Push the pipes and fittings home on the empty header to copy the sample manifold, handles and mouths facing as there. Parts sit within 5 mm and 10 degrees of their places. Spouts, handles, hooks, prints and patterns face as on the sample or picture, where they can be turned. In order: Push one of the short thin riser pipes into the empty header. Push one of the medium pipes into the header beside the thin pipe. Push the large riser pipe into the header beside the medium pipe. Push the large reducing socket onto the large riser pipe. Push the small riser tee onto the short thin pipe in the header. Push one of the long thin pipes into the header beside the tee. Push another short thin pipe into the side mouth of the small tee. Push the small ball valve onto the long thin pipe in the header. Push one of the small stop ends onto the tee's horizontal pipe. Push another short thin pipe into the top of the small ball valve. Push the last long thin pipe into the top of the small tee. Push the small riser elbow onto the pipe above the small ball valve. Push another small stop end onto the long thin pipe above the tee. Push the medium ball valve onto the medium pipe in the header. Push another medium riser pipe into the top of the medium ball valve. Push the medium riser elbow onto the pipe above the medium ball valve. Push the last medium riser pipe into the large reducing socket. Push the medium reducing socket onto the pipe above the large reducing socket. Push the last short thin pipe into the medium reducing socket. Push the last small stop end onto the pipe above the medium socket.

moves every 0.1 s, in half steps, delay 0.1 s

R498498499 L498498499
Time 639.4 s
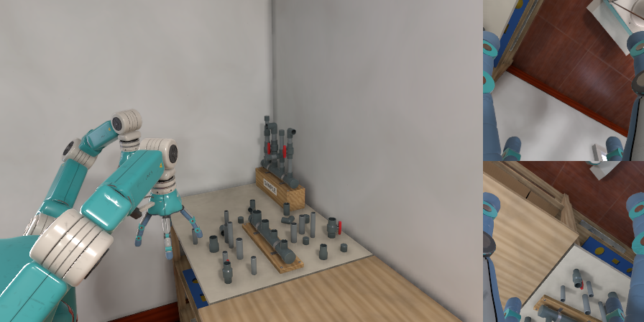C519 R452612445500600501480499598126t500427623i572500623m500572623r428500623e431575378 L411611524500600500519500402126t500573623i573500623m500427623r427500623e355592555

R498494499 L498494499
R497488500e511504498 L497488500e502494501
R497478500e520504500 L497480500e500486503
R498472499e517496500 L497472500e497476500
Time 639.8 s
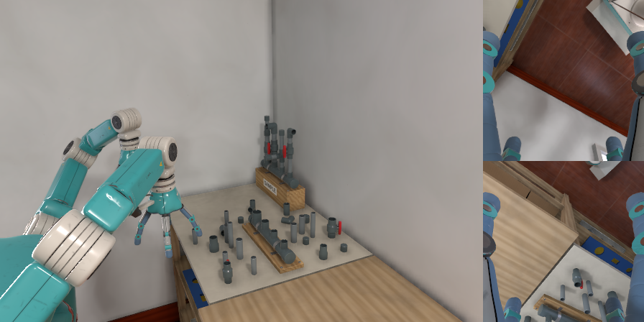C519 R452611445500600501480499598126t500427623i572500623m500572623r428500623e432576378 L411610524500600500519500402126t500573623i573500623m500427623r427500623e356592555

R497464500e513488502 L497464498e497466498
R496458499e510480503 L497456498e498460499
R497450500e506476505 L498450499e498456499
R498444499e504474508 L498444499e500452497
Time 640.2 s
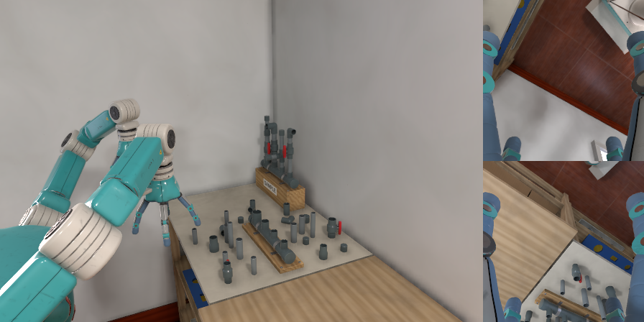C519 R452602445500600501480499598126t500427623i572500623m500572623r428500623e435573378 L411602524500600500519500402126t500573623i573500623m500427623r427500623e355585555

R498444499e501472508 L497444500501500498500e498452496
R498452499e501470506 L498450499e497456498
R497456500501500498500e499470504 L498456499e498458499
R500460500e500470503 L500460500e500462500
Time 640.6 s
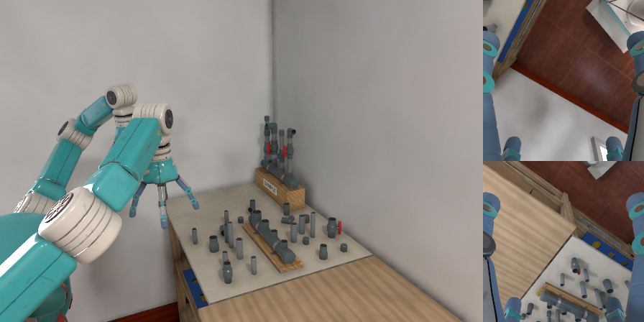C519 R452592445500600501480499598126t500427623i572500623m500572623r428500623e435567380 L411591524501600500519500402126t500573623i573500623m500427623r427500623e355575554

R500462500e502470504 L499462502e499464502
R497458500e501470506 L497458500e499460502
R497456500e501468506 L498458499e500460500
R498456499e499466504 L498456499e498458499
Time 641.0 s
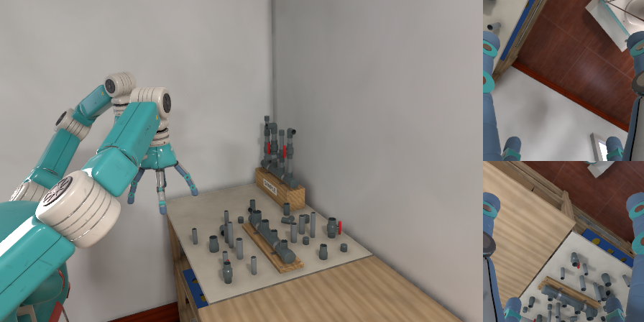C519 R452583445501600501480499598126t500427623i572500623m500572623r428500623e435560380 L411583524501600500519500402126t500573623i573500623m500427623r427500623e355566554

R498456499e499466504 L500456500e498460499
R498458499e499468504 L498458499e500460500
R498460499e501470506 L498460499e500462500
R500464500e502470504 L498462499e500464500
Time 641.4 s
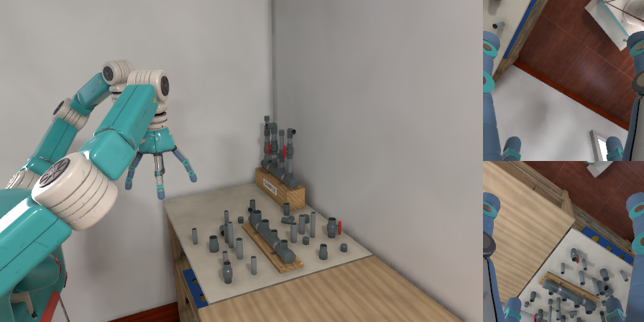C519 R452574445500600501480499598126t500427623i572500623m500572623r428500623e435553381 L411574524501600500519500402126t500573623i573500623m500427623r427500623e355557554

R499464502e502470504 L499462502e500464503
R497458500e501466506 L499458502e500460500
R498456499e499466504 L498458499e500460500
R498458499e499468504 L497458498e500460500
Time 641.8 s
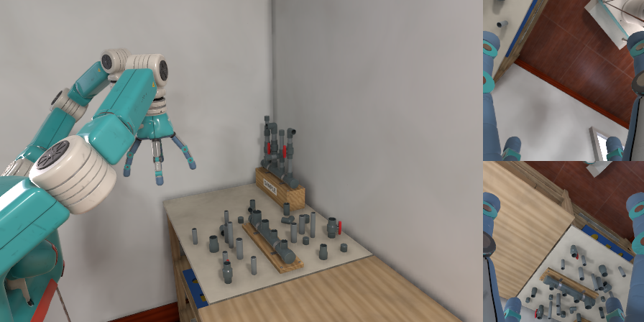C519 R452565445500600501480499598126t500427623i572500623m500572623r428500623e435545382 L411565524501600500519500402126t500573623i573500623m500427623r427500623e355547554

R498460499e502468504 L498460499e500462500
R497458500e499466504 L500458500e500460500
R500460500e499466504 L500460500e500462500
R500460500e499466504 L497460500e500462500
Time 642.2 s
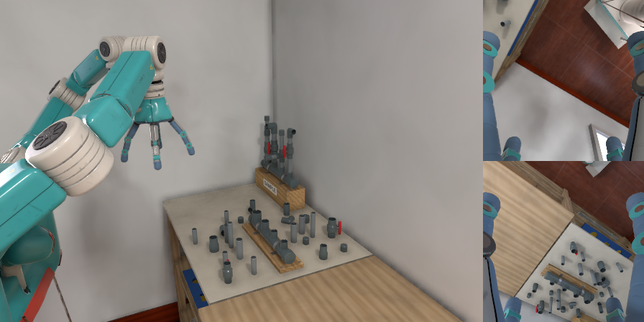C519 R452558445500600501480499598126t500427623i572500623m500572623r428500623e435539383 L411557524501600500519500402126t500573623i573500623m500427623r427500623e355541554

R498460499e499464502 L497460500e500462500
R497460500e499462502 L498460499e500462500
R498460499e499462502 L498460499e500462500
R498462499e500464500 L498462499e502464501
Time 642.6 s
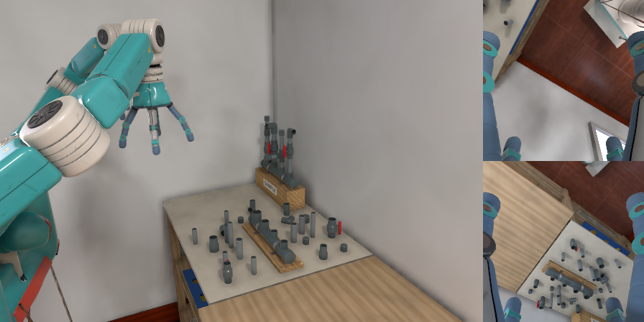C519 R452550445501600501480499598126t500427623i572500623m500572623r428500623e435532383 L411549524501600500519500402126t500573623i573500623m500427623r427500623e355533554

R498462499499500502500e500464500 L498462499499500502500e500464500
R498460499e500462500 L498460499e502462501
R497460500e501460498 L497460500e500462503
R497464500e506462495 L497466500e498462503
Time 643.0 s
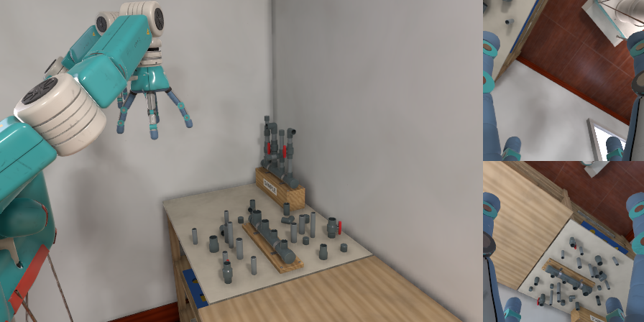C519 R452542445500600501480499598126t500427623i572500623m500572623r428500623e434523383 L411541524500600500519500402126t500573623i573500623m500427623r427500623e355524554

R498472499e506472495 L497472500e496470502
R498482499e502484497 L498482499e497482500
L500490500
hold
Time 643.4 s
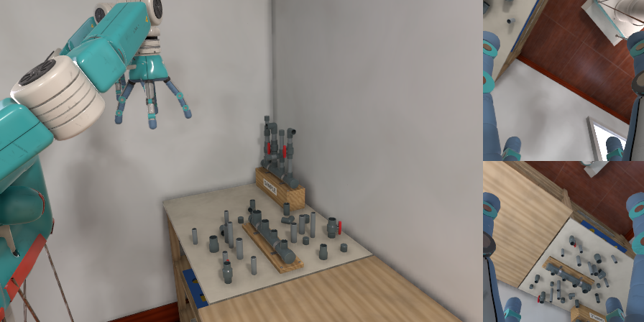C519 R452538445500600501480499598126t500427623i572500623m500572623r428500623e435517383 L411537524500600500519500402126t500573623i573500623m500427623r427500623e355518554

hold
hold
B500500499
B501500494
B503500484
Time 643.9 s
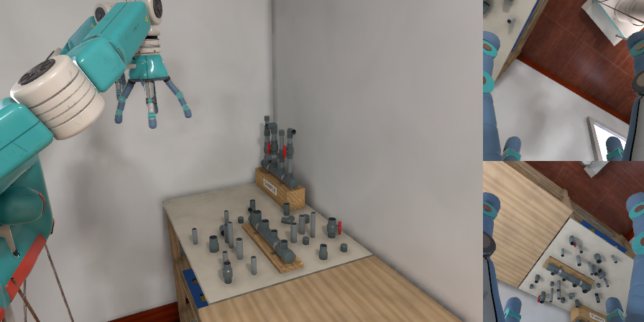C519 R452537445500600501480499598126t500427623i572500623m500572623r428500623e435517383 L411537524500600500519500402126t500573623i573500623m500427623r427500623e355518554

R500496500 B505500473
R501496498 L500498497 B507499464
R502498497 B509498457
L504498498 B510497451
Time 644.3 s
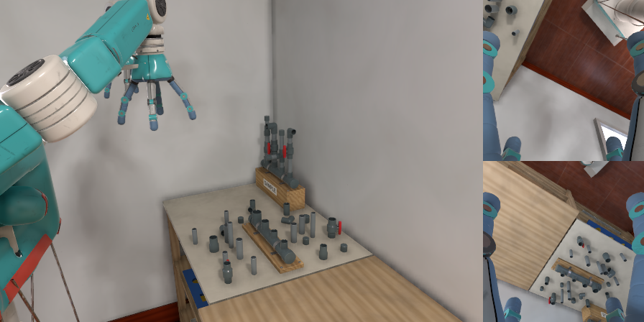C519 R456537438500600501488499599126t500427623i572500623m500572623r428500623e434517378 L422537520500600500511500401126t500573623i573500623m500427623r427500623e366518555

B512496444
B513494440
B514492438
B515490437
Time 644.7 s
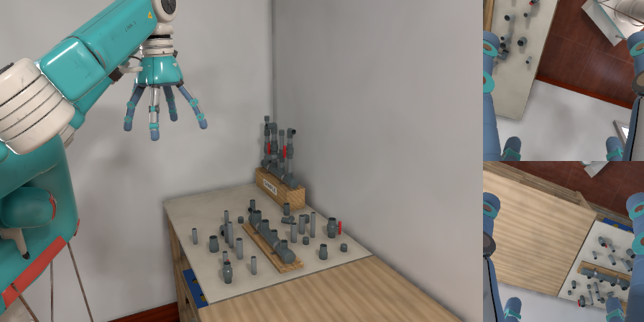C519 R464537419500600501508499600126t500427623i572500623m500572623r428500623e431517366 L446537507500600500492500400126t500573623i573500623m500427623r427500623e396518552

B517488437
B518486436
R500498497 B519484438
B519482438
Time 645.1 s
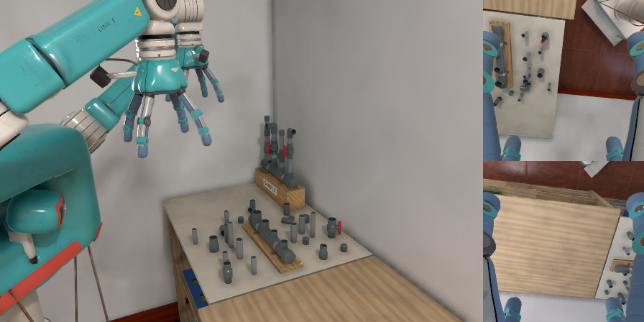C519 R468537395500600501531499595126t500427623i572500623m500572623r428500623e424517351 L472537484500600500468500405126t500573623i573500623m500427623r427500623e433518540

B519480439
B519478441
B518475443
L500498497 B517474447
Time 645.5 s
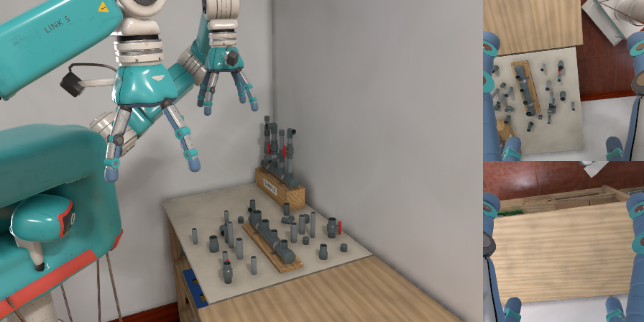C519 R468537370500600501553499585126t500427623i572500623m500572623r428500623e414517338 L493537456500600500447500415126t500573623i573500623m500427623r427500623e469518520

B515472452
B514469459
B512467465
B510466472
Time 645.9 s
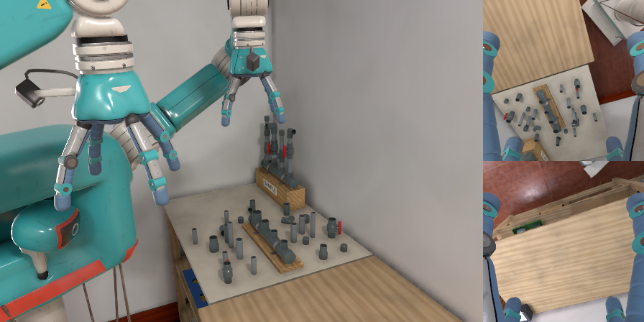C519 R464537350500600501569499573126t500427623i572500623m500572623r428500623e405517329 L506537429500600500431500428126t500573623i573500623m500427623r427500623e495518495

L499498502 B508464480
B506462488
B504461497
R499496504 B502460506
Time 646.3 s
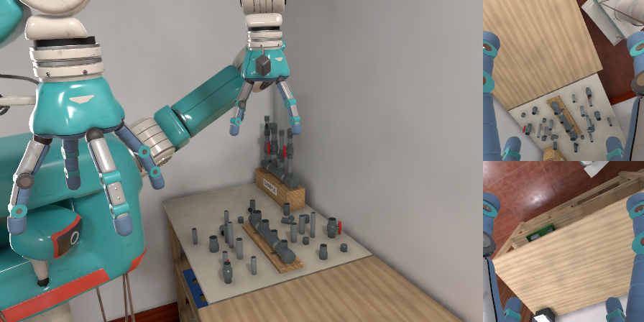C519 R461538338500600501577499564126t500427623i572500623m500572623r428500623e398517324 L511537412500600500423500436126t500573623i573500623m500427623r427500623e509518478

L496496505 B499459514
L496496509 B493459510
B485460489
L494496505 B478464454
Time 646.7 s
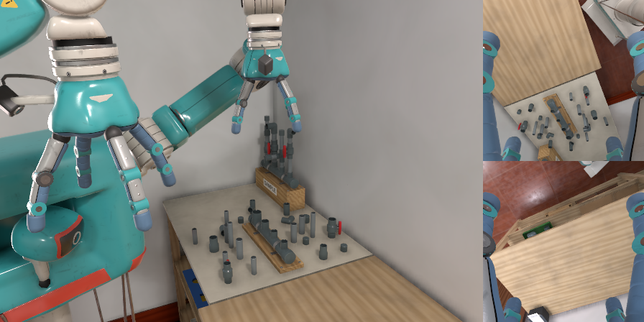C519 R464538342500600501573499568126t500427623i572500623m500572623r428500623e402517324 L510537418500600500426500432126t500573623i573500623m500427623r427500623e507518482

R494496495 L496496495 B472465435
B466465423
L500498500 B460465415
R498498506 B456464410
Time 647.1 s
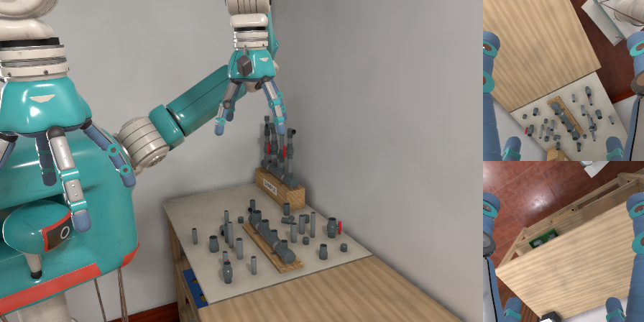C519 R449537342500600501581499559126t500427623i572500623m500572623r428500623e388517330 L504537413500600500419500441126t500573623i573500623m500427623r427500623e507518478

L499498502 B451464404
B448463398
L498498499 B446462393
B446461392
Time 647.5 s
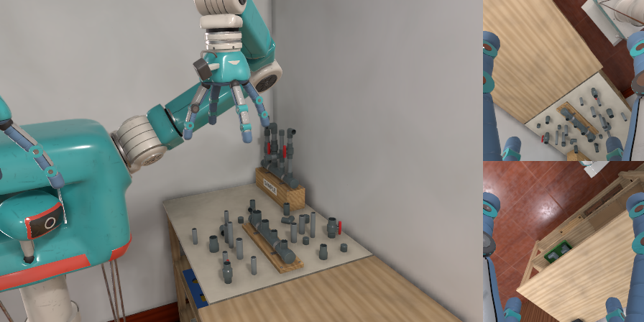C519 R424537347501600500591499542126t500427623i572500623m500572623r428500623e363517346 L492537405500600500409500459126t500573623i573500623m500427623r427500623e509518468

R500498500 B445460392
B447458394
B450456398
B454455403
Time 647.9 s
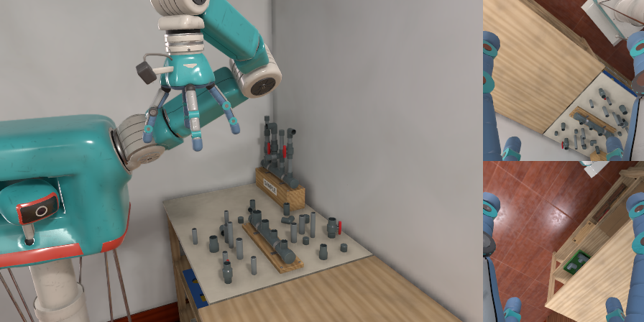C519 R398537358501600500598499520126t500427623i572500623m500572623r428500623e338517371 L477537399500600500402500480126t500573623i573500623m500427623r427500623e508518456

B460453409
B469452417
R502498497 B476451425
B483451434
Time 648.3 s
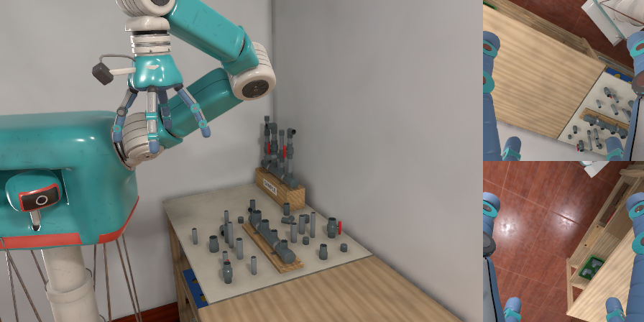C519 R380537371501600500600499504126t500427623i572500623m500572623r428500623e322517394 L465536398500600500400500497126t500573623i573500623m500427623r427500623e504518449

L503498500 B489451446
R504498501 B497450459
hold
L494500495
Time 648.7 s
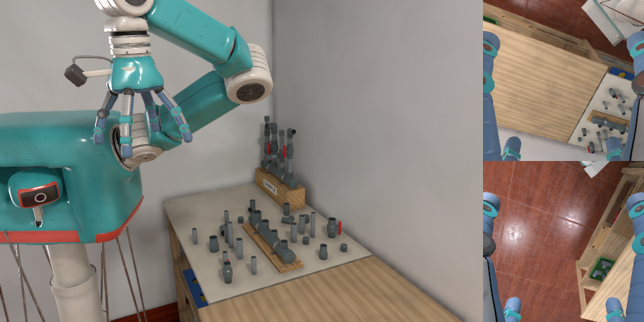C519 R370537374500600500600500492126t500427623i572500623m500572623r428500623e315517405 L457536392499600499400499508126t500573623i573500623m500427623r427500623e502518440

hold
R513496509 L512498511
hold
hold
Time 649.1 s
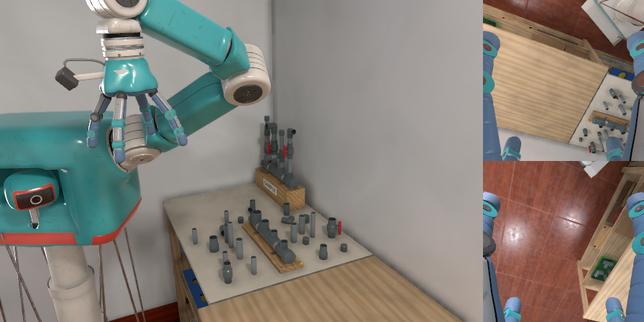C519 R371537373500600500600500494126t500427623i572500623m500572623r428500623e314517405 L458537392499600500400499506126t500573623i573500623m500427623r427500623e501518439

hold
hold
hold
B500500500
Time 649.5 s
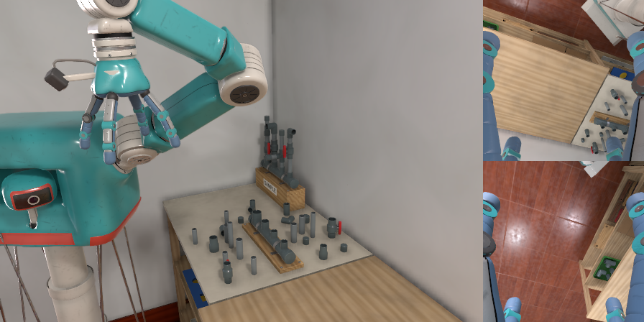C519 R368538371501600500600499492126t500427623i572500623m500572623r428500623e313517406 L455537389500600500400500509126t500573623i573500623m500427623r427500623e500518436

B496500503
B487500509
B477499518
B466502504
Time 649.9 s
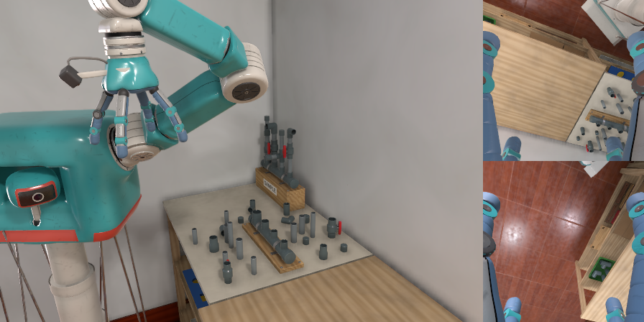C519 R371538376501600501600499495126t500427623i572500623m500572623r428500623e315517408 L458537397500600500400500505126t500573623i573500623m500427623r427500623e501518443

B455502510
B447502519
B441502525
B437502531
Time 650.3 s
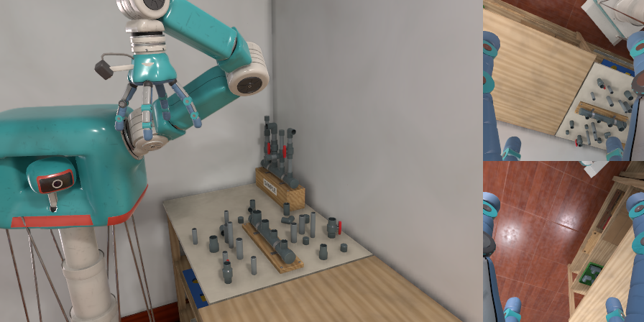C519 R375537398501600500600499499126t500427623i572500623m500572623r428500623e318517425 L461537421500600500400500502126t500573623i573500623m500427623r427500623e503518466

R502498501 B435502535
L498496506 B437503536
B441503536
B448503537
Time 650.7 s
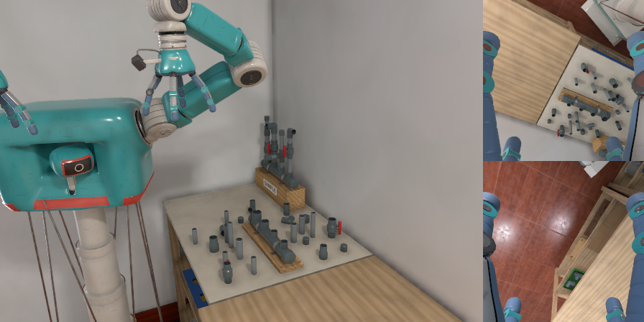C519 R381537426501600500600499505126t500427623i572500623m500572623r428500623e322517449 L465536455500600500400500495126t500573623i573500623m500427623r427500623e503518502

B457503536
B468503533
B480503530
B490503525
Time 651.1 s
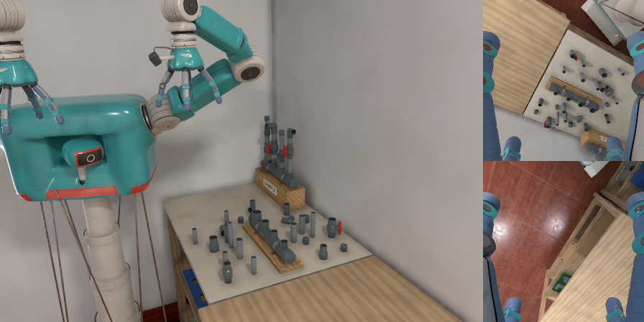C519 R384537444501600500600499510126t500427623i572500623m500572623r428500623e324517465 L467536477500600500400500491126t500573623i573500623m500427623r427500623e503518527

B488503527
B475502536
B461501556
R499490526 L497492528 B452500571
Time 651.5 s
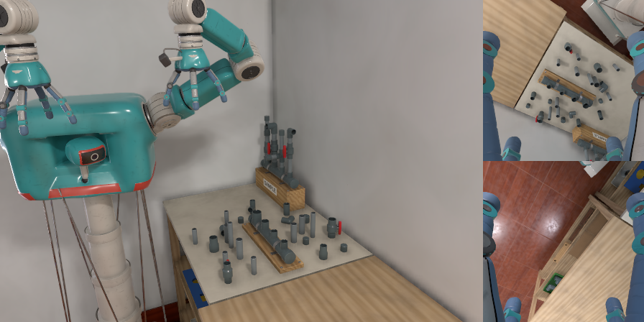C519 R389538449501600501599499516126t500427623i572500623m500572623r428500623e327517470 L470537487500600501401500484126t500573623i573500623m500427623r427500623e503518541

B448501576
R500498503 B451503575
L504502484 B461503569
B476502550
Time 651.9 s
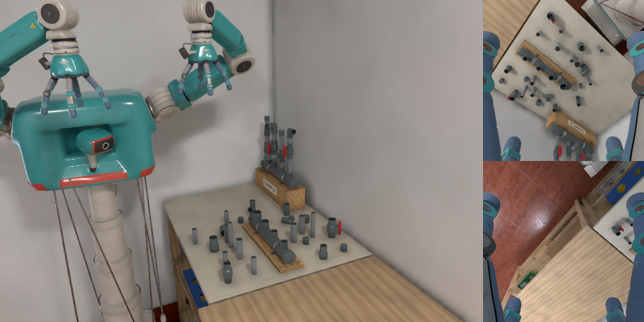C519 R401537479500600500595500532126t500427623i572500623m500572623r428500623e337517488 L474537530500600500405500468126t500573623i573500623m500427623r427500623e496518590

R495498496
L495496494
R500500490 L501500488
hold
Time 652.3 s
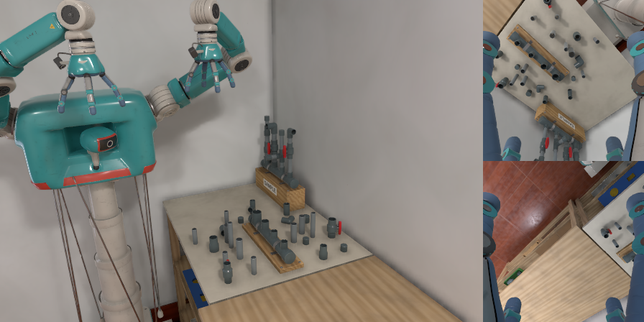C519 R405538483501600500593499537126t500427623i572500623m500572623r428500623e340517489 L475537537500600500407500463126t500573623i573500623m500427623r427500623e495518598

hold
hold
hold
hold
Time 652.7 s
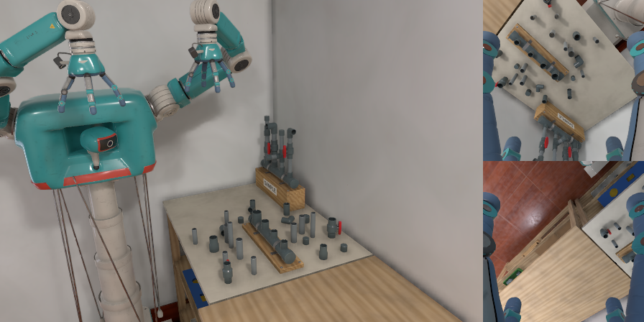C519 R404537484501600500593499537126t500427623i572500623m500572623r428500623e340517489 L475536539500600500407500463126t500573623i573500623m500427623r427500623e494518599

hold
hold
B500500500
Le495494506
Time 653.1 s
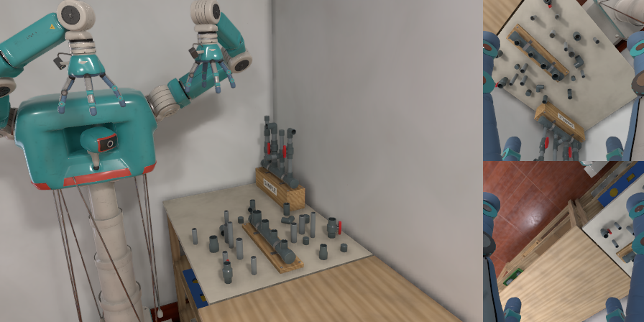C519 R405537483501600500593499537126t500427623i572500623m500572623r428500623e340517489 L475537538500600500407500463126t500573623i573500623m500427623r427500623e494518599

hold
Le492486511
hold
hold
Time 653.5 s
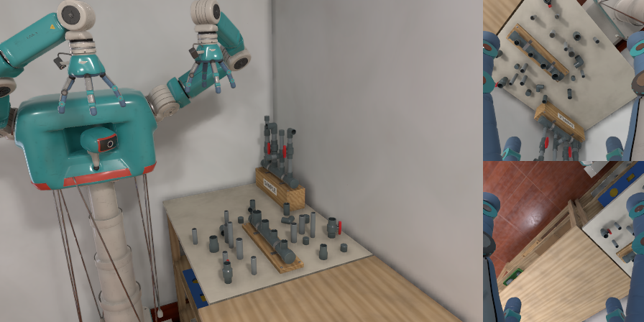C519 R405537483500600500593499537126t500427623i572500623m500572623r428500623e340517489 L475537538500600500407500463126t500573623i573500623m500427623r427500623e493516600

hold
hold
L500508497t500495500i495500500m500505500r505500500
L500522497499500502500t500488500i488500500m500512500r512500500
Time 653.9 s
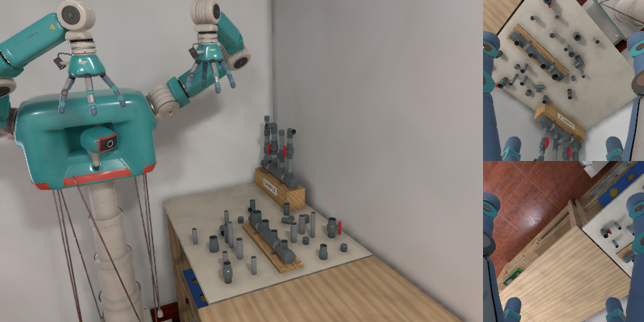C519 R405538483501600500593499537126t500427623i572500623m500572623r428500623e340517489 L475537538500600500407500463126t500572623i572500623m500428623r428500623e493516601

L500548493t500488500i488500500m500512500r512500500
L500572490t500490500i489500500m500511500r511500500
L498596489497502500500t500494500i489500500m500511500r511500500
L497614490t500495500i489500500m500511500r511500500e512528518
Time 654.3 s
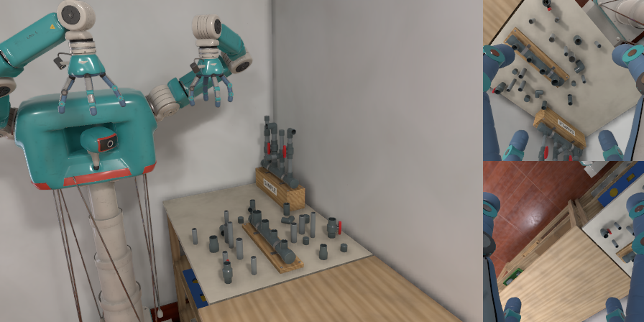C519 R405537483501600500593499537126t500427623i572500623m500572623r428500623e340517489 L475553535499600499407499464102t500558624i557500624m500443624r443500624e496520603

L495622496t500495500i489500500m500511500r511500500e511526515
L491626499499500502500t500494500i489500500m500511500r511500500e510526510
L489626502t500493500i489500500m500511500r511500500e510526503
L488626506t500492500i488500500m500512500r512500500e511524498
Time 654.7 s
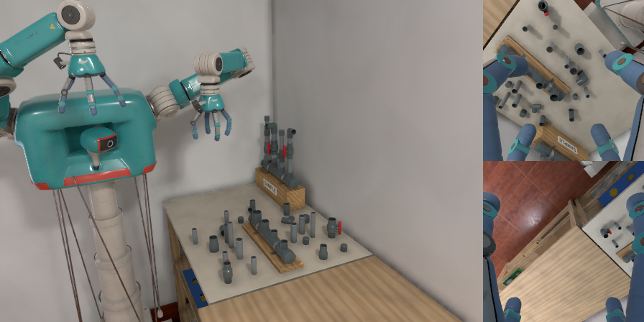C519 R405538483501600500593499537126t500427623i572500623m500572623r428500623e340517489 L474577534498600498407498464085t500552624i546500624m500454624r454500624e497524604

L486624509497502500500t500491500i488500500m500512500r512500500e510522493
L482624514t500491500i489500500m500511500r511500500
L480622518t500490500i494500500m500506500r506500500
L479622522t500488500i496500500m500504500r504500500
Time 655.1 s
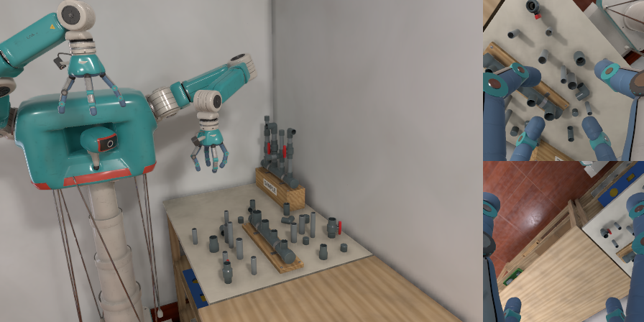C519 R405537483501600500593499537126t500427623i572500623m500572623r428500623e340517488 L470604537498600498406497465062t500542624i533500624m500467624r467500624e499529602

L476620527t500495499i492500498m500508498r508500498
L473618535t500484495i476500491m500524491r524500491e511532454
L469614539t500496499i496500499m500504499r504500499
L466612544500502497500t500499501i506500502m500494502r494500502
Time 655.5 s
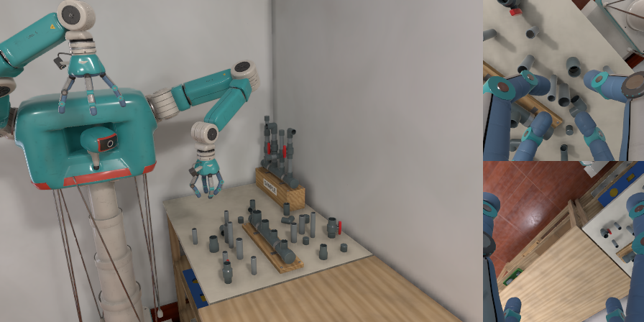C519 R405537483501600500593499537126t500427623i572500623m500572623r428500623e340517488 L465631543498600498406497465035t500528621i519500620m500481620r481500620e502536594

L463610552t500504502i513500504m500487504r487500504
L461602558
L458596566501500498500
L455588569e500592473
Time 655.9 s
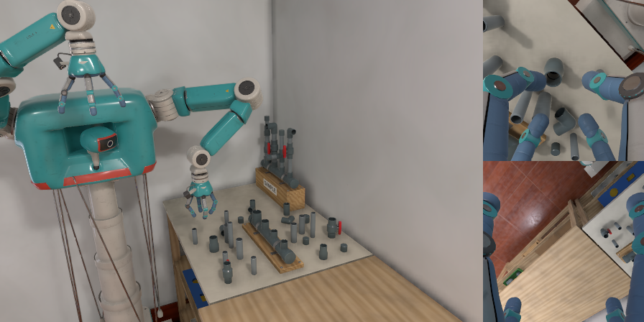C519 R405538483501600500593499537126t500427623i572500623m500572623r428500623e340517488 L456654555498600499406498466047t500530623i529500623m500471623r471500623e504550584

L456572564500502497500
L462552556
L474532540501500498500
L485518524
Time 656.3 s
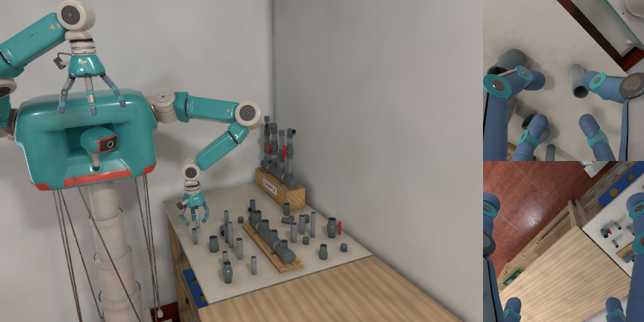C519 R405537483501600500593499537126t500427623i572500623m500572623r428500623e340517489 L448669568499600499406499466048t500531623i530500623m500470623r470500623e504569580

L495508511
hold
L499498502
hold
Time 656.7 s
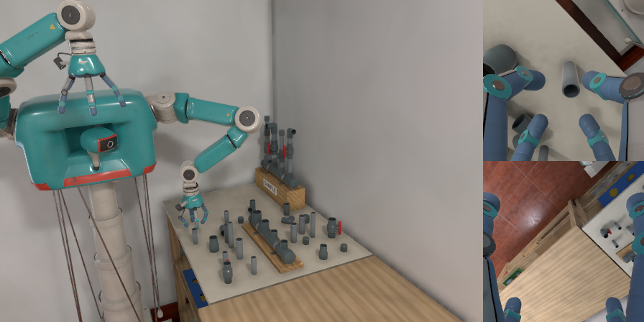C519 R405537483501600500593499537126t500427623i572500623m500572623r428500623e340517489 L446671570500600500406500466048t500531623i530500623m500470623r470500623e503573580

hold
hold
hold
L500496503
hold
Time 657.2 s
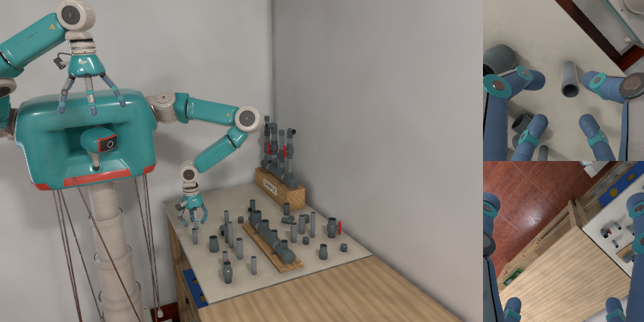C519 R405537483501600500593499537126t500427623i572500623m500572623r428500623e340517489 L446671570500600500406500466048t500531623i530500623m500470623r470500623e503573580

hold
hold
L496502505
L493508510e497518508
L493520510e495530514
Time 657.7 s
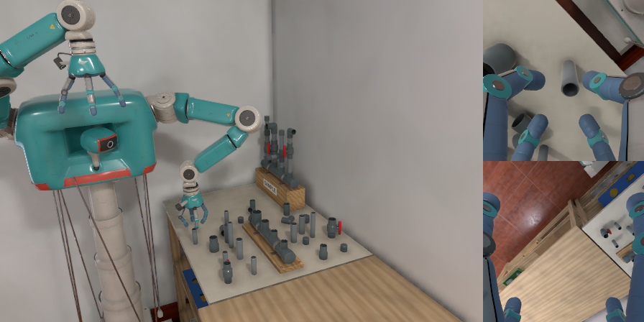C519 R405537483501600500593499537126t500427623i572500623m500572623r428500623e340517489 L446671570500600500406500466048t500531623i530500623m500470623r470500623e503573581

L495530506e493534507
L499536504e491532499
L499536502e491530496
L500528500
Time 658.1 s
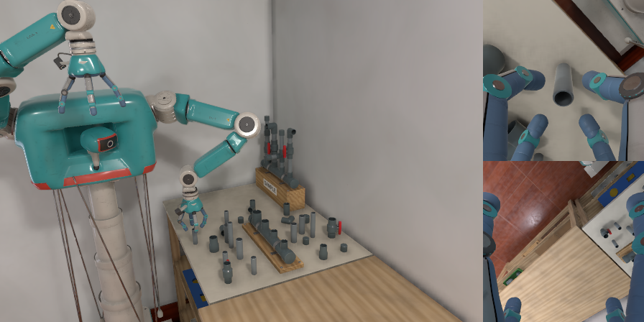C519 R405538483501600500593499537126t500427623i572500623m500572623r428500623e340517489 L445677572500600500406500466048t500531623i530500623m500470623r470500623e502580582

L500516500
L500506500
hold
hold
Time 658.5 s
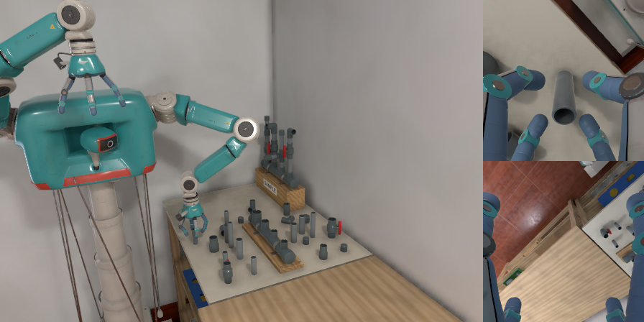C519 R405537483501600500593499537126t500427623i572500623m500572623r428500623e340517489 L445682571500600500406500466048t500531623i530500623m500470623r470500623e501583581

hold
L500498503t500492500i492500500m500508500r508500500
L500500503t500489500i488500500m500512500r512500500
Lt500488500i488500500m500512500r512500500
Lt500488500i488500500m500512500r512500500
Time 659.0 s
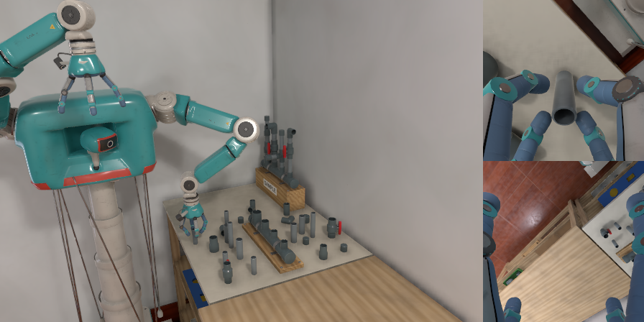C519 R405537483501600500593499537126t500427623i572500623m500572623r428500623e340517489 L445682572500600500406500466033t500523623i523500623m500477623r477500623e501583582

L499498502t500492496i487500494m500513494r513500494
Lt500498500i497500500m500503500r503500500
Lt500494498i491500496m500509496r509500496
Lt500481490i475500484m500525484r526500484
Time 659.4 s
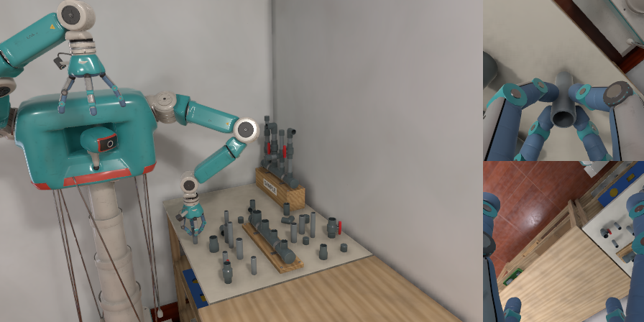C519 R405537483501600500593499537126t500427623i572500623m500572623r428500623e340517489 L445682572500600500406500466018t500516622i515500623m500485623r485500623e501583582

Lt500471479i462500466m500539466r539500466
Lt500470475i460500461m500540461r540500461
Lt500472477i462500465m500538464r538500464
Lt500473478i463500466m500538465r537500465
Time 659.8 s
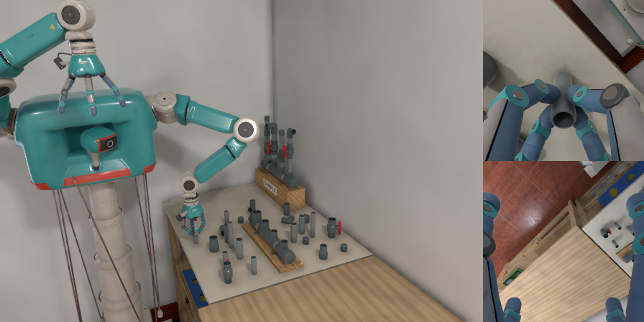C519 R405537483501600500593499537126t500427623i572500623m500572623r428500623e340517489 L445682572500600500406500466013t500512622i513500621m500487622r487500622e501583582

hold
Lt500473478i462500465m500538464r538500464
hold
Lt500472477i462500464m500539463r539500463
L499496502
L499486502
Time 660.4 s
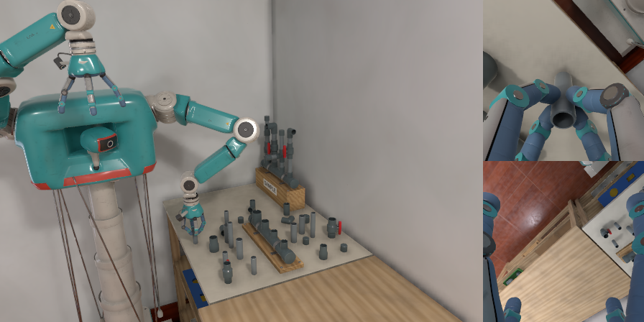C519 R405537483501600500593499537126t500427623i572500623m500572623r428500623e340517489 L445682572500600500406500466013t500512621i513500621m500487622r487500622e501583582

L501472498
L505458479500494500500
L511448454500488500500
L528448427500482500500
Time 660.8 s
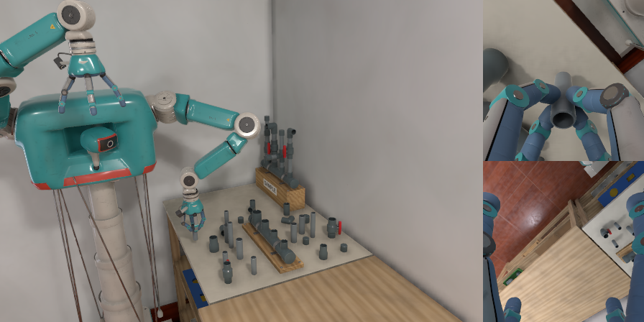C519 R405537483501600500593499537126t500427623i572500623m500572623r428500623e340517489 L446676569500600500407500463013t500512621i513500621m500487622r487500622e502579582

L548452409500478500500e506430475
L573454409500476500500
L589456424502476501500
L602456443500478503500
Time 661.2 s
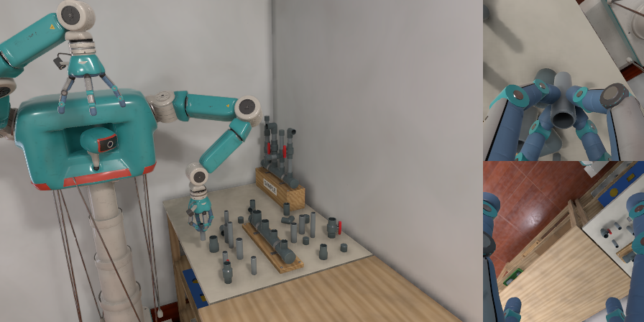C519 R405538483501600500593499537126t500427623i572500623m500572623r428500623e340517489 L458666550500600500414500449013t500512621i513500621m500487622r487500622e504565578

L611456462499478502500
L619456482500478500500
L622458499500480500500e500456554
L621464513500480500500e499464553
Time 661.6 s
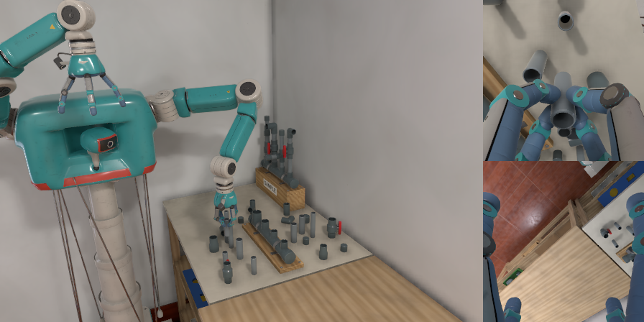C519 R405537483501600500593499537126t500427623i572500623m500572623r428500623e340517489 L483657543499600500424499435013t500512621i513500621m500487622r487500622e505552588

L620468525500480500500
L620476535500482500500
L616486541500482497500
L594506538500484497500
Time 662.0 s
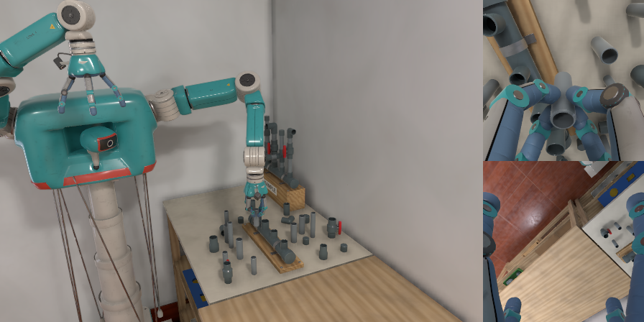C519 R405538483501600500593499537126t500427623i572500623m500572623r428500623e340517488 L510651548499600500434499425013t500512621i513500621m500487622r487500622e504546599

L570522533500486500500
L540528519500490500500
L514524508
L500514503
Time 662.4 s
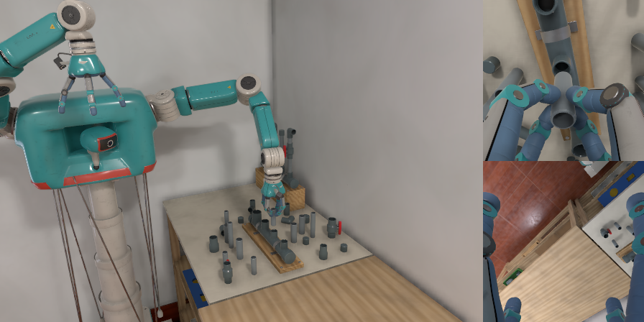C519 R405538483501600500593499537126t500427623i572500623m500572623r428500623e340517488 L523656554500600500441499419013t500512621i513500621m500487622r487500622e505549601

hold
Li462500465
hold
L500498500
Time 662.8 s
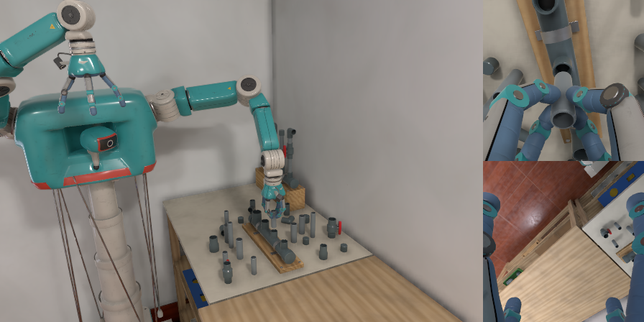C519 R405537483501600500593499537126t500427623i572500623m500572623r428500623e340517488 L523657554500600500441500419013t500512621i513500621m500487622r487500622e505550600

L501506498502500501500
L501512498503500502500
L500516500
L502514501
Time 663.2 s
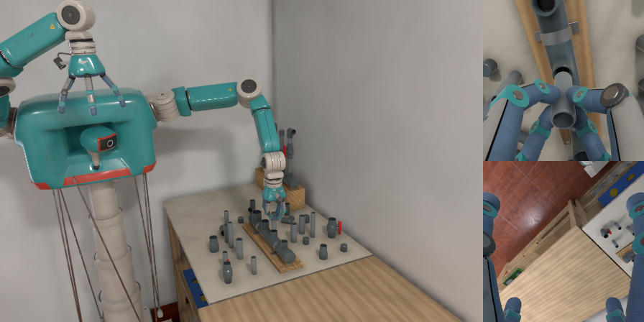C519 R405537483501600500593499537126t500427623i572500623m500572623r428500623e340517488 L523659554499600501441500419013t500512621i513500621m500487622r487500622e505551598

L499512502
L499510502500500500500
hold
hold
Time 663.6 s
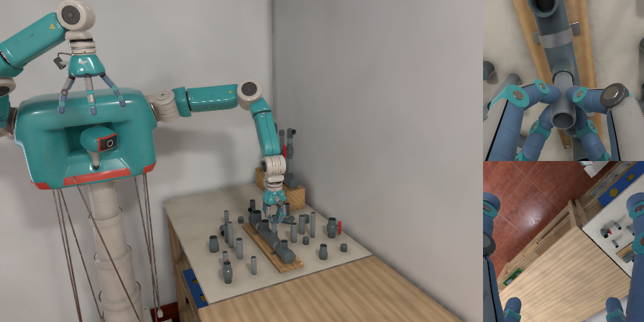C519 R405537483501600500593499537126t500427623i572500623m500572623r428500623e340517488 L523662554499600501441500419013t500512621i513500621m500487622r487500622e505553597

hold
L500508500e500502490
L500516500e501508486
L499522502e502516484
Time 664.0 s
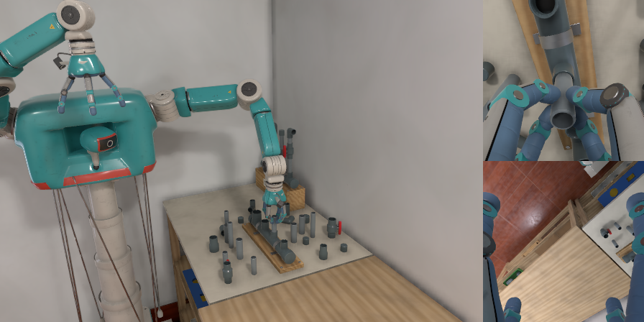C519 R404537483501600500593499537126t500427623i572500623m500572623r428500623e340517488 L523663553499600501441500419012t500512621i513500621m500487622r487500622e505553596

L499528504m500539462r539500462e502518484
L499532504t500472477i461500462
L496538505
L496540505
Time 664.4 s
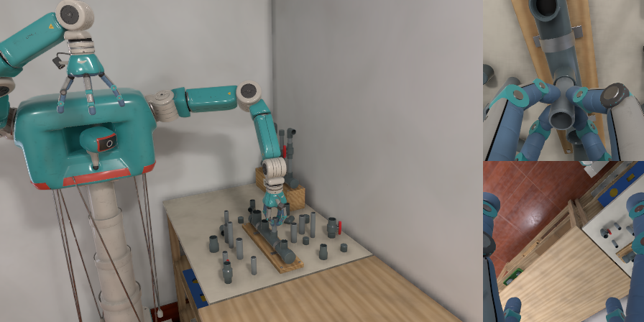C519 R404537484501600500593499537126t500427623i572500623m500572623r428500623e340517489 L524665553499600501441500419012t500512621i513500621m500487621r488500621e505554594

L498540503
L499536504
L499532504
L499518504
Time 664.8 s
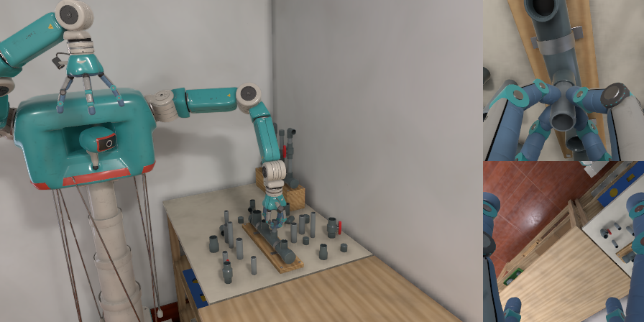C519 R404537484501600500593499537126t500427623i572500623m500572623r428500623e340517488 L523667553499600501441500419012t500512621i513500621m500487621r487500621e506556593

L499510504
L500510503
hold
hold
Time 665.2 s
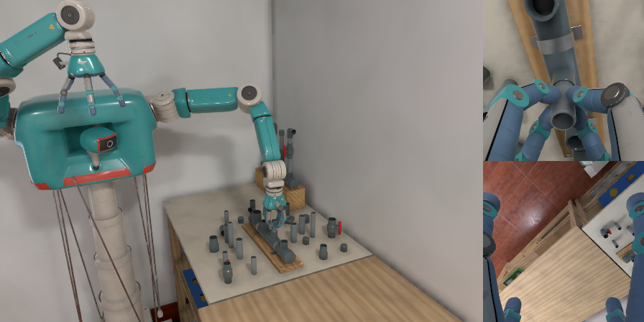C519 R404537483501600500593499537126t500427623i572500623m500572623r428500623e340517489 L523667553499600501441500419012t500512621i513500621m500487621r487500621e506556594

L499506502t500484490i476500485m500524485r524500485
L500504500t500501500i499500500m500501500r501500500
L500502500t500501500i501500500m500499500r499500500
L499498502t500502500i502500500m500498500r498500500
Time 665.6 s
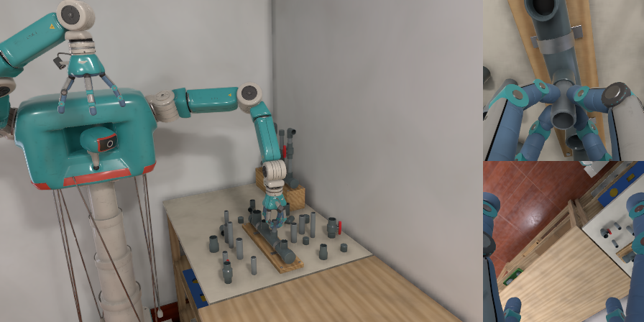C519 R404537483501600500593499537126t500427623i572500623m500572623r428500623e340517489 L523667553499600501441500419015t500514621i514500622m500486622r486500622e506556594

L499494502t500503499i503500499m500498499r498500499
L500484503t500509500i509500500m500492500r492500500
L499456502t500518502i518500501m500483501r481500501
L496430502t500515502i516500502r484500502
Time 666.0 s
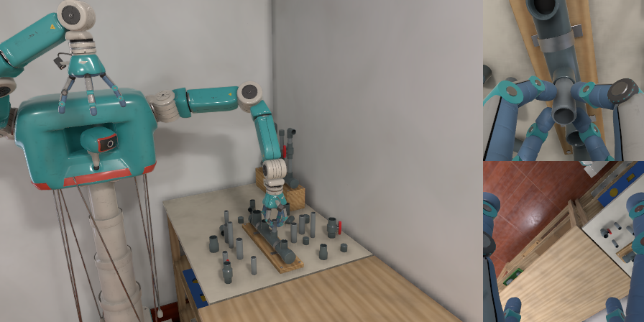C519 R405537483500600500593499537126t500427623i572500623m500572623r428500623e340517489 L523665554499600501441500419026t500520621i519500622m500481622r481500622e506555594

L488420499500496500500i511500501r489500501
L481426496500492500500
L477446494500492500500
L479470495500494500500t500501500
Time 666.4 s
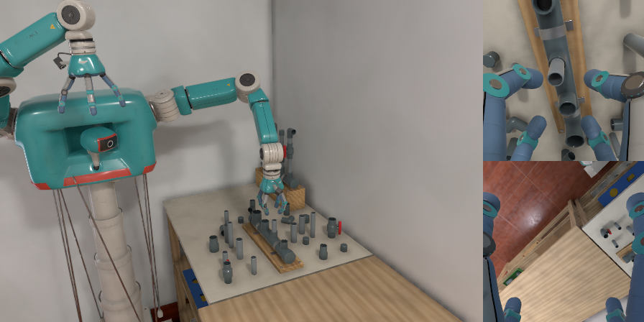C519 R405537483501600500593499537126t500427623i572500623m500572623r428500623e340517489 L521649553499600501444500417052t500533623i533500623m500467623r467500623e504547602

L488488496
hold
hold
hold
hold
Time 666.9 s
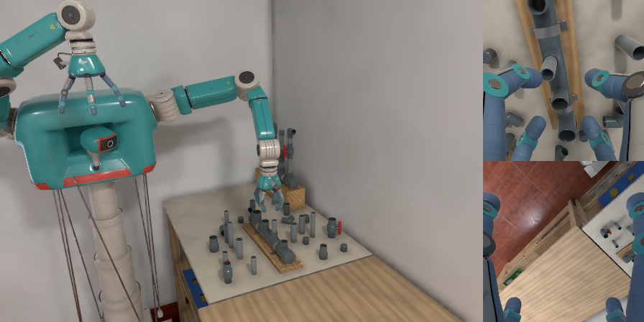C519 R405537483501600500593499537126t500427623i572500623m500572623r428500623e340517489 L519647552499600501445500416053t500533623i533500623m500467623r467500623e504545604

L497498500
L494502498
L486508495503500500500
L480512490506502499500e504516484
L474518489506502499500e505522486
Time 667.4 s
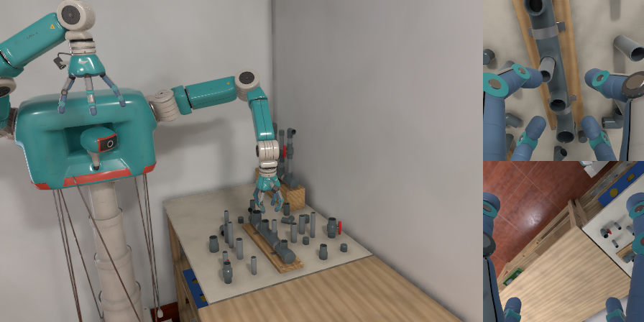C519 R405537483501600500593499537126t500427623i572500623m500572623r428500623e340517489 L517648551499600502445501416053t500533623i533500623m500467623r467500623e504545602

L468524487504502501500e506532485
L463526483504502501500e506538485
L458530482503500500500e506546492
L453532483501498498500e505552494
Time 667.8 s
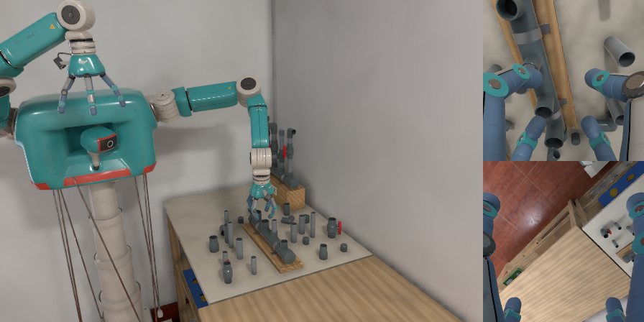C519 R405537483501600500593499537126t500427623i572500623m500572623r428500623e340517489 L510654547499600506444505417053t500533623i533500623m500467623r467500623e505554599

L452532485501496498500e504552498
L453532486500494500500e499556502
L455530490497490500500e497560510
L459526492496486499500e495558514
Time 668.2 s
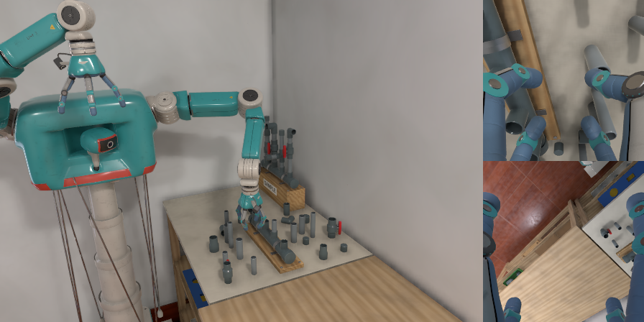C519 R405538483500600500593499537126t500427623i572500623m500572623r428500623e340517489 L501661544499600507446505416053t500533623i533500623m500467623r467500623e506563599

L464522496496484499500e493556517
L471518496496484499500e492550521
L480514500494484498500e491544523
L485510504494484498500e491536523
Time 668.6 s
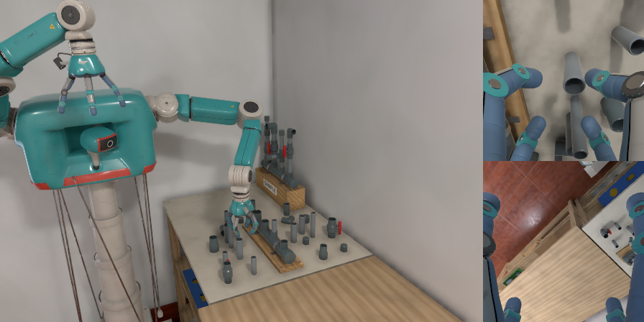C519 R405537483501600500593499537126t500427623i572500623m500572623r428500623e340517489 L493666543499600504456503410053t500533623i533500623m500467623r467500623e504575602

L489506505496486499500e490532520
L493504503497490498500e492524514
L496502502498494499500
L499500502498496499500
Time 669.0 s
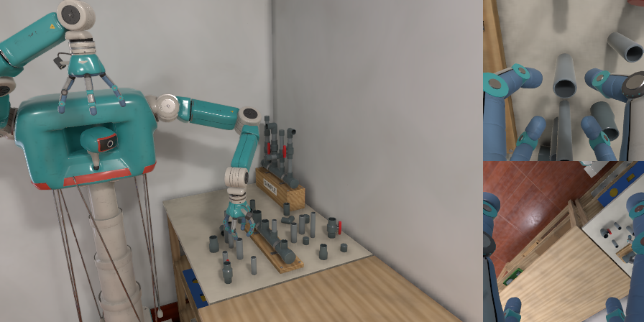C519 R405537483501600500593499537126t500427623i572500623m500572623r428500623e340517489 L491668543500600500466500406053t500533623i533500623m500467623r467500623e502581607

hold
hold
L499510502t500496500i496500500m500504500r504500500
L497524500t500488500i488500500m500511500r512500500
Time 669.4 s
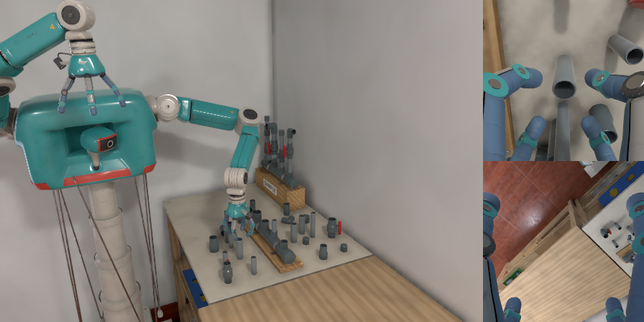C519 R405537483501600500593499537126t500427623i572500623m500572623r428500623e340517489 L491668543500600500468500405053t500533623i533500623m500467623r467500623e502582607

L499536502m500511500
L499538502t500488500i488500500m500512500r512500500
L499530502t500498500i496500500m500504500r504500500
L499518502t500490496i486500494m500514494r514500494
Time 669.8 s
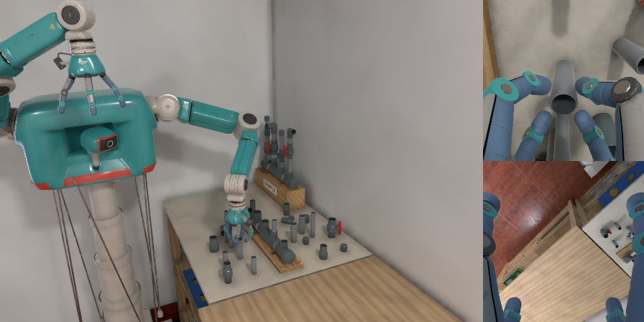C519 R405537483501600500593499537126t500427623i572500623m500572623r428500623e340517489 L490676544500600500468500405031t500522623i522500623m500477623r478500623e501586606

Lt500497500i497500500m500503500r503500500
L499500502t500496501i497500501m500503501r503500501
Lt500491495i485500492m500514493r515500492
Lt500478485i468500476m500532477r532500476
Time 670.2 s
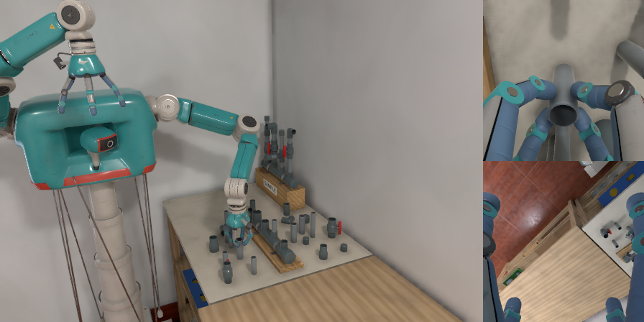C519 R405537483501600500593499537126t500427623i572500623m500572623r428500623e340517489 L490678544500600500468500405023t500518623i518500623m500482623r482500623e501588606

L499500502502500501500t500473479i462500466m500538467r538500466
Lt500475481i464500469m500536470r536500469
Lt500473479i462500466m500538466r538500465
Li462500465m500538465r539500464
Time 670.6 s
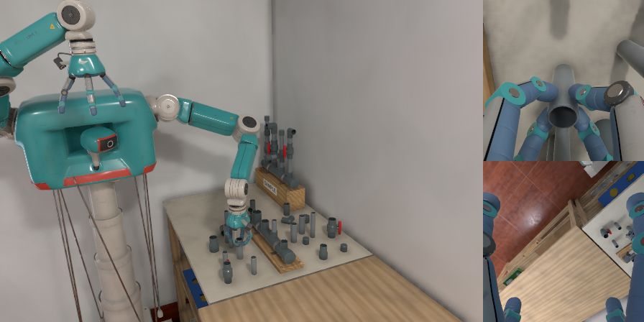C519 R405537483501600500593499537126t500427623i572500623m500572623r428500623e340517489 L490678544500600501468500405018t500515621i516500621m500484621r484500621e500588605

Li462500464m500539464
hold
L499496502
L499488502
L502476501
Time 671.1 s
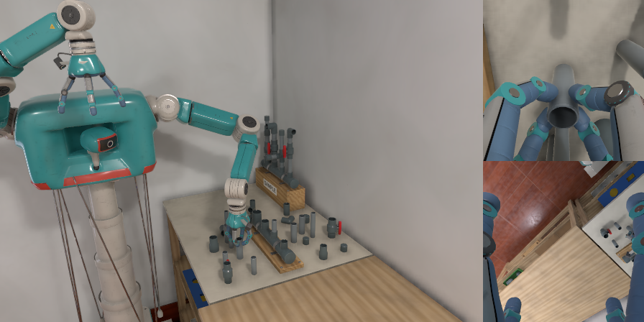C519 R405537483501600500593499537126t500427623i572500623m500572623r428500623e340517489 L490678544500600501468500405018t500515621i516500621m500484621r484500621e500588605

L505456504500498500500
L513440509500492500500
L535432527500486500500
L554434549500480500500
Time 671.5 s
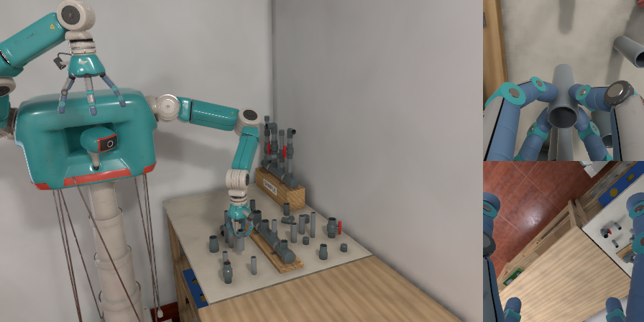C519 R405537483501600500593499537126t500427623i572500623m500572623r428500623e340517489 L492668545500600500471500404018t500515621i516500621m500484621r484500621e502582607

L565436564499480502500
L566440572499480502500
L563442577500482500500
L557448578502484501500
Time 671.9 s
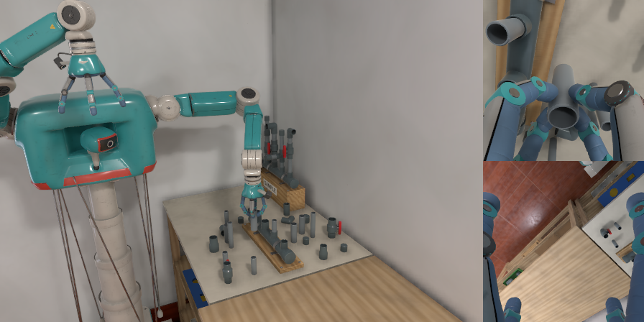C519 R405537483501600500593499537126t500427623i572500623m500572623r428500623e340517489 L506655559499600500486500401018t500515621i516500621m500484621r484500621e503563617

L545468567502486501500
L534492552501488498500
L519510531501492498500
L508516513500496500500
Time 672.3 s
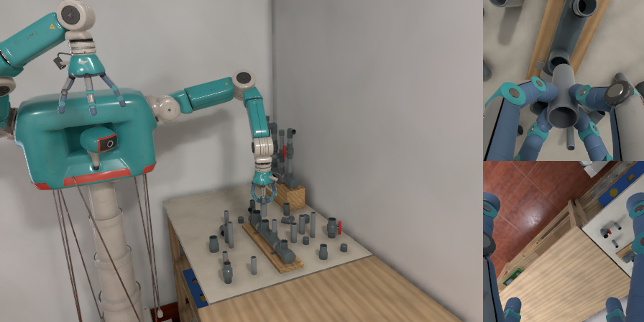C519 R405537483501600500593499537126t500427623i572500623m500572623r428500623e340517489 L515651572500600501496501400018t500515621i516500621m500484621r484500621e500547622

L499510504
hold
L499498502
hold
L500500500
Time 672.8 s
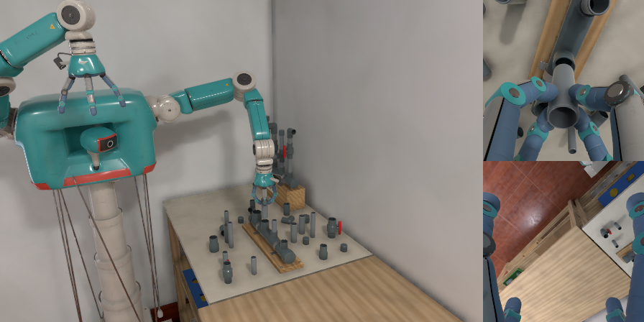C519 R405537483501600500593499537126t500427623i572500623m500572623r428500623e340517489 L516653573499600501497501400018t500515621i516500621m500484621r484500621e500549622

L500506500
L500512500
L500514500i462499465r539499464
L500514500
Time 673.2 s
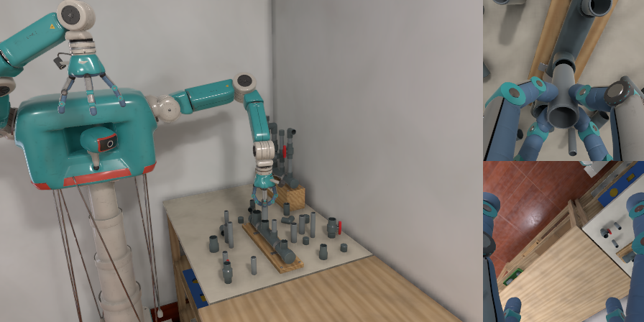C519 R405537483501600500593499537126t500427623i572500623m500572623r428500623e340517489 L516654572499600501497501400018t500515621i516500621m500484621r484500621e500550622

L500512500
L499510502
Li462499465r539499464
Li462499465r539499464
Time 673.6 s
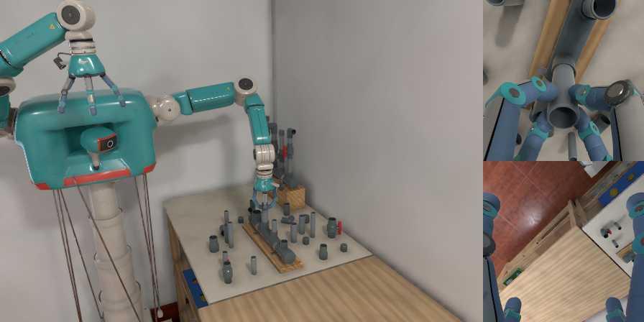C519 R404537483501600500593499537126t500427623i572500623m500572623r428500623e340517489 L516657572499600500497500400018t500515621i516500621m500484621r484500621e501553622

Li462499465r539499464
L499502502i462499465r539499464
L499504502i462499465r539499464
L499510502i462499465r539499464
L499516504i462499465r539499464
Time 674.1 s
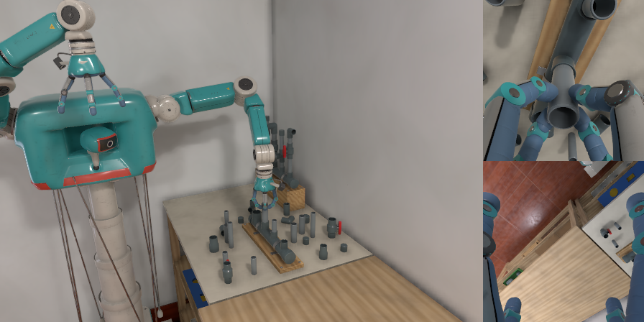C519 R404537483501600500593499537126t500427623i572500623m500572623r428500623e340517489 L516657572499600501497501400018t500515621i516500621m500484621r484500621e501554622

L499522504t500474480i462498465r539499463
L501526506i462498466r539499464
L501530506t500473479m500538466
L501534506
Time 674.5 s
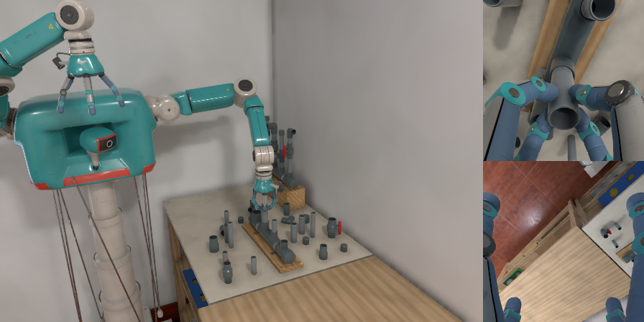C519 R404537483501600500593499537126t500427623i572500623m500572623r428500623e340517489 L516659572500600500496500400018t500515621i515500621m500484620r484500621e501555622

L501538506
L501538506
L501538506
L500536507
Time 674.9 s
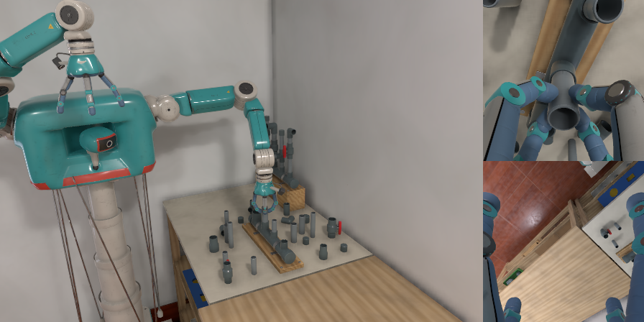C519 R404537483501600500593499537126t500427623i572500623m500572623r428500623e340517489 L516662572500600500496500400018t500515621i515500621m500484620r484500621e501558622

L500532507
L500530507
L501520506
L500512507
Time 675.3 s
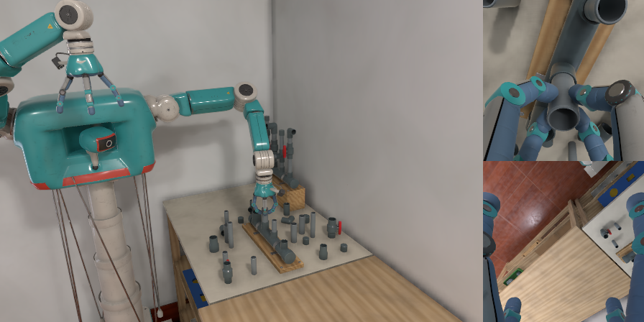C519 R403537483501600500593499537126t500427623i572500623m500572623r428500623e340517489 L516663572500600500497500400018t500515620i515500620m500484620r485500621e501560622

L499512504
hold
L499512504
hold
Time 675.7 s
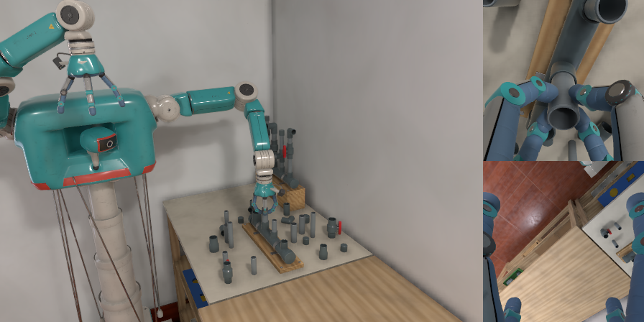C519 R404537483501600500593499537126t500427623i572500623m500572623r428500623e340517489 L516663572500600500497500400018t500515620i515500621m500484620r485500621e501559622

Lt500478485i468500476m500531477r532500476
L500510503t500492496i487500494m500512494r513500494
L500506503t500501500i500500501m500500501r500500501
L500504503t500502500i502500500m500499500r499500500
L499500502t500503500i503500500m500498500r498500500
L500496503t500504500i503500500m500497500r497500500
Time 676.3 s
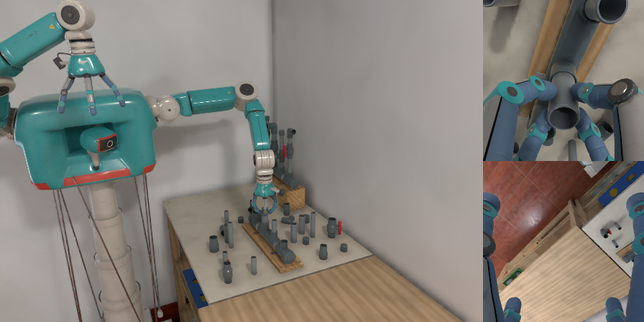C519 R405537483501600500593499537126t500427623i572500623m500572623r428500623e340517489 L516663572499600501497501400023t500518621i518500621m500482621r482500622e501559622

L499484504t500515502i515500501m500486501r485500501
L498458503t500517502i517500502m500483502r481500501
L487436501500502500500r485500501
L450436498500508500500
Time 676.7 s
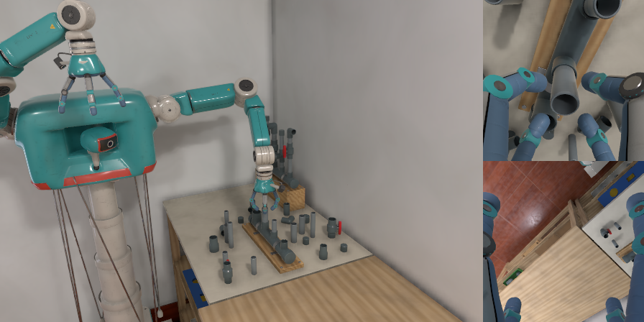C519 R405537483501600500593499537126t500427623i572500623m500572623r428500623e340517489 L516657572499600501496500400050t500532623i531500623m500470623r469500623e501555622

L411454497500514500500
L386482497500518500500i502500500m500498500
L381510498498520499500
L389538504498524499500
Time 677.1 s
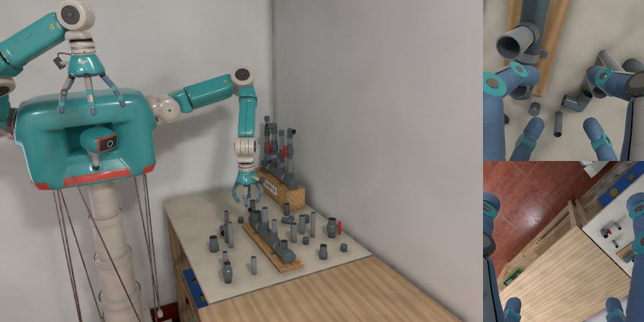C519 R404537483501600500593499537126t500427623i572500623m500572623r428500623e340517489 L496650572500600501485501401059t500536623i536500623m500464623r464500623e499544622

L405558508500524500500
L438570507500520500500
L471572506500514500500
L491554506500508500500
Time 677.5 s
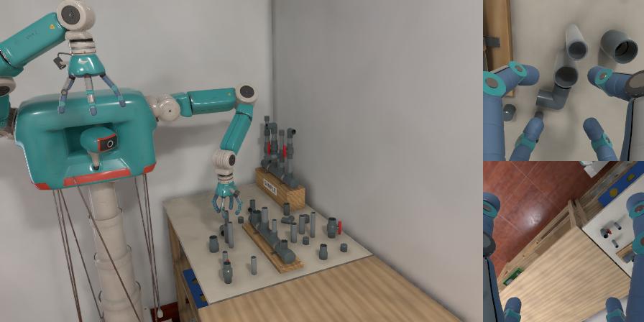C519 R405537483501600500593499537126t500427623i572500623m500572623r428500623e340517489 L479663572500600500470500405059t500536623i536500623m500464623r464500623e501560624

L496534505500504500500
L500514503
hold
hold
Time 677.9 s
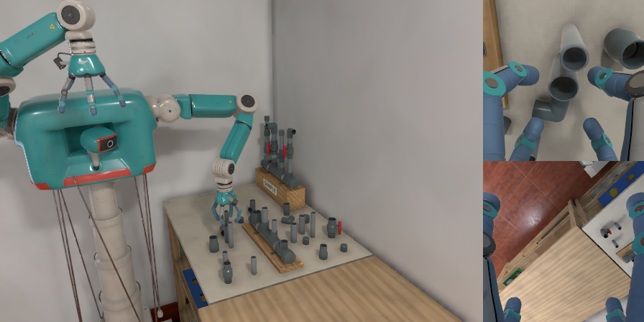C519 R405537483501600500593499537126t500427623i572500623m500572623r428500623e340517489 L478670573500600500468500405059t500536623i536500623m500464623r464500623e500569624

L500498500
L500500500t500496500i496500500m500504500r504500500
L500510500t500488500i488500500m500512500r512500500
L501524498i488500500
L500534497t500488500i487500500m500512500r512500500
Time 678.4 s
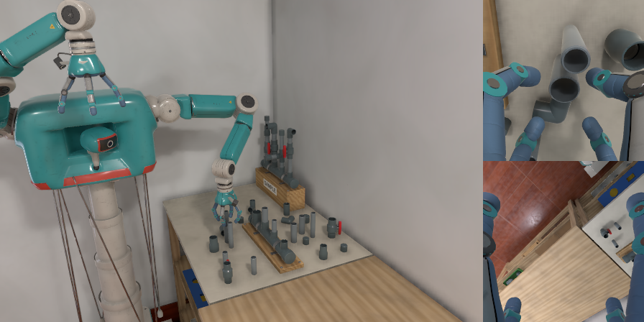C519 R405537483501600500593499537126t500427623i572500623m500572623r428500623e340517489 L479671573500600500468500405052t500532623i533500623m500467623r467500623e500570624

L501534498t500497499i494500498m500505498r505500498
L500526500t500486494i479500490m500521491r521500491
L499518502t500496500i496500500m500504500r504500500
L499508502t500501501i502500501m500498501r498500501
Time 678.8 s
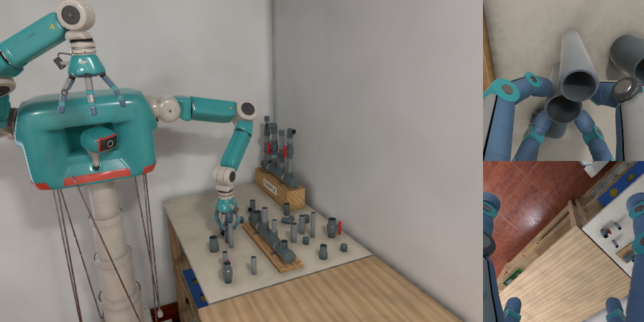C519 R405537483501600500593499537126t500427623i572500623m500572623r428500623e340517489 L479678572500600500468500405029t500521622i520500621m500479621r479500621e499577624

Lt500490495i483500492m500517492r517500492
Lt500477485i466500475m500534475r534500476
Lt500470478i459500464m500541465r541500465
Lt500472479i461500466
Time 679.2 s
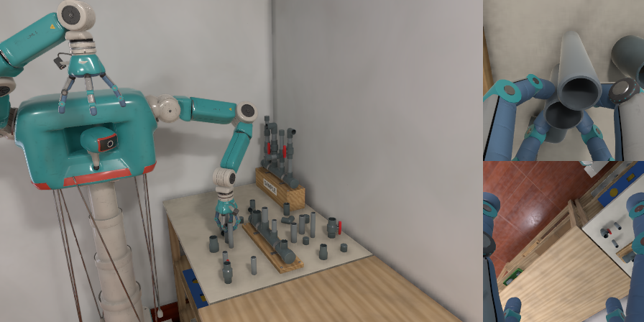C519 R405538483501600500593499537126t500427623i572500623m500572623r428500623e340517489 L479679573500600500468500405026t500519621i519500621m500480621r480500621e499579624

Lt500472480i461500467m500539467r539500467
hold
hold
hold
L499488502
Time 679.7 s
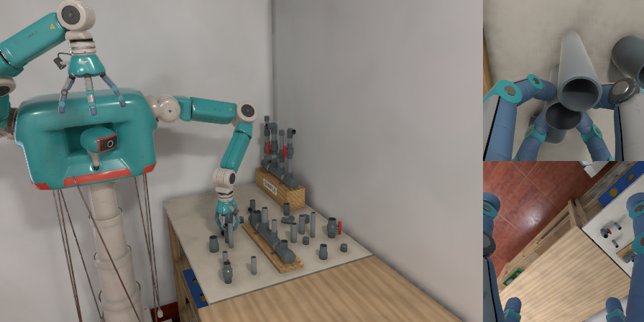C519 R405537483501600500593499537126t500427623i572500623m500572623r428500623e340517489 L479679573500600500468500405025t500518621i518500621m500481621r481500621e499579624

L499476502
L497456508502498501500
L499438519503494500500
L507426542503488500500
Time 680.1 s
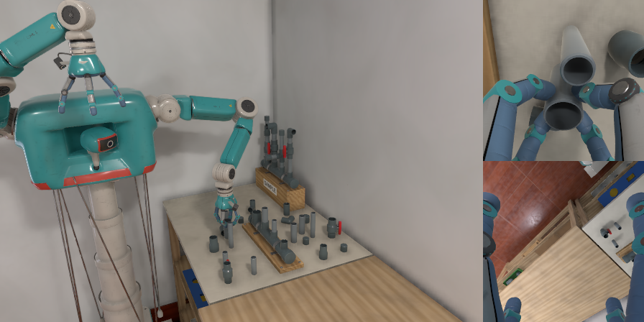C519 R405537483501600500593499537126t500427623i572500623m500572623r428500623e340517489 L478673574500600501469501405025t500518621i518500621m500481621r481500621e500574624

L519422563504482501500
L545426567504480501500
L571436556503480500500
L591448541500480500500
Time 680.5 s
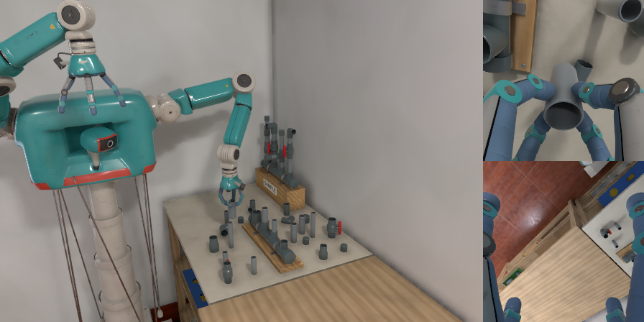C519 R405537483501600500593499537126t500427623i572500623m500572623r428500623e340517489 L485657586500600504481504402025t500518621i518500621m500481621r481500621e499548625

L597460526497482500500
L588478514496484499500
L570496506496486499500
L540510502496492499500
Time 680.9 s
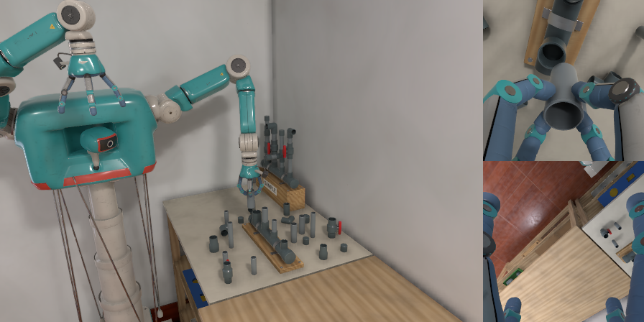C519 R405537483501600500593499537126t500427623i572500623m500572623r428500623e340517489 L505651591500600502494502400025t500518621i518500621m500481621r481500621e495532620

L516516502498496499500
L502510501
L499502502
hold
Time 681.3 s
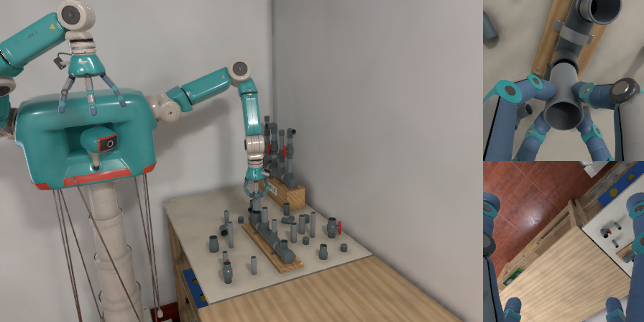C519 R405537483501600500593499537126t500427623i572500623m500572623r428500623e340517489 L508654591501600500497500400025t500518621i518500621m500481621r481500621e496535622

hold
L499504502499500502500
L499510502
L499512502
L500510503
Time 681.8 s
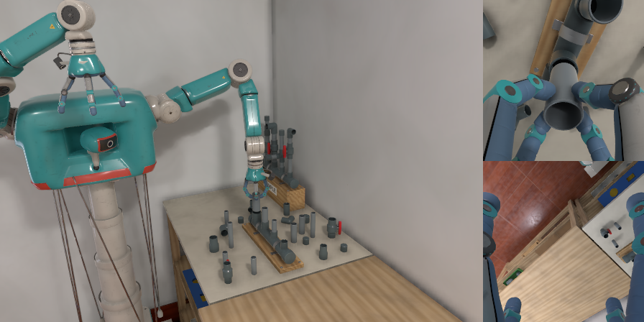C519 R405537483501600500593499537126t500427623i572500623m500572623r428500623e340517489 L508655591500600500497500400025t500518621i518500621m500481621r481500621e497537622

L499510502
L500510500
hold
hold
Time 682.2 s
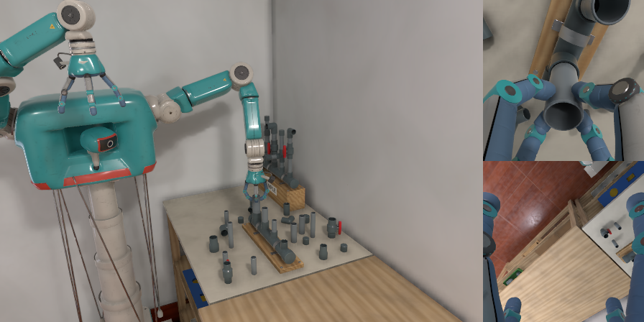C519 R405537483501600500593499537126t500427623i572500623m500572623r428500623e340517489 L508657591500600500497500400025t500518621i518500621m500481621r481500621e497539623

hold
L500510503t500473481i461499467r539499467
L499516504i462499467r539499467
L499522504i462499467r539499466
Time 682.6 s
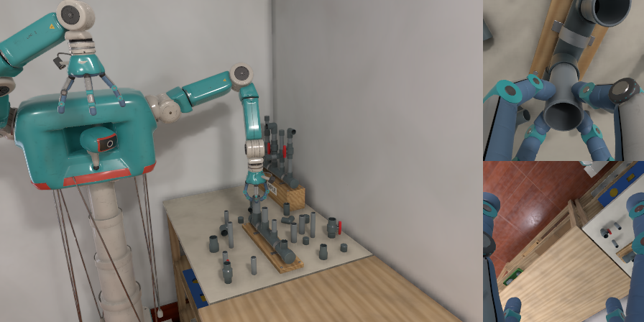C519 R404537483501600500593499537126t500427623i572500623m500572623r428500623e340517489 L508658591500600500497500400024t500518621i518500621m500481621r481500621e497540623

L499528504i462499467r539499467
L499530504
L498534506t500473480i462500468m500538469r538500469
L501538506
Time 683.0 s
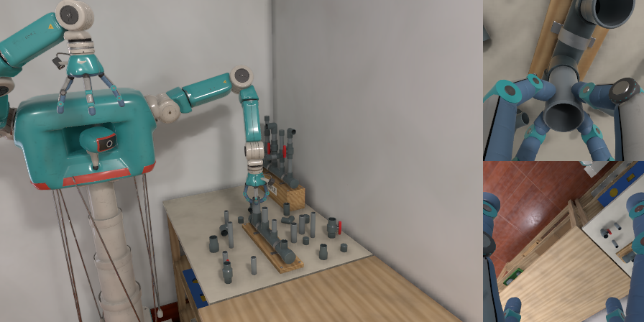C519 R404537483501600500593499537126t500427623i572500623m500572623r428500623e340517489 L508660591501600500497500400024t500518620i518500620m500481620r481500620e498543624

L499538504
L499538504
L499536504
L499530504
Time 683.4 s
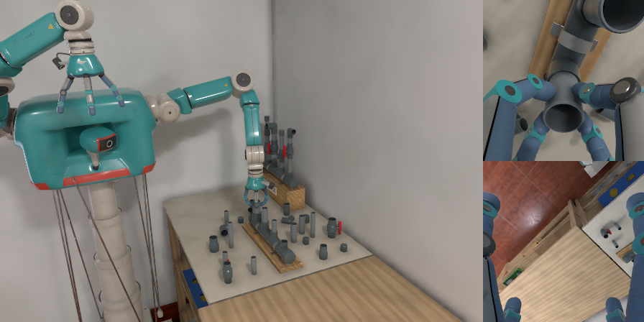C519 R404537483501600500593499537126t500427623i572500623m500572623r428500623e340517489 L508664591501600500497500400024t500518620i518500620m500481620r481500620e499547625

L499528504
L499520504
L498512506
L499512504
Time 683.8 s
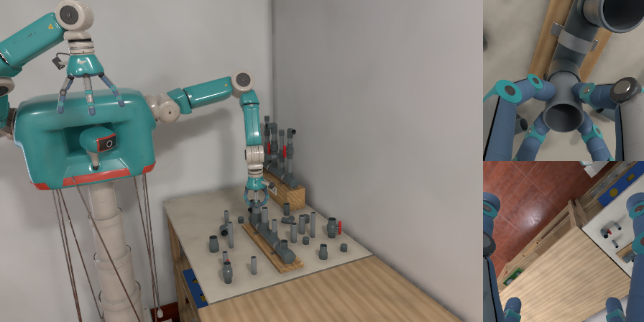C519 R404537483501600500593499537126t500427623i572500623m500572623r428500623e340517489 L508664591501600500497500400024t500518620i518500620m500481620r481500620e499547625

L499512504
hold
hold
L498508503t500479487i469500478m500531479r532500479
L499506502t500492497i488500495m500512495r512500495
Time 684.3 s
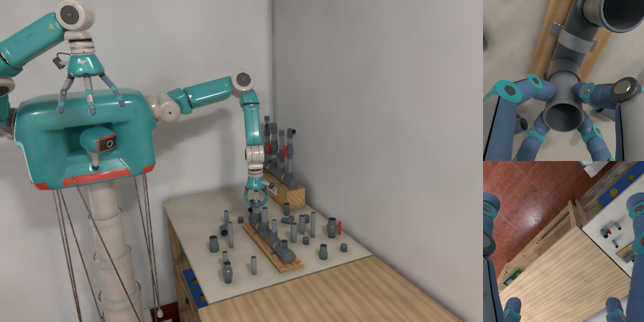C519 R404537483501600500593499537126t500427623i572500623m500572623r428500623e340517489 L508664591500600500497500400024t500518620i518500620m500481620r481500620e498547625

L499504502t500501500i500500501m500500501r500500501
L499500502t500502500i501500500m500499500r499500500
L499498504t500503500i502500500m500498500r498500500
L499490504t500503500i503500500m500497500r497500500
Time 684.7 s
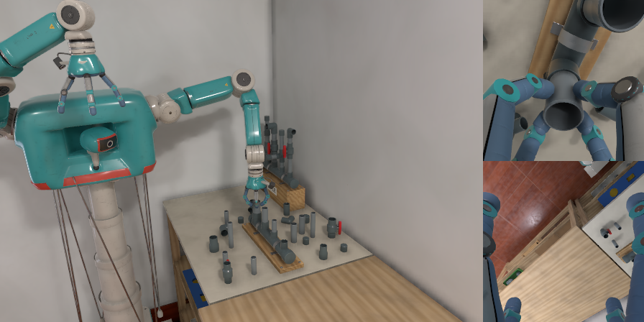C519 R404537483501600500593499537126t500427623i572500623m500572623r428500623e340517489 L508663591500600500497500400029t500521621i520500621m500479621r479500621e498546625

L498464503t500513501i514500501m500487501r487500501
L495436496498502499500t500516502i515500502m500487502r486500502
L478426472498506499500t500511502i512500502m500489502
L456434444497510500500i506500501m500494501r494500501
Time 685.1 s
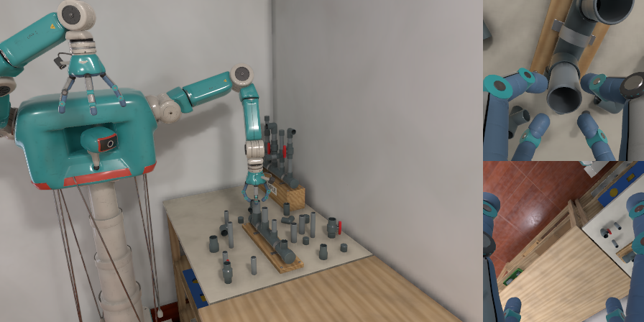C519 R405537483500600500593499537126t500427623i572500623m500572623r428500623e340517489 L508656591500600500496500400049t500532622i530500622m500470622r470500622e497538622

L438458426497514500500
L425482416498514499500m500498500
L416500418498514499500
L411512421498516499500
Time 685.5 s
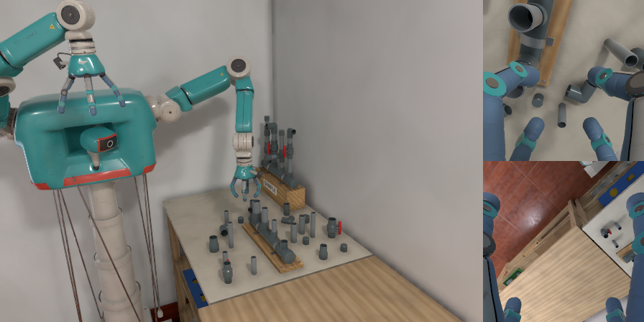C519 R405537483501600500593499537126t500427623i572500623m500572623r428500623e340517489 L496647576500600498487498401059t500536623i536500623m500464623r464500623e496536621

L407526433500516500500e525650496
L406540445500516500500e515656479
L416562462503516500500
L431578480503514500500
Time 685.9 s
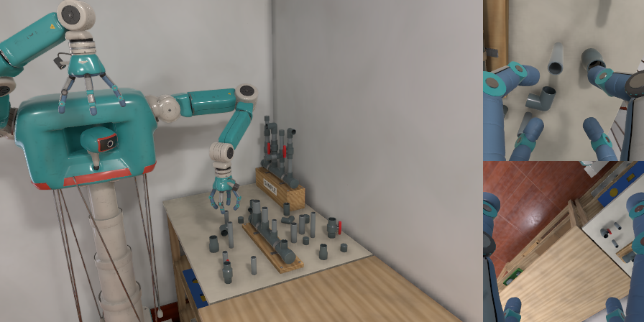C519 R405537483501600500593499537126t500427623i572500623m500572623r428500623e340517489 L474654560500600498475498403060t500536623i536500623m500464623r464500623e501573619

L454578492502510501500
L476570500502506501500
L490550503502504501500
L496530502
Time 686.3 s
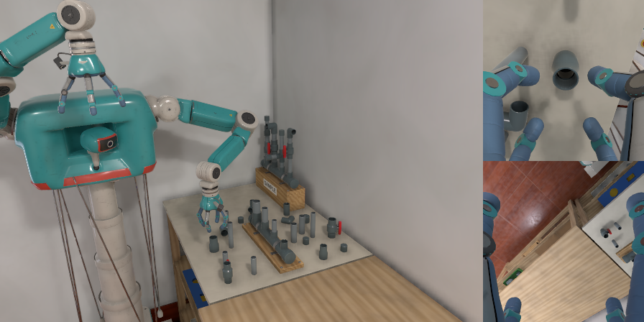C519 R405537483501600500593499537126t500427623i572500623m500572623r428500623e340517489 L466669558500600500469500405060t500536623i536500623m500464623r464500623e499588617

L499514502
hold
hold
hold
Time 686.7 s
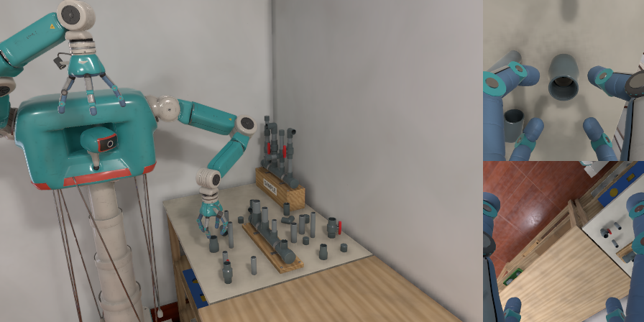C519 R405537483501600500593499537126t500427623i572500623m500572623r428500623e340517489 L465674558500600500468500405060t500536623i536500623m500464623r464500623e497591616

L500510500t500492500i492500500m500508500r508500500
L500522500t500488500i488500500m500512500r512500500
L499530502t500488500i488500500m500512500r512500500
L499532502t500488500i488500500m500512500r512500500
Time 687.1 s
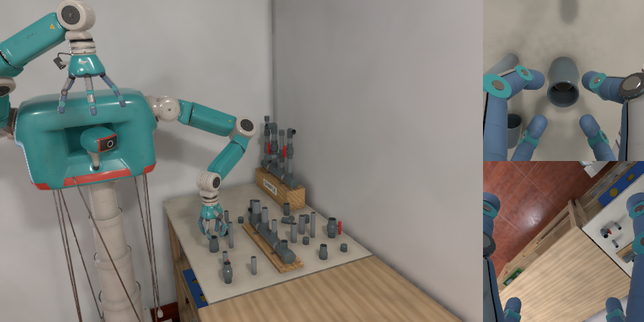C519 R405537483501600500593499537126t500427623i572500623m500572623r428500623e340517489 L465677558500600500468500405044t500528623i529500623m500471623r471500623e497593616

L500526500t500496499i493500498m500507498r507500498
L500516500t500485493i477500489m500523489r523500489
Lt500498499i496500499m500504499r504500499
Lt500485493i479500490m500521490r521500490
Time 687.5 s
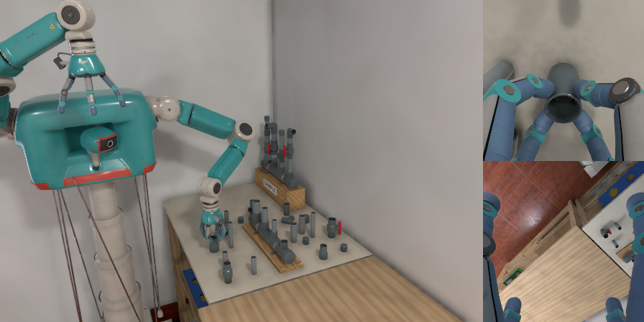C519 R405537483501600500593499537126t500427623i572500623m500572623r428500623e340517489 L465682558500600500468500405027t500520622i520500622m500480621r480500622e495596616

Lt500474484i464500475m500535476r535500475
Lt500468477i458500463m500542464r542500463
Li459500464m500541465r541500464
hold
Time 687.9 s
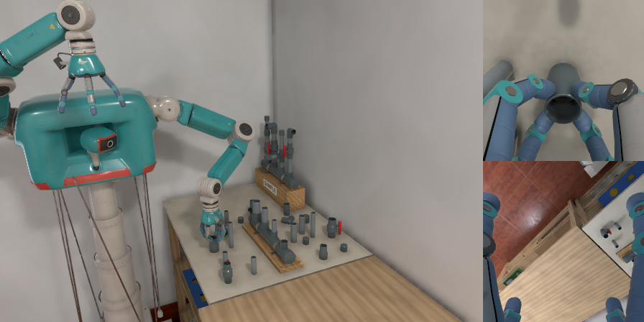C519 R405537483501600500593499537126t500427623i572500623m500572623r428500623e340517489 L465682558500600500468500405024t500518622i519500622m500481622r481500622e495596616

Lt500470478r540500465
Li460500465m500540466
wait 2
L500492503
L500480503
L502458501
L502440501
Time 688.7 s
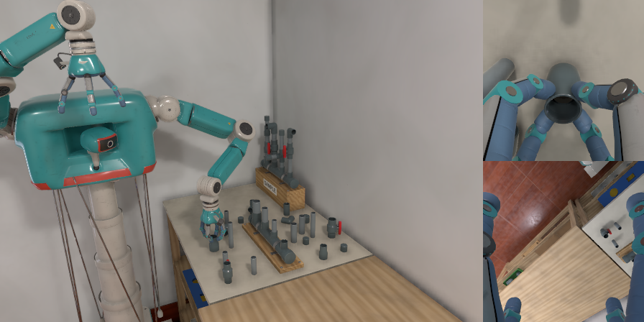C519 R405537483501600500593499537126t500427623i572500623m500572623r428500623e340517489 L465680558500600500468500405024t500518621i519500622m500481622r481500622e496595616

L506420505500498500500
L510404510500496500500
L515396513500494500500
L517400517500494500500
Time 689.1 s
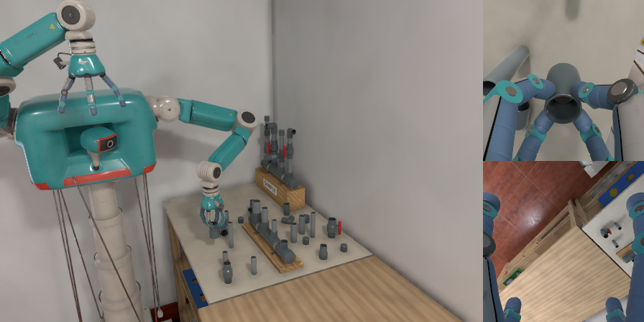C519 R405537483501600500593499537126t500427623i572500623m500572623r428500623e340517489 L467662559500600500470500405024t500518621i519500622m500481622r481500622e501578618

L517416517500496500500
L515434513
L512454511500498500500
L507472507
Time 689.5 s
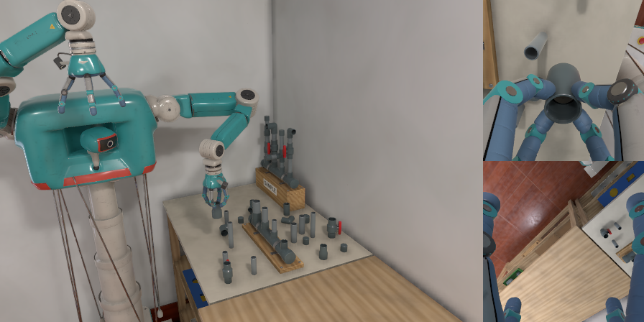C519 R405537483501600500593499537126t500427623i572500623m500572623r428500623e340517489 L470647562500600500472500404024t500518621i519500622m500481622r481500622e502563620

L503486502
hold
hold
hold
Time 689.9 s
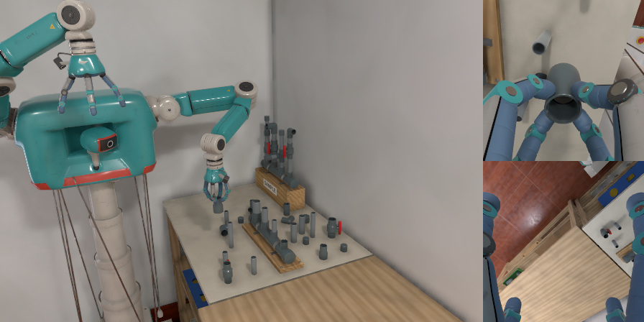C519 R405537483501600500593499537126t500427623i572500623m500572623r428500623e340517489 L471643563500600500473500404024t500518621i519500622m500481622r481500622e501557621

hold
L500498500
L501498496500502500500
L504498488500504500500
L510498480500506500500e502538501
L514498473500508500500e498560506
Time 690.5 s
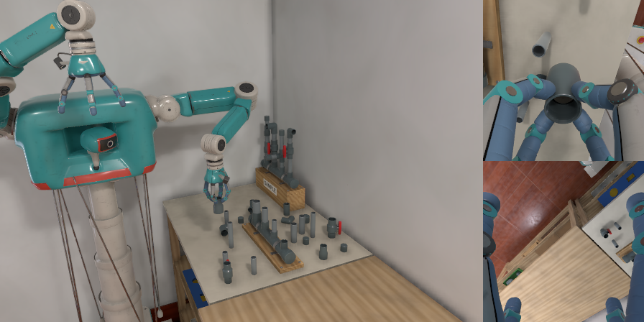C519 R405537483501600500593499537126t500427623i572500623m500572623r428500623e340517489 L472643561500600500471500404024t500518621i519500622m500481622r481500622e502559620

L520496472500508500500e495566506
L527492473500506500500e491568509
L538490478e486568512
L549492491500498500500e481564523
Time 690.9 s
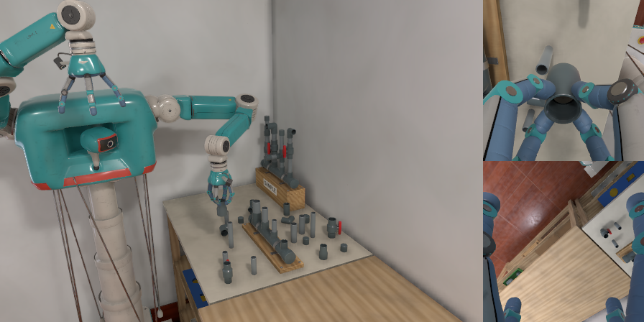C519 R405537483501600500593499537126t500427623i572500623m500572623r428500623e340517489 L476643555500600500466500406024t500518621i519500622m500481622r481500622e501572622

L554492507500494500500e476556530
L558490522500490500500e471550541
L559492538498486499500e465546549
L557494551498486499500e460542552
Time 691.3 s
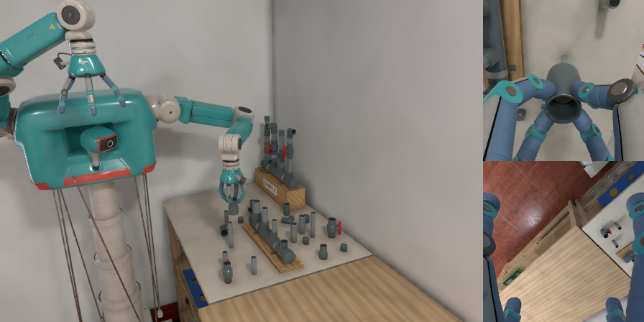C519 R405537483501600500593499537126t500427623i572500623m500572623r428500623e340517489 L488641556499600500470500405024t500518621i519500622m500481622r481500622e496584628

L553494563500484500500e456538554
L550496571500484500500e453532555
L544496576501484498500e450528553
L538496577501484498500e451524548
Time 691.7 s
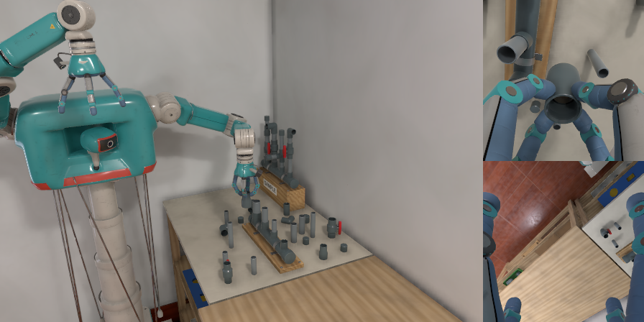C519 R405537483501600500593499537126t500427623i572500623m500572623r428500623e340517489 L500641569499600499482499402024t500518621i519500622m500481622r481500622e486593640

L531496574500484500500e452522542
L521498567500486500500e458518534
L515496555501490498500e466512527
L510496541501492498500e476506520
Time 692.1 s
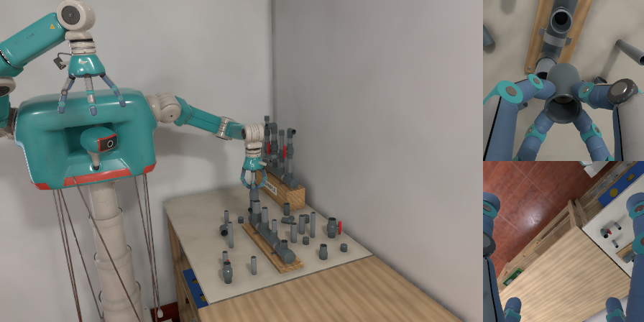C519 R405537483501600500593499537126t500427623i572500623m500572623r428500623e340517489 L507640585499600499493499400024t500518621i519500622m500481622r481500622e476597649

L505498523e487502511
L501498508
hold
hold
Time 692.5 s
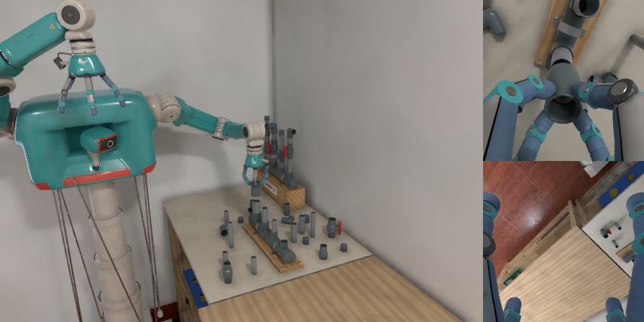C519 R405537483501600500593499537126t500427623i572500623m500572623r428500623e340517489 L508640591500600500497500400024t500518621i519500622m500481622r481500622e472598652

hold
L500512503502500501500e503490502
L502526504e505482506
L502530504e504488505
L499526502
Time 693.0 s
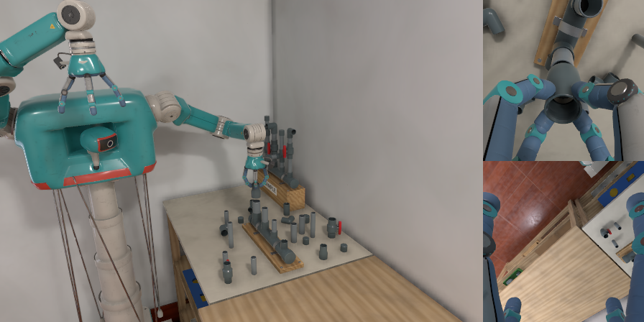C519 R405537483501600500593499537126t500427623i572500623m500572623r428500623e340517489 L509643591499600501497501400024t500518621i519500622m500481622r481500622e473596653

L500518500
L500512500
hold
hold
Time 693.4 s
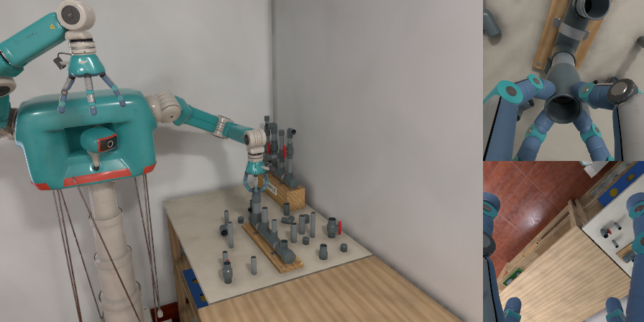C519 R405537483501600500593499537126t500427623i572500623m500572623r428500623e340517489 L509648591499600501497501400024t500518621i519500622m500481622r481500622e473597653

hold
L499508502
L498516503
L498522503
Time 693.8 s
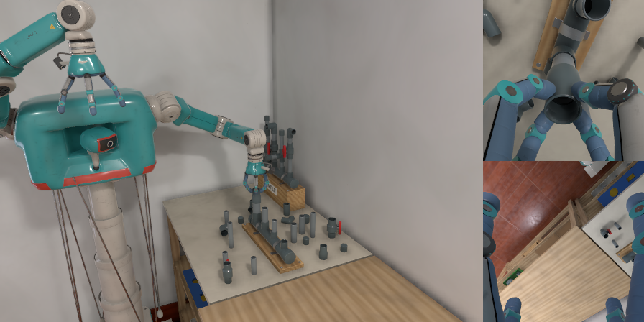C519 R404537483501600500593499537126t500427623i572500623m500572623r428500623e340517489 L509648591500600500497500400024t500518621i519500622m500481621r481500621e473597653

L500526503
L500530503
L498534503
L498538503
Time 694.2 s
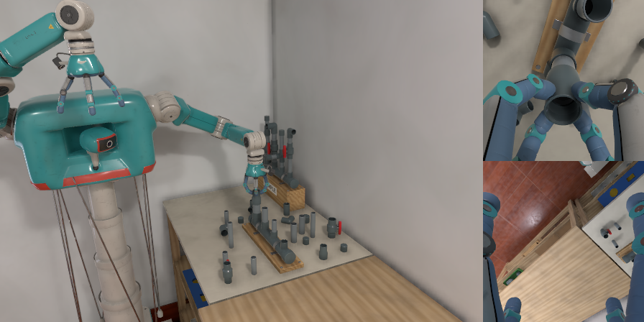C519 R404537483501600500593499537126t500427623i572500623m500572623r428500623e340517489 L509650591500600500496500400024t500518621i519500621m500481621r481500621e472597653

L499540504
L499538504
L498536503
L498532503
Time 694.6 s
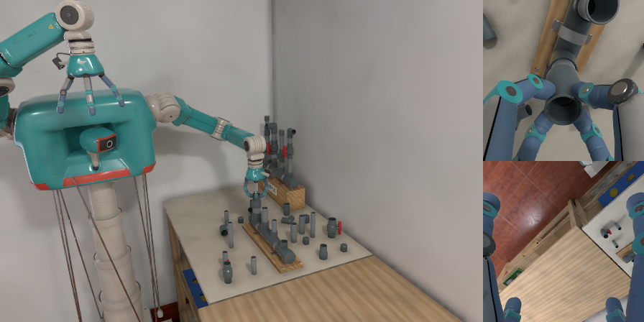C519 R404537483501600500593499537126t500427623i572500623m500572623r428500623e340517489 L509654591500600501497501400024t500518621i518500621m500481621r481500621e472599652

L499528504
L499520504
L499512504
L499510504
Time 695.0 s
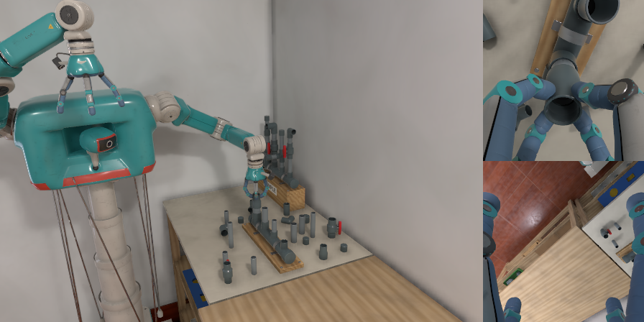C519 R404537483501600500593499537126t500427623i572500623m500572623r428500623e340517489 L509654591500600500497500400024t500518621i519500621m500481621r481500621e472599653

hold
hold
L499508502t500483491i475500486m500524486r524500486
L499504502t500499500i499500500m500501500r501500500
L499502502t500502500i501500500m500499500r499500500
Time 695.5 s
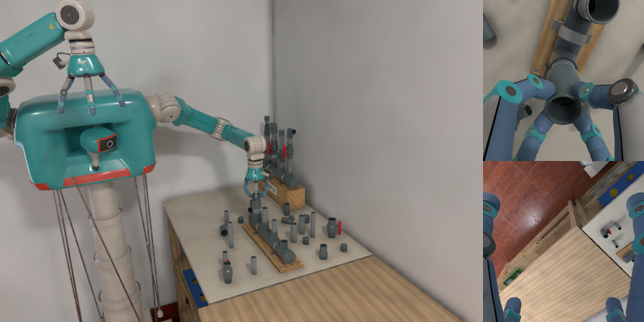C519 R404537483501600500593499537126t500427623i572500623m500572623r428500623e340517489 L509654591500600500497500400025t500518621i519500622m500481621r481500621e472599653

L499500502t500503500i502500500m500498500r498500500
L499494502t500503500i503500500m500498500r498500500
L499484504t500508500i509500500m500492500r492500500
L499456509500496500500t500511501i512500501m500489501r488500501
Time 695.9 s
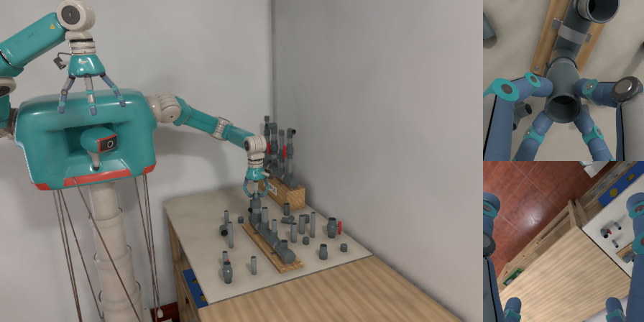C519 R405537483501600500593499537126t500427623i572500623m500572623r428500623e340517489 L509653591499600501497501400032t500522622i522500622m500478622r478500622e472598653

L498434520500490500500i510500501r490500501e495482514
L494452557500478500500m500494501e464486536
L489488598500468500500e430492556
L488524617500466500500e414500559
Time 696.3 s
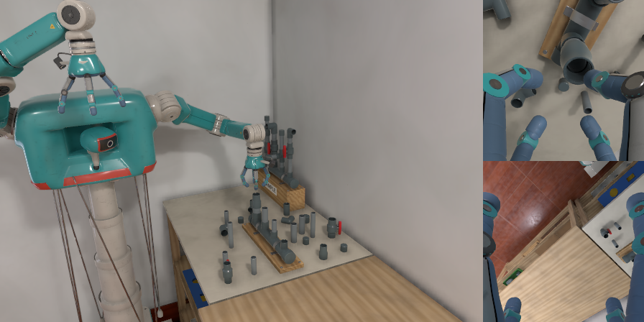C519 R405537483500600500593499537126t500427623i572500623m500572623r428500623e340517489 L508644600500600500508500400052t500532623i533500623m500468623r468500623e469595657

L490552616500466500500t500501500
L491572605500468500500
L492580590500472500500
L493582569500478500500m500499500
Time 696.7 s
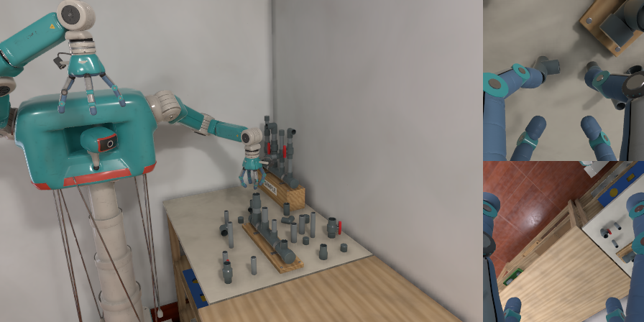C519 R405537483501600500593499537126t500427623i572500623m500572623r428500623e340517489 L505656624499600500532500405053t500533623i533500623m500467623r467500623e451596667

L493576547500484500500
L498556523501490498500
L500534507501494498500e491522489
L500514500
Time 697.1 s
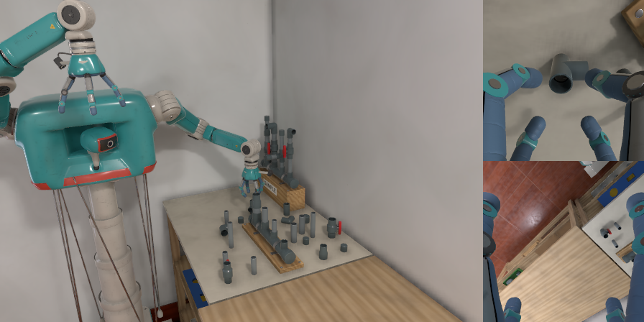C519 R405537483501600500593499537126t500427623i572500623m500572623r428500623e340517489 L504670632500600500543500409054t500533623i533500623m500467623r467500623e444601667

hold
hold
L500510503t500497500i496500500m500504500r503500500
L502522504500502500500t500489500i488500500m500511500r511500500
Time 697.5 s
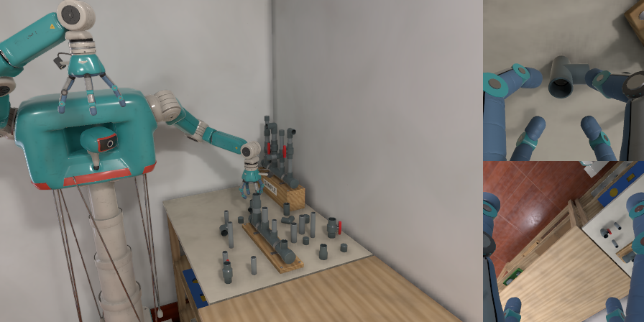C519 R405537483501600500593499537126t500427623i572500623m500572623r428500623e340517489 L504672632500600500543500410054t500533623i533500623m500467623r467500623e443602666

L502530504m500511500
L502532504t500489500i488500500m500512500r511500500
L500526500t500495500i496500500m500504500r504500500
L500516500t500491496i486500494m500514494r514500494
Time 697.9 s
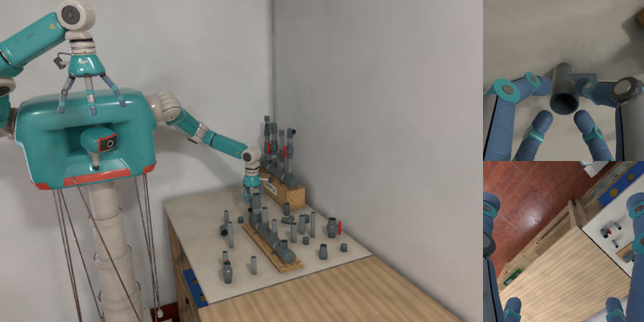C519 R405537483501600500593499537126t500427623i572500623m500572623r428500623e340517489 L505679633500600500542500409030t500521623i521500623m500478623r478500623e443605665

Lt500498500i497500500m500503500r503500500
Lt500497501i497500501m500503501r503500501
L500498500t500491496i485500493m500514494r514500493
Lt500478486i468500477m500531478r532500478
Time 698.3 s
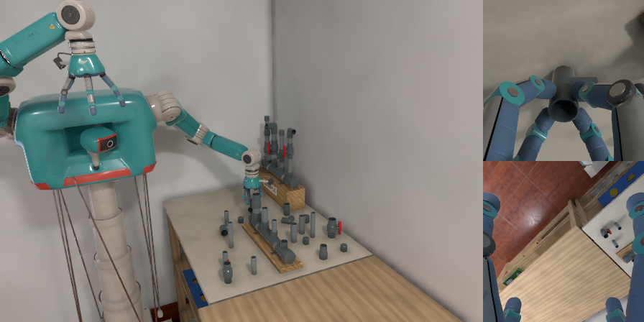C519 R404537483501600500593499537126t500427623i572500623m500572623r428500623e340517489 L505680633500600500542500409022t500518623i517500623m500482623r482500623e443605664

Lt500471477i460500462m500539463r540500463
Li462500464m500538465r538500465
Li462500464r538500465
hold
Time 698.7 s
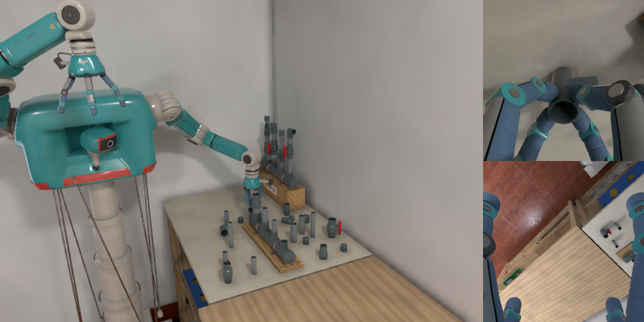C519 R405537483501600500593499537126t500427623i572500623m500572623r428500623e340517489 L505680633500600500542500409019t500516621i515500621m500484621r484500621e444606664

Li462500465m500538466
hold
L499496502
L499486502
L500472500
L500448497500506500500
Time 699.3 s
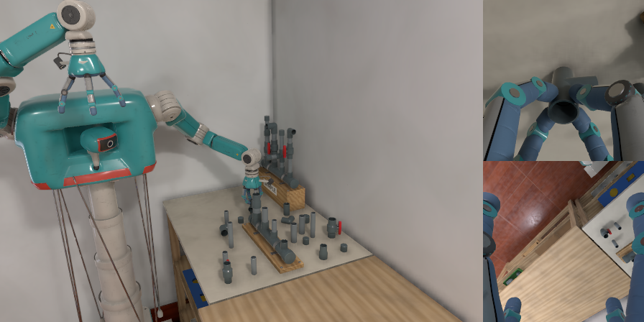C519 R405537483501600500593499537126t500427623i572500623m500572623r428500623e340517489 L505679633500600500542500409019t500516621i515500621m500484621r484500621e443605664

L498426489500512500500e504470518
L498406472500522500500e514464518
L500392456500528500500e528458515
L503390438500532500500
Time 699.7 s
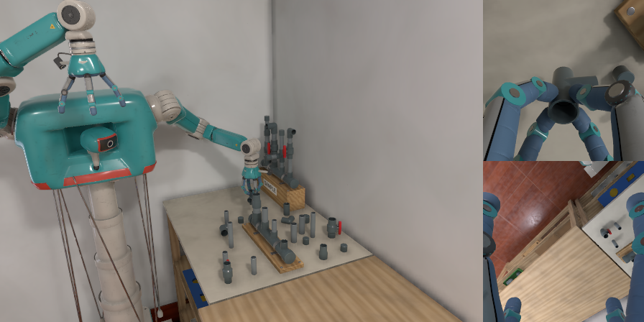C519 R405537483501600500593499537126t500427623i572500623m500572623r428500623e340517489 L505662629500600500531500405019t500516621i515500621m500484621r484500621e447596669

L504398426499534502500
L507404414499536502500
L511412407500536500500
L515422400500536500500
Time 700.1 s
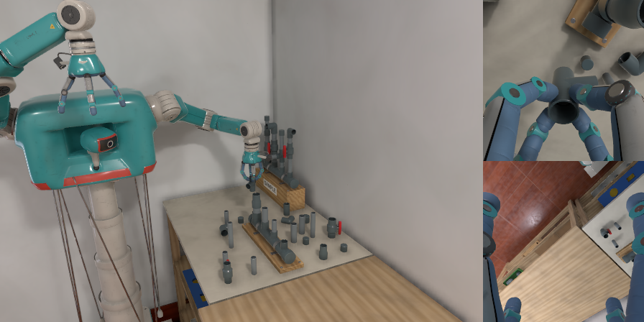C519 R405537483501600500593499537126t500427623i572500623m500572623r428500623e340517489 L506643614500600500509500400019t500516621i515500621m500484621r484500621e457590667

L520430396500536500500
L525444390500538500500e602446433
L527460391500538500500
L525488407500534500500
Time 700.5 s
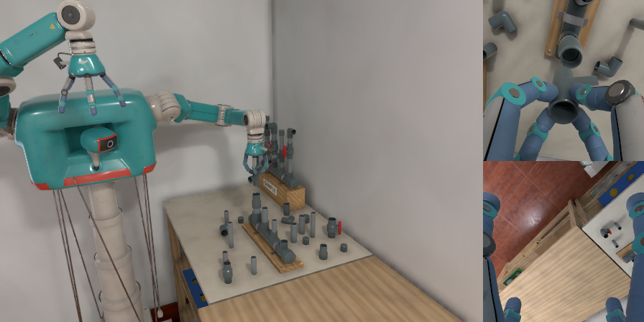C519 R405537483501600500593499537126t500427623i572500623m500572623r428500623e340517489 L510628592500600500482500402019t500516621i515500621m500484621r484500621e478582656

L520514431500528500500
L512526459499518502500
L504524484497510500500
L500514497
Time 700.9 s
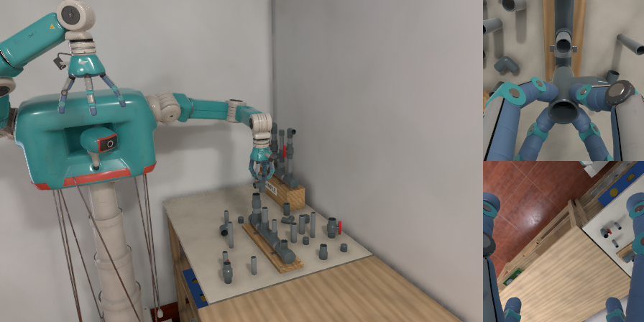C519 R405538483501600500593499537126t500427623i572500623m500572623r428500623e340517489 L514630576500600501462501408019t500516621i515500621m500484621r484500621e490577643

L499504502
hold
hold
B501500500
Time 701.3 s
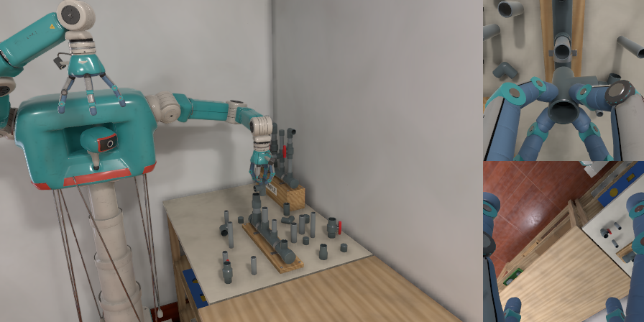C519 R405537483501600500593499537126t500427623i572500623m500572623r428500623e340517489 L515632575500600500460500408019t500516621i515500621m500484621r484500621e490578643

B510500500
B524500500
B537500499
B544500499
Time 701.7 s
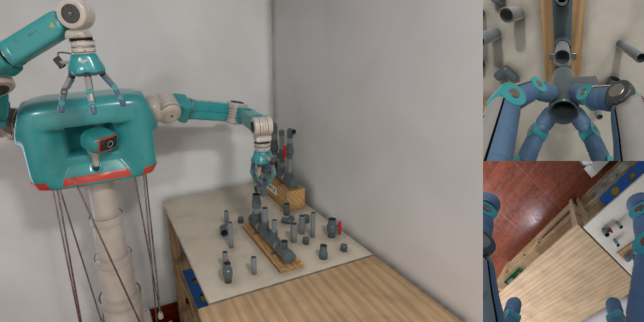C519 R406537480501600500593499537126t500427623i572500623m500572623r428500623e342517484 L516632572500600499460500408019t500516621i515500621m500484621r484500621e491578638

B543500499
B533500499
B518500499
hold
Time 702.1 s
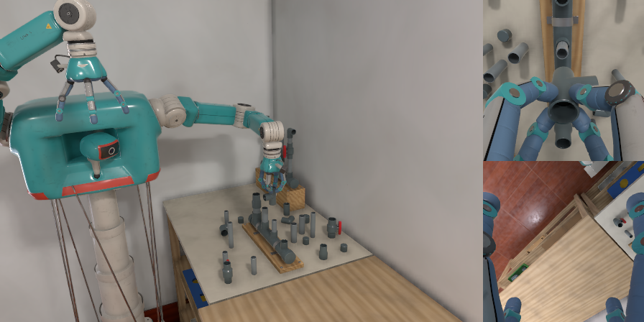C519 R413538461500600501593499537126t500427623i572500623m500572623r428500623e348517468 L523632554500600501460500408019t500516621i515500621m500484621r484500621e498578623

hold
hold
hold
hold
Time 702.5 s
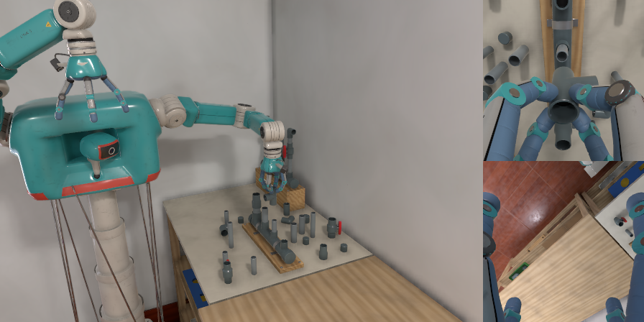C519 R413537462501600500593499537126t500427623i572500623m500572623r428500623e349517467 L523632554500600500460500408019t500516621i515500621m500484621r484500621e498578621

hold
hold
hold
hold
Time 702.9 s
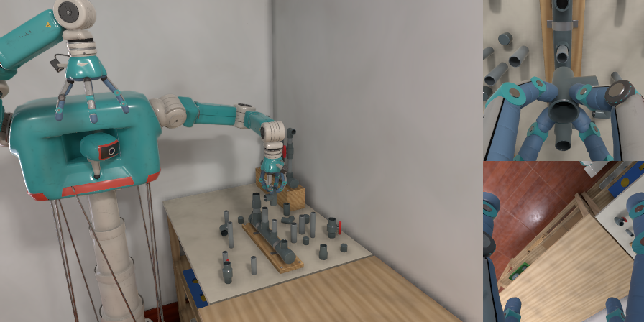C519 R413537462501600500593499537126t500427623i572500623m500572623r428500623e349517467 L523632554500600500460500408019t500516621i515500621m500484621r484500621e498578621

L498506499
L497516500
L498530503
L502540504
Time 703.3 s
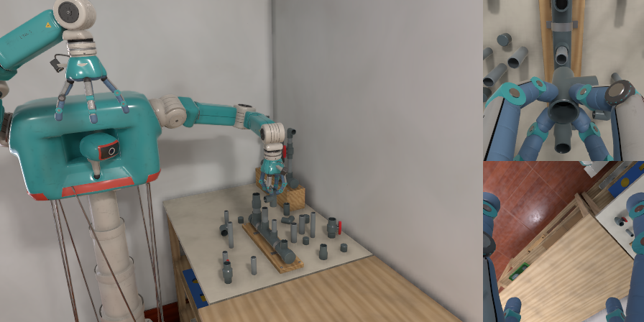C519 R413537462501600500593499537126t500427623i572500623m500572623r428500623e349517467 L523634553500600500460500408019t500516621i515500621m500484621r484500621e498579621

L502536504
L502524501
L499510502
hold
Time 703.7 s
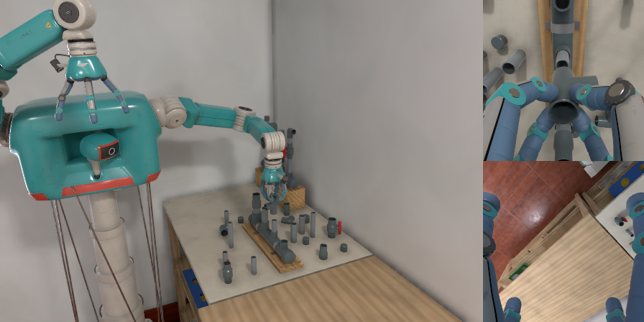C519 R413537462501600500593499537126t500427623i572500623m500572623r428500623e349517467 L523641554500600500460500408019t500516621i515500621m500484621r484500621e498582621

hold
hold
L503512500500508500500
L506524499499516502500
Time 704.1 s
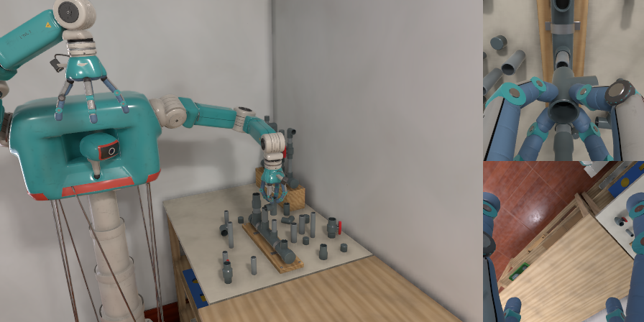C519 R413537462501600500593499537126t500427623i572500623m500572623r428500623e349517467 L523642554500600500460500408019t500516621i515500621m500484621r484500621e497582621

L503526500
L502522501500504500500
L500516500
L499512502
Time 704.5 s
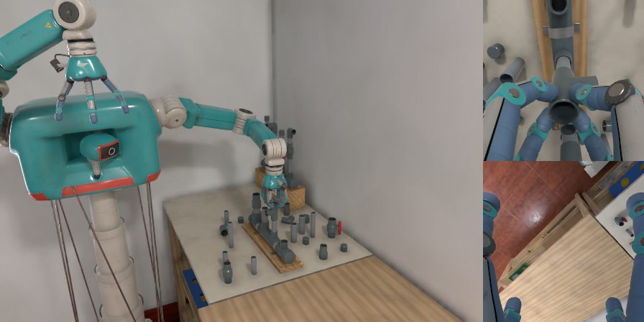C519 R413537462501600500593499537126t500427623i572500623m500572623r428500623e349517467 L524647554499600500454499411019t500516621i515500621m500484621r484500621e498584620

hold
hold
hold
L500510503
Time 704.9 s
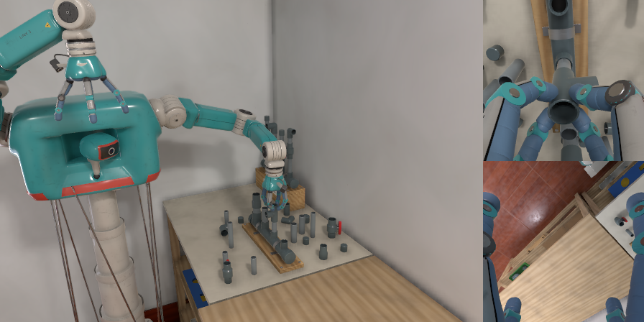C519 R413537462501600500593499537126t500427623i572500623m500572623r428500623e349517467 L524649553499600500453500412019t500516621i516500621m500484621r484500621e497584620

L499518504
L498524506t500474480i462499464
L498530506
L498534506
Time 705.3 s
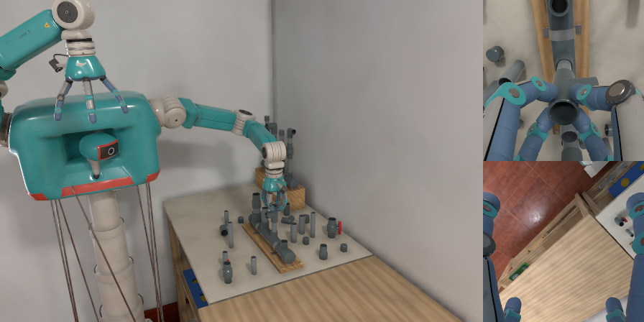C519 R413537462501600500593499537126t500427623i572500623m500572623r428500623e349517467 L524650553500600500453500412019t500516621i516500621m500484621r484500620e497585620

L498538506t500473480i462500465r537500468
L499542509
L500542507
L498534506
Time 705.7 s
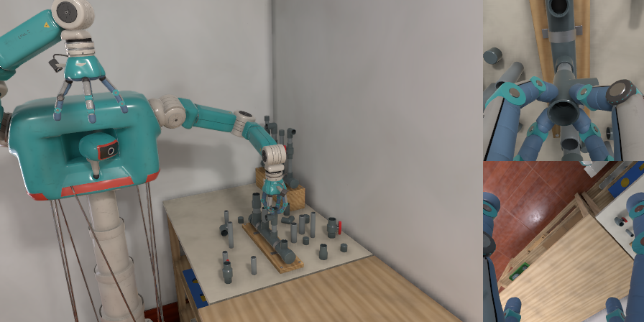C519 R412537462501600500593499537126t500427623i572500623m500572623r428500623e349517467 L524653553500600500453500412019t500516620i516500621m500484620r484500620e497586619

L498528506
L498520506
L498512506
L498510506
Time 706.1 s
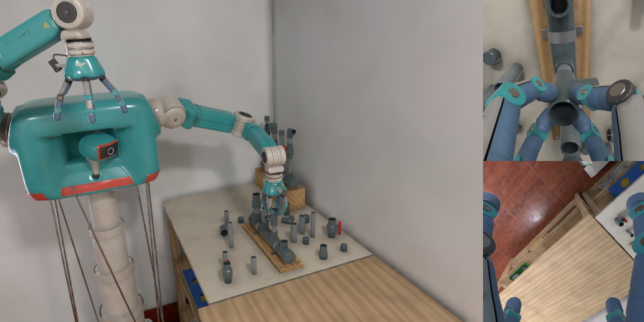C519 R412537462501600500593499537126t500427623i572500623m500572623r428500623e349517467 L524654553500600499453500412019t500516620i515500621m500484620r484500620e497587619

hold
hold
L500508503t500485492i477500486m500522487r522500487
L500504503t500501500i499500500m500501500r501500500
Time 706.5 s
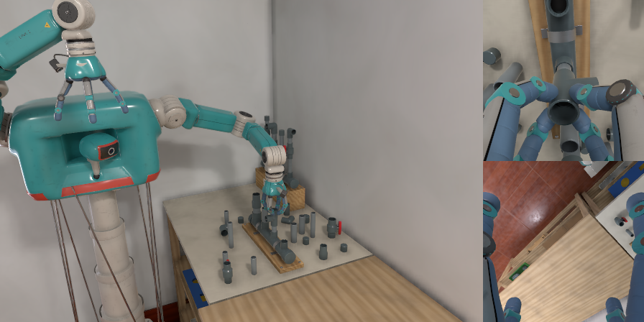C519 R413537462501600500593499537126t500427623i572500623m500572623r428500623e349517467 L524653554500600500453500412019t500516620i515500621m500484620r484500620e497586619

L500502503t500502500i501500500m500499500r499500500
L500500503t500502500i502500500m500498500r498500500
R502498501 L500494503t500503500i503500500m500498500r498500500
L499484504t500509501i510500501m500491501r492500501
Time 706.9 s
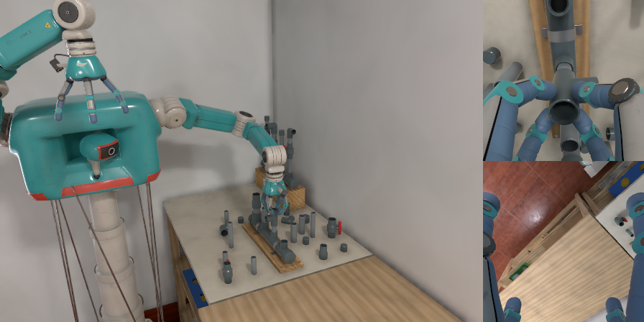C519 R413537461501600500593499537126t500427623i572500623m500572623r428500623e349517467 L524653554499600500453500412024t500519621i518500622m500481621r481500621e497586619

L501458506500498500500t500511502i512500501m500489502r489500502e500486507
L510438510500494500500i510500501r491500502
L545454527500484500500
L579484547500476500500
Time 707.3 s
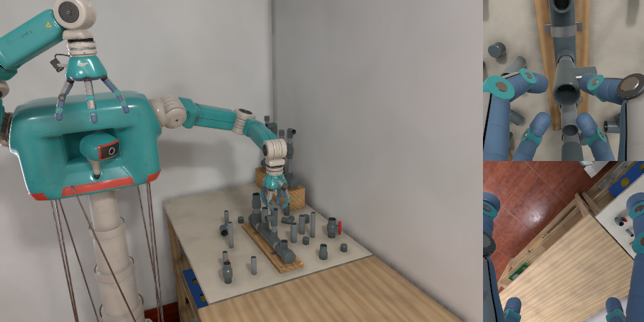C519 R413537462501600500593499537126t500427623i572500623m500572623r428500623e349517467 L526644555499600500456500410045t500529623i529500623m500472623r472500623e497582621

L598516556499472502500m500498500r498500500
L601536558498472499500
L602544556501472498500e511524471
L600542552501472498500e515528459
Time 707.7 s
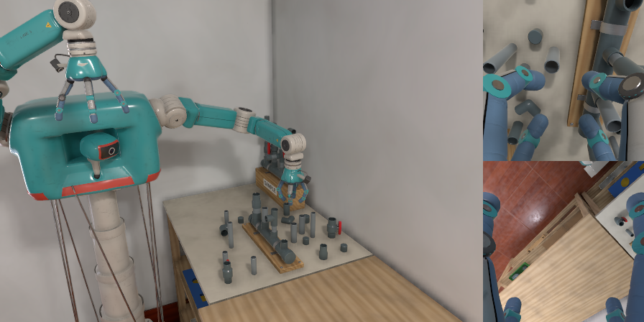C519 R413537462501600500593499537126t500427623i572500623m500572623r428500623e349517467 L544648566499600499473499404047t500530623i530500623m500470623r470500623e498583620

L586540542501472498500e517528453
L564540531501476498500
L537534517501484498500
L514524508501490498500
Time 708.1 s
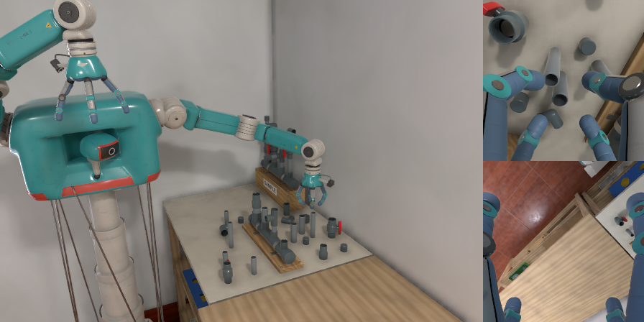C519 R413538461501600500593499537126t500427623i572500623m500572623r428500623e349517467 L562657575499600500493500400048t500530623i530500623m500469623r469500623e501589610

L503514502
hold
hold
hold
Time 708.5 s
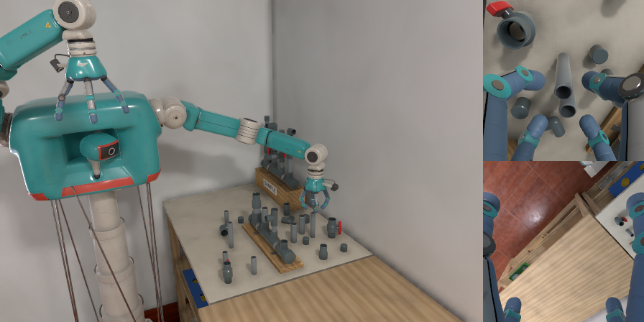C519 R413537462501600500593499537126t500427623i572500623m500572623r428500623e349517467 L564661576500600500497500400048t500530623i530500623m500469623r469500623e502591608

L498510503t500492500i492500500m500508500r507500500
L497524508t500488500i489500500m500512500r511500500
L498536506t500488500i489500500m500512500r511500500
L499540502t500489500i488500500m500512500r511500500
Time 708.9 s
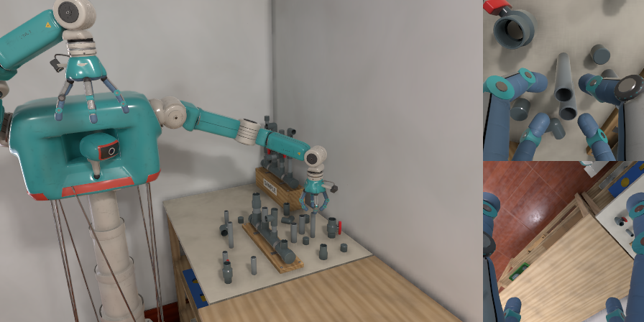C519 R413537461501600500593499537126t500427623i572500623m500572623r428500623e349517467 L564664576500600500497500400037t500524623i525500623m500474623r474500623e501592607

L499540502t500495500i495500500m500505500r510500500
L499534502t500495500i495500500m500505500r505500500
L499524502i496500500m500504500r505500500
L500518500t500488494i483500491m500518491r515500491
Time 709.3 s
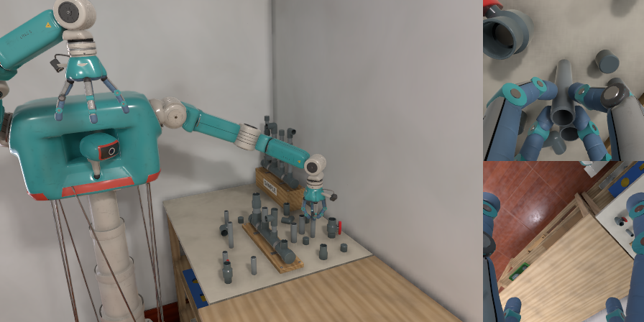C519 R413537461501600500593499537126t500427623i572500623m500572623r428500623e349517467 L564672577500600500497500400018t500515623i516500623m500483623r484500623e501596604

Lt500479486i471500479m500530478r528500480
Lt500477483i468500475m500533473r531500475
Lt500480486i472500479m500531477r527500480
Lt500481487r527500480
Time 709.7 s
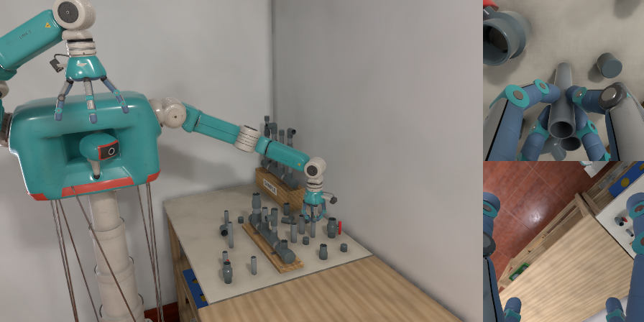C519 R413537461501600500593499537126t500427623i572500623m500572623r428500623e349517467 L564675576500600500497500400013t500512622i513500622m500485623r487500622e501597602

Lt500479486i470500477m500534474r529500478
Lt500478484i469500475m500535472r531500476
Li468500475
Lm500534473
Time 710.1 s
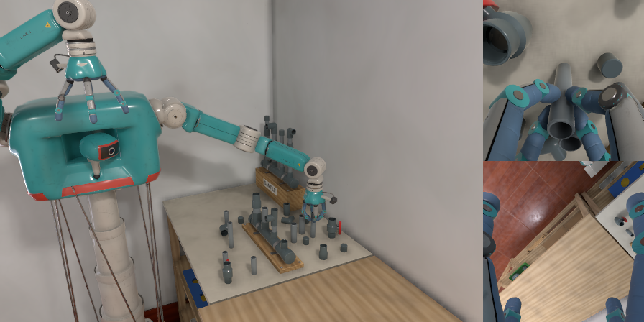C519 R413537461501600500593499537126t500427623i572500623m500572623r428500623e349517467 L564675576500600500497500400013t500511622i513500622m500485623r487500621e501597602

hold
L499492502
L497478500m500535472
L495456496498502499500
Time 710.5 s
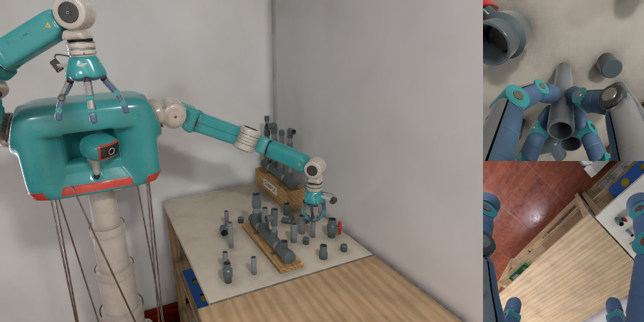C519 R413537461501600500593499537126t500427623i572500623m500572623r428500623e349517467 L564674577500600500497500400013t500511622i513500622m500485623r487500621e501597603

L489438485498506499500e499476529
L474430461500508500500
L458432435502510501500
L444442420502514501500
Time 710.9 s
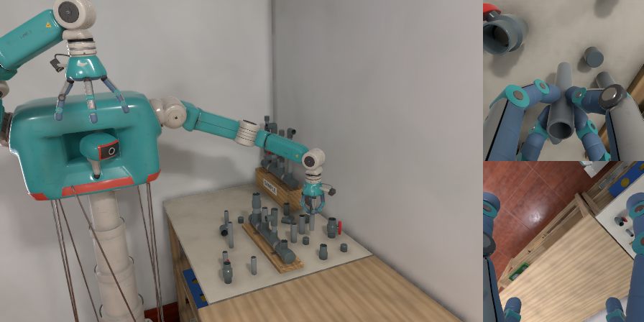C519 R413537462501600500593499537126t500427623i572500623m500572623r428500623e349517467 L561663572500600500493500400013t500511622i513500622m500485623r487500621e501592608

L437448413500514500500
L431452414500514500500e507496490
L429452414500516500500i468499475m499535471r531499476e508500481
L428456419499516502500i468499475r531499476e510502475
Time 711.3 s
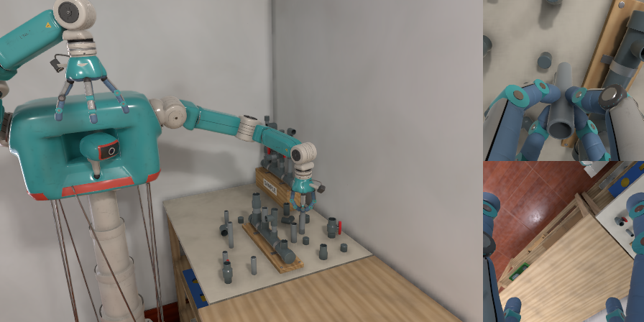C519 R413538461501600500593499537126t500427623i572500623m500572623r428500623e349517467 L548652554501600501483501401013t500511622i513500622m500485623r487500621e502588609

L430462425499516502500i468499475r531499476
L440488442500516500500i468499475m499535471r531499476
L456512461500514500500i468499475m499535471r531498476
L475524480i468498475m499535471r531498476
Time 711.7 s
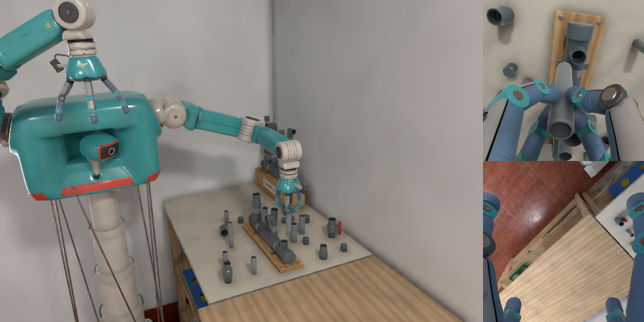C519 R413538461501600500593499537126t500427623i572500623m500572623r428500623e349517467 L534645538501600501471501404013t500511622i513500622m500485623r487500621e504589604

L492522494499504502500i468498475m499535471r531498476
L499512502i468498475m499535471r531498476
Li468498475m499535471r531498476
Li468498475m499535471r531498476
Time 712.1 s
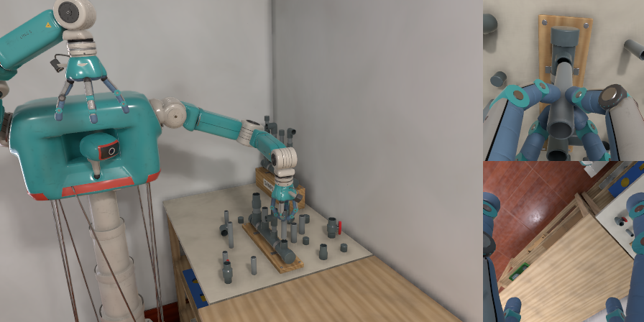C519 R413537461501600500593499537126t500427623i572500623m500572623r428500623e349517467 L531650535500600500467500405013t500511622i513500622m500485623r487500621e504591602

L500498500i468498474m499535470r531498476
Li468498474m499535470r531498476
L499504502502500497500i468498474m499535470r531498476
L499510502504500495500i468498474m499535470r531498476
L499512502i468498474m499535470r531498476
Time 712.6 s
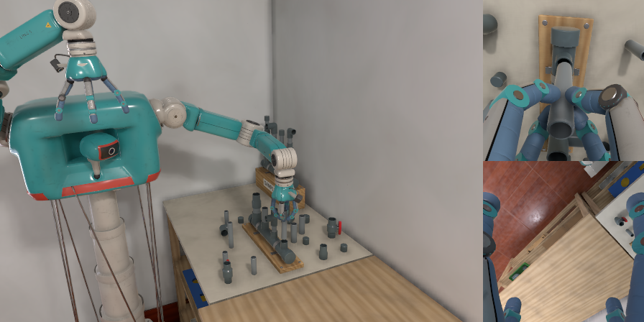C519 R413537461501600500593499537126t500427623i572500623m500572623r428500623e349517467 L531651535501600501467502405013t500511622i513500622m500485623r487500621e504592602

L499512502i468498474m499536470r531498476
L499510502i468498474m499536470r531498476
L500510500i468498474m499536470r531498476
Li468498474m499536470r531497476
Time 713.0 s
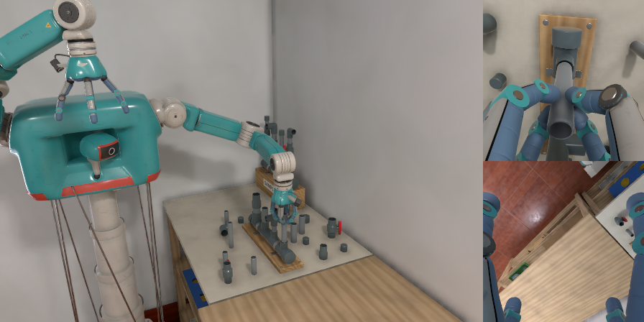C519 R413537461501600500593499537126t500427623i572500623m500572623r428500623e349517467 L531654535502600502467502406013t500511622i513500622m500485623r487500621e503593601

Li468497474m499536470r531497476
Li468497474m499536470r531497476
Li468497474m499536469r531497476
L500502503i468497474m499536469r531497476
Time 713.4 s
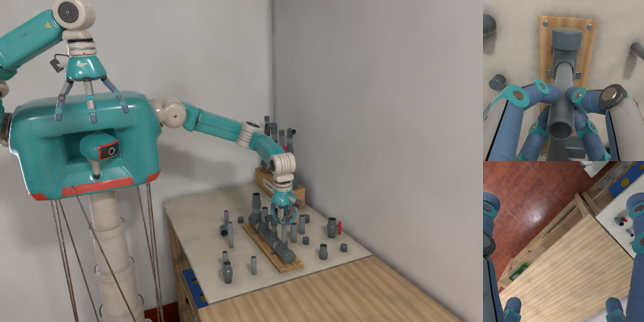C519 R413537462501600500593499537126t500427623i572500623m500572623r428500623e349517467 L531654535502600502467502406013t500511622i513500622m500485623r487500621e503593601

L499510504i468497474m499536469r531497476
L500516507i468497474m499536469r531497476
L500524507i468497474m499536469r531497476
L499530504i467497473m499537468r532497475
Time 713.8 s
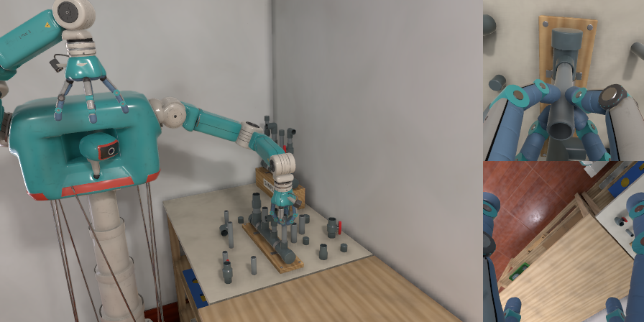C519 R413537462501600500593499537126t500427623i572500623m500572623r428500623e349517467 L531655535502600502467502406013t500511621i513500622m500485622r487500621e503593601

L499534504t500477483i466497472m499537466r533497473
L499538504t500475481i465500469m500537468r534500470
L501540506t500475480i464500468m500538466r535500469
L501538506t500474479i464500467m500539465r536500468
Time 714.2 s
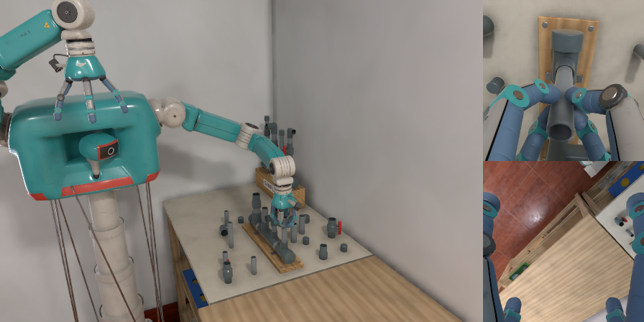C519 R413537462501600500593499537126t500427623i572500623m500572623r428500623e349517467 L531658535503600501467502406013t500511621i513500621m500485622r487500621e503595601

L499532504i463500465m500540463r536500466
L500528507t500473478i462500464m500541462r537500465
L500520507t500473477i462500463m500541461r537500464
L500512507e495510504
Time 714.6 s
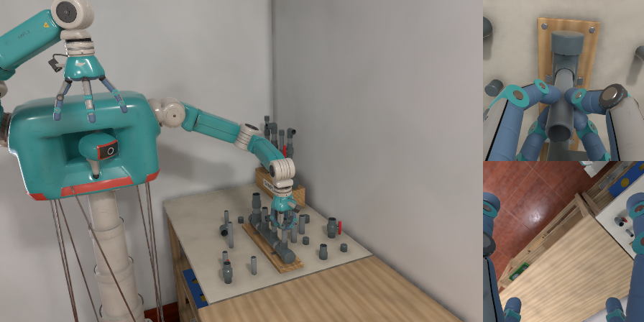C519 R412537462501600500593499537126t500427623i572500623m500572623r428500623e349517467 L531659535503600501467502406012t500511621i513500621m500485622r487500620e502595600

L500510507
hold
hold
hold
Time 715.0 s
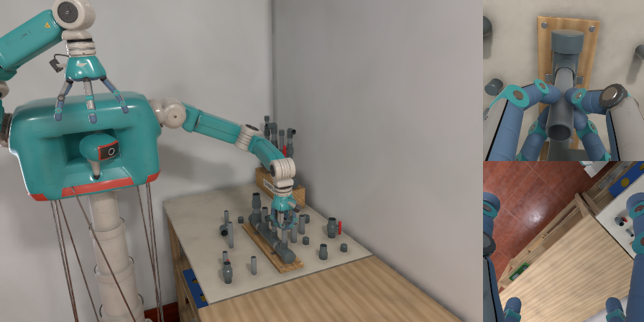C519 R413537461501600500593499537126t500427623i572500623m500572623r428500623e349517467 L531659535503600501467502406012t500511621i513500621m500485622r487500621e502596601

L500508503t500478484i468500474m500535473r531500475
L499504502t500492495i487500493m500514493r513500493
L499502502t500501500i501500500m500500501r500500501
L499500502t500502500i502500500m500498500r499500500
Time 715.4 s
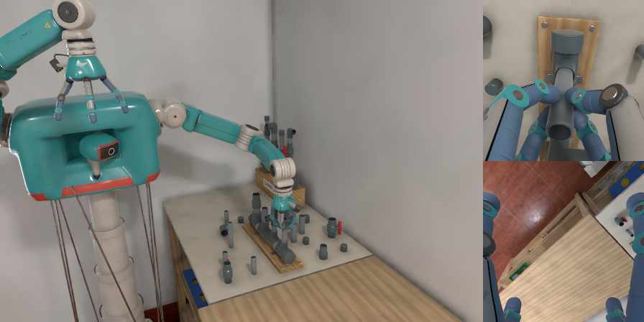C519 R413537462501600500593499537126t500427623i572500623m500572623r428500623e349517467 L531659535502600502467502406013t500511621i513500621m500485622r487500621e502596601

L500496503t500503500i502500500m500497500r498500500
L499486504t500503500i503500500m500497499r497500499
L498458503t500515501i513500501m500487500r486500501
L493434500t500515501i515500500r485500501
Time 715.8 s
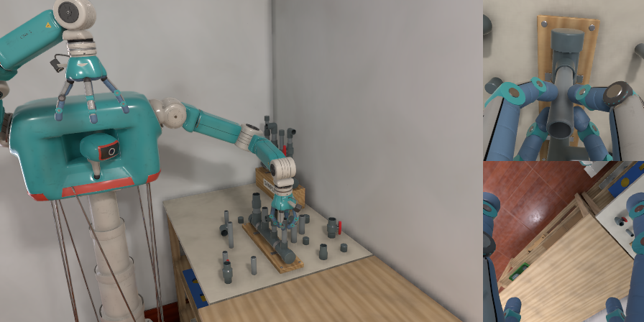C519 R413538461501600500593499537126t500427623i572500623m500572623r428500623e349517467 L531658536502600502467502405020t500515621i516500622m500482623r484500621e503595601

L468432487500494500500i512500501r488500502
L442450471499490502500t500505501r494500501
L424496458497488500500t500502501e494530478
L416544452499488502500e483558468
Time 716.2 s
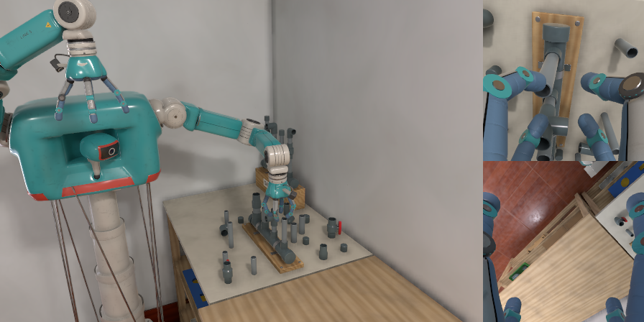C519 R413537462501600500593499537126t500427623i572500623m500572623r428500623e349517467 L524645532502600501471502404046t500529622i530500623m500470623r471500623e504590601

L419576452498488503500r499500500e475570462
L432584458499490502500e472568463
L451580469499492502500
L468572479498494499500
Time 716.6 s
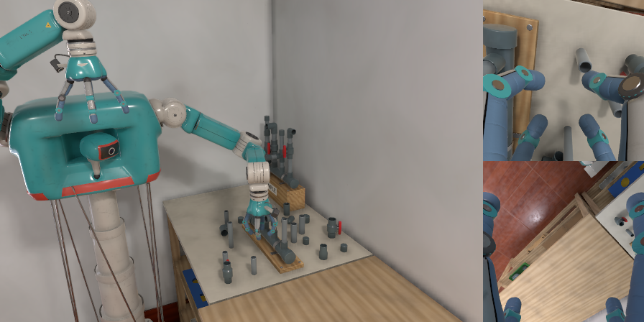C519 R413538461501600500593499537126t500427623i572500623m500572623r428500623e349517467 L508659522500600501479501402048t500530623i530500623m500469623r470500623e500604594

L483552490
L492532497500498500500
hold
L500502503
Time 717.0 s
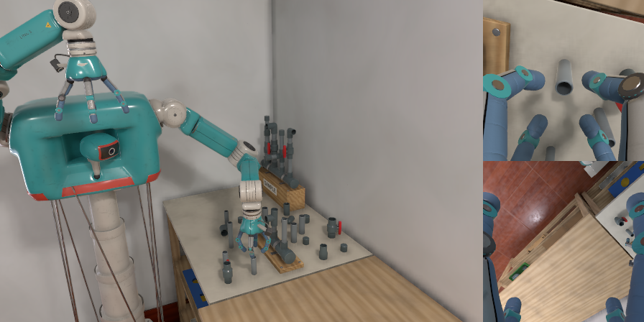C519 R413537461501600500593499537126t500427623i572500623m500572623r428500623e349517467 L503671519501600500482501402048t500530623i530500623m500469623r470500623e496610591

L500498503
hold
L499500502t500496500i496500500m500504500r504500500
L499512502t500488500i488500500m500512500r512500500
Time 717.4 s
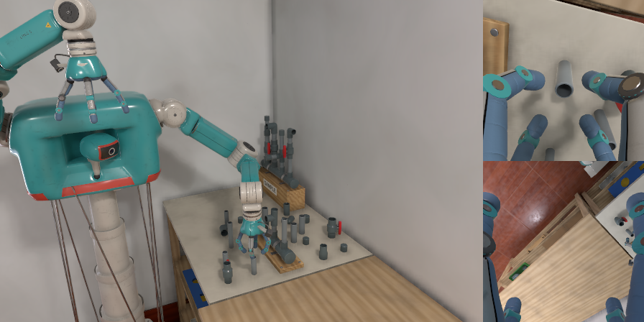C519 R413537462501600500593499537126t500427623i572500623m500572623r428500623e349517467 L503672519500600500482500402048t500530623i530500623m500469623r470500623e496610591

L499524502t500488500r512500500
L499534502t500488500i488500500m500512500r512500500
L499536502t500496498i495500498m500505498r505500498
L499528502t500485492i479500489m500521489r521500489
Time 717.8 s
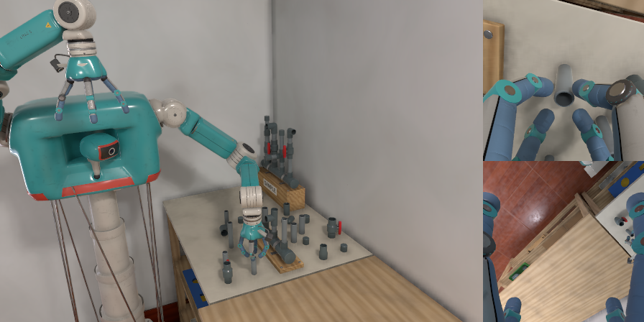C519 R413537461501600500593499537126t500427623i572500623m500572623r428500623e349517467 L503677520500600501482501402025t500518623i520500623m500480623r480500623e495612590

L499518502t500497500i495500500m500505500r505500500
L499508502t500489495i485500492m500516492r516500492
L499506502499500502500t500479486i470500478m500530477r530500477
Lt500471476i461500462m500539461r539500461
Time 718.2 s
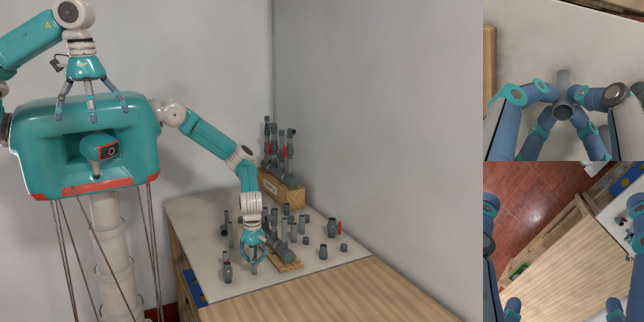C519 R413537462501600500593499537126t500427623i572500623m500572623r428500623e349517467 L503681519501600500482500402015t500514622i514500622m500485622r486500622e494613590

Li462500464m500538463r538500463
Lm500538464r537500464
Li463500465m500538465r537500465
Lt500473478
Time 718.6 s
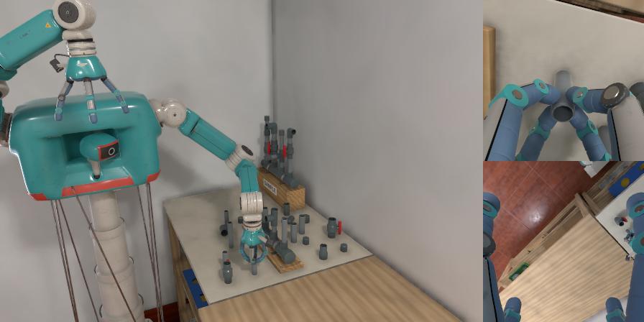C519 R413537462501600500593499537126t500427623i572500623m500572623r428500623e349517467 L503681519500600500482500402012t500512621i513500621m500487621r487500621e494613590

hold
hold
L499492502
L498478503501500498500
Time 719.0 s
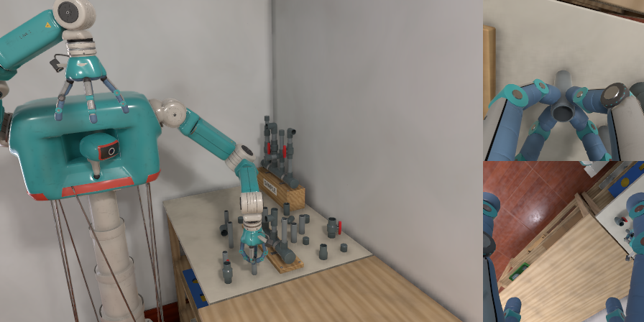C519 R413537462501600500593499537126t500427623i572500623m500572623r428500623e349517467 L503681519500600500482500402012t500512621i513500621m500487621r487500621e494613590

L496458505508494486500
L491446506517488473500e506496485
L483450510525484459500e510496465
L479462515527482448500e520484448
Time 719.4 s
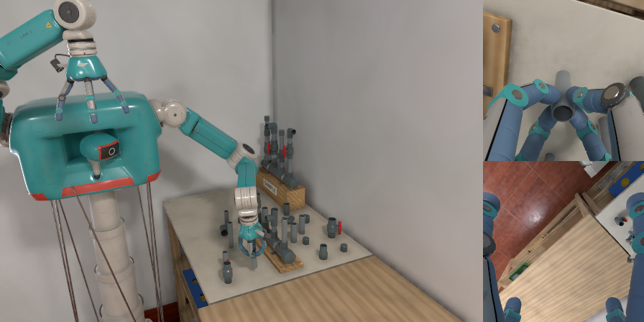C519 R413537462501600500593499537126t500427623i572500623m500572623r428500623e349517467 L502674520510599506487507401013t500512621i513500621m500487621r487500621e495612589

L480472518527482438500e522480435
L482478522524484439500e514486429
L484486518518490451500e508490437
L486490512512494462500e517468431
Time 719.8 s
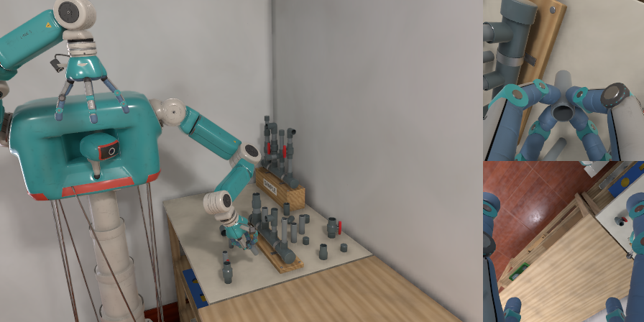C519 R413538461501600500593499537126t500427623i572500623m500572623r428500623e349517467 L499668524546584528507528404012t500512621i513500621m500487621r487500621e499609576

L489494512511496468500e526444415
L492492514511496468500e523436403
L492494519509494467500e508442397
L490492520508494464500e488452390
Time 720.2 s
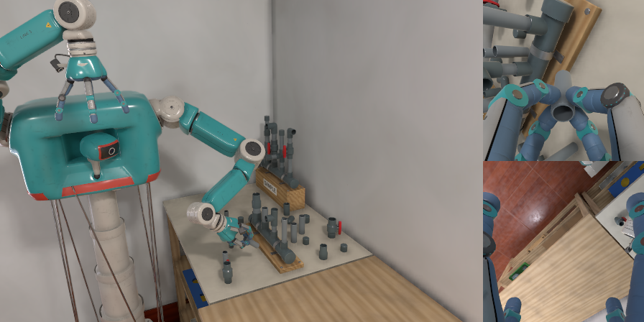C519 R413538461501600500593499537126t500427623i572500623m500572623r428500623e349517467 L497666527566566536518533407012t500512621i513500621m500487621r487500621e503599559

L490490525509496457500e469460382
L489488529507498449500e448472377
L492486539505500442500e428486381
L496482546501502437500e415506399
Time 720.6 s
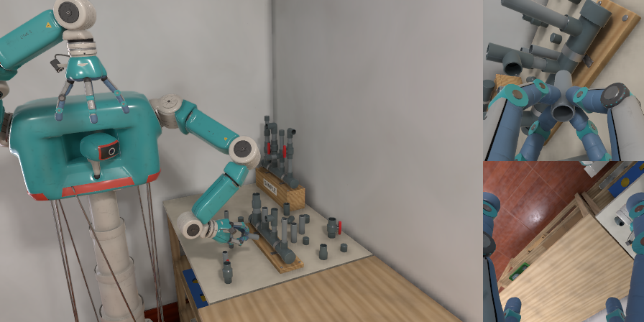C519 R413538461501600500593499537126t500427623i572500623m500572623r428500623e349517467 L495663533584536541532529410012t500512621i513500621m500487621r487500621e493590528

L510480551496504443500e428520436
L521484550494506454500e452522468
L526490536494506471500e478514489
L522494521498504486500e498508503
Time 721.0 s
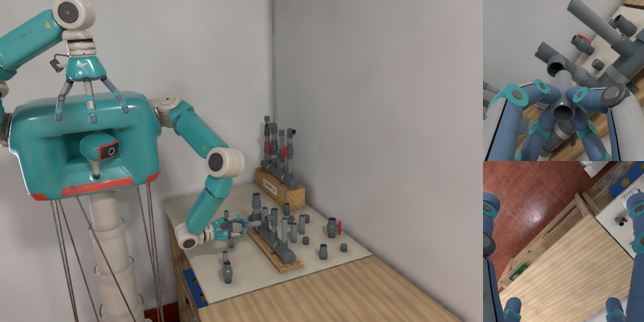C519 R413537461501600500593499537126t500427623i572500623m500572623r428500623e349517467 L497660541592505538537515408012t500512621i513500621m500487621r487500621e483593519

L513496509
hold
hold
hold
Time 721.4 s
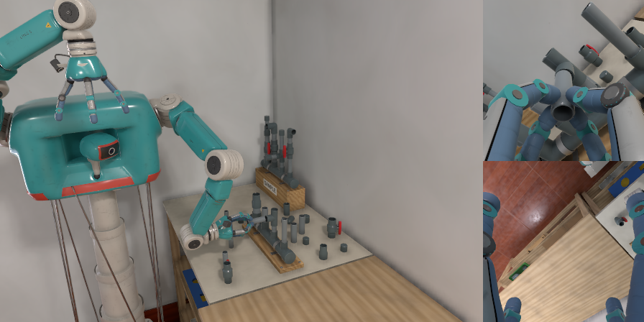C519 R413538461501600500593499537126t500427623i572500623m500572623r428500623e349517467 L500659544593500537536512408012t500512621i513500621m500487621r487500621e483594519

L499502504
L500506507
L501504506
L502500504
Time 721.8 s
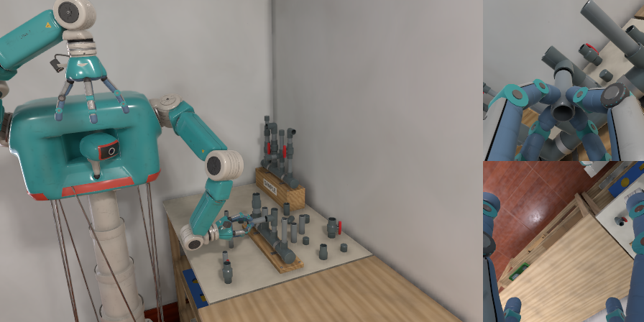C519 R413538461501600500593499537126t500427623i572500623m500572623r428500623e349517467 L501660544593500537537512408012t500512621i513500621m500487621r487500621e483594520

L505498504
L506498505
L510496507
L510496507
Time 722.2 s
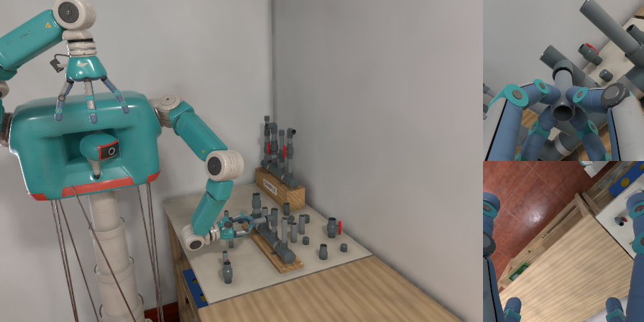C519 R413538461501600500593499537126t500427623i572500623m500572623r428500623e349517467 L502660545593500537536512408012t500512621i513500621m500487621r487500621e483594520

hold
L502498501
hold
hold
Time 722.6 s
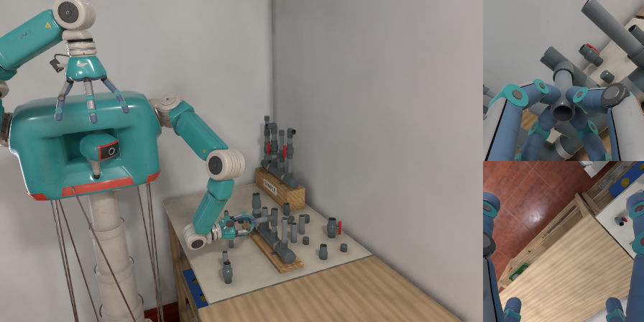C519 R413537461501600500593499537126t500427623i572500623m500572623r428500623e349517467 L503660546593500537536512408012t500512621i513500621m500487621r487500621e484594520

L505488506496500509500
L509480509492500519500
L511478508490500520500
L515484511494500515500
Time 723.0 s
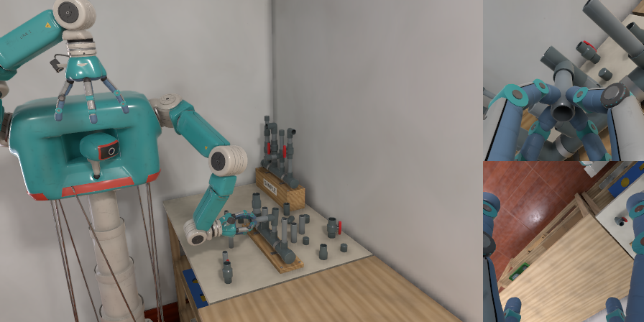C519 R413538461501600500593499537126t500427623i572500623m500572623r428500623e349517467 L503658546593507537536512407012t500512621i513500621m500487621r487500621e487589521

L519492511496500509500
L523498512
L528502515
L531502515501500498500
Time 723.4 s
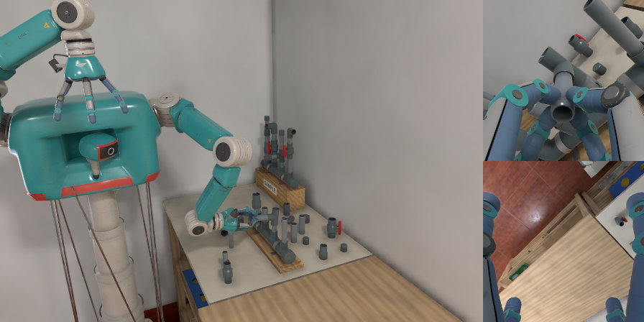C519 R413537461501600500593499537126t500427623i572500623m500572623r428500623e349517467 L505657547592516536535511407012t500512621i513500621m500487621r487500620e491584521

L533502516
L537504517
L540506519
L542504520
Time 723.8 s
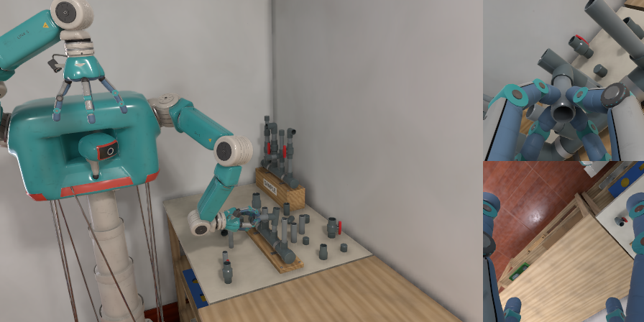C519 R412537461501600500593499537126t500427623i572500623m500572623r428500623e349517467 L507657548592516536534511407012t500512621i513500620m500487620r487500620e491584522

hold
hold
L523502512
L514500508
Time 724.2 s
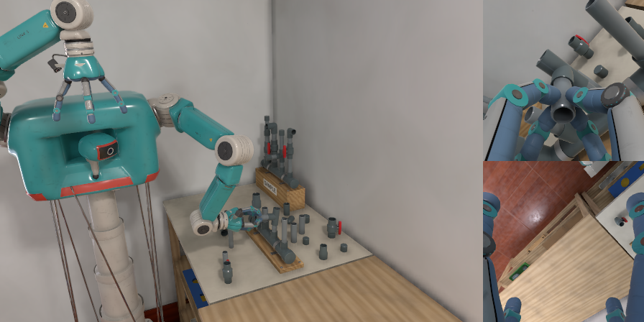C519 R412537461501600500593499537126t500427623i572500623m500572623r428500623e349517467 L508657548592516536534511407012t500512620i513500620m500487620r487500620e492584523

L514498508
hold
hold
L506502505502500494500
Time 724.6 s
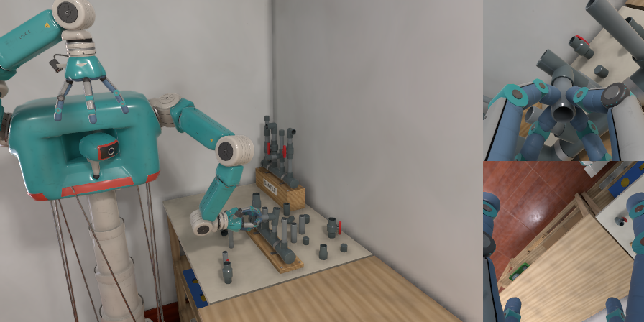C519 R413537461501600500593499537126t500427623i572500623m500572623r428500623e349517467 L508657548592516536534511407012t500512621i512500620m500487620r487500620e492584523

L500506503504502491500
L497510500504502488500
L496510499505502486500
L494510501505502486500
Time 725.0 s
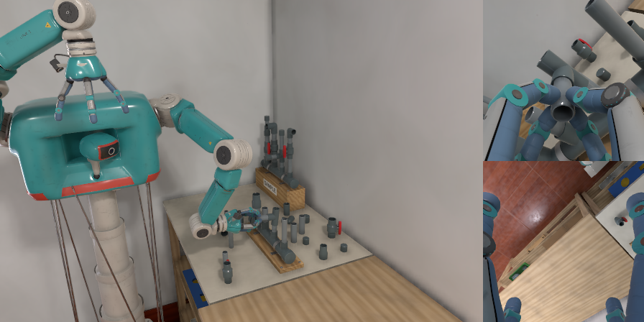C519 R413537461501600500593499537126t500427623i572500623m500572623r428500623e349517467 L508658548593510535534511407012t500512621i513500620m500487620r487500620e490587522

L494508501507502487500
L497506500504502491500
hold
L499500502
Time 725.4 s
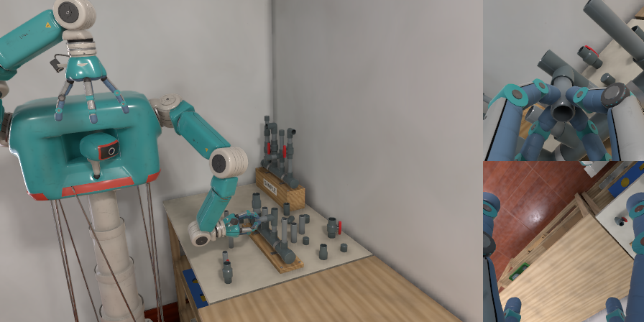C519 R413538461501600500593499537126t500427623i572500623m500572623r428500623e349517467 L507660548594500534534512407012t500512621i513500620m500487620r487500620e486593522

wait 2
Lt500485490i477500485m500523485r522500485
L497498500t500500501i499500500m500501500r501500500
Lt500501500i501500500m500499500r499500500
L496498499t500502500i502500500m500498500r498500500
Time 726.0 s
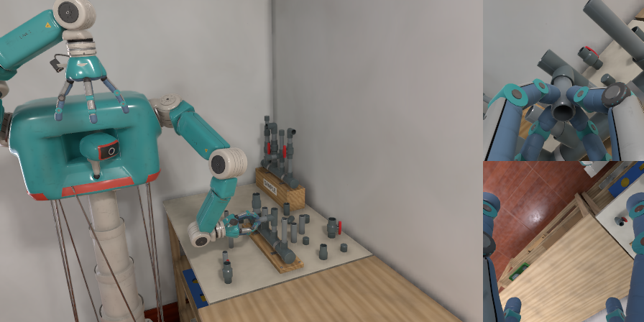C519 R413537461501600500593499537126t500427623i572500623m500572623r428500623e349517467 L506660548594500534534512407014t500513621i514500621m500486621r486500621e486593522

L490498497t500503499i502500499m500497499r497500499
L480498493t500509500i509500500m500492500r492500500
L459498485504494505500t500517501i516500501m500484501r483500501
L439498478508486513500i515500502m500485502r485500502
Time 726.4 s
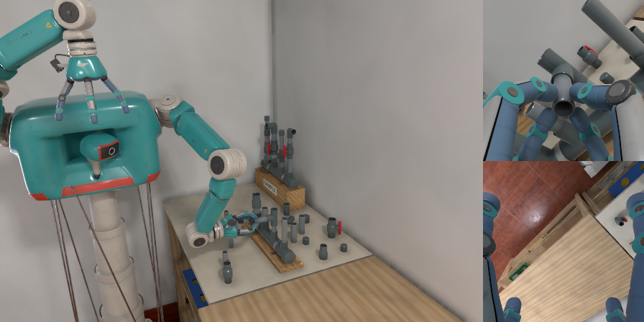C519 R413538461501600500593499537126t500427623i572500623m500572623r428500623e349517467 L504660547594500534534512407023t500518621i517500621m500482621r482500621e485594521

L425496473513476529500i511500502
L425494471517468544500t500504501i506500501r495500501e494460471
L433490469517468554500e499444470
L441488470518470560500e513442485
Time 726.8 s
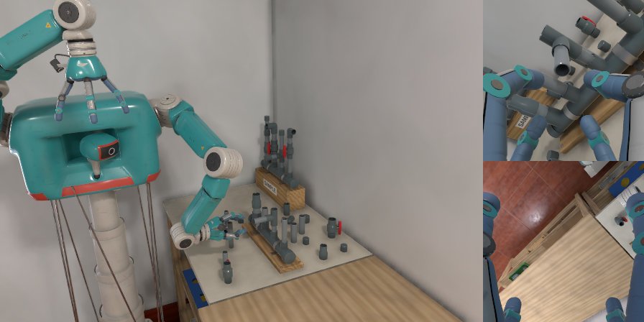C519 R413538461501600500593499537126t500427623i572500623m500572623r428500623e349517467 L488660541583518552545532417052t500533623i532500623m500468623r468500623e482587515

L453488469516478563500r499500500
L465488467511486567500m500499500
L474486464507494569500
L481484462503502568500
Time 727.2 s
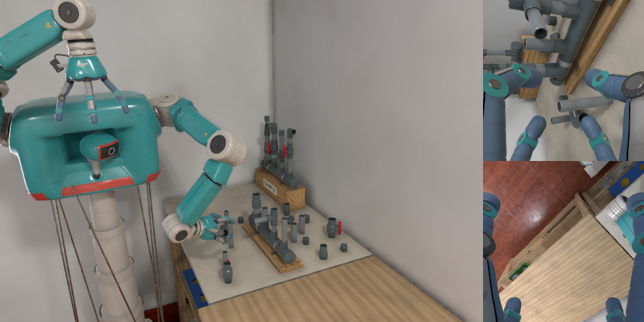C519 R413538461501600500593499537126t500427623i572500623m500572623r428500623e349517467 L478659535563543565537557427053t500533623i533500623m500467623r467500623e487578516

L489484460495512568500
L496484460489520566500e553460553
L505488462483526562500
L512494462476530557500
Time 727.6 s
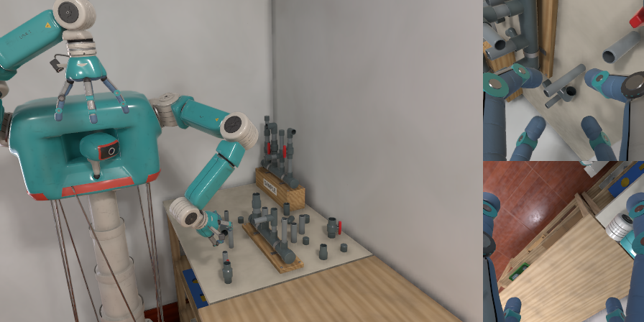C519 R413538461501600500593499537126t500427623i572500623m500572623r428500623e349517467 L475656525538570560499565424053t500533623i533500623m500467623r467500623e497568524

L514498461469534554500
L516506464465538549500
L518518468461540541500
L519528470458540534500
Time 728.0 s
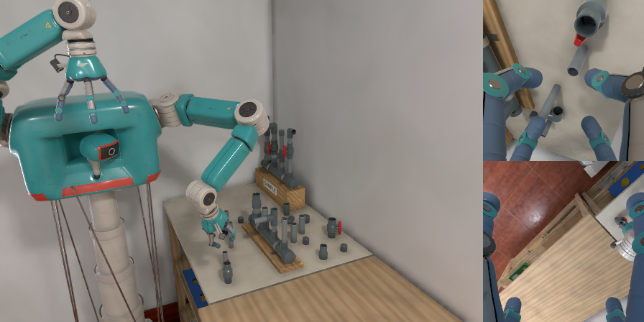C519 R413537461501600500593499537126t500427623i572500623m500572623r428500623e349517467 L478657516518592535458539418053t500533623i533500623m500467623r467500623e507561539

L516540477463534528500
L511546485469528519500
L507540493479520512500
L504528498488512506500
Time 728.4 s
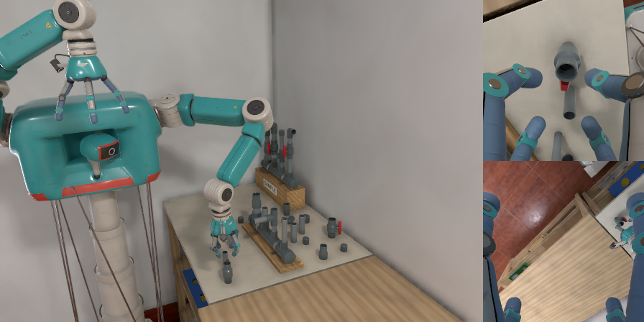C519 R413537461501600500593499537126t500427623i572500623m500572623r428500623e349517467 L481665510503600506433506426053t500533623i533500623m500467623r467500623e511563551

L500512500
L499502502497500500500
L499498502
hold
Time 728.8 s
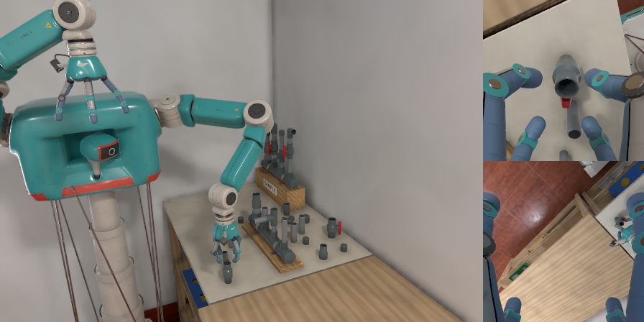C519 R413538461501600500593499537126t500427623i572500623m500572623r428500623e349517467 L481669510500600500429500430053t500533623i533500623m500467623r467500623e512565552

L499500502t500496500i496500500m500503500r504500500
L497510500500502500500t500488500i488500500m500511500r512500500
L496520499500504500500t500488500i488500500e494510484
L494530501t500488500i488500500m500511500r512500500
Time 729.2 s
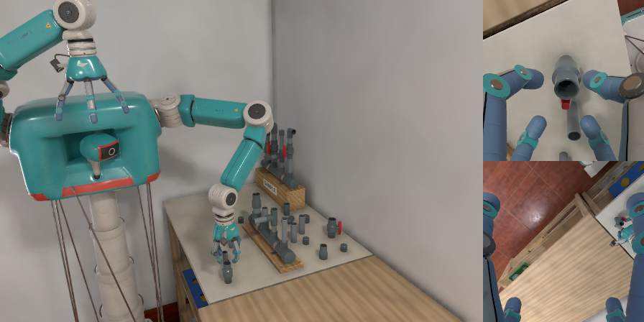C519 R413537461501600500593499537126t500427623i572500623m500572623r428500623e349517467 L481671509500600500428500430047t500529623i530500623m500469623r470500623e512566552

L497532500t500494500i494500500m500511500r505500500
L499526502t500495500i495500500m500504500r505500500
L500514500i496500500m500505500r505500500
L499506502t500493497i490500496m500509496r510500496
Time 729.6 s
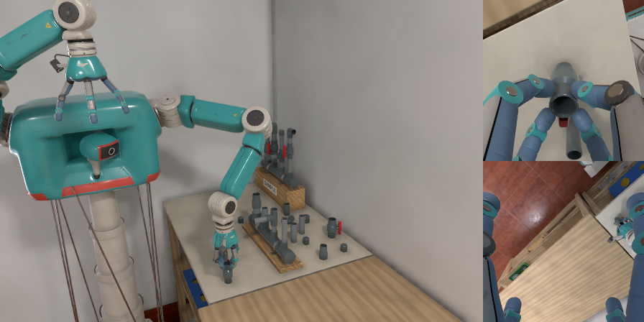C519 R413538461501600500593499537126t500427623i572500623m500572623r428500623e349517467 L480677509500600500428500431024t500518623i519500623m500481623r480500623e510570549

Lt500481488i474500483m500527483r527500483
Lt500474482i465500472m500536472r536500472
Lt500480487i473500481m500529480r529500480
Lt500485491i479500487m500525485r524500485
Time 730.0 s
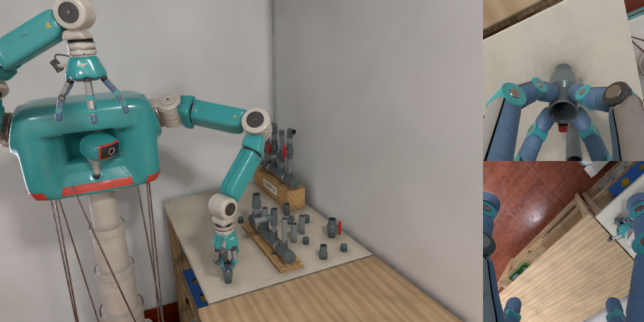C519 R413538461501600500593499537126t500427623i572500623m500572623r428500623e349517467 L480678509500600500428500431019t500515622i515500621m500482622r482500622e510571549

Lt500484491i478500486m500527483r526500483
Lt500483490i476500485m500528482r527500482
Lm500528481r528500481
hold
hold
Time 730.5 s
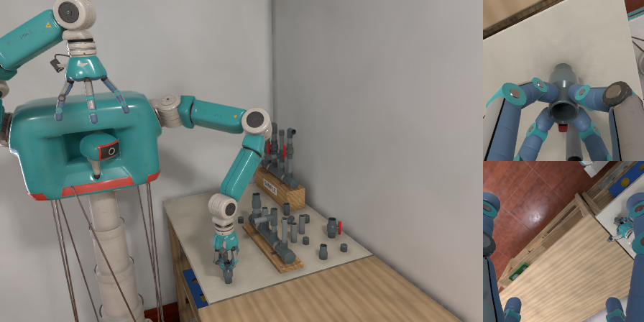C519 R413538461501600500593499537126t500427623i572500623m500572623r428500623e349517467 L480678509500600500428500431020t500515622i515500621m500482622r482500622e510571549

L499486502
L499474502500498500500
L503458502500486500500
L510446507500472500500
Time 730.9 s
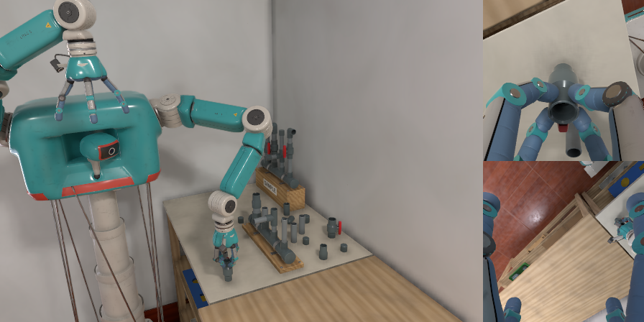C519 R413538461501600500593499537126t500427623i572500623m500572623r428500623e349517467 L480675510500600500429500430020t500515622i515500621m500482622r482500622e510569550

L524440515500456500500
L536442521500442500500t500480488i473499482m499531478r531499478
L546446528500436500500t500478485i470499478m499534474r534499474
L554448531497434500500t500476483i467499475m499536470r536499470
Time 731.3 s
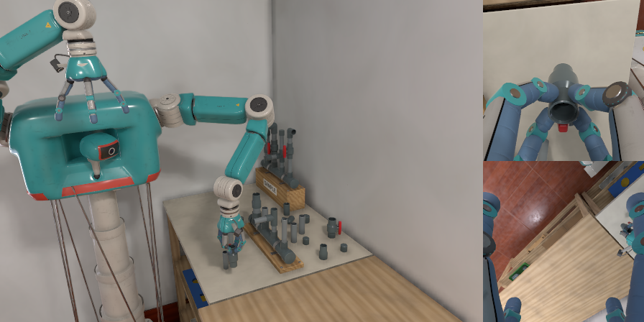C519 R413538461501600500593499537126t500427623i572500623m500572623r428500623e349517467 L487663513500600500458500409019t500515622i515500621m500482622r482500622e513562558

L560448533497434500500i468499475r536499470
L563446536500434500500i468499475r536499470
L565442537502434501500t500476483i467499474m499537469r537499469
L566438535500436500500t500475482i467499473m499538468r537499468
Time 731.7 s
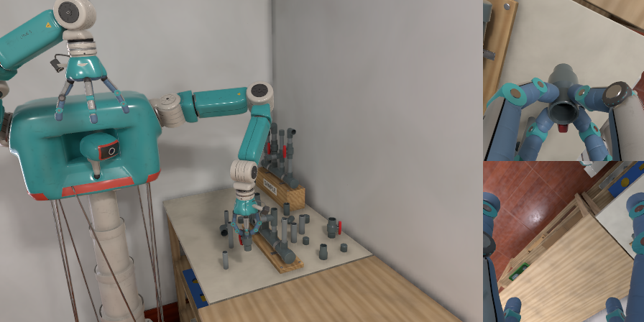C519 R413538461501600500593499537126t500427623i572500623m500572623r428500623e349517467 L502651521500600499512499401019t500514621i515500621m500482622r483500622e514551576

L566436535500438500500i466499473m499538468r538499468
L568434536500438500500i467498473m499538468r538499468
L570432536500436500500i467498473m499538468r538498468
L569432535500436500500i467498474m499538468r537498468
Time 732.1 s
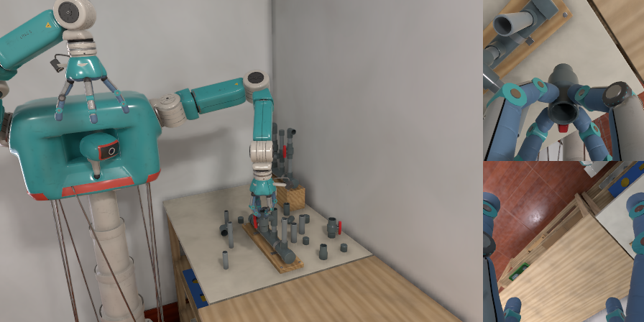C519 R413538461501600500593499537126t500427623i572500623m500572623r428500623e349517467 L515639527500600499551499414019t500514621i515500621m500482622r483500622e512545586

L566438535500438500500i467498474m499538468r537498468
L561446532500442500500i467498474m499538468r537498468
L549466525502448501500i467498474m499538468r537498468
L533488516503458500500i467498474m499538468r538498468
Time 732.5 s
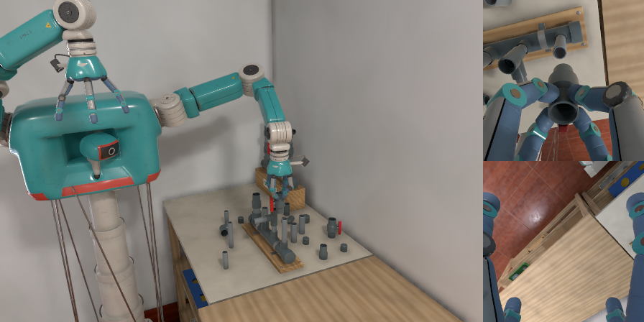C519 R413537462501600500593499537126t500427623i572500623m500572623r428500623e349517467 L529626535500600499586500449019t500514621i515500621m500482622r483500622e508539596

L517506510501472498500i467498474m499538468r538498468
L506514505500486500500i467498474m499538468r538498468
L500510503i467498474m499538468r538498468
Lt500476483i467498474m499538468r538498468
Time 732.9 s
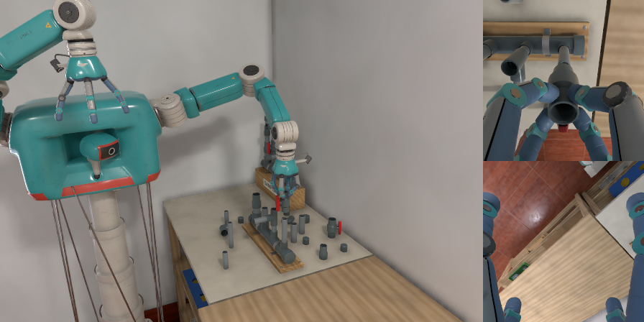C519 R413538461501600500593499537126t500427623i572500623m500572623r428500623e349517467 L532628536500600500592500461019t500514621i515500621m500482622r483500622e508539595

Li467497474m499538468r538498468
Li467497475m499538468r538498468
L498498499i467497474m499538467r538498467
L498502499498504503500i467497474m499538467r538498467
L497508500494508505500i467497474m499538467r538498467
L498514503496508505500i467497474m499538467r538498467
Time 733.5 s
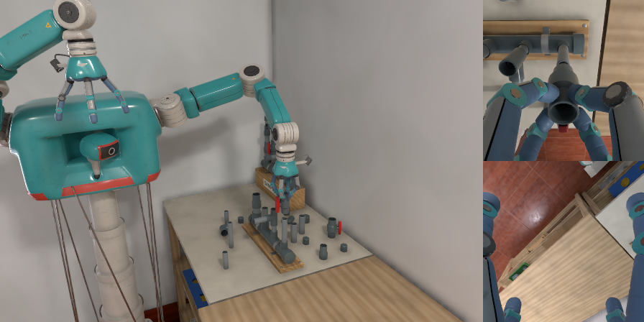C519 R413537461501600500593499537126t500427623i572500623m500572623r428500623e349517467 L532629535498600499591501459019t500514621i515500621m500482622r483500622e508540595

L500518503i467497475m499538467r538497467
L499520502i467497475m499538467r538497467
L499520502i467497474m499538466r538497466
L499518502i467497474m499538466r538497466
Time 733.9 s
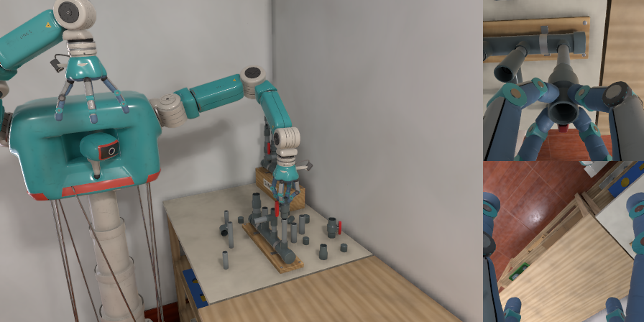C519 R413538461501600500593499537126t500427623i572500623m500572623r428500623e349517467 L531634536497600498590502456019t500514621i515500621m500482622r483500622e509541594

L499512502i467497475m499538467r538497467
L500504500i467497475m499538467r538497466
Li467497474m499538467r538497466
Li467497474m499538466r538497465
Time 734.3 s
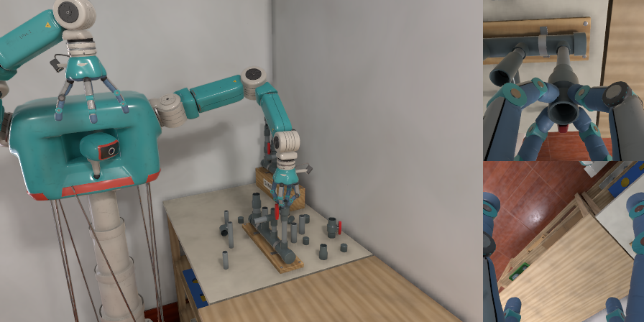C519 R413537462501600500593499537126t500427623i572500623m500572623r428500623e349517467 L531636536497600498590502456019t500514621i515500621m500482622r483500622e510542592

Li467497474m499539466r538497465
L499502502i467497474m499538466r539497465
L498508503i466497474m499538467r539497465
L496516505i466497474m499538466r539497465
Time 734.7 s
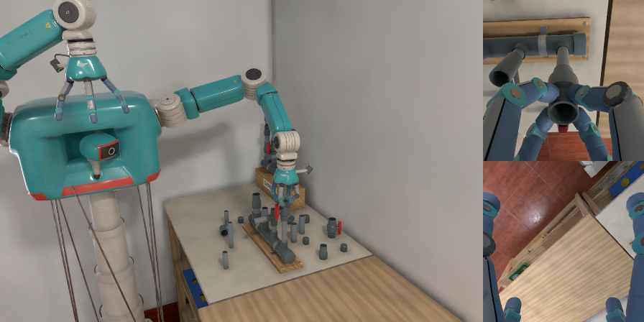C519 R413537462501600500593499537126t500427623i572500623m500572623r428500623e349517467 L531637536497600498590502456019t500514621i515500621m500483622r483500622e510542592

L496520505i467497474m499539466r538497466
L498524503i467497474m499539466r538497465
L498526503i466497474m499539466r539497465e504504484
L499526504t500475482i466497473m498539465r539497464
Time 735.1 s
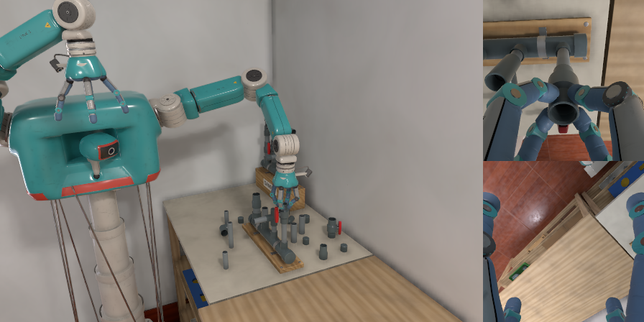C519 R413537462501600500593499537126t500427623i572500623m500572623r428500623e349517467 L531640536497600498590502457019t500514621i515500621m500483622r483500622e510543592

L500524503i466497473m498539465r539497464
L498528506i466497473m498539465r539497464
L498530506t500473479i463500467m500539466r539500466
L498528506t500472478i462500466m500540466r540500465
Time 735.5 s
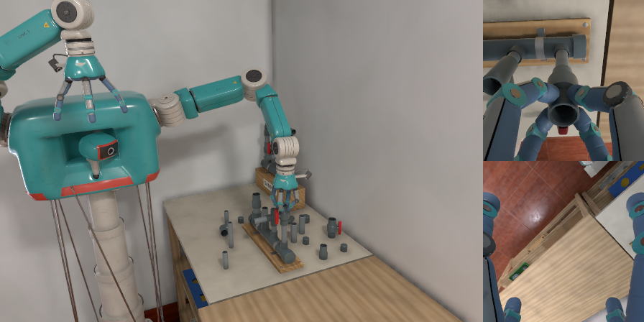C519 R412537462501600500593499537126t500427623i572500623m500572623r428500623e349517467 L531641535498600497590501457018t500514621i514500621m500483621r483500621e511543590

L498518506t500472478i463500466m500540465r540500464
L498510506
L498510506
L498510506
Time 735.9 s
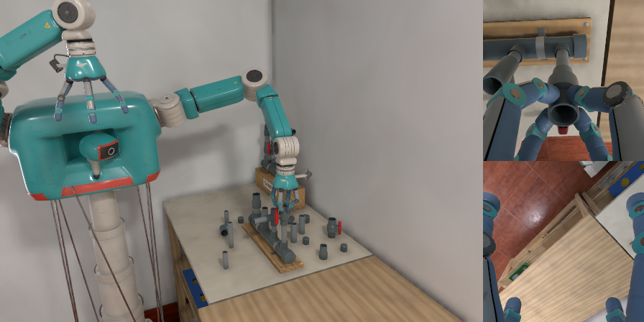C519 R413538461501600500593499537126t500427623i572500623m500572623r428500623e349517467 L531641535497600497590501456018t500514621i514500620m500482621r483500621e511543590

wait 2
L500508503t500478484i469500476m500534475r534500475
L499504502t500492496i488500494m500513494r514500494
L499502502t500501500i501500500m500500501r500500501
L499500502t500502500i501500500m500499500r499500500
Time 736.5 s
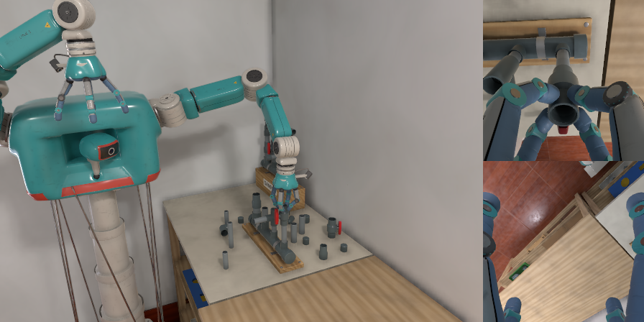C519 R413537462501600500593499537126t500427623i572500623m500572623r428500623e349517467 L531641535497600498590502457019t500514621i514500621m500482621r482500622e511543590

L499496504t500503500i502500500m500498500r498500500
L499488504t500503500i503500500m500497500r497500500
L501464506t500515501i515500501m500486500r487500500
L510440507498504499500i516500502m500486501r485500500
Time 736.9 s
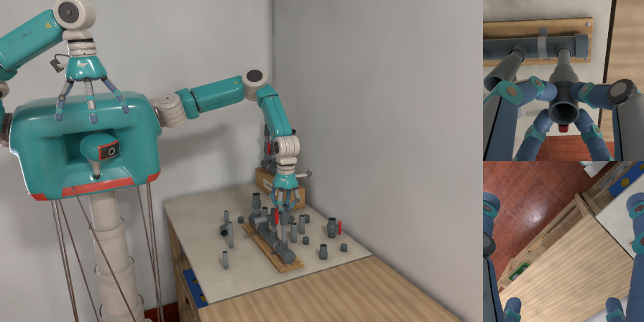C519 R413538461501600500593499537126t500427623i572500623m500572623r428500623e349517467 L531640536497600498590502456026t500518621i517500621m500479622r479500623e510543591

L541442512497510498500t500512501m500490500r489500500
L575462519496516495500m500496501
L596500524496520495500r499500500
L599536530496522495500
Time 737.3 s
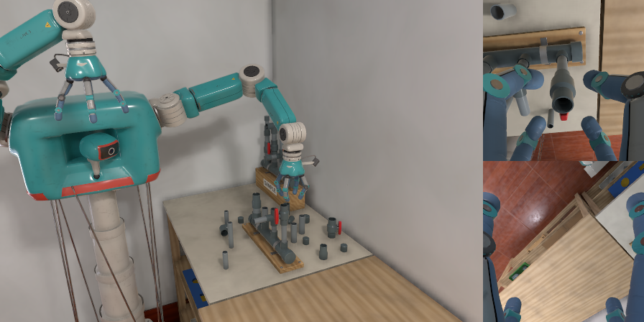C519 R413537462501600500593499537126t500427623i572500623m500572623r428500623e349517467 L540630538499600496587499450052t500532623i532500623m500467623r466500623e509540595

L594560533499522494500
L584574538499524494500
L570584540499526494500t500501500
L554592544501528496500
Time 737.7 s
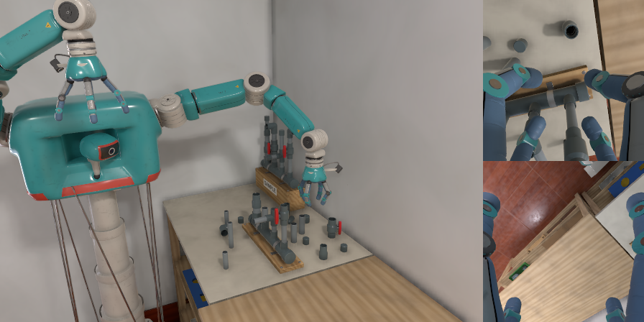C519 R413537461501600500593499537126t500427623i572500623m500572623r428500623e349517467 L560641545501600495578496437053t500533623i533500623m500467623r466500623e512548586

L531596549502530497500
L507600552502532497500
L477594552504532498500
L456584547504532501500
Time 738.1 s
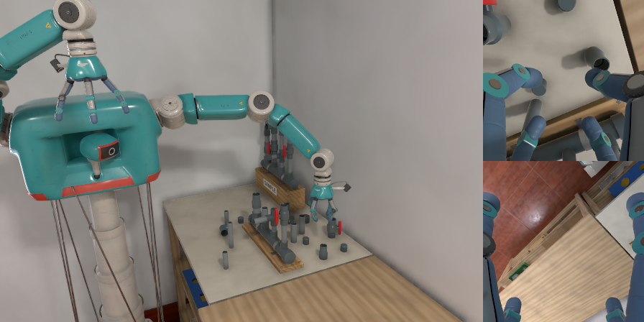C519 R413538461501600500593499537126t500427623i572500623m500572623r428500623e349517467 L567663555502600496562496422054t500534623i533500623m500467623r466500623e514564581

L449568537504528501500
L453552528504522501500
L468534517503516502500
L483522507502510501500
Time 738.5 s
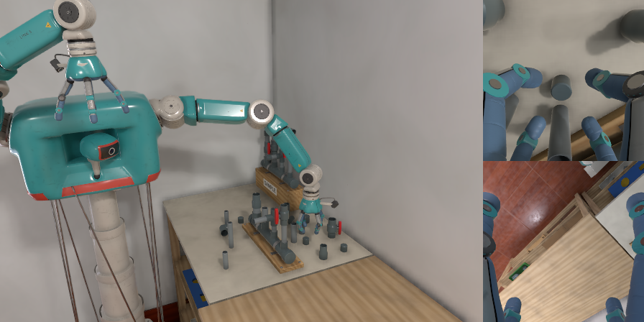C519 R413537461501600500593499537126t500427623i572500623m500572623r428500623e349517467 L557679564501600499544499410054t500534623i533500623m500467623r466500623e513570583

L493510503
L496502502
L499496502500500500500
hold
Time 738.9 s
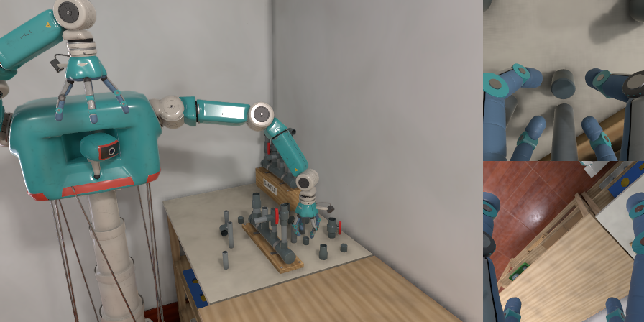C519 R413537461501600500593499537126t500427623i572500623m500572623r428500623e349517467 L555682564500600500541500409054t500534623i533500623m500467623r466500623e513571583

hold
hold
L499510502t500493500i492500500m500509500r508500500
L499522502t500489500i488500500m500513500r511500500
L499530502t500489501i488500500m500513500r511500501
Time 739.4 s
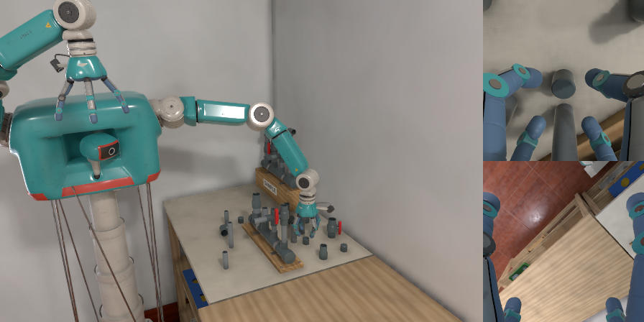C519 R413537461501600500593499537126t500427623i572500623m500572623r428500623e349517467 L555682565500600500541500409052t500533623i532500623m500468624r467500623e513572583

L500530500t500489500i488500499m500512499r512500500
L499524502t500495500i494500500m500506499r505500500
L499514502t500494500i495500500m500505500r506500500
L500506500t500494497i491500496m500509496r510500496
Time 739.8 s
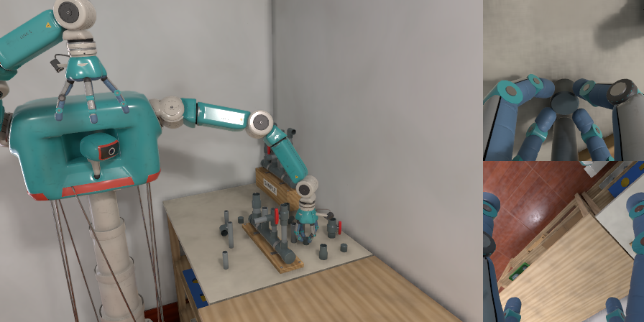C519 R413538461501600500593499537126t500427623i572500623m500572623r428500623e349517467 L555689565500600500541500409025t500520623i519500623m500482623r480500623e512579581

Lt500481489i474500483m500527483r528500483
Lt500472479i463500468m500539466r539500467
Li464500470r537500469
Lt500472479i463500468m500539465r538500466
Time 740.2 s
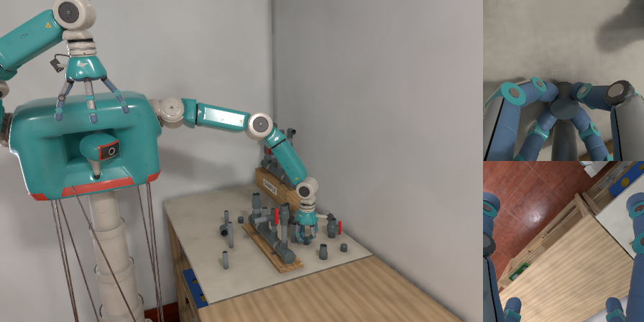C519 R413537461501600500593499537126t500427623i572500623m500572623r428500623e349517467 L555690565500600500541500409019t500516622i515500621m500484622r483500622e512580581

Lt500471478i462500466m500540463r539500464
Lm500540462r540500464
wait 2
L499486502
L500470500497500500500e506470502
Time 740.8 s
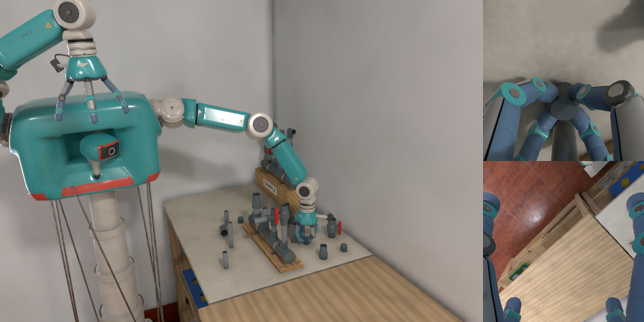C519 R413537461501600500593499537126t500427623i572500623m500572623r428500623e349517467 L555690565500600500541500409019t500516621i515500621m500484622r483500622e512580581

L501446496490500497500
L501426488479498495500
L508410469469494492500
L512400449461494489500
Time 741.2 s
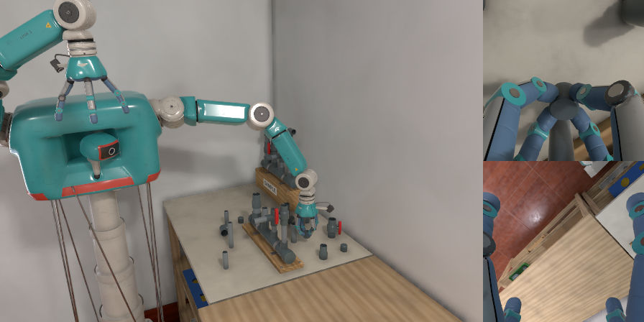C519 R413538461500600500593499537126t500427623i572500623m500572623r428500623e349517467 L555680563502600492541492409019t500516621i515500621m500484622r483500622e513569585

L515400427455494487500
L516408416454494489500
L515418407454492489500
L512422401454490489500
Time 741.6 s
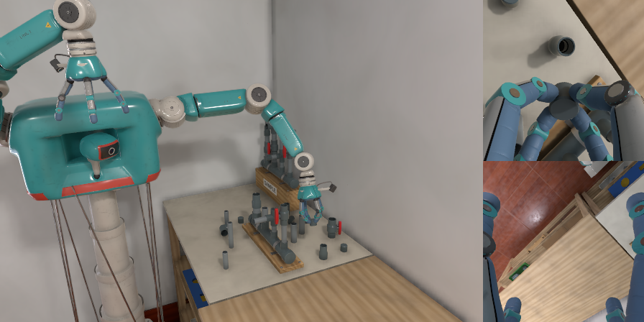C519 R413537461501600500593499537126t500427623i572500623m500572623r428500623e349517467 L559660548512592463543461419019t500516621i515500621m500484622r483500622e512556594

L509430395455490490500
L503434389457490491500
L491442385459486492500
L480450387459484492500
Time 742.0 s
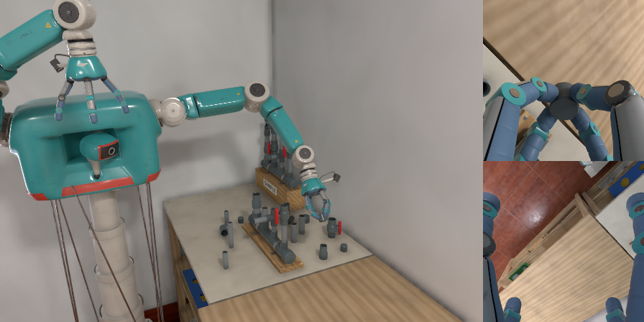C519 R413537462501600500593499537126t500427623i572500623m500572623r428500623e349517467 L561644525522574437545435439019t500516621i515500621m500484622r483500622e511555596

L466464404465480494500
L457474422469478495500
L437484440471474496500
L416498462472466497500e464626540
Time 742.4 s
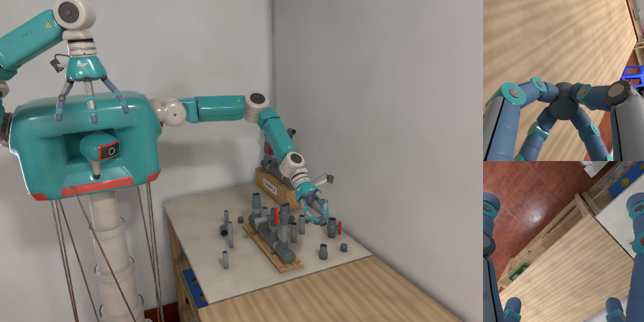C519 R413537461501600500593499537126t500427623i572500623m500572623r428500623e349517467 L555636504535555424548420465019t500516621i515500621m500484622r483500622e510568600

L404510490474460499500
L399518514477456498500
L402526533481452496500
L408530545482450494500
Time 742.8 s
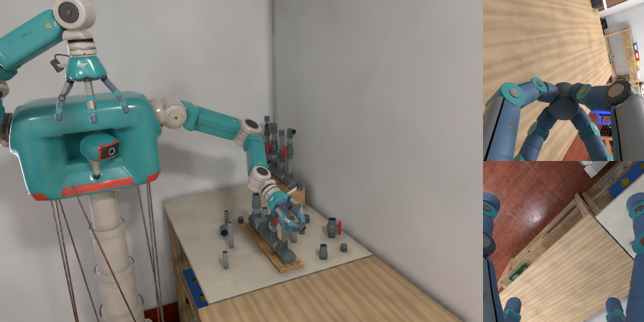C519 R413537461500600500593499537126t500427623i572500623m500572623r428500623e349517467 L536639501557541428553415494019t500516621i515500621m500484622r483500622e499596608

L411534555483448493500
L414536559484446491500i462499467m500541461r540499463
L418536562485444489500
L424534564485440487500
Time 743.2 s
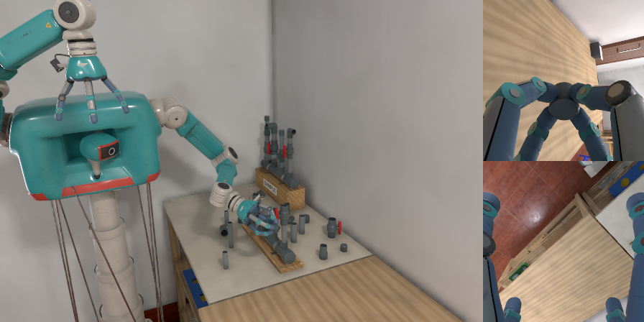C519 R413537462500600500593499537126t500427623i572500623m500572623r428500623e349517467 L517646513582530451545414524019t500516621i515500621m500484622r483500622e474622610

L431534566483438486500e386554470
L435534567483438483500
L444532568484438481500
L455530566482438480500
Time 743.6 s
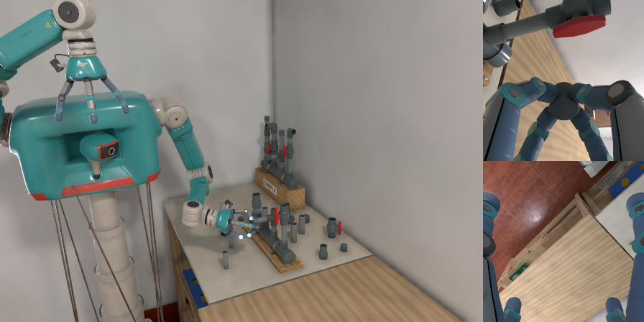C519 R413537462501600500593499537126t500427623i572500623m500572623r428500623e349517467 L502653528598516490519415549019t500516621i515500621m500484622r483500622e449635605

L471524558482444480500i462499467r540499463
L488516543484454481500i462499467r540499463e453514452
L502508531489466485500i462499468r540499464e462510460
L509504519494480491500i462499468r540499464e474506474
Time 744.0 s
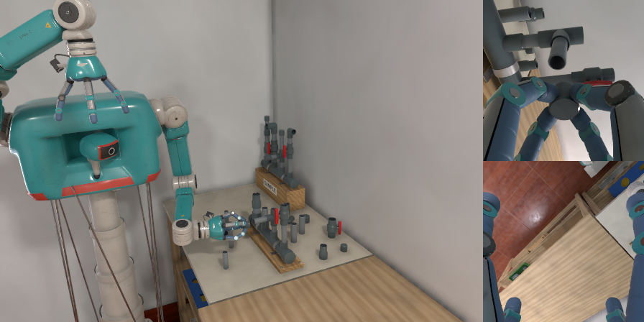C519 R413538461501600500593499537126t500427623i572500623m500572623r428500623e349517467 L495658541596503529485422560019t500516621i515500621m500484622r483500622e435639595

L509500509498492496500i462499467r540499463e488502486
Li462499467r540499463
Li462499467r540499463
Li462499467r540499463
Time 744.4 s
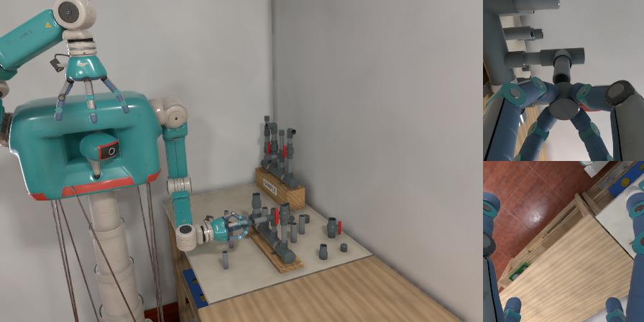C519 R413537462501600500593499537126t500427623i572500623m500572623r428500623e349517467 L496659543593500537475424560019t500516621i515500621m500484622r483500622e432640591

Li462498467r540499463
L501500506i462498467r540499463
L501502513501504498500i462498467r540499463
L504500515i462498467r540499463
L507498510i462498467r540498463
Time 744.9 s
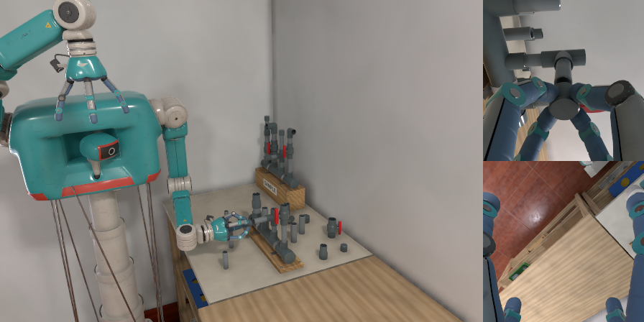C519 R413538461501600500593499537126t500427623i572500623m500572623r428500623e349517467 L497660545593499536476424560019t500516621i515500621m500484622r483500622e432640593

L511498505i463498467r540498463
L514498505i463498467r540498463
L515498506i463498467r540498463
L513498507i463498467m500541460r540498463
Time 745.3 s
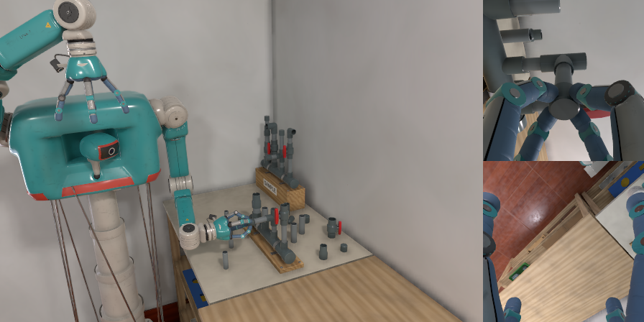C519 R413538461501600500593499537126t500427623i572500623m500572623r428500623e349517467 L499660546593499536476424560019t500516621i515500621m500484622r483500622e433639594

L508498506i463498468r540498463
L503498502i463498468r540498463
Li463498468r540498463
Li463498468r540498463
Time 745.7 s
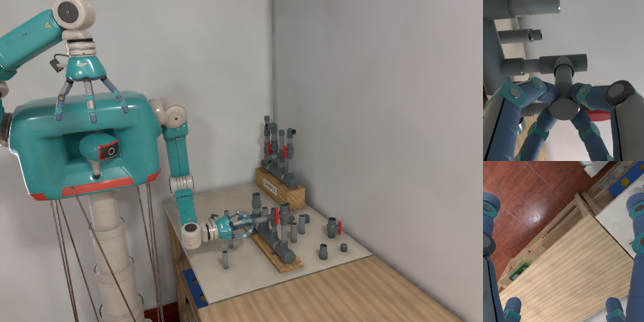C519 R413537461501600500593499537126t500427623i572500623m500572623r428500623e349517467 L500660546593499536476424560019t500516621i515500621m500484622r483500622e434639595

Li463498468r540498463
L505492504496502505500i463498468r540498463
L509482504494502515500i463498468r540498463
L513478507492500521500i463498468r540498463
L514482508492498519500i463498468r540498463
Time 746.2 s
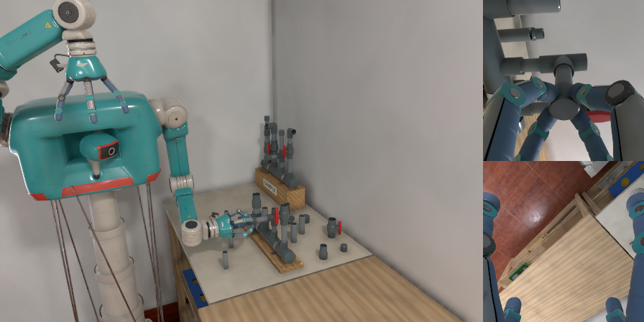C519 R413537461501600500593499537126t500427623i572500623m500572623r428500623e349517467 L501658547594504535480424562019t500516621i515500621m500484622r483500622e433639596

L516488509495500511500i463498468r540498463
L520494510i463498468r540498463
L523498512i463498468r540498463
L523500512i463498468r540498463
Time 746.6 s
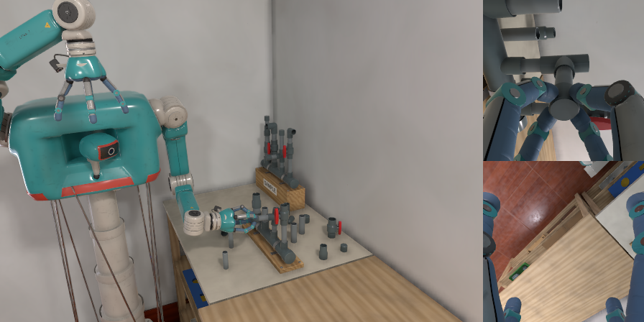C519 R413537461501600500593499537126t500427623i572500623m500572623r428500623e349517467 L503656548593515534488425565019t500516621i515500621m500484622r484500622e433639598

L526500511i463498468r540498463
L526500511i463498468r540498463
L525500513i463498468r540498463
L529502514i463498469r540498464
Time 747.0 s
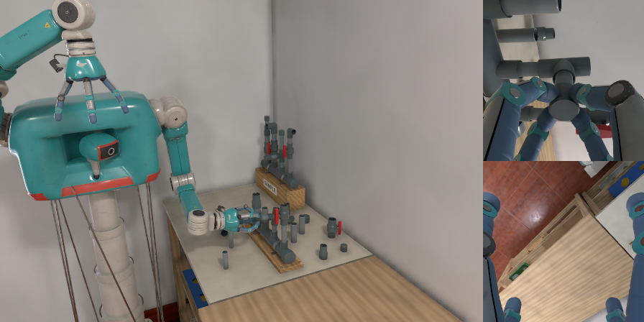C519 R413537461501600500593499537126t500427623i572500623m500572623r428500623e349517467 L506657549593515534487425565018t500516621i515500621m500484622r484500622e434638598

L529504514t500471478i462500465m500540463
hold
L522504514
L513502509
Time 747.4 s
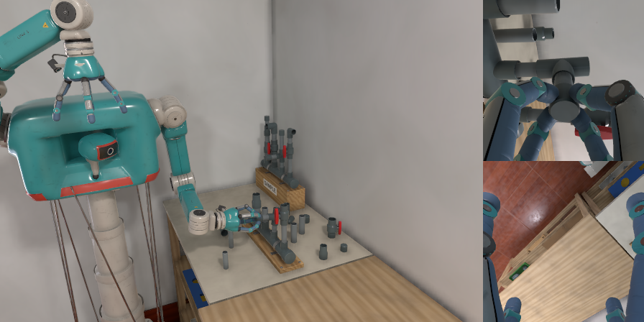C519 R412537461501600500593499537126t500427623i572500623m500572623r428500623e349517467 L507657549593514534487425565018t500516621i515500620m500484621r483500622e435638598

L511502508
L511500508
hold
hold
L505504504502500497500
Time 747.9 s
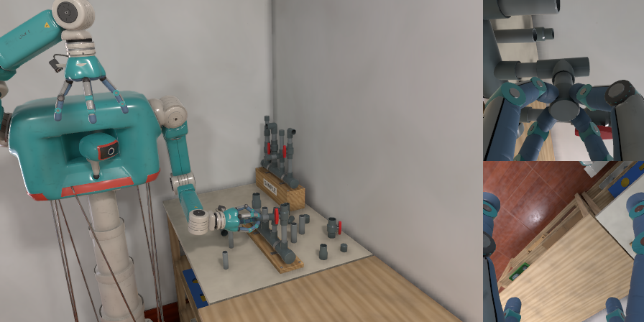C519 R413537461501600500593499537126t500427623i572500623m500572623r428500623e349517467 L507657549593514534487425565018t500516621i515500620m500484621r483500622e435638598

L499508502503500492500
L494512501504502488500
L493514500505502486500
L493512500505500486500
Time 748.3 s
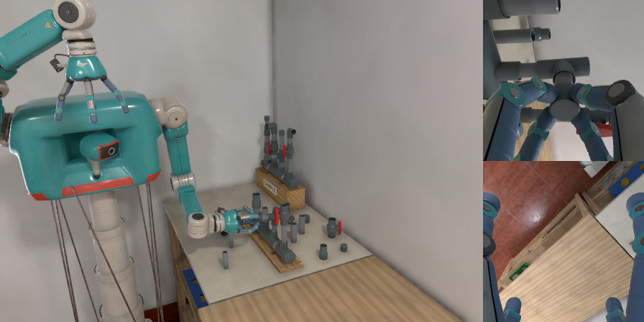C519 R413537462501600500593499537126t500427623i572500623m500572623r428500623e349517467 L506658549594507534483425564018t500516621i515500621m500484621r483500622e435639598

L494510498505500489500
L496508499503502492500
L497506500
L499502502501500498500
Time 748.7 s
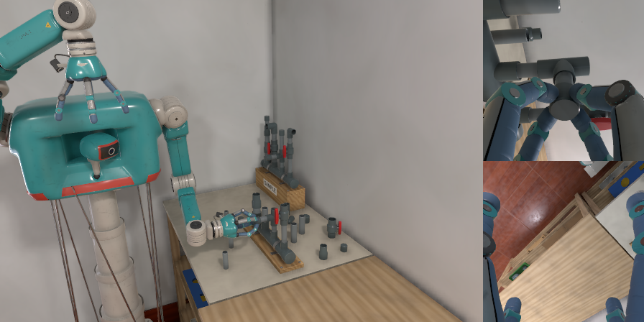C519 R413537461501600500593499537126t500427623i572500623m500572623r428500623e349517467 L505660548594499533477425562018t500516621i515500621m500484621r483500622e435639597

L499502502
hold
hold
L499500502t500484491i477500486m500524485r524500485
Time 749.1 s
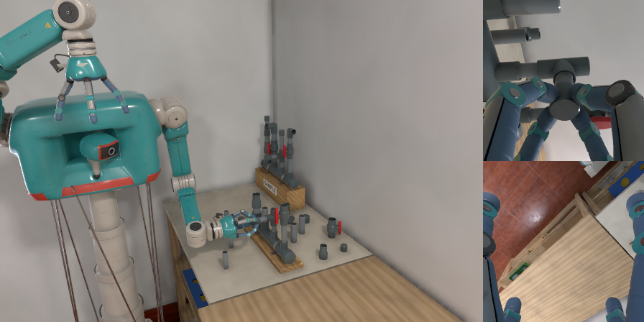C519 R413537461501600500593499537126t500427623i572500623m500572623r428500623e349517467 L505660548594498533477424561019t500516621i515500621m500484621r483500622e435639597

L497498500t500501500i499500500m500501500r501500500
Lt500501500i501500500m500499500r499500500
L496498499t500502500i502500500m500498500r498500500
L490500497t500503499i502500499m500497499r497500499
L481500496499500502500t500508500i508500500m500491500r492500500
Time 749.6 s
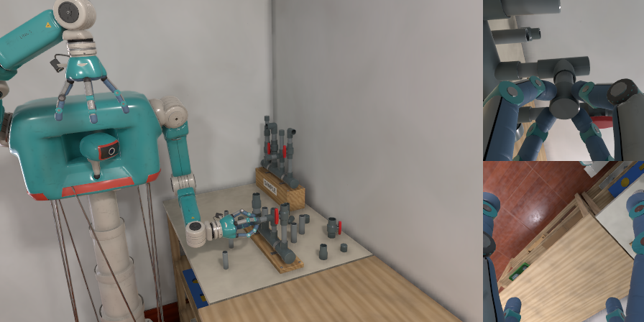C519 R413537461501600500593499537126t500427623i572500623m500572623r428500623e349517467 L504660548594499534477424561024t500519622i518500622m500482623r481500623e435639597

L471498492492506511500t500513501i511500501m500489500r488500500
L467496491482512522500t500509502i511500502m500490501r490500501
L469494495473520535500r495500501
L474490499467524545500e479478564
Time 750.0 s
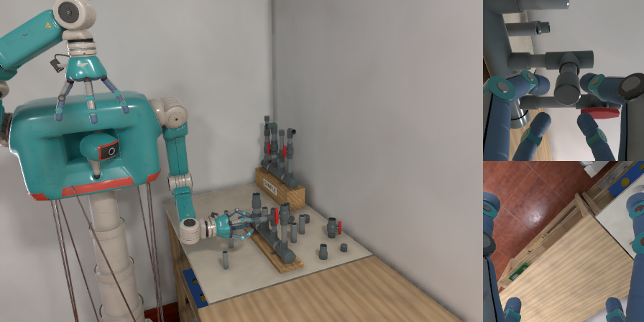C519 R413538461501600500593499537126t500427623i572500623m500572623r428500623e349517467 L499660546595508529486427567044t500530623i526500622m500473622r471500623e431638599

L480488503465526552500
L485488504464528553500i501500500
L486488505464526553500
L486488505466524554500
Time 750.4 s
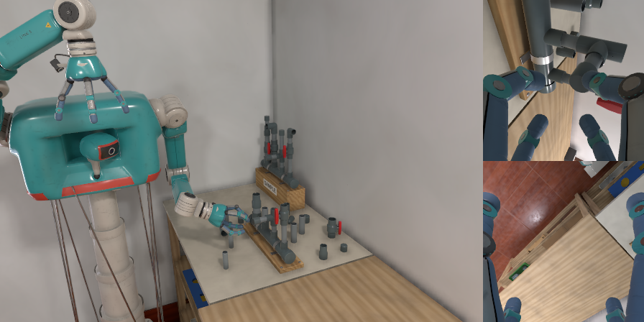C519 R413537462501600500593499537126t500427623i572500623m500572623r428500623e349517467 L494660546588547505523448582047t500531623i530500623m500470623r469500623e427633613

L488488506467522553500
L490488507467522553500
L490488510467518553500
L489488512468514551500
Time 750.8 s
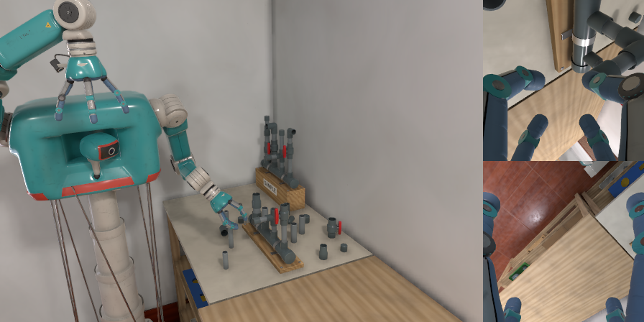C519 R413537462501600500593499537126t500427623i572500623m500572623r428500623e349517467 L492658547563574476551484585047t500531623i530500623m500470623r470500623e433625626

L488486516469508554500
L486482522468502555500
L485480531468494558500
L484476540471484561500e505436548
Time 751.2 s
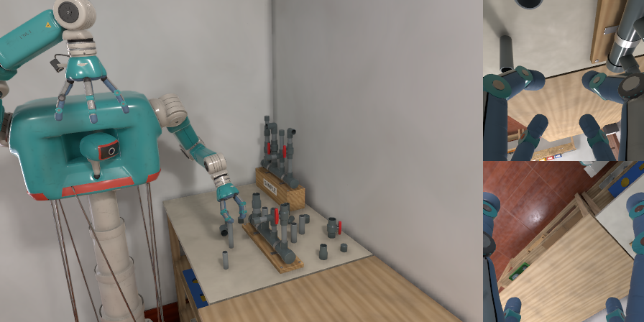C519 R413537462501600500593499537126t500427623i572500623m500572623r428500623e349517467 L489655549530584454554525580048t500530623i530500623m500470623r470500623e442612639

L484472550477474560500e485444541
L483472562482466559500e470448535
L483474572489458556500e450464525
L483476579497454552500e425492508
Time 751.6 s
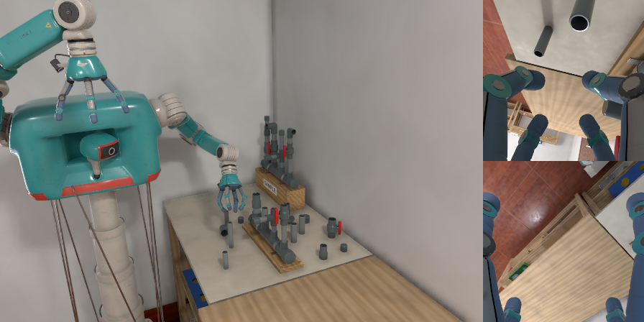C519 R413537462501600500593499537126t500427623i572500623m500572623r428500623e349517467 L485650560504581442521556580048t500530623i530500623m500470623r470500623e440599649

L483482586505452548500e415514491
L483490592512450545500e418522480
L484500594521448540500e427526475
L484510594527448534500e439530468
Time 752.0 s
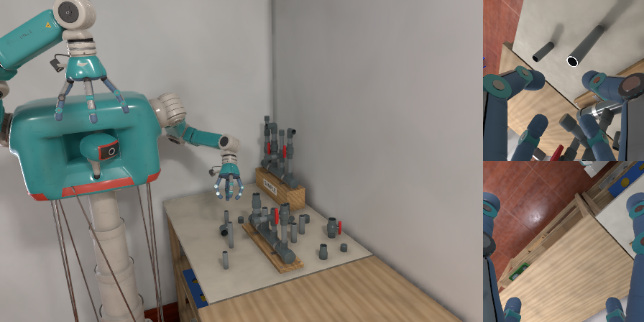C519 R413537462501600500593499537126t500427623i572500623m500572623r428500623e349517467 L481646578496582443471553579048t500530623i530500623m500470623r470500623e423600648

L486526591535450527500e448538460
L486540584540452519500e457548450
L489556571548454512500e465548450
L489570556550458506500e475536460
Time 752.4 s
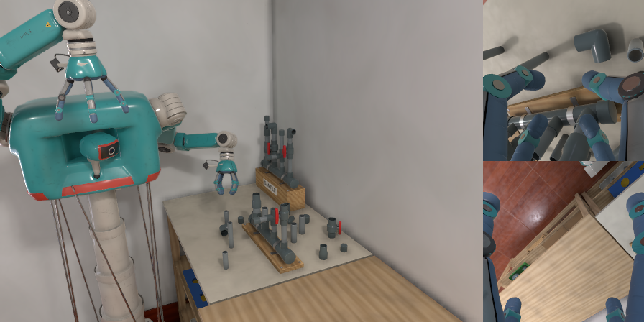C519 R413537462501600500593499537126t500427623i572500623m500572623r428500623e349517467 L478652598496593463434526570048t500531623i530500623m500470623r470500623e411608639

L494574535544468500500e483528466
L496570519536478498500
L499552509524486498500
L500530503514492498500
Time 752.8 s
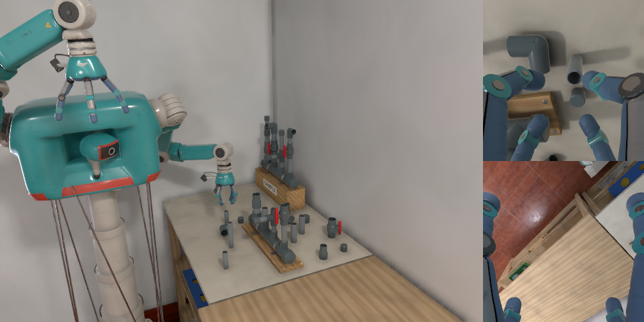C519 R413537462501600500593499537126t500427623i572500623m500572623r428500623e349517467 L476667608499600493417503556048t500530623i530500623m500470623r470500623e407614632

L500512500508496499500
hold
hold
L500498500
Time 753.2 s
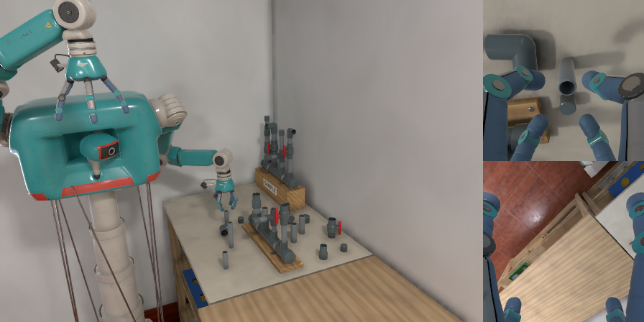C519 R413537462501600500593499537126t500427623i572500623m500572623r428500623e349517467 L476672608500600500415500552048t500530623i530500623m500470623r470500623e407616629

L500500500t500495500i496500500m500503500r505500500
L499512504t500488500i488500500m500511500r512500500
L496526505t500488500m500511500r513500500
L496534505t500487500i488500500m500512500r513500500
L498538503t500494500i494500500m500510500r506500500
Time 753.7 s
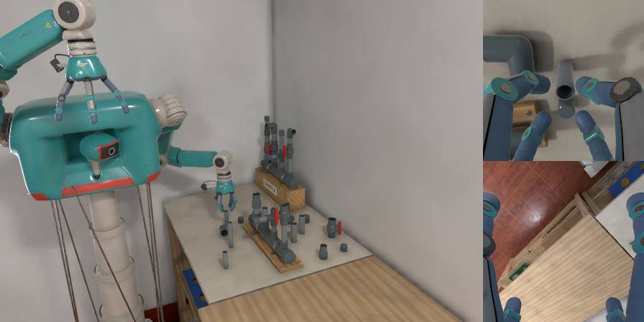C519 R413537462501600500593499537126t500427623i572500623m500572623r428500623e349517467 L475675609500600500415500552031t500521623i522500623m500477623r478500624e406617629

L499530502t500495500i495500500m500505500r506500500
L500518500t500499499r502500499
L500508500t500489495i485500493m500513493r516500492
Lt500481488i474500483m500526483r527500482
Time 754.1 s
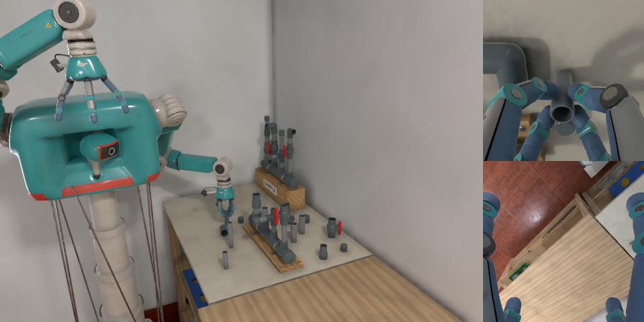C519 R413537462501600500593499537126t500427623i572500623m500572623r428500623e349517467 L475681609500600500415500552018t500515624i516500624m500484624r485500624e406618627

Lt500478486i470500478m500530478r530500478
Lt500480487i472500480m500528480r528500480
hold
Lt500480486i472500479m500529479r529500479
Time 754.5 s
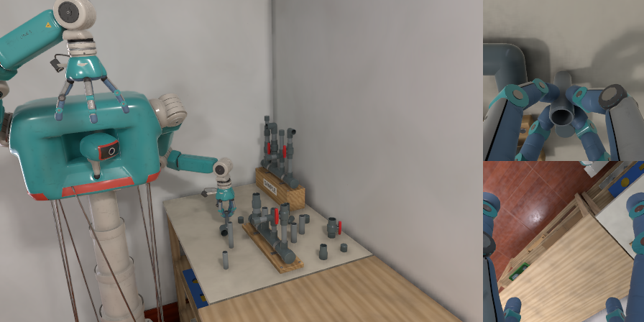C519 R413537462501600500593499537126t500427623i572500623m500572623r428500623e349517467 L475682609500600500415500552013t500512622i514500622m500486622r487500622e406618627

Lt500479486i471500479r529500478
hold
Lt500479485i470500477m500530477r530500476
hold
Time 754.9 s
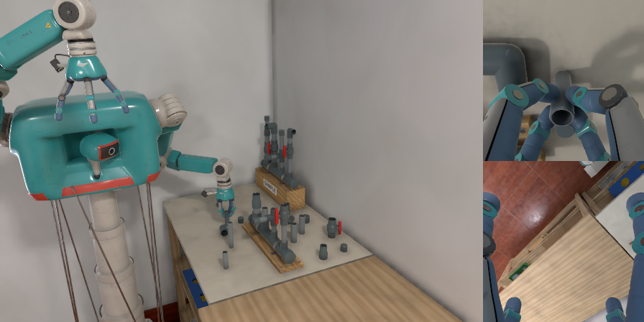C519 R413537462501600500593499537126t500427623i572500623m500572623r428500623e349517467 L475682609500600500415500552013t500512622i514500622m500486622r487500622e406618627

L500496500t500478485m500531476r531500476
L500488500i469500476m500532476
L500476500t500477484i468500475m500532475r532500475
L506456495500502500500
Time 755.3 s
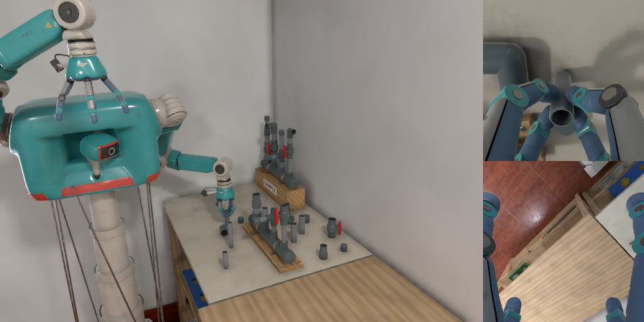C519 R413537462501600500593499537126t500427623i572500623m500572623r428500623e349517467 L475680609500600500415500552013t500512622i514500622m500486622r488500622e406618627

L513438485502506501500
L527426465502508501500
L541420446502508501500e575522505
L551418433502510501500e608516514
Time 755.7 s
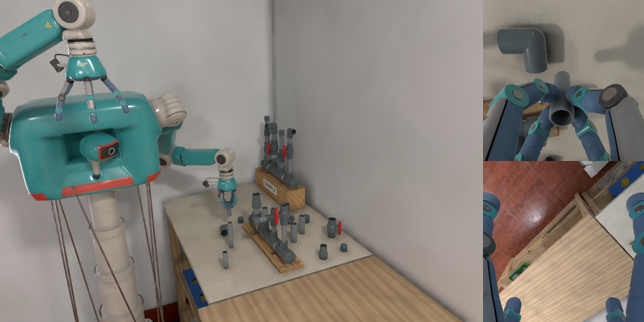C519 R413537462501600500593499537126t500427623i572500623m500572623r428500623e349517467 L479667604500600501417499556013t500512622i514500622m500486622r488500622e411617631

L556422429502510501500e637490532
L557428428500508503500e653472534
L555430426500508503500e659460518
L557430425502508501500t500478485r531499476e660446507
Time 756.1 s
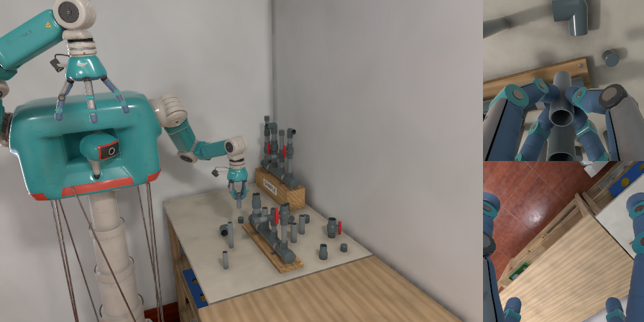C519 R413537462501600500593499537126t500427623i572500623m500572623r428500623e349517467 L492651588499600502421498561013t500512622i514500622m500486622r488500622e439616636

L558430423500508500500e658428496
L558430423499508502500e652410484
L559430422499508502500e641394471
L560430420498506499500e628380459
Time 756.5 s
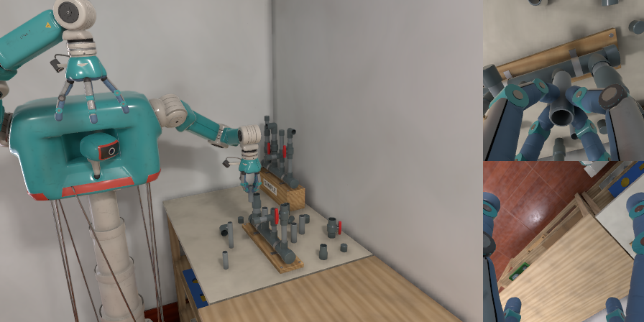C519 R413537462501600500593499537126t500427623i572500623m500572623r428500623e349517467 L504637572498600503425497566013t500512622i514500622m500486622r488500622e473602635

L560432420498508499500e611370449
L561434418498508499500e589388438
L562436417498508499500e571420425
L564446415496508499500
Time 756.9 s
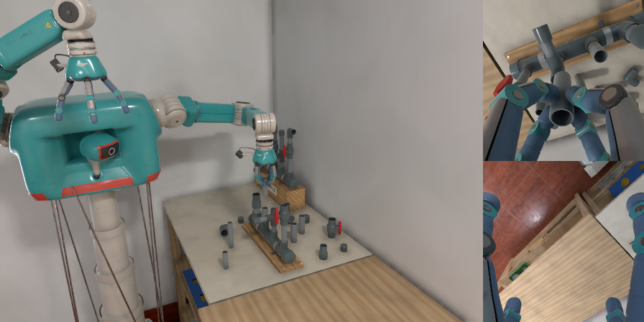C519 R413537462501600500593499537126t500427623i572500623m500572623r428500623e349517467 L519621552499600503429497571013t500512622i514500622m500486622r488500622e501573620

L561460418496510499500
L550488435497508498500
L534514456497506498500
L516528477497504498500
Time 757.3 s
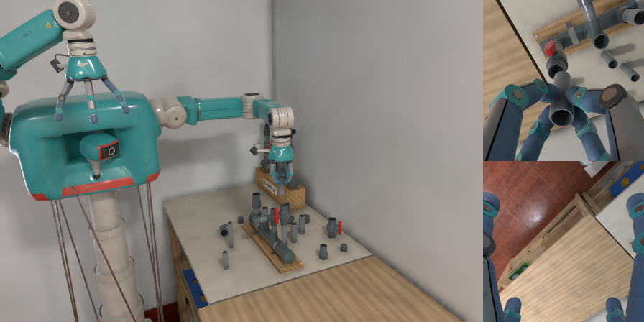C519 R413538461501600500593499537126t500427623i572500623m500572623r428500623e349517467 L529618538499600501433499574013t500512622i514500622m500486622r488500622e507566608

L506524492
L500512500
hold
Li468499475r531499476
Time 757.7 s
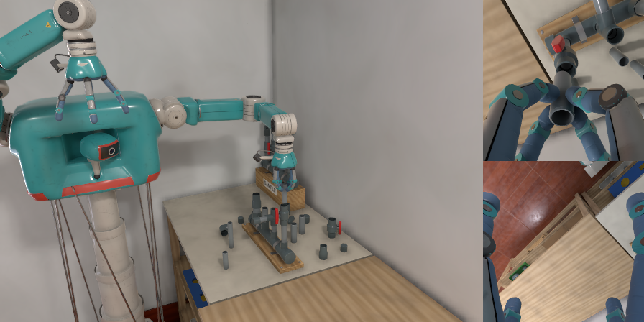C519 R413537461501600500593499537126t500427623i572500623m500572623r428500623e349517467 L531622536500600500434500575013t500512622i514500622m500486622r488500622e508567605

Li468499475r531499476
Li468499475r531499476
L498500506i468499475r531499476
L496504509i468499475r531499476
L495506506i468499475r531499476
L498508503i468499475r531498476
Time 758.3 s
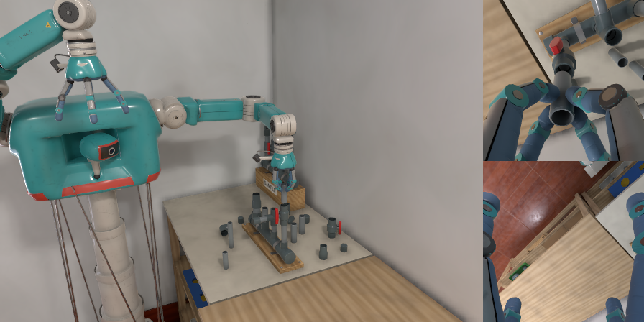C519 R413537461501600500593499537126t500427623i572500623m500572623r428500623e349517467 L530623537500600500434500575013t500512622i514500622m500486622r488500622e508568606

L499510502i468498475r531498476
L502510501i468498475r531498476
L502510501i468498475r531498477
L499510502i468498475r531498477
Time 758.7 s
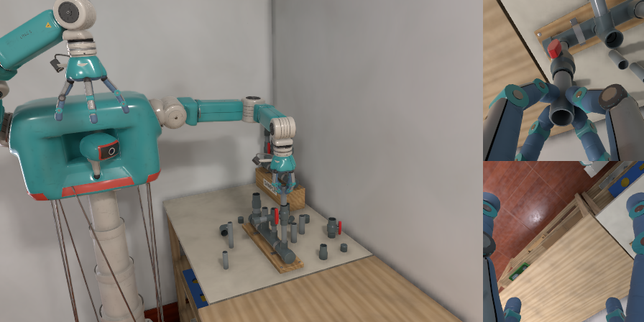C519 R413538461501600500593499537126t500427623i572500623m500572623r428500623e349517467 L530625537500600500434500575013t500512622i514500622m500486622r488500622e508569606

L499506502i468498475r531498477
Li468498475r531498476
Li468498475r531498476
Li468498475r531498477
L499502502i468498475r531498477
L500510503i468498475r531498477
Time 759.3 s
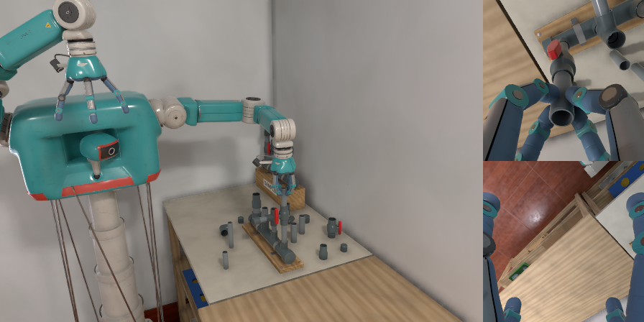C519 R413537462501600500593499537126t500427623i572500623m500572623r428500623e349517467 L530627537500600500434501575013t500512622i514500622m500486622r487500622e508570606

L500518503i468498475r531498477
L500524503i468498475r531498476
L502528501i468498475r532498476
L502534504t500477484i468498474m500533474r532498475
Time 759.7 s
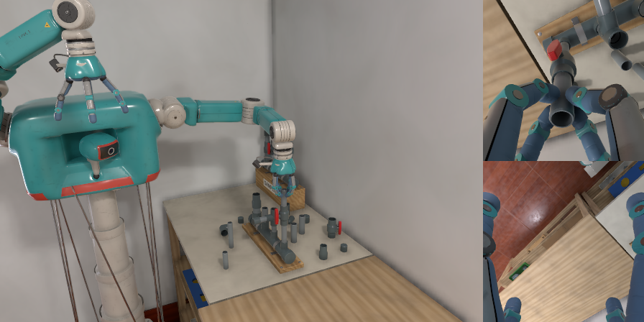C519 R413537462501600500593499537126t500427623i572500623m500572623r428500623e349517467 L531628537501600499434501575013t500512622i514500622m500486622r487500622e508570606

L501538506t500476483r533500473
L501540506i467500474
L501540506t500476482i467500473m500534473r534500471
L499534504t500475482i466500472m500534472
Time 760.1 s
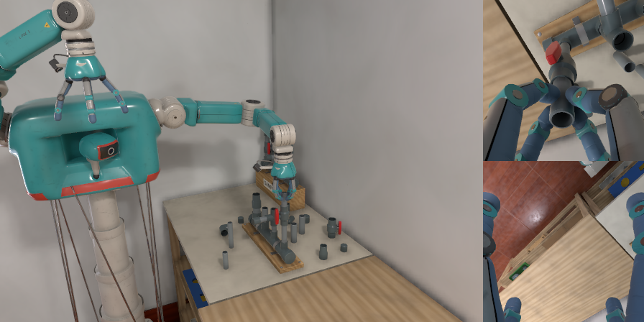C519 R413537462501600500593499537126t500427623i572500623m500572623r428500623e349517467 L531631536501600499434502575013t500512622i513500621m500486621r488500622e508572605

L499526504t500475481r535500470
L500518507503500502500t500474480i464500469m500536469r536500468
L500510507i464500468m500537468r536500467
L501508506t500473479r537500467
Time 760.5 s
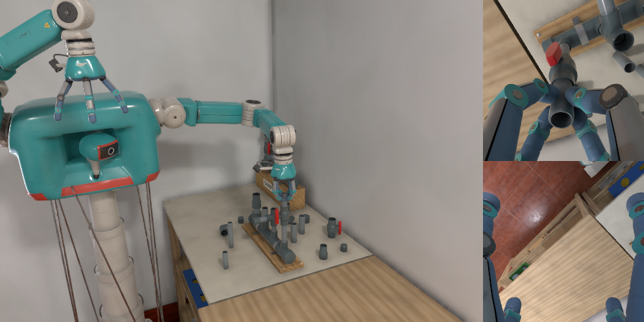C519 R413537462501600500593499537126t500427623i572500623m500572623r428500623e349517467 L531632537501600500434501575013t500511621i513500621m500486621r488500621e508573605

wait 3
L500506503t500479486i470500478m500530478r530500477
L500504503t500492496i488500494m500512494r512500494
L500502503t500501500i501500500m500499500r499500500
L499500502t500502500i502500500m500498500r498500500
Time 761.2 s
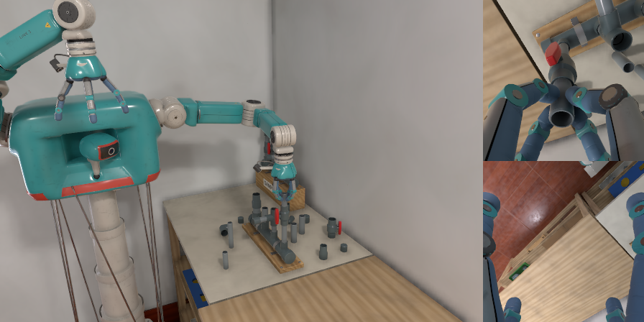C519 R413537462501600500593499537126t500427623i572500623m500572623r428500623e349517467 L531631537501600500434500575013t500512622i514500622m500486622r487500622e508572605

L499494502t500503500i502500500m500497500r498500500
L498484503t500503500i503500500m500497500r497500500
L498458503t500514500i513500500m500487500r486500500
L494436505t500514501i514500501m500487501r485500501
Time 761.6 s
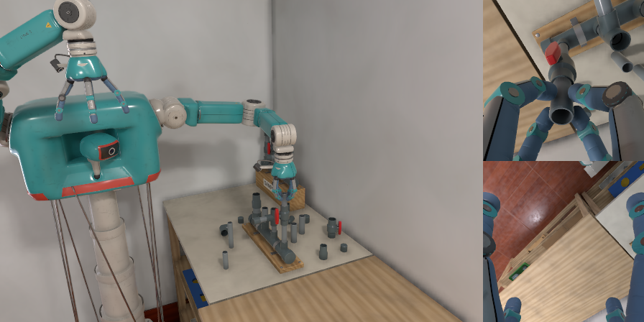C519 R413538461501600500593499537126t500427623i572500623m500572623r428500623e349517467 L531630537500600500434500575020t500515622i517500622m500482622r484500622e508571605

L470436518500506500500t500512501i511500501m500490501
L443458531500514500500m500495501
L425508540499516502500
L417554544499514502500
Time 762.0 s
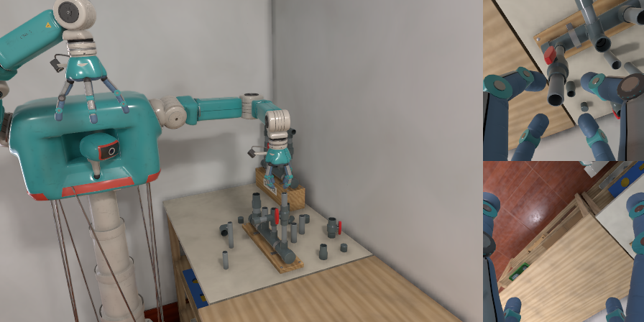C519 R413538461500600500593499537126t500427623i572500623m500572623r428500623e349517467 L525619540501600500438500578046t500529623i529500623m500471623r471500623e506566610

L416578545500512500500i501500500
L420582543500512500500
L420584543502512501500
L418586545500512503500
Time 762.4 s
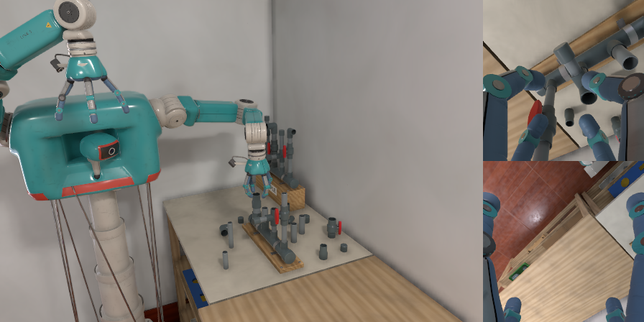C519 R413537462500600500593499537126t500427623i572500623m500572623r428500623e349517467 L507633549501600500446501584047t500530623i530500623m500470623r470500623e499575621

L418582545499512502500
L422578543500512500500
L433566538500512500500
L446554530500510500500
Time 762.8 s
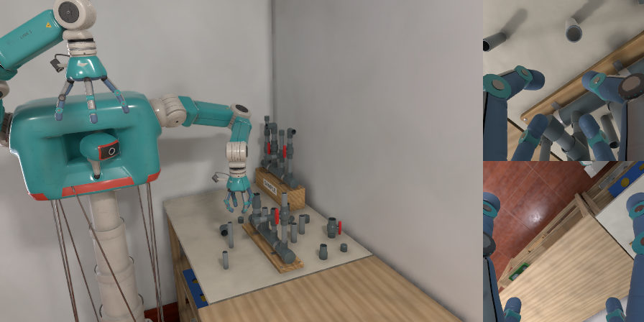C519 R413537462501600500593499537126t500427623i572500623m500572623r428500623e349517467 L490651558500600500454500589047t500530623i531500623m500470623r470500623e491582629

L466538520500508500500
L480524510500506500500
L492510504
hold
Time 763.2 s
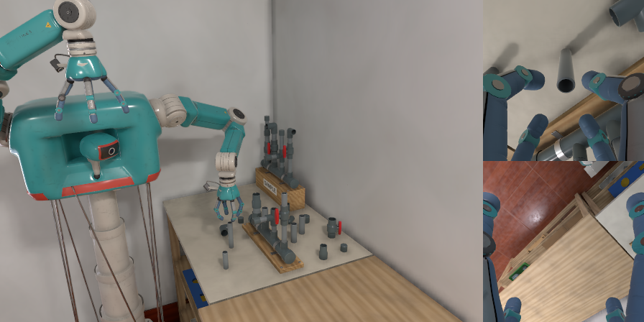C519 R413537462501600500593499537126t500427623i572500623m500572623r428500623e349517467 L482661563500600500459500591047t500530623i531500623m500470623r470500623e487586632

hold
L503512502t500496500i496500500m500504500r504500500
L505526504t500488500i488500500m500512500r512500500
L502536504t500488500m500512500r512500500
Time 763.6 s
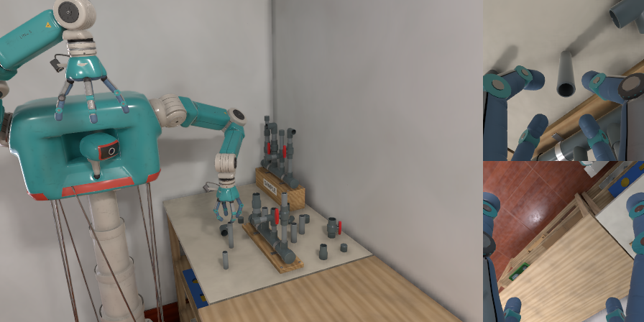C519 R413537462501600500593499537126t500427623i572500623m500572623r428500623e349517467 L482662563500600500459500591046t500530623i530500623m500470623r470500623e487587632

L502542501t500487500i488500500m500513500r512500500
L502542501t500496498i494500498m500506498r506500498
L500536500t500485492i479500489m500522488r522500488
L499524502t500497500i495500500m500504500r504500500
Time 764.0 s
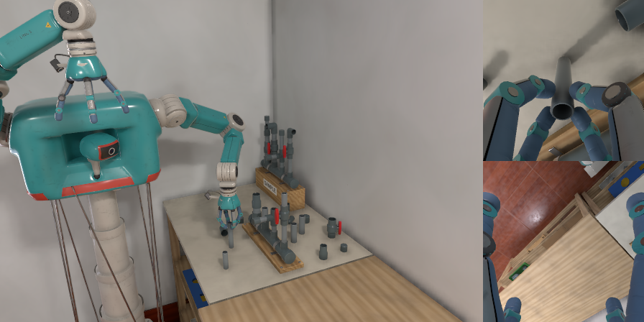C519 R413537462501600500593499537126t500427623i572500623m500572623r428500623e349517467 L482671563500600500459500591019t500516623i518500623m500483623r483500623e485592631

L499516502t500488494i484500492m500517491r515500492
L500516503t500477485i469500477m500531477r529500478
Lt500469475i460500461m500540461r538500463
L499508502i461500462m500538463r537500465
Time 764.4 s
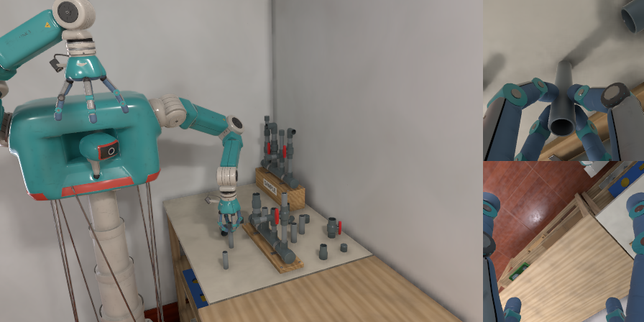C519 R413537462501600500593499537126t500427623i572500623m500572623r428500623e349517467 L482674563500600500460501591013t500514622i514500621m500488621r488500620e484594630

Lt500470475i461500463m500537464r536500467
Lm500537465r535500468
L500506503
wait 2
L500496503
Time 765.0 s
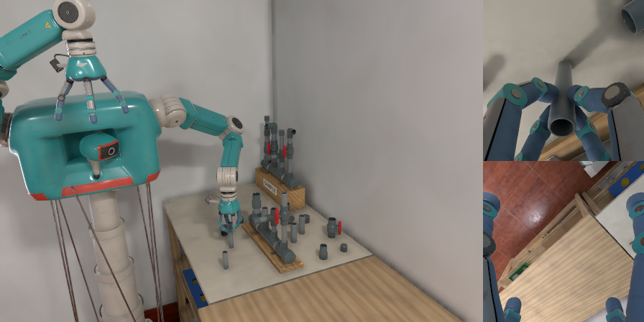C519 R413537462501600500593499537126t500427623i572500623m500572623r428500623e349517467 L482674563500600500460500592012t500513621i514500621m500488621r489500620e484594630

L500480503
L504452501500498500500t500472478i462501466m501535469r533501472
L510426497502494501500t500476484i468501475m501529478r527501481
L527408493503490502500t500478485i469501477m501528480r525501482
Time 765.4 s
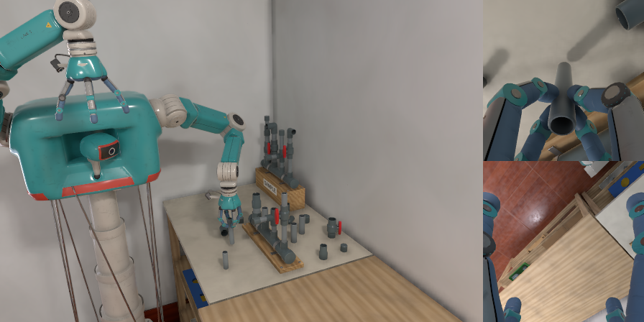C519 R413537462501600500593499537126t500427623i572500623m500572623r428500623e349517467 L483668563500600500458500591012t500514622i515500621m500488621r489500620e485591631

L548396488504488501500t500477485i469501477m501528480r526501482
L566394483503486500500t500476483i468501475m501530477r528501479
L576398480500486500500t500473479i464501469m501533472r531501474
L582402482500486500500t500470476i462501464m501536467r534501470
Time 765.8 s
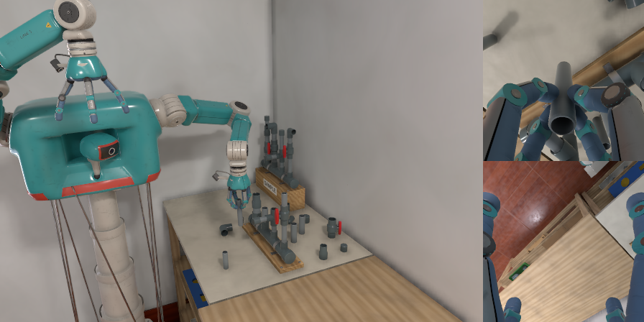C519 R413537461501600500593499537126t500427623i572500623m500572623r428500623e349517467 L494646560499600502450498587013t500514622i515500622m500488621r488500621e492578630

L584406482500486500500t500469475i461501462m501537465r535501468
L587410481498484499500i461501462m501537465r535501468
L588418484498484499500t500471477i462501466m502535469r533501472
L577454489498486499500t501476483i467501475m502529478r527501481
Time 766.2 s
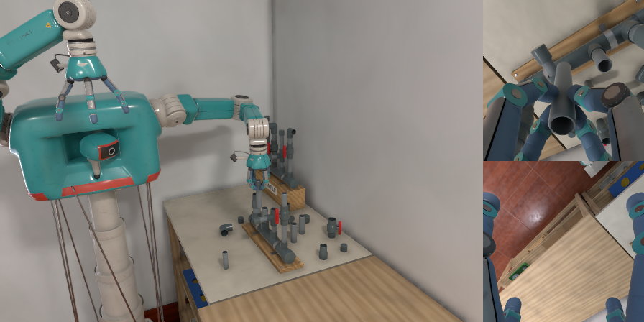C519 R413537462501600500593499537126t500427623i572500623m500572623r428500623e349517467 L513627556499600501441499580012t500514622i515500621m500488621r489500620e496571627

L561490490497486498500t501477484i469501476m502527480r525502482
L535514496i469502476m502528480r525502482
L513522499500496497500i469502476m502528480r526502482
Li469502476m502528480r526502482
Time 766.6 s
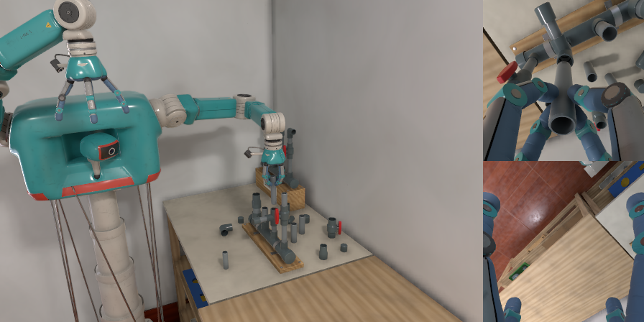C519 R413538461501600500593499537126t500427623i572500623m500572623r428500623e349517467 L524625555500600500435500576013t500514622i515500622m500488621r488500621e499569623

L499504502i469502476m503528479r526502482
Lt501477484i469502476m503528479r526502482
Lt501476484i469502476m503528480r526502482
Lt501476484i469502476m503528480r526502482
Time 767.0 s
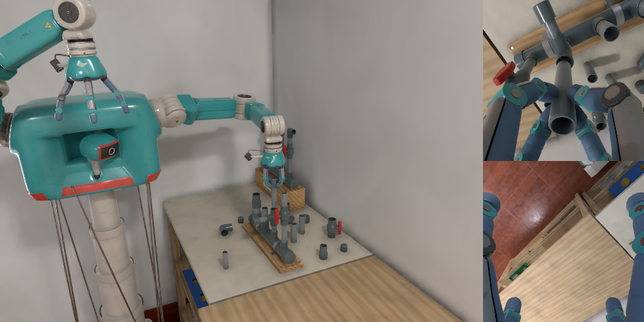C519 R413537462501600500593499537126t500427623i572500623m500572623r428500623e349517467 L524627555500600500434500575013t500514622i515500622m500488621r488500621e499569623

L500504503500500503500t501476483i469502475m503528479r526502481
L502510504499500504500t501476483i469502475m503528479r526502481
L500514503t501476483i468502475m503528479r525502481
L500514503t501476483i468502475m503528479r525502482
L499510502t501476483i468502475m503528480r525502482
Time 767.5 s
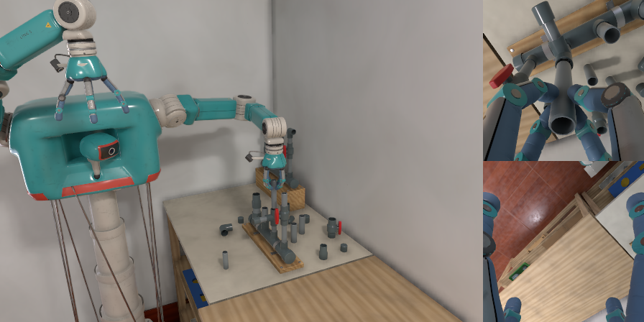C519 R413537462501600500593499537126t500427623i572500623m500572623r428500623e349517467 L524629555498600499434499575013t500514622i515500622m500488621r488500621e499570623

L500508500t501476483i468502475m503528480r525502482
L500506500t501476483i468502475m503528480r525502482
Lt501475481i467502472m503529477r527502480
Lt501472478i464502468m503533473r530502476
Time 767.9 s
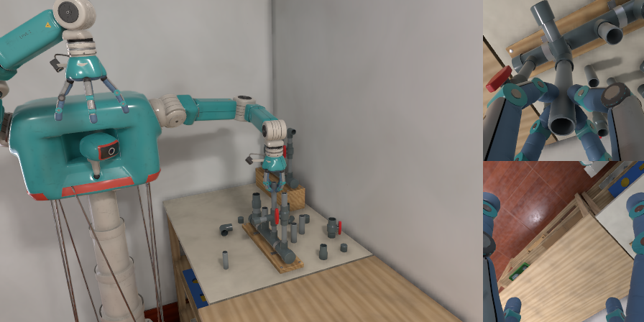C519 R413537462501600500593499537126t500427623i572500623m500572623r428500623e349517467 L524631555499600499434500575013t500514622i515500622m500488621r488500621e499571622

Lt501470475i461502462m503535468r533502471
Lt501469474i460502460m502537466r535502469
L499510504t501469473i460502460m503537466r534502469
L498516506t501470474i460502460m503536466r534502470
L498524506t501470474i460502460m503536466r534502470
L499530504t501470474i461502461m503536466r534502470
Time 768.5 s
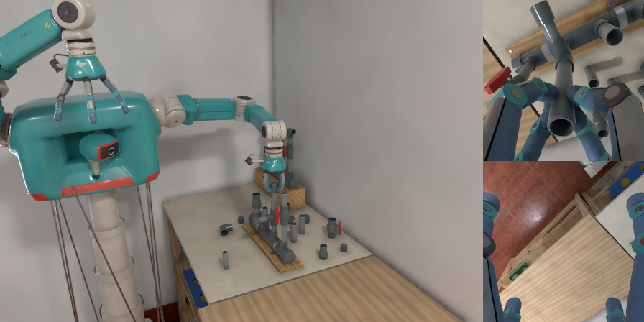C519 R413537462501600500593499537126t500427623i572500623m500572623r428500623e349517467 L524632555499600499434500575012t500513621i514500621m500488621r489500620e499571622

L499532504t500470477i461500464m500537464r536500465
L499536504
L501536506
L501536506
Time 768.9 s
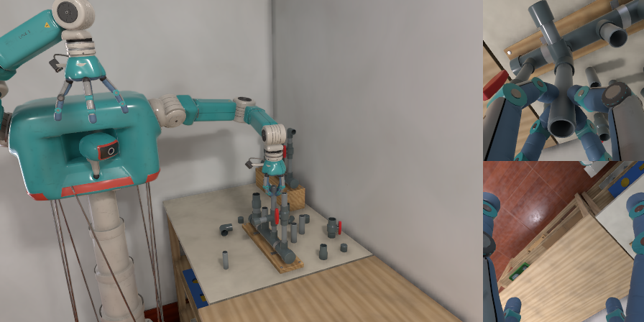C519 R413537462501600500593499537126t500427623i572500623m500572623r428500623e349517467 L524635555499600499434500575012t500514621i514500621m500489620r489500620e499572622

L501530506
L500526507
L500518507
L500510507
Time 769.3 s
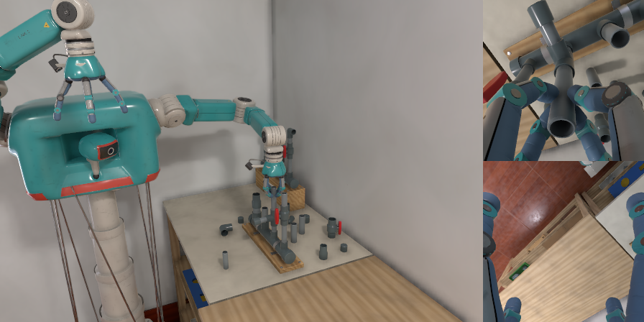C519 R412537462501600500593499537126t500427623i572500623m500572623r428500623e349517467 L524636555499600499435500576012t500514621i515500621m500489620r489500620e499573622

L500508507
hold
L499510504
hold
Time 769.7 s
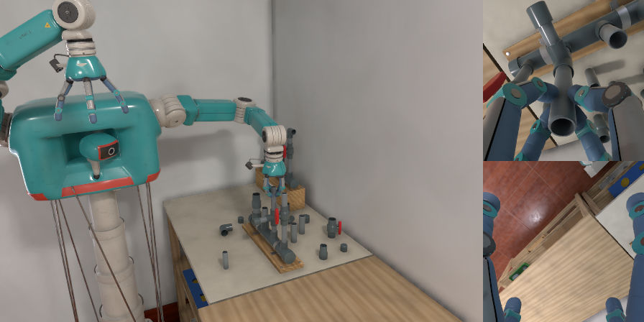C519 R413537462501600500593499537126t500427623i572500623m500572623r428500623e349517467 L524636555499600499434500575012t500514621i515500621m500489620r489500620e499573622

Lt500476483i467500475m500531475r529500476
L500506503t500491496i487500494m500512494r512500494
L500504503t500501500i500500501m500499500r499500500
L500502503t500502500i501500500m500498500r498500500
L500500503t500503500i502500500m500498500r498500500
L500496503t500504500i503500500m500497500r497500500
L499486504t500513500i512500500m500486501r486500501
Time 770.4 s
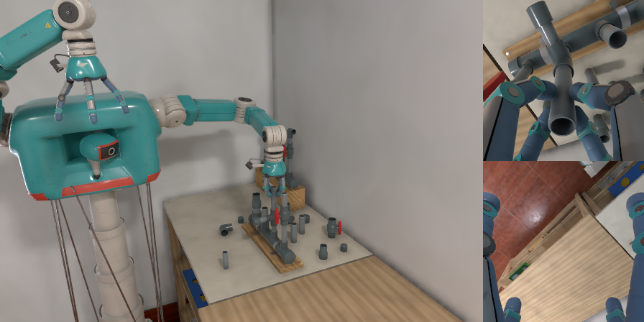C519 R413537461501600500593499537126t500427623i572500623m500572623r428500623e349517467 L524636555498600499434499575019t500517622i518500622m500486621r486500620e499572622

L498460503t500511501i513500501m500486502r485500502
L499438504500498500500i509500501
L503426520500482500500t500503501m500494501
L508432540497466500500r497500501
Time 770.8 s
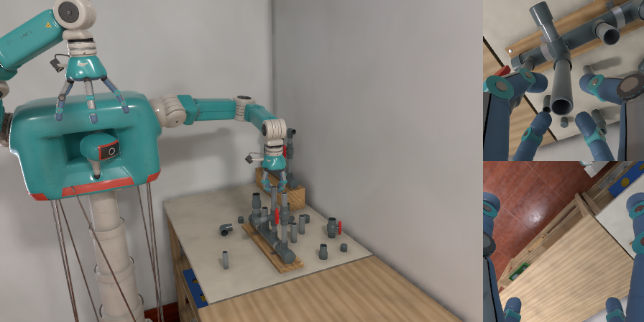C519 R413537462501600500593499537126t500427623i572500623m500572623r428500623e349517467 L524628556499600499434499575041t500528623i528500623m500474623r474500622e498570623

L514474567497452500500m500498500
L519524583497446500500
L525556589499444502500
L528570584500446500500
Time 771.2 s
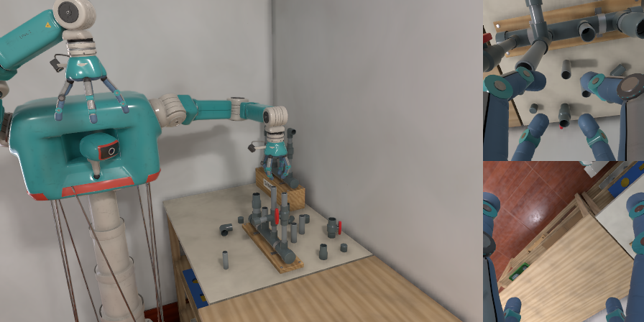C519 R413537462501600500593499537126t500427623i572500623m500572623r428500623e349517467 L527623568499600497413501550045t500529623i529500623m500471623r471500623e491574632

L528578577500448500500
L532582572502448501500
L534584569502448501500
L535588565502448501500
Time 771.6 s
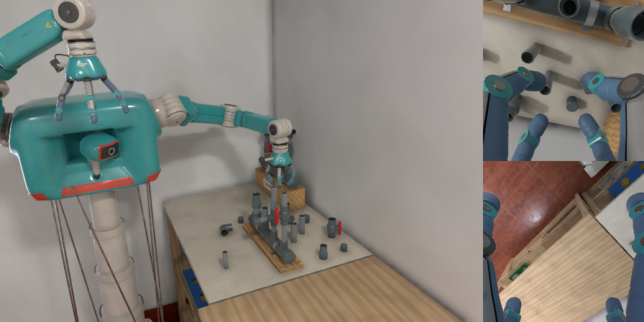C519 R413537462501600500593499537126t500427623i572500623m500572623r428500623e349517467 L534642587499600497400499507046t500529623i529500623m500471623r471500623e481584638

L535590557500448500500
L536590553503448500500
L535592547503448500500
L534590539503450500500
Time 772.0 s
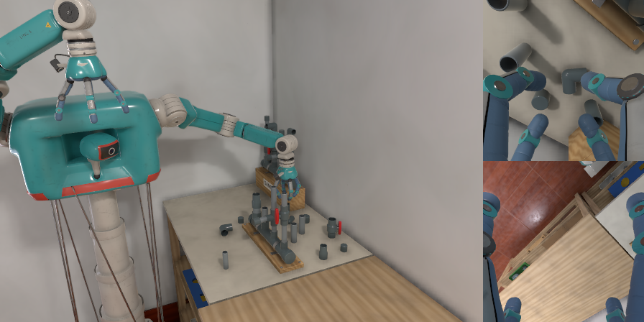C519 R413537462501600500593499537126t500427623i572500623m500572623r428500623e349517467 L540659598499600498404499473046t500529623i529500623m500471623r471500623e480592636

L525582528503458500500
L516566516503468500500
L509546509501480498500
L503528502501488498500
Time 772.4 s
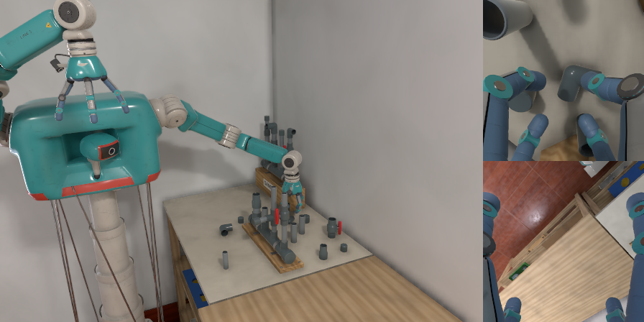C519 R413537462501600500593499537126t500427623i572500623m500572623r428500623e349517467 L546677605499600500417499445046t500529623i529500623m500471623r471500623e481601628

L500510500
hold
L499498502
hold
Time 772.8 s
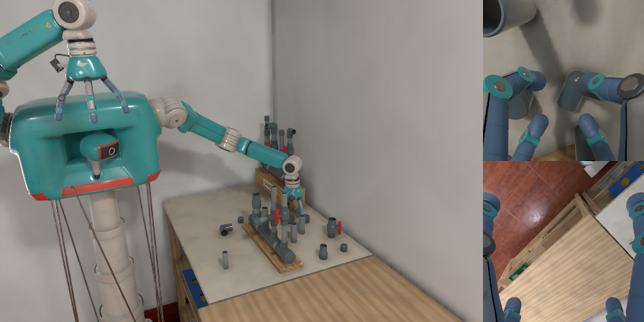C519 R413537462501600500593499537126t500427623i572500623m500572623r428500623e349517467 L546681605500600500420500440046t500529623i529500623m500471623r471500623e481603626

Lt500506500i491500500m500491500r489500500
Lr483500501
Lr483500500
Lr487500500
Lm500499500
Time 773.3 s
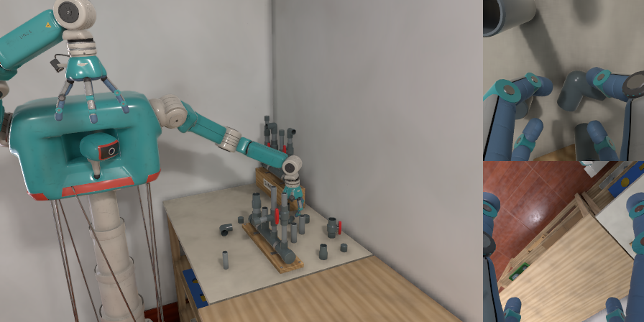C519 R413537462501600500593499537126t500427623i572500623m500572623r428500623e349517467 L546681605500600500420500441060t500535623i521500623m500462623r454500623e481604626

hold
hold
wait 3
L496510502500498500500
L495524504
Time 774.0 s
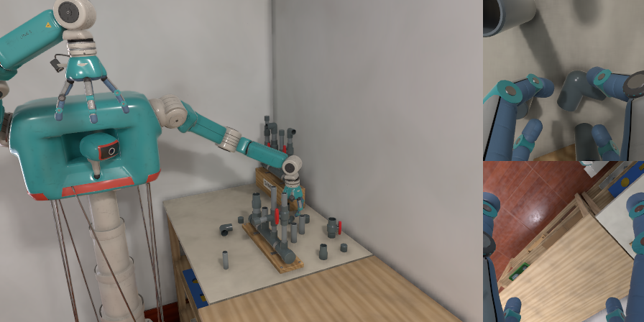C519 R413537462501600500593499537126t500427623i572500623m500572623r428500623e349517467 L546682605500600500420500440060t500535623i520500623m500462623r451500623e481604626

L495534504500498500500
L496536502
L497530500
L500522500
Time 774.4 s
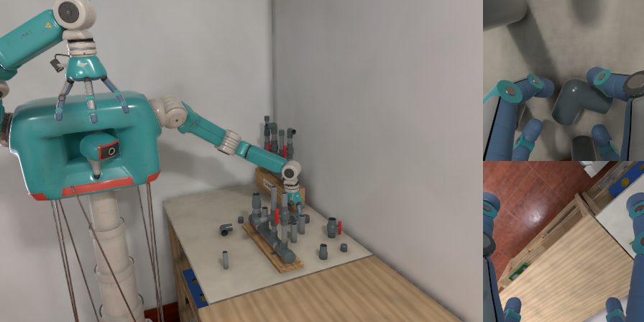C519 R413537462501600500593499537126t500427623i572500623m500572623r428500623e349517467 L545688606500600500420500439060t500535623i520500623m500462623r451500623e481607624

L499518502
L499516502
L500508500
hold
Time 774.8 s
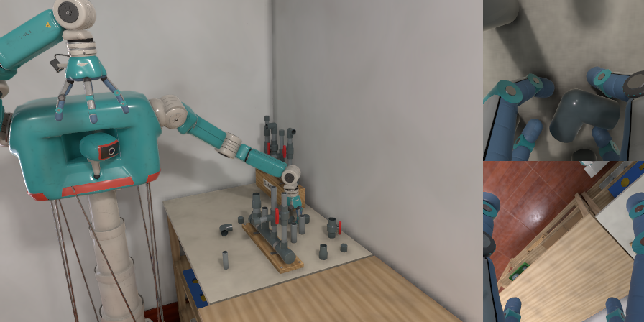C519 R413537461501600500593499537126t500427623i572500623m500572623r428500623e349517467 L545692605500600500420500440060t500535623i520500623m500462623r450500623e481609621

Lt500499500
hold
Lr501500501
L499496502t500498500i500500501m500500501
L499488502
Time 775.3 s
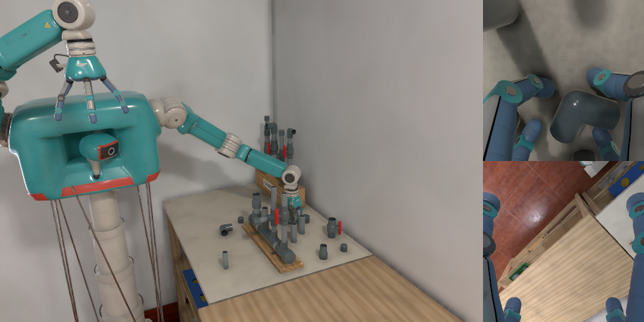C519 R413537461501600500593499537126t500427623i572500623m500572623r428500623e349517467 L545692605500600501420500440060t500535623i520500623m500462623r450500623e482609621

L499486502t500499500r501500501
Lt500501500r500500499
Li500500499m500500499r500500499
hold
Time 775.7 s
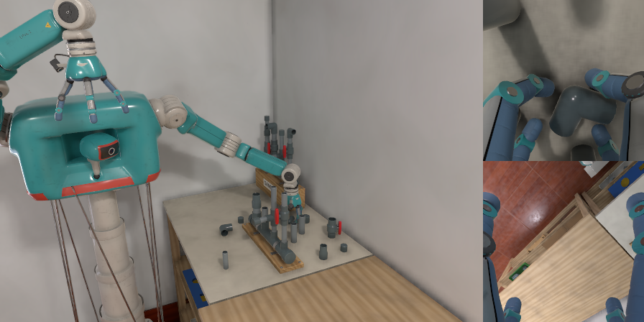C519 R413537462501600500593499537126t500427623i572500623m500572623r428500623e349517467 L545691606500600500420500439059t500534623i520500624m500462624r451500624e481608622

Lt500492500i492500499m500508499r509500500
Lt500492500i490500500m500512501r514500502
Lr511500503
Lm500512500r511500502
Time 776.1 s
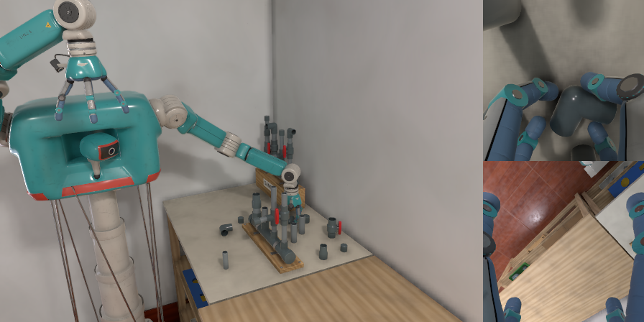C519 R413537462501600500593499537126t500427623i572500623m500572623r428500623e349517467 L545691606500600500420500439046t500528623i514500624m500469624r459500624e481608622

Lm500509499r513500501
Lm500507499r514500499
Lr515500498
Lr516500497
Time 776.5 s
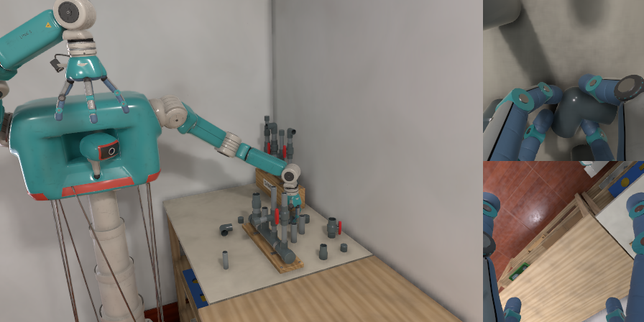C519 R413537462501600500593499537126t500427623i572500623m500572623r428500623e349517467 L545691606500600500420500439035t500527623i511500624m500478623r470500626e481608622

Li498500499m500503499r516500496
Lm500505499r517500496
Li495500497m500507498
Lt500498499i494500497m500508498
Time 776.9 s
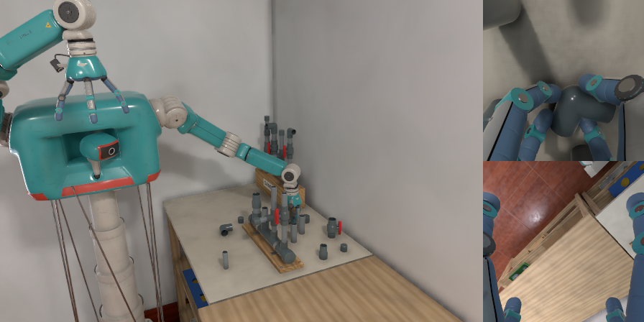C519 R413537462501600500593499537126t500427623i572500623m500572623r428500623e349517467 L545691606500600500420500439035t500527623i512500624m500479624r473500626e481608622

Li492500496m500509497
L500496500
L500488500
L500476500498500499500
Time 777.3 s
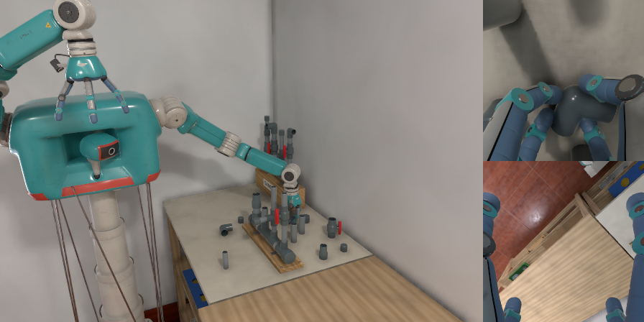C519 R413537462501600500593499537126t500427623i572500623m500572623r428500623e349517467 L545690605500600500420500439034t500527623i510500623m500480624r472500627e481608623

L500456500492510494500e488476533
L500440500485522487500e479468549
L504428498478534476500
L505424494472542470500
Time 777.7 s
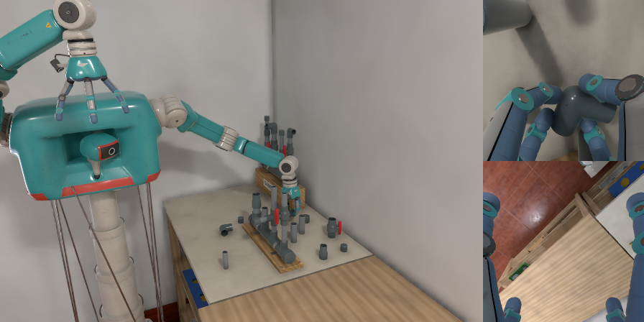C519 R413537462501600500593499537126t500427623i572500623m500572623r428500623e349517467 L545680605507599492414502448034t500527623i510500623m500480624r472500627e478603629

L505428489472546463500
L508434486474548457500
L507438483479546453500
L507442480483544451500
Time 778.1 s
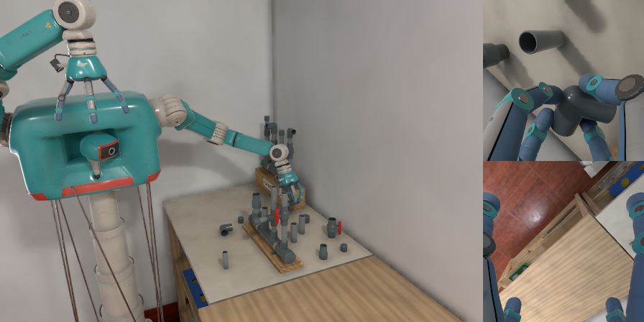C519 R413537462500600500593499537126t500427623i572500623m500572623r428500623e349517467 L548665602528591468405521478034t500527623i510500623m500480624r472500627e468600640

L506444477489542447500
L505446476495542445500
L501450474502540442500
L499452470505536442500
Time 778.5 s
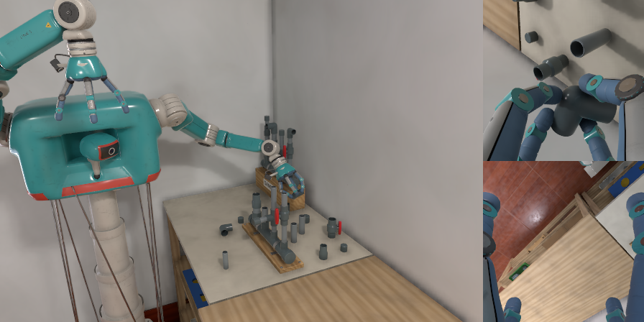C519 R413537462501600500593499537126t500427623i572500623m500572623r428500623e349517467 L549654596547573451417556505034t500527623i510500623m500480624r472500627e457602643

L499452467510534441500
L498452464516532440500
L497454463522528439500
L495454462525526441500
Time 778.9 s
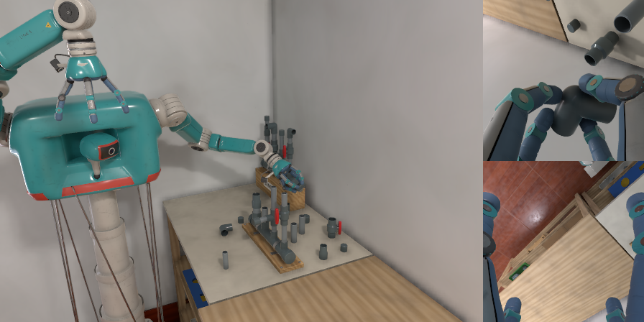C519 R413537462501600500593499537126t500427623i572500623m500572623r428500623e349517467 L550643589562554443453583528034t500527623i510500623m500480624r472500627e450606642

L492456463531522443500
L491458461534518443500
L489460460538516444500
L490460459541514446500
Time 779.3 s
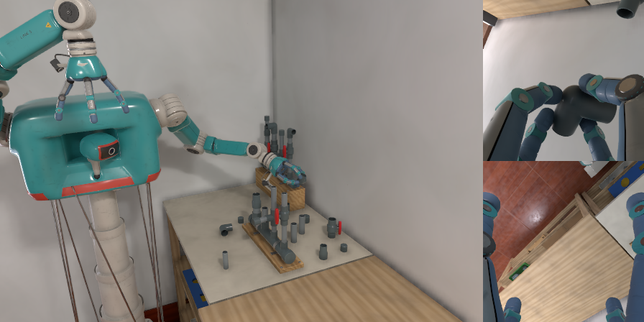C519 R413537462501600500593499537126t500427623i572500623m500572623r428500623e349517467 L548634581573539444495585553034t500527623i510500623m500480624r472500627e445609641

L488462459543510447500e478544465
L488464459546506449500
L486466461549504452500
L486466461550502455500
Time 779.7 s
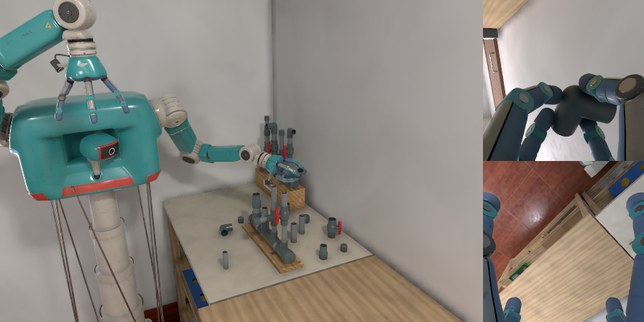C519 R413537462501600500593499537126t500427623i572500623m500572623r428500623e349517467 L546626572582528450528557577034t500527623i510500623m500480624r472500627e441617635

L485468459553498457500
L485470459556496459500
L484472461557494462500
L482474463557492465500
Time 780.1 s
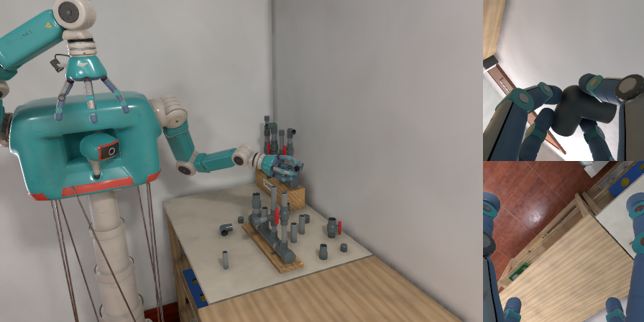C519 R413537462501600500593499537126t500427623i572500623m500572623r428500623e349517467 L543620563589520460538512592034t500527623i510500623m500480624r472500627e438626624

L482474463561490467500
L482476463561488470500e498530442
L482478463563486474500e499526443
L481480464564484477500e504522446
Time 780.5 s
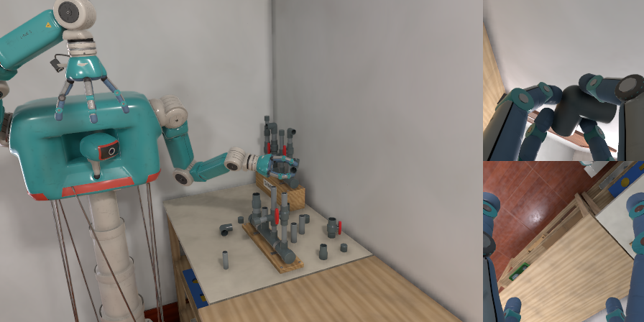C519 R413537462501600500593499537126t500427623i572500623m500572623r428500623e349517467 L539615554596514477527457586034t500527623i510500623m500480624r472500627e437634610

L483480466564484480500e509518450
L482484467563482484500e513518451
L482486467564480487500e518514451
L483490468564480490500e521512451
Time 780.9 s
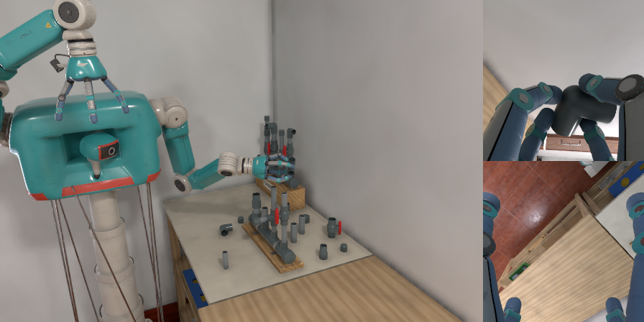C519 R413538462501600500593499537126t500427623i572500623m500572623r428500623e349517467 L536612548599509492512423562034t500527623i510500623m500480624r472500627e439637601

L485492469566478493500
L485494472566476498500
L484496474566476501500
L485502477564476504500
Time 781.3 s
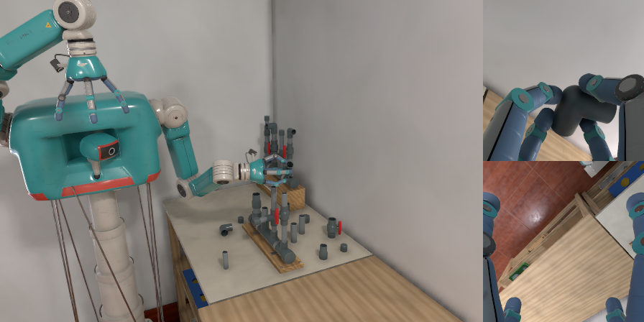C519 R413537461501600500593499537126t500427623i572500623m500572623r428500623e349517467 L533610542599505512503402520034t500527623i510500623m500480624r472500627e443640590

L488506479564476507500
L490510480560476509500
L492514487551480512500
L496518492541484512500
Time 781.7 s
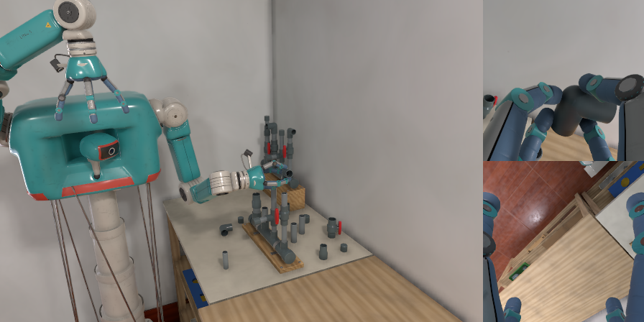C519 R413537461501600500593499537126t500427623i572500623m500572623r428500623e349517467 L530612538595501530509404475034t500527623i510500623m500480624r472500627e447640580

L498516499526488509500
L498512499512494504500
L499508502504498501500
L499502502
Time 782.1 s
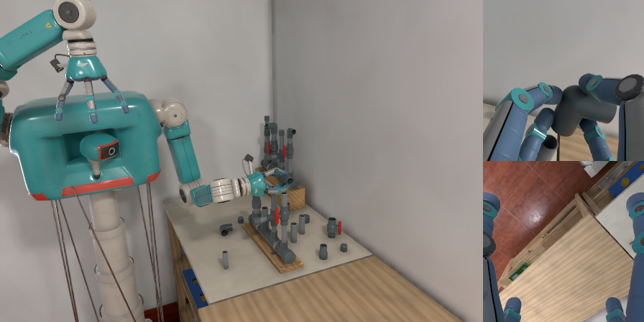C519 R413537461501600500593499537126t500427623i572500623m500572623r428500623e349517467 L529616537593501537516410460034t500527623i510500623m500480624r472500627e448640576

hold
hold
L495500506499502502500
L492506511498502503500
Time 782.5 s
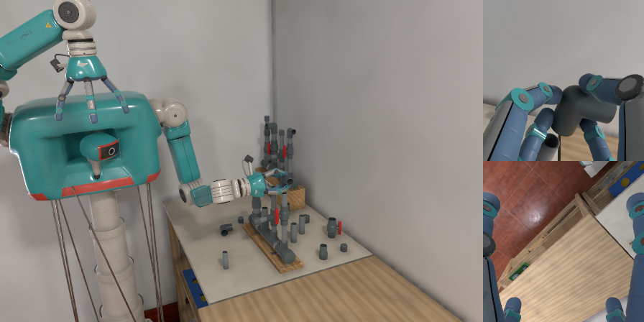C519 R413538461501600500593499537126t500427623i572500623m500572623r428500623e349517467 L529616537593500537516410460034t500527623i510500623m500480624r472500627e448640577

L493510510
L496512505
L500516503
L502518501
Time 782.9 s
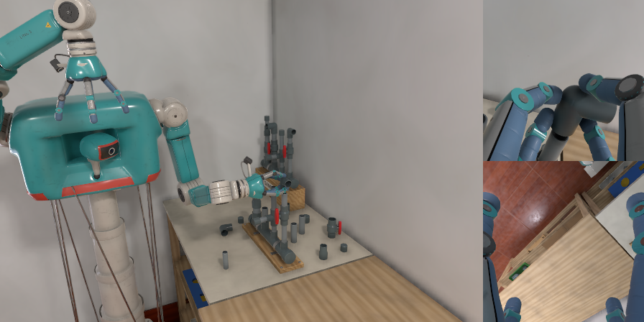C519 R413537462501600500593499537126t500427623i572500623m500572623r428500623e349517467 L528619539593502537517410461034t500527623i510500623m500480624r472500627e446640579

L499516502
L499512502
hold
hold
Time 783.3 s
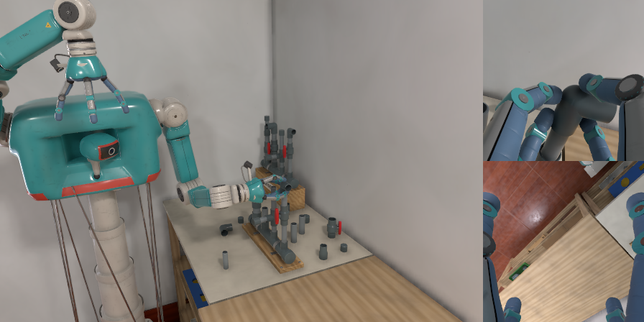C519 R413537461501600500593499537126t500427623i572500623m500572623r428500623e349517467 L528622539593502537517410461034t500527623i510500623m500480624r472500627e445641580

hold
L500508500
L499514502
L500520500
L502524501t500497500i500500501m500498500
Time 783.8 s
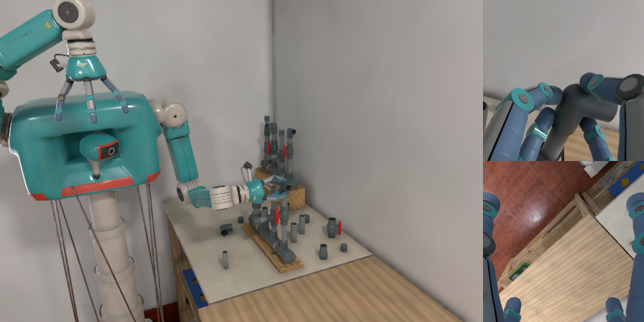C519 R413537462501600500593499537126t500427623i572500623m500572623r428500623e349517467 L528623539593501537516409461034t500529623i510500623m500481623r472500627e445640580

L503528500t500493499i501500501m500495500
L501532498t500489498m500492501
L500530500t500484496i501500501m500491502
L502528501t500479493m500491503
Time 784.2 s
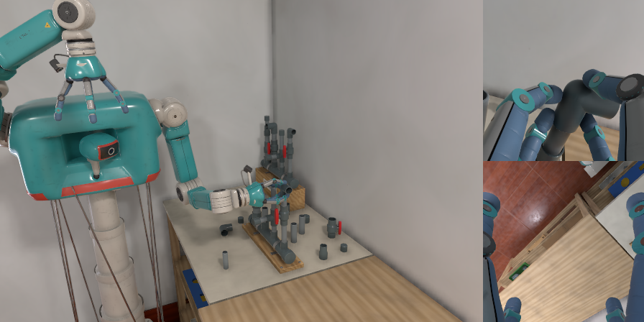C519 R413537462501600500593499537126t500427623i572500623m500572623r428500623e349517467 L528626538593500537515409461038t500532625i511500624m500481622r472500627e445641580

L502528501t500475489i499500499m500493503
L502522504t500491497i497500498m500506499
L501514506501500508500t500485494i494500496m500513497
L501506506t500479490i492500494m500514496
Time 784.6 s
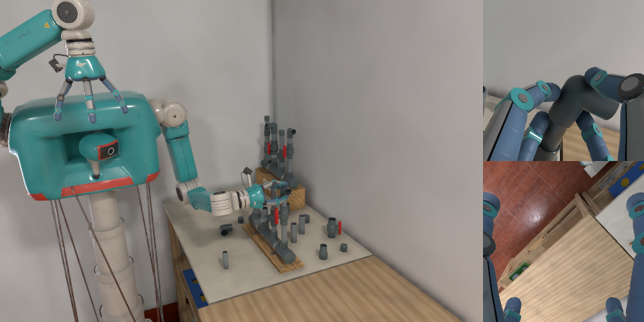C519 R413537462501600500593499537126t500427623i572500623m500572623r428500623e349517467 L528627538593499536514409462048t500534625i513500625m500473625r476500626e445641580

L500504503t500472488i491500494m500511497
Lt500468485i490500494m500509497r513500495
L500506503t500467483i489500494r514500495
hold
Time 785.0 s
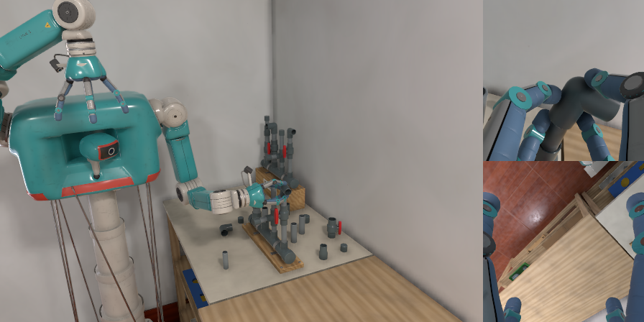C519 R413537462501600500593499537126t500427623i572500623m500572623r428500623e349517467 L528626538593501536516409462043t500533624i511500623m500476625r476500626e444641580

hold
L499506504
L498504503
L499504502t500495501i499500501
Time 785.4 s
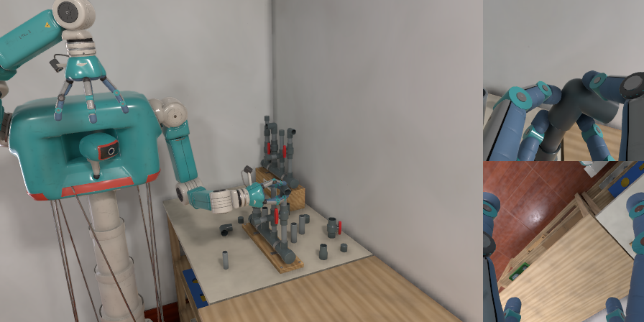C519 R413537462501600500593499537126t500427623i572500623m500572623r428500623e349517467 L528626538593501536516409462042t500530623i511500622m500475625r476500626e444641580

Lt500492501i498500501
L502512501t500488501i495500501
L501518498t500481498i494500500
L500524500t500476494i492500498
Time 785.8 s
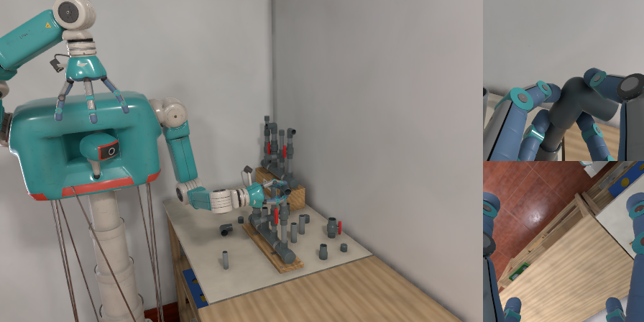C519 R413537461501600500593499537126t500427623i572500623m500572623r428500623e349517467 L528626538593502536516409462044t500533626i512500625m500476625r476500626e444641580

L500530500t500471489i490500496m500508497
L502534501
L502538501
Lt500489493i501500498
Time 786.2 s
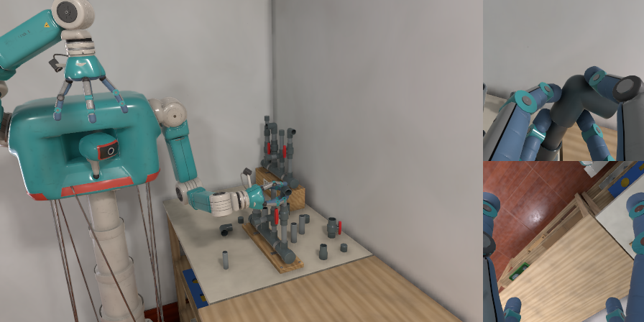C519 R413537462501600500593499537126t500427623i572500623m500572623r428500623e349517467 L528627537593499536514409462043t500534627i511500626m500478625r475500627e444641580

Lt500491493i504500499
L499516504t500489492i507500499
L499504504t500481491i503500498
Lt500475490i498500499
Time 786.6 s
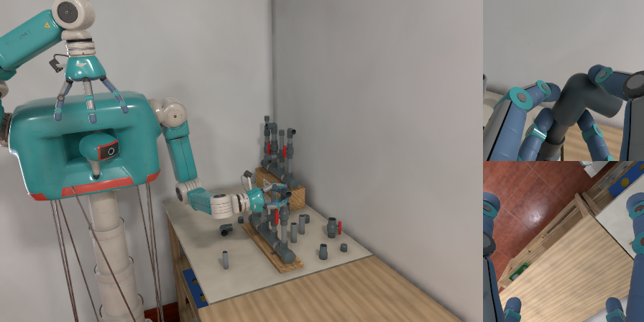C519 R413537462501600500593499537126t500427623i572500623m500572623r428500623e349517467 L528629537593500536515409462044t500537624i514500624m500480624r475500627e444641580

Li495500499m500507497
hold
hold
L499506504
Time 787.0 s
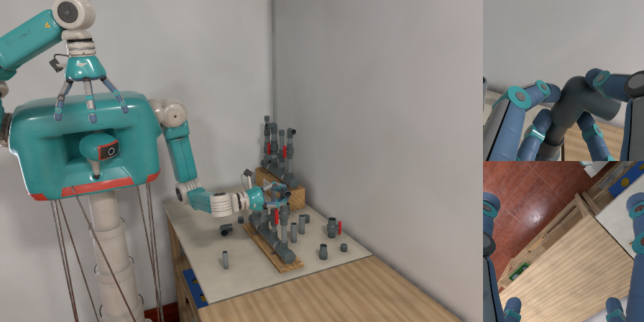C519 R413537462501600500593499537126t500427623i572500623m500572623r428500623e349517467 L528629537593501536516409462043t500534622i512500623m500477624r475500627e444641580

L498506506502500501500
L498506506500500500500
L498504506i496500500
Li494500499
Li492500499
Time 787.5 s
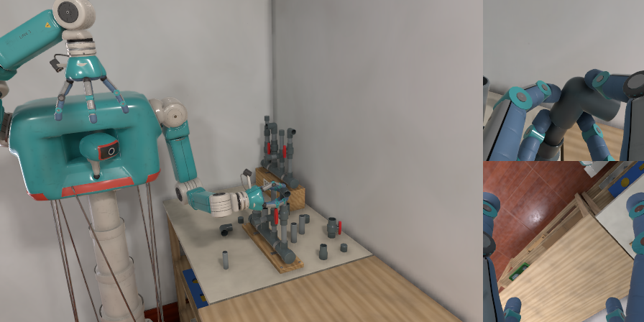C519 R413537462501600500593499537126t500427623i572500623m500572623r428500623e349517467 L528628538593501536515408463043t500533622i512500624m500477624r475500627e444641581

Li491500497
Li490500496
Lt500497499i504500499m500491500r494500500
Lt500517500i509500500m500486501r485500501
Lt500524498m500486500r484500500
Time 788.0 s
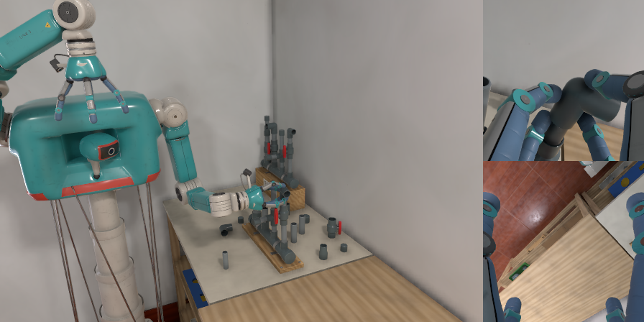C519 R413537462501600500593499537126t500427623i572500623m500572623r428500623e349517467 L528628538593501536515409463047t500534622i512500624m500474624r473500627e443641581

Lt500526496i509500499m500485500r484500500
Lt500506499i511500500m500489499r491500498
Lt500492502i511500500m500494499r496500498
Lt500486503i513500500r499500497
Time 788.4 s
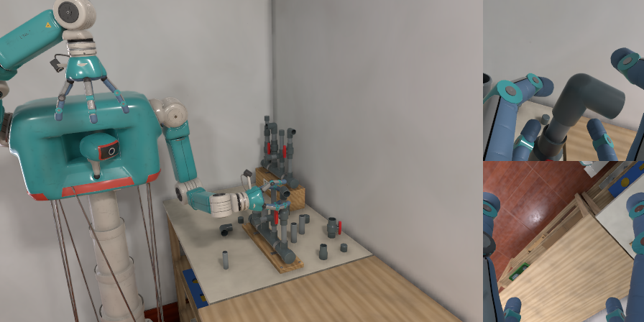C519 R413537461501600500593499537126t500427623i572500623m500572623r428500623e349517467 L528629538593501536516409462085t500556620i523500624m500458624r457500626e443641581

Lt500490502i513500500r500500498
Li513500499r500500498
Li511500499
hold
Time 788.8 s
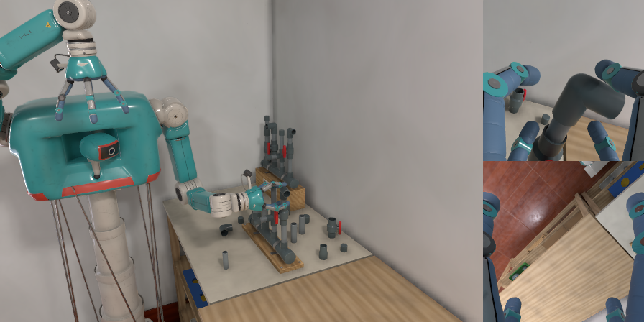C519 R413537461501600500593499537126t500427623i572500623m500572623r428500623e349517467 L528629538593501536516409462073t500543623i537500624m500457624r457500624e443641581

hold
hold
L494498498t500499500m500501499r501500500
L486498495
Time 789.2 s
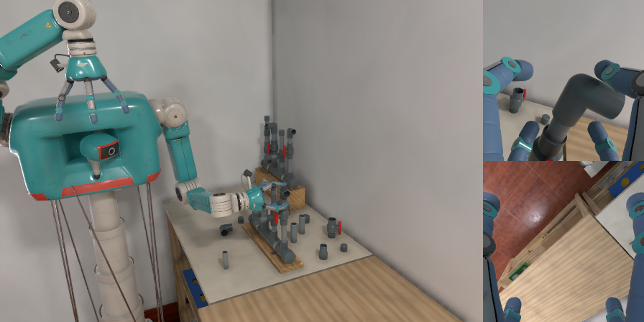C519 R413537461501600500593499537126t500427623i572500623m500572623r428500623e349517467 L528629538593501536516409462073t500543623i542500623m500457624r457500623e443641581

L480498493
L476498492
L477496494
L482498497
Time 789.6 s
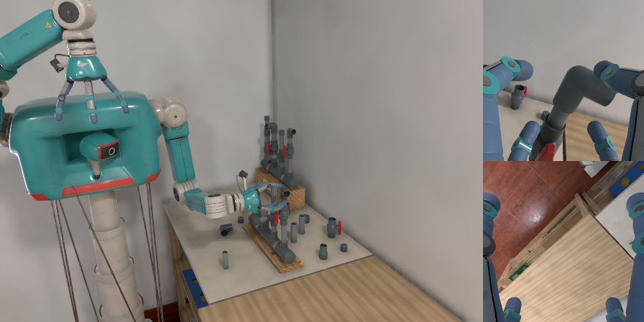C519 R413537461501600500593499537126t500427623i572500623m500572623r428500623e349517467 L524629536593501536516409462071t500542623i543500623m500458623r458500623e441641580

L490498497
hold
hold
hold
L490490500t500492500i492500500m500508500r509500500
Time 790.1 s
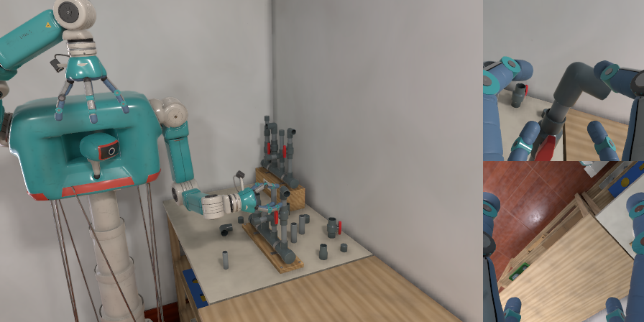C519 R413537461501600500593499537126t500427623i572500623m500572623r428500623e349517467 L522629536593501536516409462071t500542623i543500623m500458623r458500623e440641580

L480478498t500488500i488500500m500512500r512500500
L470456493501502498500t500488500i488500500m500512500r512500500
L467430491t500496499i494500499m500506499r507500498
L475400494t500484495i477500492m500522492r523500491e507500473
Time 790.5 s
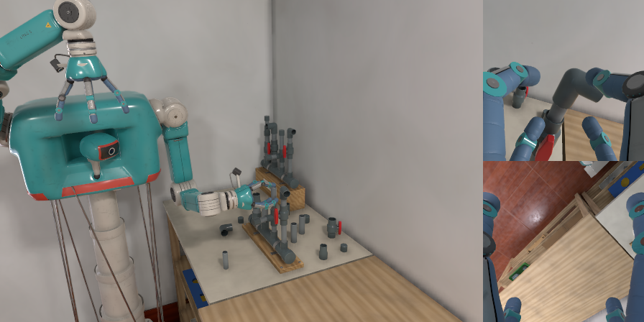C519 R413537461501600500593499537126t500427623i572500623m500572623r428500623e349517467 L518625535594501535516409462052t500532623i534500623m500467623r467500624e438641579

L490378500t500496499i494500498m500505499r506500498
L509370504t500484495i478500492m500521492r521500492
L523382509t500506503i508500504m500492504r491500504
L529442511500498500500
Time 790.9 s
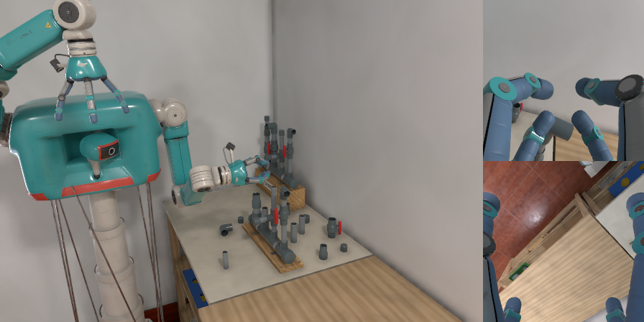C519 R413537462501600500593499537126t500427623i572500623m500572623r428500623e349517467 L516601534594501535516409462029t500522621i520500619m500480619r481500619e442641570

L529504511
L520532507
L509530504t500501500
L502516501
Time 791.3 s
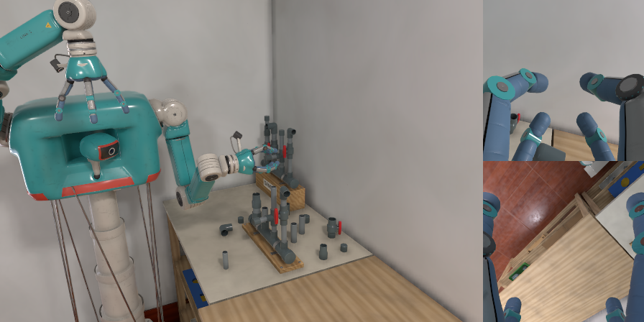C519 R413538462501600500593499537126t500427623i572500623m500572623r428500623e349517467 L522597536593501536516409462043t500528623i527500623m500473623r473500623e446640568

hold
hold
hold
L499498502
R499506502e500508500 L499506502e494508498
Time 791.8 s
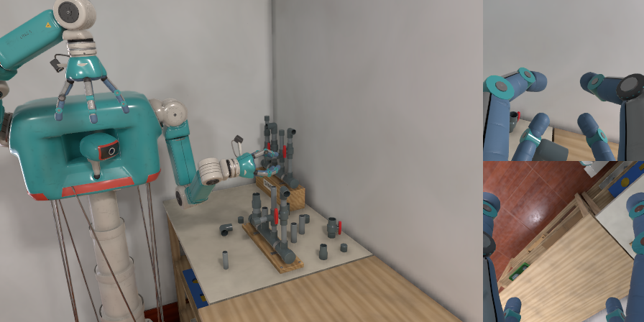C519 R413537461501600500593499537126t500427623i572500623m500572623r428500623e349517467 L522599536593501536516409462044t500529623i528500623m500472623r472500623e446640569

R499520502e500522500 L499520502e484522491
R499534502e500538497 L499534502e476538485
R500546500e499548494 L500544500e472544487
R500552500e499550492 L500550500e473544493
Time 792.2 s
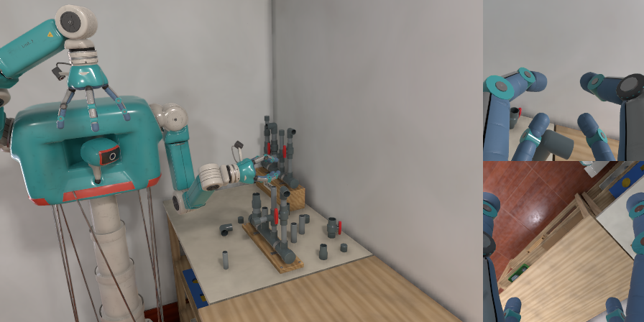C519 R413543462501600500593499537126t500427623i572500623m500572623r428500623e349521467 L522605536593501536516409462044t500529623i528500623m500472623r472500623e442645568

R499546502e497546493 L499546502e480542493
R498538503e498542499 L499540502e486542492
R500538503e500542500 L499538502e485542489
R500540503e501542498 L499540502e485542489
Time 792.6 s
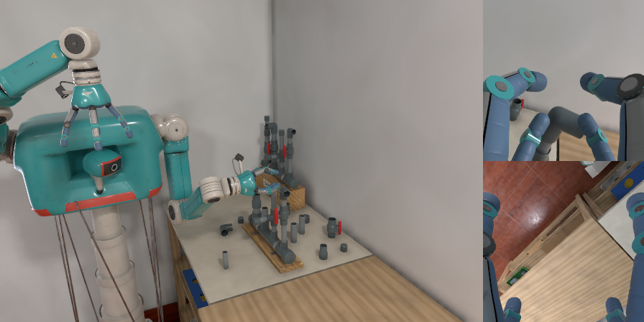C519 R413554461501600500593499537126t500427623i572500623m500572623r428500623e348531466 L522616536593501536516409462044t500529623i528500623m500472623r472500623e438654566

R499540502e500544497 L499540502e485542489
R499538502e500542497 L499538502e484540488
R499534502e501540498 L499536502e483538486
R499524502e504534505 L499526502e485538479
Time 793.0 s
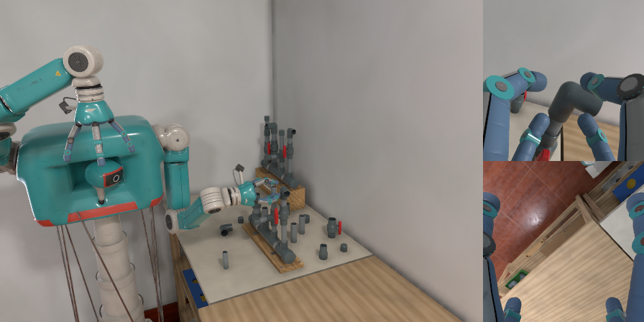C519 R413564461501600500593499537126t500427623i572500623m500572623r428500623e348543465 L522626536593501536516409462044t500529623i528500623m500472623r472500623e434665563

R499510502 Le487522481
hold
hold
hold
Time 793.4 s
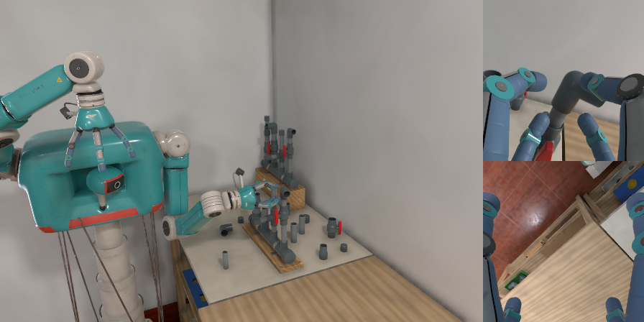C519 R413565462501600500593499537126t500427623i572500623m500572623r428500623e349545466 L522627536593501536516409462044t500529623i528500623m500472623r472500623e432668560

hold
hold
L501496496497502498500
L498488482492506497500
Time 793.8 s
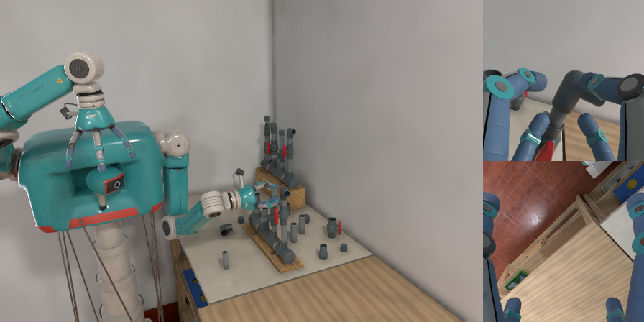C519 R413565461501600500593499537126t500427623i572500623m500572623r428500623e349545466 L522627536593501536516409462044t500529623i528500623m500472623r472500623e432668560

L496478460484512496500e516496484
L493466438476520492500e527496480
L488454417468526489500e537494472
L476438399459534488500e543490464
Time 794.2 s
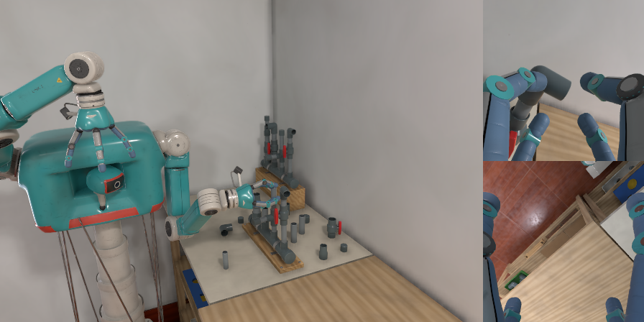C519 R413566461501600500593499537126t500427623i572500623m500572623r428500623e349545466 L521622525597501525508404474044t500529623i528500623m500472623r472500623e435667557

L464424383453542486500e550484457
L451412373451548487500e558478450
L432402365451554487500e566470446
L412396365452560488500e569462441
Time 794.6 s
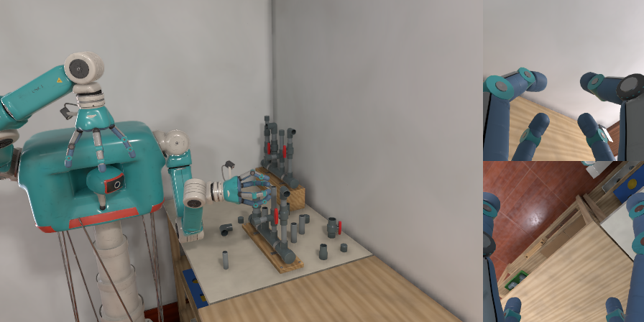C519 R413566461501600500593499537126t500427623i572500623m500572623r428500623e349545466 L513605498600495494495400508044t500529623i528500623m500472623r472500623e446664548

L390392369454564489500e572452438
L372398381458566490500e573442439
L358408393465568490500e575432440
L351424405474568491500e574422442
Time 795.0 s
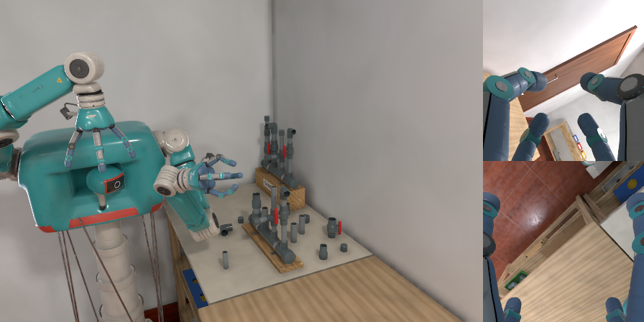C519 R413566461501600500593499537126t500427623i572500623m500572623r428500623e349545466 L488583469586478454499409542044t500529623i528500623m500472623r472500623e461653534

L352444421484564491500e571412445
L360466434493558493500e569402451
L376488446500552493500e566396459
L400508458507542493500e562392468
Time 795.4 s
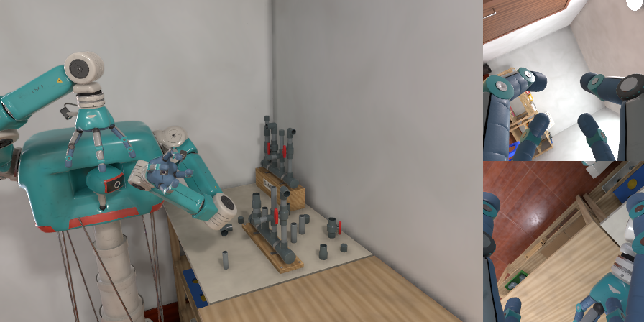C519 R413566461501600500593499537126t500427623i572500623m500572623r428500623e349545466 L457573452557467424515414548044t500529623i528500623m500472623r472500623e476635522

L430524467513532492500e555390478
L461532472516520494500e549390486
L492536480520510497500e542392496
L518534486518500498500e539396504
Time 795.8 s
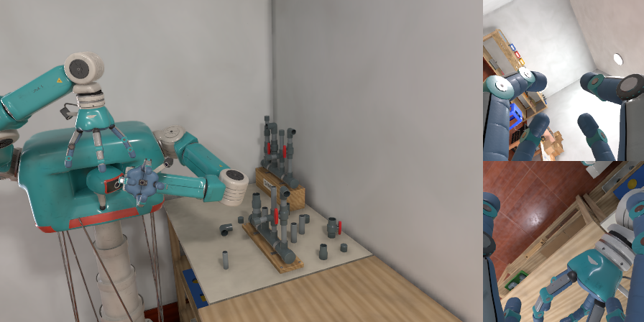C519 R413566461501600500593499537126t500427623i572500623m500572623r428500623e349545466 L443579444539473412520409537044t500529623i528500623m500472623r472500623e487612517

L537530492516494499500e532404511
L554524497513488502500e524414515
L562516503510484503500e523418519
Re500502500 L564510507508482503500e518432520
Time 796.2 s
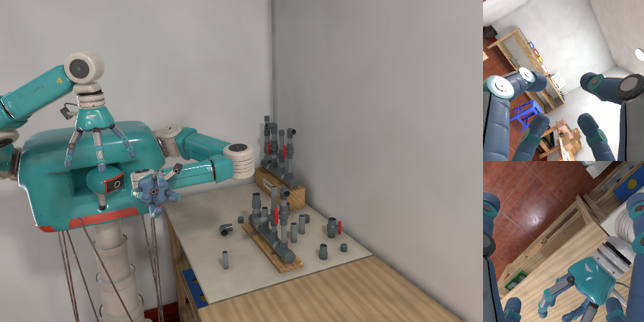C519 R413565461501600500593499537126t500427623i572500623m500572623r428500623e349545466 L453585442544482412518406528044t500529623i528500623m500472623r472500623e494591519

L563504511505482504500e516446522
Re500498500 L558500512505484504500e512452521
L545498513503486502500e510464517
L532498511502490501500e505478511
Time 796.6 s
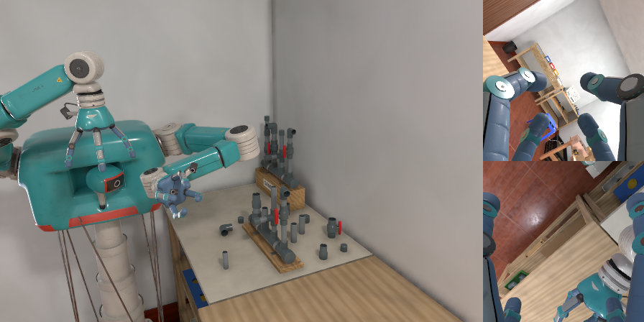C519 R413566461501600500593499537126t500427623i572500623m500572623r428500623e348544466 L466587444555486417516405527044t500529623i528500623m500472623r472500623e498578523

L520494507499494502500e504484508
Le500494503
hold
L499496502
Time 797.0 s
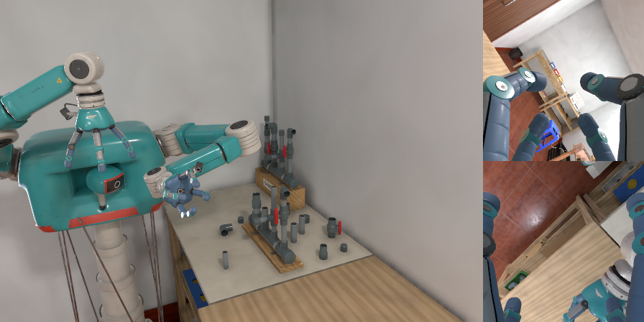C519 R413566461501600500593499537126t500427623i572500623m500572623r428500623e349545466 L470587445558486420516405528044t500529623i528500623m500472623r472500623e498574525

hold
hold
L502500504503496502500
L507504507507492507500
L520512520511486515500
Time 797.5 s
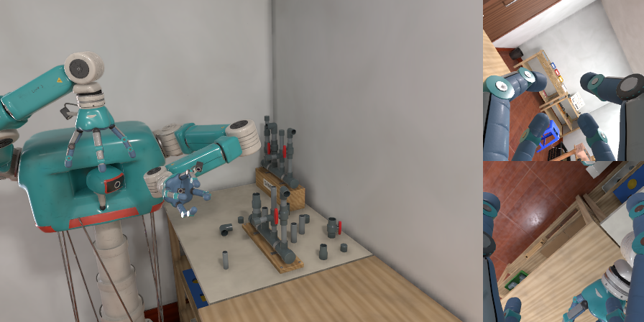C519 R413566461501600500593499537126t500427623i572500623m500572623r428500623e349545466 L470587445559488420517405527044t500529623i528500623m500472623r472500623e498574525

L535524533516480522500
L553536546523472529500
L566544555529466535500
L570546560532462538500
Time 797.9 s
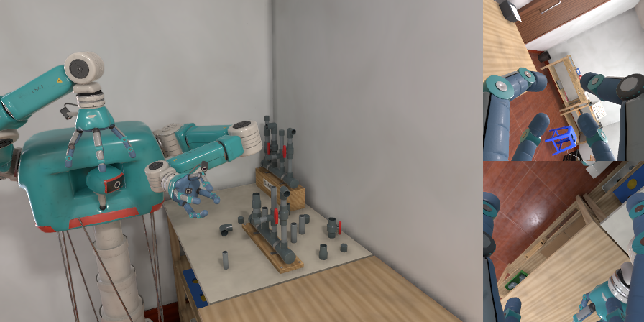C519 R413566461501600500593499537126t500427623i572500623m500572623r428500623e349545466 L478593452570507429528406519044t500529623i528500623m500472623r472500623e501575528

L570544557535458537500
L568544556536456538500e510482524
L566544555536458538500e507462527
L566544555536458538500e508454533
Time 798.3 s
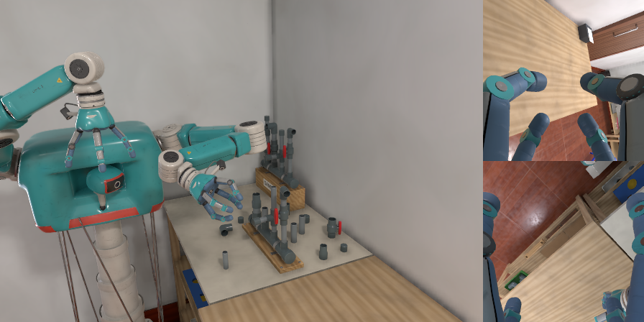C519 R413566461501600500593499537126t500427623i572500623m500572623r428500623e349545466 L493604464580543459550414507044t500529623i528500623m500472623r472500623e505575534

L570546557536458538500e505458531
L573546560535460537500e509480531
L578548563532462538500
L580554567527466534500
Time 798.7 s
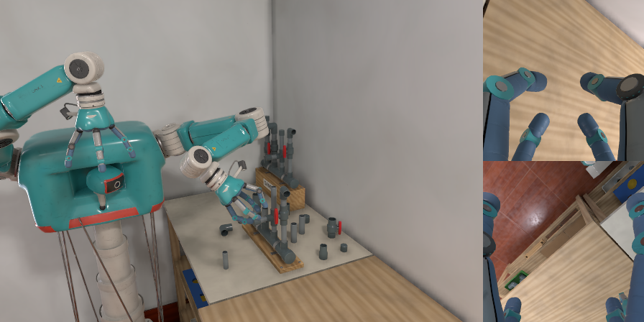C519 R413566461501600500593499537126t500427623i572500623m500572623r428500623e349545466 L508615477571570497570429505044t500529623i528500623m500472623r472500623e506568541

L583554570522470531500
L583554572519476526500
L583554572512480521500
L584554575507482517500
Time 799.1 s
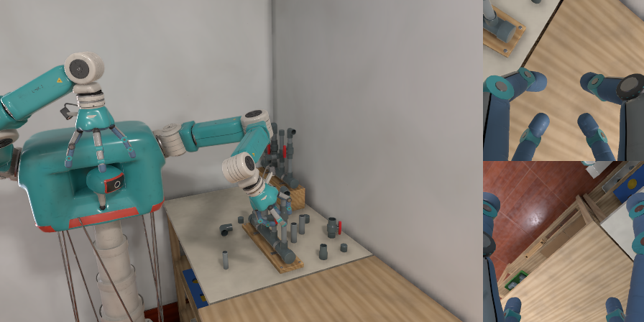C519 R413566461501600500593499537126t500427623i572500623m500572623r428500623e349545466 L525628493550583525583446511044t500529623i528500623m500472623r472500623e510572550

L586554576503484517500
L584554578499488514500
L583554577496492512500
L581554576494494508500
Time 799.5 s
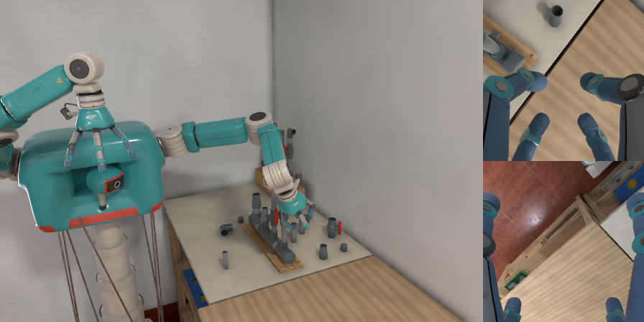C519 R413566461501600500593499537126t500427623i572500623m500572623r428500623e349545466 L543640509535587533588457520044t500529623i528500623m500472623r472500623e513576561

L583556577491494509500
L581554576488494506500
L582554578485496504500
L580556577482498504500
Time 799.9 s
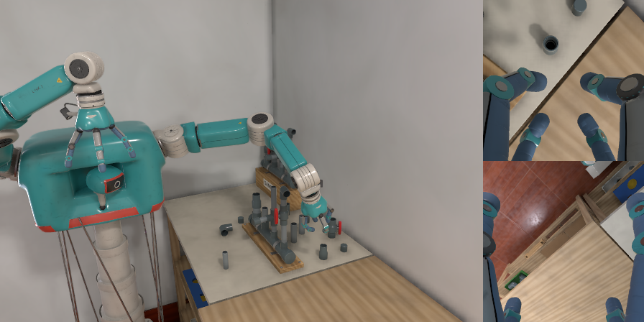C519 R413566461501600500593499537126t500427623i572500623m500572623r428500623e349545466 L561653525528591529589464527044t500529623i528500623m500472623r472500623e514580571

L578558576482498504500
L575562574479498505500
L570564570476500502500
L558562559477500501500
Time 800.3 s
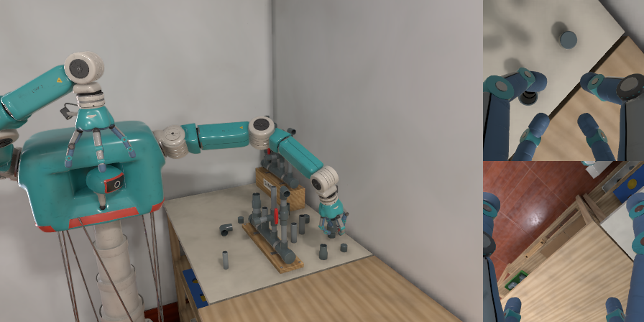C519 R413566461501600500593499537126t500427623i572500623m500572623r428500623e349545466 L577667541523596517590472533044t500529623i528500623m500472623r472500623e515586576

L543558546480500500500
L526544526486500499500
L512530514490500500500
L502514504
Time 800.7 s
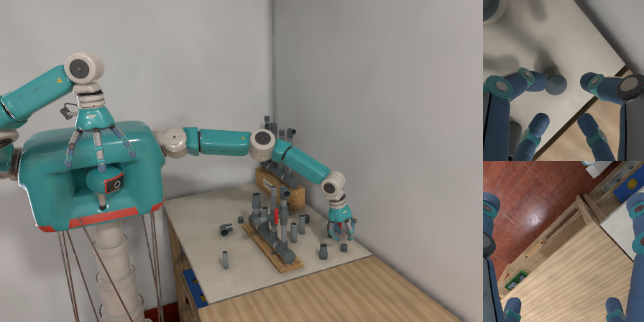C519 R413566461501600500593499537126t500427623i572500623m500572623r428500623e349545466 L587679551523597503590478537044t500529623i528500623m500472623r472500623e514597576

hold
hold
L500498500
hold
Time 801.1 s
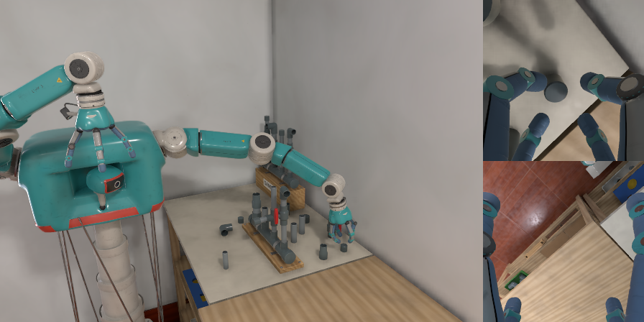C519 R413566461501600500593499537126t500427623i572500623m500572623r428500623e349545466 L588681551522597501590479537044t500529623i528500623m500472623r472500623e514599576

hold
hold
hold
L494508501
L493522500498500499500
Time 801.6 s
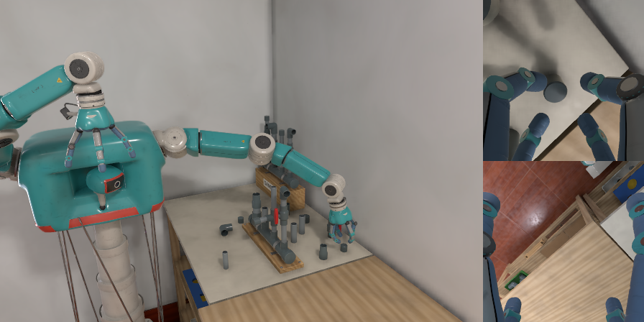C519 R413566461501600500593499537126t500427623i572500623m500572623r428500623e349545466 L588682551522597501590479537044t500529623i528500623m500472623r472500623e514600575

L493530500
L497530500
L497524500
L499514502
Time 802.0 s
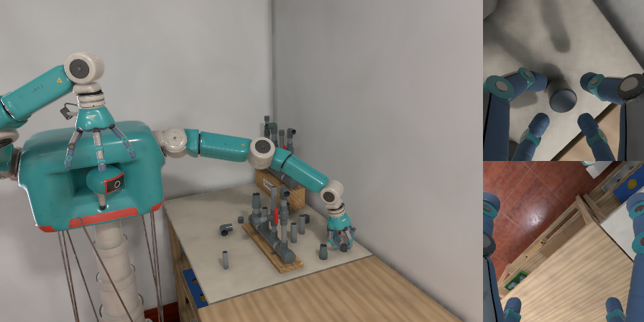C519 R413566461501600500593499537126t500427623i572500623m500572623r428500623e349545466 L586688551523597500590479538044t500529623i528500623m500472623r472500623e514603574

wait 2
L499498502
hold
Lt500496500i495500500m500504500r503500500
L500498500t500488500i488500500m500512500r511500500
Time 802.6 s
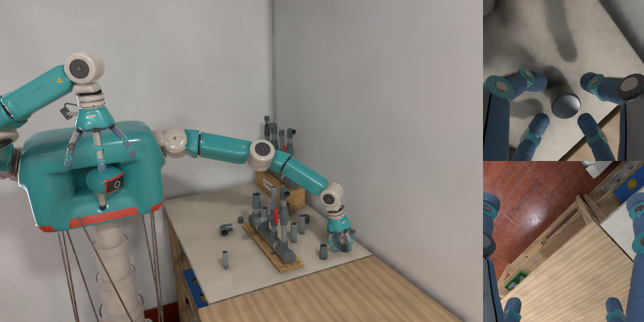C519 R413566461501600500593499537126t500427623i572500623m500572623r428500623e349545466 L586690551523597500590479538044t500529623i528500623m500472623r472500623e513605573

L500500500t500488500i488500500m500512500r511500500
Lt500495500i494500500m500505500r510500500
Lt500496500i496500500m500505500r505500500
Lt500493497i490500495m500511495r508500496
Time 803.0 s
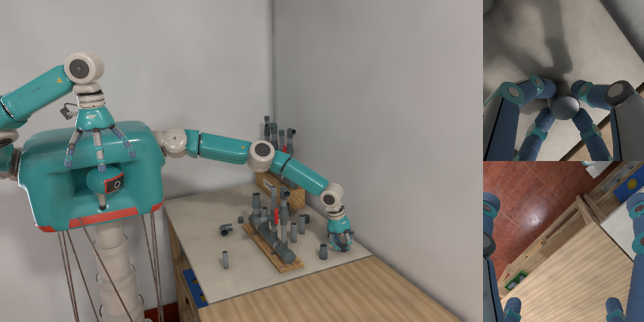C519 R413566461501600500593499537126t500427623i572500623m500572623r428500623e349545466 L587690551523597500590479538025t500518624i518500624m500481624r481500623e513606573

Lt500481489i474500484m500527484r524500485
Lt500474482i465500472m500536472r534500474
Lt500481488i472500482m500528481r526500483
Lt500485492i478500487m500524486r521500488
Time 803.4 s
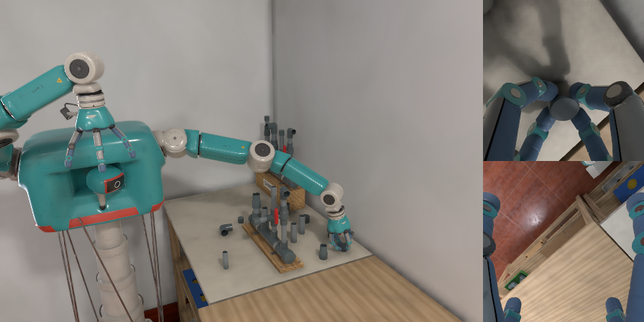C519 R413566461501600500593499537126t500427623i572500623m500572623r428500623e349545466 L587690551523597500590479538020t500516622i516500622m500483623r483500622e513606573

Lt500484491i476500485m500526484r523500486
Lt500483490i474500484m500527483r524500485
hold
Li475500484
L499488502e504486501
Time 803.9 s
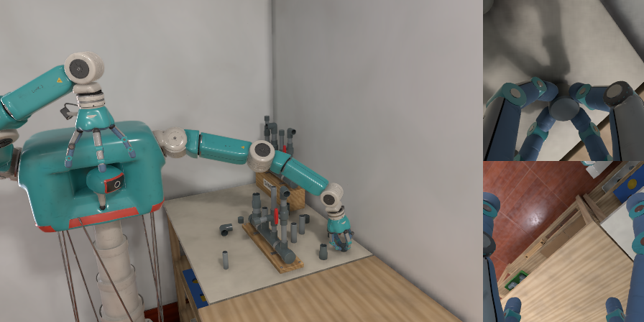C519 R413566461501600500593499537126t500427623i572500623m500572623r428500623e349545466 L586690551523597500590479538020t500516622i516500622m500483623r483500622e513606573

L500474500
L501452498504500501500
L500434493512498504500
L501414481518496506500
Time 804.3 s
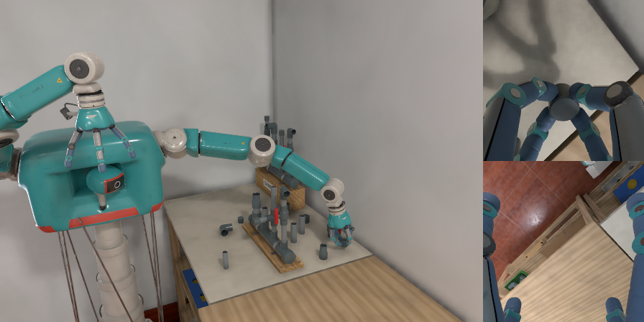C519 R413566461501600500593499537126t500427623i572500623m500572623r428500623e349545466 L587683550522597503590478537020t500516622i516500622m500483623r483500622e514601574

L498400469524494508500
L483394466525494506500
L465394467523494506500t500481489i473500483m500528481r525500484
L448394480516496504500t500482490i475500484m501527483r524500485e500424520
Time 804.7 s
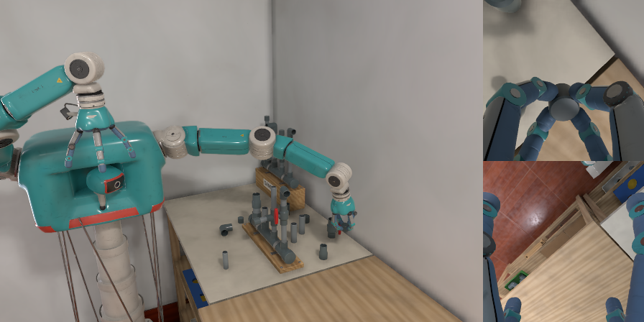C519 R413566461500600500593499537126t500427623i572500623m500572623r428500623e349545466 L585663544517596520590476537020t500516622i516500622m500483623r483500622e515592568

L435398490510498503500t500481489i473500483m501528481r525500484e495420548
L426402501505498504500t500479487i470500480m501531478r528500481e489426563
L419406506t500477484i468500476m501534474r531500477
L415412513497500500500t500476484i467500475m501535473r532500476
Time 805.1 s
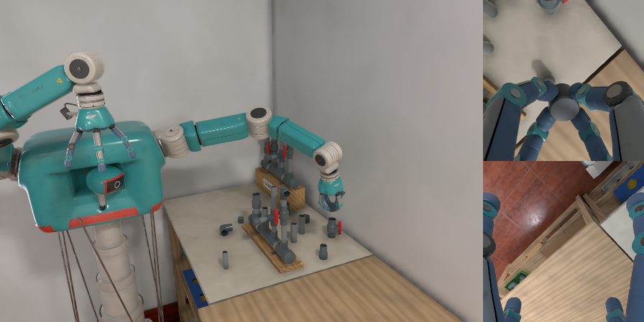C519 R413566461500600500593499537126t500427623i572500623m500572623r428500623e349545466 L571641542515595527590475537020t500516622i516500622m500483623r483500622e514575577

L412416516493502500500
L409420521491502499500t500476483i466500473m501536471r533500475
L406424524490502500500
L407430527488504499500
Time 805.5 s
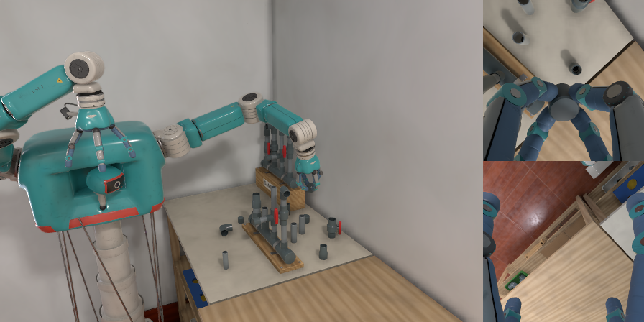C519 R413566462500600500593499537126t500427623i572500623m500572623r428500623e349545466 L552624546518596522589475537019t500515622i516500622m500483622r483500622e508565595

L403438529484504498500t500475483i465500472m501537470r534500474
L399454534482504497500t500475482i464500471m501537469r534500473
L404474534480504498500m501537469r535500473
L426508528480506498500
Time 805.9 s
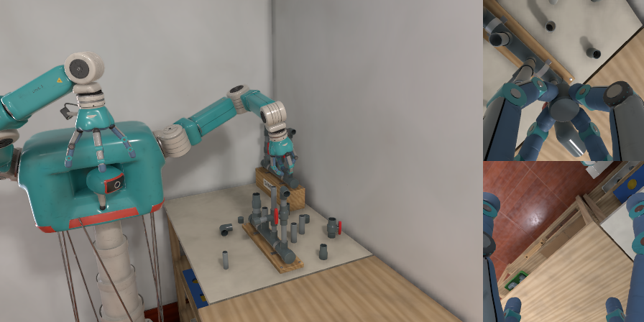C519 R413566462500600500593499537126t500427623i572500623m500572623r428500623e349545466 L532613552521597511590477537019t500515622i515500622m500483622r483500622e497559612

L453534518484504498500e461504548
L477538508490502500500t500477484i467500475m501535472r532500476
L493526503496502499500t500482490i473500483m501529481r525500484
L499512502m501529481
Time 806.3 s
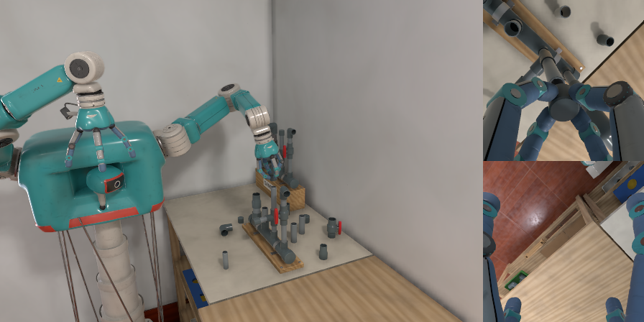C519 R413566462501600500593499537126t500427623i572500623m500572623r428500623e349545466 L523619555523597500590479537019t500515622i516500622m500483622r483500622e487559624

Lt500482489m501529480
Lm501529481
hold
L500498500499500502500t500482489i474499483m501528481r525499484
L503500500499500509500
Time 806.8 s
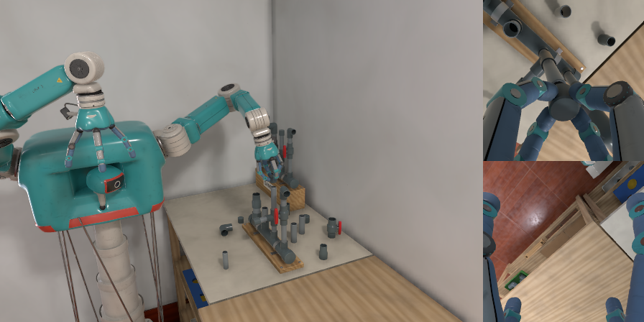C519 R413566462501600500593499537126t500427623i572500623m500572623r428500623e349545466 L523620555523597500590479537020t500516622i516500622m500483622r483500622e487559624

L504504501500500517500m501528482r524499485
L503508500499500514500
L500512500
L499514502m501528482r524499485
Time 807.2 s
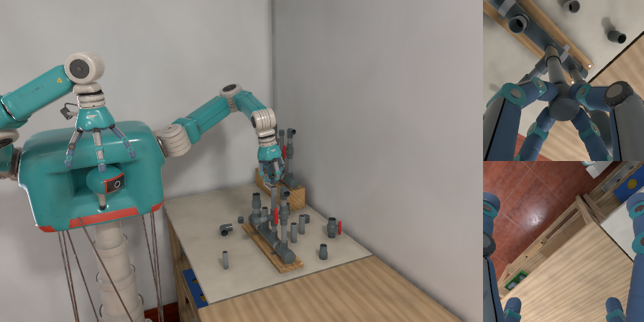C519 R413566461501600500593499537126t500427623i572500623m500572623r428500623e349545466 L523621555514599499592487537020t500516622i516500622m500483622r483500622e489559622

L499516502m501528481r524499485
L500514500m501528481r524499485
L499510502m501528481r524499485
L499504502m501528481r524499485
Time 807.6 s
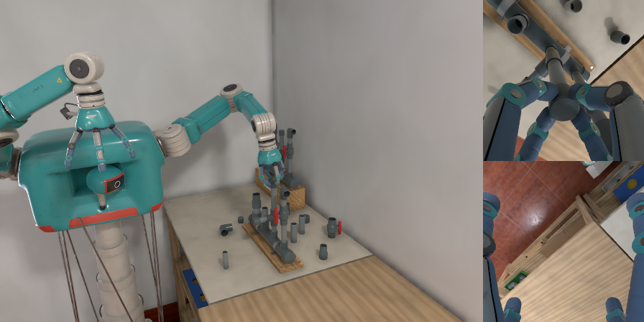C519 R413566461501600500593499537126t500427623i572500623m500572623r428500623e349545466 L523625555514599499592487537020t500516622i516500622m500483622r483500622e489559622

Li474499484m501528482r524499485
Lt500479487i471499480m501531477r528499481
Lt500477485i468499476m501534474r531499478
L500502500t500475482i465499472m501537470r534499474
L499508502m501536470
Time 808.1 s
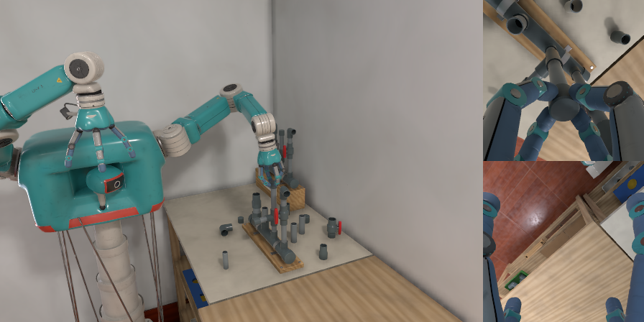C519 R413566462501600500593499537126t500427623i572500623m500572623r428500623e349545466 L523625555514599499592487537019t500516622i516500622m500483622r483500622e489559622

L499516504t500475483m501536470
L499522504t500475482m501537469r534499473
L499524502t500474481i464499470m501538467r535499471
L499526502
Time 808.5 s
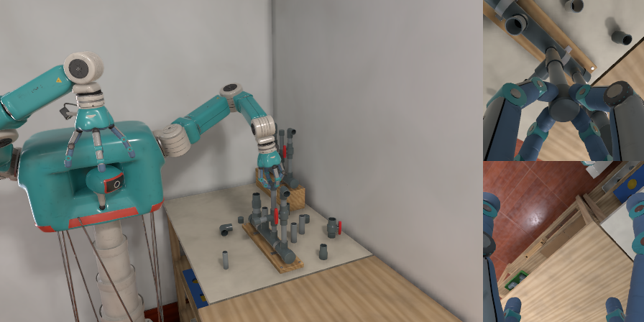C519 R413565462501600500593499537126t500427623i572500623m500572623r428500623e349545466 L523628555514599499592487537019t500515622i515500622m500483622r483500621e489559622

L500526503t500473481i463499469m501539466r536499471
L500526503t500472479i462499467m501540464r537499469
L500528503i462500466m500539466r537500468
L500528503r538500468
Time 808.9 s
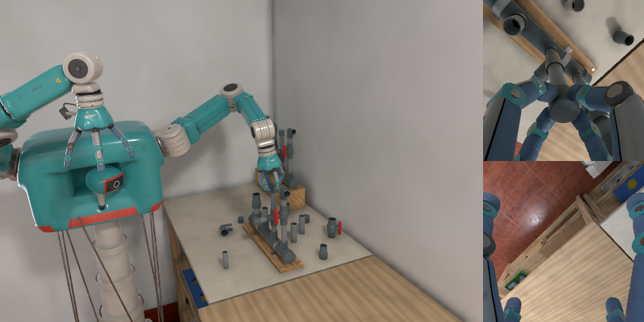C519 R413565462501600500593499537126t500427623i572500623m500572623r428500623e349545466 L523630555515599499592486537019t500515622i515500621m500484622r484500621e490559621

Lt500471478i461500465m500540465r538500467
L500518503t500470477i461500464m500540464r539500466
L499510504m500540463r539500465
L502508504
hold
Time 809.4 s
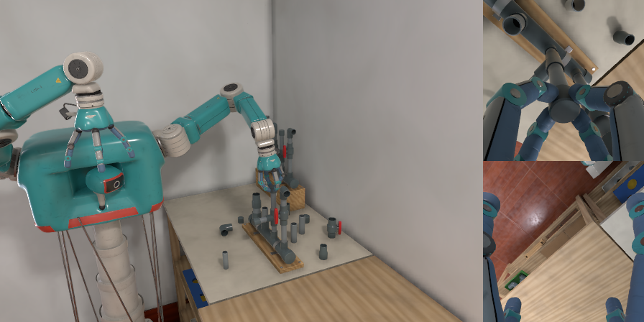C519 R413566461501600500593499537126t500427623i572500623m500572623r428500623e349545466 L523630555515599499592487537019t500515622i515500621m500484621r484500621e490559621

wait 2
L499506502t500483490i476500485m500525485r524500486
L499504502t500501500i499500500m500501500r501500500
L499502502t500501500i501500500m500499500r499500500
L499500502t500502500i502500500m500498500r498500500
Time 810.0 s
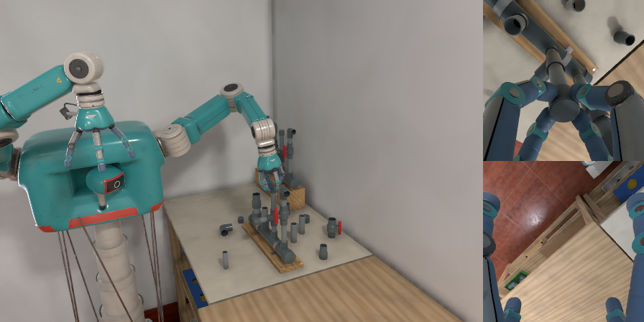C519 R413565462501600500593499537126t500427623i572500623m500572623r428500623e349545466 L523630555514599499592487537022t500517622i517500622m500482622r482500622e490559621

L499496502t500503500i502500500m500497500r498500500
L498488503t500508500i509500500m500492500r492500500
L495464504500496500500t500518501i519500501m500482501r481500501e494506508
L497442500499490502500t500517501i518500501r482500501
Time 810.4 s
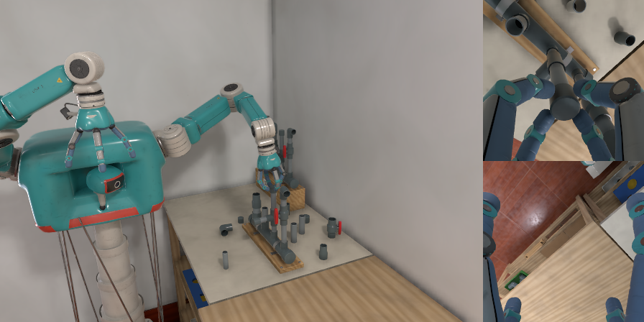C519 R413566461501600500593499537126t500427623i572500623m500572623r428500623e349545466 L523628555514599500592487537032t500523622i521500622m500477622r477500622e489559621

L517436487497474508500r488500501
L537440470495456511500
L541452446495446514500
L533464430497446515500
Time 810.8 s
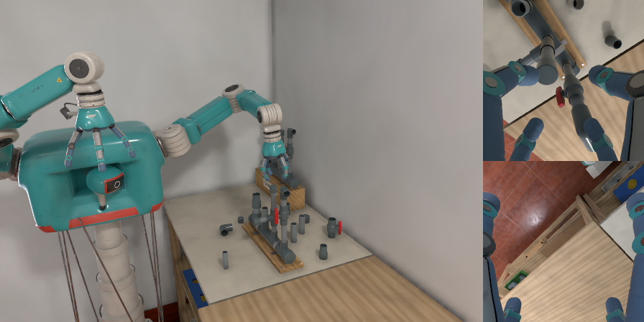C519 R413565462501600500593499537126t500427623i572500623m500572623r428500623e349545466 L527616551509600499581493559061t500537623i537500623m500463623r463500623e492560619

L517478431499454512500
L506490443500464507500
L503502465499476504500
L499510484500486503500
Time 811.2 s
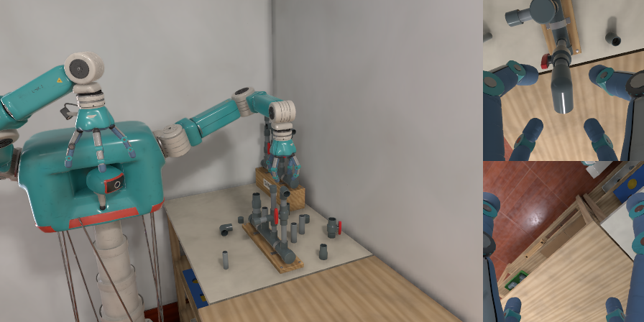C519 R413566461501600500593499537126t500427623i572500623m500572623r428500623e349545466 L531613537501600500558500582062t500538623i537500623m500463623r463500623e502561604

L500508497
hold
L499498502
hold
L499500502
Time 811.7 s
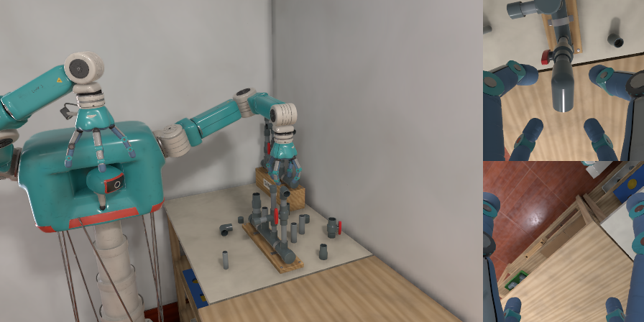C519 R413566461501600500593499537126t500427623i572500623m500572623r428500623e349545466 L531614536500600500556500583062t500538623i537500623m500463623r463500623e503561603

L499508502
L499518502
L499530502
L499536502
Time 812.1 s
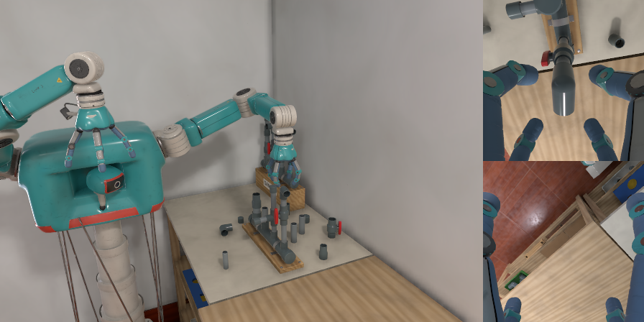C519 R413566461501600500593499537126t500427623i572500623m500572623r428500623e349545466 L530617536500600500556500583062t500538623i537500623m500463623r463500623e503561603

L499528502
L499518502
L499508502
hold
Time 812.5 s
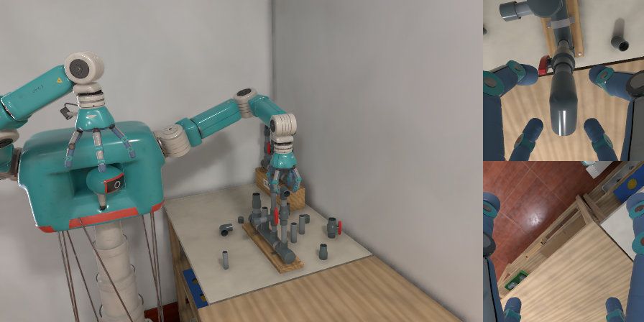C519 R413566461501600500593499537126t500427623i572500623m500572623r428500623e349545466 L530623536500600500556500583062t500538623i537500623m500463623r463500623e503562603

hold
Lt500491500i491500500m500509500r509500500
Lt500481500i490500502m500512500r512500500
Lt500482500i490500502
Li489500500r507500500
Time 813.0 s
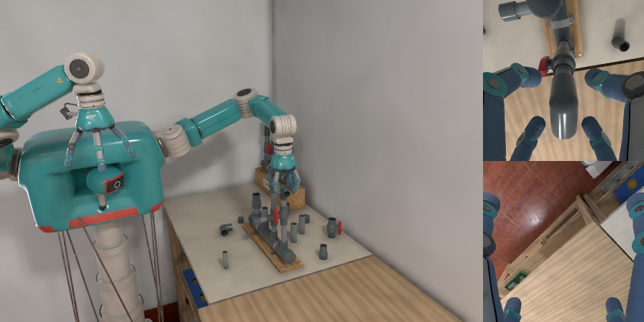C519 R413566461501600500593499537126t500427623i572500623m500572623r428500623e349545466 L530623536500600500556500583048t500530623i532500623m500468623r468500623e503562603

Li489500499
hold
Lm500502500r503500500
Lm500504500r504500500
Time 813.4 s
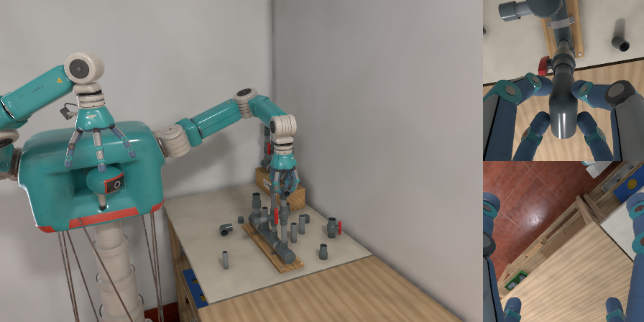C519 R413566461501600500593499537126t500427623i572500623m500572623r428500623e349545466 L530623536500600500556500583032t500519623i521500624m500474623r474500623e503562603

Lr505500499
Lm500505499r506500498
Lm500505498r506500497
Lt500499499
L499498502500498500500
L499500502500490500500
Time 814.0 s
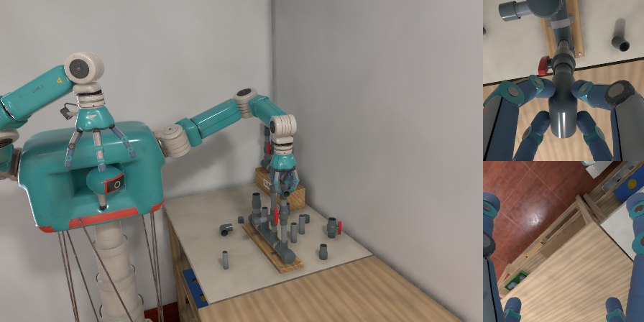C519 R413566461501600500593499537126t500427623i572500623m500572623r428500623e349545466 L530623536500600500556500583030t500519623i519500624m500475623r476500623e503562603

L500500503500484500500
L502500501500482500500
L502500501500484500500
L500500503500486500500
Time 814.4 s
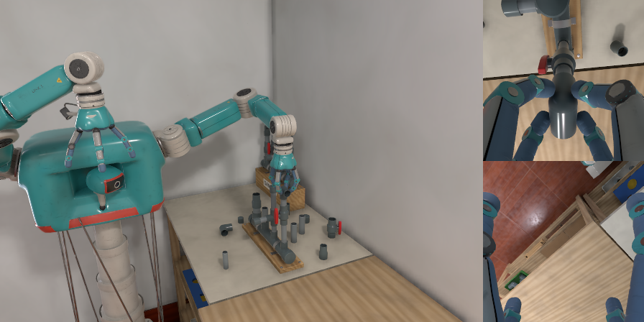C519 R413566461501600500593499537126t500427623i572500623m500572623r428500623e349545466 L530623536500600500548500588030t500519623i519500624m500475623r476500623e503562603

L500500503500488500500
hold
hold
Lt500510500i510500500m500489500r489500500
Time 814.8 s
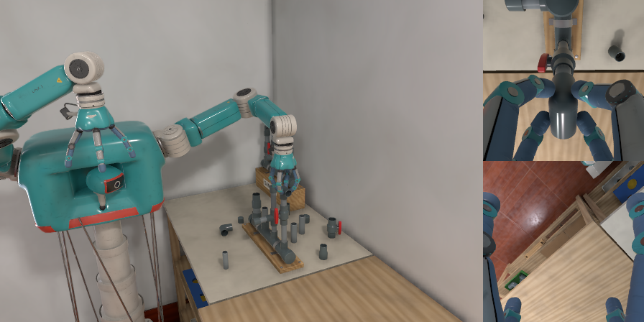C519 R413566461501600500593499537126t500427623i572500623m500572623r428500623e349545466 L531623536500600500540500591030t500519623i519500624m500475623r476500623e503562603

Lt500518499i510500499m500488499r488500499
Lt500519499i510500499
Lt500512500i512500500m500491500r491500500
Lt500502501i508500501m500498501r498500501
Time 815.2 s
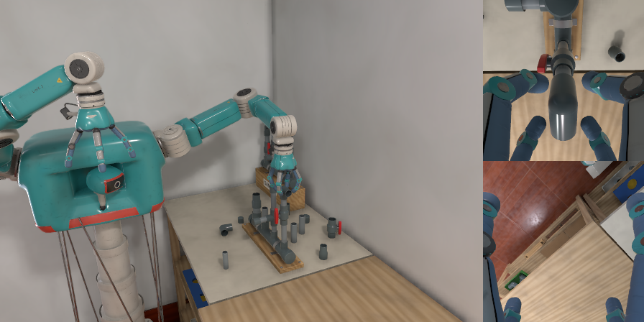C519 R413566461501600500593499537126t500427623i572500623m500572623r428500623e349545466 L531623536500600500540500591055t500533622i527500623m500466623r466500622e503562603

Lt500498501i505500500m500501501
Lr502500501
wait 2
Lr501500500
hold
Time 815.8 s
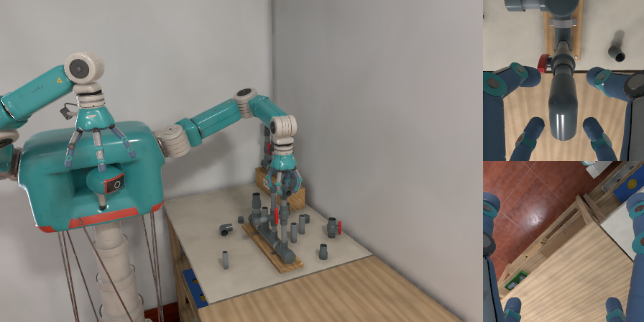C519 R413566461501600500593499537126t500427623i572500623m500572623r428500623e349545466 L531623536500600500540500591057t500535623i535500623m500465623r465500623e503562603

hold
L499488502t500501500i502500500m500499500r499500500
L500474500
L506454492500496500500
L514442483500490500500
L528450468500486500500
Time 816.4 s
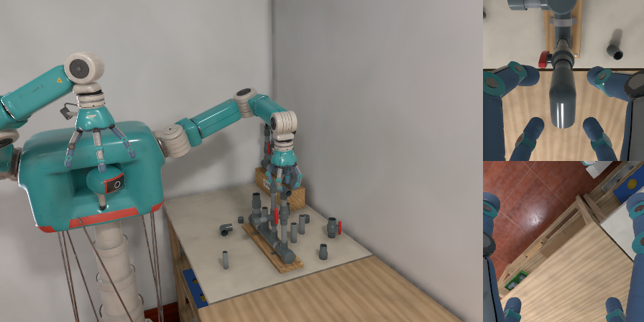C519 R413566462501600500593499537126t500427623i572500623m500572623r428500623e349545466 L531618536500600500539500592059t500536623i536500623m500464623r464500623e503561603

L539466456500486500500
L534480463500488500500
L522488476
L509494491498498499500
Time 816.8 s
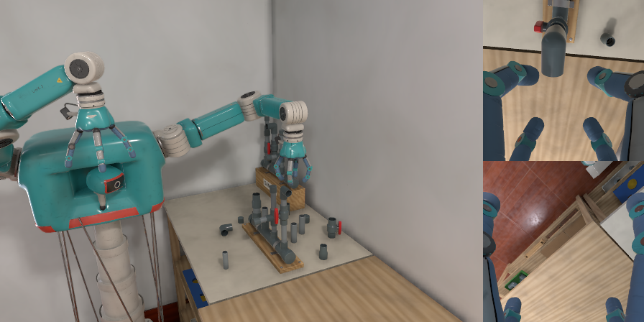C519 R413566461501600500593499537126t500427623i572500623m500572623r428500623e349545466 L538611528500600501530500595059t500536623i536500623m500464623r464500623e507563593

hold
hold
hold
hold
L503498500500498500500
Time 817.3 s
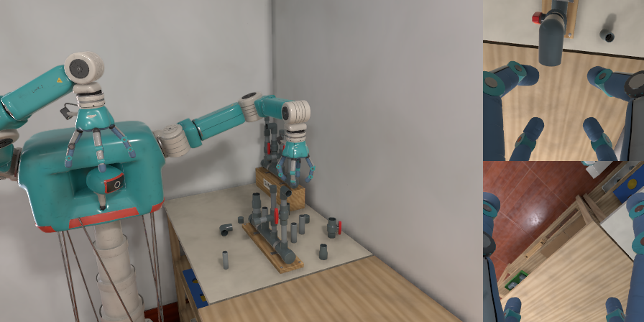C519 R413566461501600500593499537126t500427623i572500623m500572623r428500623e349545466 L539611526500600500529500596059t500536623i536500623m500464623r464500623e508564592

L510496497500498497500
L517496493498496496500
L528498488496494495500
L537500487496492495500
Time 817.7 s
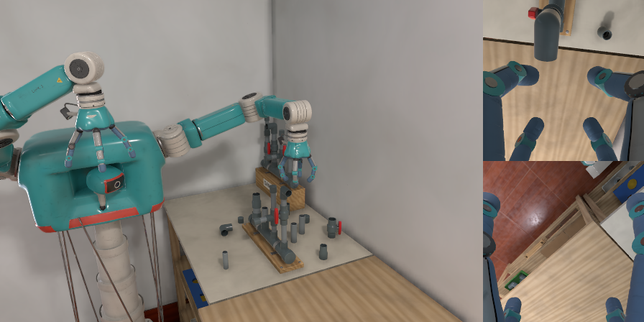C519 R413566461501600500593499537126t500427623i572500623m500572623r428500623e349545466 L541610525502600499528500596059t500536623i536500623m500464623r464500623e508564591

L545504485496490492500
L552508486494486491500e512522477
L558514488493484493500e513530475
L563524494494482495500e512538477
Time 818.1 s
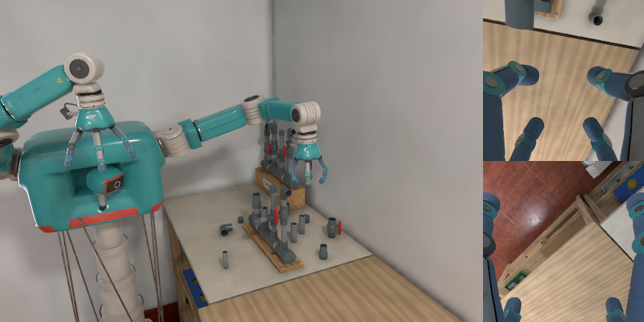C519 R413566461501600500593499537126t500427623i572500623m500572623r428500623e349545466 L551612522507600496520502598059t500536623i536500623m500464623r464500623e510566586

L566530501492480494500e514542478
L568544515492476497500e512546484
L568554529493472500500e509546487
L566566545494470501500e509556494
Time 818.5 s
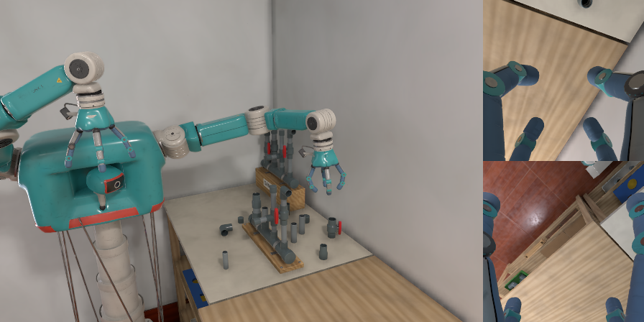C519 R413566461501600500593499537126t500427623i572500623m500572623r428500623e349545466 L565619522510599493505507600059t500536623i537500623m500464623r464500623e513575581

L562576562498468503500e506560499
Re500502500 L554586579498464506500e503558507
Re502504501 L545592592500464507500e499560512
L535590602503464507500e498554516
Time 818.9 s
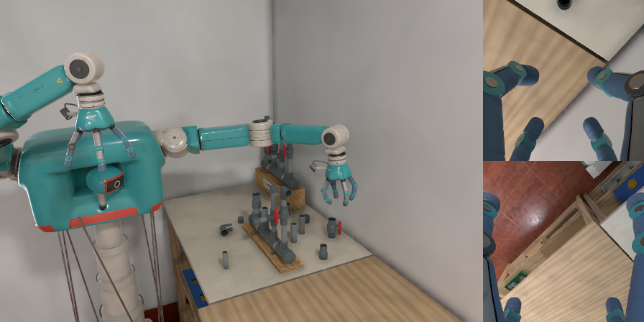C519 R413566461501600500593499537126t500427623i572500623m500572623r428500623e349545466 L578636535509599492481509598059t500536623i537500623m500464623r464500623e514588581

L525588609503466507500e494554523
L512582610504468508500e492548524
L503574606504470508500e495540524
L499562593505474506500e489532522
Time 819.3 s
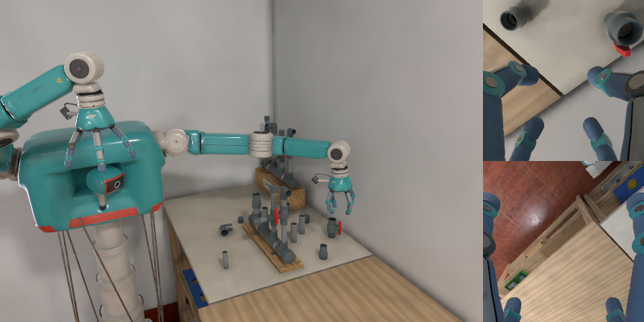C519 R413565461501600500593499537126t500427623i572500623m500572623r428500623e349545466 L584656558504600496456506590059t500536623i537500623m500464623r464500623e513599585

L494548577504480505500e494528518
L492532559505484504500
L493520537503490502500
hold
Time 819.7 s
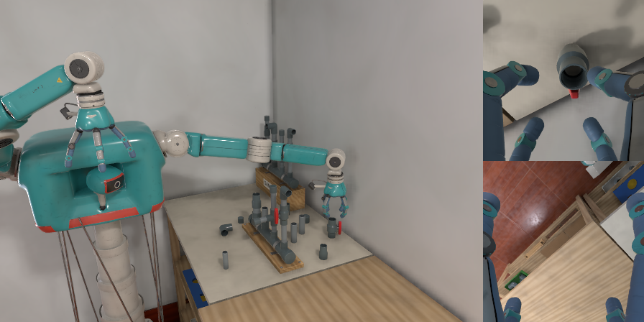C519 R413565462501600500593499537126t500427623i572500623m500572623r428500623e349545466 L583667575500600499442501581059t500536623i537500623m500464623r464500623e512605589

L500498503
L500496500
hold
hold
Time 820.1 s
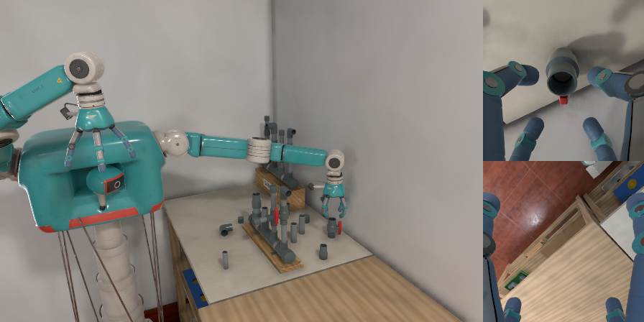C519 R413566461501600500593499537126t500427623i572500623m500572623r428500623e349545466 L582668577500600500440500580059t500536623i537500623m500464623r464500623e512605590

L496500499500498500500
L491504499500494500500
L492512501
L494520501500498500500
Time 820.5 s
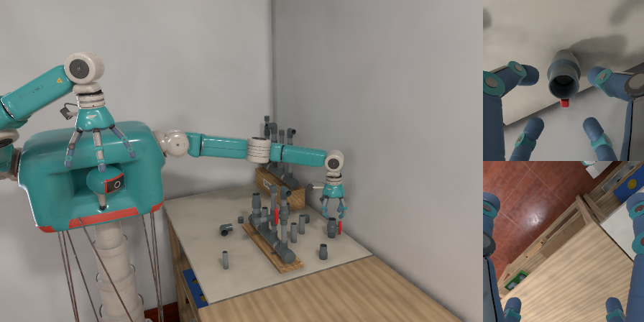C519 R413566461501600500593499537126t500427623i572500623m500572623r428500623e349545466 L581669576500600500439500579059t500536623i537500623m500464623r464500623e511605591

L497526500
L498528499
L499522502
L499512502500498500500
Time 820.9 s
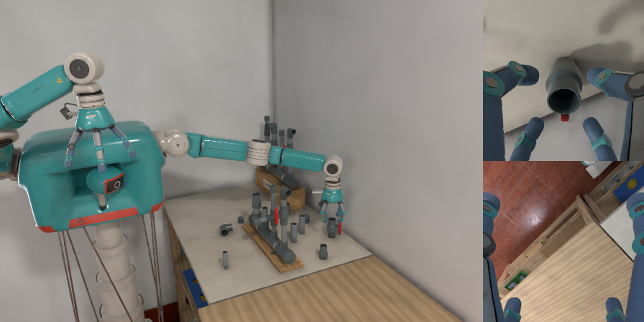C519 R413566461501600500593499537126t500427623i572500623m500572623r428500623e349545466 L581674576500600500438500579059t500536623i537500623m500464623r464500623e511608590

L500504500
L500500500
hold
hold
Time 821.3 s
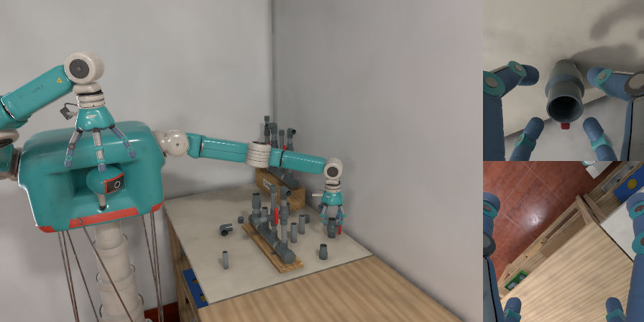C519 R413566461501600500593499537126t500427623i572500623m500572623r428500623e349545466 L581676576500600500438500578059t500536623i537500623m500464623r464500623e511609589

L499498502t500498500i498500500m500503500r503500500
L499500502t500489500i489500500m500511500r511500500
Lt500488500i488500500m500512500r512500500
Lt500488500i488500500m500513500r512500500
Lt500495500i491500500m500506500r506500500
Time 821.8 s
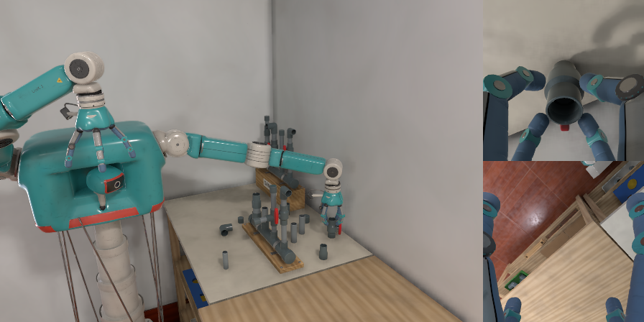C519 R413566461501600500593499537126t500427623i572500623m500572623r428500623e349545466 L581677576500600500438500578040t500526623i528500623m500473624r473500623e511609589

Lt500491496i487500495m500514494r514500494
Lt500479489i471500483m500530482r530500482
Lt500470480i461500469m500540467r541500468
Lt500473483i465500474m500537473r537500473
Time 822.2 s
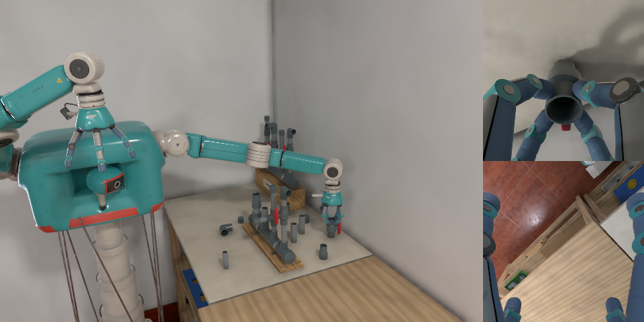C519 R413566461501600500593499537126t500427623i572500623m500572623r428500623e349545466 L581677576500600500438500578026t500519621i519500621m500481621r480500621e511609589

Lt500473482m500537472r537500472
Li465500473
Lt500473481i464500472m500538470r538500470
Lt500472480i464500471m500538469
Li463500470m500539468r539500468
Lt500471480
Lt500471479i462500469m500540467r540500467
R499496502 Li462500468m500540466r540500466
R499490502 L500492503
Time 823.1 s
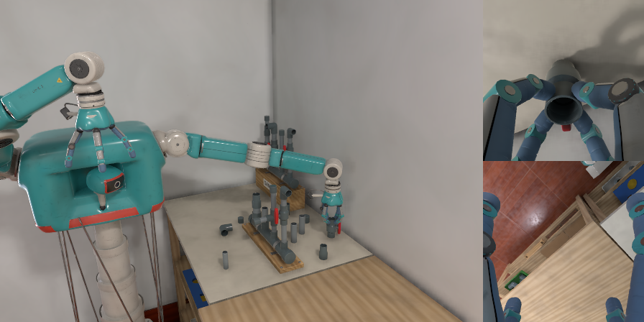C519 R413566461501600500593499537126t500427623i572500623m500572623r428500623e349545466 L581677576500600500438500578024t500519621i519500621m500481621r481500621e511610589

R499480502e500484500 L500480503e498488499
R499470504e498470499 L499468502e498476499
R498458503e499460502 L498458499e498464499
R499452502e503458507 L497450500e499462502
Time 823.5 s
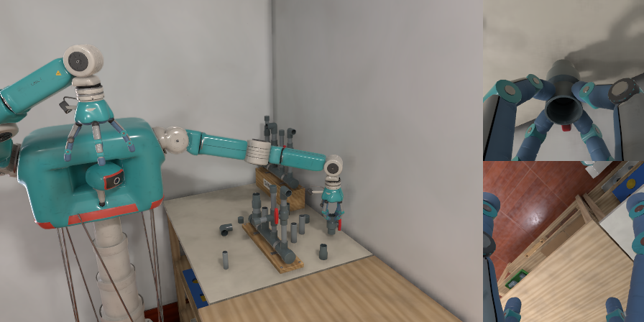C519 R413560462501600500593499537126t500427623i572500623m500572623r428500623e349539467 L581671576500600500438500578024t500519621i519500621m500481621r481500621e511605589

R500448500e504456508 L500446500e498460503
R499452502e502458504 L499454502e499462502
R499456502e500460500 L499458502e498464499
R499454502e502458501 L499454502e498460499
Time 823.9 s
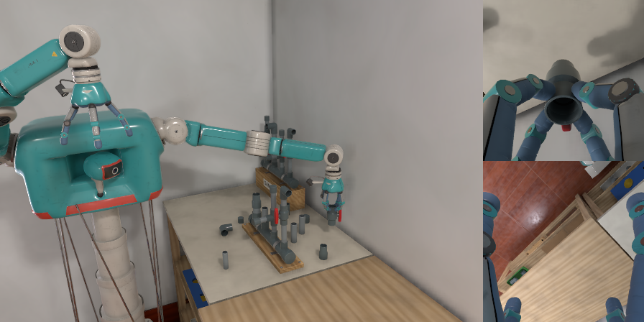C519 R413551462501600500593499537126t500427623i572500623m500572623r428500623e349532468 L581662576500600500438500578024t500519621i519500621m500481621r481500621e510598589

R500456500e500458500 L500454500e500460497
R499458502e500458500 L499456502e500460497
R499456502e500460500 L499456502e498462499
R499454502e500458500 L499454502e500460500
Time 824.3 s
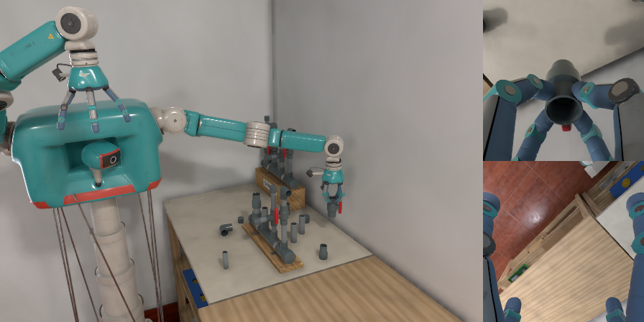C519 R413542462500600500593499537126t500427623i572500623m500572623r428500623e349523468 L581653576500600500438500578024t500519621i519500621m500481621r481500621e510590589

R499456502e500458500 L499454502e500460500
R499456502e500458500 L499456502e500460500
R499456502e500458500 L500456500e500460497
R499458502e498460499 L500458500e500462497
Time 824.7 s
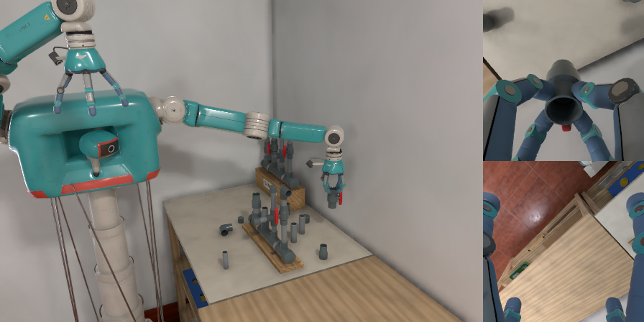C519 R413532462501600500593499537126t500427623i572500623m500572623r428500623e349514468 L581644577500600500438500578024t500519621i519500621m500481621r481500621e510581589

R499458502e498460499 L500458500e500462497
R500458500e500460500 L499458502e498462499
R500458500e500460500 L499456502e498462499
R499460502e500462497 L499458502e500464497
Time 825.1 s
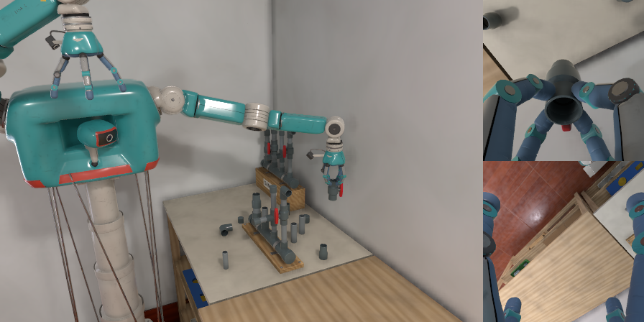C519 R413524461501600500593499537126t500427623i572500623m500572623r428500623e349505468 L581635576500600500438500578024t500519621i519500621m500481621r481500621e510573588

R499466502e496466492 L500466500e500466493
R499476502e496474492 L500478500e499474492
L499488502
hold
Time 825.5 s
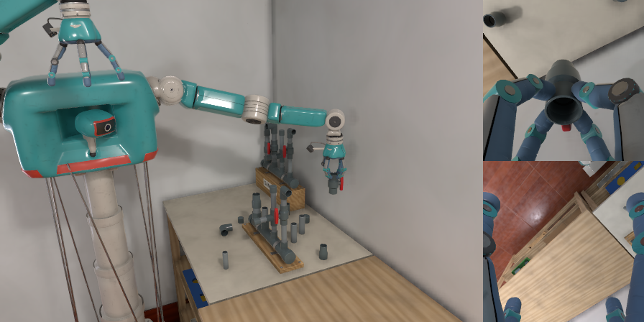C519 R413518461501600500593499537126t500427623i572500623m500572623r428500623e349498467 L581629576500600500438500578024t500519621i519500621m500481621r481500621e510565587

hold
hold
hold
L500492500500506500500
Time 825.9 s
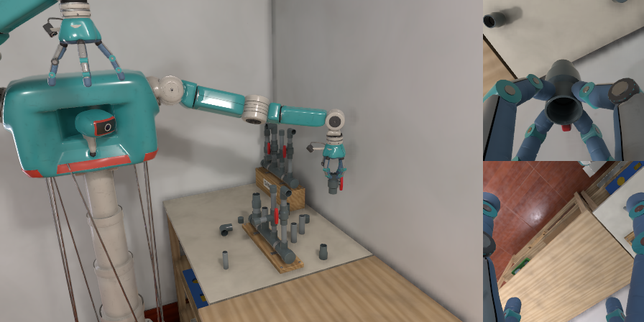C519 R413518462501600500593499537126t500427623i572500623m500572623r428500623e349498467 L581629576500600500438500578024t500519621i519500621m500481621r481500621e510565587

L497486500500514500500
L491480499499526502500
L482476497499538502500
L471474496499550502500
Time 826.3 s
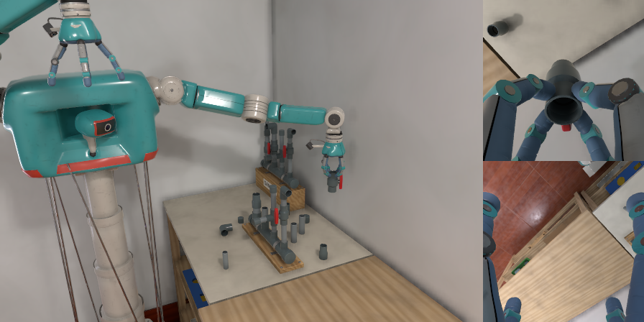C519 R413518462501600500593499537126t500427623i572500623m500572623r428500623e349498467 L580627576499600500449500586024t500519621i519500621m500481621r481500621e510565589

L460474494498560503500
L451478492498566503500
L446480493498568503500t500470478i462500469
L440482494498568503500
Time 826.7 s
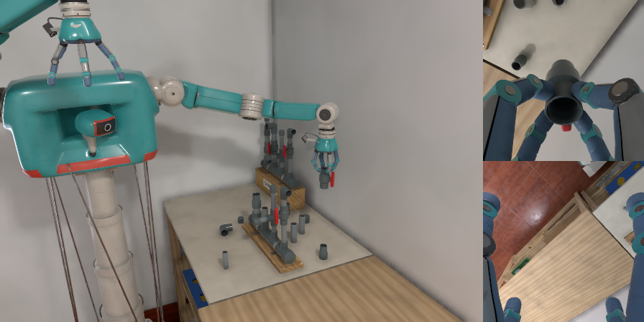C519 R413518462500600500593499537126t500427623i572500623m500572623r428500623e349498467 L571622575497600499492500600024t500519621i519500621m500481621r481500621e506565601

L437484494496568502500
L435488495496568502500
L435490495497566500500
L432492495497568500500
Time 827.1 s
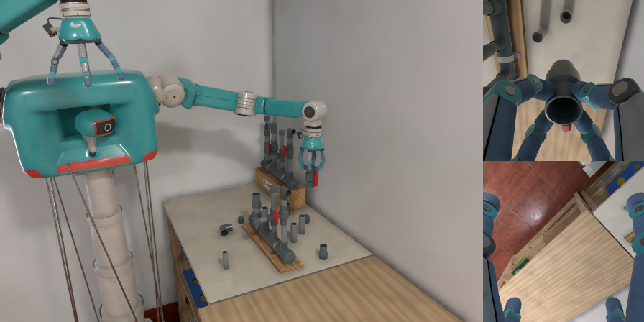C519 R413518462500600500593499537126t500427623i572500623m500572623r428500623e349498467 L558620573495600499542503591024t500519621i519500621m500481621r481500621e501564614

L429494496496568499500
L428496497496568499500
L428500500497566498500
L428502500498566499500
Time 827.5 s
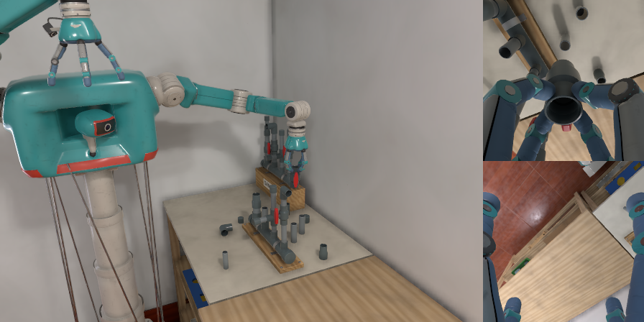C519 R413518462500600500593499537126t500427623i572500623m500572623r428500623e349498467 L543619572496600499580504559024t500519621i519500621m500481621r481500621e495564624

L427506502498568499500
L430510501498568496500
L430516504498568496500
L436524503500566497500
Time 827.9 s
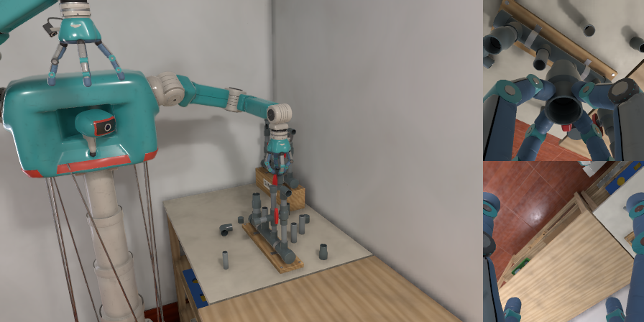C519 R413518462500600500593499537126t500427623i572500623m500572623r428500623e349497467 L528621572498600499599502513024t500519621i519500621m500481621r481500621e489563632

L442534505500562497500
L458540504500554497500
L472542502500544497500
L484536501500528497500
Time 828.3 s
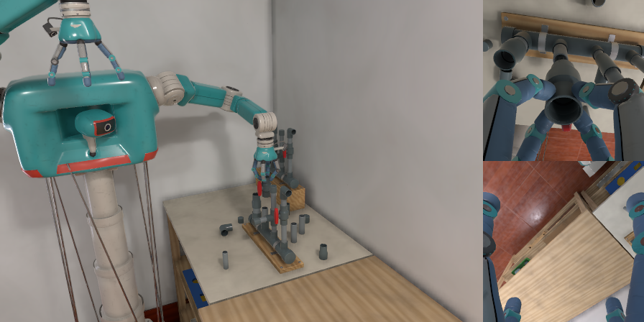C519 R413518462501600500593499537126t500427623i572500623m500572623r428500623e349497467 L517629573500600500595500470024t500518621i519500621m500481621r481500621e484563636

L494524501500514500500
L500510500500504500500
L500502500
hold
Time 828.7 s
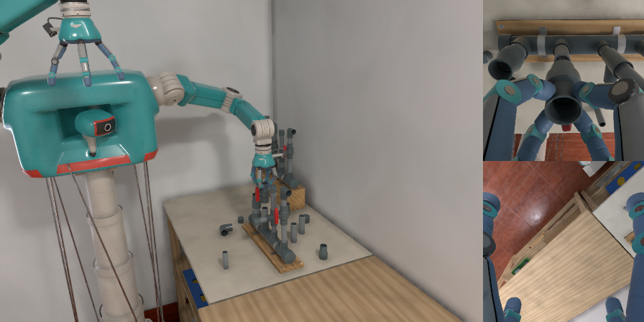C519 R413518462501600500593499537126t500427623i572500623m500572623r428500623e349497467 L516634573500600500592500461024t500518621i519500621m500481621r481500621e484564636

hold
L500502503497510500500
L501508506496520502500
L501514506497516500500
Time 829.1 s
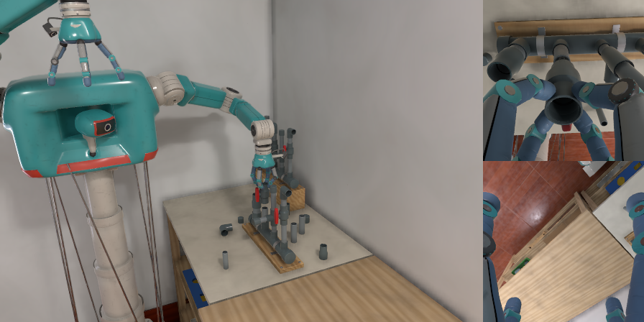C519 R413518462501600500593499537126t500427623i572500623m500572623r428500623e349497467 L516635573500600498590499456024t500518621i519500621m500481621r481500621e484564636

L500516503
L500520500e495518496
L500522500
L500518500
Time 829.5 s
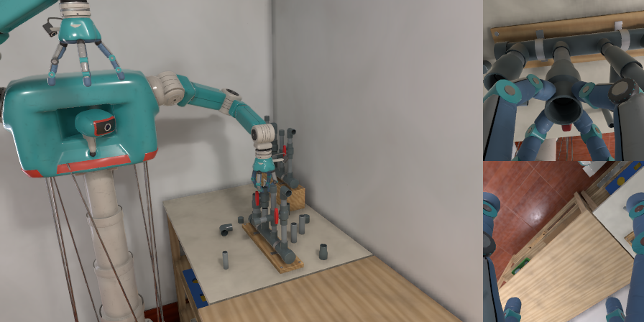C519 R413518462501600500593499537126t500427623i572500623m500572623r428500623e349497467 L516639574500600498588499452024t500518621i519500621m500481621r481500621e483566636

L499512502
hold
Li462499470m501540467r540499467
hold
hold
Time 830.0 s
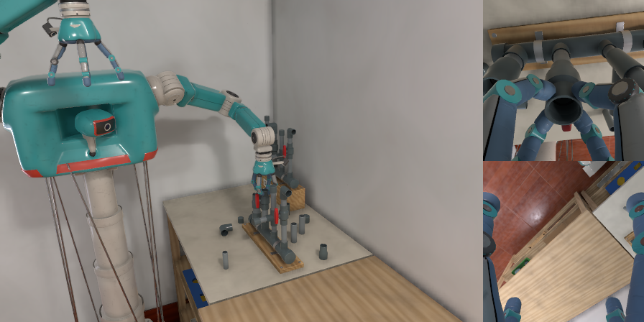C519 R413518462501600500593499537126t500427623i572500623m500572623r428500623e349497467 L516642574500600498588499452024t500518621i518500621m500481621r481500621e483567636

L499508502
L499514504
L499520504
L498522503
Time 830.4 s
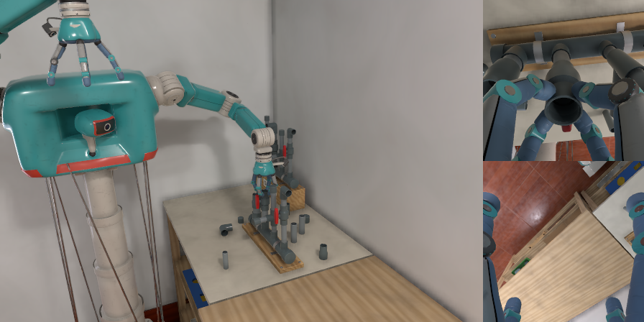C519 R413518462501600500593499537126t500427623i572500623m500572623r428500623e349497467 L516643574500600497587499452024t500518621i518500621m500481621r481500621e483568635

L498524503
L499526504
L499526504
L499526504
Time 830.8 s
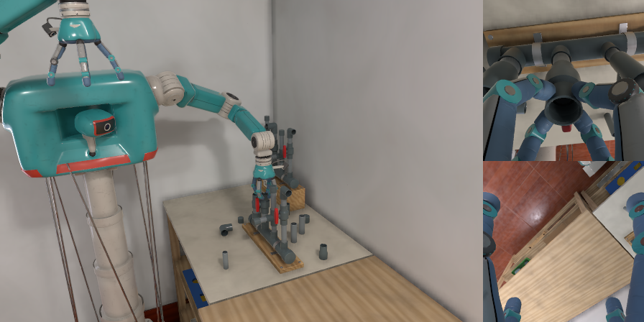C519 R413518462501600500593499537126t500427623i572500623m500572623r428500623e349497467 L516646574500600498587499452024t500518621i518500621m500481621r481500621e482570635

R502498501 L500526503
L499530504t500471479i462500468m500540466r540500466
hold
hold
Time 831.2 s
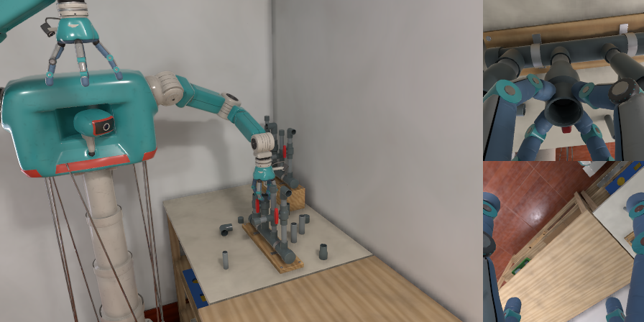C519 R412518462501600500593499537126t500427623i572500623m500572623r428500623e349497467 L516647573501600497587498451024t500518621i518500620m500481620r481500621e483570634

L499520504
L499510504
L499510504
hold
hold
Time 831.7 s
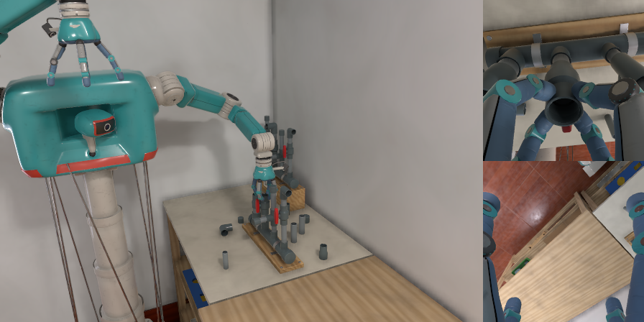C519 R413518461501600500593499537126t500427623i572500623m500572623r428500623e349498467 L516647574500600498587499451024t500518621i518500620m500481620r481500621e483570634

hold
L500508503t500477486i469500479m500533478r533500477
L500504503t500492497i488500495m500513495r513500495
L499502502t500501500i500500501m500500501r500500501
L499500502t500502500i501500500m500499500r499500500
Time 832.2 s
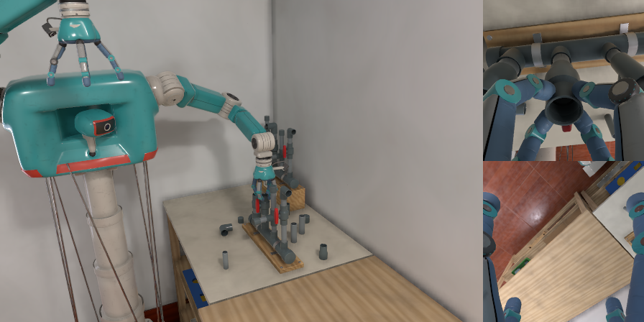C519 R413518462501600500593499537126t500427623i572500623m500572623r428500623e349497467 L516647574500600498587499452026t500519622i519500621m500481621r480500622e483570634

L500498503t500503499i502500499m500498499r498500499
L499490504t500503499i503500499m500497499r497500499
L499466504500498500500t500511501i511500501m500489501r489500500
L505442506500494500500i511500502m500488502r487500501e500476510
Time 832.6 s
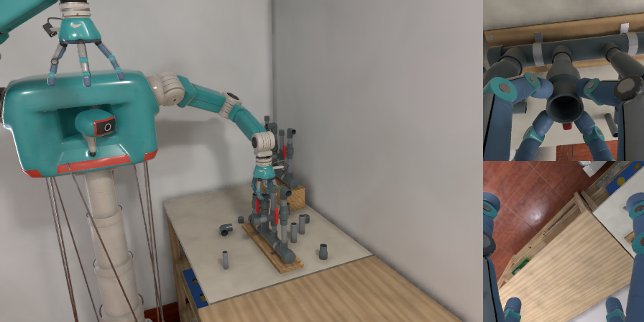C519 R413518462501600500593499537126t500427623i572500623m500572623r428500623e349497467 L516644574500600498588499452036t500525621i523500621m500476621r475500621e483568635

L534436515503484500500m500491502r491500502e506476505
L565446520503470500500t500503501i505500501r496500501
L588482514503458500500
L596522503503454500500i502500501m500499500
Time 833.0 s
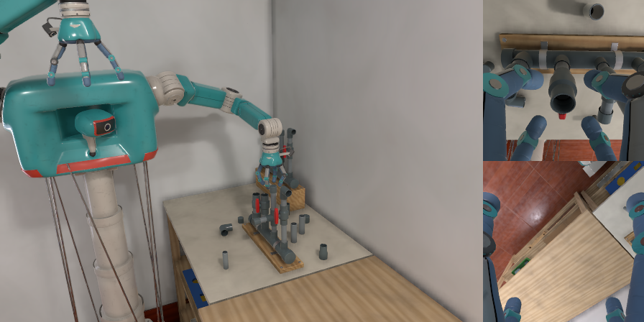C519 R413518462501600500593499537126t500427623i572500623m500572623r428500623e349497467 L525634577500600499594499467052t500533623i532500622m500468623r467500623e484564636

L583558488503452500500t500501500
L562580476500454500500
L539594469498460499500
L523596472498466499500
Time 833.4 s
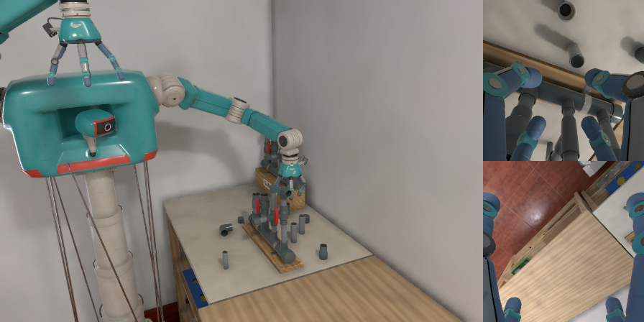C519 R413518461501600500593499537126t500427623i572500623m500572623r428500623e349497467 L541648574500600500600500501053t500533623i534500623m500467623r467500623e491573624

L511586478500474500500
L505568486500482500500
L502546494501490498500
L500526500500494497500
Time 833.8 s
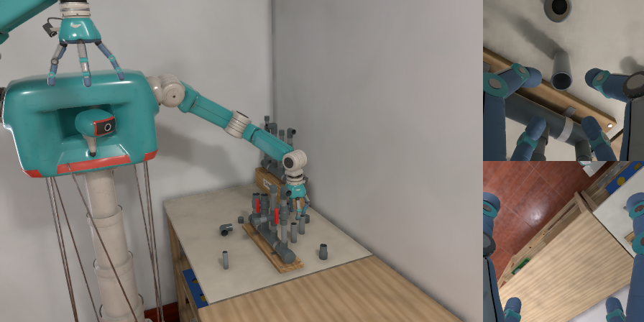C519 R413518461501600500593499537126t500427623i572500623m500572623r428500623e349497467 L544666569500600500598500518054t500534623i534500623m500467623r467500623e492586611

L499510502
L499502502500500500500
hold
hold
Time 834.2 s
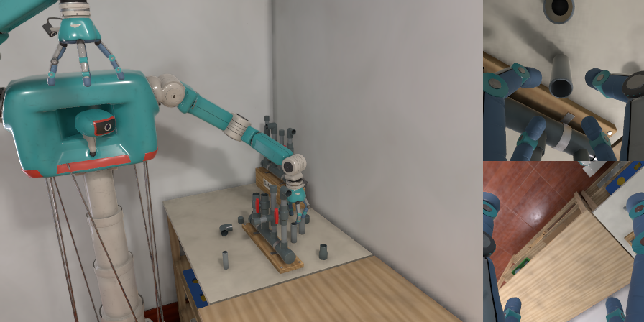C519 R413518462501600500593499537126t500427623i572500623m500572623r428500623e349497467 L543668569500600500598500519054t500534623i534500623m500467623r467500623e491587611

L499510502t500496500i496500500m500504500r504500500
L498526503t500489500i488500500m500512500r512500500
L495536504t500489500i488500500
L498538503t500488500i487500500m500512500r512500500
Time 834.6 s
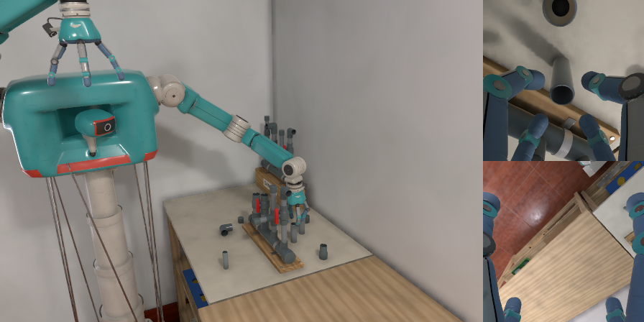C519 R413518462501600500593499537126t500427623i572500623m500572623r428500623e349497467 L543672570500600500598500519042t500527623i528500624m500473623r472500623e491588610

L499530502t500495499i494500498m500505498r505500498
L500518500t500486494i479500490m500521490r521500490
L500508500t500496500i495500500m500505500r505500500
Lt500501501i500500501m500500501r500500501
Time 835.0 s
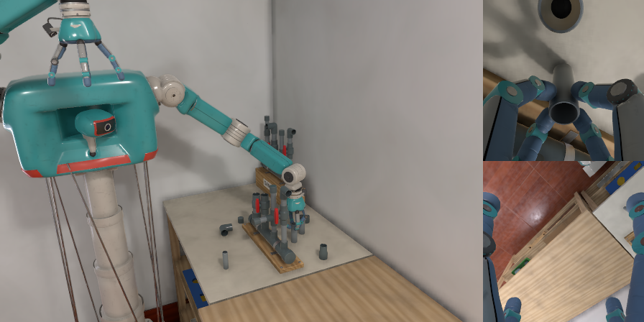C519 R413518462501600500593499537126t500427623i572500623m500572623r428500623e349497467 L543678570500600500598500519021t500517621i517500621m500483621r483500621e490591606

L499500502t500488494i481500490m500518491r518500491
Lt500475483i465500472m500534473r534500473
Lt500470476i460500462m500539463r539500463
Lt500472478i462500464m500538465r538500465
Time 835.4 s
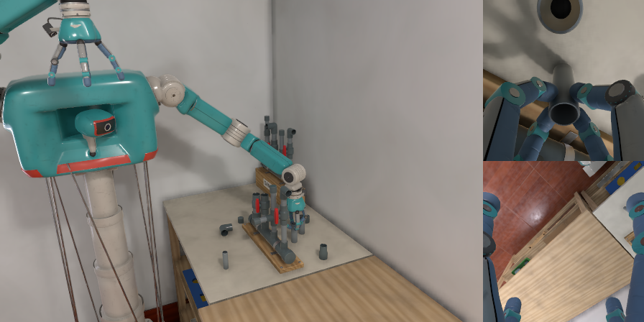C519 R413518462501600500593499537126t500427623i572500623m500572623r428500623e349497467 L543678570500600500598500519019t500516621i516500621m500484621r484500621e490591606

Li462500465m500537466r537500466
Lt500473479r537500467
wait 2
L500486500
L499474502
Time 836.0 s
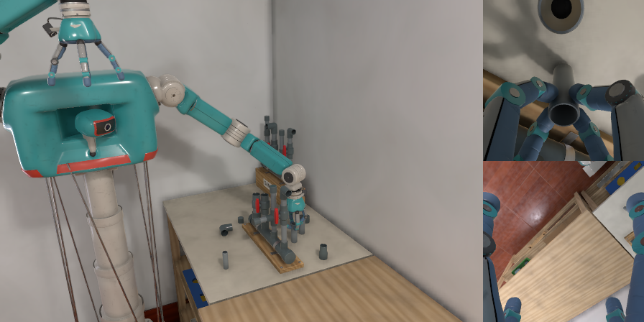C519 R413518462501600500593499537126t500427623i572500623m500572623r428500623e349497467 L543678570500600500598500519018t500516621i515500621m500484621r484500621e490591606

L499452502500502500500
L496430502500504500500e503472534
L493404500499508502500e506458543
L487390501499510502500e507448549
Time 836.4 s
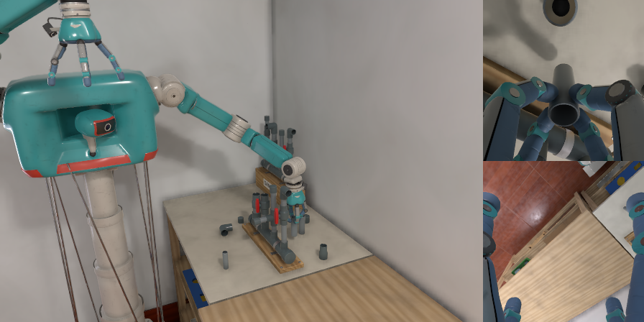C519 R413518462500600500593499537126t500427623i572500623m500572623r428500623e349497467 L543669570500600500598500518018t500516621i515500621m500484621r484500621e491587611

L477382501499512502500
L468380504500514500500
L457384506502514501500
L444390506500514503500
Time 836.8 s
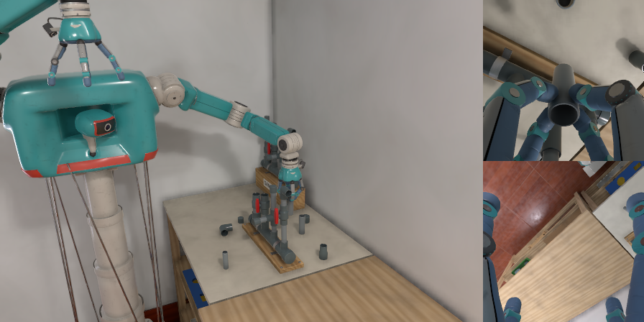C519 R413518462500600500593499537126t500427623i572500623m500572623r428500623e349497467 L539644570500600500600500509018t500516621i515500621m500484621r484500621e492574622

L431402510499516502500e477456550
L422418513500518500500
L423454514500518500500
L435488512500516500500
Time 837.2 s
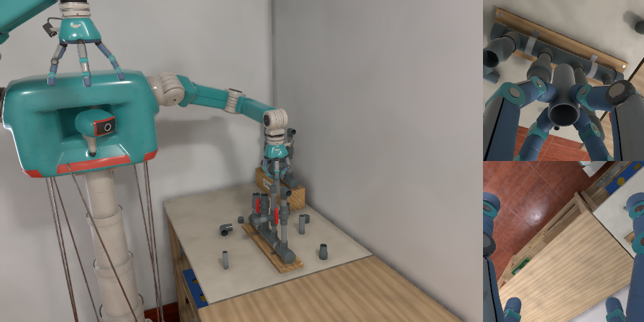C519 R413518462500600500593499537126t500427623i572500623m500572623r428500623e349497467 L525623572500600500600500497018t500516621i515500621m500484621r484500621e487564633

L463510508
L486518502499504502500
L497514500
hold
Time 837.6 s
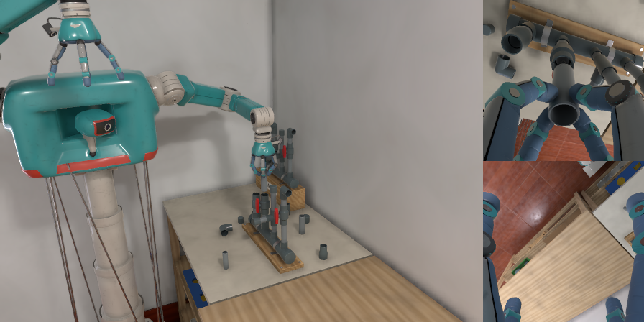C519 R413518462501600500593499537126t500427623i572500623m500572623r428500623e349497467 L516624573500600500599500490018t500516621i515500621m500484621r484500621e483563637

hold
L500498500
hold
L500504503501500498500
L499510504500500497500
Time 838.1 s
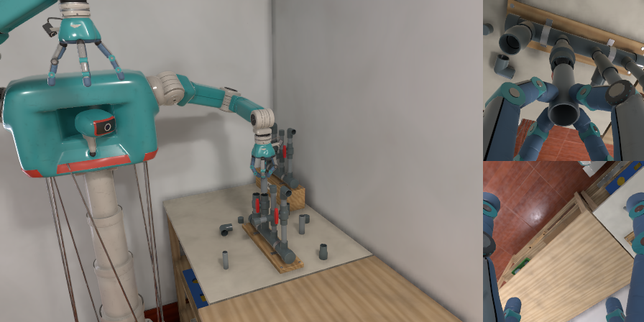C519 R413518462501600500593499537126t500427623i572500623m500572623r428500623e349497467 L516625573500600500599500490018t500516621i515500621m500484621r484500621e483564637

L498514506
L499512504
L500510500
L500510500
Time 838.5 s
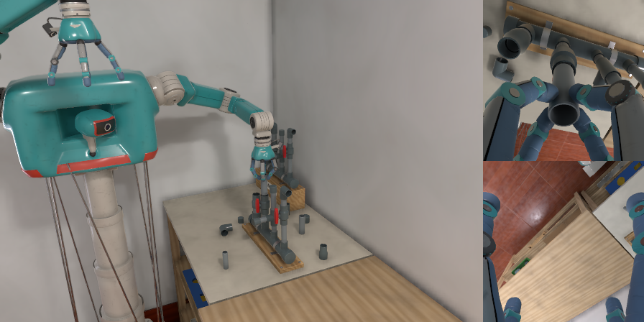C519 R413518462501600500593499537126t500427623i572500623m500572623r428500623e349497467 L516628574501600499599499490018t500516621i515500621m500484621r484500621e482565638

hold
L499502502
hold
hold
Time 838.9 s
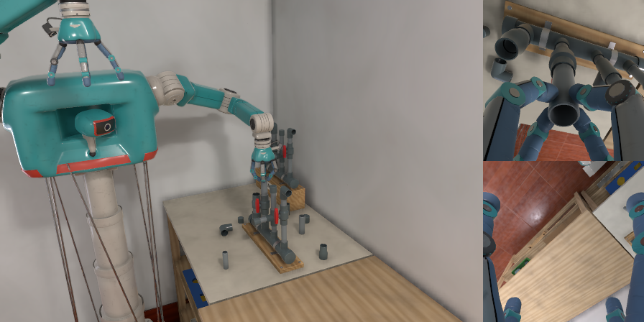C519 R413518462501600500593499537126t500427623i572500623m500572623r428500623e349497467 L516629574501600499599499490018t500516621i515500621m500484621r484500621e482565637

L498508503
L499516504t500474481
L498522506
L498528506t500473479
L499532504
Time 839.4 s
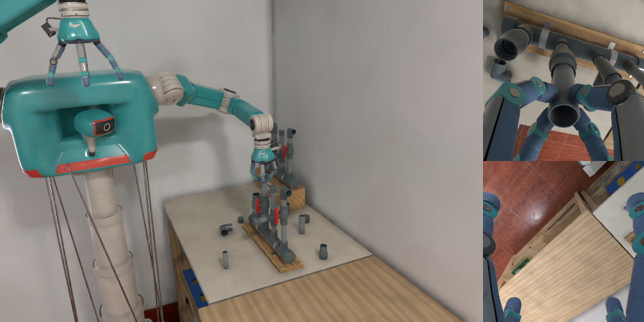C519 R413518462501600500593499537126t500427623i572500623m500572623r428500623e349497467 L515629574502600499599498489018t500516621i515500621m500485620r484500620e482565637

L498530503
L498534503
L499536504
L501536506
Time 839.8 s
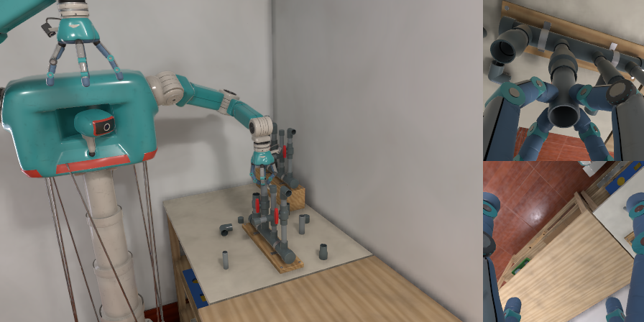C519 R413518462501600500593499537126t500427623i572500623m500572623r428500623e349497467 L515632574502600499599498489018t500516620i515500620m500485620r484500620e482567637

L499534504
L498530506
L497528508
L498520506t500473480i463500467m500537468r537500468
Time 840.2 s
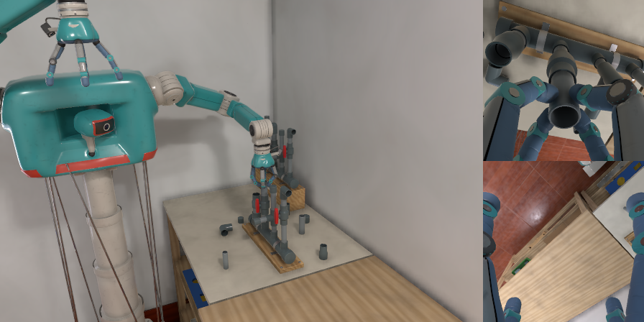C519 R412518462501600500593499537126t500427623i572500623m500572623r428500623e349497467 L516634573502600499599497489018t500516620i515500620m500485620r484500620e482568637

L498512506
L498510506
hold
hold
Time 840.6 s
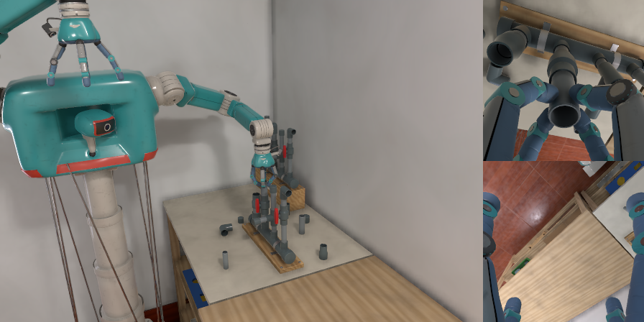C519 R413518461501600500593499537126t500427623i572500623m500572623r428500623e349498467 L515634574502600499599498489018t500516620i515500620m500485620r484500620e482567637

L500508503t500485492i478500487m500522487r522500487
L500504500t500499500i499500500m500501500r501500500
L500502500t500501500i501500500m500499500r499500500
L499500502t500502500i502500500m500498500r498500500
L499496504t500503500i502500500m500498500r497500500
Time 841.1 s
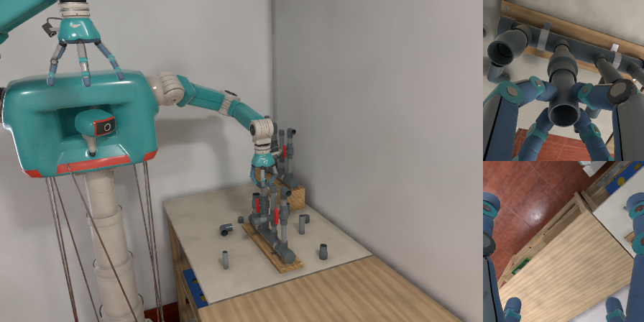C519 R413518462501600500593499537126t500427623i572500623m500572623r428500623e349497467 L516634574501600499599499490022t500517621i517500621m500483621r482500621e482567637

L498486506t500508501i508500501m500492501r492500501
L496460505500498500500t500511502i510500502m500489502r490500502e497488508
L491436506500492500500t500508502m500491502e495482511
L474442516500472500500i506500501
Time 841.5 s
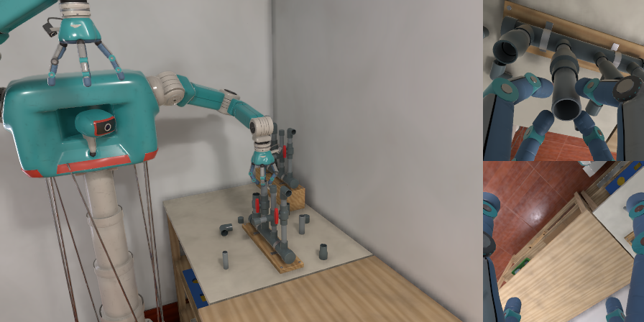C519 R413518462501600500593499537126t500427623i572500623m500572623r428500623e349497467 L515630574501600499600499490035t500525622i523500622m500477622r476500622e481566638

L455468529502452501500m500497501
L438512539500442503500t500501500
L429552540499440502500i501500500
L428578539500442500500
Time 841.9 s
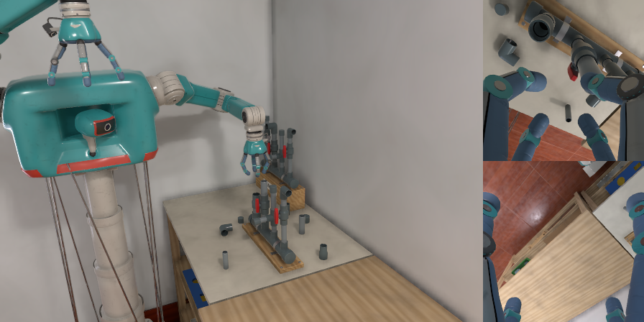C519 R413518462501600500593499537126t500427623i572500623m500572623r428500623e349497467 L505626581501600500597499526045t500529623i529500623m500471623r471500623e469568645

L429586533500444500500e412554516
L429590527499444502500e407560507
L431590524499446502500e404558500
L432590523500446500500e404554490
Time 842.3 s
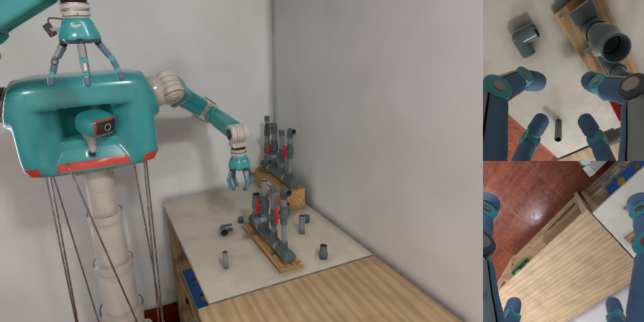C519 R413518462501600500593499537126t500427623i572500623m500572623r428500623e349498467 L491643587501600500581500559046t500530623i529500623m500471623r471500623e454576648

L434592519500444500500e402552482
L438594514500444500500e405550471
L444592509499446502500e412548464
L457582506499454502500
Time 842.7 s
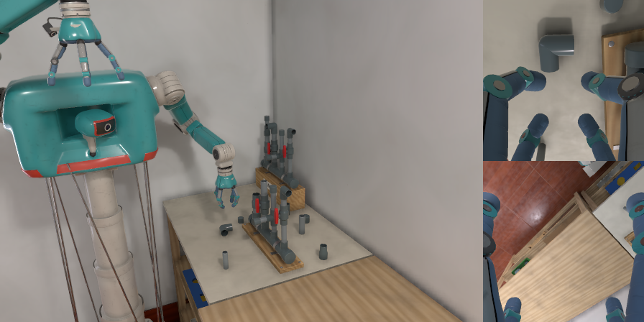C519 R413518462501600500593499537126t500427623i572500623m500572623r428500623e349497467 L477663591500600500550500587046t500530623i529500623m500471623r471500623e433588644

L470568503500462500500
L484548501500474500500
L493530500500486500500
hold
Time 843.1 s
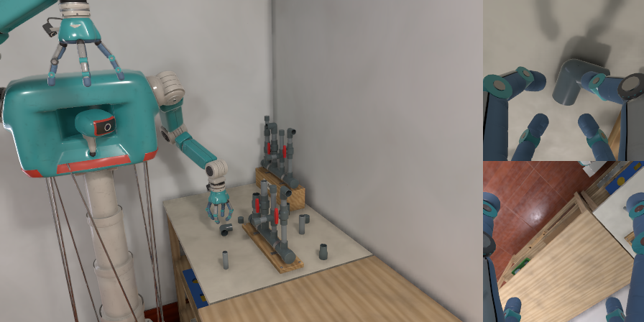C519 R413518462501600500593499537126t500427623i572500623m500572623r428500623e349497467 L470678592500600500523500597046t500530623i529500623m500471623r471500623e422595637

L500502500
L502498501500500500500
hold
Lt500510500i492500500m500490500r489500500
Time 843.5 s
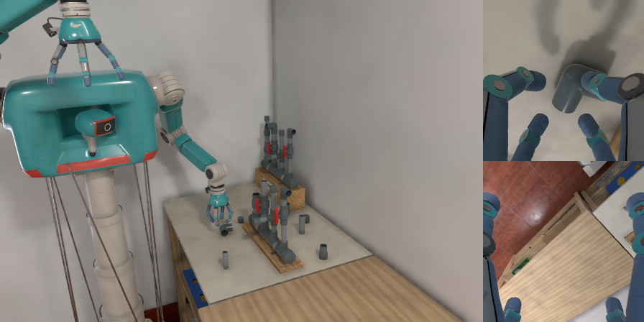C519 R413518462501600500593499537126t500427623i572500623m500572623r428500623e349497467 L470680592500600500521500598046t500530623i529500623m500471623r471500623e422596636

Lm500486500r480500502
Lr480500501
Li497500500r482500500
hold
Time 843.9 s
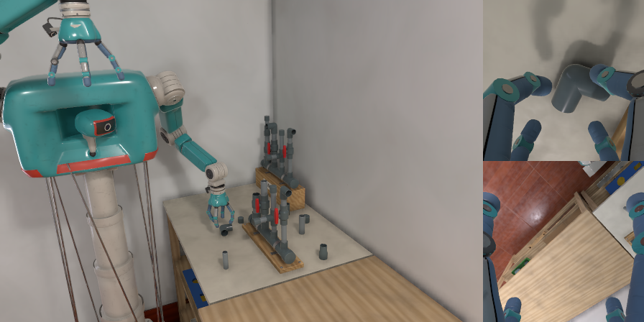C519 R413518462501600500593499537126t500427623i572500623m500572623r428500623e349497467 L470680592500600500521500598067t500539623i522500623m500459623r454500624e422596636

hold
hold
hold
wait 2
L499512502
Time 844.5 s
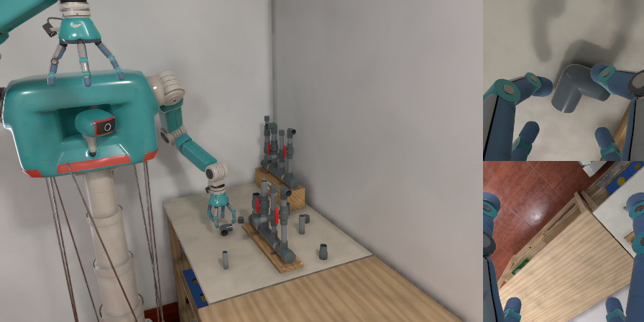C519 R413518462501600500593499537126t500427623i572500623m500572623r428500623e349497467 L470680592500600500521500598069t500539623i522500623m500457623r446500624e422596636

L499526504
L499536504500498500500
L500536503
L500534500
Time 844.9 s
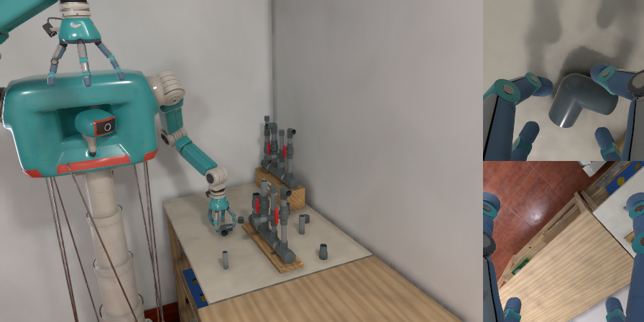C519 R413518462501600500593499537126t500427623i572500623m500572623r428500623e349497467 L470686592500600500520500598069t500539623i522500623m500457623r446500624e423597635

L500526500
L499520502
L499516502
L500510500
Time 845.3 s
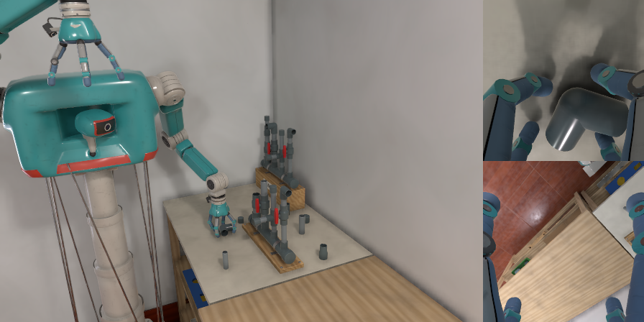C519 R413518462501600500593499537126t500427623i572500623m500572623r428500623e349497467 L469692592500600500520500598069t500539623i522500623m500457623r446500624e424599633

hold
Li500500501r500500499
Lt500501501r499500499
L500502500i500500502
L501492498
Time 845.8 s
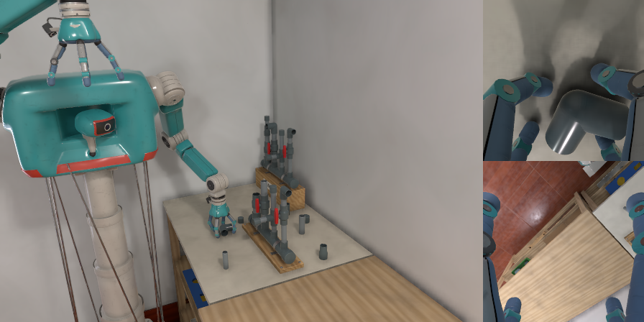C519 R413518462501600500593499537126t500427623i572500623m500572623r428500623e349497467 L469692592500600500520500598069t500539623i522500623m500457623r445500623e424600632

L501484498i500500502e492498501
L500484500r500500501
Lt500499499i500500499
L500496500
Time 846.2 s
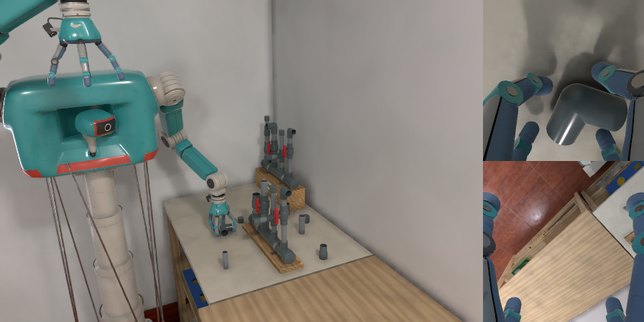C519 R413518462501600500593499537126t500427623i572500623m500572623r428500623e349498467 L470690592500600500520500598071t500540624i522500625m500457623r445500623e423600633

Lr501500500
hold
hold
Lt500490501i490500500m500514501r518500500
Lt500490500r517500501
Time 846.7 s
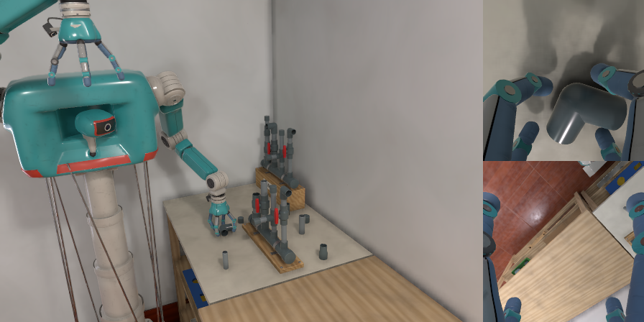C519 R413518462501600500593499537126t500427623i572500623m500572623r428500623e349497467 L470690592500600500520500598070t500539623i522500624m500457623r446500623e423599633

Lt500492500m500514500r516500501
Li495500499m500510499r514500501
Lr514500500
Lr514500499
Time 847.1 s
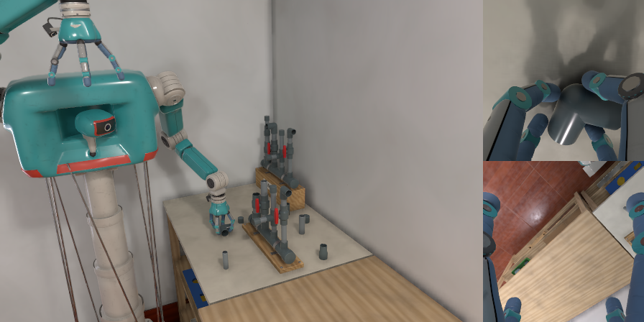C519 R413518462501600500593499537126t500427623i572500623m500572623r428500623e349498467 L470690592500600500520500598046t500530623i513500624m500471624r463500624e423599633

Lt500499500i498500499r516500498
Li496500498m500503499r516500497
Lt500498499i494500497m500505499
Lt500497499i492500496m500506499
Lt500496499i491500496m500508499
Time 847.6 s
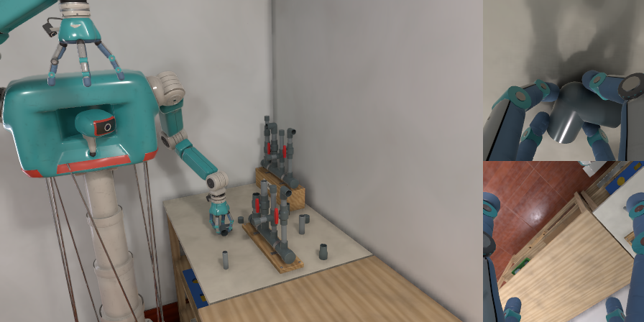C519 R413518462501600500593499537126t500427623i572500623m500572623r428500623e349498467 L470690592500600500520500598044t500531623i514500624m500474623r468500626e423599633

Lt500495499i490500495m500508498
L499496502
L499488502
L500476500
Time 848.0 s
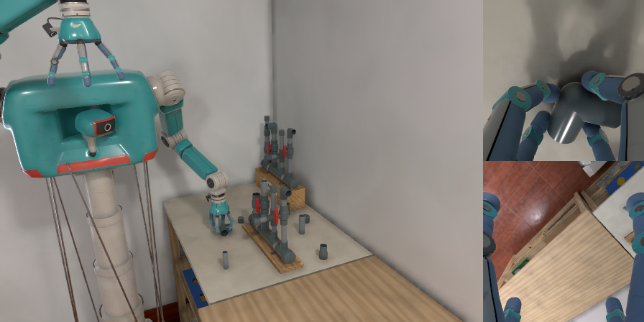C519 R413518462501600500593499537126t500427623i572500623m500572623r428500623e349498467 L470690592500600500520500598042t500530623i513500623m500475624r468500626e423599633

L503456500495490504500
L506436499487476508500
L514420495479462515500
L520412492476454520500e493484513
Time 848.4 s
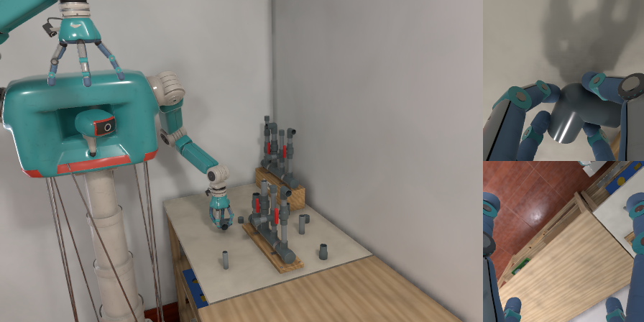C519 R413518462501600500593499537126t500427623i572500623m500572623r428500623e349498467 L470681592498600496512505599042t500530623i512500623m500475624r468500626e422596636

L527412490471450523500
L531418488469448527500
L534424487469448529500
L535428486469450532500
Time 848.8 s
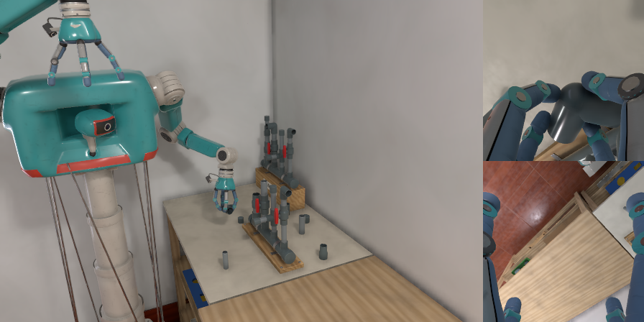C519 R413518462501600500593499537126t500427623i572500623m500572623r428500623e349497467 L475663589487595473474523594042t500530623i512500623m500475624r468500626e422593638

L535432486468450534500
L535434486467452535500
L537436487468452538500e518516488
L535440488469454539500
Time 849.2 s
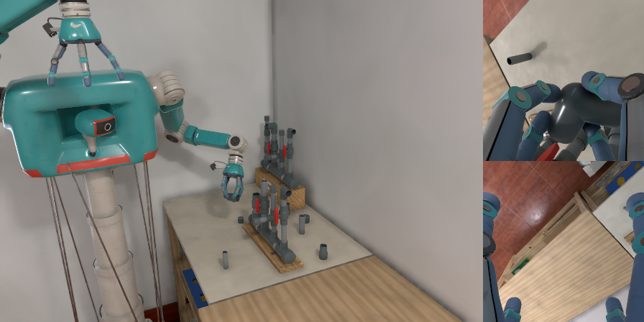C519 R413518462501600500593499537126t500427623i572500623m500572623r428500623e349497467 L483648585481582446435531570042t500530623i512500623m500475624r468500626e426594638

L535442488469456539500
L537442490468456541500
L538444488470456542500
L538444488471458543500
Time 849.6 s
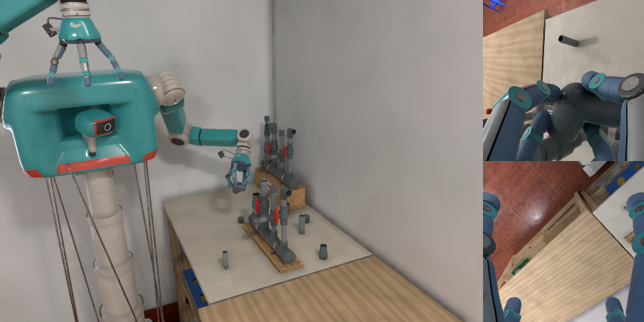C519 R413518462501600500593499537126t500427623i572500623m500572623r428500623e349497467 L491635582482561422409520536042t500530623i512500623m500475624r467500626e430597636

L537446490470460545500
L537448490471460548500
L537452490472460549500
L537456490472462549500
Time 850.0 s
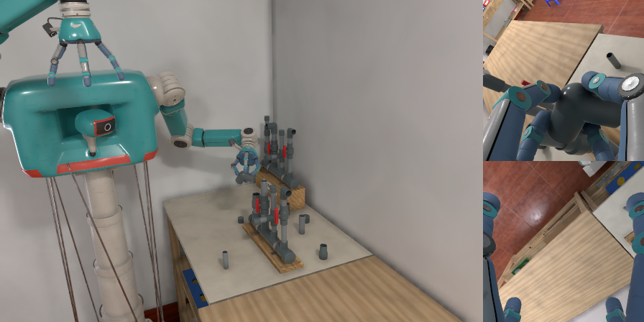C519 R413518462501600500593499537126t500427623i572500623m500572623r428500623e349497467 L499623579492537408400492505042t500530623i512500623m500475624r467500626e432599634

L536458491472462549500
L536462491473464552500
L535468493471466553500
L535476493471466553500
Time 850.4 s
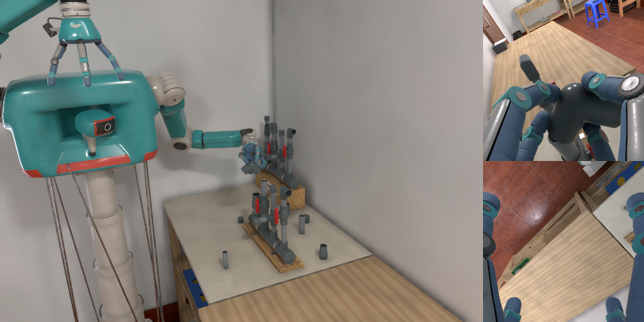C519 R413518462501600500593499537126t500427623i572500623m500572623r428500623e349497467 L508614577509518402412455484042t500530623i512500623m500475624r467500626e431601632

L529490494473468552500
L525502496472472549500
L518516498474476543500
L511530498480480535500
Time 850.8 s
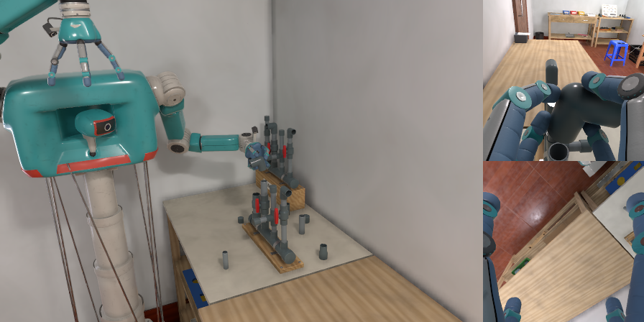C519 R413518462501600500593499537126t500427623i572500623m500572623r428500623e349497467 L515612576528505404441422479042t500530623i512500623m500475624r467500626e428603629

L506530499486488522500
L503522500495494511500
L500510500498498503500
hold
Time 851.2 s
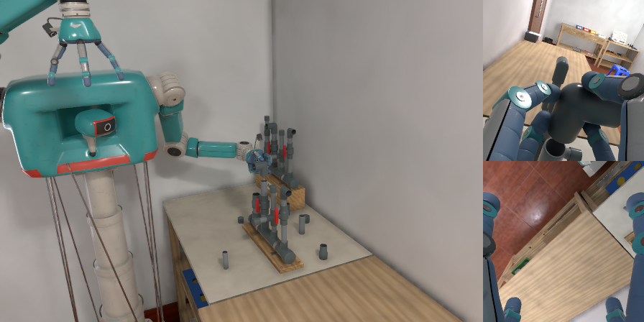C519 R413518462501600500593499537126t500427623i572500623m500572623r428500623e349497467 L517618576537500407458411483042t500530623i512500623m500475624r467500626e426606626

L499498502500500500500
hold
L500500500502500501500
L500508500506504502500
L499516502509506504500
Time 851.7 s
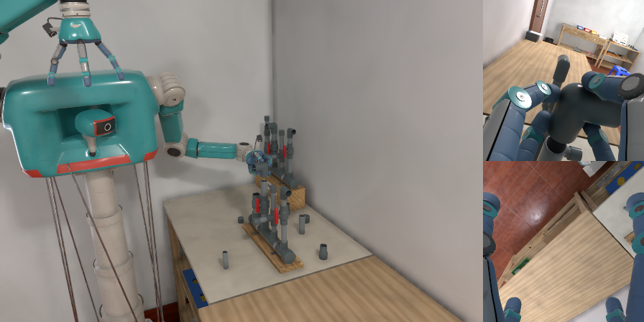C519 R413518462501600500593499537126t500427623i572500623m500572623r428500623e349497467 L517618576537500407459411483042t500530623i512500623m500475624r467500626e426606625

L499520502508506503500
L500520500
L500516500
L500512500
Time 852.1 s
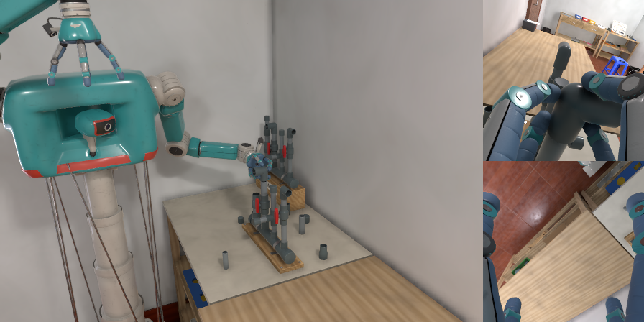C519 R413518462501600500593499537126t500427623i572500623m500572623r428500623e349497467 L517623576534505406460411480042t500530623i512500623m500475624r467500626e428605626

hold
hold
L499500502t500499500i499500500m500500499
Li498500500
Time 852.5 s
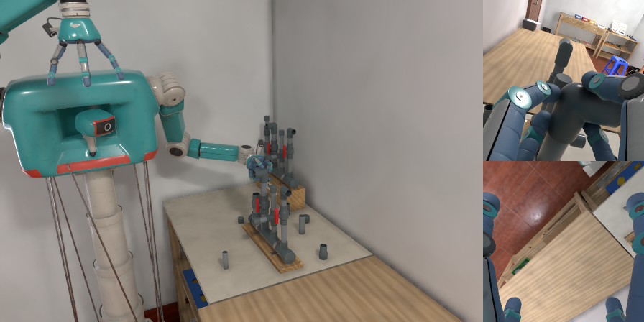C519 R413518462501600500593499537126t500427623i572500623m500572623r428500623e349497467 L517624575534505406460411480042t500530623i512500623m500475624r468500626e428606626

Lt500499499m500500498
L499508502t500498498i495500498
L500514503t500496498i493500497m500503498
L500520503t500495498i491500496m500503500
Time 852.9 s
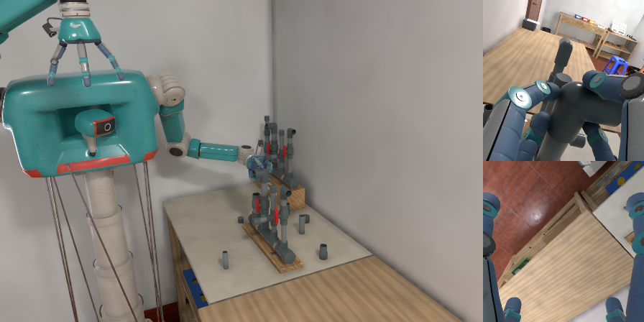C519 R413518462501600500593499537126t500427623i572500623m500572623r428500623e349497467 L517625575534505406459411481044t500531623i514500624m500474622r468500626e428606625

L500524503
L500524503
L502522501t500498501i499500499m500501501
L500522503t500496501i498500498
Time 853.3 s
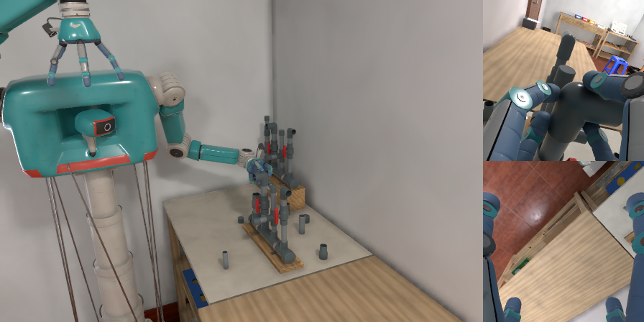C519 R413518462501600500593499537126t500427623i572500623m500572623r428500623e349497467 L517628575534505406460411481043t500531623i512500624m500475623r468500626e429607624

L500524503t500494502i497500498m500501502
Lt500491500i495500497
Lt500488498i494500497m500500501
L500506503t500486495i492500497m500498500
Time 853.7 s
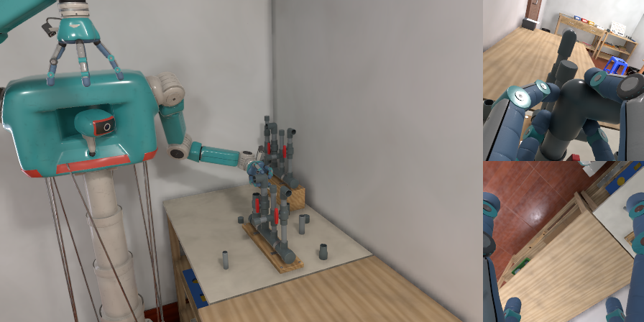C519 R413518462501600500593499537126t500427623i572500623m500572623r428500623e349497467 L517630575534504406459411482044t500533626i513500623m500476624r468500626e430608623

L500500503
L500500503
Lt500498497i499500500m500500498
L499502502t500497496i498500499m500501497
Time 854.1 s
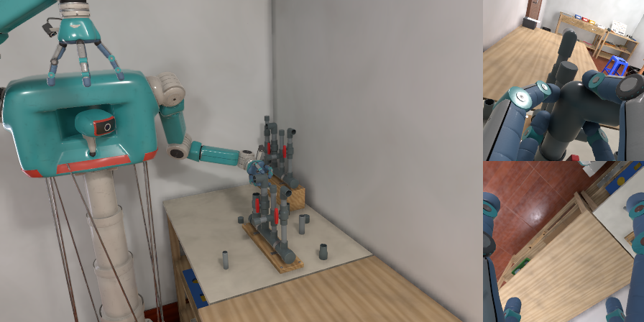C519 R413518462501600500593499537126t500427623i572500623m500572623r428500623e349498467 L517629575534505406460410481043t500531624i512500623m500474624r468500626e430607624

Lt500496495i497500499m500502497
Lt500494496i496500498
Lt500506498i507500500m500491499r493500500
Lt500513499i509500499m500487500r486500500
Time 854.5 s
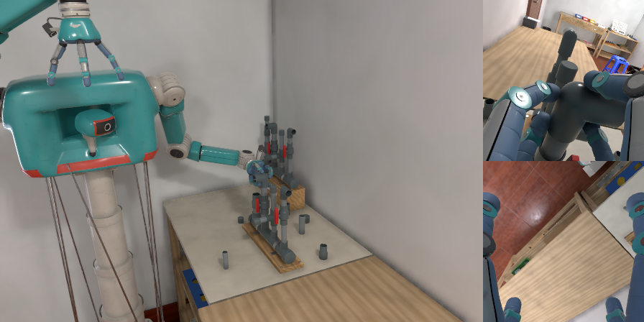C519 R413518462501600500593499537126t500427623i572500623m500572623r428500623e349497467 L517630575534505406460411481044t500532621i513500624m500475622r468500626e430607624

Lt500520500i509500499m500485501r483500500
Lt500512501i510500499m500484500r487500499
Lt500501502i513500501m500492501r498500498
Lt500493502i514500501m500497501r504500498
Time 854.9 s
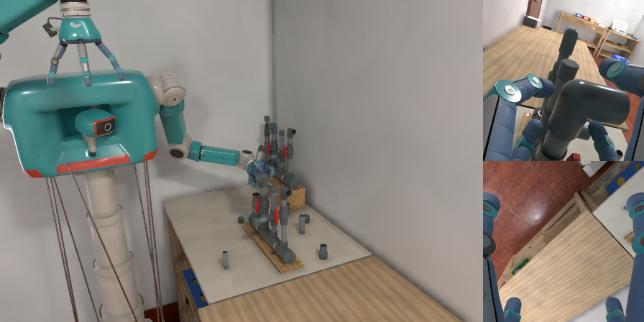C519 R413518462501600500593499537126t500427623i572500623m500572623r428500623e349497467 L517630576534506406460411480075t500549621i521500622m500461622r454500626e430607624

Li515500501m500501501r505500498
Li512500500m500502501r503500499
hold
hold
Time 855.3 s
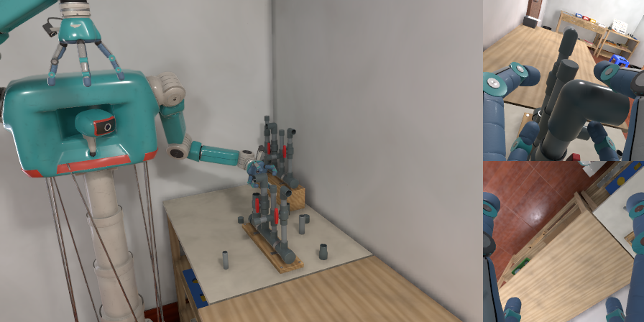C519 R413518462501600500593499537126t500427623i572500623m500572623r428500623e349497467 L517630576534505406460411480071t500542623i539500623m500458623r458500624e430607624

L497498510t500497500i494500499m500505500r505500499
L494498523t500485497i476500494m500522495r522500494
L487496542507500497500t500494499i491500498m500509498r509500498
L486496557515504493500t500501501i505500501m500498501r498500501
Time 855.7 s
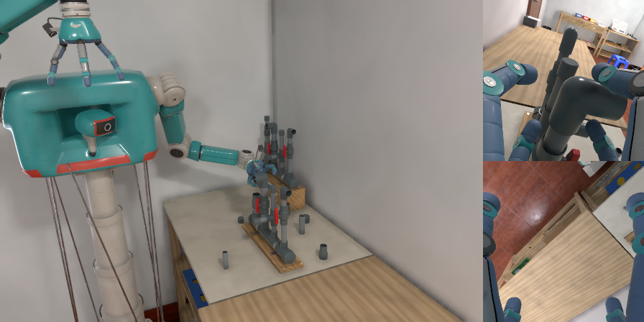C519 R413518462501600500593499537126t500427623i572500623m500572623r428500623e349497467 L516630578534506406460411480061t500538623i534500622m500464623r464500622e429607624

L504502560529510487500t500506502i512500503m500490502
L530510551544516480500t500504501
L548516532552520479500
L557520516558520480500
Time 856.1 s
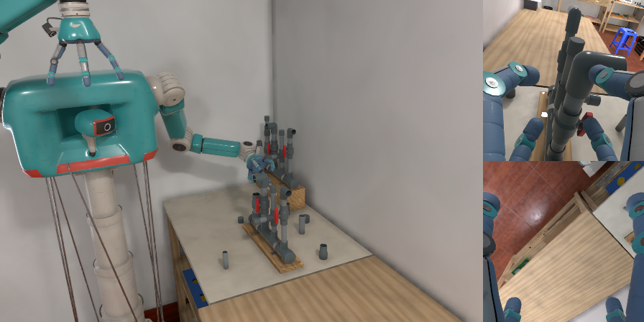C519 R413518462501600500593499537126t500427623i572500623m500572623r428500623e349497467 L517631589529522407450421466062t500538623i537500623m500463623r463500623e433601632

L559522503559522483500i501500500
L557522496559524486500
L556526491559524490500
L555528488559524493500
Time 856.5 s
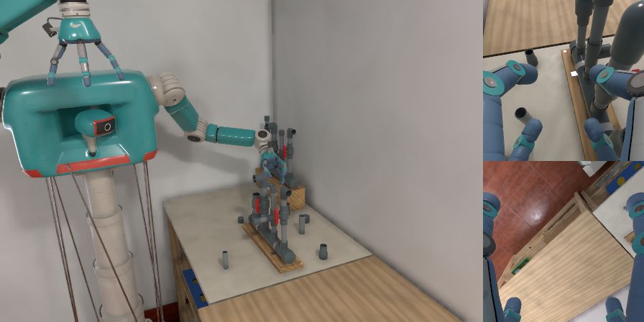C519 R413518462501600500593499537126t500427623i572500623m500572623r428500623e349497467 L529637591519557420434447447064t500538623i538500623m500462623r462500623e449593638

L555530485559524493500
L553532481558526495500
L550540482557528496500
L550546482556528498500
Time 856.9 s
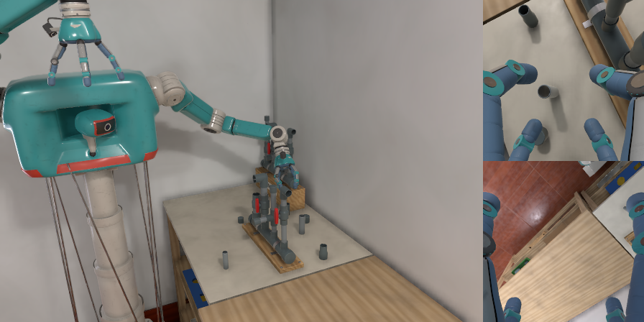C519 R413518462501600500593499537126t500427623i572500623m500572623r428500623e349497467 L541645589509586449421475444064t500538623i538500623m500462623r462500623e468584636

L547554482554528500500
L542560483549528501500
L531560488539526501500
L520556492529520501500
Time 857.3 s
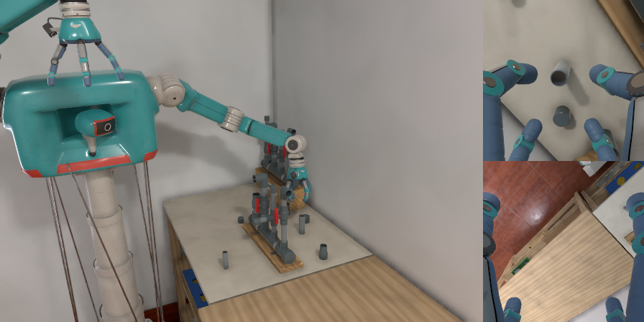C519 R413518462501600500593499537126t500427623i572500623m500572623r428500623e349497467 L551658586502599484410495456064t500538623i538500623m500462623r462500623e487582622

L508542496519512501500
L502526497510506500500
L500512500
hold
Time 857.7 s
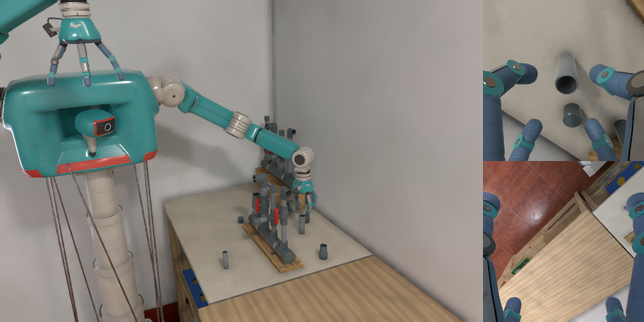C519 R413518461501600500593499537126t500427623i572500623m500572623r428500623e349497467 L554667585500600500406500466064t500538623i538500623m500462623r462500623e492585611

hold
L498498499500500500500
L497500500t500496500i496500500m500504500r505500500
L496512499t500488500i488500500m500512500r512500500
L494526501t500488500i488500500r513500500
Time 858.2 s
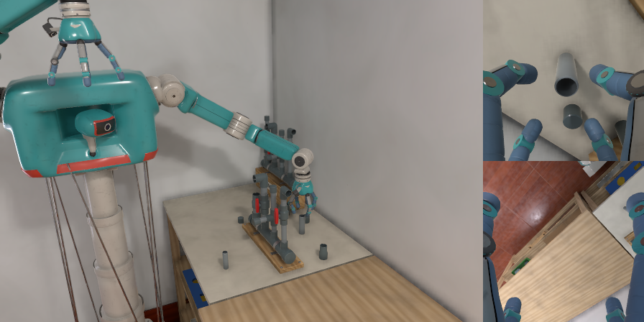C519 R413518462501600500593499537126t500427623i572500623m500572623r428500623e349497467 L553668585500600500406500466060t500536623i537500623m500463623r464500623e492586610

L496536499t500488500i488500500m500512500r513500500
L497538500t500488500i487500500m500512500r513500500
L499530502t500489500i488500500m500512500r506500500
L499520502t500495500i494500500m500505500r507500500
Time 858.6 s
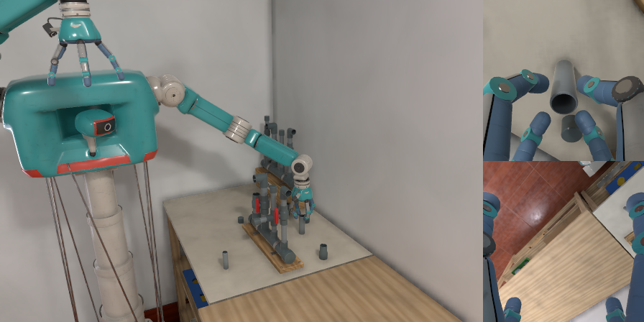C519 R413518462501600500593499537126t500427623i572500623m500572623r428500623e349497467 L553675585500600500406500466035t500523623i524500624m500475623r477500624e492589606

Lt500497500i495500500m500506500
Lt500494497i490500495m500509496r512500495
Lt500486492i480500488m500520489r521500488
Lt500483490i475500484m500524485r525500484
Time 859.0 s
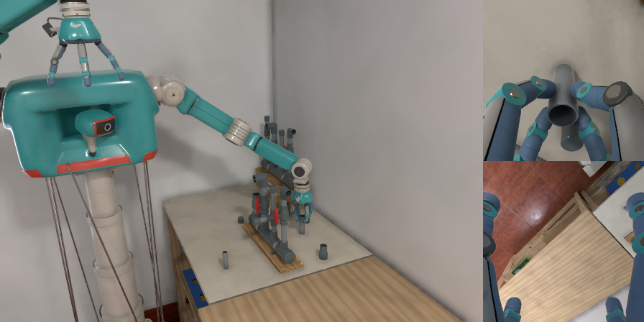C519 R413518462501600500593499537126t500427623i572500623m500572623r428500623e349497467 L553678585500600500406500466022t500517623i517500624m500482624r482500624e492590604

Lt500485491i479500487m500521487r522500486
Lt500483490i475500485m500525485r526500484
Lt500481488i473500482m500527482r528500481
Lt500480488i471500481m500528481r529500480
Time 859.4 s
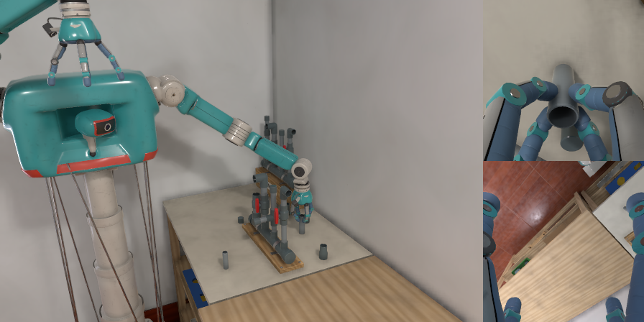C519 R413518462501600500593499537126t500427623i572500623m500572623r428500623e349497467 L552678585500600500406500466019t500515622i516500622m500483622r484500623e492590604

hold
Lt500480487i471500480m500529480r530500479
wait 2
L499488502
L499476502500502500500t500479487i470500479m500530479r531500478
L499454504500506503500
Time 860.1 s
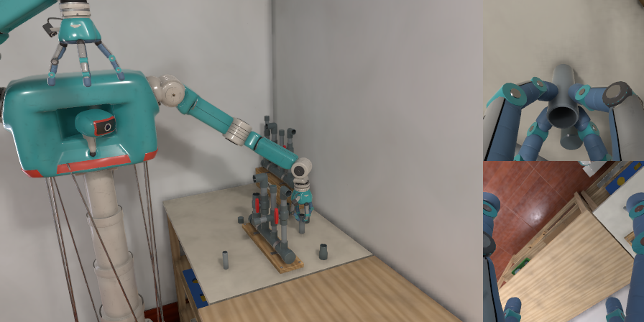C519 R413518461501600500593499537126t500427623i572500623m500572623r428500623e349497467 L552677585500600500406500466019t500515622i516500622m500483622r484500623e492590605

L496432512499510504500
L491410523500516507500
L483398534500522510500
L469394539499526509500
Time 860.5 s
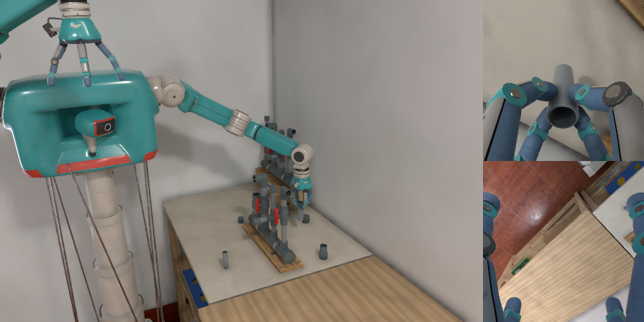C519 R413518462500600500593499537126t500427623i572500623m500572623r428500623e349497467 L551661588496600501403497475019t500515622i516500622m500483622r484500623e492583614

L456394540499528509500
L440400536498528506500
L426408528498528506500
L410422516498528503500
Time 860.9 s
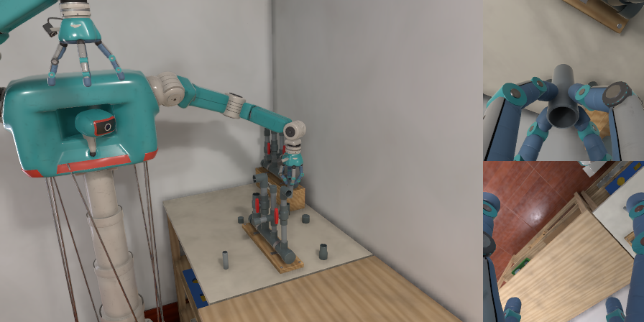C519 R413518462500600500593499537126t500427623i572500623m500572623r428500623e349497467 L541640596492600501400492495019t500515622i516500622m500483622r484500623e487569630

L399436504497528498500e434472564
L394456490496526495500e421516552
L394474483497522493500e415550535
L412498479499518492500e424560520
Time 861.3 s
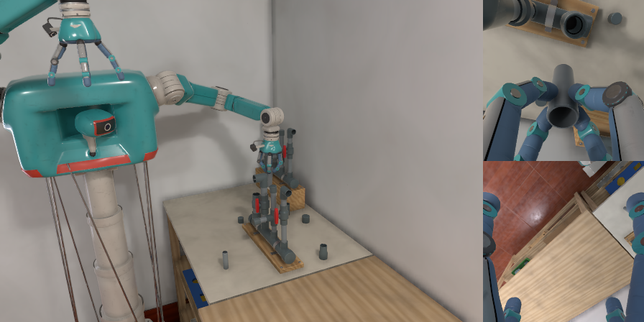C519 R413518462500600500593499537126t500427623i572500623m500572623r428500623e349497467 L519628596494600501401494515019t500515622i516500622m500483622r484500623e473563644

L435514478499516492500e449540510
L462522485499510494500
L485522494500506497500
L496512499
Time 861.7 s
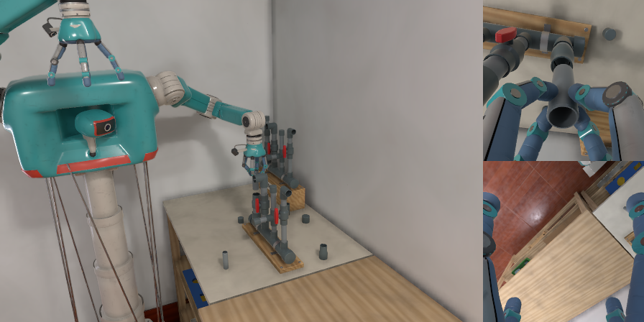C519 R413518462501600500593499537126t500427623i572500623m500572623r428500623e349498467 L508631592500600501403500524019t500515622i516500622m500483622r484500623e462572647

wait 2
L500498500
L500500500
L503506500501500498500
L506512499
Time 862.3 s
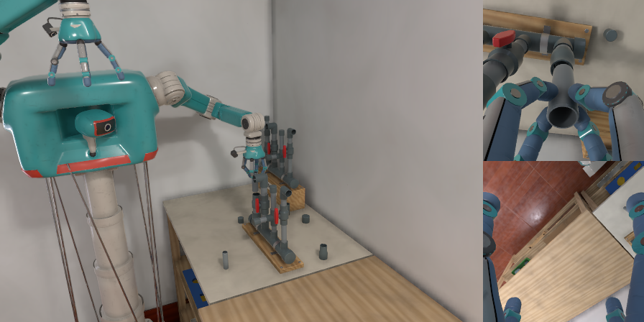C519 R413518462501600500593499537126t500427623i572500623m500572623r428500623e349498467 L507632592500600500403500525019t500515622i516500622m500483622r484500623e461573647

L503514500
L502514501
L500512500
L500510500
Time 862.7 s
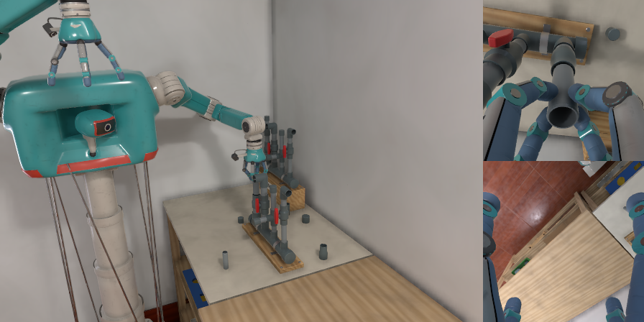C519 R413518462501600500593499537126t500427623i572500623m500572623r428500623e349498467 L508635592500600501403500525019t500515622i516500622m500483622r484500623e461574646

hold
hold
hold
L498510503
L498516503
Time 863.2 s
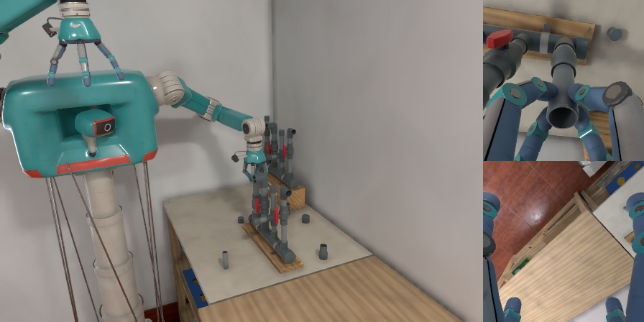C519 R413518462501600500593499537126t500427623i572500623m500572623r428500623e349498467 L508636592501600501403501526019t500515622i516500622m500483622r484500622e461574646

L498522503m501530478r531500477
L499528504t500478486i469500477m500531478r532500477
L502530504t500478485i468500476m500531477r533500476
L500532503t500477484i467500475m500532476r533500475
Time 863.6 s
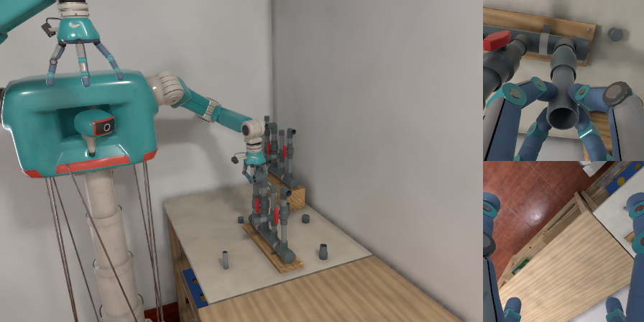C519 R413518462501600500593499537126t500427623i572500623m500572623r428500623e349498467 L508638592501600501403501526018t500515622i516500622m500483622r484500622e461575646

L498536503t500476484i466500474m500533475r534500473
L499538504t500474482i464500470m500536471r537500469
L501538506t500473480i462500467m500538468r539500466
L499538504t500472479i461500466m500538467
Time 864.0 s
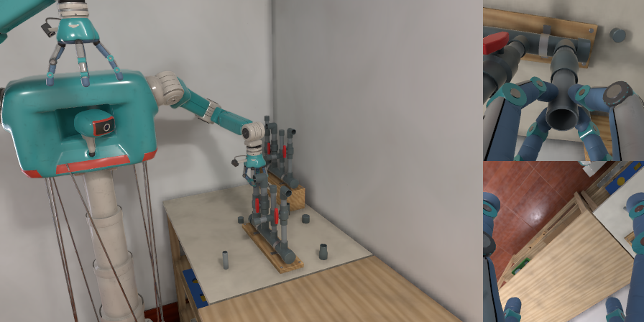C519 R413518461501600500593499537126t500427623i572500623m500572623r428500623e349498467 L508641592501600501403501526018t500515621i515500621m500483621r484500622e461576645

Lr539500465
Lt500472478i461500465m500539466r540500464
L499518504t500471478i461500464m500540465r540500463
L499510504t500471477i460500463m500540464
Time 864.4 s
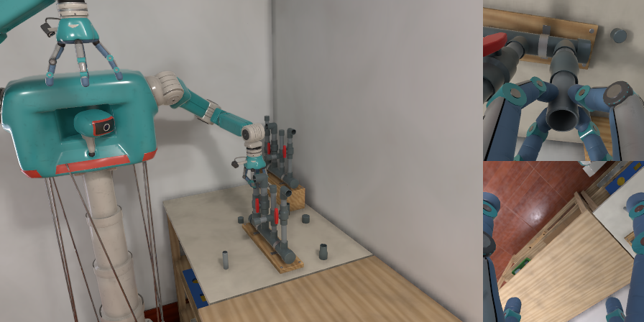C519 R412518461501600500593499537126t500427623i572500623m500572623r428500623e349498467 L508642592501600501403501526018t500514621i515500621m500483621r484500621e461577645

L499510504
hold
hold
L499508502t500484491i476500485m500524486r525500485
L500504500t500501500i499500500m500501500r501500500
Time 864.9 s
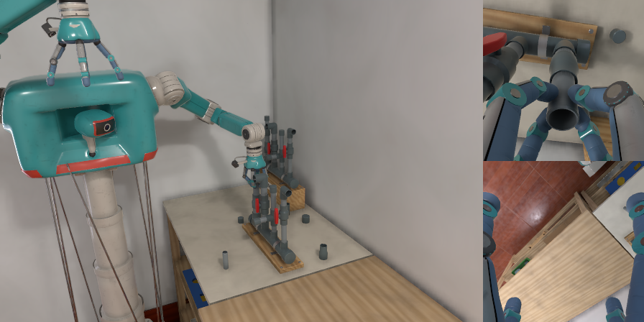C519 R413518461501600500593499537126t500427623i572500623m500572623r428500623e349498467 L508642592501600501403501526018t500514621i515500621m500483621r484500622e461577645

L500502500t500501500i501500500m500499500r499500500
L499500502t500502500i502500500m500498500r498500500
L499496502t500503500i503500500m500497500r498500500
L499488504t500509500i509500500m500492500r492500500
L499464504t500515501i516500500m500485500r484500500
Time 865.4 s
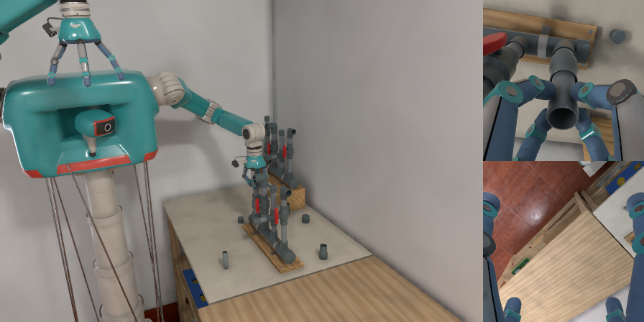C519 R413518462501600500593499537126t500427623i572500623m500572623r428500623e349498467 L508642592500600501403500525024t500518622i518500622m500480622r481500622e461577645

L499440509i513500501m500488501r487500500
L498438540499500502500t500508501r491500501e466492517
L500448576498500503500e435516515
L517466596495500504500e446508513
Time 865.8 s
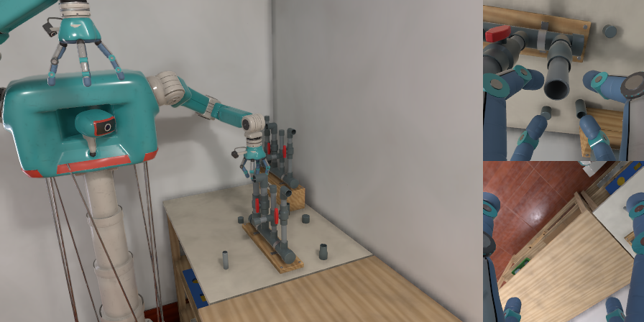C519 R413518461501600500593499537126t500427623i572500623m500572623r428500623e349497467 L508632596500600501403500525051t500532623i532500623m500468623r468500623e458573648

L543480588i501500500e483510500
L575490539499500502500t500501500m500499500e540516479
L596498480
L600502439e607500454
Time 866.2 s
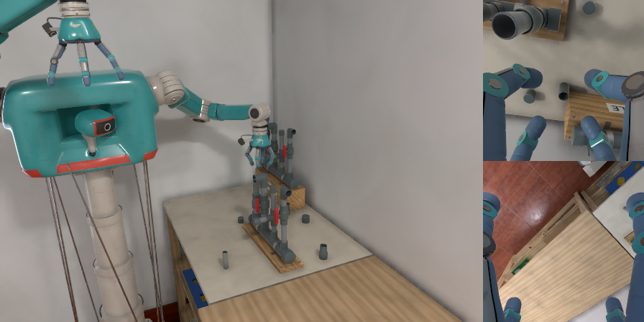C519 R413518462501600500593499537126t500427623i572500623m500572623r428500623e349497467 L516627612498600497403499525053t500533623i533500623m500467623r467500623e454577647

L590504422501498498500e603498446
L582506416502498497500
L576512414
L570520413
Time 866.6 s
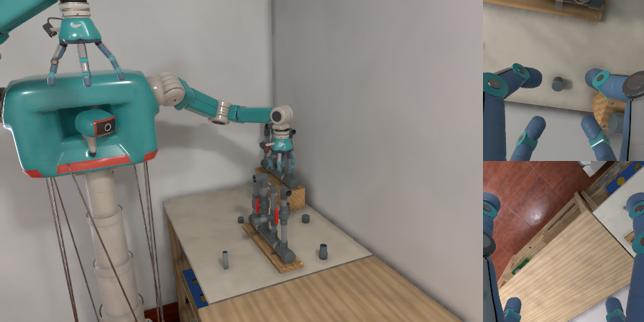C519 R413518462501600500593499537126t500427623i572500623m500572623r428500623e349497467 L536628597498600498403498525054t500534623i533500623m500467623r467500623e476577636

L565526416502500497500
L551532433
L534534453
L517530473
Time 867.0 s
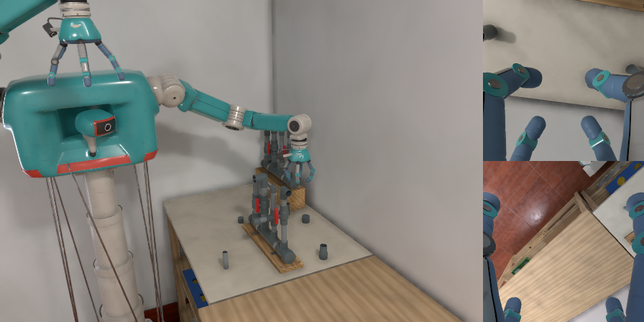C519 R413518461501600500593499537126t500427623i572500623m500572623r428500623e349497467 L550634579499600500403499525054t500534623i533500623m500467623r467500623e490580620

L508522489501500498500
L501512498
L500502500
hold
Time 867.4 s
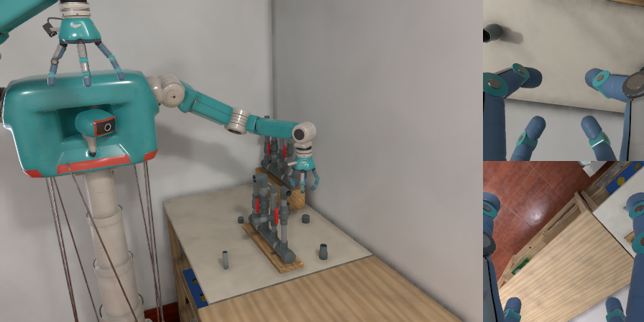C519 R413518462501600500593499537126t500427623i572500623m500572623r428500623e349497467 L553640575500600501403499525054t500534623i533500623m500467623r467500623e493582614

hold
L498498499 B504500501
B515500500
B530500500
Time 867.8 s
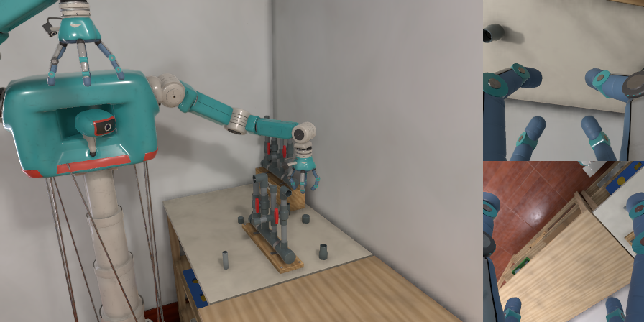C519 R413518461501600500593499537126t500427623i572500623m500572623r428500623e349497467 L553640574500600500403500525054t500534623i533500623m500467623r467500623e493582614

B543500500
B551500499
L502498497500500500500 B554500499
B552500499
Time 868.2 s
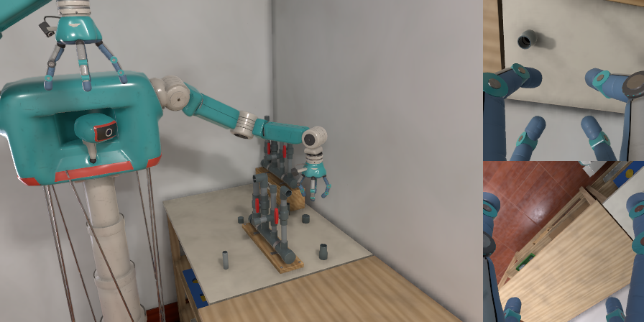C519 R421518442501600500593499537126t500427623i572500623m500572623r428500623e355498451 L560640555500600500403500525054t500534623i533500623m500467623r467500623e499582598

B544500499
B532500499
B517500499
R495494511
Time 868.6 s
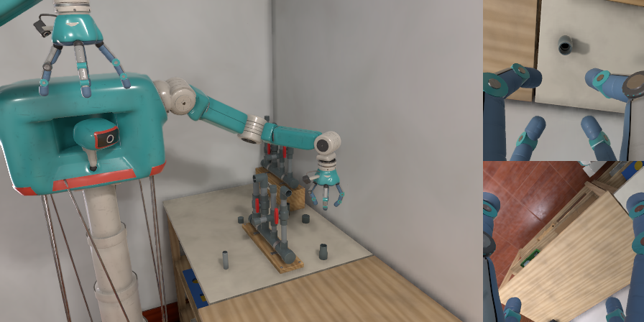C519 R427519426500600501593499537126t500427623i572500623m500572623r428500623e362497434 L567640540500600501403500525054t500534623i533500623m500467623r467500623e506582581

hold
hold
hold
hold
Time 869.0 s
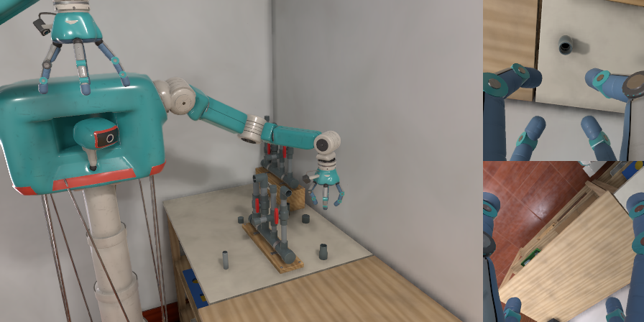C519 R427518427501600500593499537126t500427623i572500623m500572623r428500623e362497433 L567640540500600500403500525054t500534623i533500623m500467623r467500623e507582579

hold
hold
hold
hold
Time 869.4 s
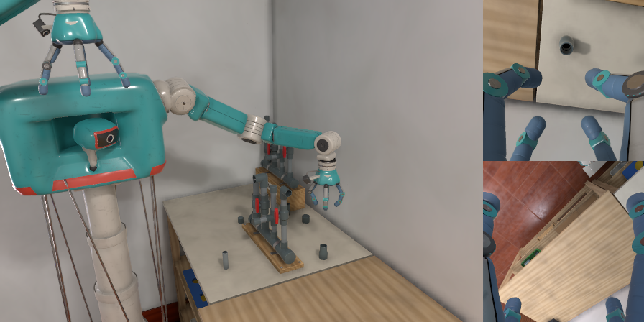C519 R427518427501600500593499537126t500427623i572500623m500572623r428500623e362497433 L567640540500600500403500525054t500534623i533500623m500467623r467500623e507582579

L500508500
L499522502
L499546502
L499568502
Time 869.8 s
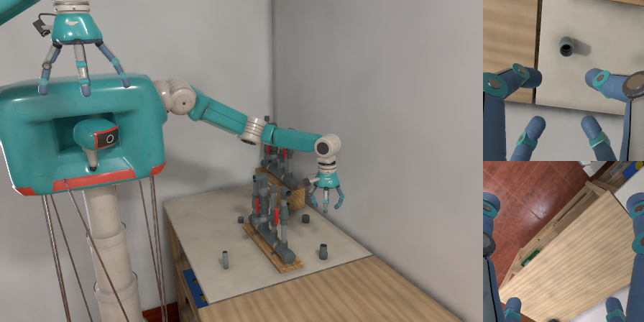C519 R427518427501600500593499537126t500427623i572500623m500572623r428500623e362497433 L567643540500600500403500525054t500534623i533500623m500467623r467500623e506583579

L500592500
L502604501
L500598500
L499580502
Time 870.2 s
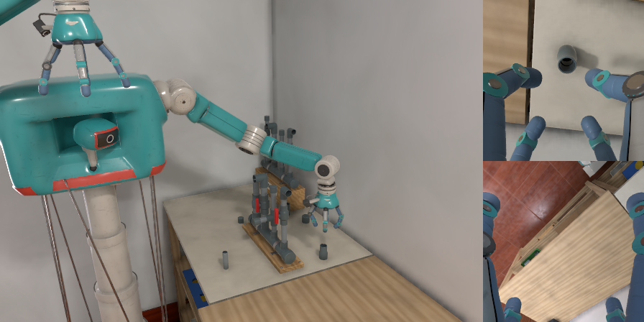C519 R427518427501600500593499537126t500427623i572500623m500572623r428500623e362497433 L567666540499600500403499525054t500534623i533500623m500467623r467500623e505591570

L500554503
L499532502
L500514500
hold
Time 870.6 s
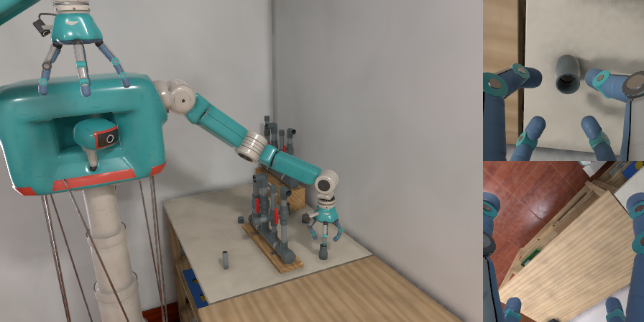C519 R427518427501600500593499537126t500427623i572500623m500572623r428500623e362497433 L566675540499600500403499525054t500534623i533500623m500467623r467500623e505594565

hold
hold
L495508504t500492500i492500500m500508500r509500500
L492522504t500489500i488500500m500511500r512500500
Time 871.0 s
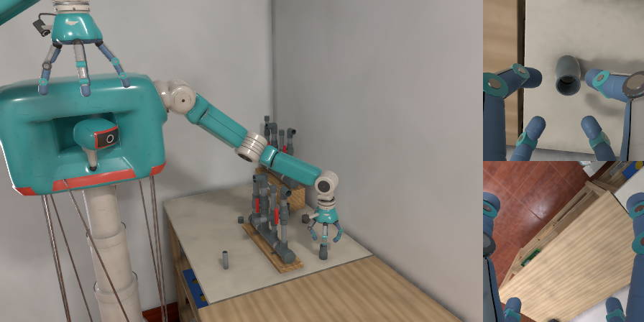C519 R427518427501600500593499537126t500427623i572500623m500572623r428500623e362497433 L567675540500600500403500525054t500533623i533500623m500467623r467500623e505594565

L493532503t500489500i488500500m500512500r513500500
L497532500t500488500i488500500m500512500r512500499
L496526502t500496500i495500500m500505500r506500499
L499516502t500495500i495500500m500505500r505500500
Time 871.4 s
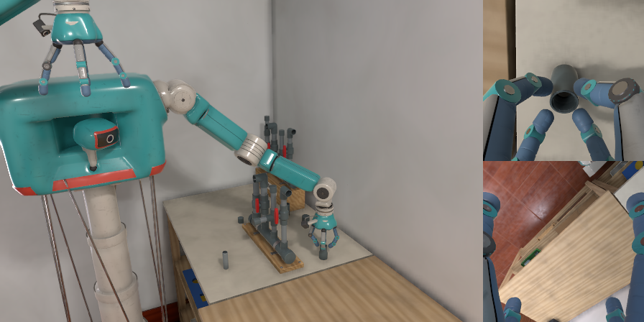C519 R427518427501600500593499537126t500427623i572500623m500572623r428500623e362497433 L565683541499600500403500525025t500519623i519500623m500480623r482500623e504596560

L500506503t500494497i490500496m500509496r509500496
L500500500t500481489i472500483m500527483r527500483
Lt500472479i461500466m500539467r539500466
Lt500472480i461500466m500538467r539500466
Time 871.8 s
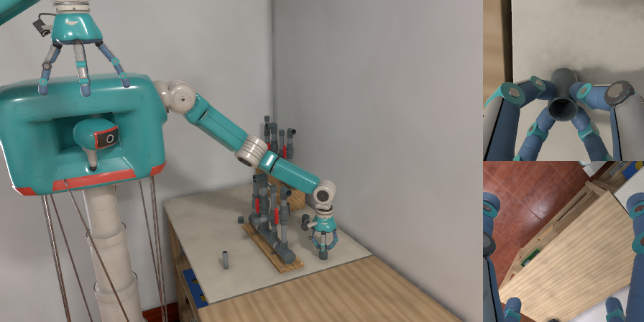C519 R427518427501600500593499537126t500427623i572500623m500572623r428500623e362497433 L565684541500600500403500525019t500516622i517500622m500484622r484500622e504596559

Lt500472479i461500465m500538466r539500465
Lt500472478i460500463m500539464r539500463
hold
Lr540500463
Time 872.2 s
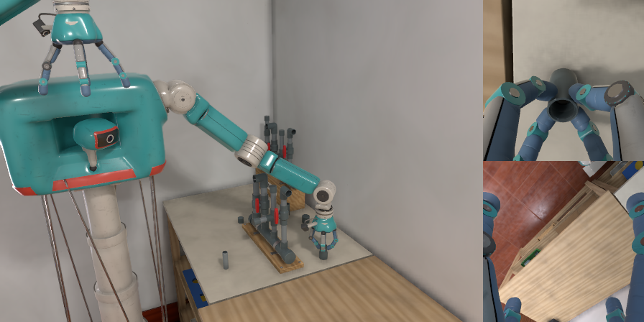C519 R427518427501600500593499537126t500427623i572500623m500572623r428500623e362497433 L565684541500600500403500525019t500515621i516500622m500484621r485500622e504596559

hold
L499498502
L499496502
L499490502
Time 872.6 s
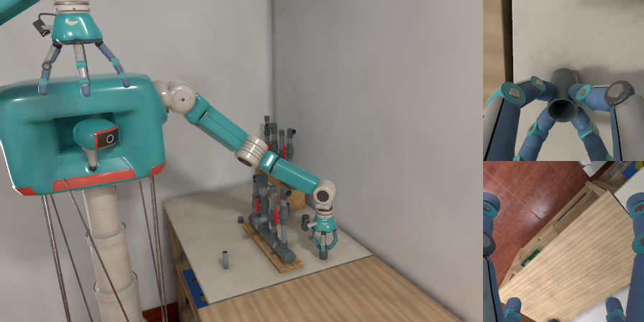C519 R427518427501600500593499537126t500427623i572500623m500572623r428500623e362497433 L565684541500600500403500525019t500515621i516500622m500484621r485500622e504596559

L500480500
L500462500
L499448502
L499442502
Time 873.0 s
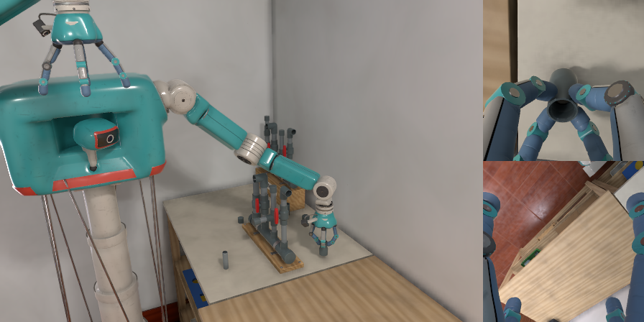C519 R427518427501600500593499537126t500427623i572500623m500572623r428500623e362497433 L565678541500600500403500525019t500515621i516500622m500484621r485500622e504595563

L497442500
L500454500
L499472502
hold
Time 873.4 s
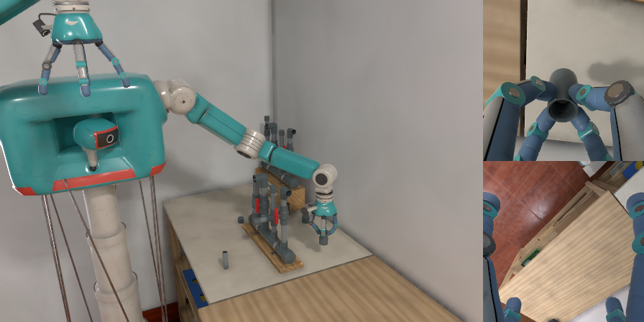C519 R427518427501600500593499537126t500427623i572500623m500572623r428500623e362497433 L565668541500600500403500525019t500515621i516500622m500484621r485500622e503593570

L500494500
hold
L500498500
L499498502
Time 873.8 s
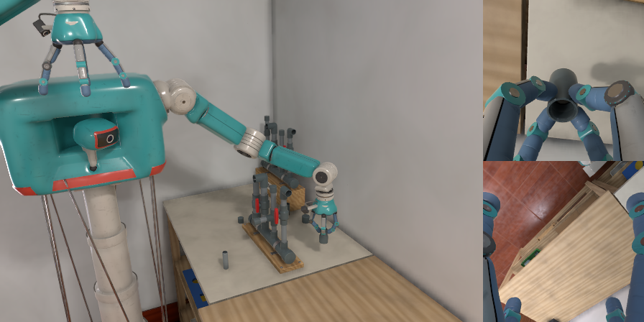C519 R427518427501600500593499537126t500427623i572500623m500572623r428500623e362497433 L565667541500600500403500525019t500515621i516500622m500484621r485500622e504592571

L503484502
L511450508500498497500e510472527
L515414511498496496500e518446547
L505392506e520428554
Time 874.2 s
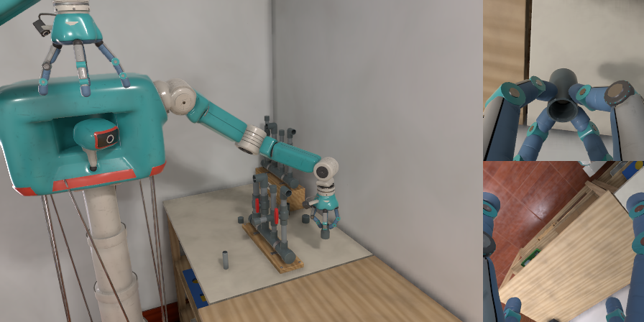C519 R427518427501600500593499537126t500427623i572500623m500572623r428500623e362498433 L567660541501600500403501524019t500515621i516500622m500484621r485500622e504590573

L492394497499502502500e519424546
L483418493502504504500e517436532
L486452495e510462517
L494482498
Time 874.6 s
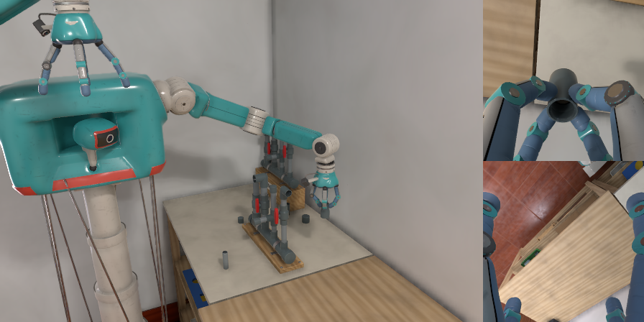C519 R427518427501600500593499537126t500427623i572500623m500572623r428500623e362497433 L566641541501600500403501525019t500515621i516500622m500484621r485500621e508575583

hold
hold
hold
B499500501
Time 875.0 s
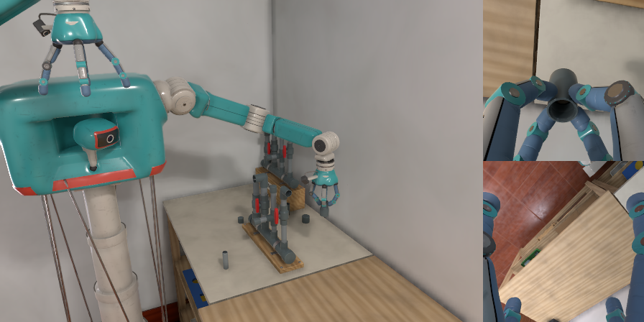C519 R427518427501600500593499537126t500427623i572500623m500572623r428500623e362497433 L565640541500600500403500525019t500515621i516500622m500484621r485500621e509573584

B491500501
B479500502
B467500504
B456500506
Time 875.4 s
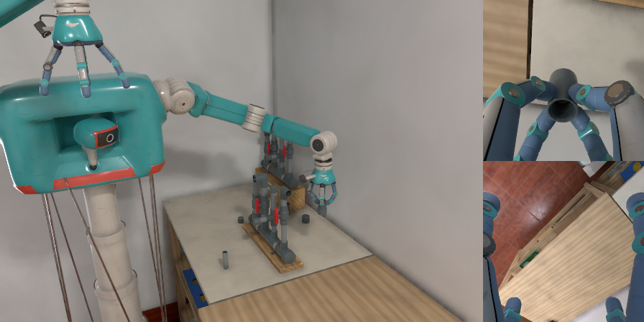C519 R425519431500600501593499537126t500427623i572500623m500572623r428500623e361498437 L563640546500600501403500525019t500515621i516500622m500484621r485500621e507573588

B447500507
B441500507
B436500508
L498496503 B436500509
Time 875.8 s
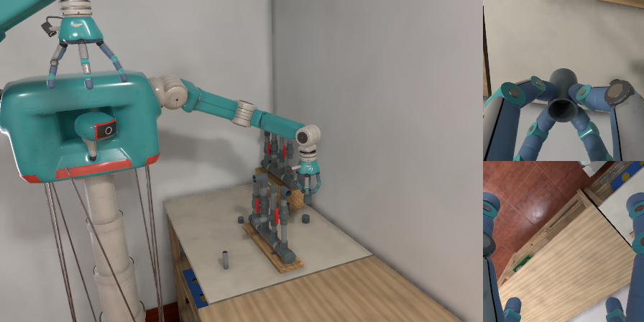C519 R417518454500600501592499538126t500427623i572500623m500572623r428500623e353497457 L554640570500600500403500524019t500515621i516500622m500484621r485500621e498573610

B440500508
B446500508
B454500507
B464500505
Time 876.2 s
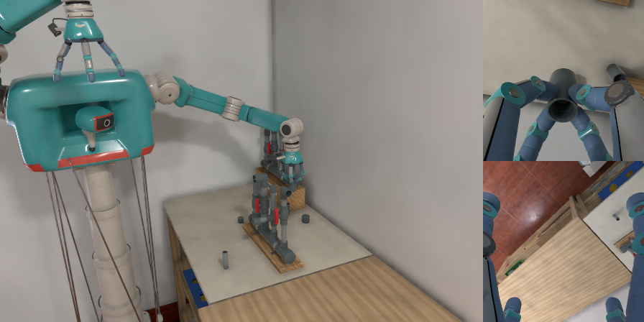C519 R408518479501600500592499540126t500427623i572500623m500572623r428500623e345497480 L543640597500600500402500522019t500515621i516500622m500484621r485500621e487573635

B477500503
hold
hold
hold
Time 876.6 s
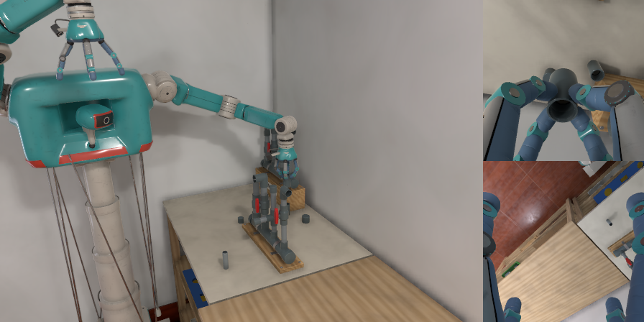C519 R406518487501600500591499540126t500427623i572500623m500572623r428500623e342497489 L540640606500600500402500521019t500515621i516500622m500484621r485500621e482573646

hold
Lt500472480i460499462
hold
hold
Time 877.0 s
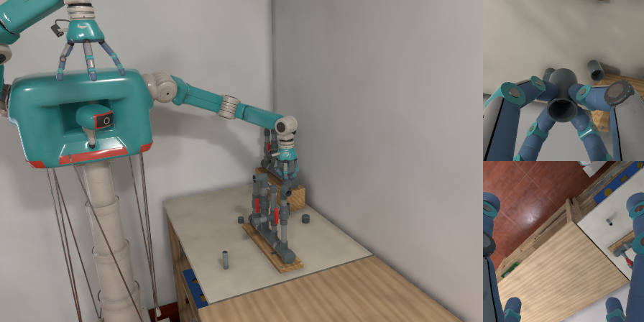C519 R406518487501600500591499541126t500427623i572500623m500572623r428500623e342497489 L540640606500600500402500521019t500515621i516500622m500484621r485500622e482573646

hold
hold
hold
L493492500500504500500
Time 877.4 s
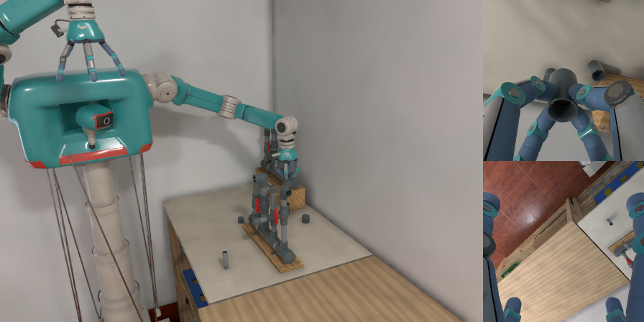C519 R407518486501600500591499541126t500427623i572500623m500572623r428500623e342497489 L540640605500600500402500521019t500515621i516500622m500484621r485500622e482573646

L486486495500510500500
L471472489500516503500
L452460485500518503500
L432446478499520502500
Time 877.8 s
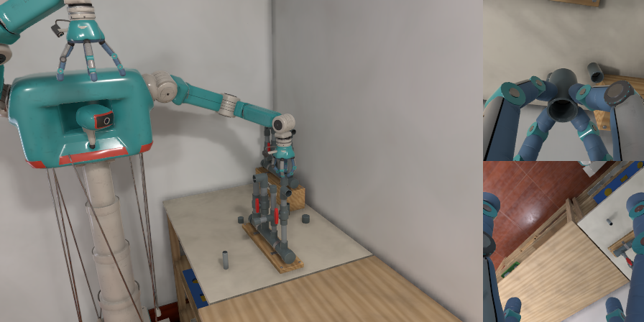C519 R407518486500600500591499541126t500427623i572500623m500572623r428500623e342497489 L536636603499600500404499529019t500515621i516500622m500484621r485500622e482571648

L419438472499520502500
L413436467500520500500
L413440467500520500500
L421456470500518500500
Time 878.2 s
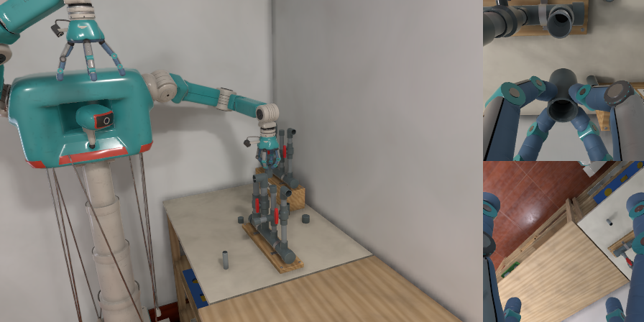C519 R406518486500600500591499541126t500427623i572500623m500572623r428500623e342497489 L517622596500600500411500545019t500515621i516500622m500484621r485500622e477565656

L436474476500516500500
L462494485499510502500
L484508496499506502500
L496510499
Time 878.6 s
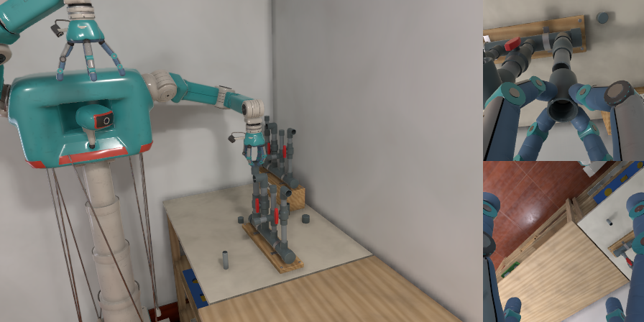C519 R406518486501600500591499541126t500427623i572500623m500572623r428500623e342497489 L508620592500600500415500552019t500515621i516500622m500484621r485500622e476565657

hold
hold
hold
L503510500
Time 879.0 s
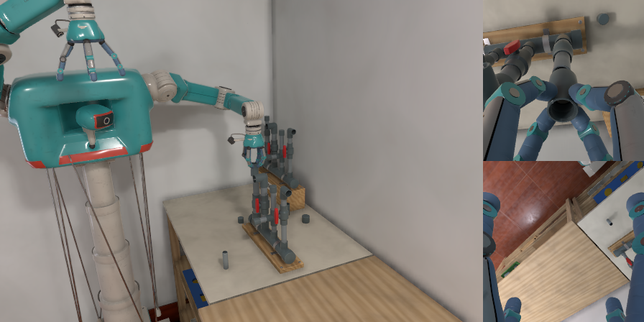C519 R406518486501600500591499541126t500427623i572500623m500572623r428500623e342497489 L507621592500600500415500552019t500515621i516500622m500484621r485500622e476565657

L506522499498500499500
L504526501
L502522501
L500516500
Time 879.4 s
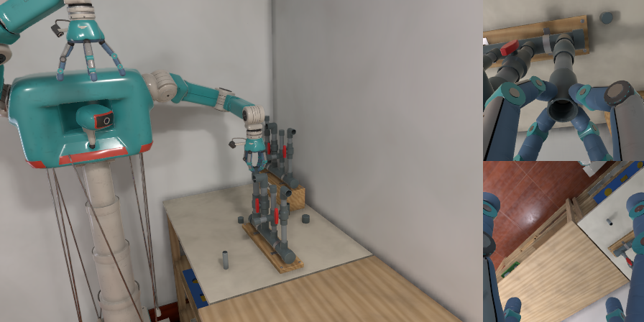C519 R407518486501600500591499541126t500427623i572500623m500572623r428500623e342497489 L508626592500600499415500552019t500515621i516500622m500484621r485500622e476567657

L499512502
L499506502
hold
hold
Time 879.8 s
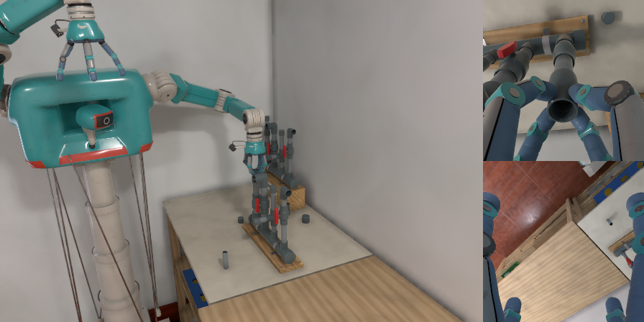C519 R406518486501600500591499541126t500427623i572500623m500572623r428500623e342497489 L508628592500600499415500552019t500515621i516500622m500484621r485500621e476568657

L499506502
L499514504
L499520504
L499526504
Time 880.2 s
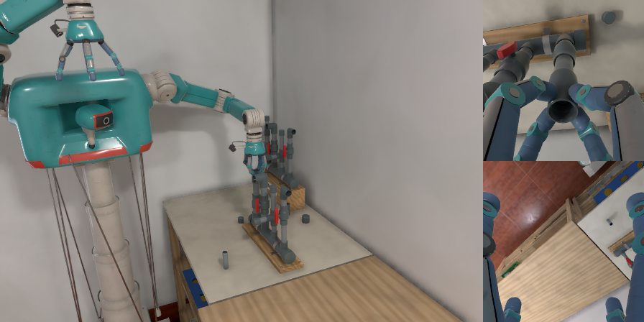C519 R406518486501600500591499541126t500427623i572500623m500572623r428500623e342497489 L508628592501600499415501553018t500515621i516500621m500484621r485500621e476568657

L499530504t500471477i460500463
L499532504
L499536504
L499540504
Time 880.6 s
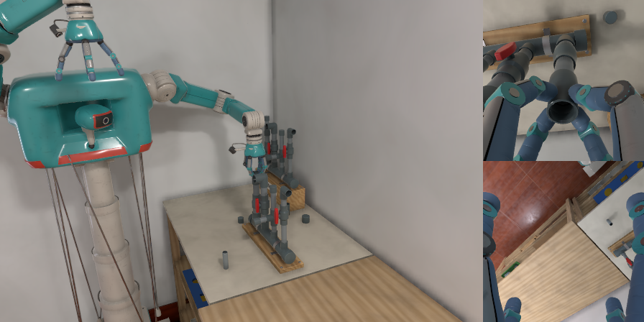C519 R406518486501600500591499541126t500427623i572500623m500572623r428500623e342497489 L508630592501600499415501553018t500515621i516500621m500484621r485500621e476569656

L499540504
L499538504
L498532506
L498526506
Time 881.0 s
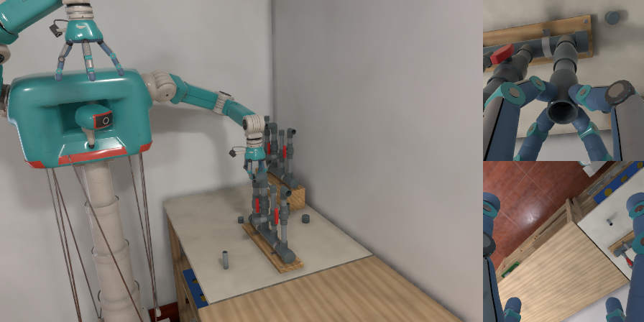C519 R406518486501600500591499540126t500427623i572500623m500572623r428500623e342498489 L508633592501600499415502553018t500515620i516500621m500484621r485500621e475571656

L498518506
L498510506
L499510504
L499510504
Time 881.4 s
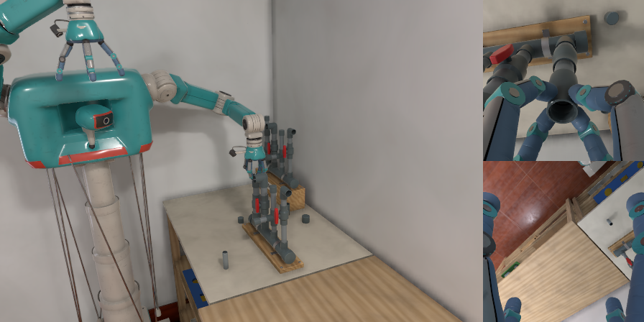C519 R406518486501600500591499540126t500427623i572500623m500572623r428500623e342498489 L508633592501600499415501553018t500515621i516500621m500484621r485500621e475570656

hold
L498510506
hold
Lt500478485i467500475m500533476r533500475
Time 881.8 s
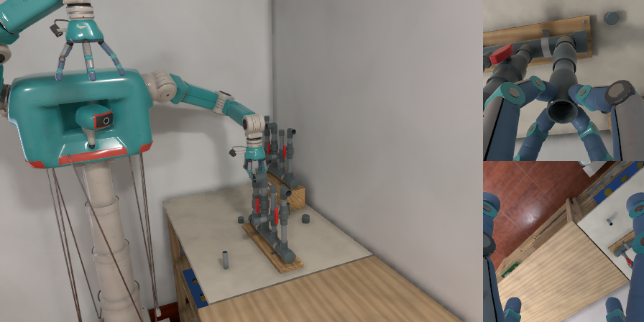C519 R406518486501600500591499540126t500427623i572500623m500572623r428500623e342497489 L508633592501600499415501553018t500515621i516500621m500484621r485500621e475570656

L500508503t500492496i487500494m500513494r513500494
L499504502t500501500i500500501m500500501r500500501
L499502502t500502500i501500500m500498500r498500500
L499500502t500503500i502500500m500497500r498500500
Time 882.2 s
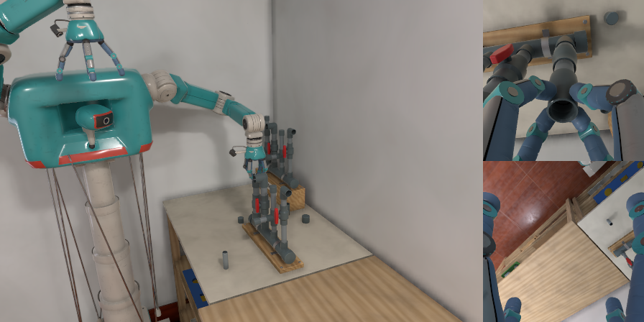C519 R406518486501600500591499540126t500427623i572500623m500572623r428500623e342497489 L508633592500600499415501553022t500517621i518500622m500482622r483500622e475570656

L499494504t500503499i503500499m500497499r497500499
L498484506t500511501i511500500m500489500r488500500
L498456503t500510502i513500501m500490501r488500501
L495430494t500508502i510500501
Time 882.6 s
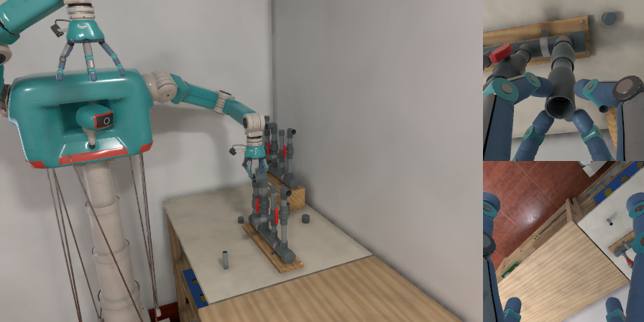C519 R406518486501600500591499540126t500427623i572500623m500572623r428500623e342497489 L508631593500600499415500553035t500524621i524500622m500476622r477500622e475570656

L482416470500504500500t500504501i504500501m500496501
L468420442502508501500m500498501
L453450415500510503500
L446488397499510502500
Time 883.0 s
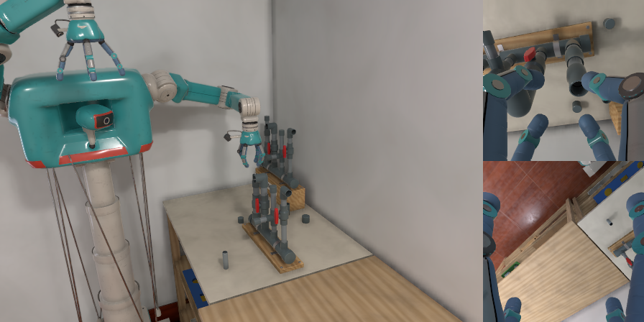C519 R406518486501600500591499540126t500427623i572500623m500572623r428500623e342497489 L504615584500600500417500556047t500530623i531500623m500470623r470500623e480564654

L447518393500510500500
L447538395500510500500
L451552401499510502500
L451564403499510502500
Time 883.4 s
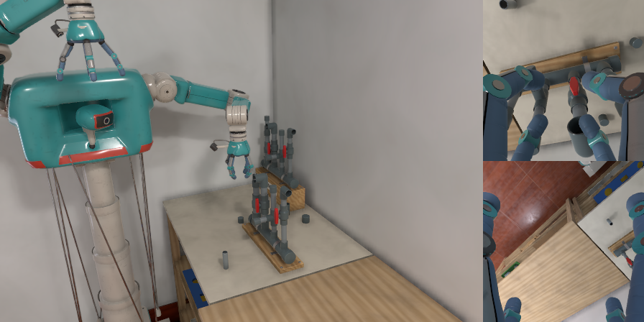C519 R406518486501600500591499540126t500427623i572500623m500572623r428500623e342497489 L492620561500600500421500562047t500530623i531500623m500470623r470500623e491566636

L457574410500510500500
L460582415498512499500
L465590425498512499500
L469598433498512499500
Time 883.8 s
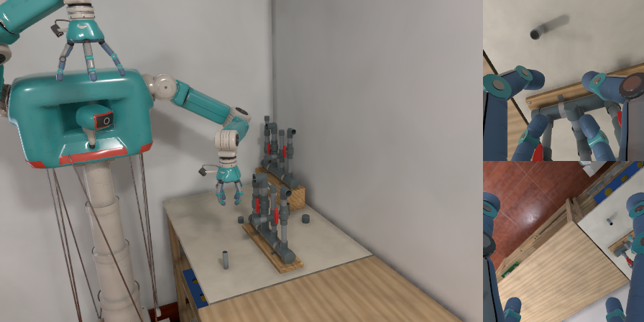C519 R406518486501600500591499540126t500427623i572500623m500572623r428500623e342497489 L484637541499600500427500568048t500530623i531500623m500470623r470500623e492581615

L475608445500510500500
R500498503 L482608460500510500500
L489596477498508499500
L494580488498506499500
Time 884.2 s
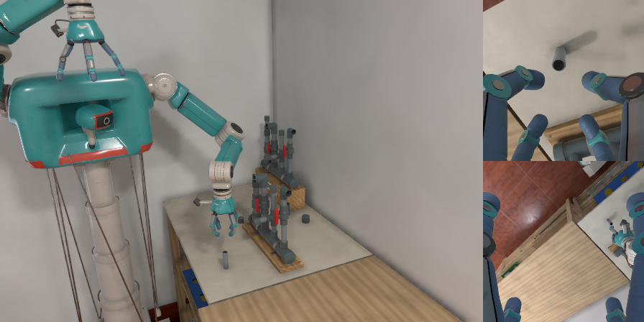C519 R407518486501600500591499540126t500427623i572500623m500572623r428500623e342497489 L479660531500600501432499573048t500530623i531500623m500470623r470500623e485594602

L498556496
L498532499498502499500
L500512500
L500502503
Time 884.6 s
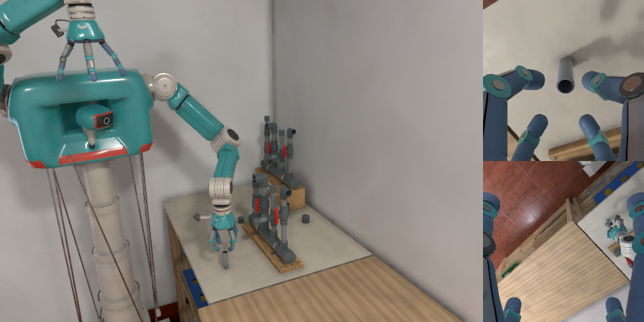C519 R407518486501600500591499540126t500427623i572500623m500572623r428500623e342497489 L478671529500600500434500575048t500530623i531500623m500470623r470500623e480598599

hold
hold
L499512502t500497500i496500500m500504500r503500500
L498526503t500489500i488500500m500512500r511500500
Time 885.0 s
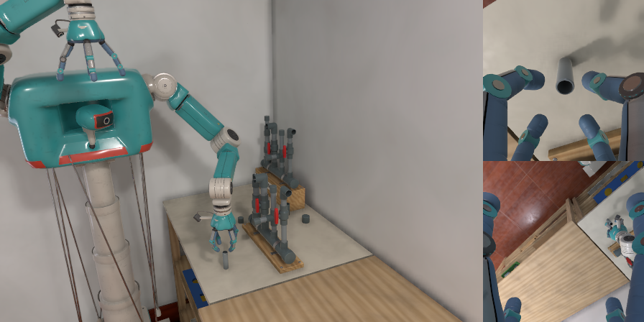C519 R407518486501600500591499540126t500427623i572500623m500572623r428500623e342497489 L478672529500600500434500575047t500530623i530500623m500470623r470500623e480599599

L496536505t500489500i488500500m500512500
L498538503t500489500i487500500m500513500r511500500
L499530502t500493500i494500499m500506499r510500500
L498518499i494500499m500506499r505500500
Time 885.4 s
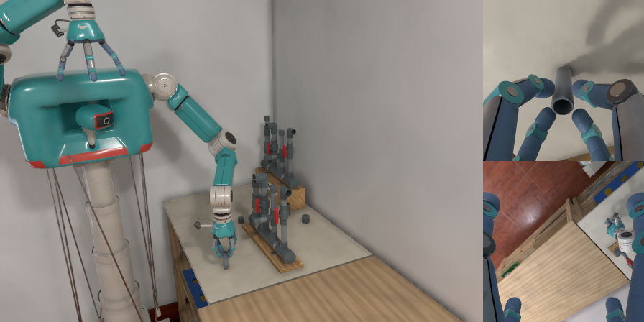C519 R407518486501600500591499540126t500427623i572500623m500572623r428500623e342498489 L478680530500600500434500575023t500518623i518500624m500482624r481500623e478601598

L500508500t500496500i496500500m500504500r505500500
Lt500494497i489500495m500511495r509500495
Lt500481488i473500481m500528481r527500481
Lt500472478i462500465m500538465r538500466
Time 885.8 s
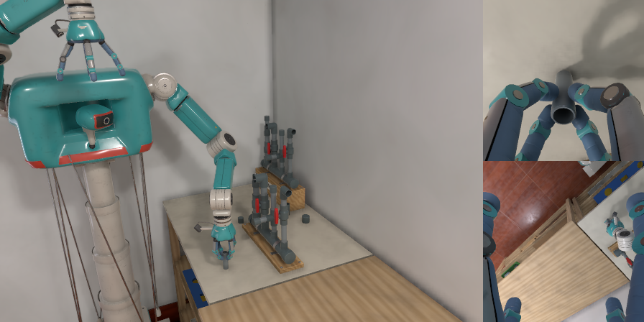C519 R406518486501600500591499540126t500427623i572500623m500572623r428500623e342497489 L478682530500600500434500575016t500514623i514500623m500486623r486500623e477602597

Lt500474480i464500468m500537467r536500469
Lt500473478i463500465m500538464r537500466
Lt500472477i462500463m500539462r538500464
Li461500462m500539461r538500463
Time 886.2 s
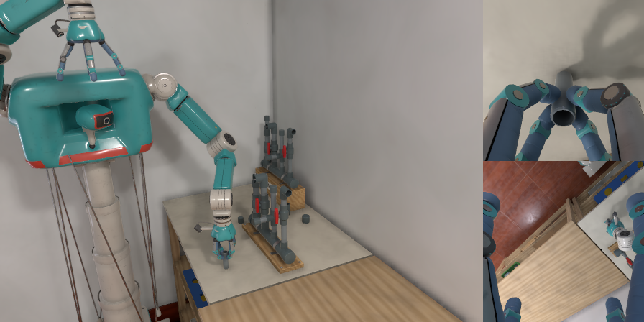C519 R407518486501600500591499540126t500427623i572500623m500572623r428500623e342497489 L478682530500600500434500575013t500513621i513500621m500487622r487500621e477602597

hold
hold
L499486502
L499472502
L499452504
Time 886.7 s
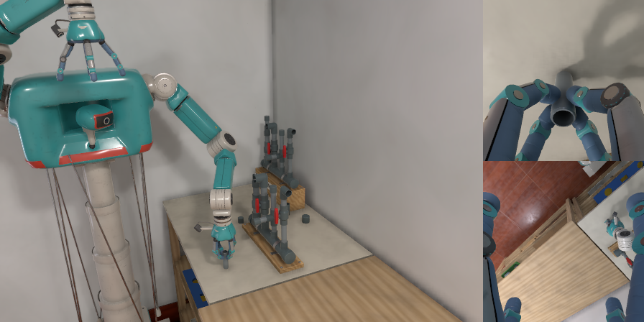C519 R407518486501600500591499540126t500427623i572500623m500572623r428500623e342498489 L478681530500600500434500575013t500513621i513500621m500487622r487500621e477602598

L499430509
L500408520502500501500
L505394533
L508390550500500503500
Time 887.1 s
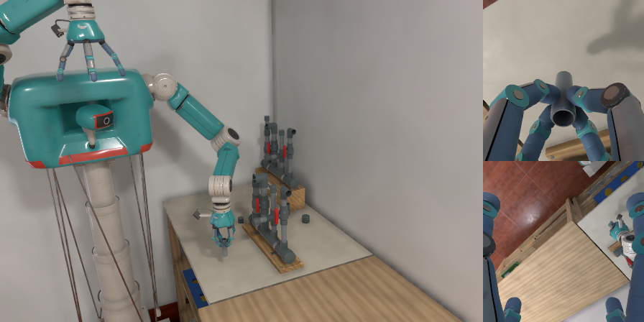C519 R407518486501600500591499540126t500427623i572500623m500572623r428500623e342498489 L478667532500600500434500575013t500513621i513500621m500487622r487500621e481597602

L513392561500500503500
L517398569
L522404575502500501500
L528408581
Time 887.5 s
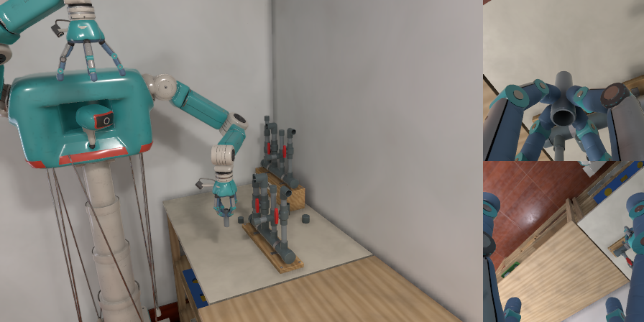C519 R407518486501600500591499540126t500427623i572500623m500572623r428500623e342497489 L481644544499600500434499575013t500513621i513500621m500487622r487500621e489585615

L533412585502500501500
L537420586
L540426585
L544432583e480418579
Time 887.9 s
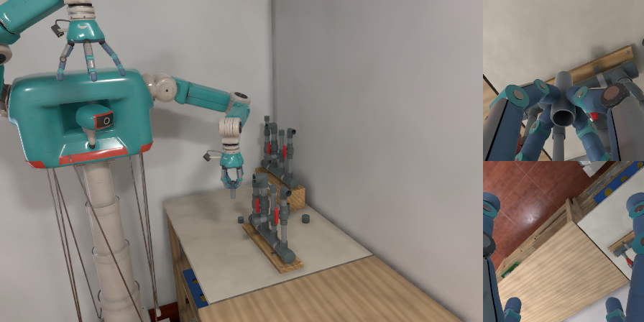C519 R407518486500600500591499540126t500427623i572500623m500572623r428500623e342498489 L488626562499600501434499575013t500513621i513500621m500487622r487500621e493566633

L548440581e466450579
L555448584e456476574
L561458586500500497500e452494567
L558480574
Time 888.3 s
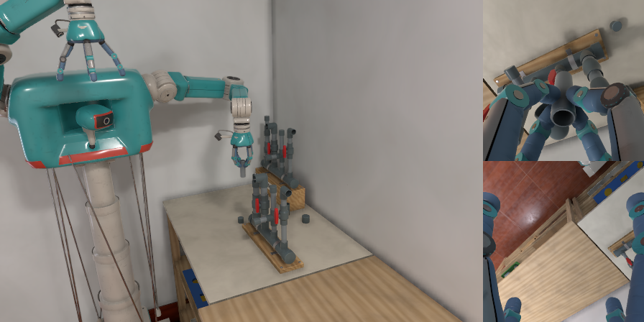C519 R406518486500600500591499540126t500427623i572500623m500572623r428500623e342498489 L498613579498600501434498575013t500513621i513500621m500487622r487500621e486554650

L548504557500500497500
L528518530
L512520511
L502512501501500498500
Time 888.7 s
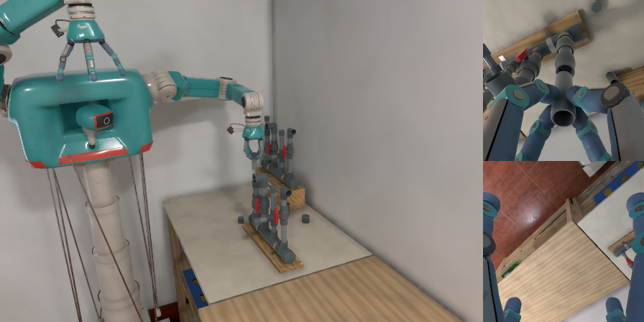C519 R407518486501600500591499540126t500427623i572500623m500572623r428500623e342498489 L508613592499600500434500575013t500513621i513500621m500487622r487500621e479555658

hold
hold
L499498502
L499500502
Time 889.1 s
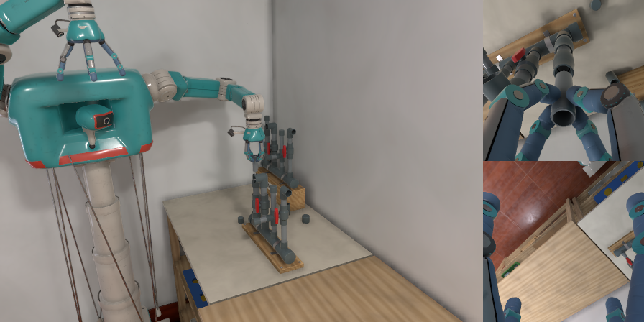C519 R406518486501600500591499540126t500427623i572500623m500572623r428500623e342498489 L508615592500600500434500575013t500513621i513500621m500487622r487500621e479555658

L499506502
L500512500498500499500
L502514501
L502514501
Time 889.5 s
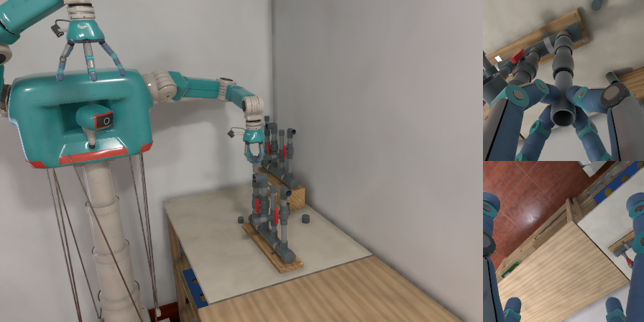C519 R407518486501600500591499540126t500427623i572500623m500572623r428500623e342498489 L508616592500600500434500575013t500513621i513500621m500487622r487500621e479556658

L500512500
L500510500m500540460r538500464
hold
hold
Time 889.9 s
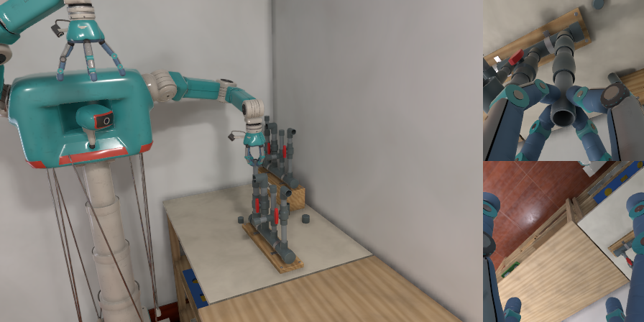C519 R406518486501600500591499540126t500427623i572500623m500572623r428500623e342498489 L509619592501600500434501575012t500513621i513500621m500487622r487500621e479557657

hold
L496510505
L497518508
L497526508
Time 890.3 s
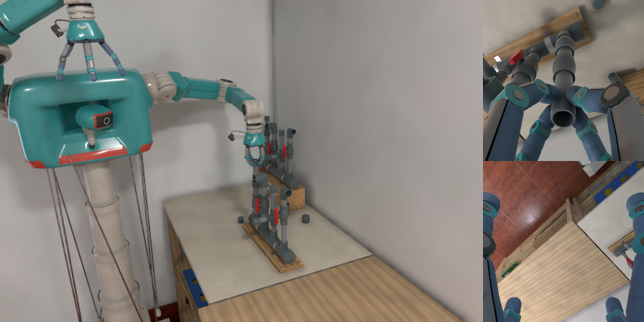C519 R406518486501600500591499540126t500427623i572500623m500572623r428500623e342498489 L508619592501600499434501575012t500512621i513500621m500487621r487500621e479557658

L500530507
L501532506
L500538507m500539462r538500463
L500540507
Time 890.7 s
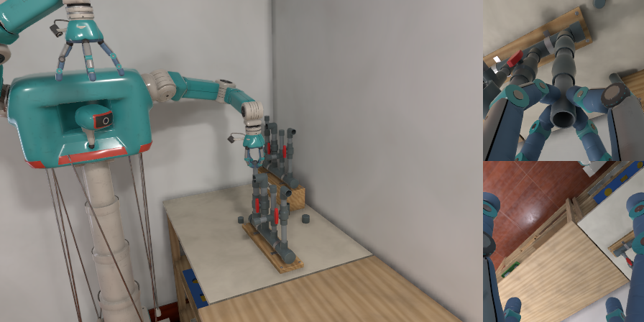C519 R406518486501600500591499540126t500427623i572500623m500572623r428500623e342498489 L508621592502600499434502575012t500513621i513500621m500487621r487500621e478558658

L500540507
L498534506
L498526506
L500518507
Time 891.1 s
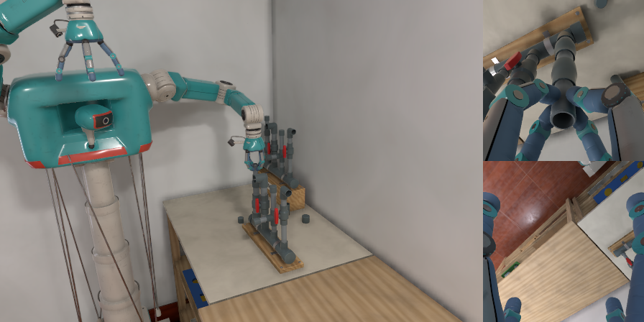C519 R406518486501600500591499540126t500427623i572500623m500572623r428500623e342498489 L508624592502600499434502575012t500512621i513500621m500487621r487500621e478560657

L500510507
hold
L498510506
hold
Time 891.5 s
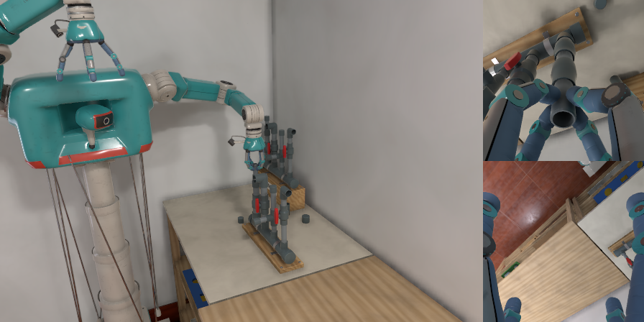C519 R406518486501600500591499540126t500427623i572500623m500572623r428500623e342498489 L508624592501600499434501575012t500513621i513500621m500487621r487500621e478559657

hold
L499508504t500478484i468500474m500533474r532500475
L499504502t500492496i487500494m500513494r513500494
L499502502t500501500i500500501m500499500r500500501
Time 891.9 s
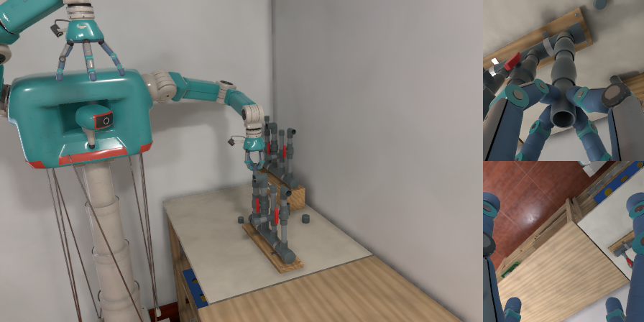C519 R406518486501600500591499540126t500427623i572500623m500572623r428500623e342498489 L508624592501600499434501575012t500513621i513500621m500487621r487500621e478559657

L498500503t500502500i501500500m500498500r499500500
L498496506t500503499i502500499m500498499r498500499
L498488506t500503500i503500499m500497500r497500499
L498462506t500514501i515500500m500485500r486500500
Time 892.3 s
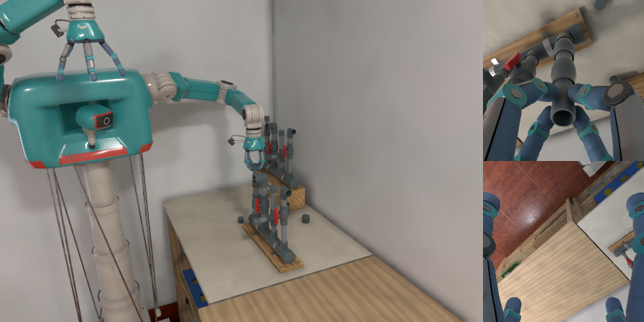C519 R407518486501600500591499540126t500427623i572500623m500572623r428500623e342498489 L508623592501600500434501575018t500516621i515500622m500484622r485500622e478559658

L499440509500496500500t500515502i520500501m500481501r482500501
L500446537500488500500t500513501i515500501m500485501r485500501
L500470569498478499500t500507501i508500501m500492501r491500501e447516543
L495522583498474499500e429546547
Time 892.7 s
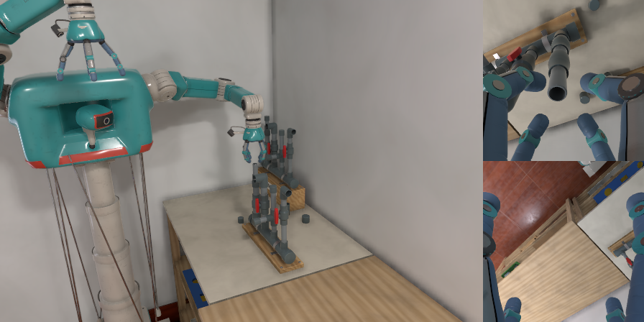C519 R407518486501600500591499540126t500427623i572500623m500572623r428500623e342497489 L508614596501600500431501572048t500530622i531500622m500469623r470500622e476556661

L487570579500472500500e430548539
L480598565500474500500e437546526
L476606547500476500500
L471610531500476500500
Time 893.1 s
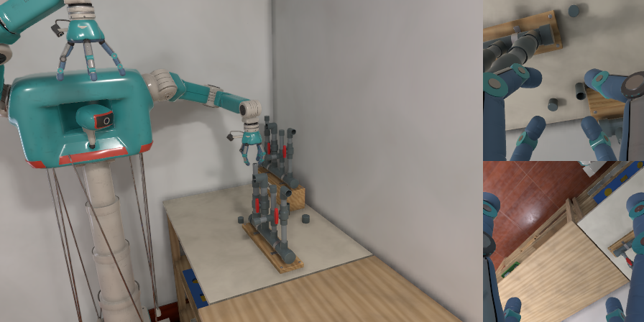C519 R406518486501600500591499540126t500427623i572500623m500572623r428500623e342497489 L506626612501600499418501557053t500533623i533500623m500467623r467500623e461565669

L466614520500476500500
L464614509500476500500
L464612499499478502500
L464610489499480502500
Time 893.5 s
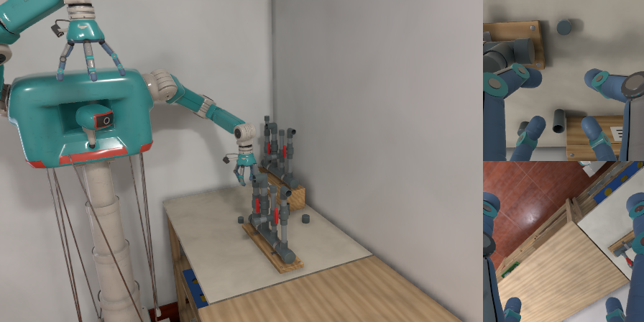C519 R406518486501600500591499540126t500427623i572500623m500572623r428500623e342497489 L499651617501600499409501542053t500533623i533500623m500467623r467500623e452577669

L466608485502480501500
L473592486502484501500
L484574488500488500500
L492550494500492500500
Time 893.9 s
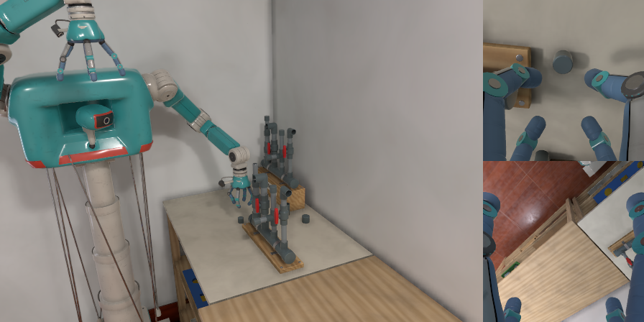C519 R407518486501600500591499540126t500427623i572500623m500572623r428500623e342497489 L492673614500600500404500529053t500533623i533500623m500467623r467500623e446591662

L497528498
L497512500
hold
hold
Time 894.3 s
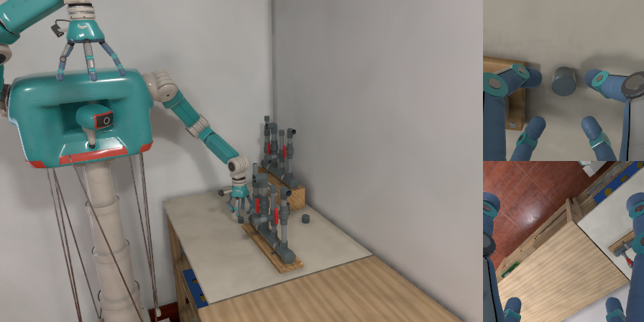C519 R407518486501600500591499540126t500427623i572500623m500572623r428500623e342497489 L490682613500600500403500525053t500533623i533500623m500467623r467500623e445595658

hold
L500508500t500492500i492500500m500508500r508500500
L500520500t500488500i488500500m500512500r511500500
L498528499t500488500i488500500m500512500r511500500
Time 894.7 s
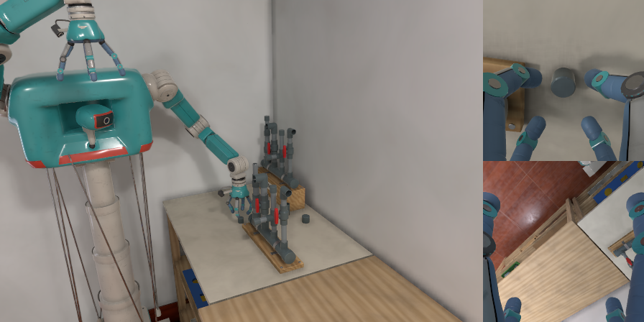C519 R406518486501600500591499540126t500427623i572500623m500572623r428500623e342497489 L490682613500600500403500525051t500532623i532500623m500468623r468500623e445595658

L499530502t500489500i488500500m500512500r512500500
L500524500t500495500i495500500m500505500r505500500
L500514500t500496500i495500500m500506500r505500500
L500506500t500494498i492500497m500509497r508500497
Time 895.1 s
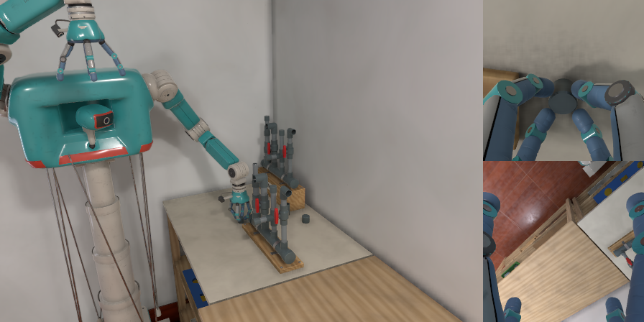C519 R407518486501600500591499540126t500427623i572500623m500572623r428500623e342497489 L490689613500600500403500525024t500518623i519500623m500480623r480500623e445598655

Lt500482490i475500485m500526485r525500486
Lt500473481i464500471m500537470r535500472
Lt500475483i467500475m500534474r533500476
Lt500478485i470500478m500532476r530500478
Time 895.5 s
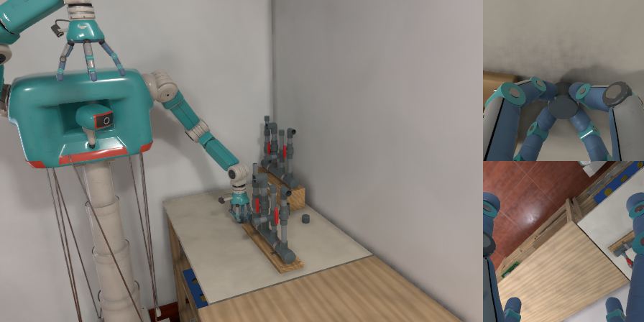C519 R407518486501600500591499540126t500427623i572500623m500572623r428500623e342497489 L490690613500600500403500526019t500515622i516500622m500483622r484500622e445599655

Lt500478485
Li469500478r530500478
Lt500477484i468500477m500533475r531500477
Lt500476483i467500475m500534473r532500475
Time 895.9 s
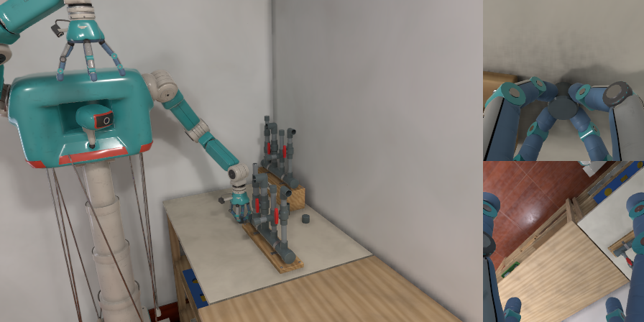C519 R407518486501600500591499540126t500427623i572500623m500572623r428500623e342497489 L490690613500600500403500525019t500515622i516500622m500483622r484500622e445599655

hold
L499496502t500475483i467500474m500535472r533500475
L499486502
L499470502t500475482i466500473m500536471r534500474
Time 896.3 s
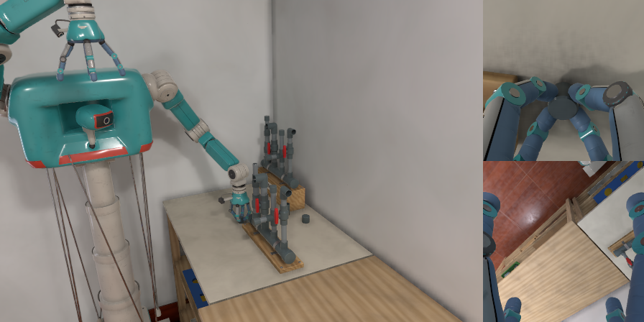C519 R407518486501600500591499540126t500427623i572500623m500572623r428500623e342497489 L490690613500600500403500526019t500515622i516500622m500483622r484500621e445599655

L500446500
L502422501
L503396500500502500500
L506378499500504500500
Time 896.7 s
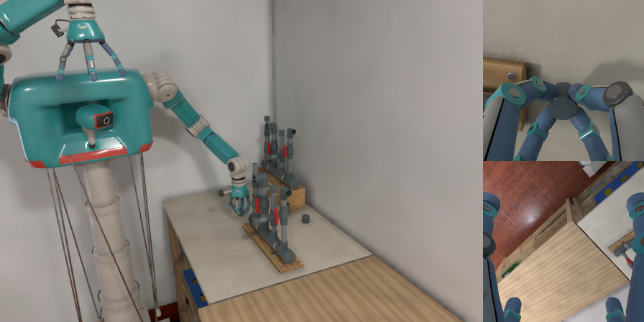C519 R407518486501600500591499540126t500427623i572500623m500572623r428500623e342497489 L490679613500600500403500525019t500515622i516500622m500483622r484500622e445594659

L508370496499506502500
L510368493499508502500
L515368489500508500500
L521370485500508500500
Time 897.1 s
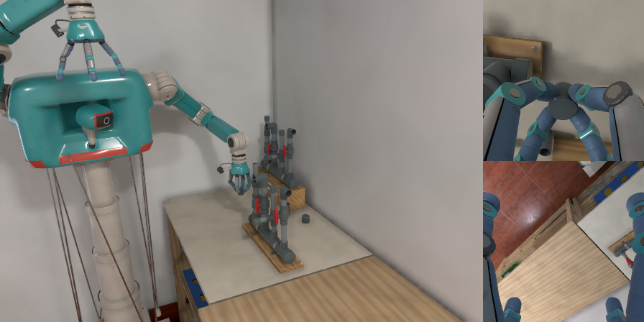C519 R407518486501600500591499540126t500427623i572500623m500572623r428500623e342497489 L492652612500600500404500530019t500515622i516500622m500483622r484500621e449582667

L525374479500510503500
L528376471500512503500
L535382458500514500500
L541394450500518500500
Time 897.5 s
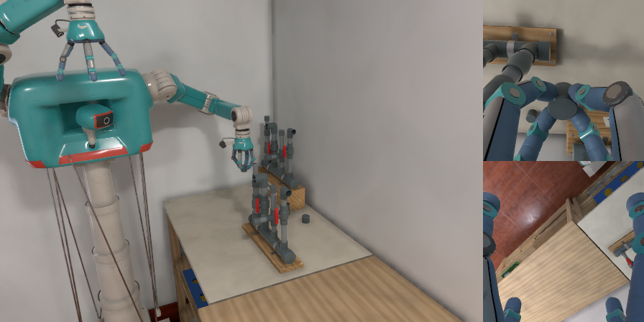C519 R407518486501600500591499540126t500427623i572500623m500572623r428500623e342497489 L498625607499600500407499536019t500515622i516500622m500483622r484500621e459571668

L542426442500520500500
L539458442500518500500
L526488457501514498500
L512506479501510498500
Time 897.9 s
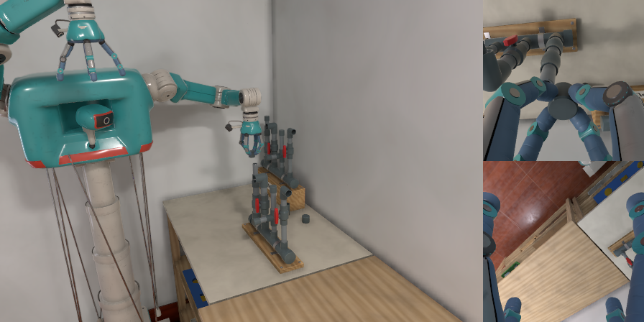C519 R407518486501600500591499540126t500427623i572500623m500572623r428500623e342497489 L506608595499600500413499549019t500515622i516500622m500483622r484500621e475564659

L505508494498504499500
hold
L499500502
hold
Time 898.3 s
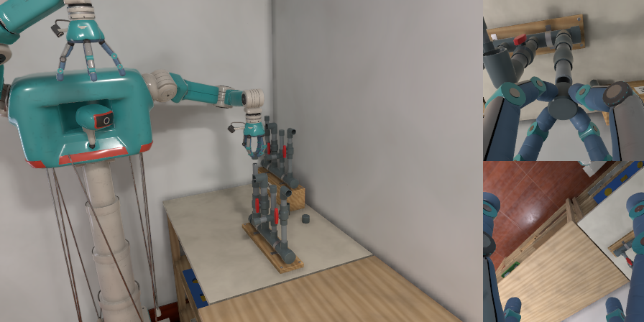C519 R406518486501600500591499540126t500427623i572500623m500572623r428500623e342497489 L508610592500600500415500552019t500515622i516500622m500483622r484500621e477564657

hold
hold
L499508502
L499518502501500498500
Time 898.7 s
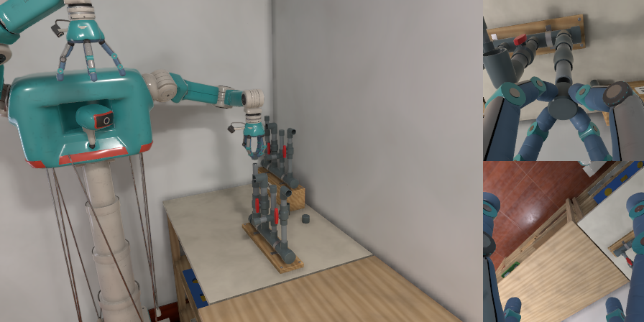C519 R407518486501600500591499540126t500427623i572500623m500572623r428500623e342497489 L508610592500600500415500552019t500515622i516500622m500483622r484500621e477564657

L500520500
L500516500
L499514502
L499512502
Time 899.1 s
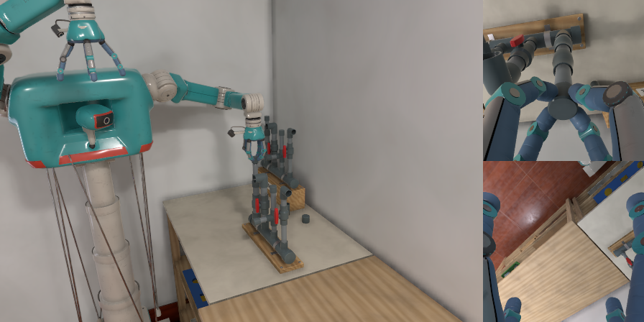C519 R407518486501600500591499540126t500427623i572500623m500572623r428500623e342497489 L508614592500600500415500552019t500515622i516500622m500483622r484500621e477565657

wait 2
Lm500537469
hold
L499500502
L500508503
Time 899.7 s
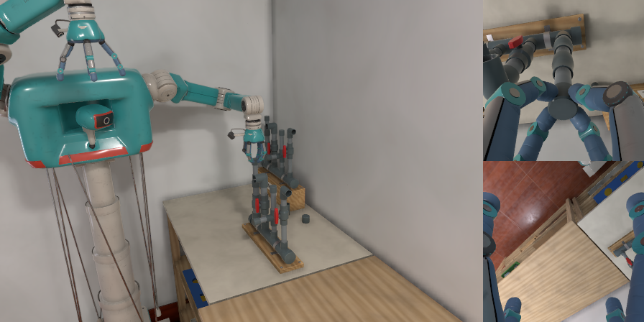C519 R407518486501600500591499540126t500427623i572500623m500572623r428500623e342497489 L508616592501600500415500552019t500515622i516500622m500483622r484500621e476566657

L499516504
L500520503
L500522503t500474481i465500473m500537469r534500473
L500524503i465500472m500537468r535500472
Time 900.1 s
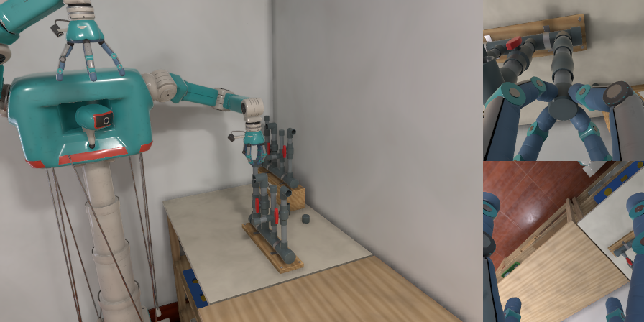C519 R406518486501600500591499540126t500427623i572500623m500572623r428500623e342497489 L508618593501600500415501552019t500515622i516500621m500484622r484500621e476567657

L499524502
L499524502
L499528504t500473480i464500471m500538467r536500471
L499528504t500472479i462500467m500539466r537500468
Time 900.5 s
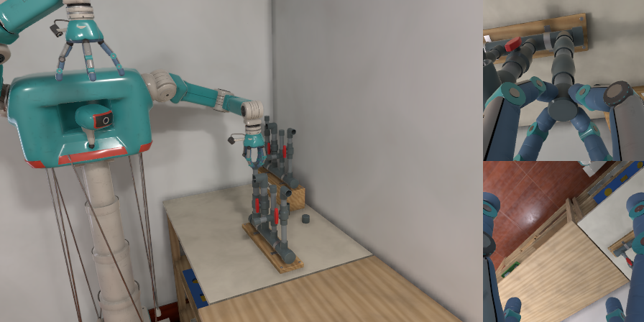C519 R406518486501600500591499540126t500427623i572500623m500572623r428500623e342497489 L508620592502600500415501553018t500515621i516500621m500484622r484500621e476568657

Lt500471477i461500465m500540464r538500465
L501518506r539500465
L500510507m500540463
L498508506
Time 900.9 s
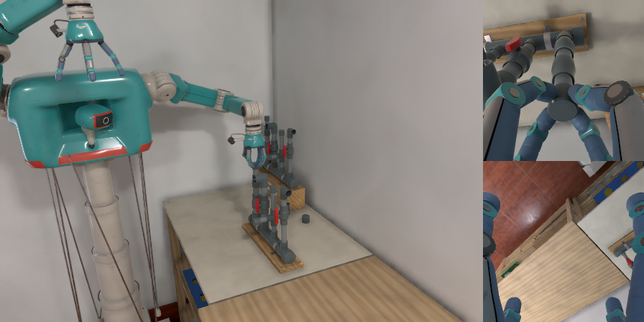C519 R406518486501600500591499540126t500427623i572500623m500572623r428500623e342497489 L508620592501600500415501553018t500515621i516500621m500484622r484500621e476568657

hold
hold
L499510504
Lt500477484i468500476m500534475r532500476
L500506503t500491496i487500494m500513494r513500494
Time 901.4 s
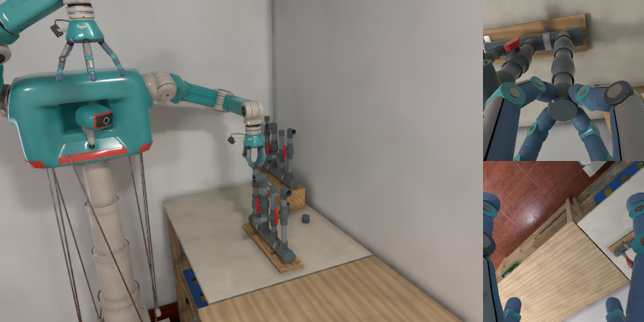C519 R406518486501600500591499540126t500427623i572500623m500572623r428500623e342497489 L508620592501600500415501553018t500515621i516500621m500484622r484500621e475568657

L499504502t500501500i500500501m500500501r500500501
L499502502t500502500i502500500m500498500r499500500
L499498502t500503500i503500500m500498500r498500500
L499494504t500503499i503500499m500497499r497500499
L498486506t500510500i510500500m500490500r490500500
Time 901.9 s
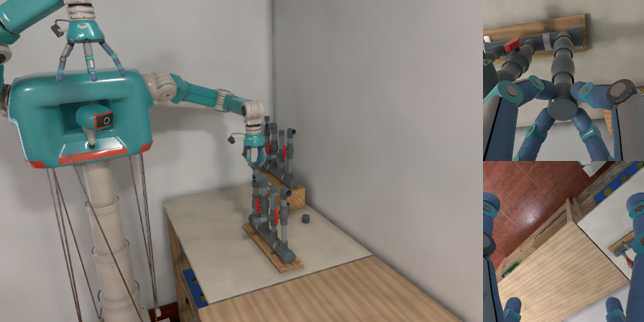C519 R407518486501600500591499540126t500427623i572500623m500572623r428500623e342497489 L508620592501600500415500552024t500518622i519500622m500481622r482500622e476568657

L496466512t500510501i510500501r490500501
L494450523
L491450543m500496501r496500501
L489458556
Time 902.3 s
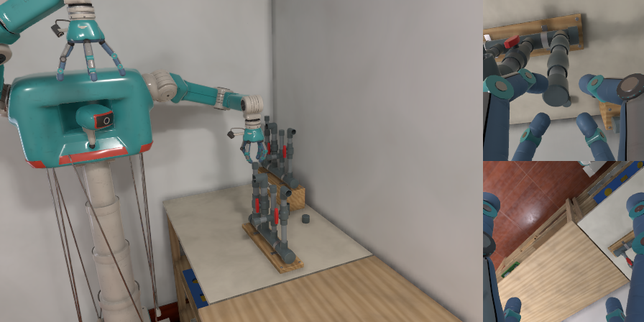C519 R407518486501600500591499540126t500427623i572500623m500572623r428500623e342497489 L507614595501600500415500552043t500528622i528500622m500472622r473500622e474565659

L491470550t500501501
L494482533
L498492513
hold
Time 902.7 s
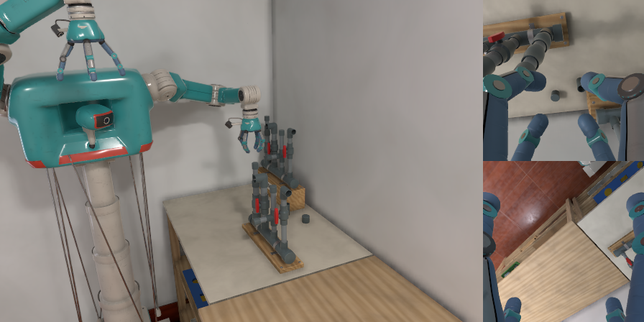C519 R406518486501600500591499540126t500427623i572500623m500572623r428500623e342497489 L505608605501600500415501552046t500529623i529500623m500470623r471500623e468563665

hold
L500498503
hold
hold
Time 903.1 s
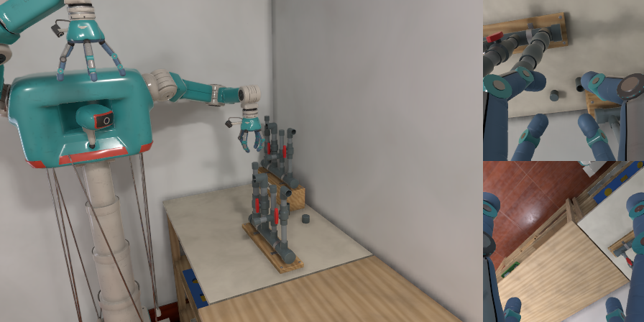C519 R407518486501600500591499540126t500427623i572500623m500572623r428500623e342497489 L506607605501600500415500552046t500529623i529500623m500470623r471500623e468563666

hold
hold
hold
hold
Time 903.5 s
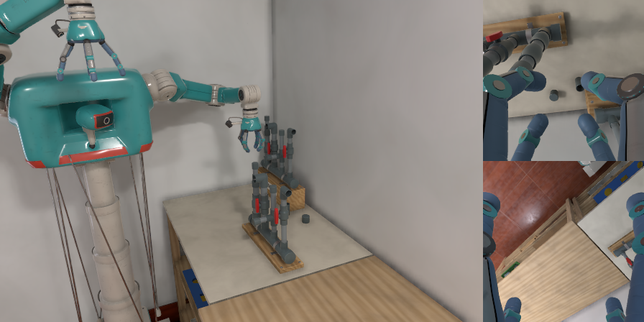C519 R407518486501600500591499540126t500427623i572500623m500572623r428500623e342497489 L506607605501600500415500552046t500529623i529500623m500470623r471500623e468563666

hold
hold
hold
hold
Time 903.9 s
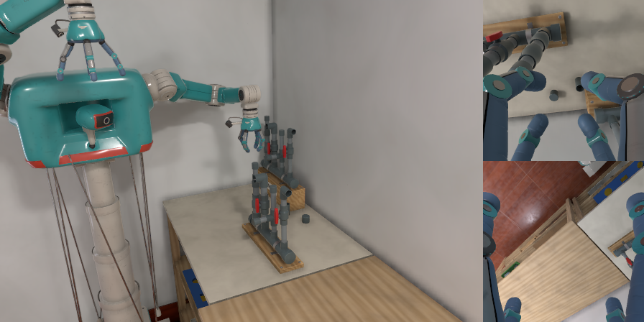C519 R407518486501600500591499540126t500427623i572500623m500572623r428500623e342497489 L506607605501600500415500552046t500529623i529500623m500470623r471500623e468563666

done
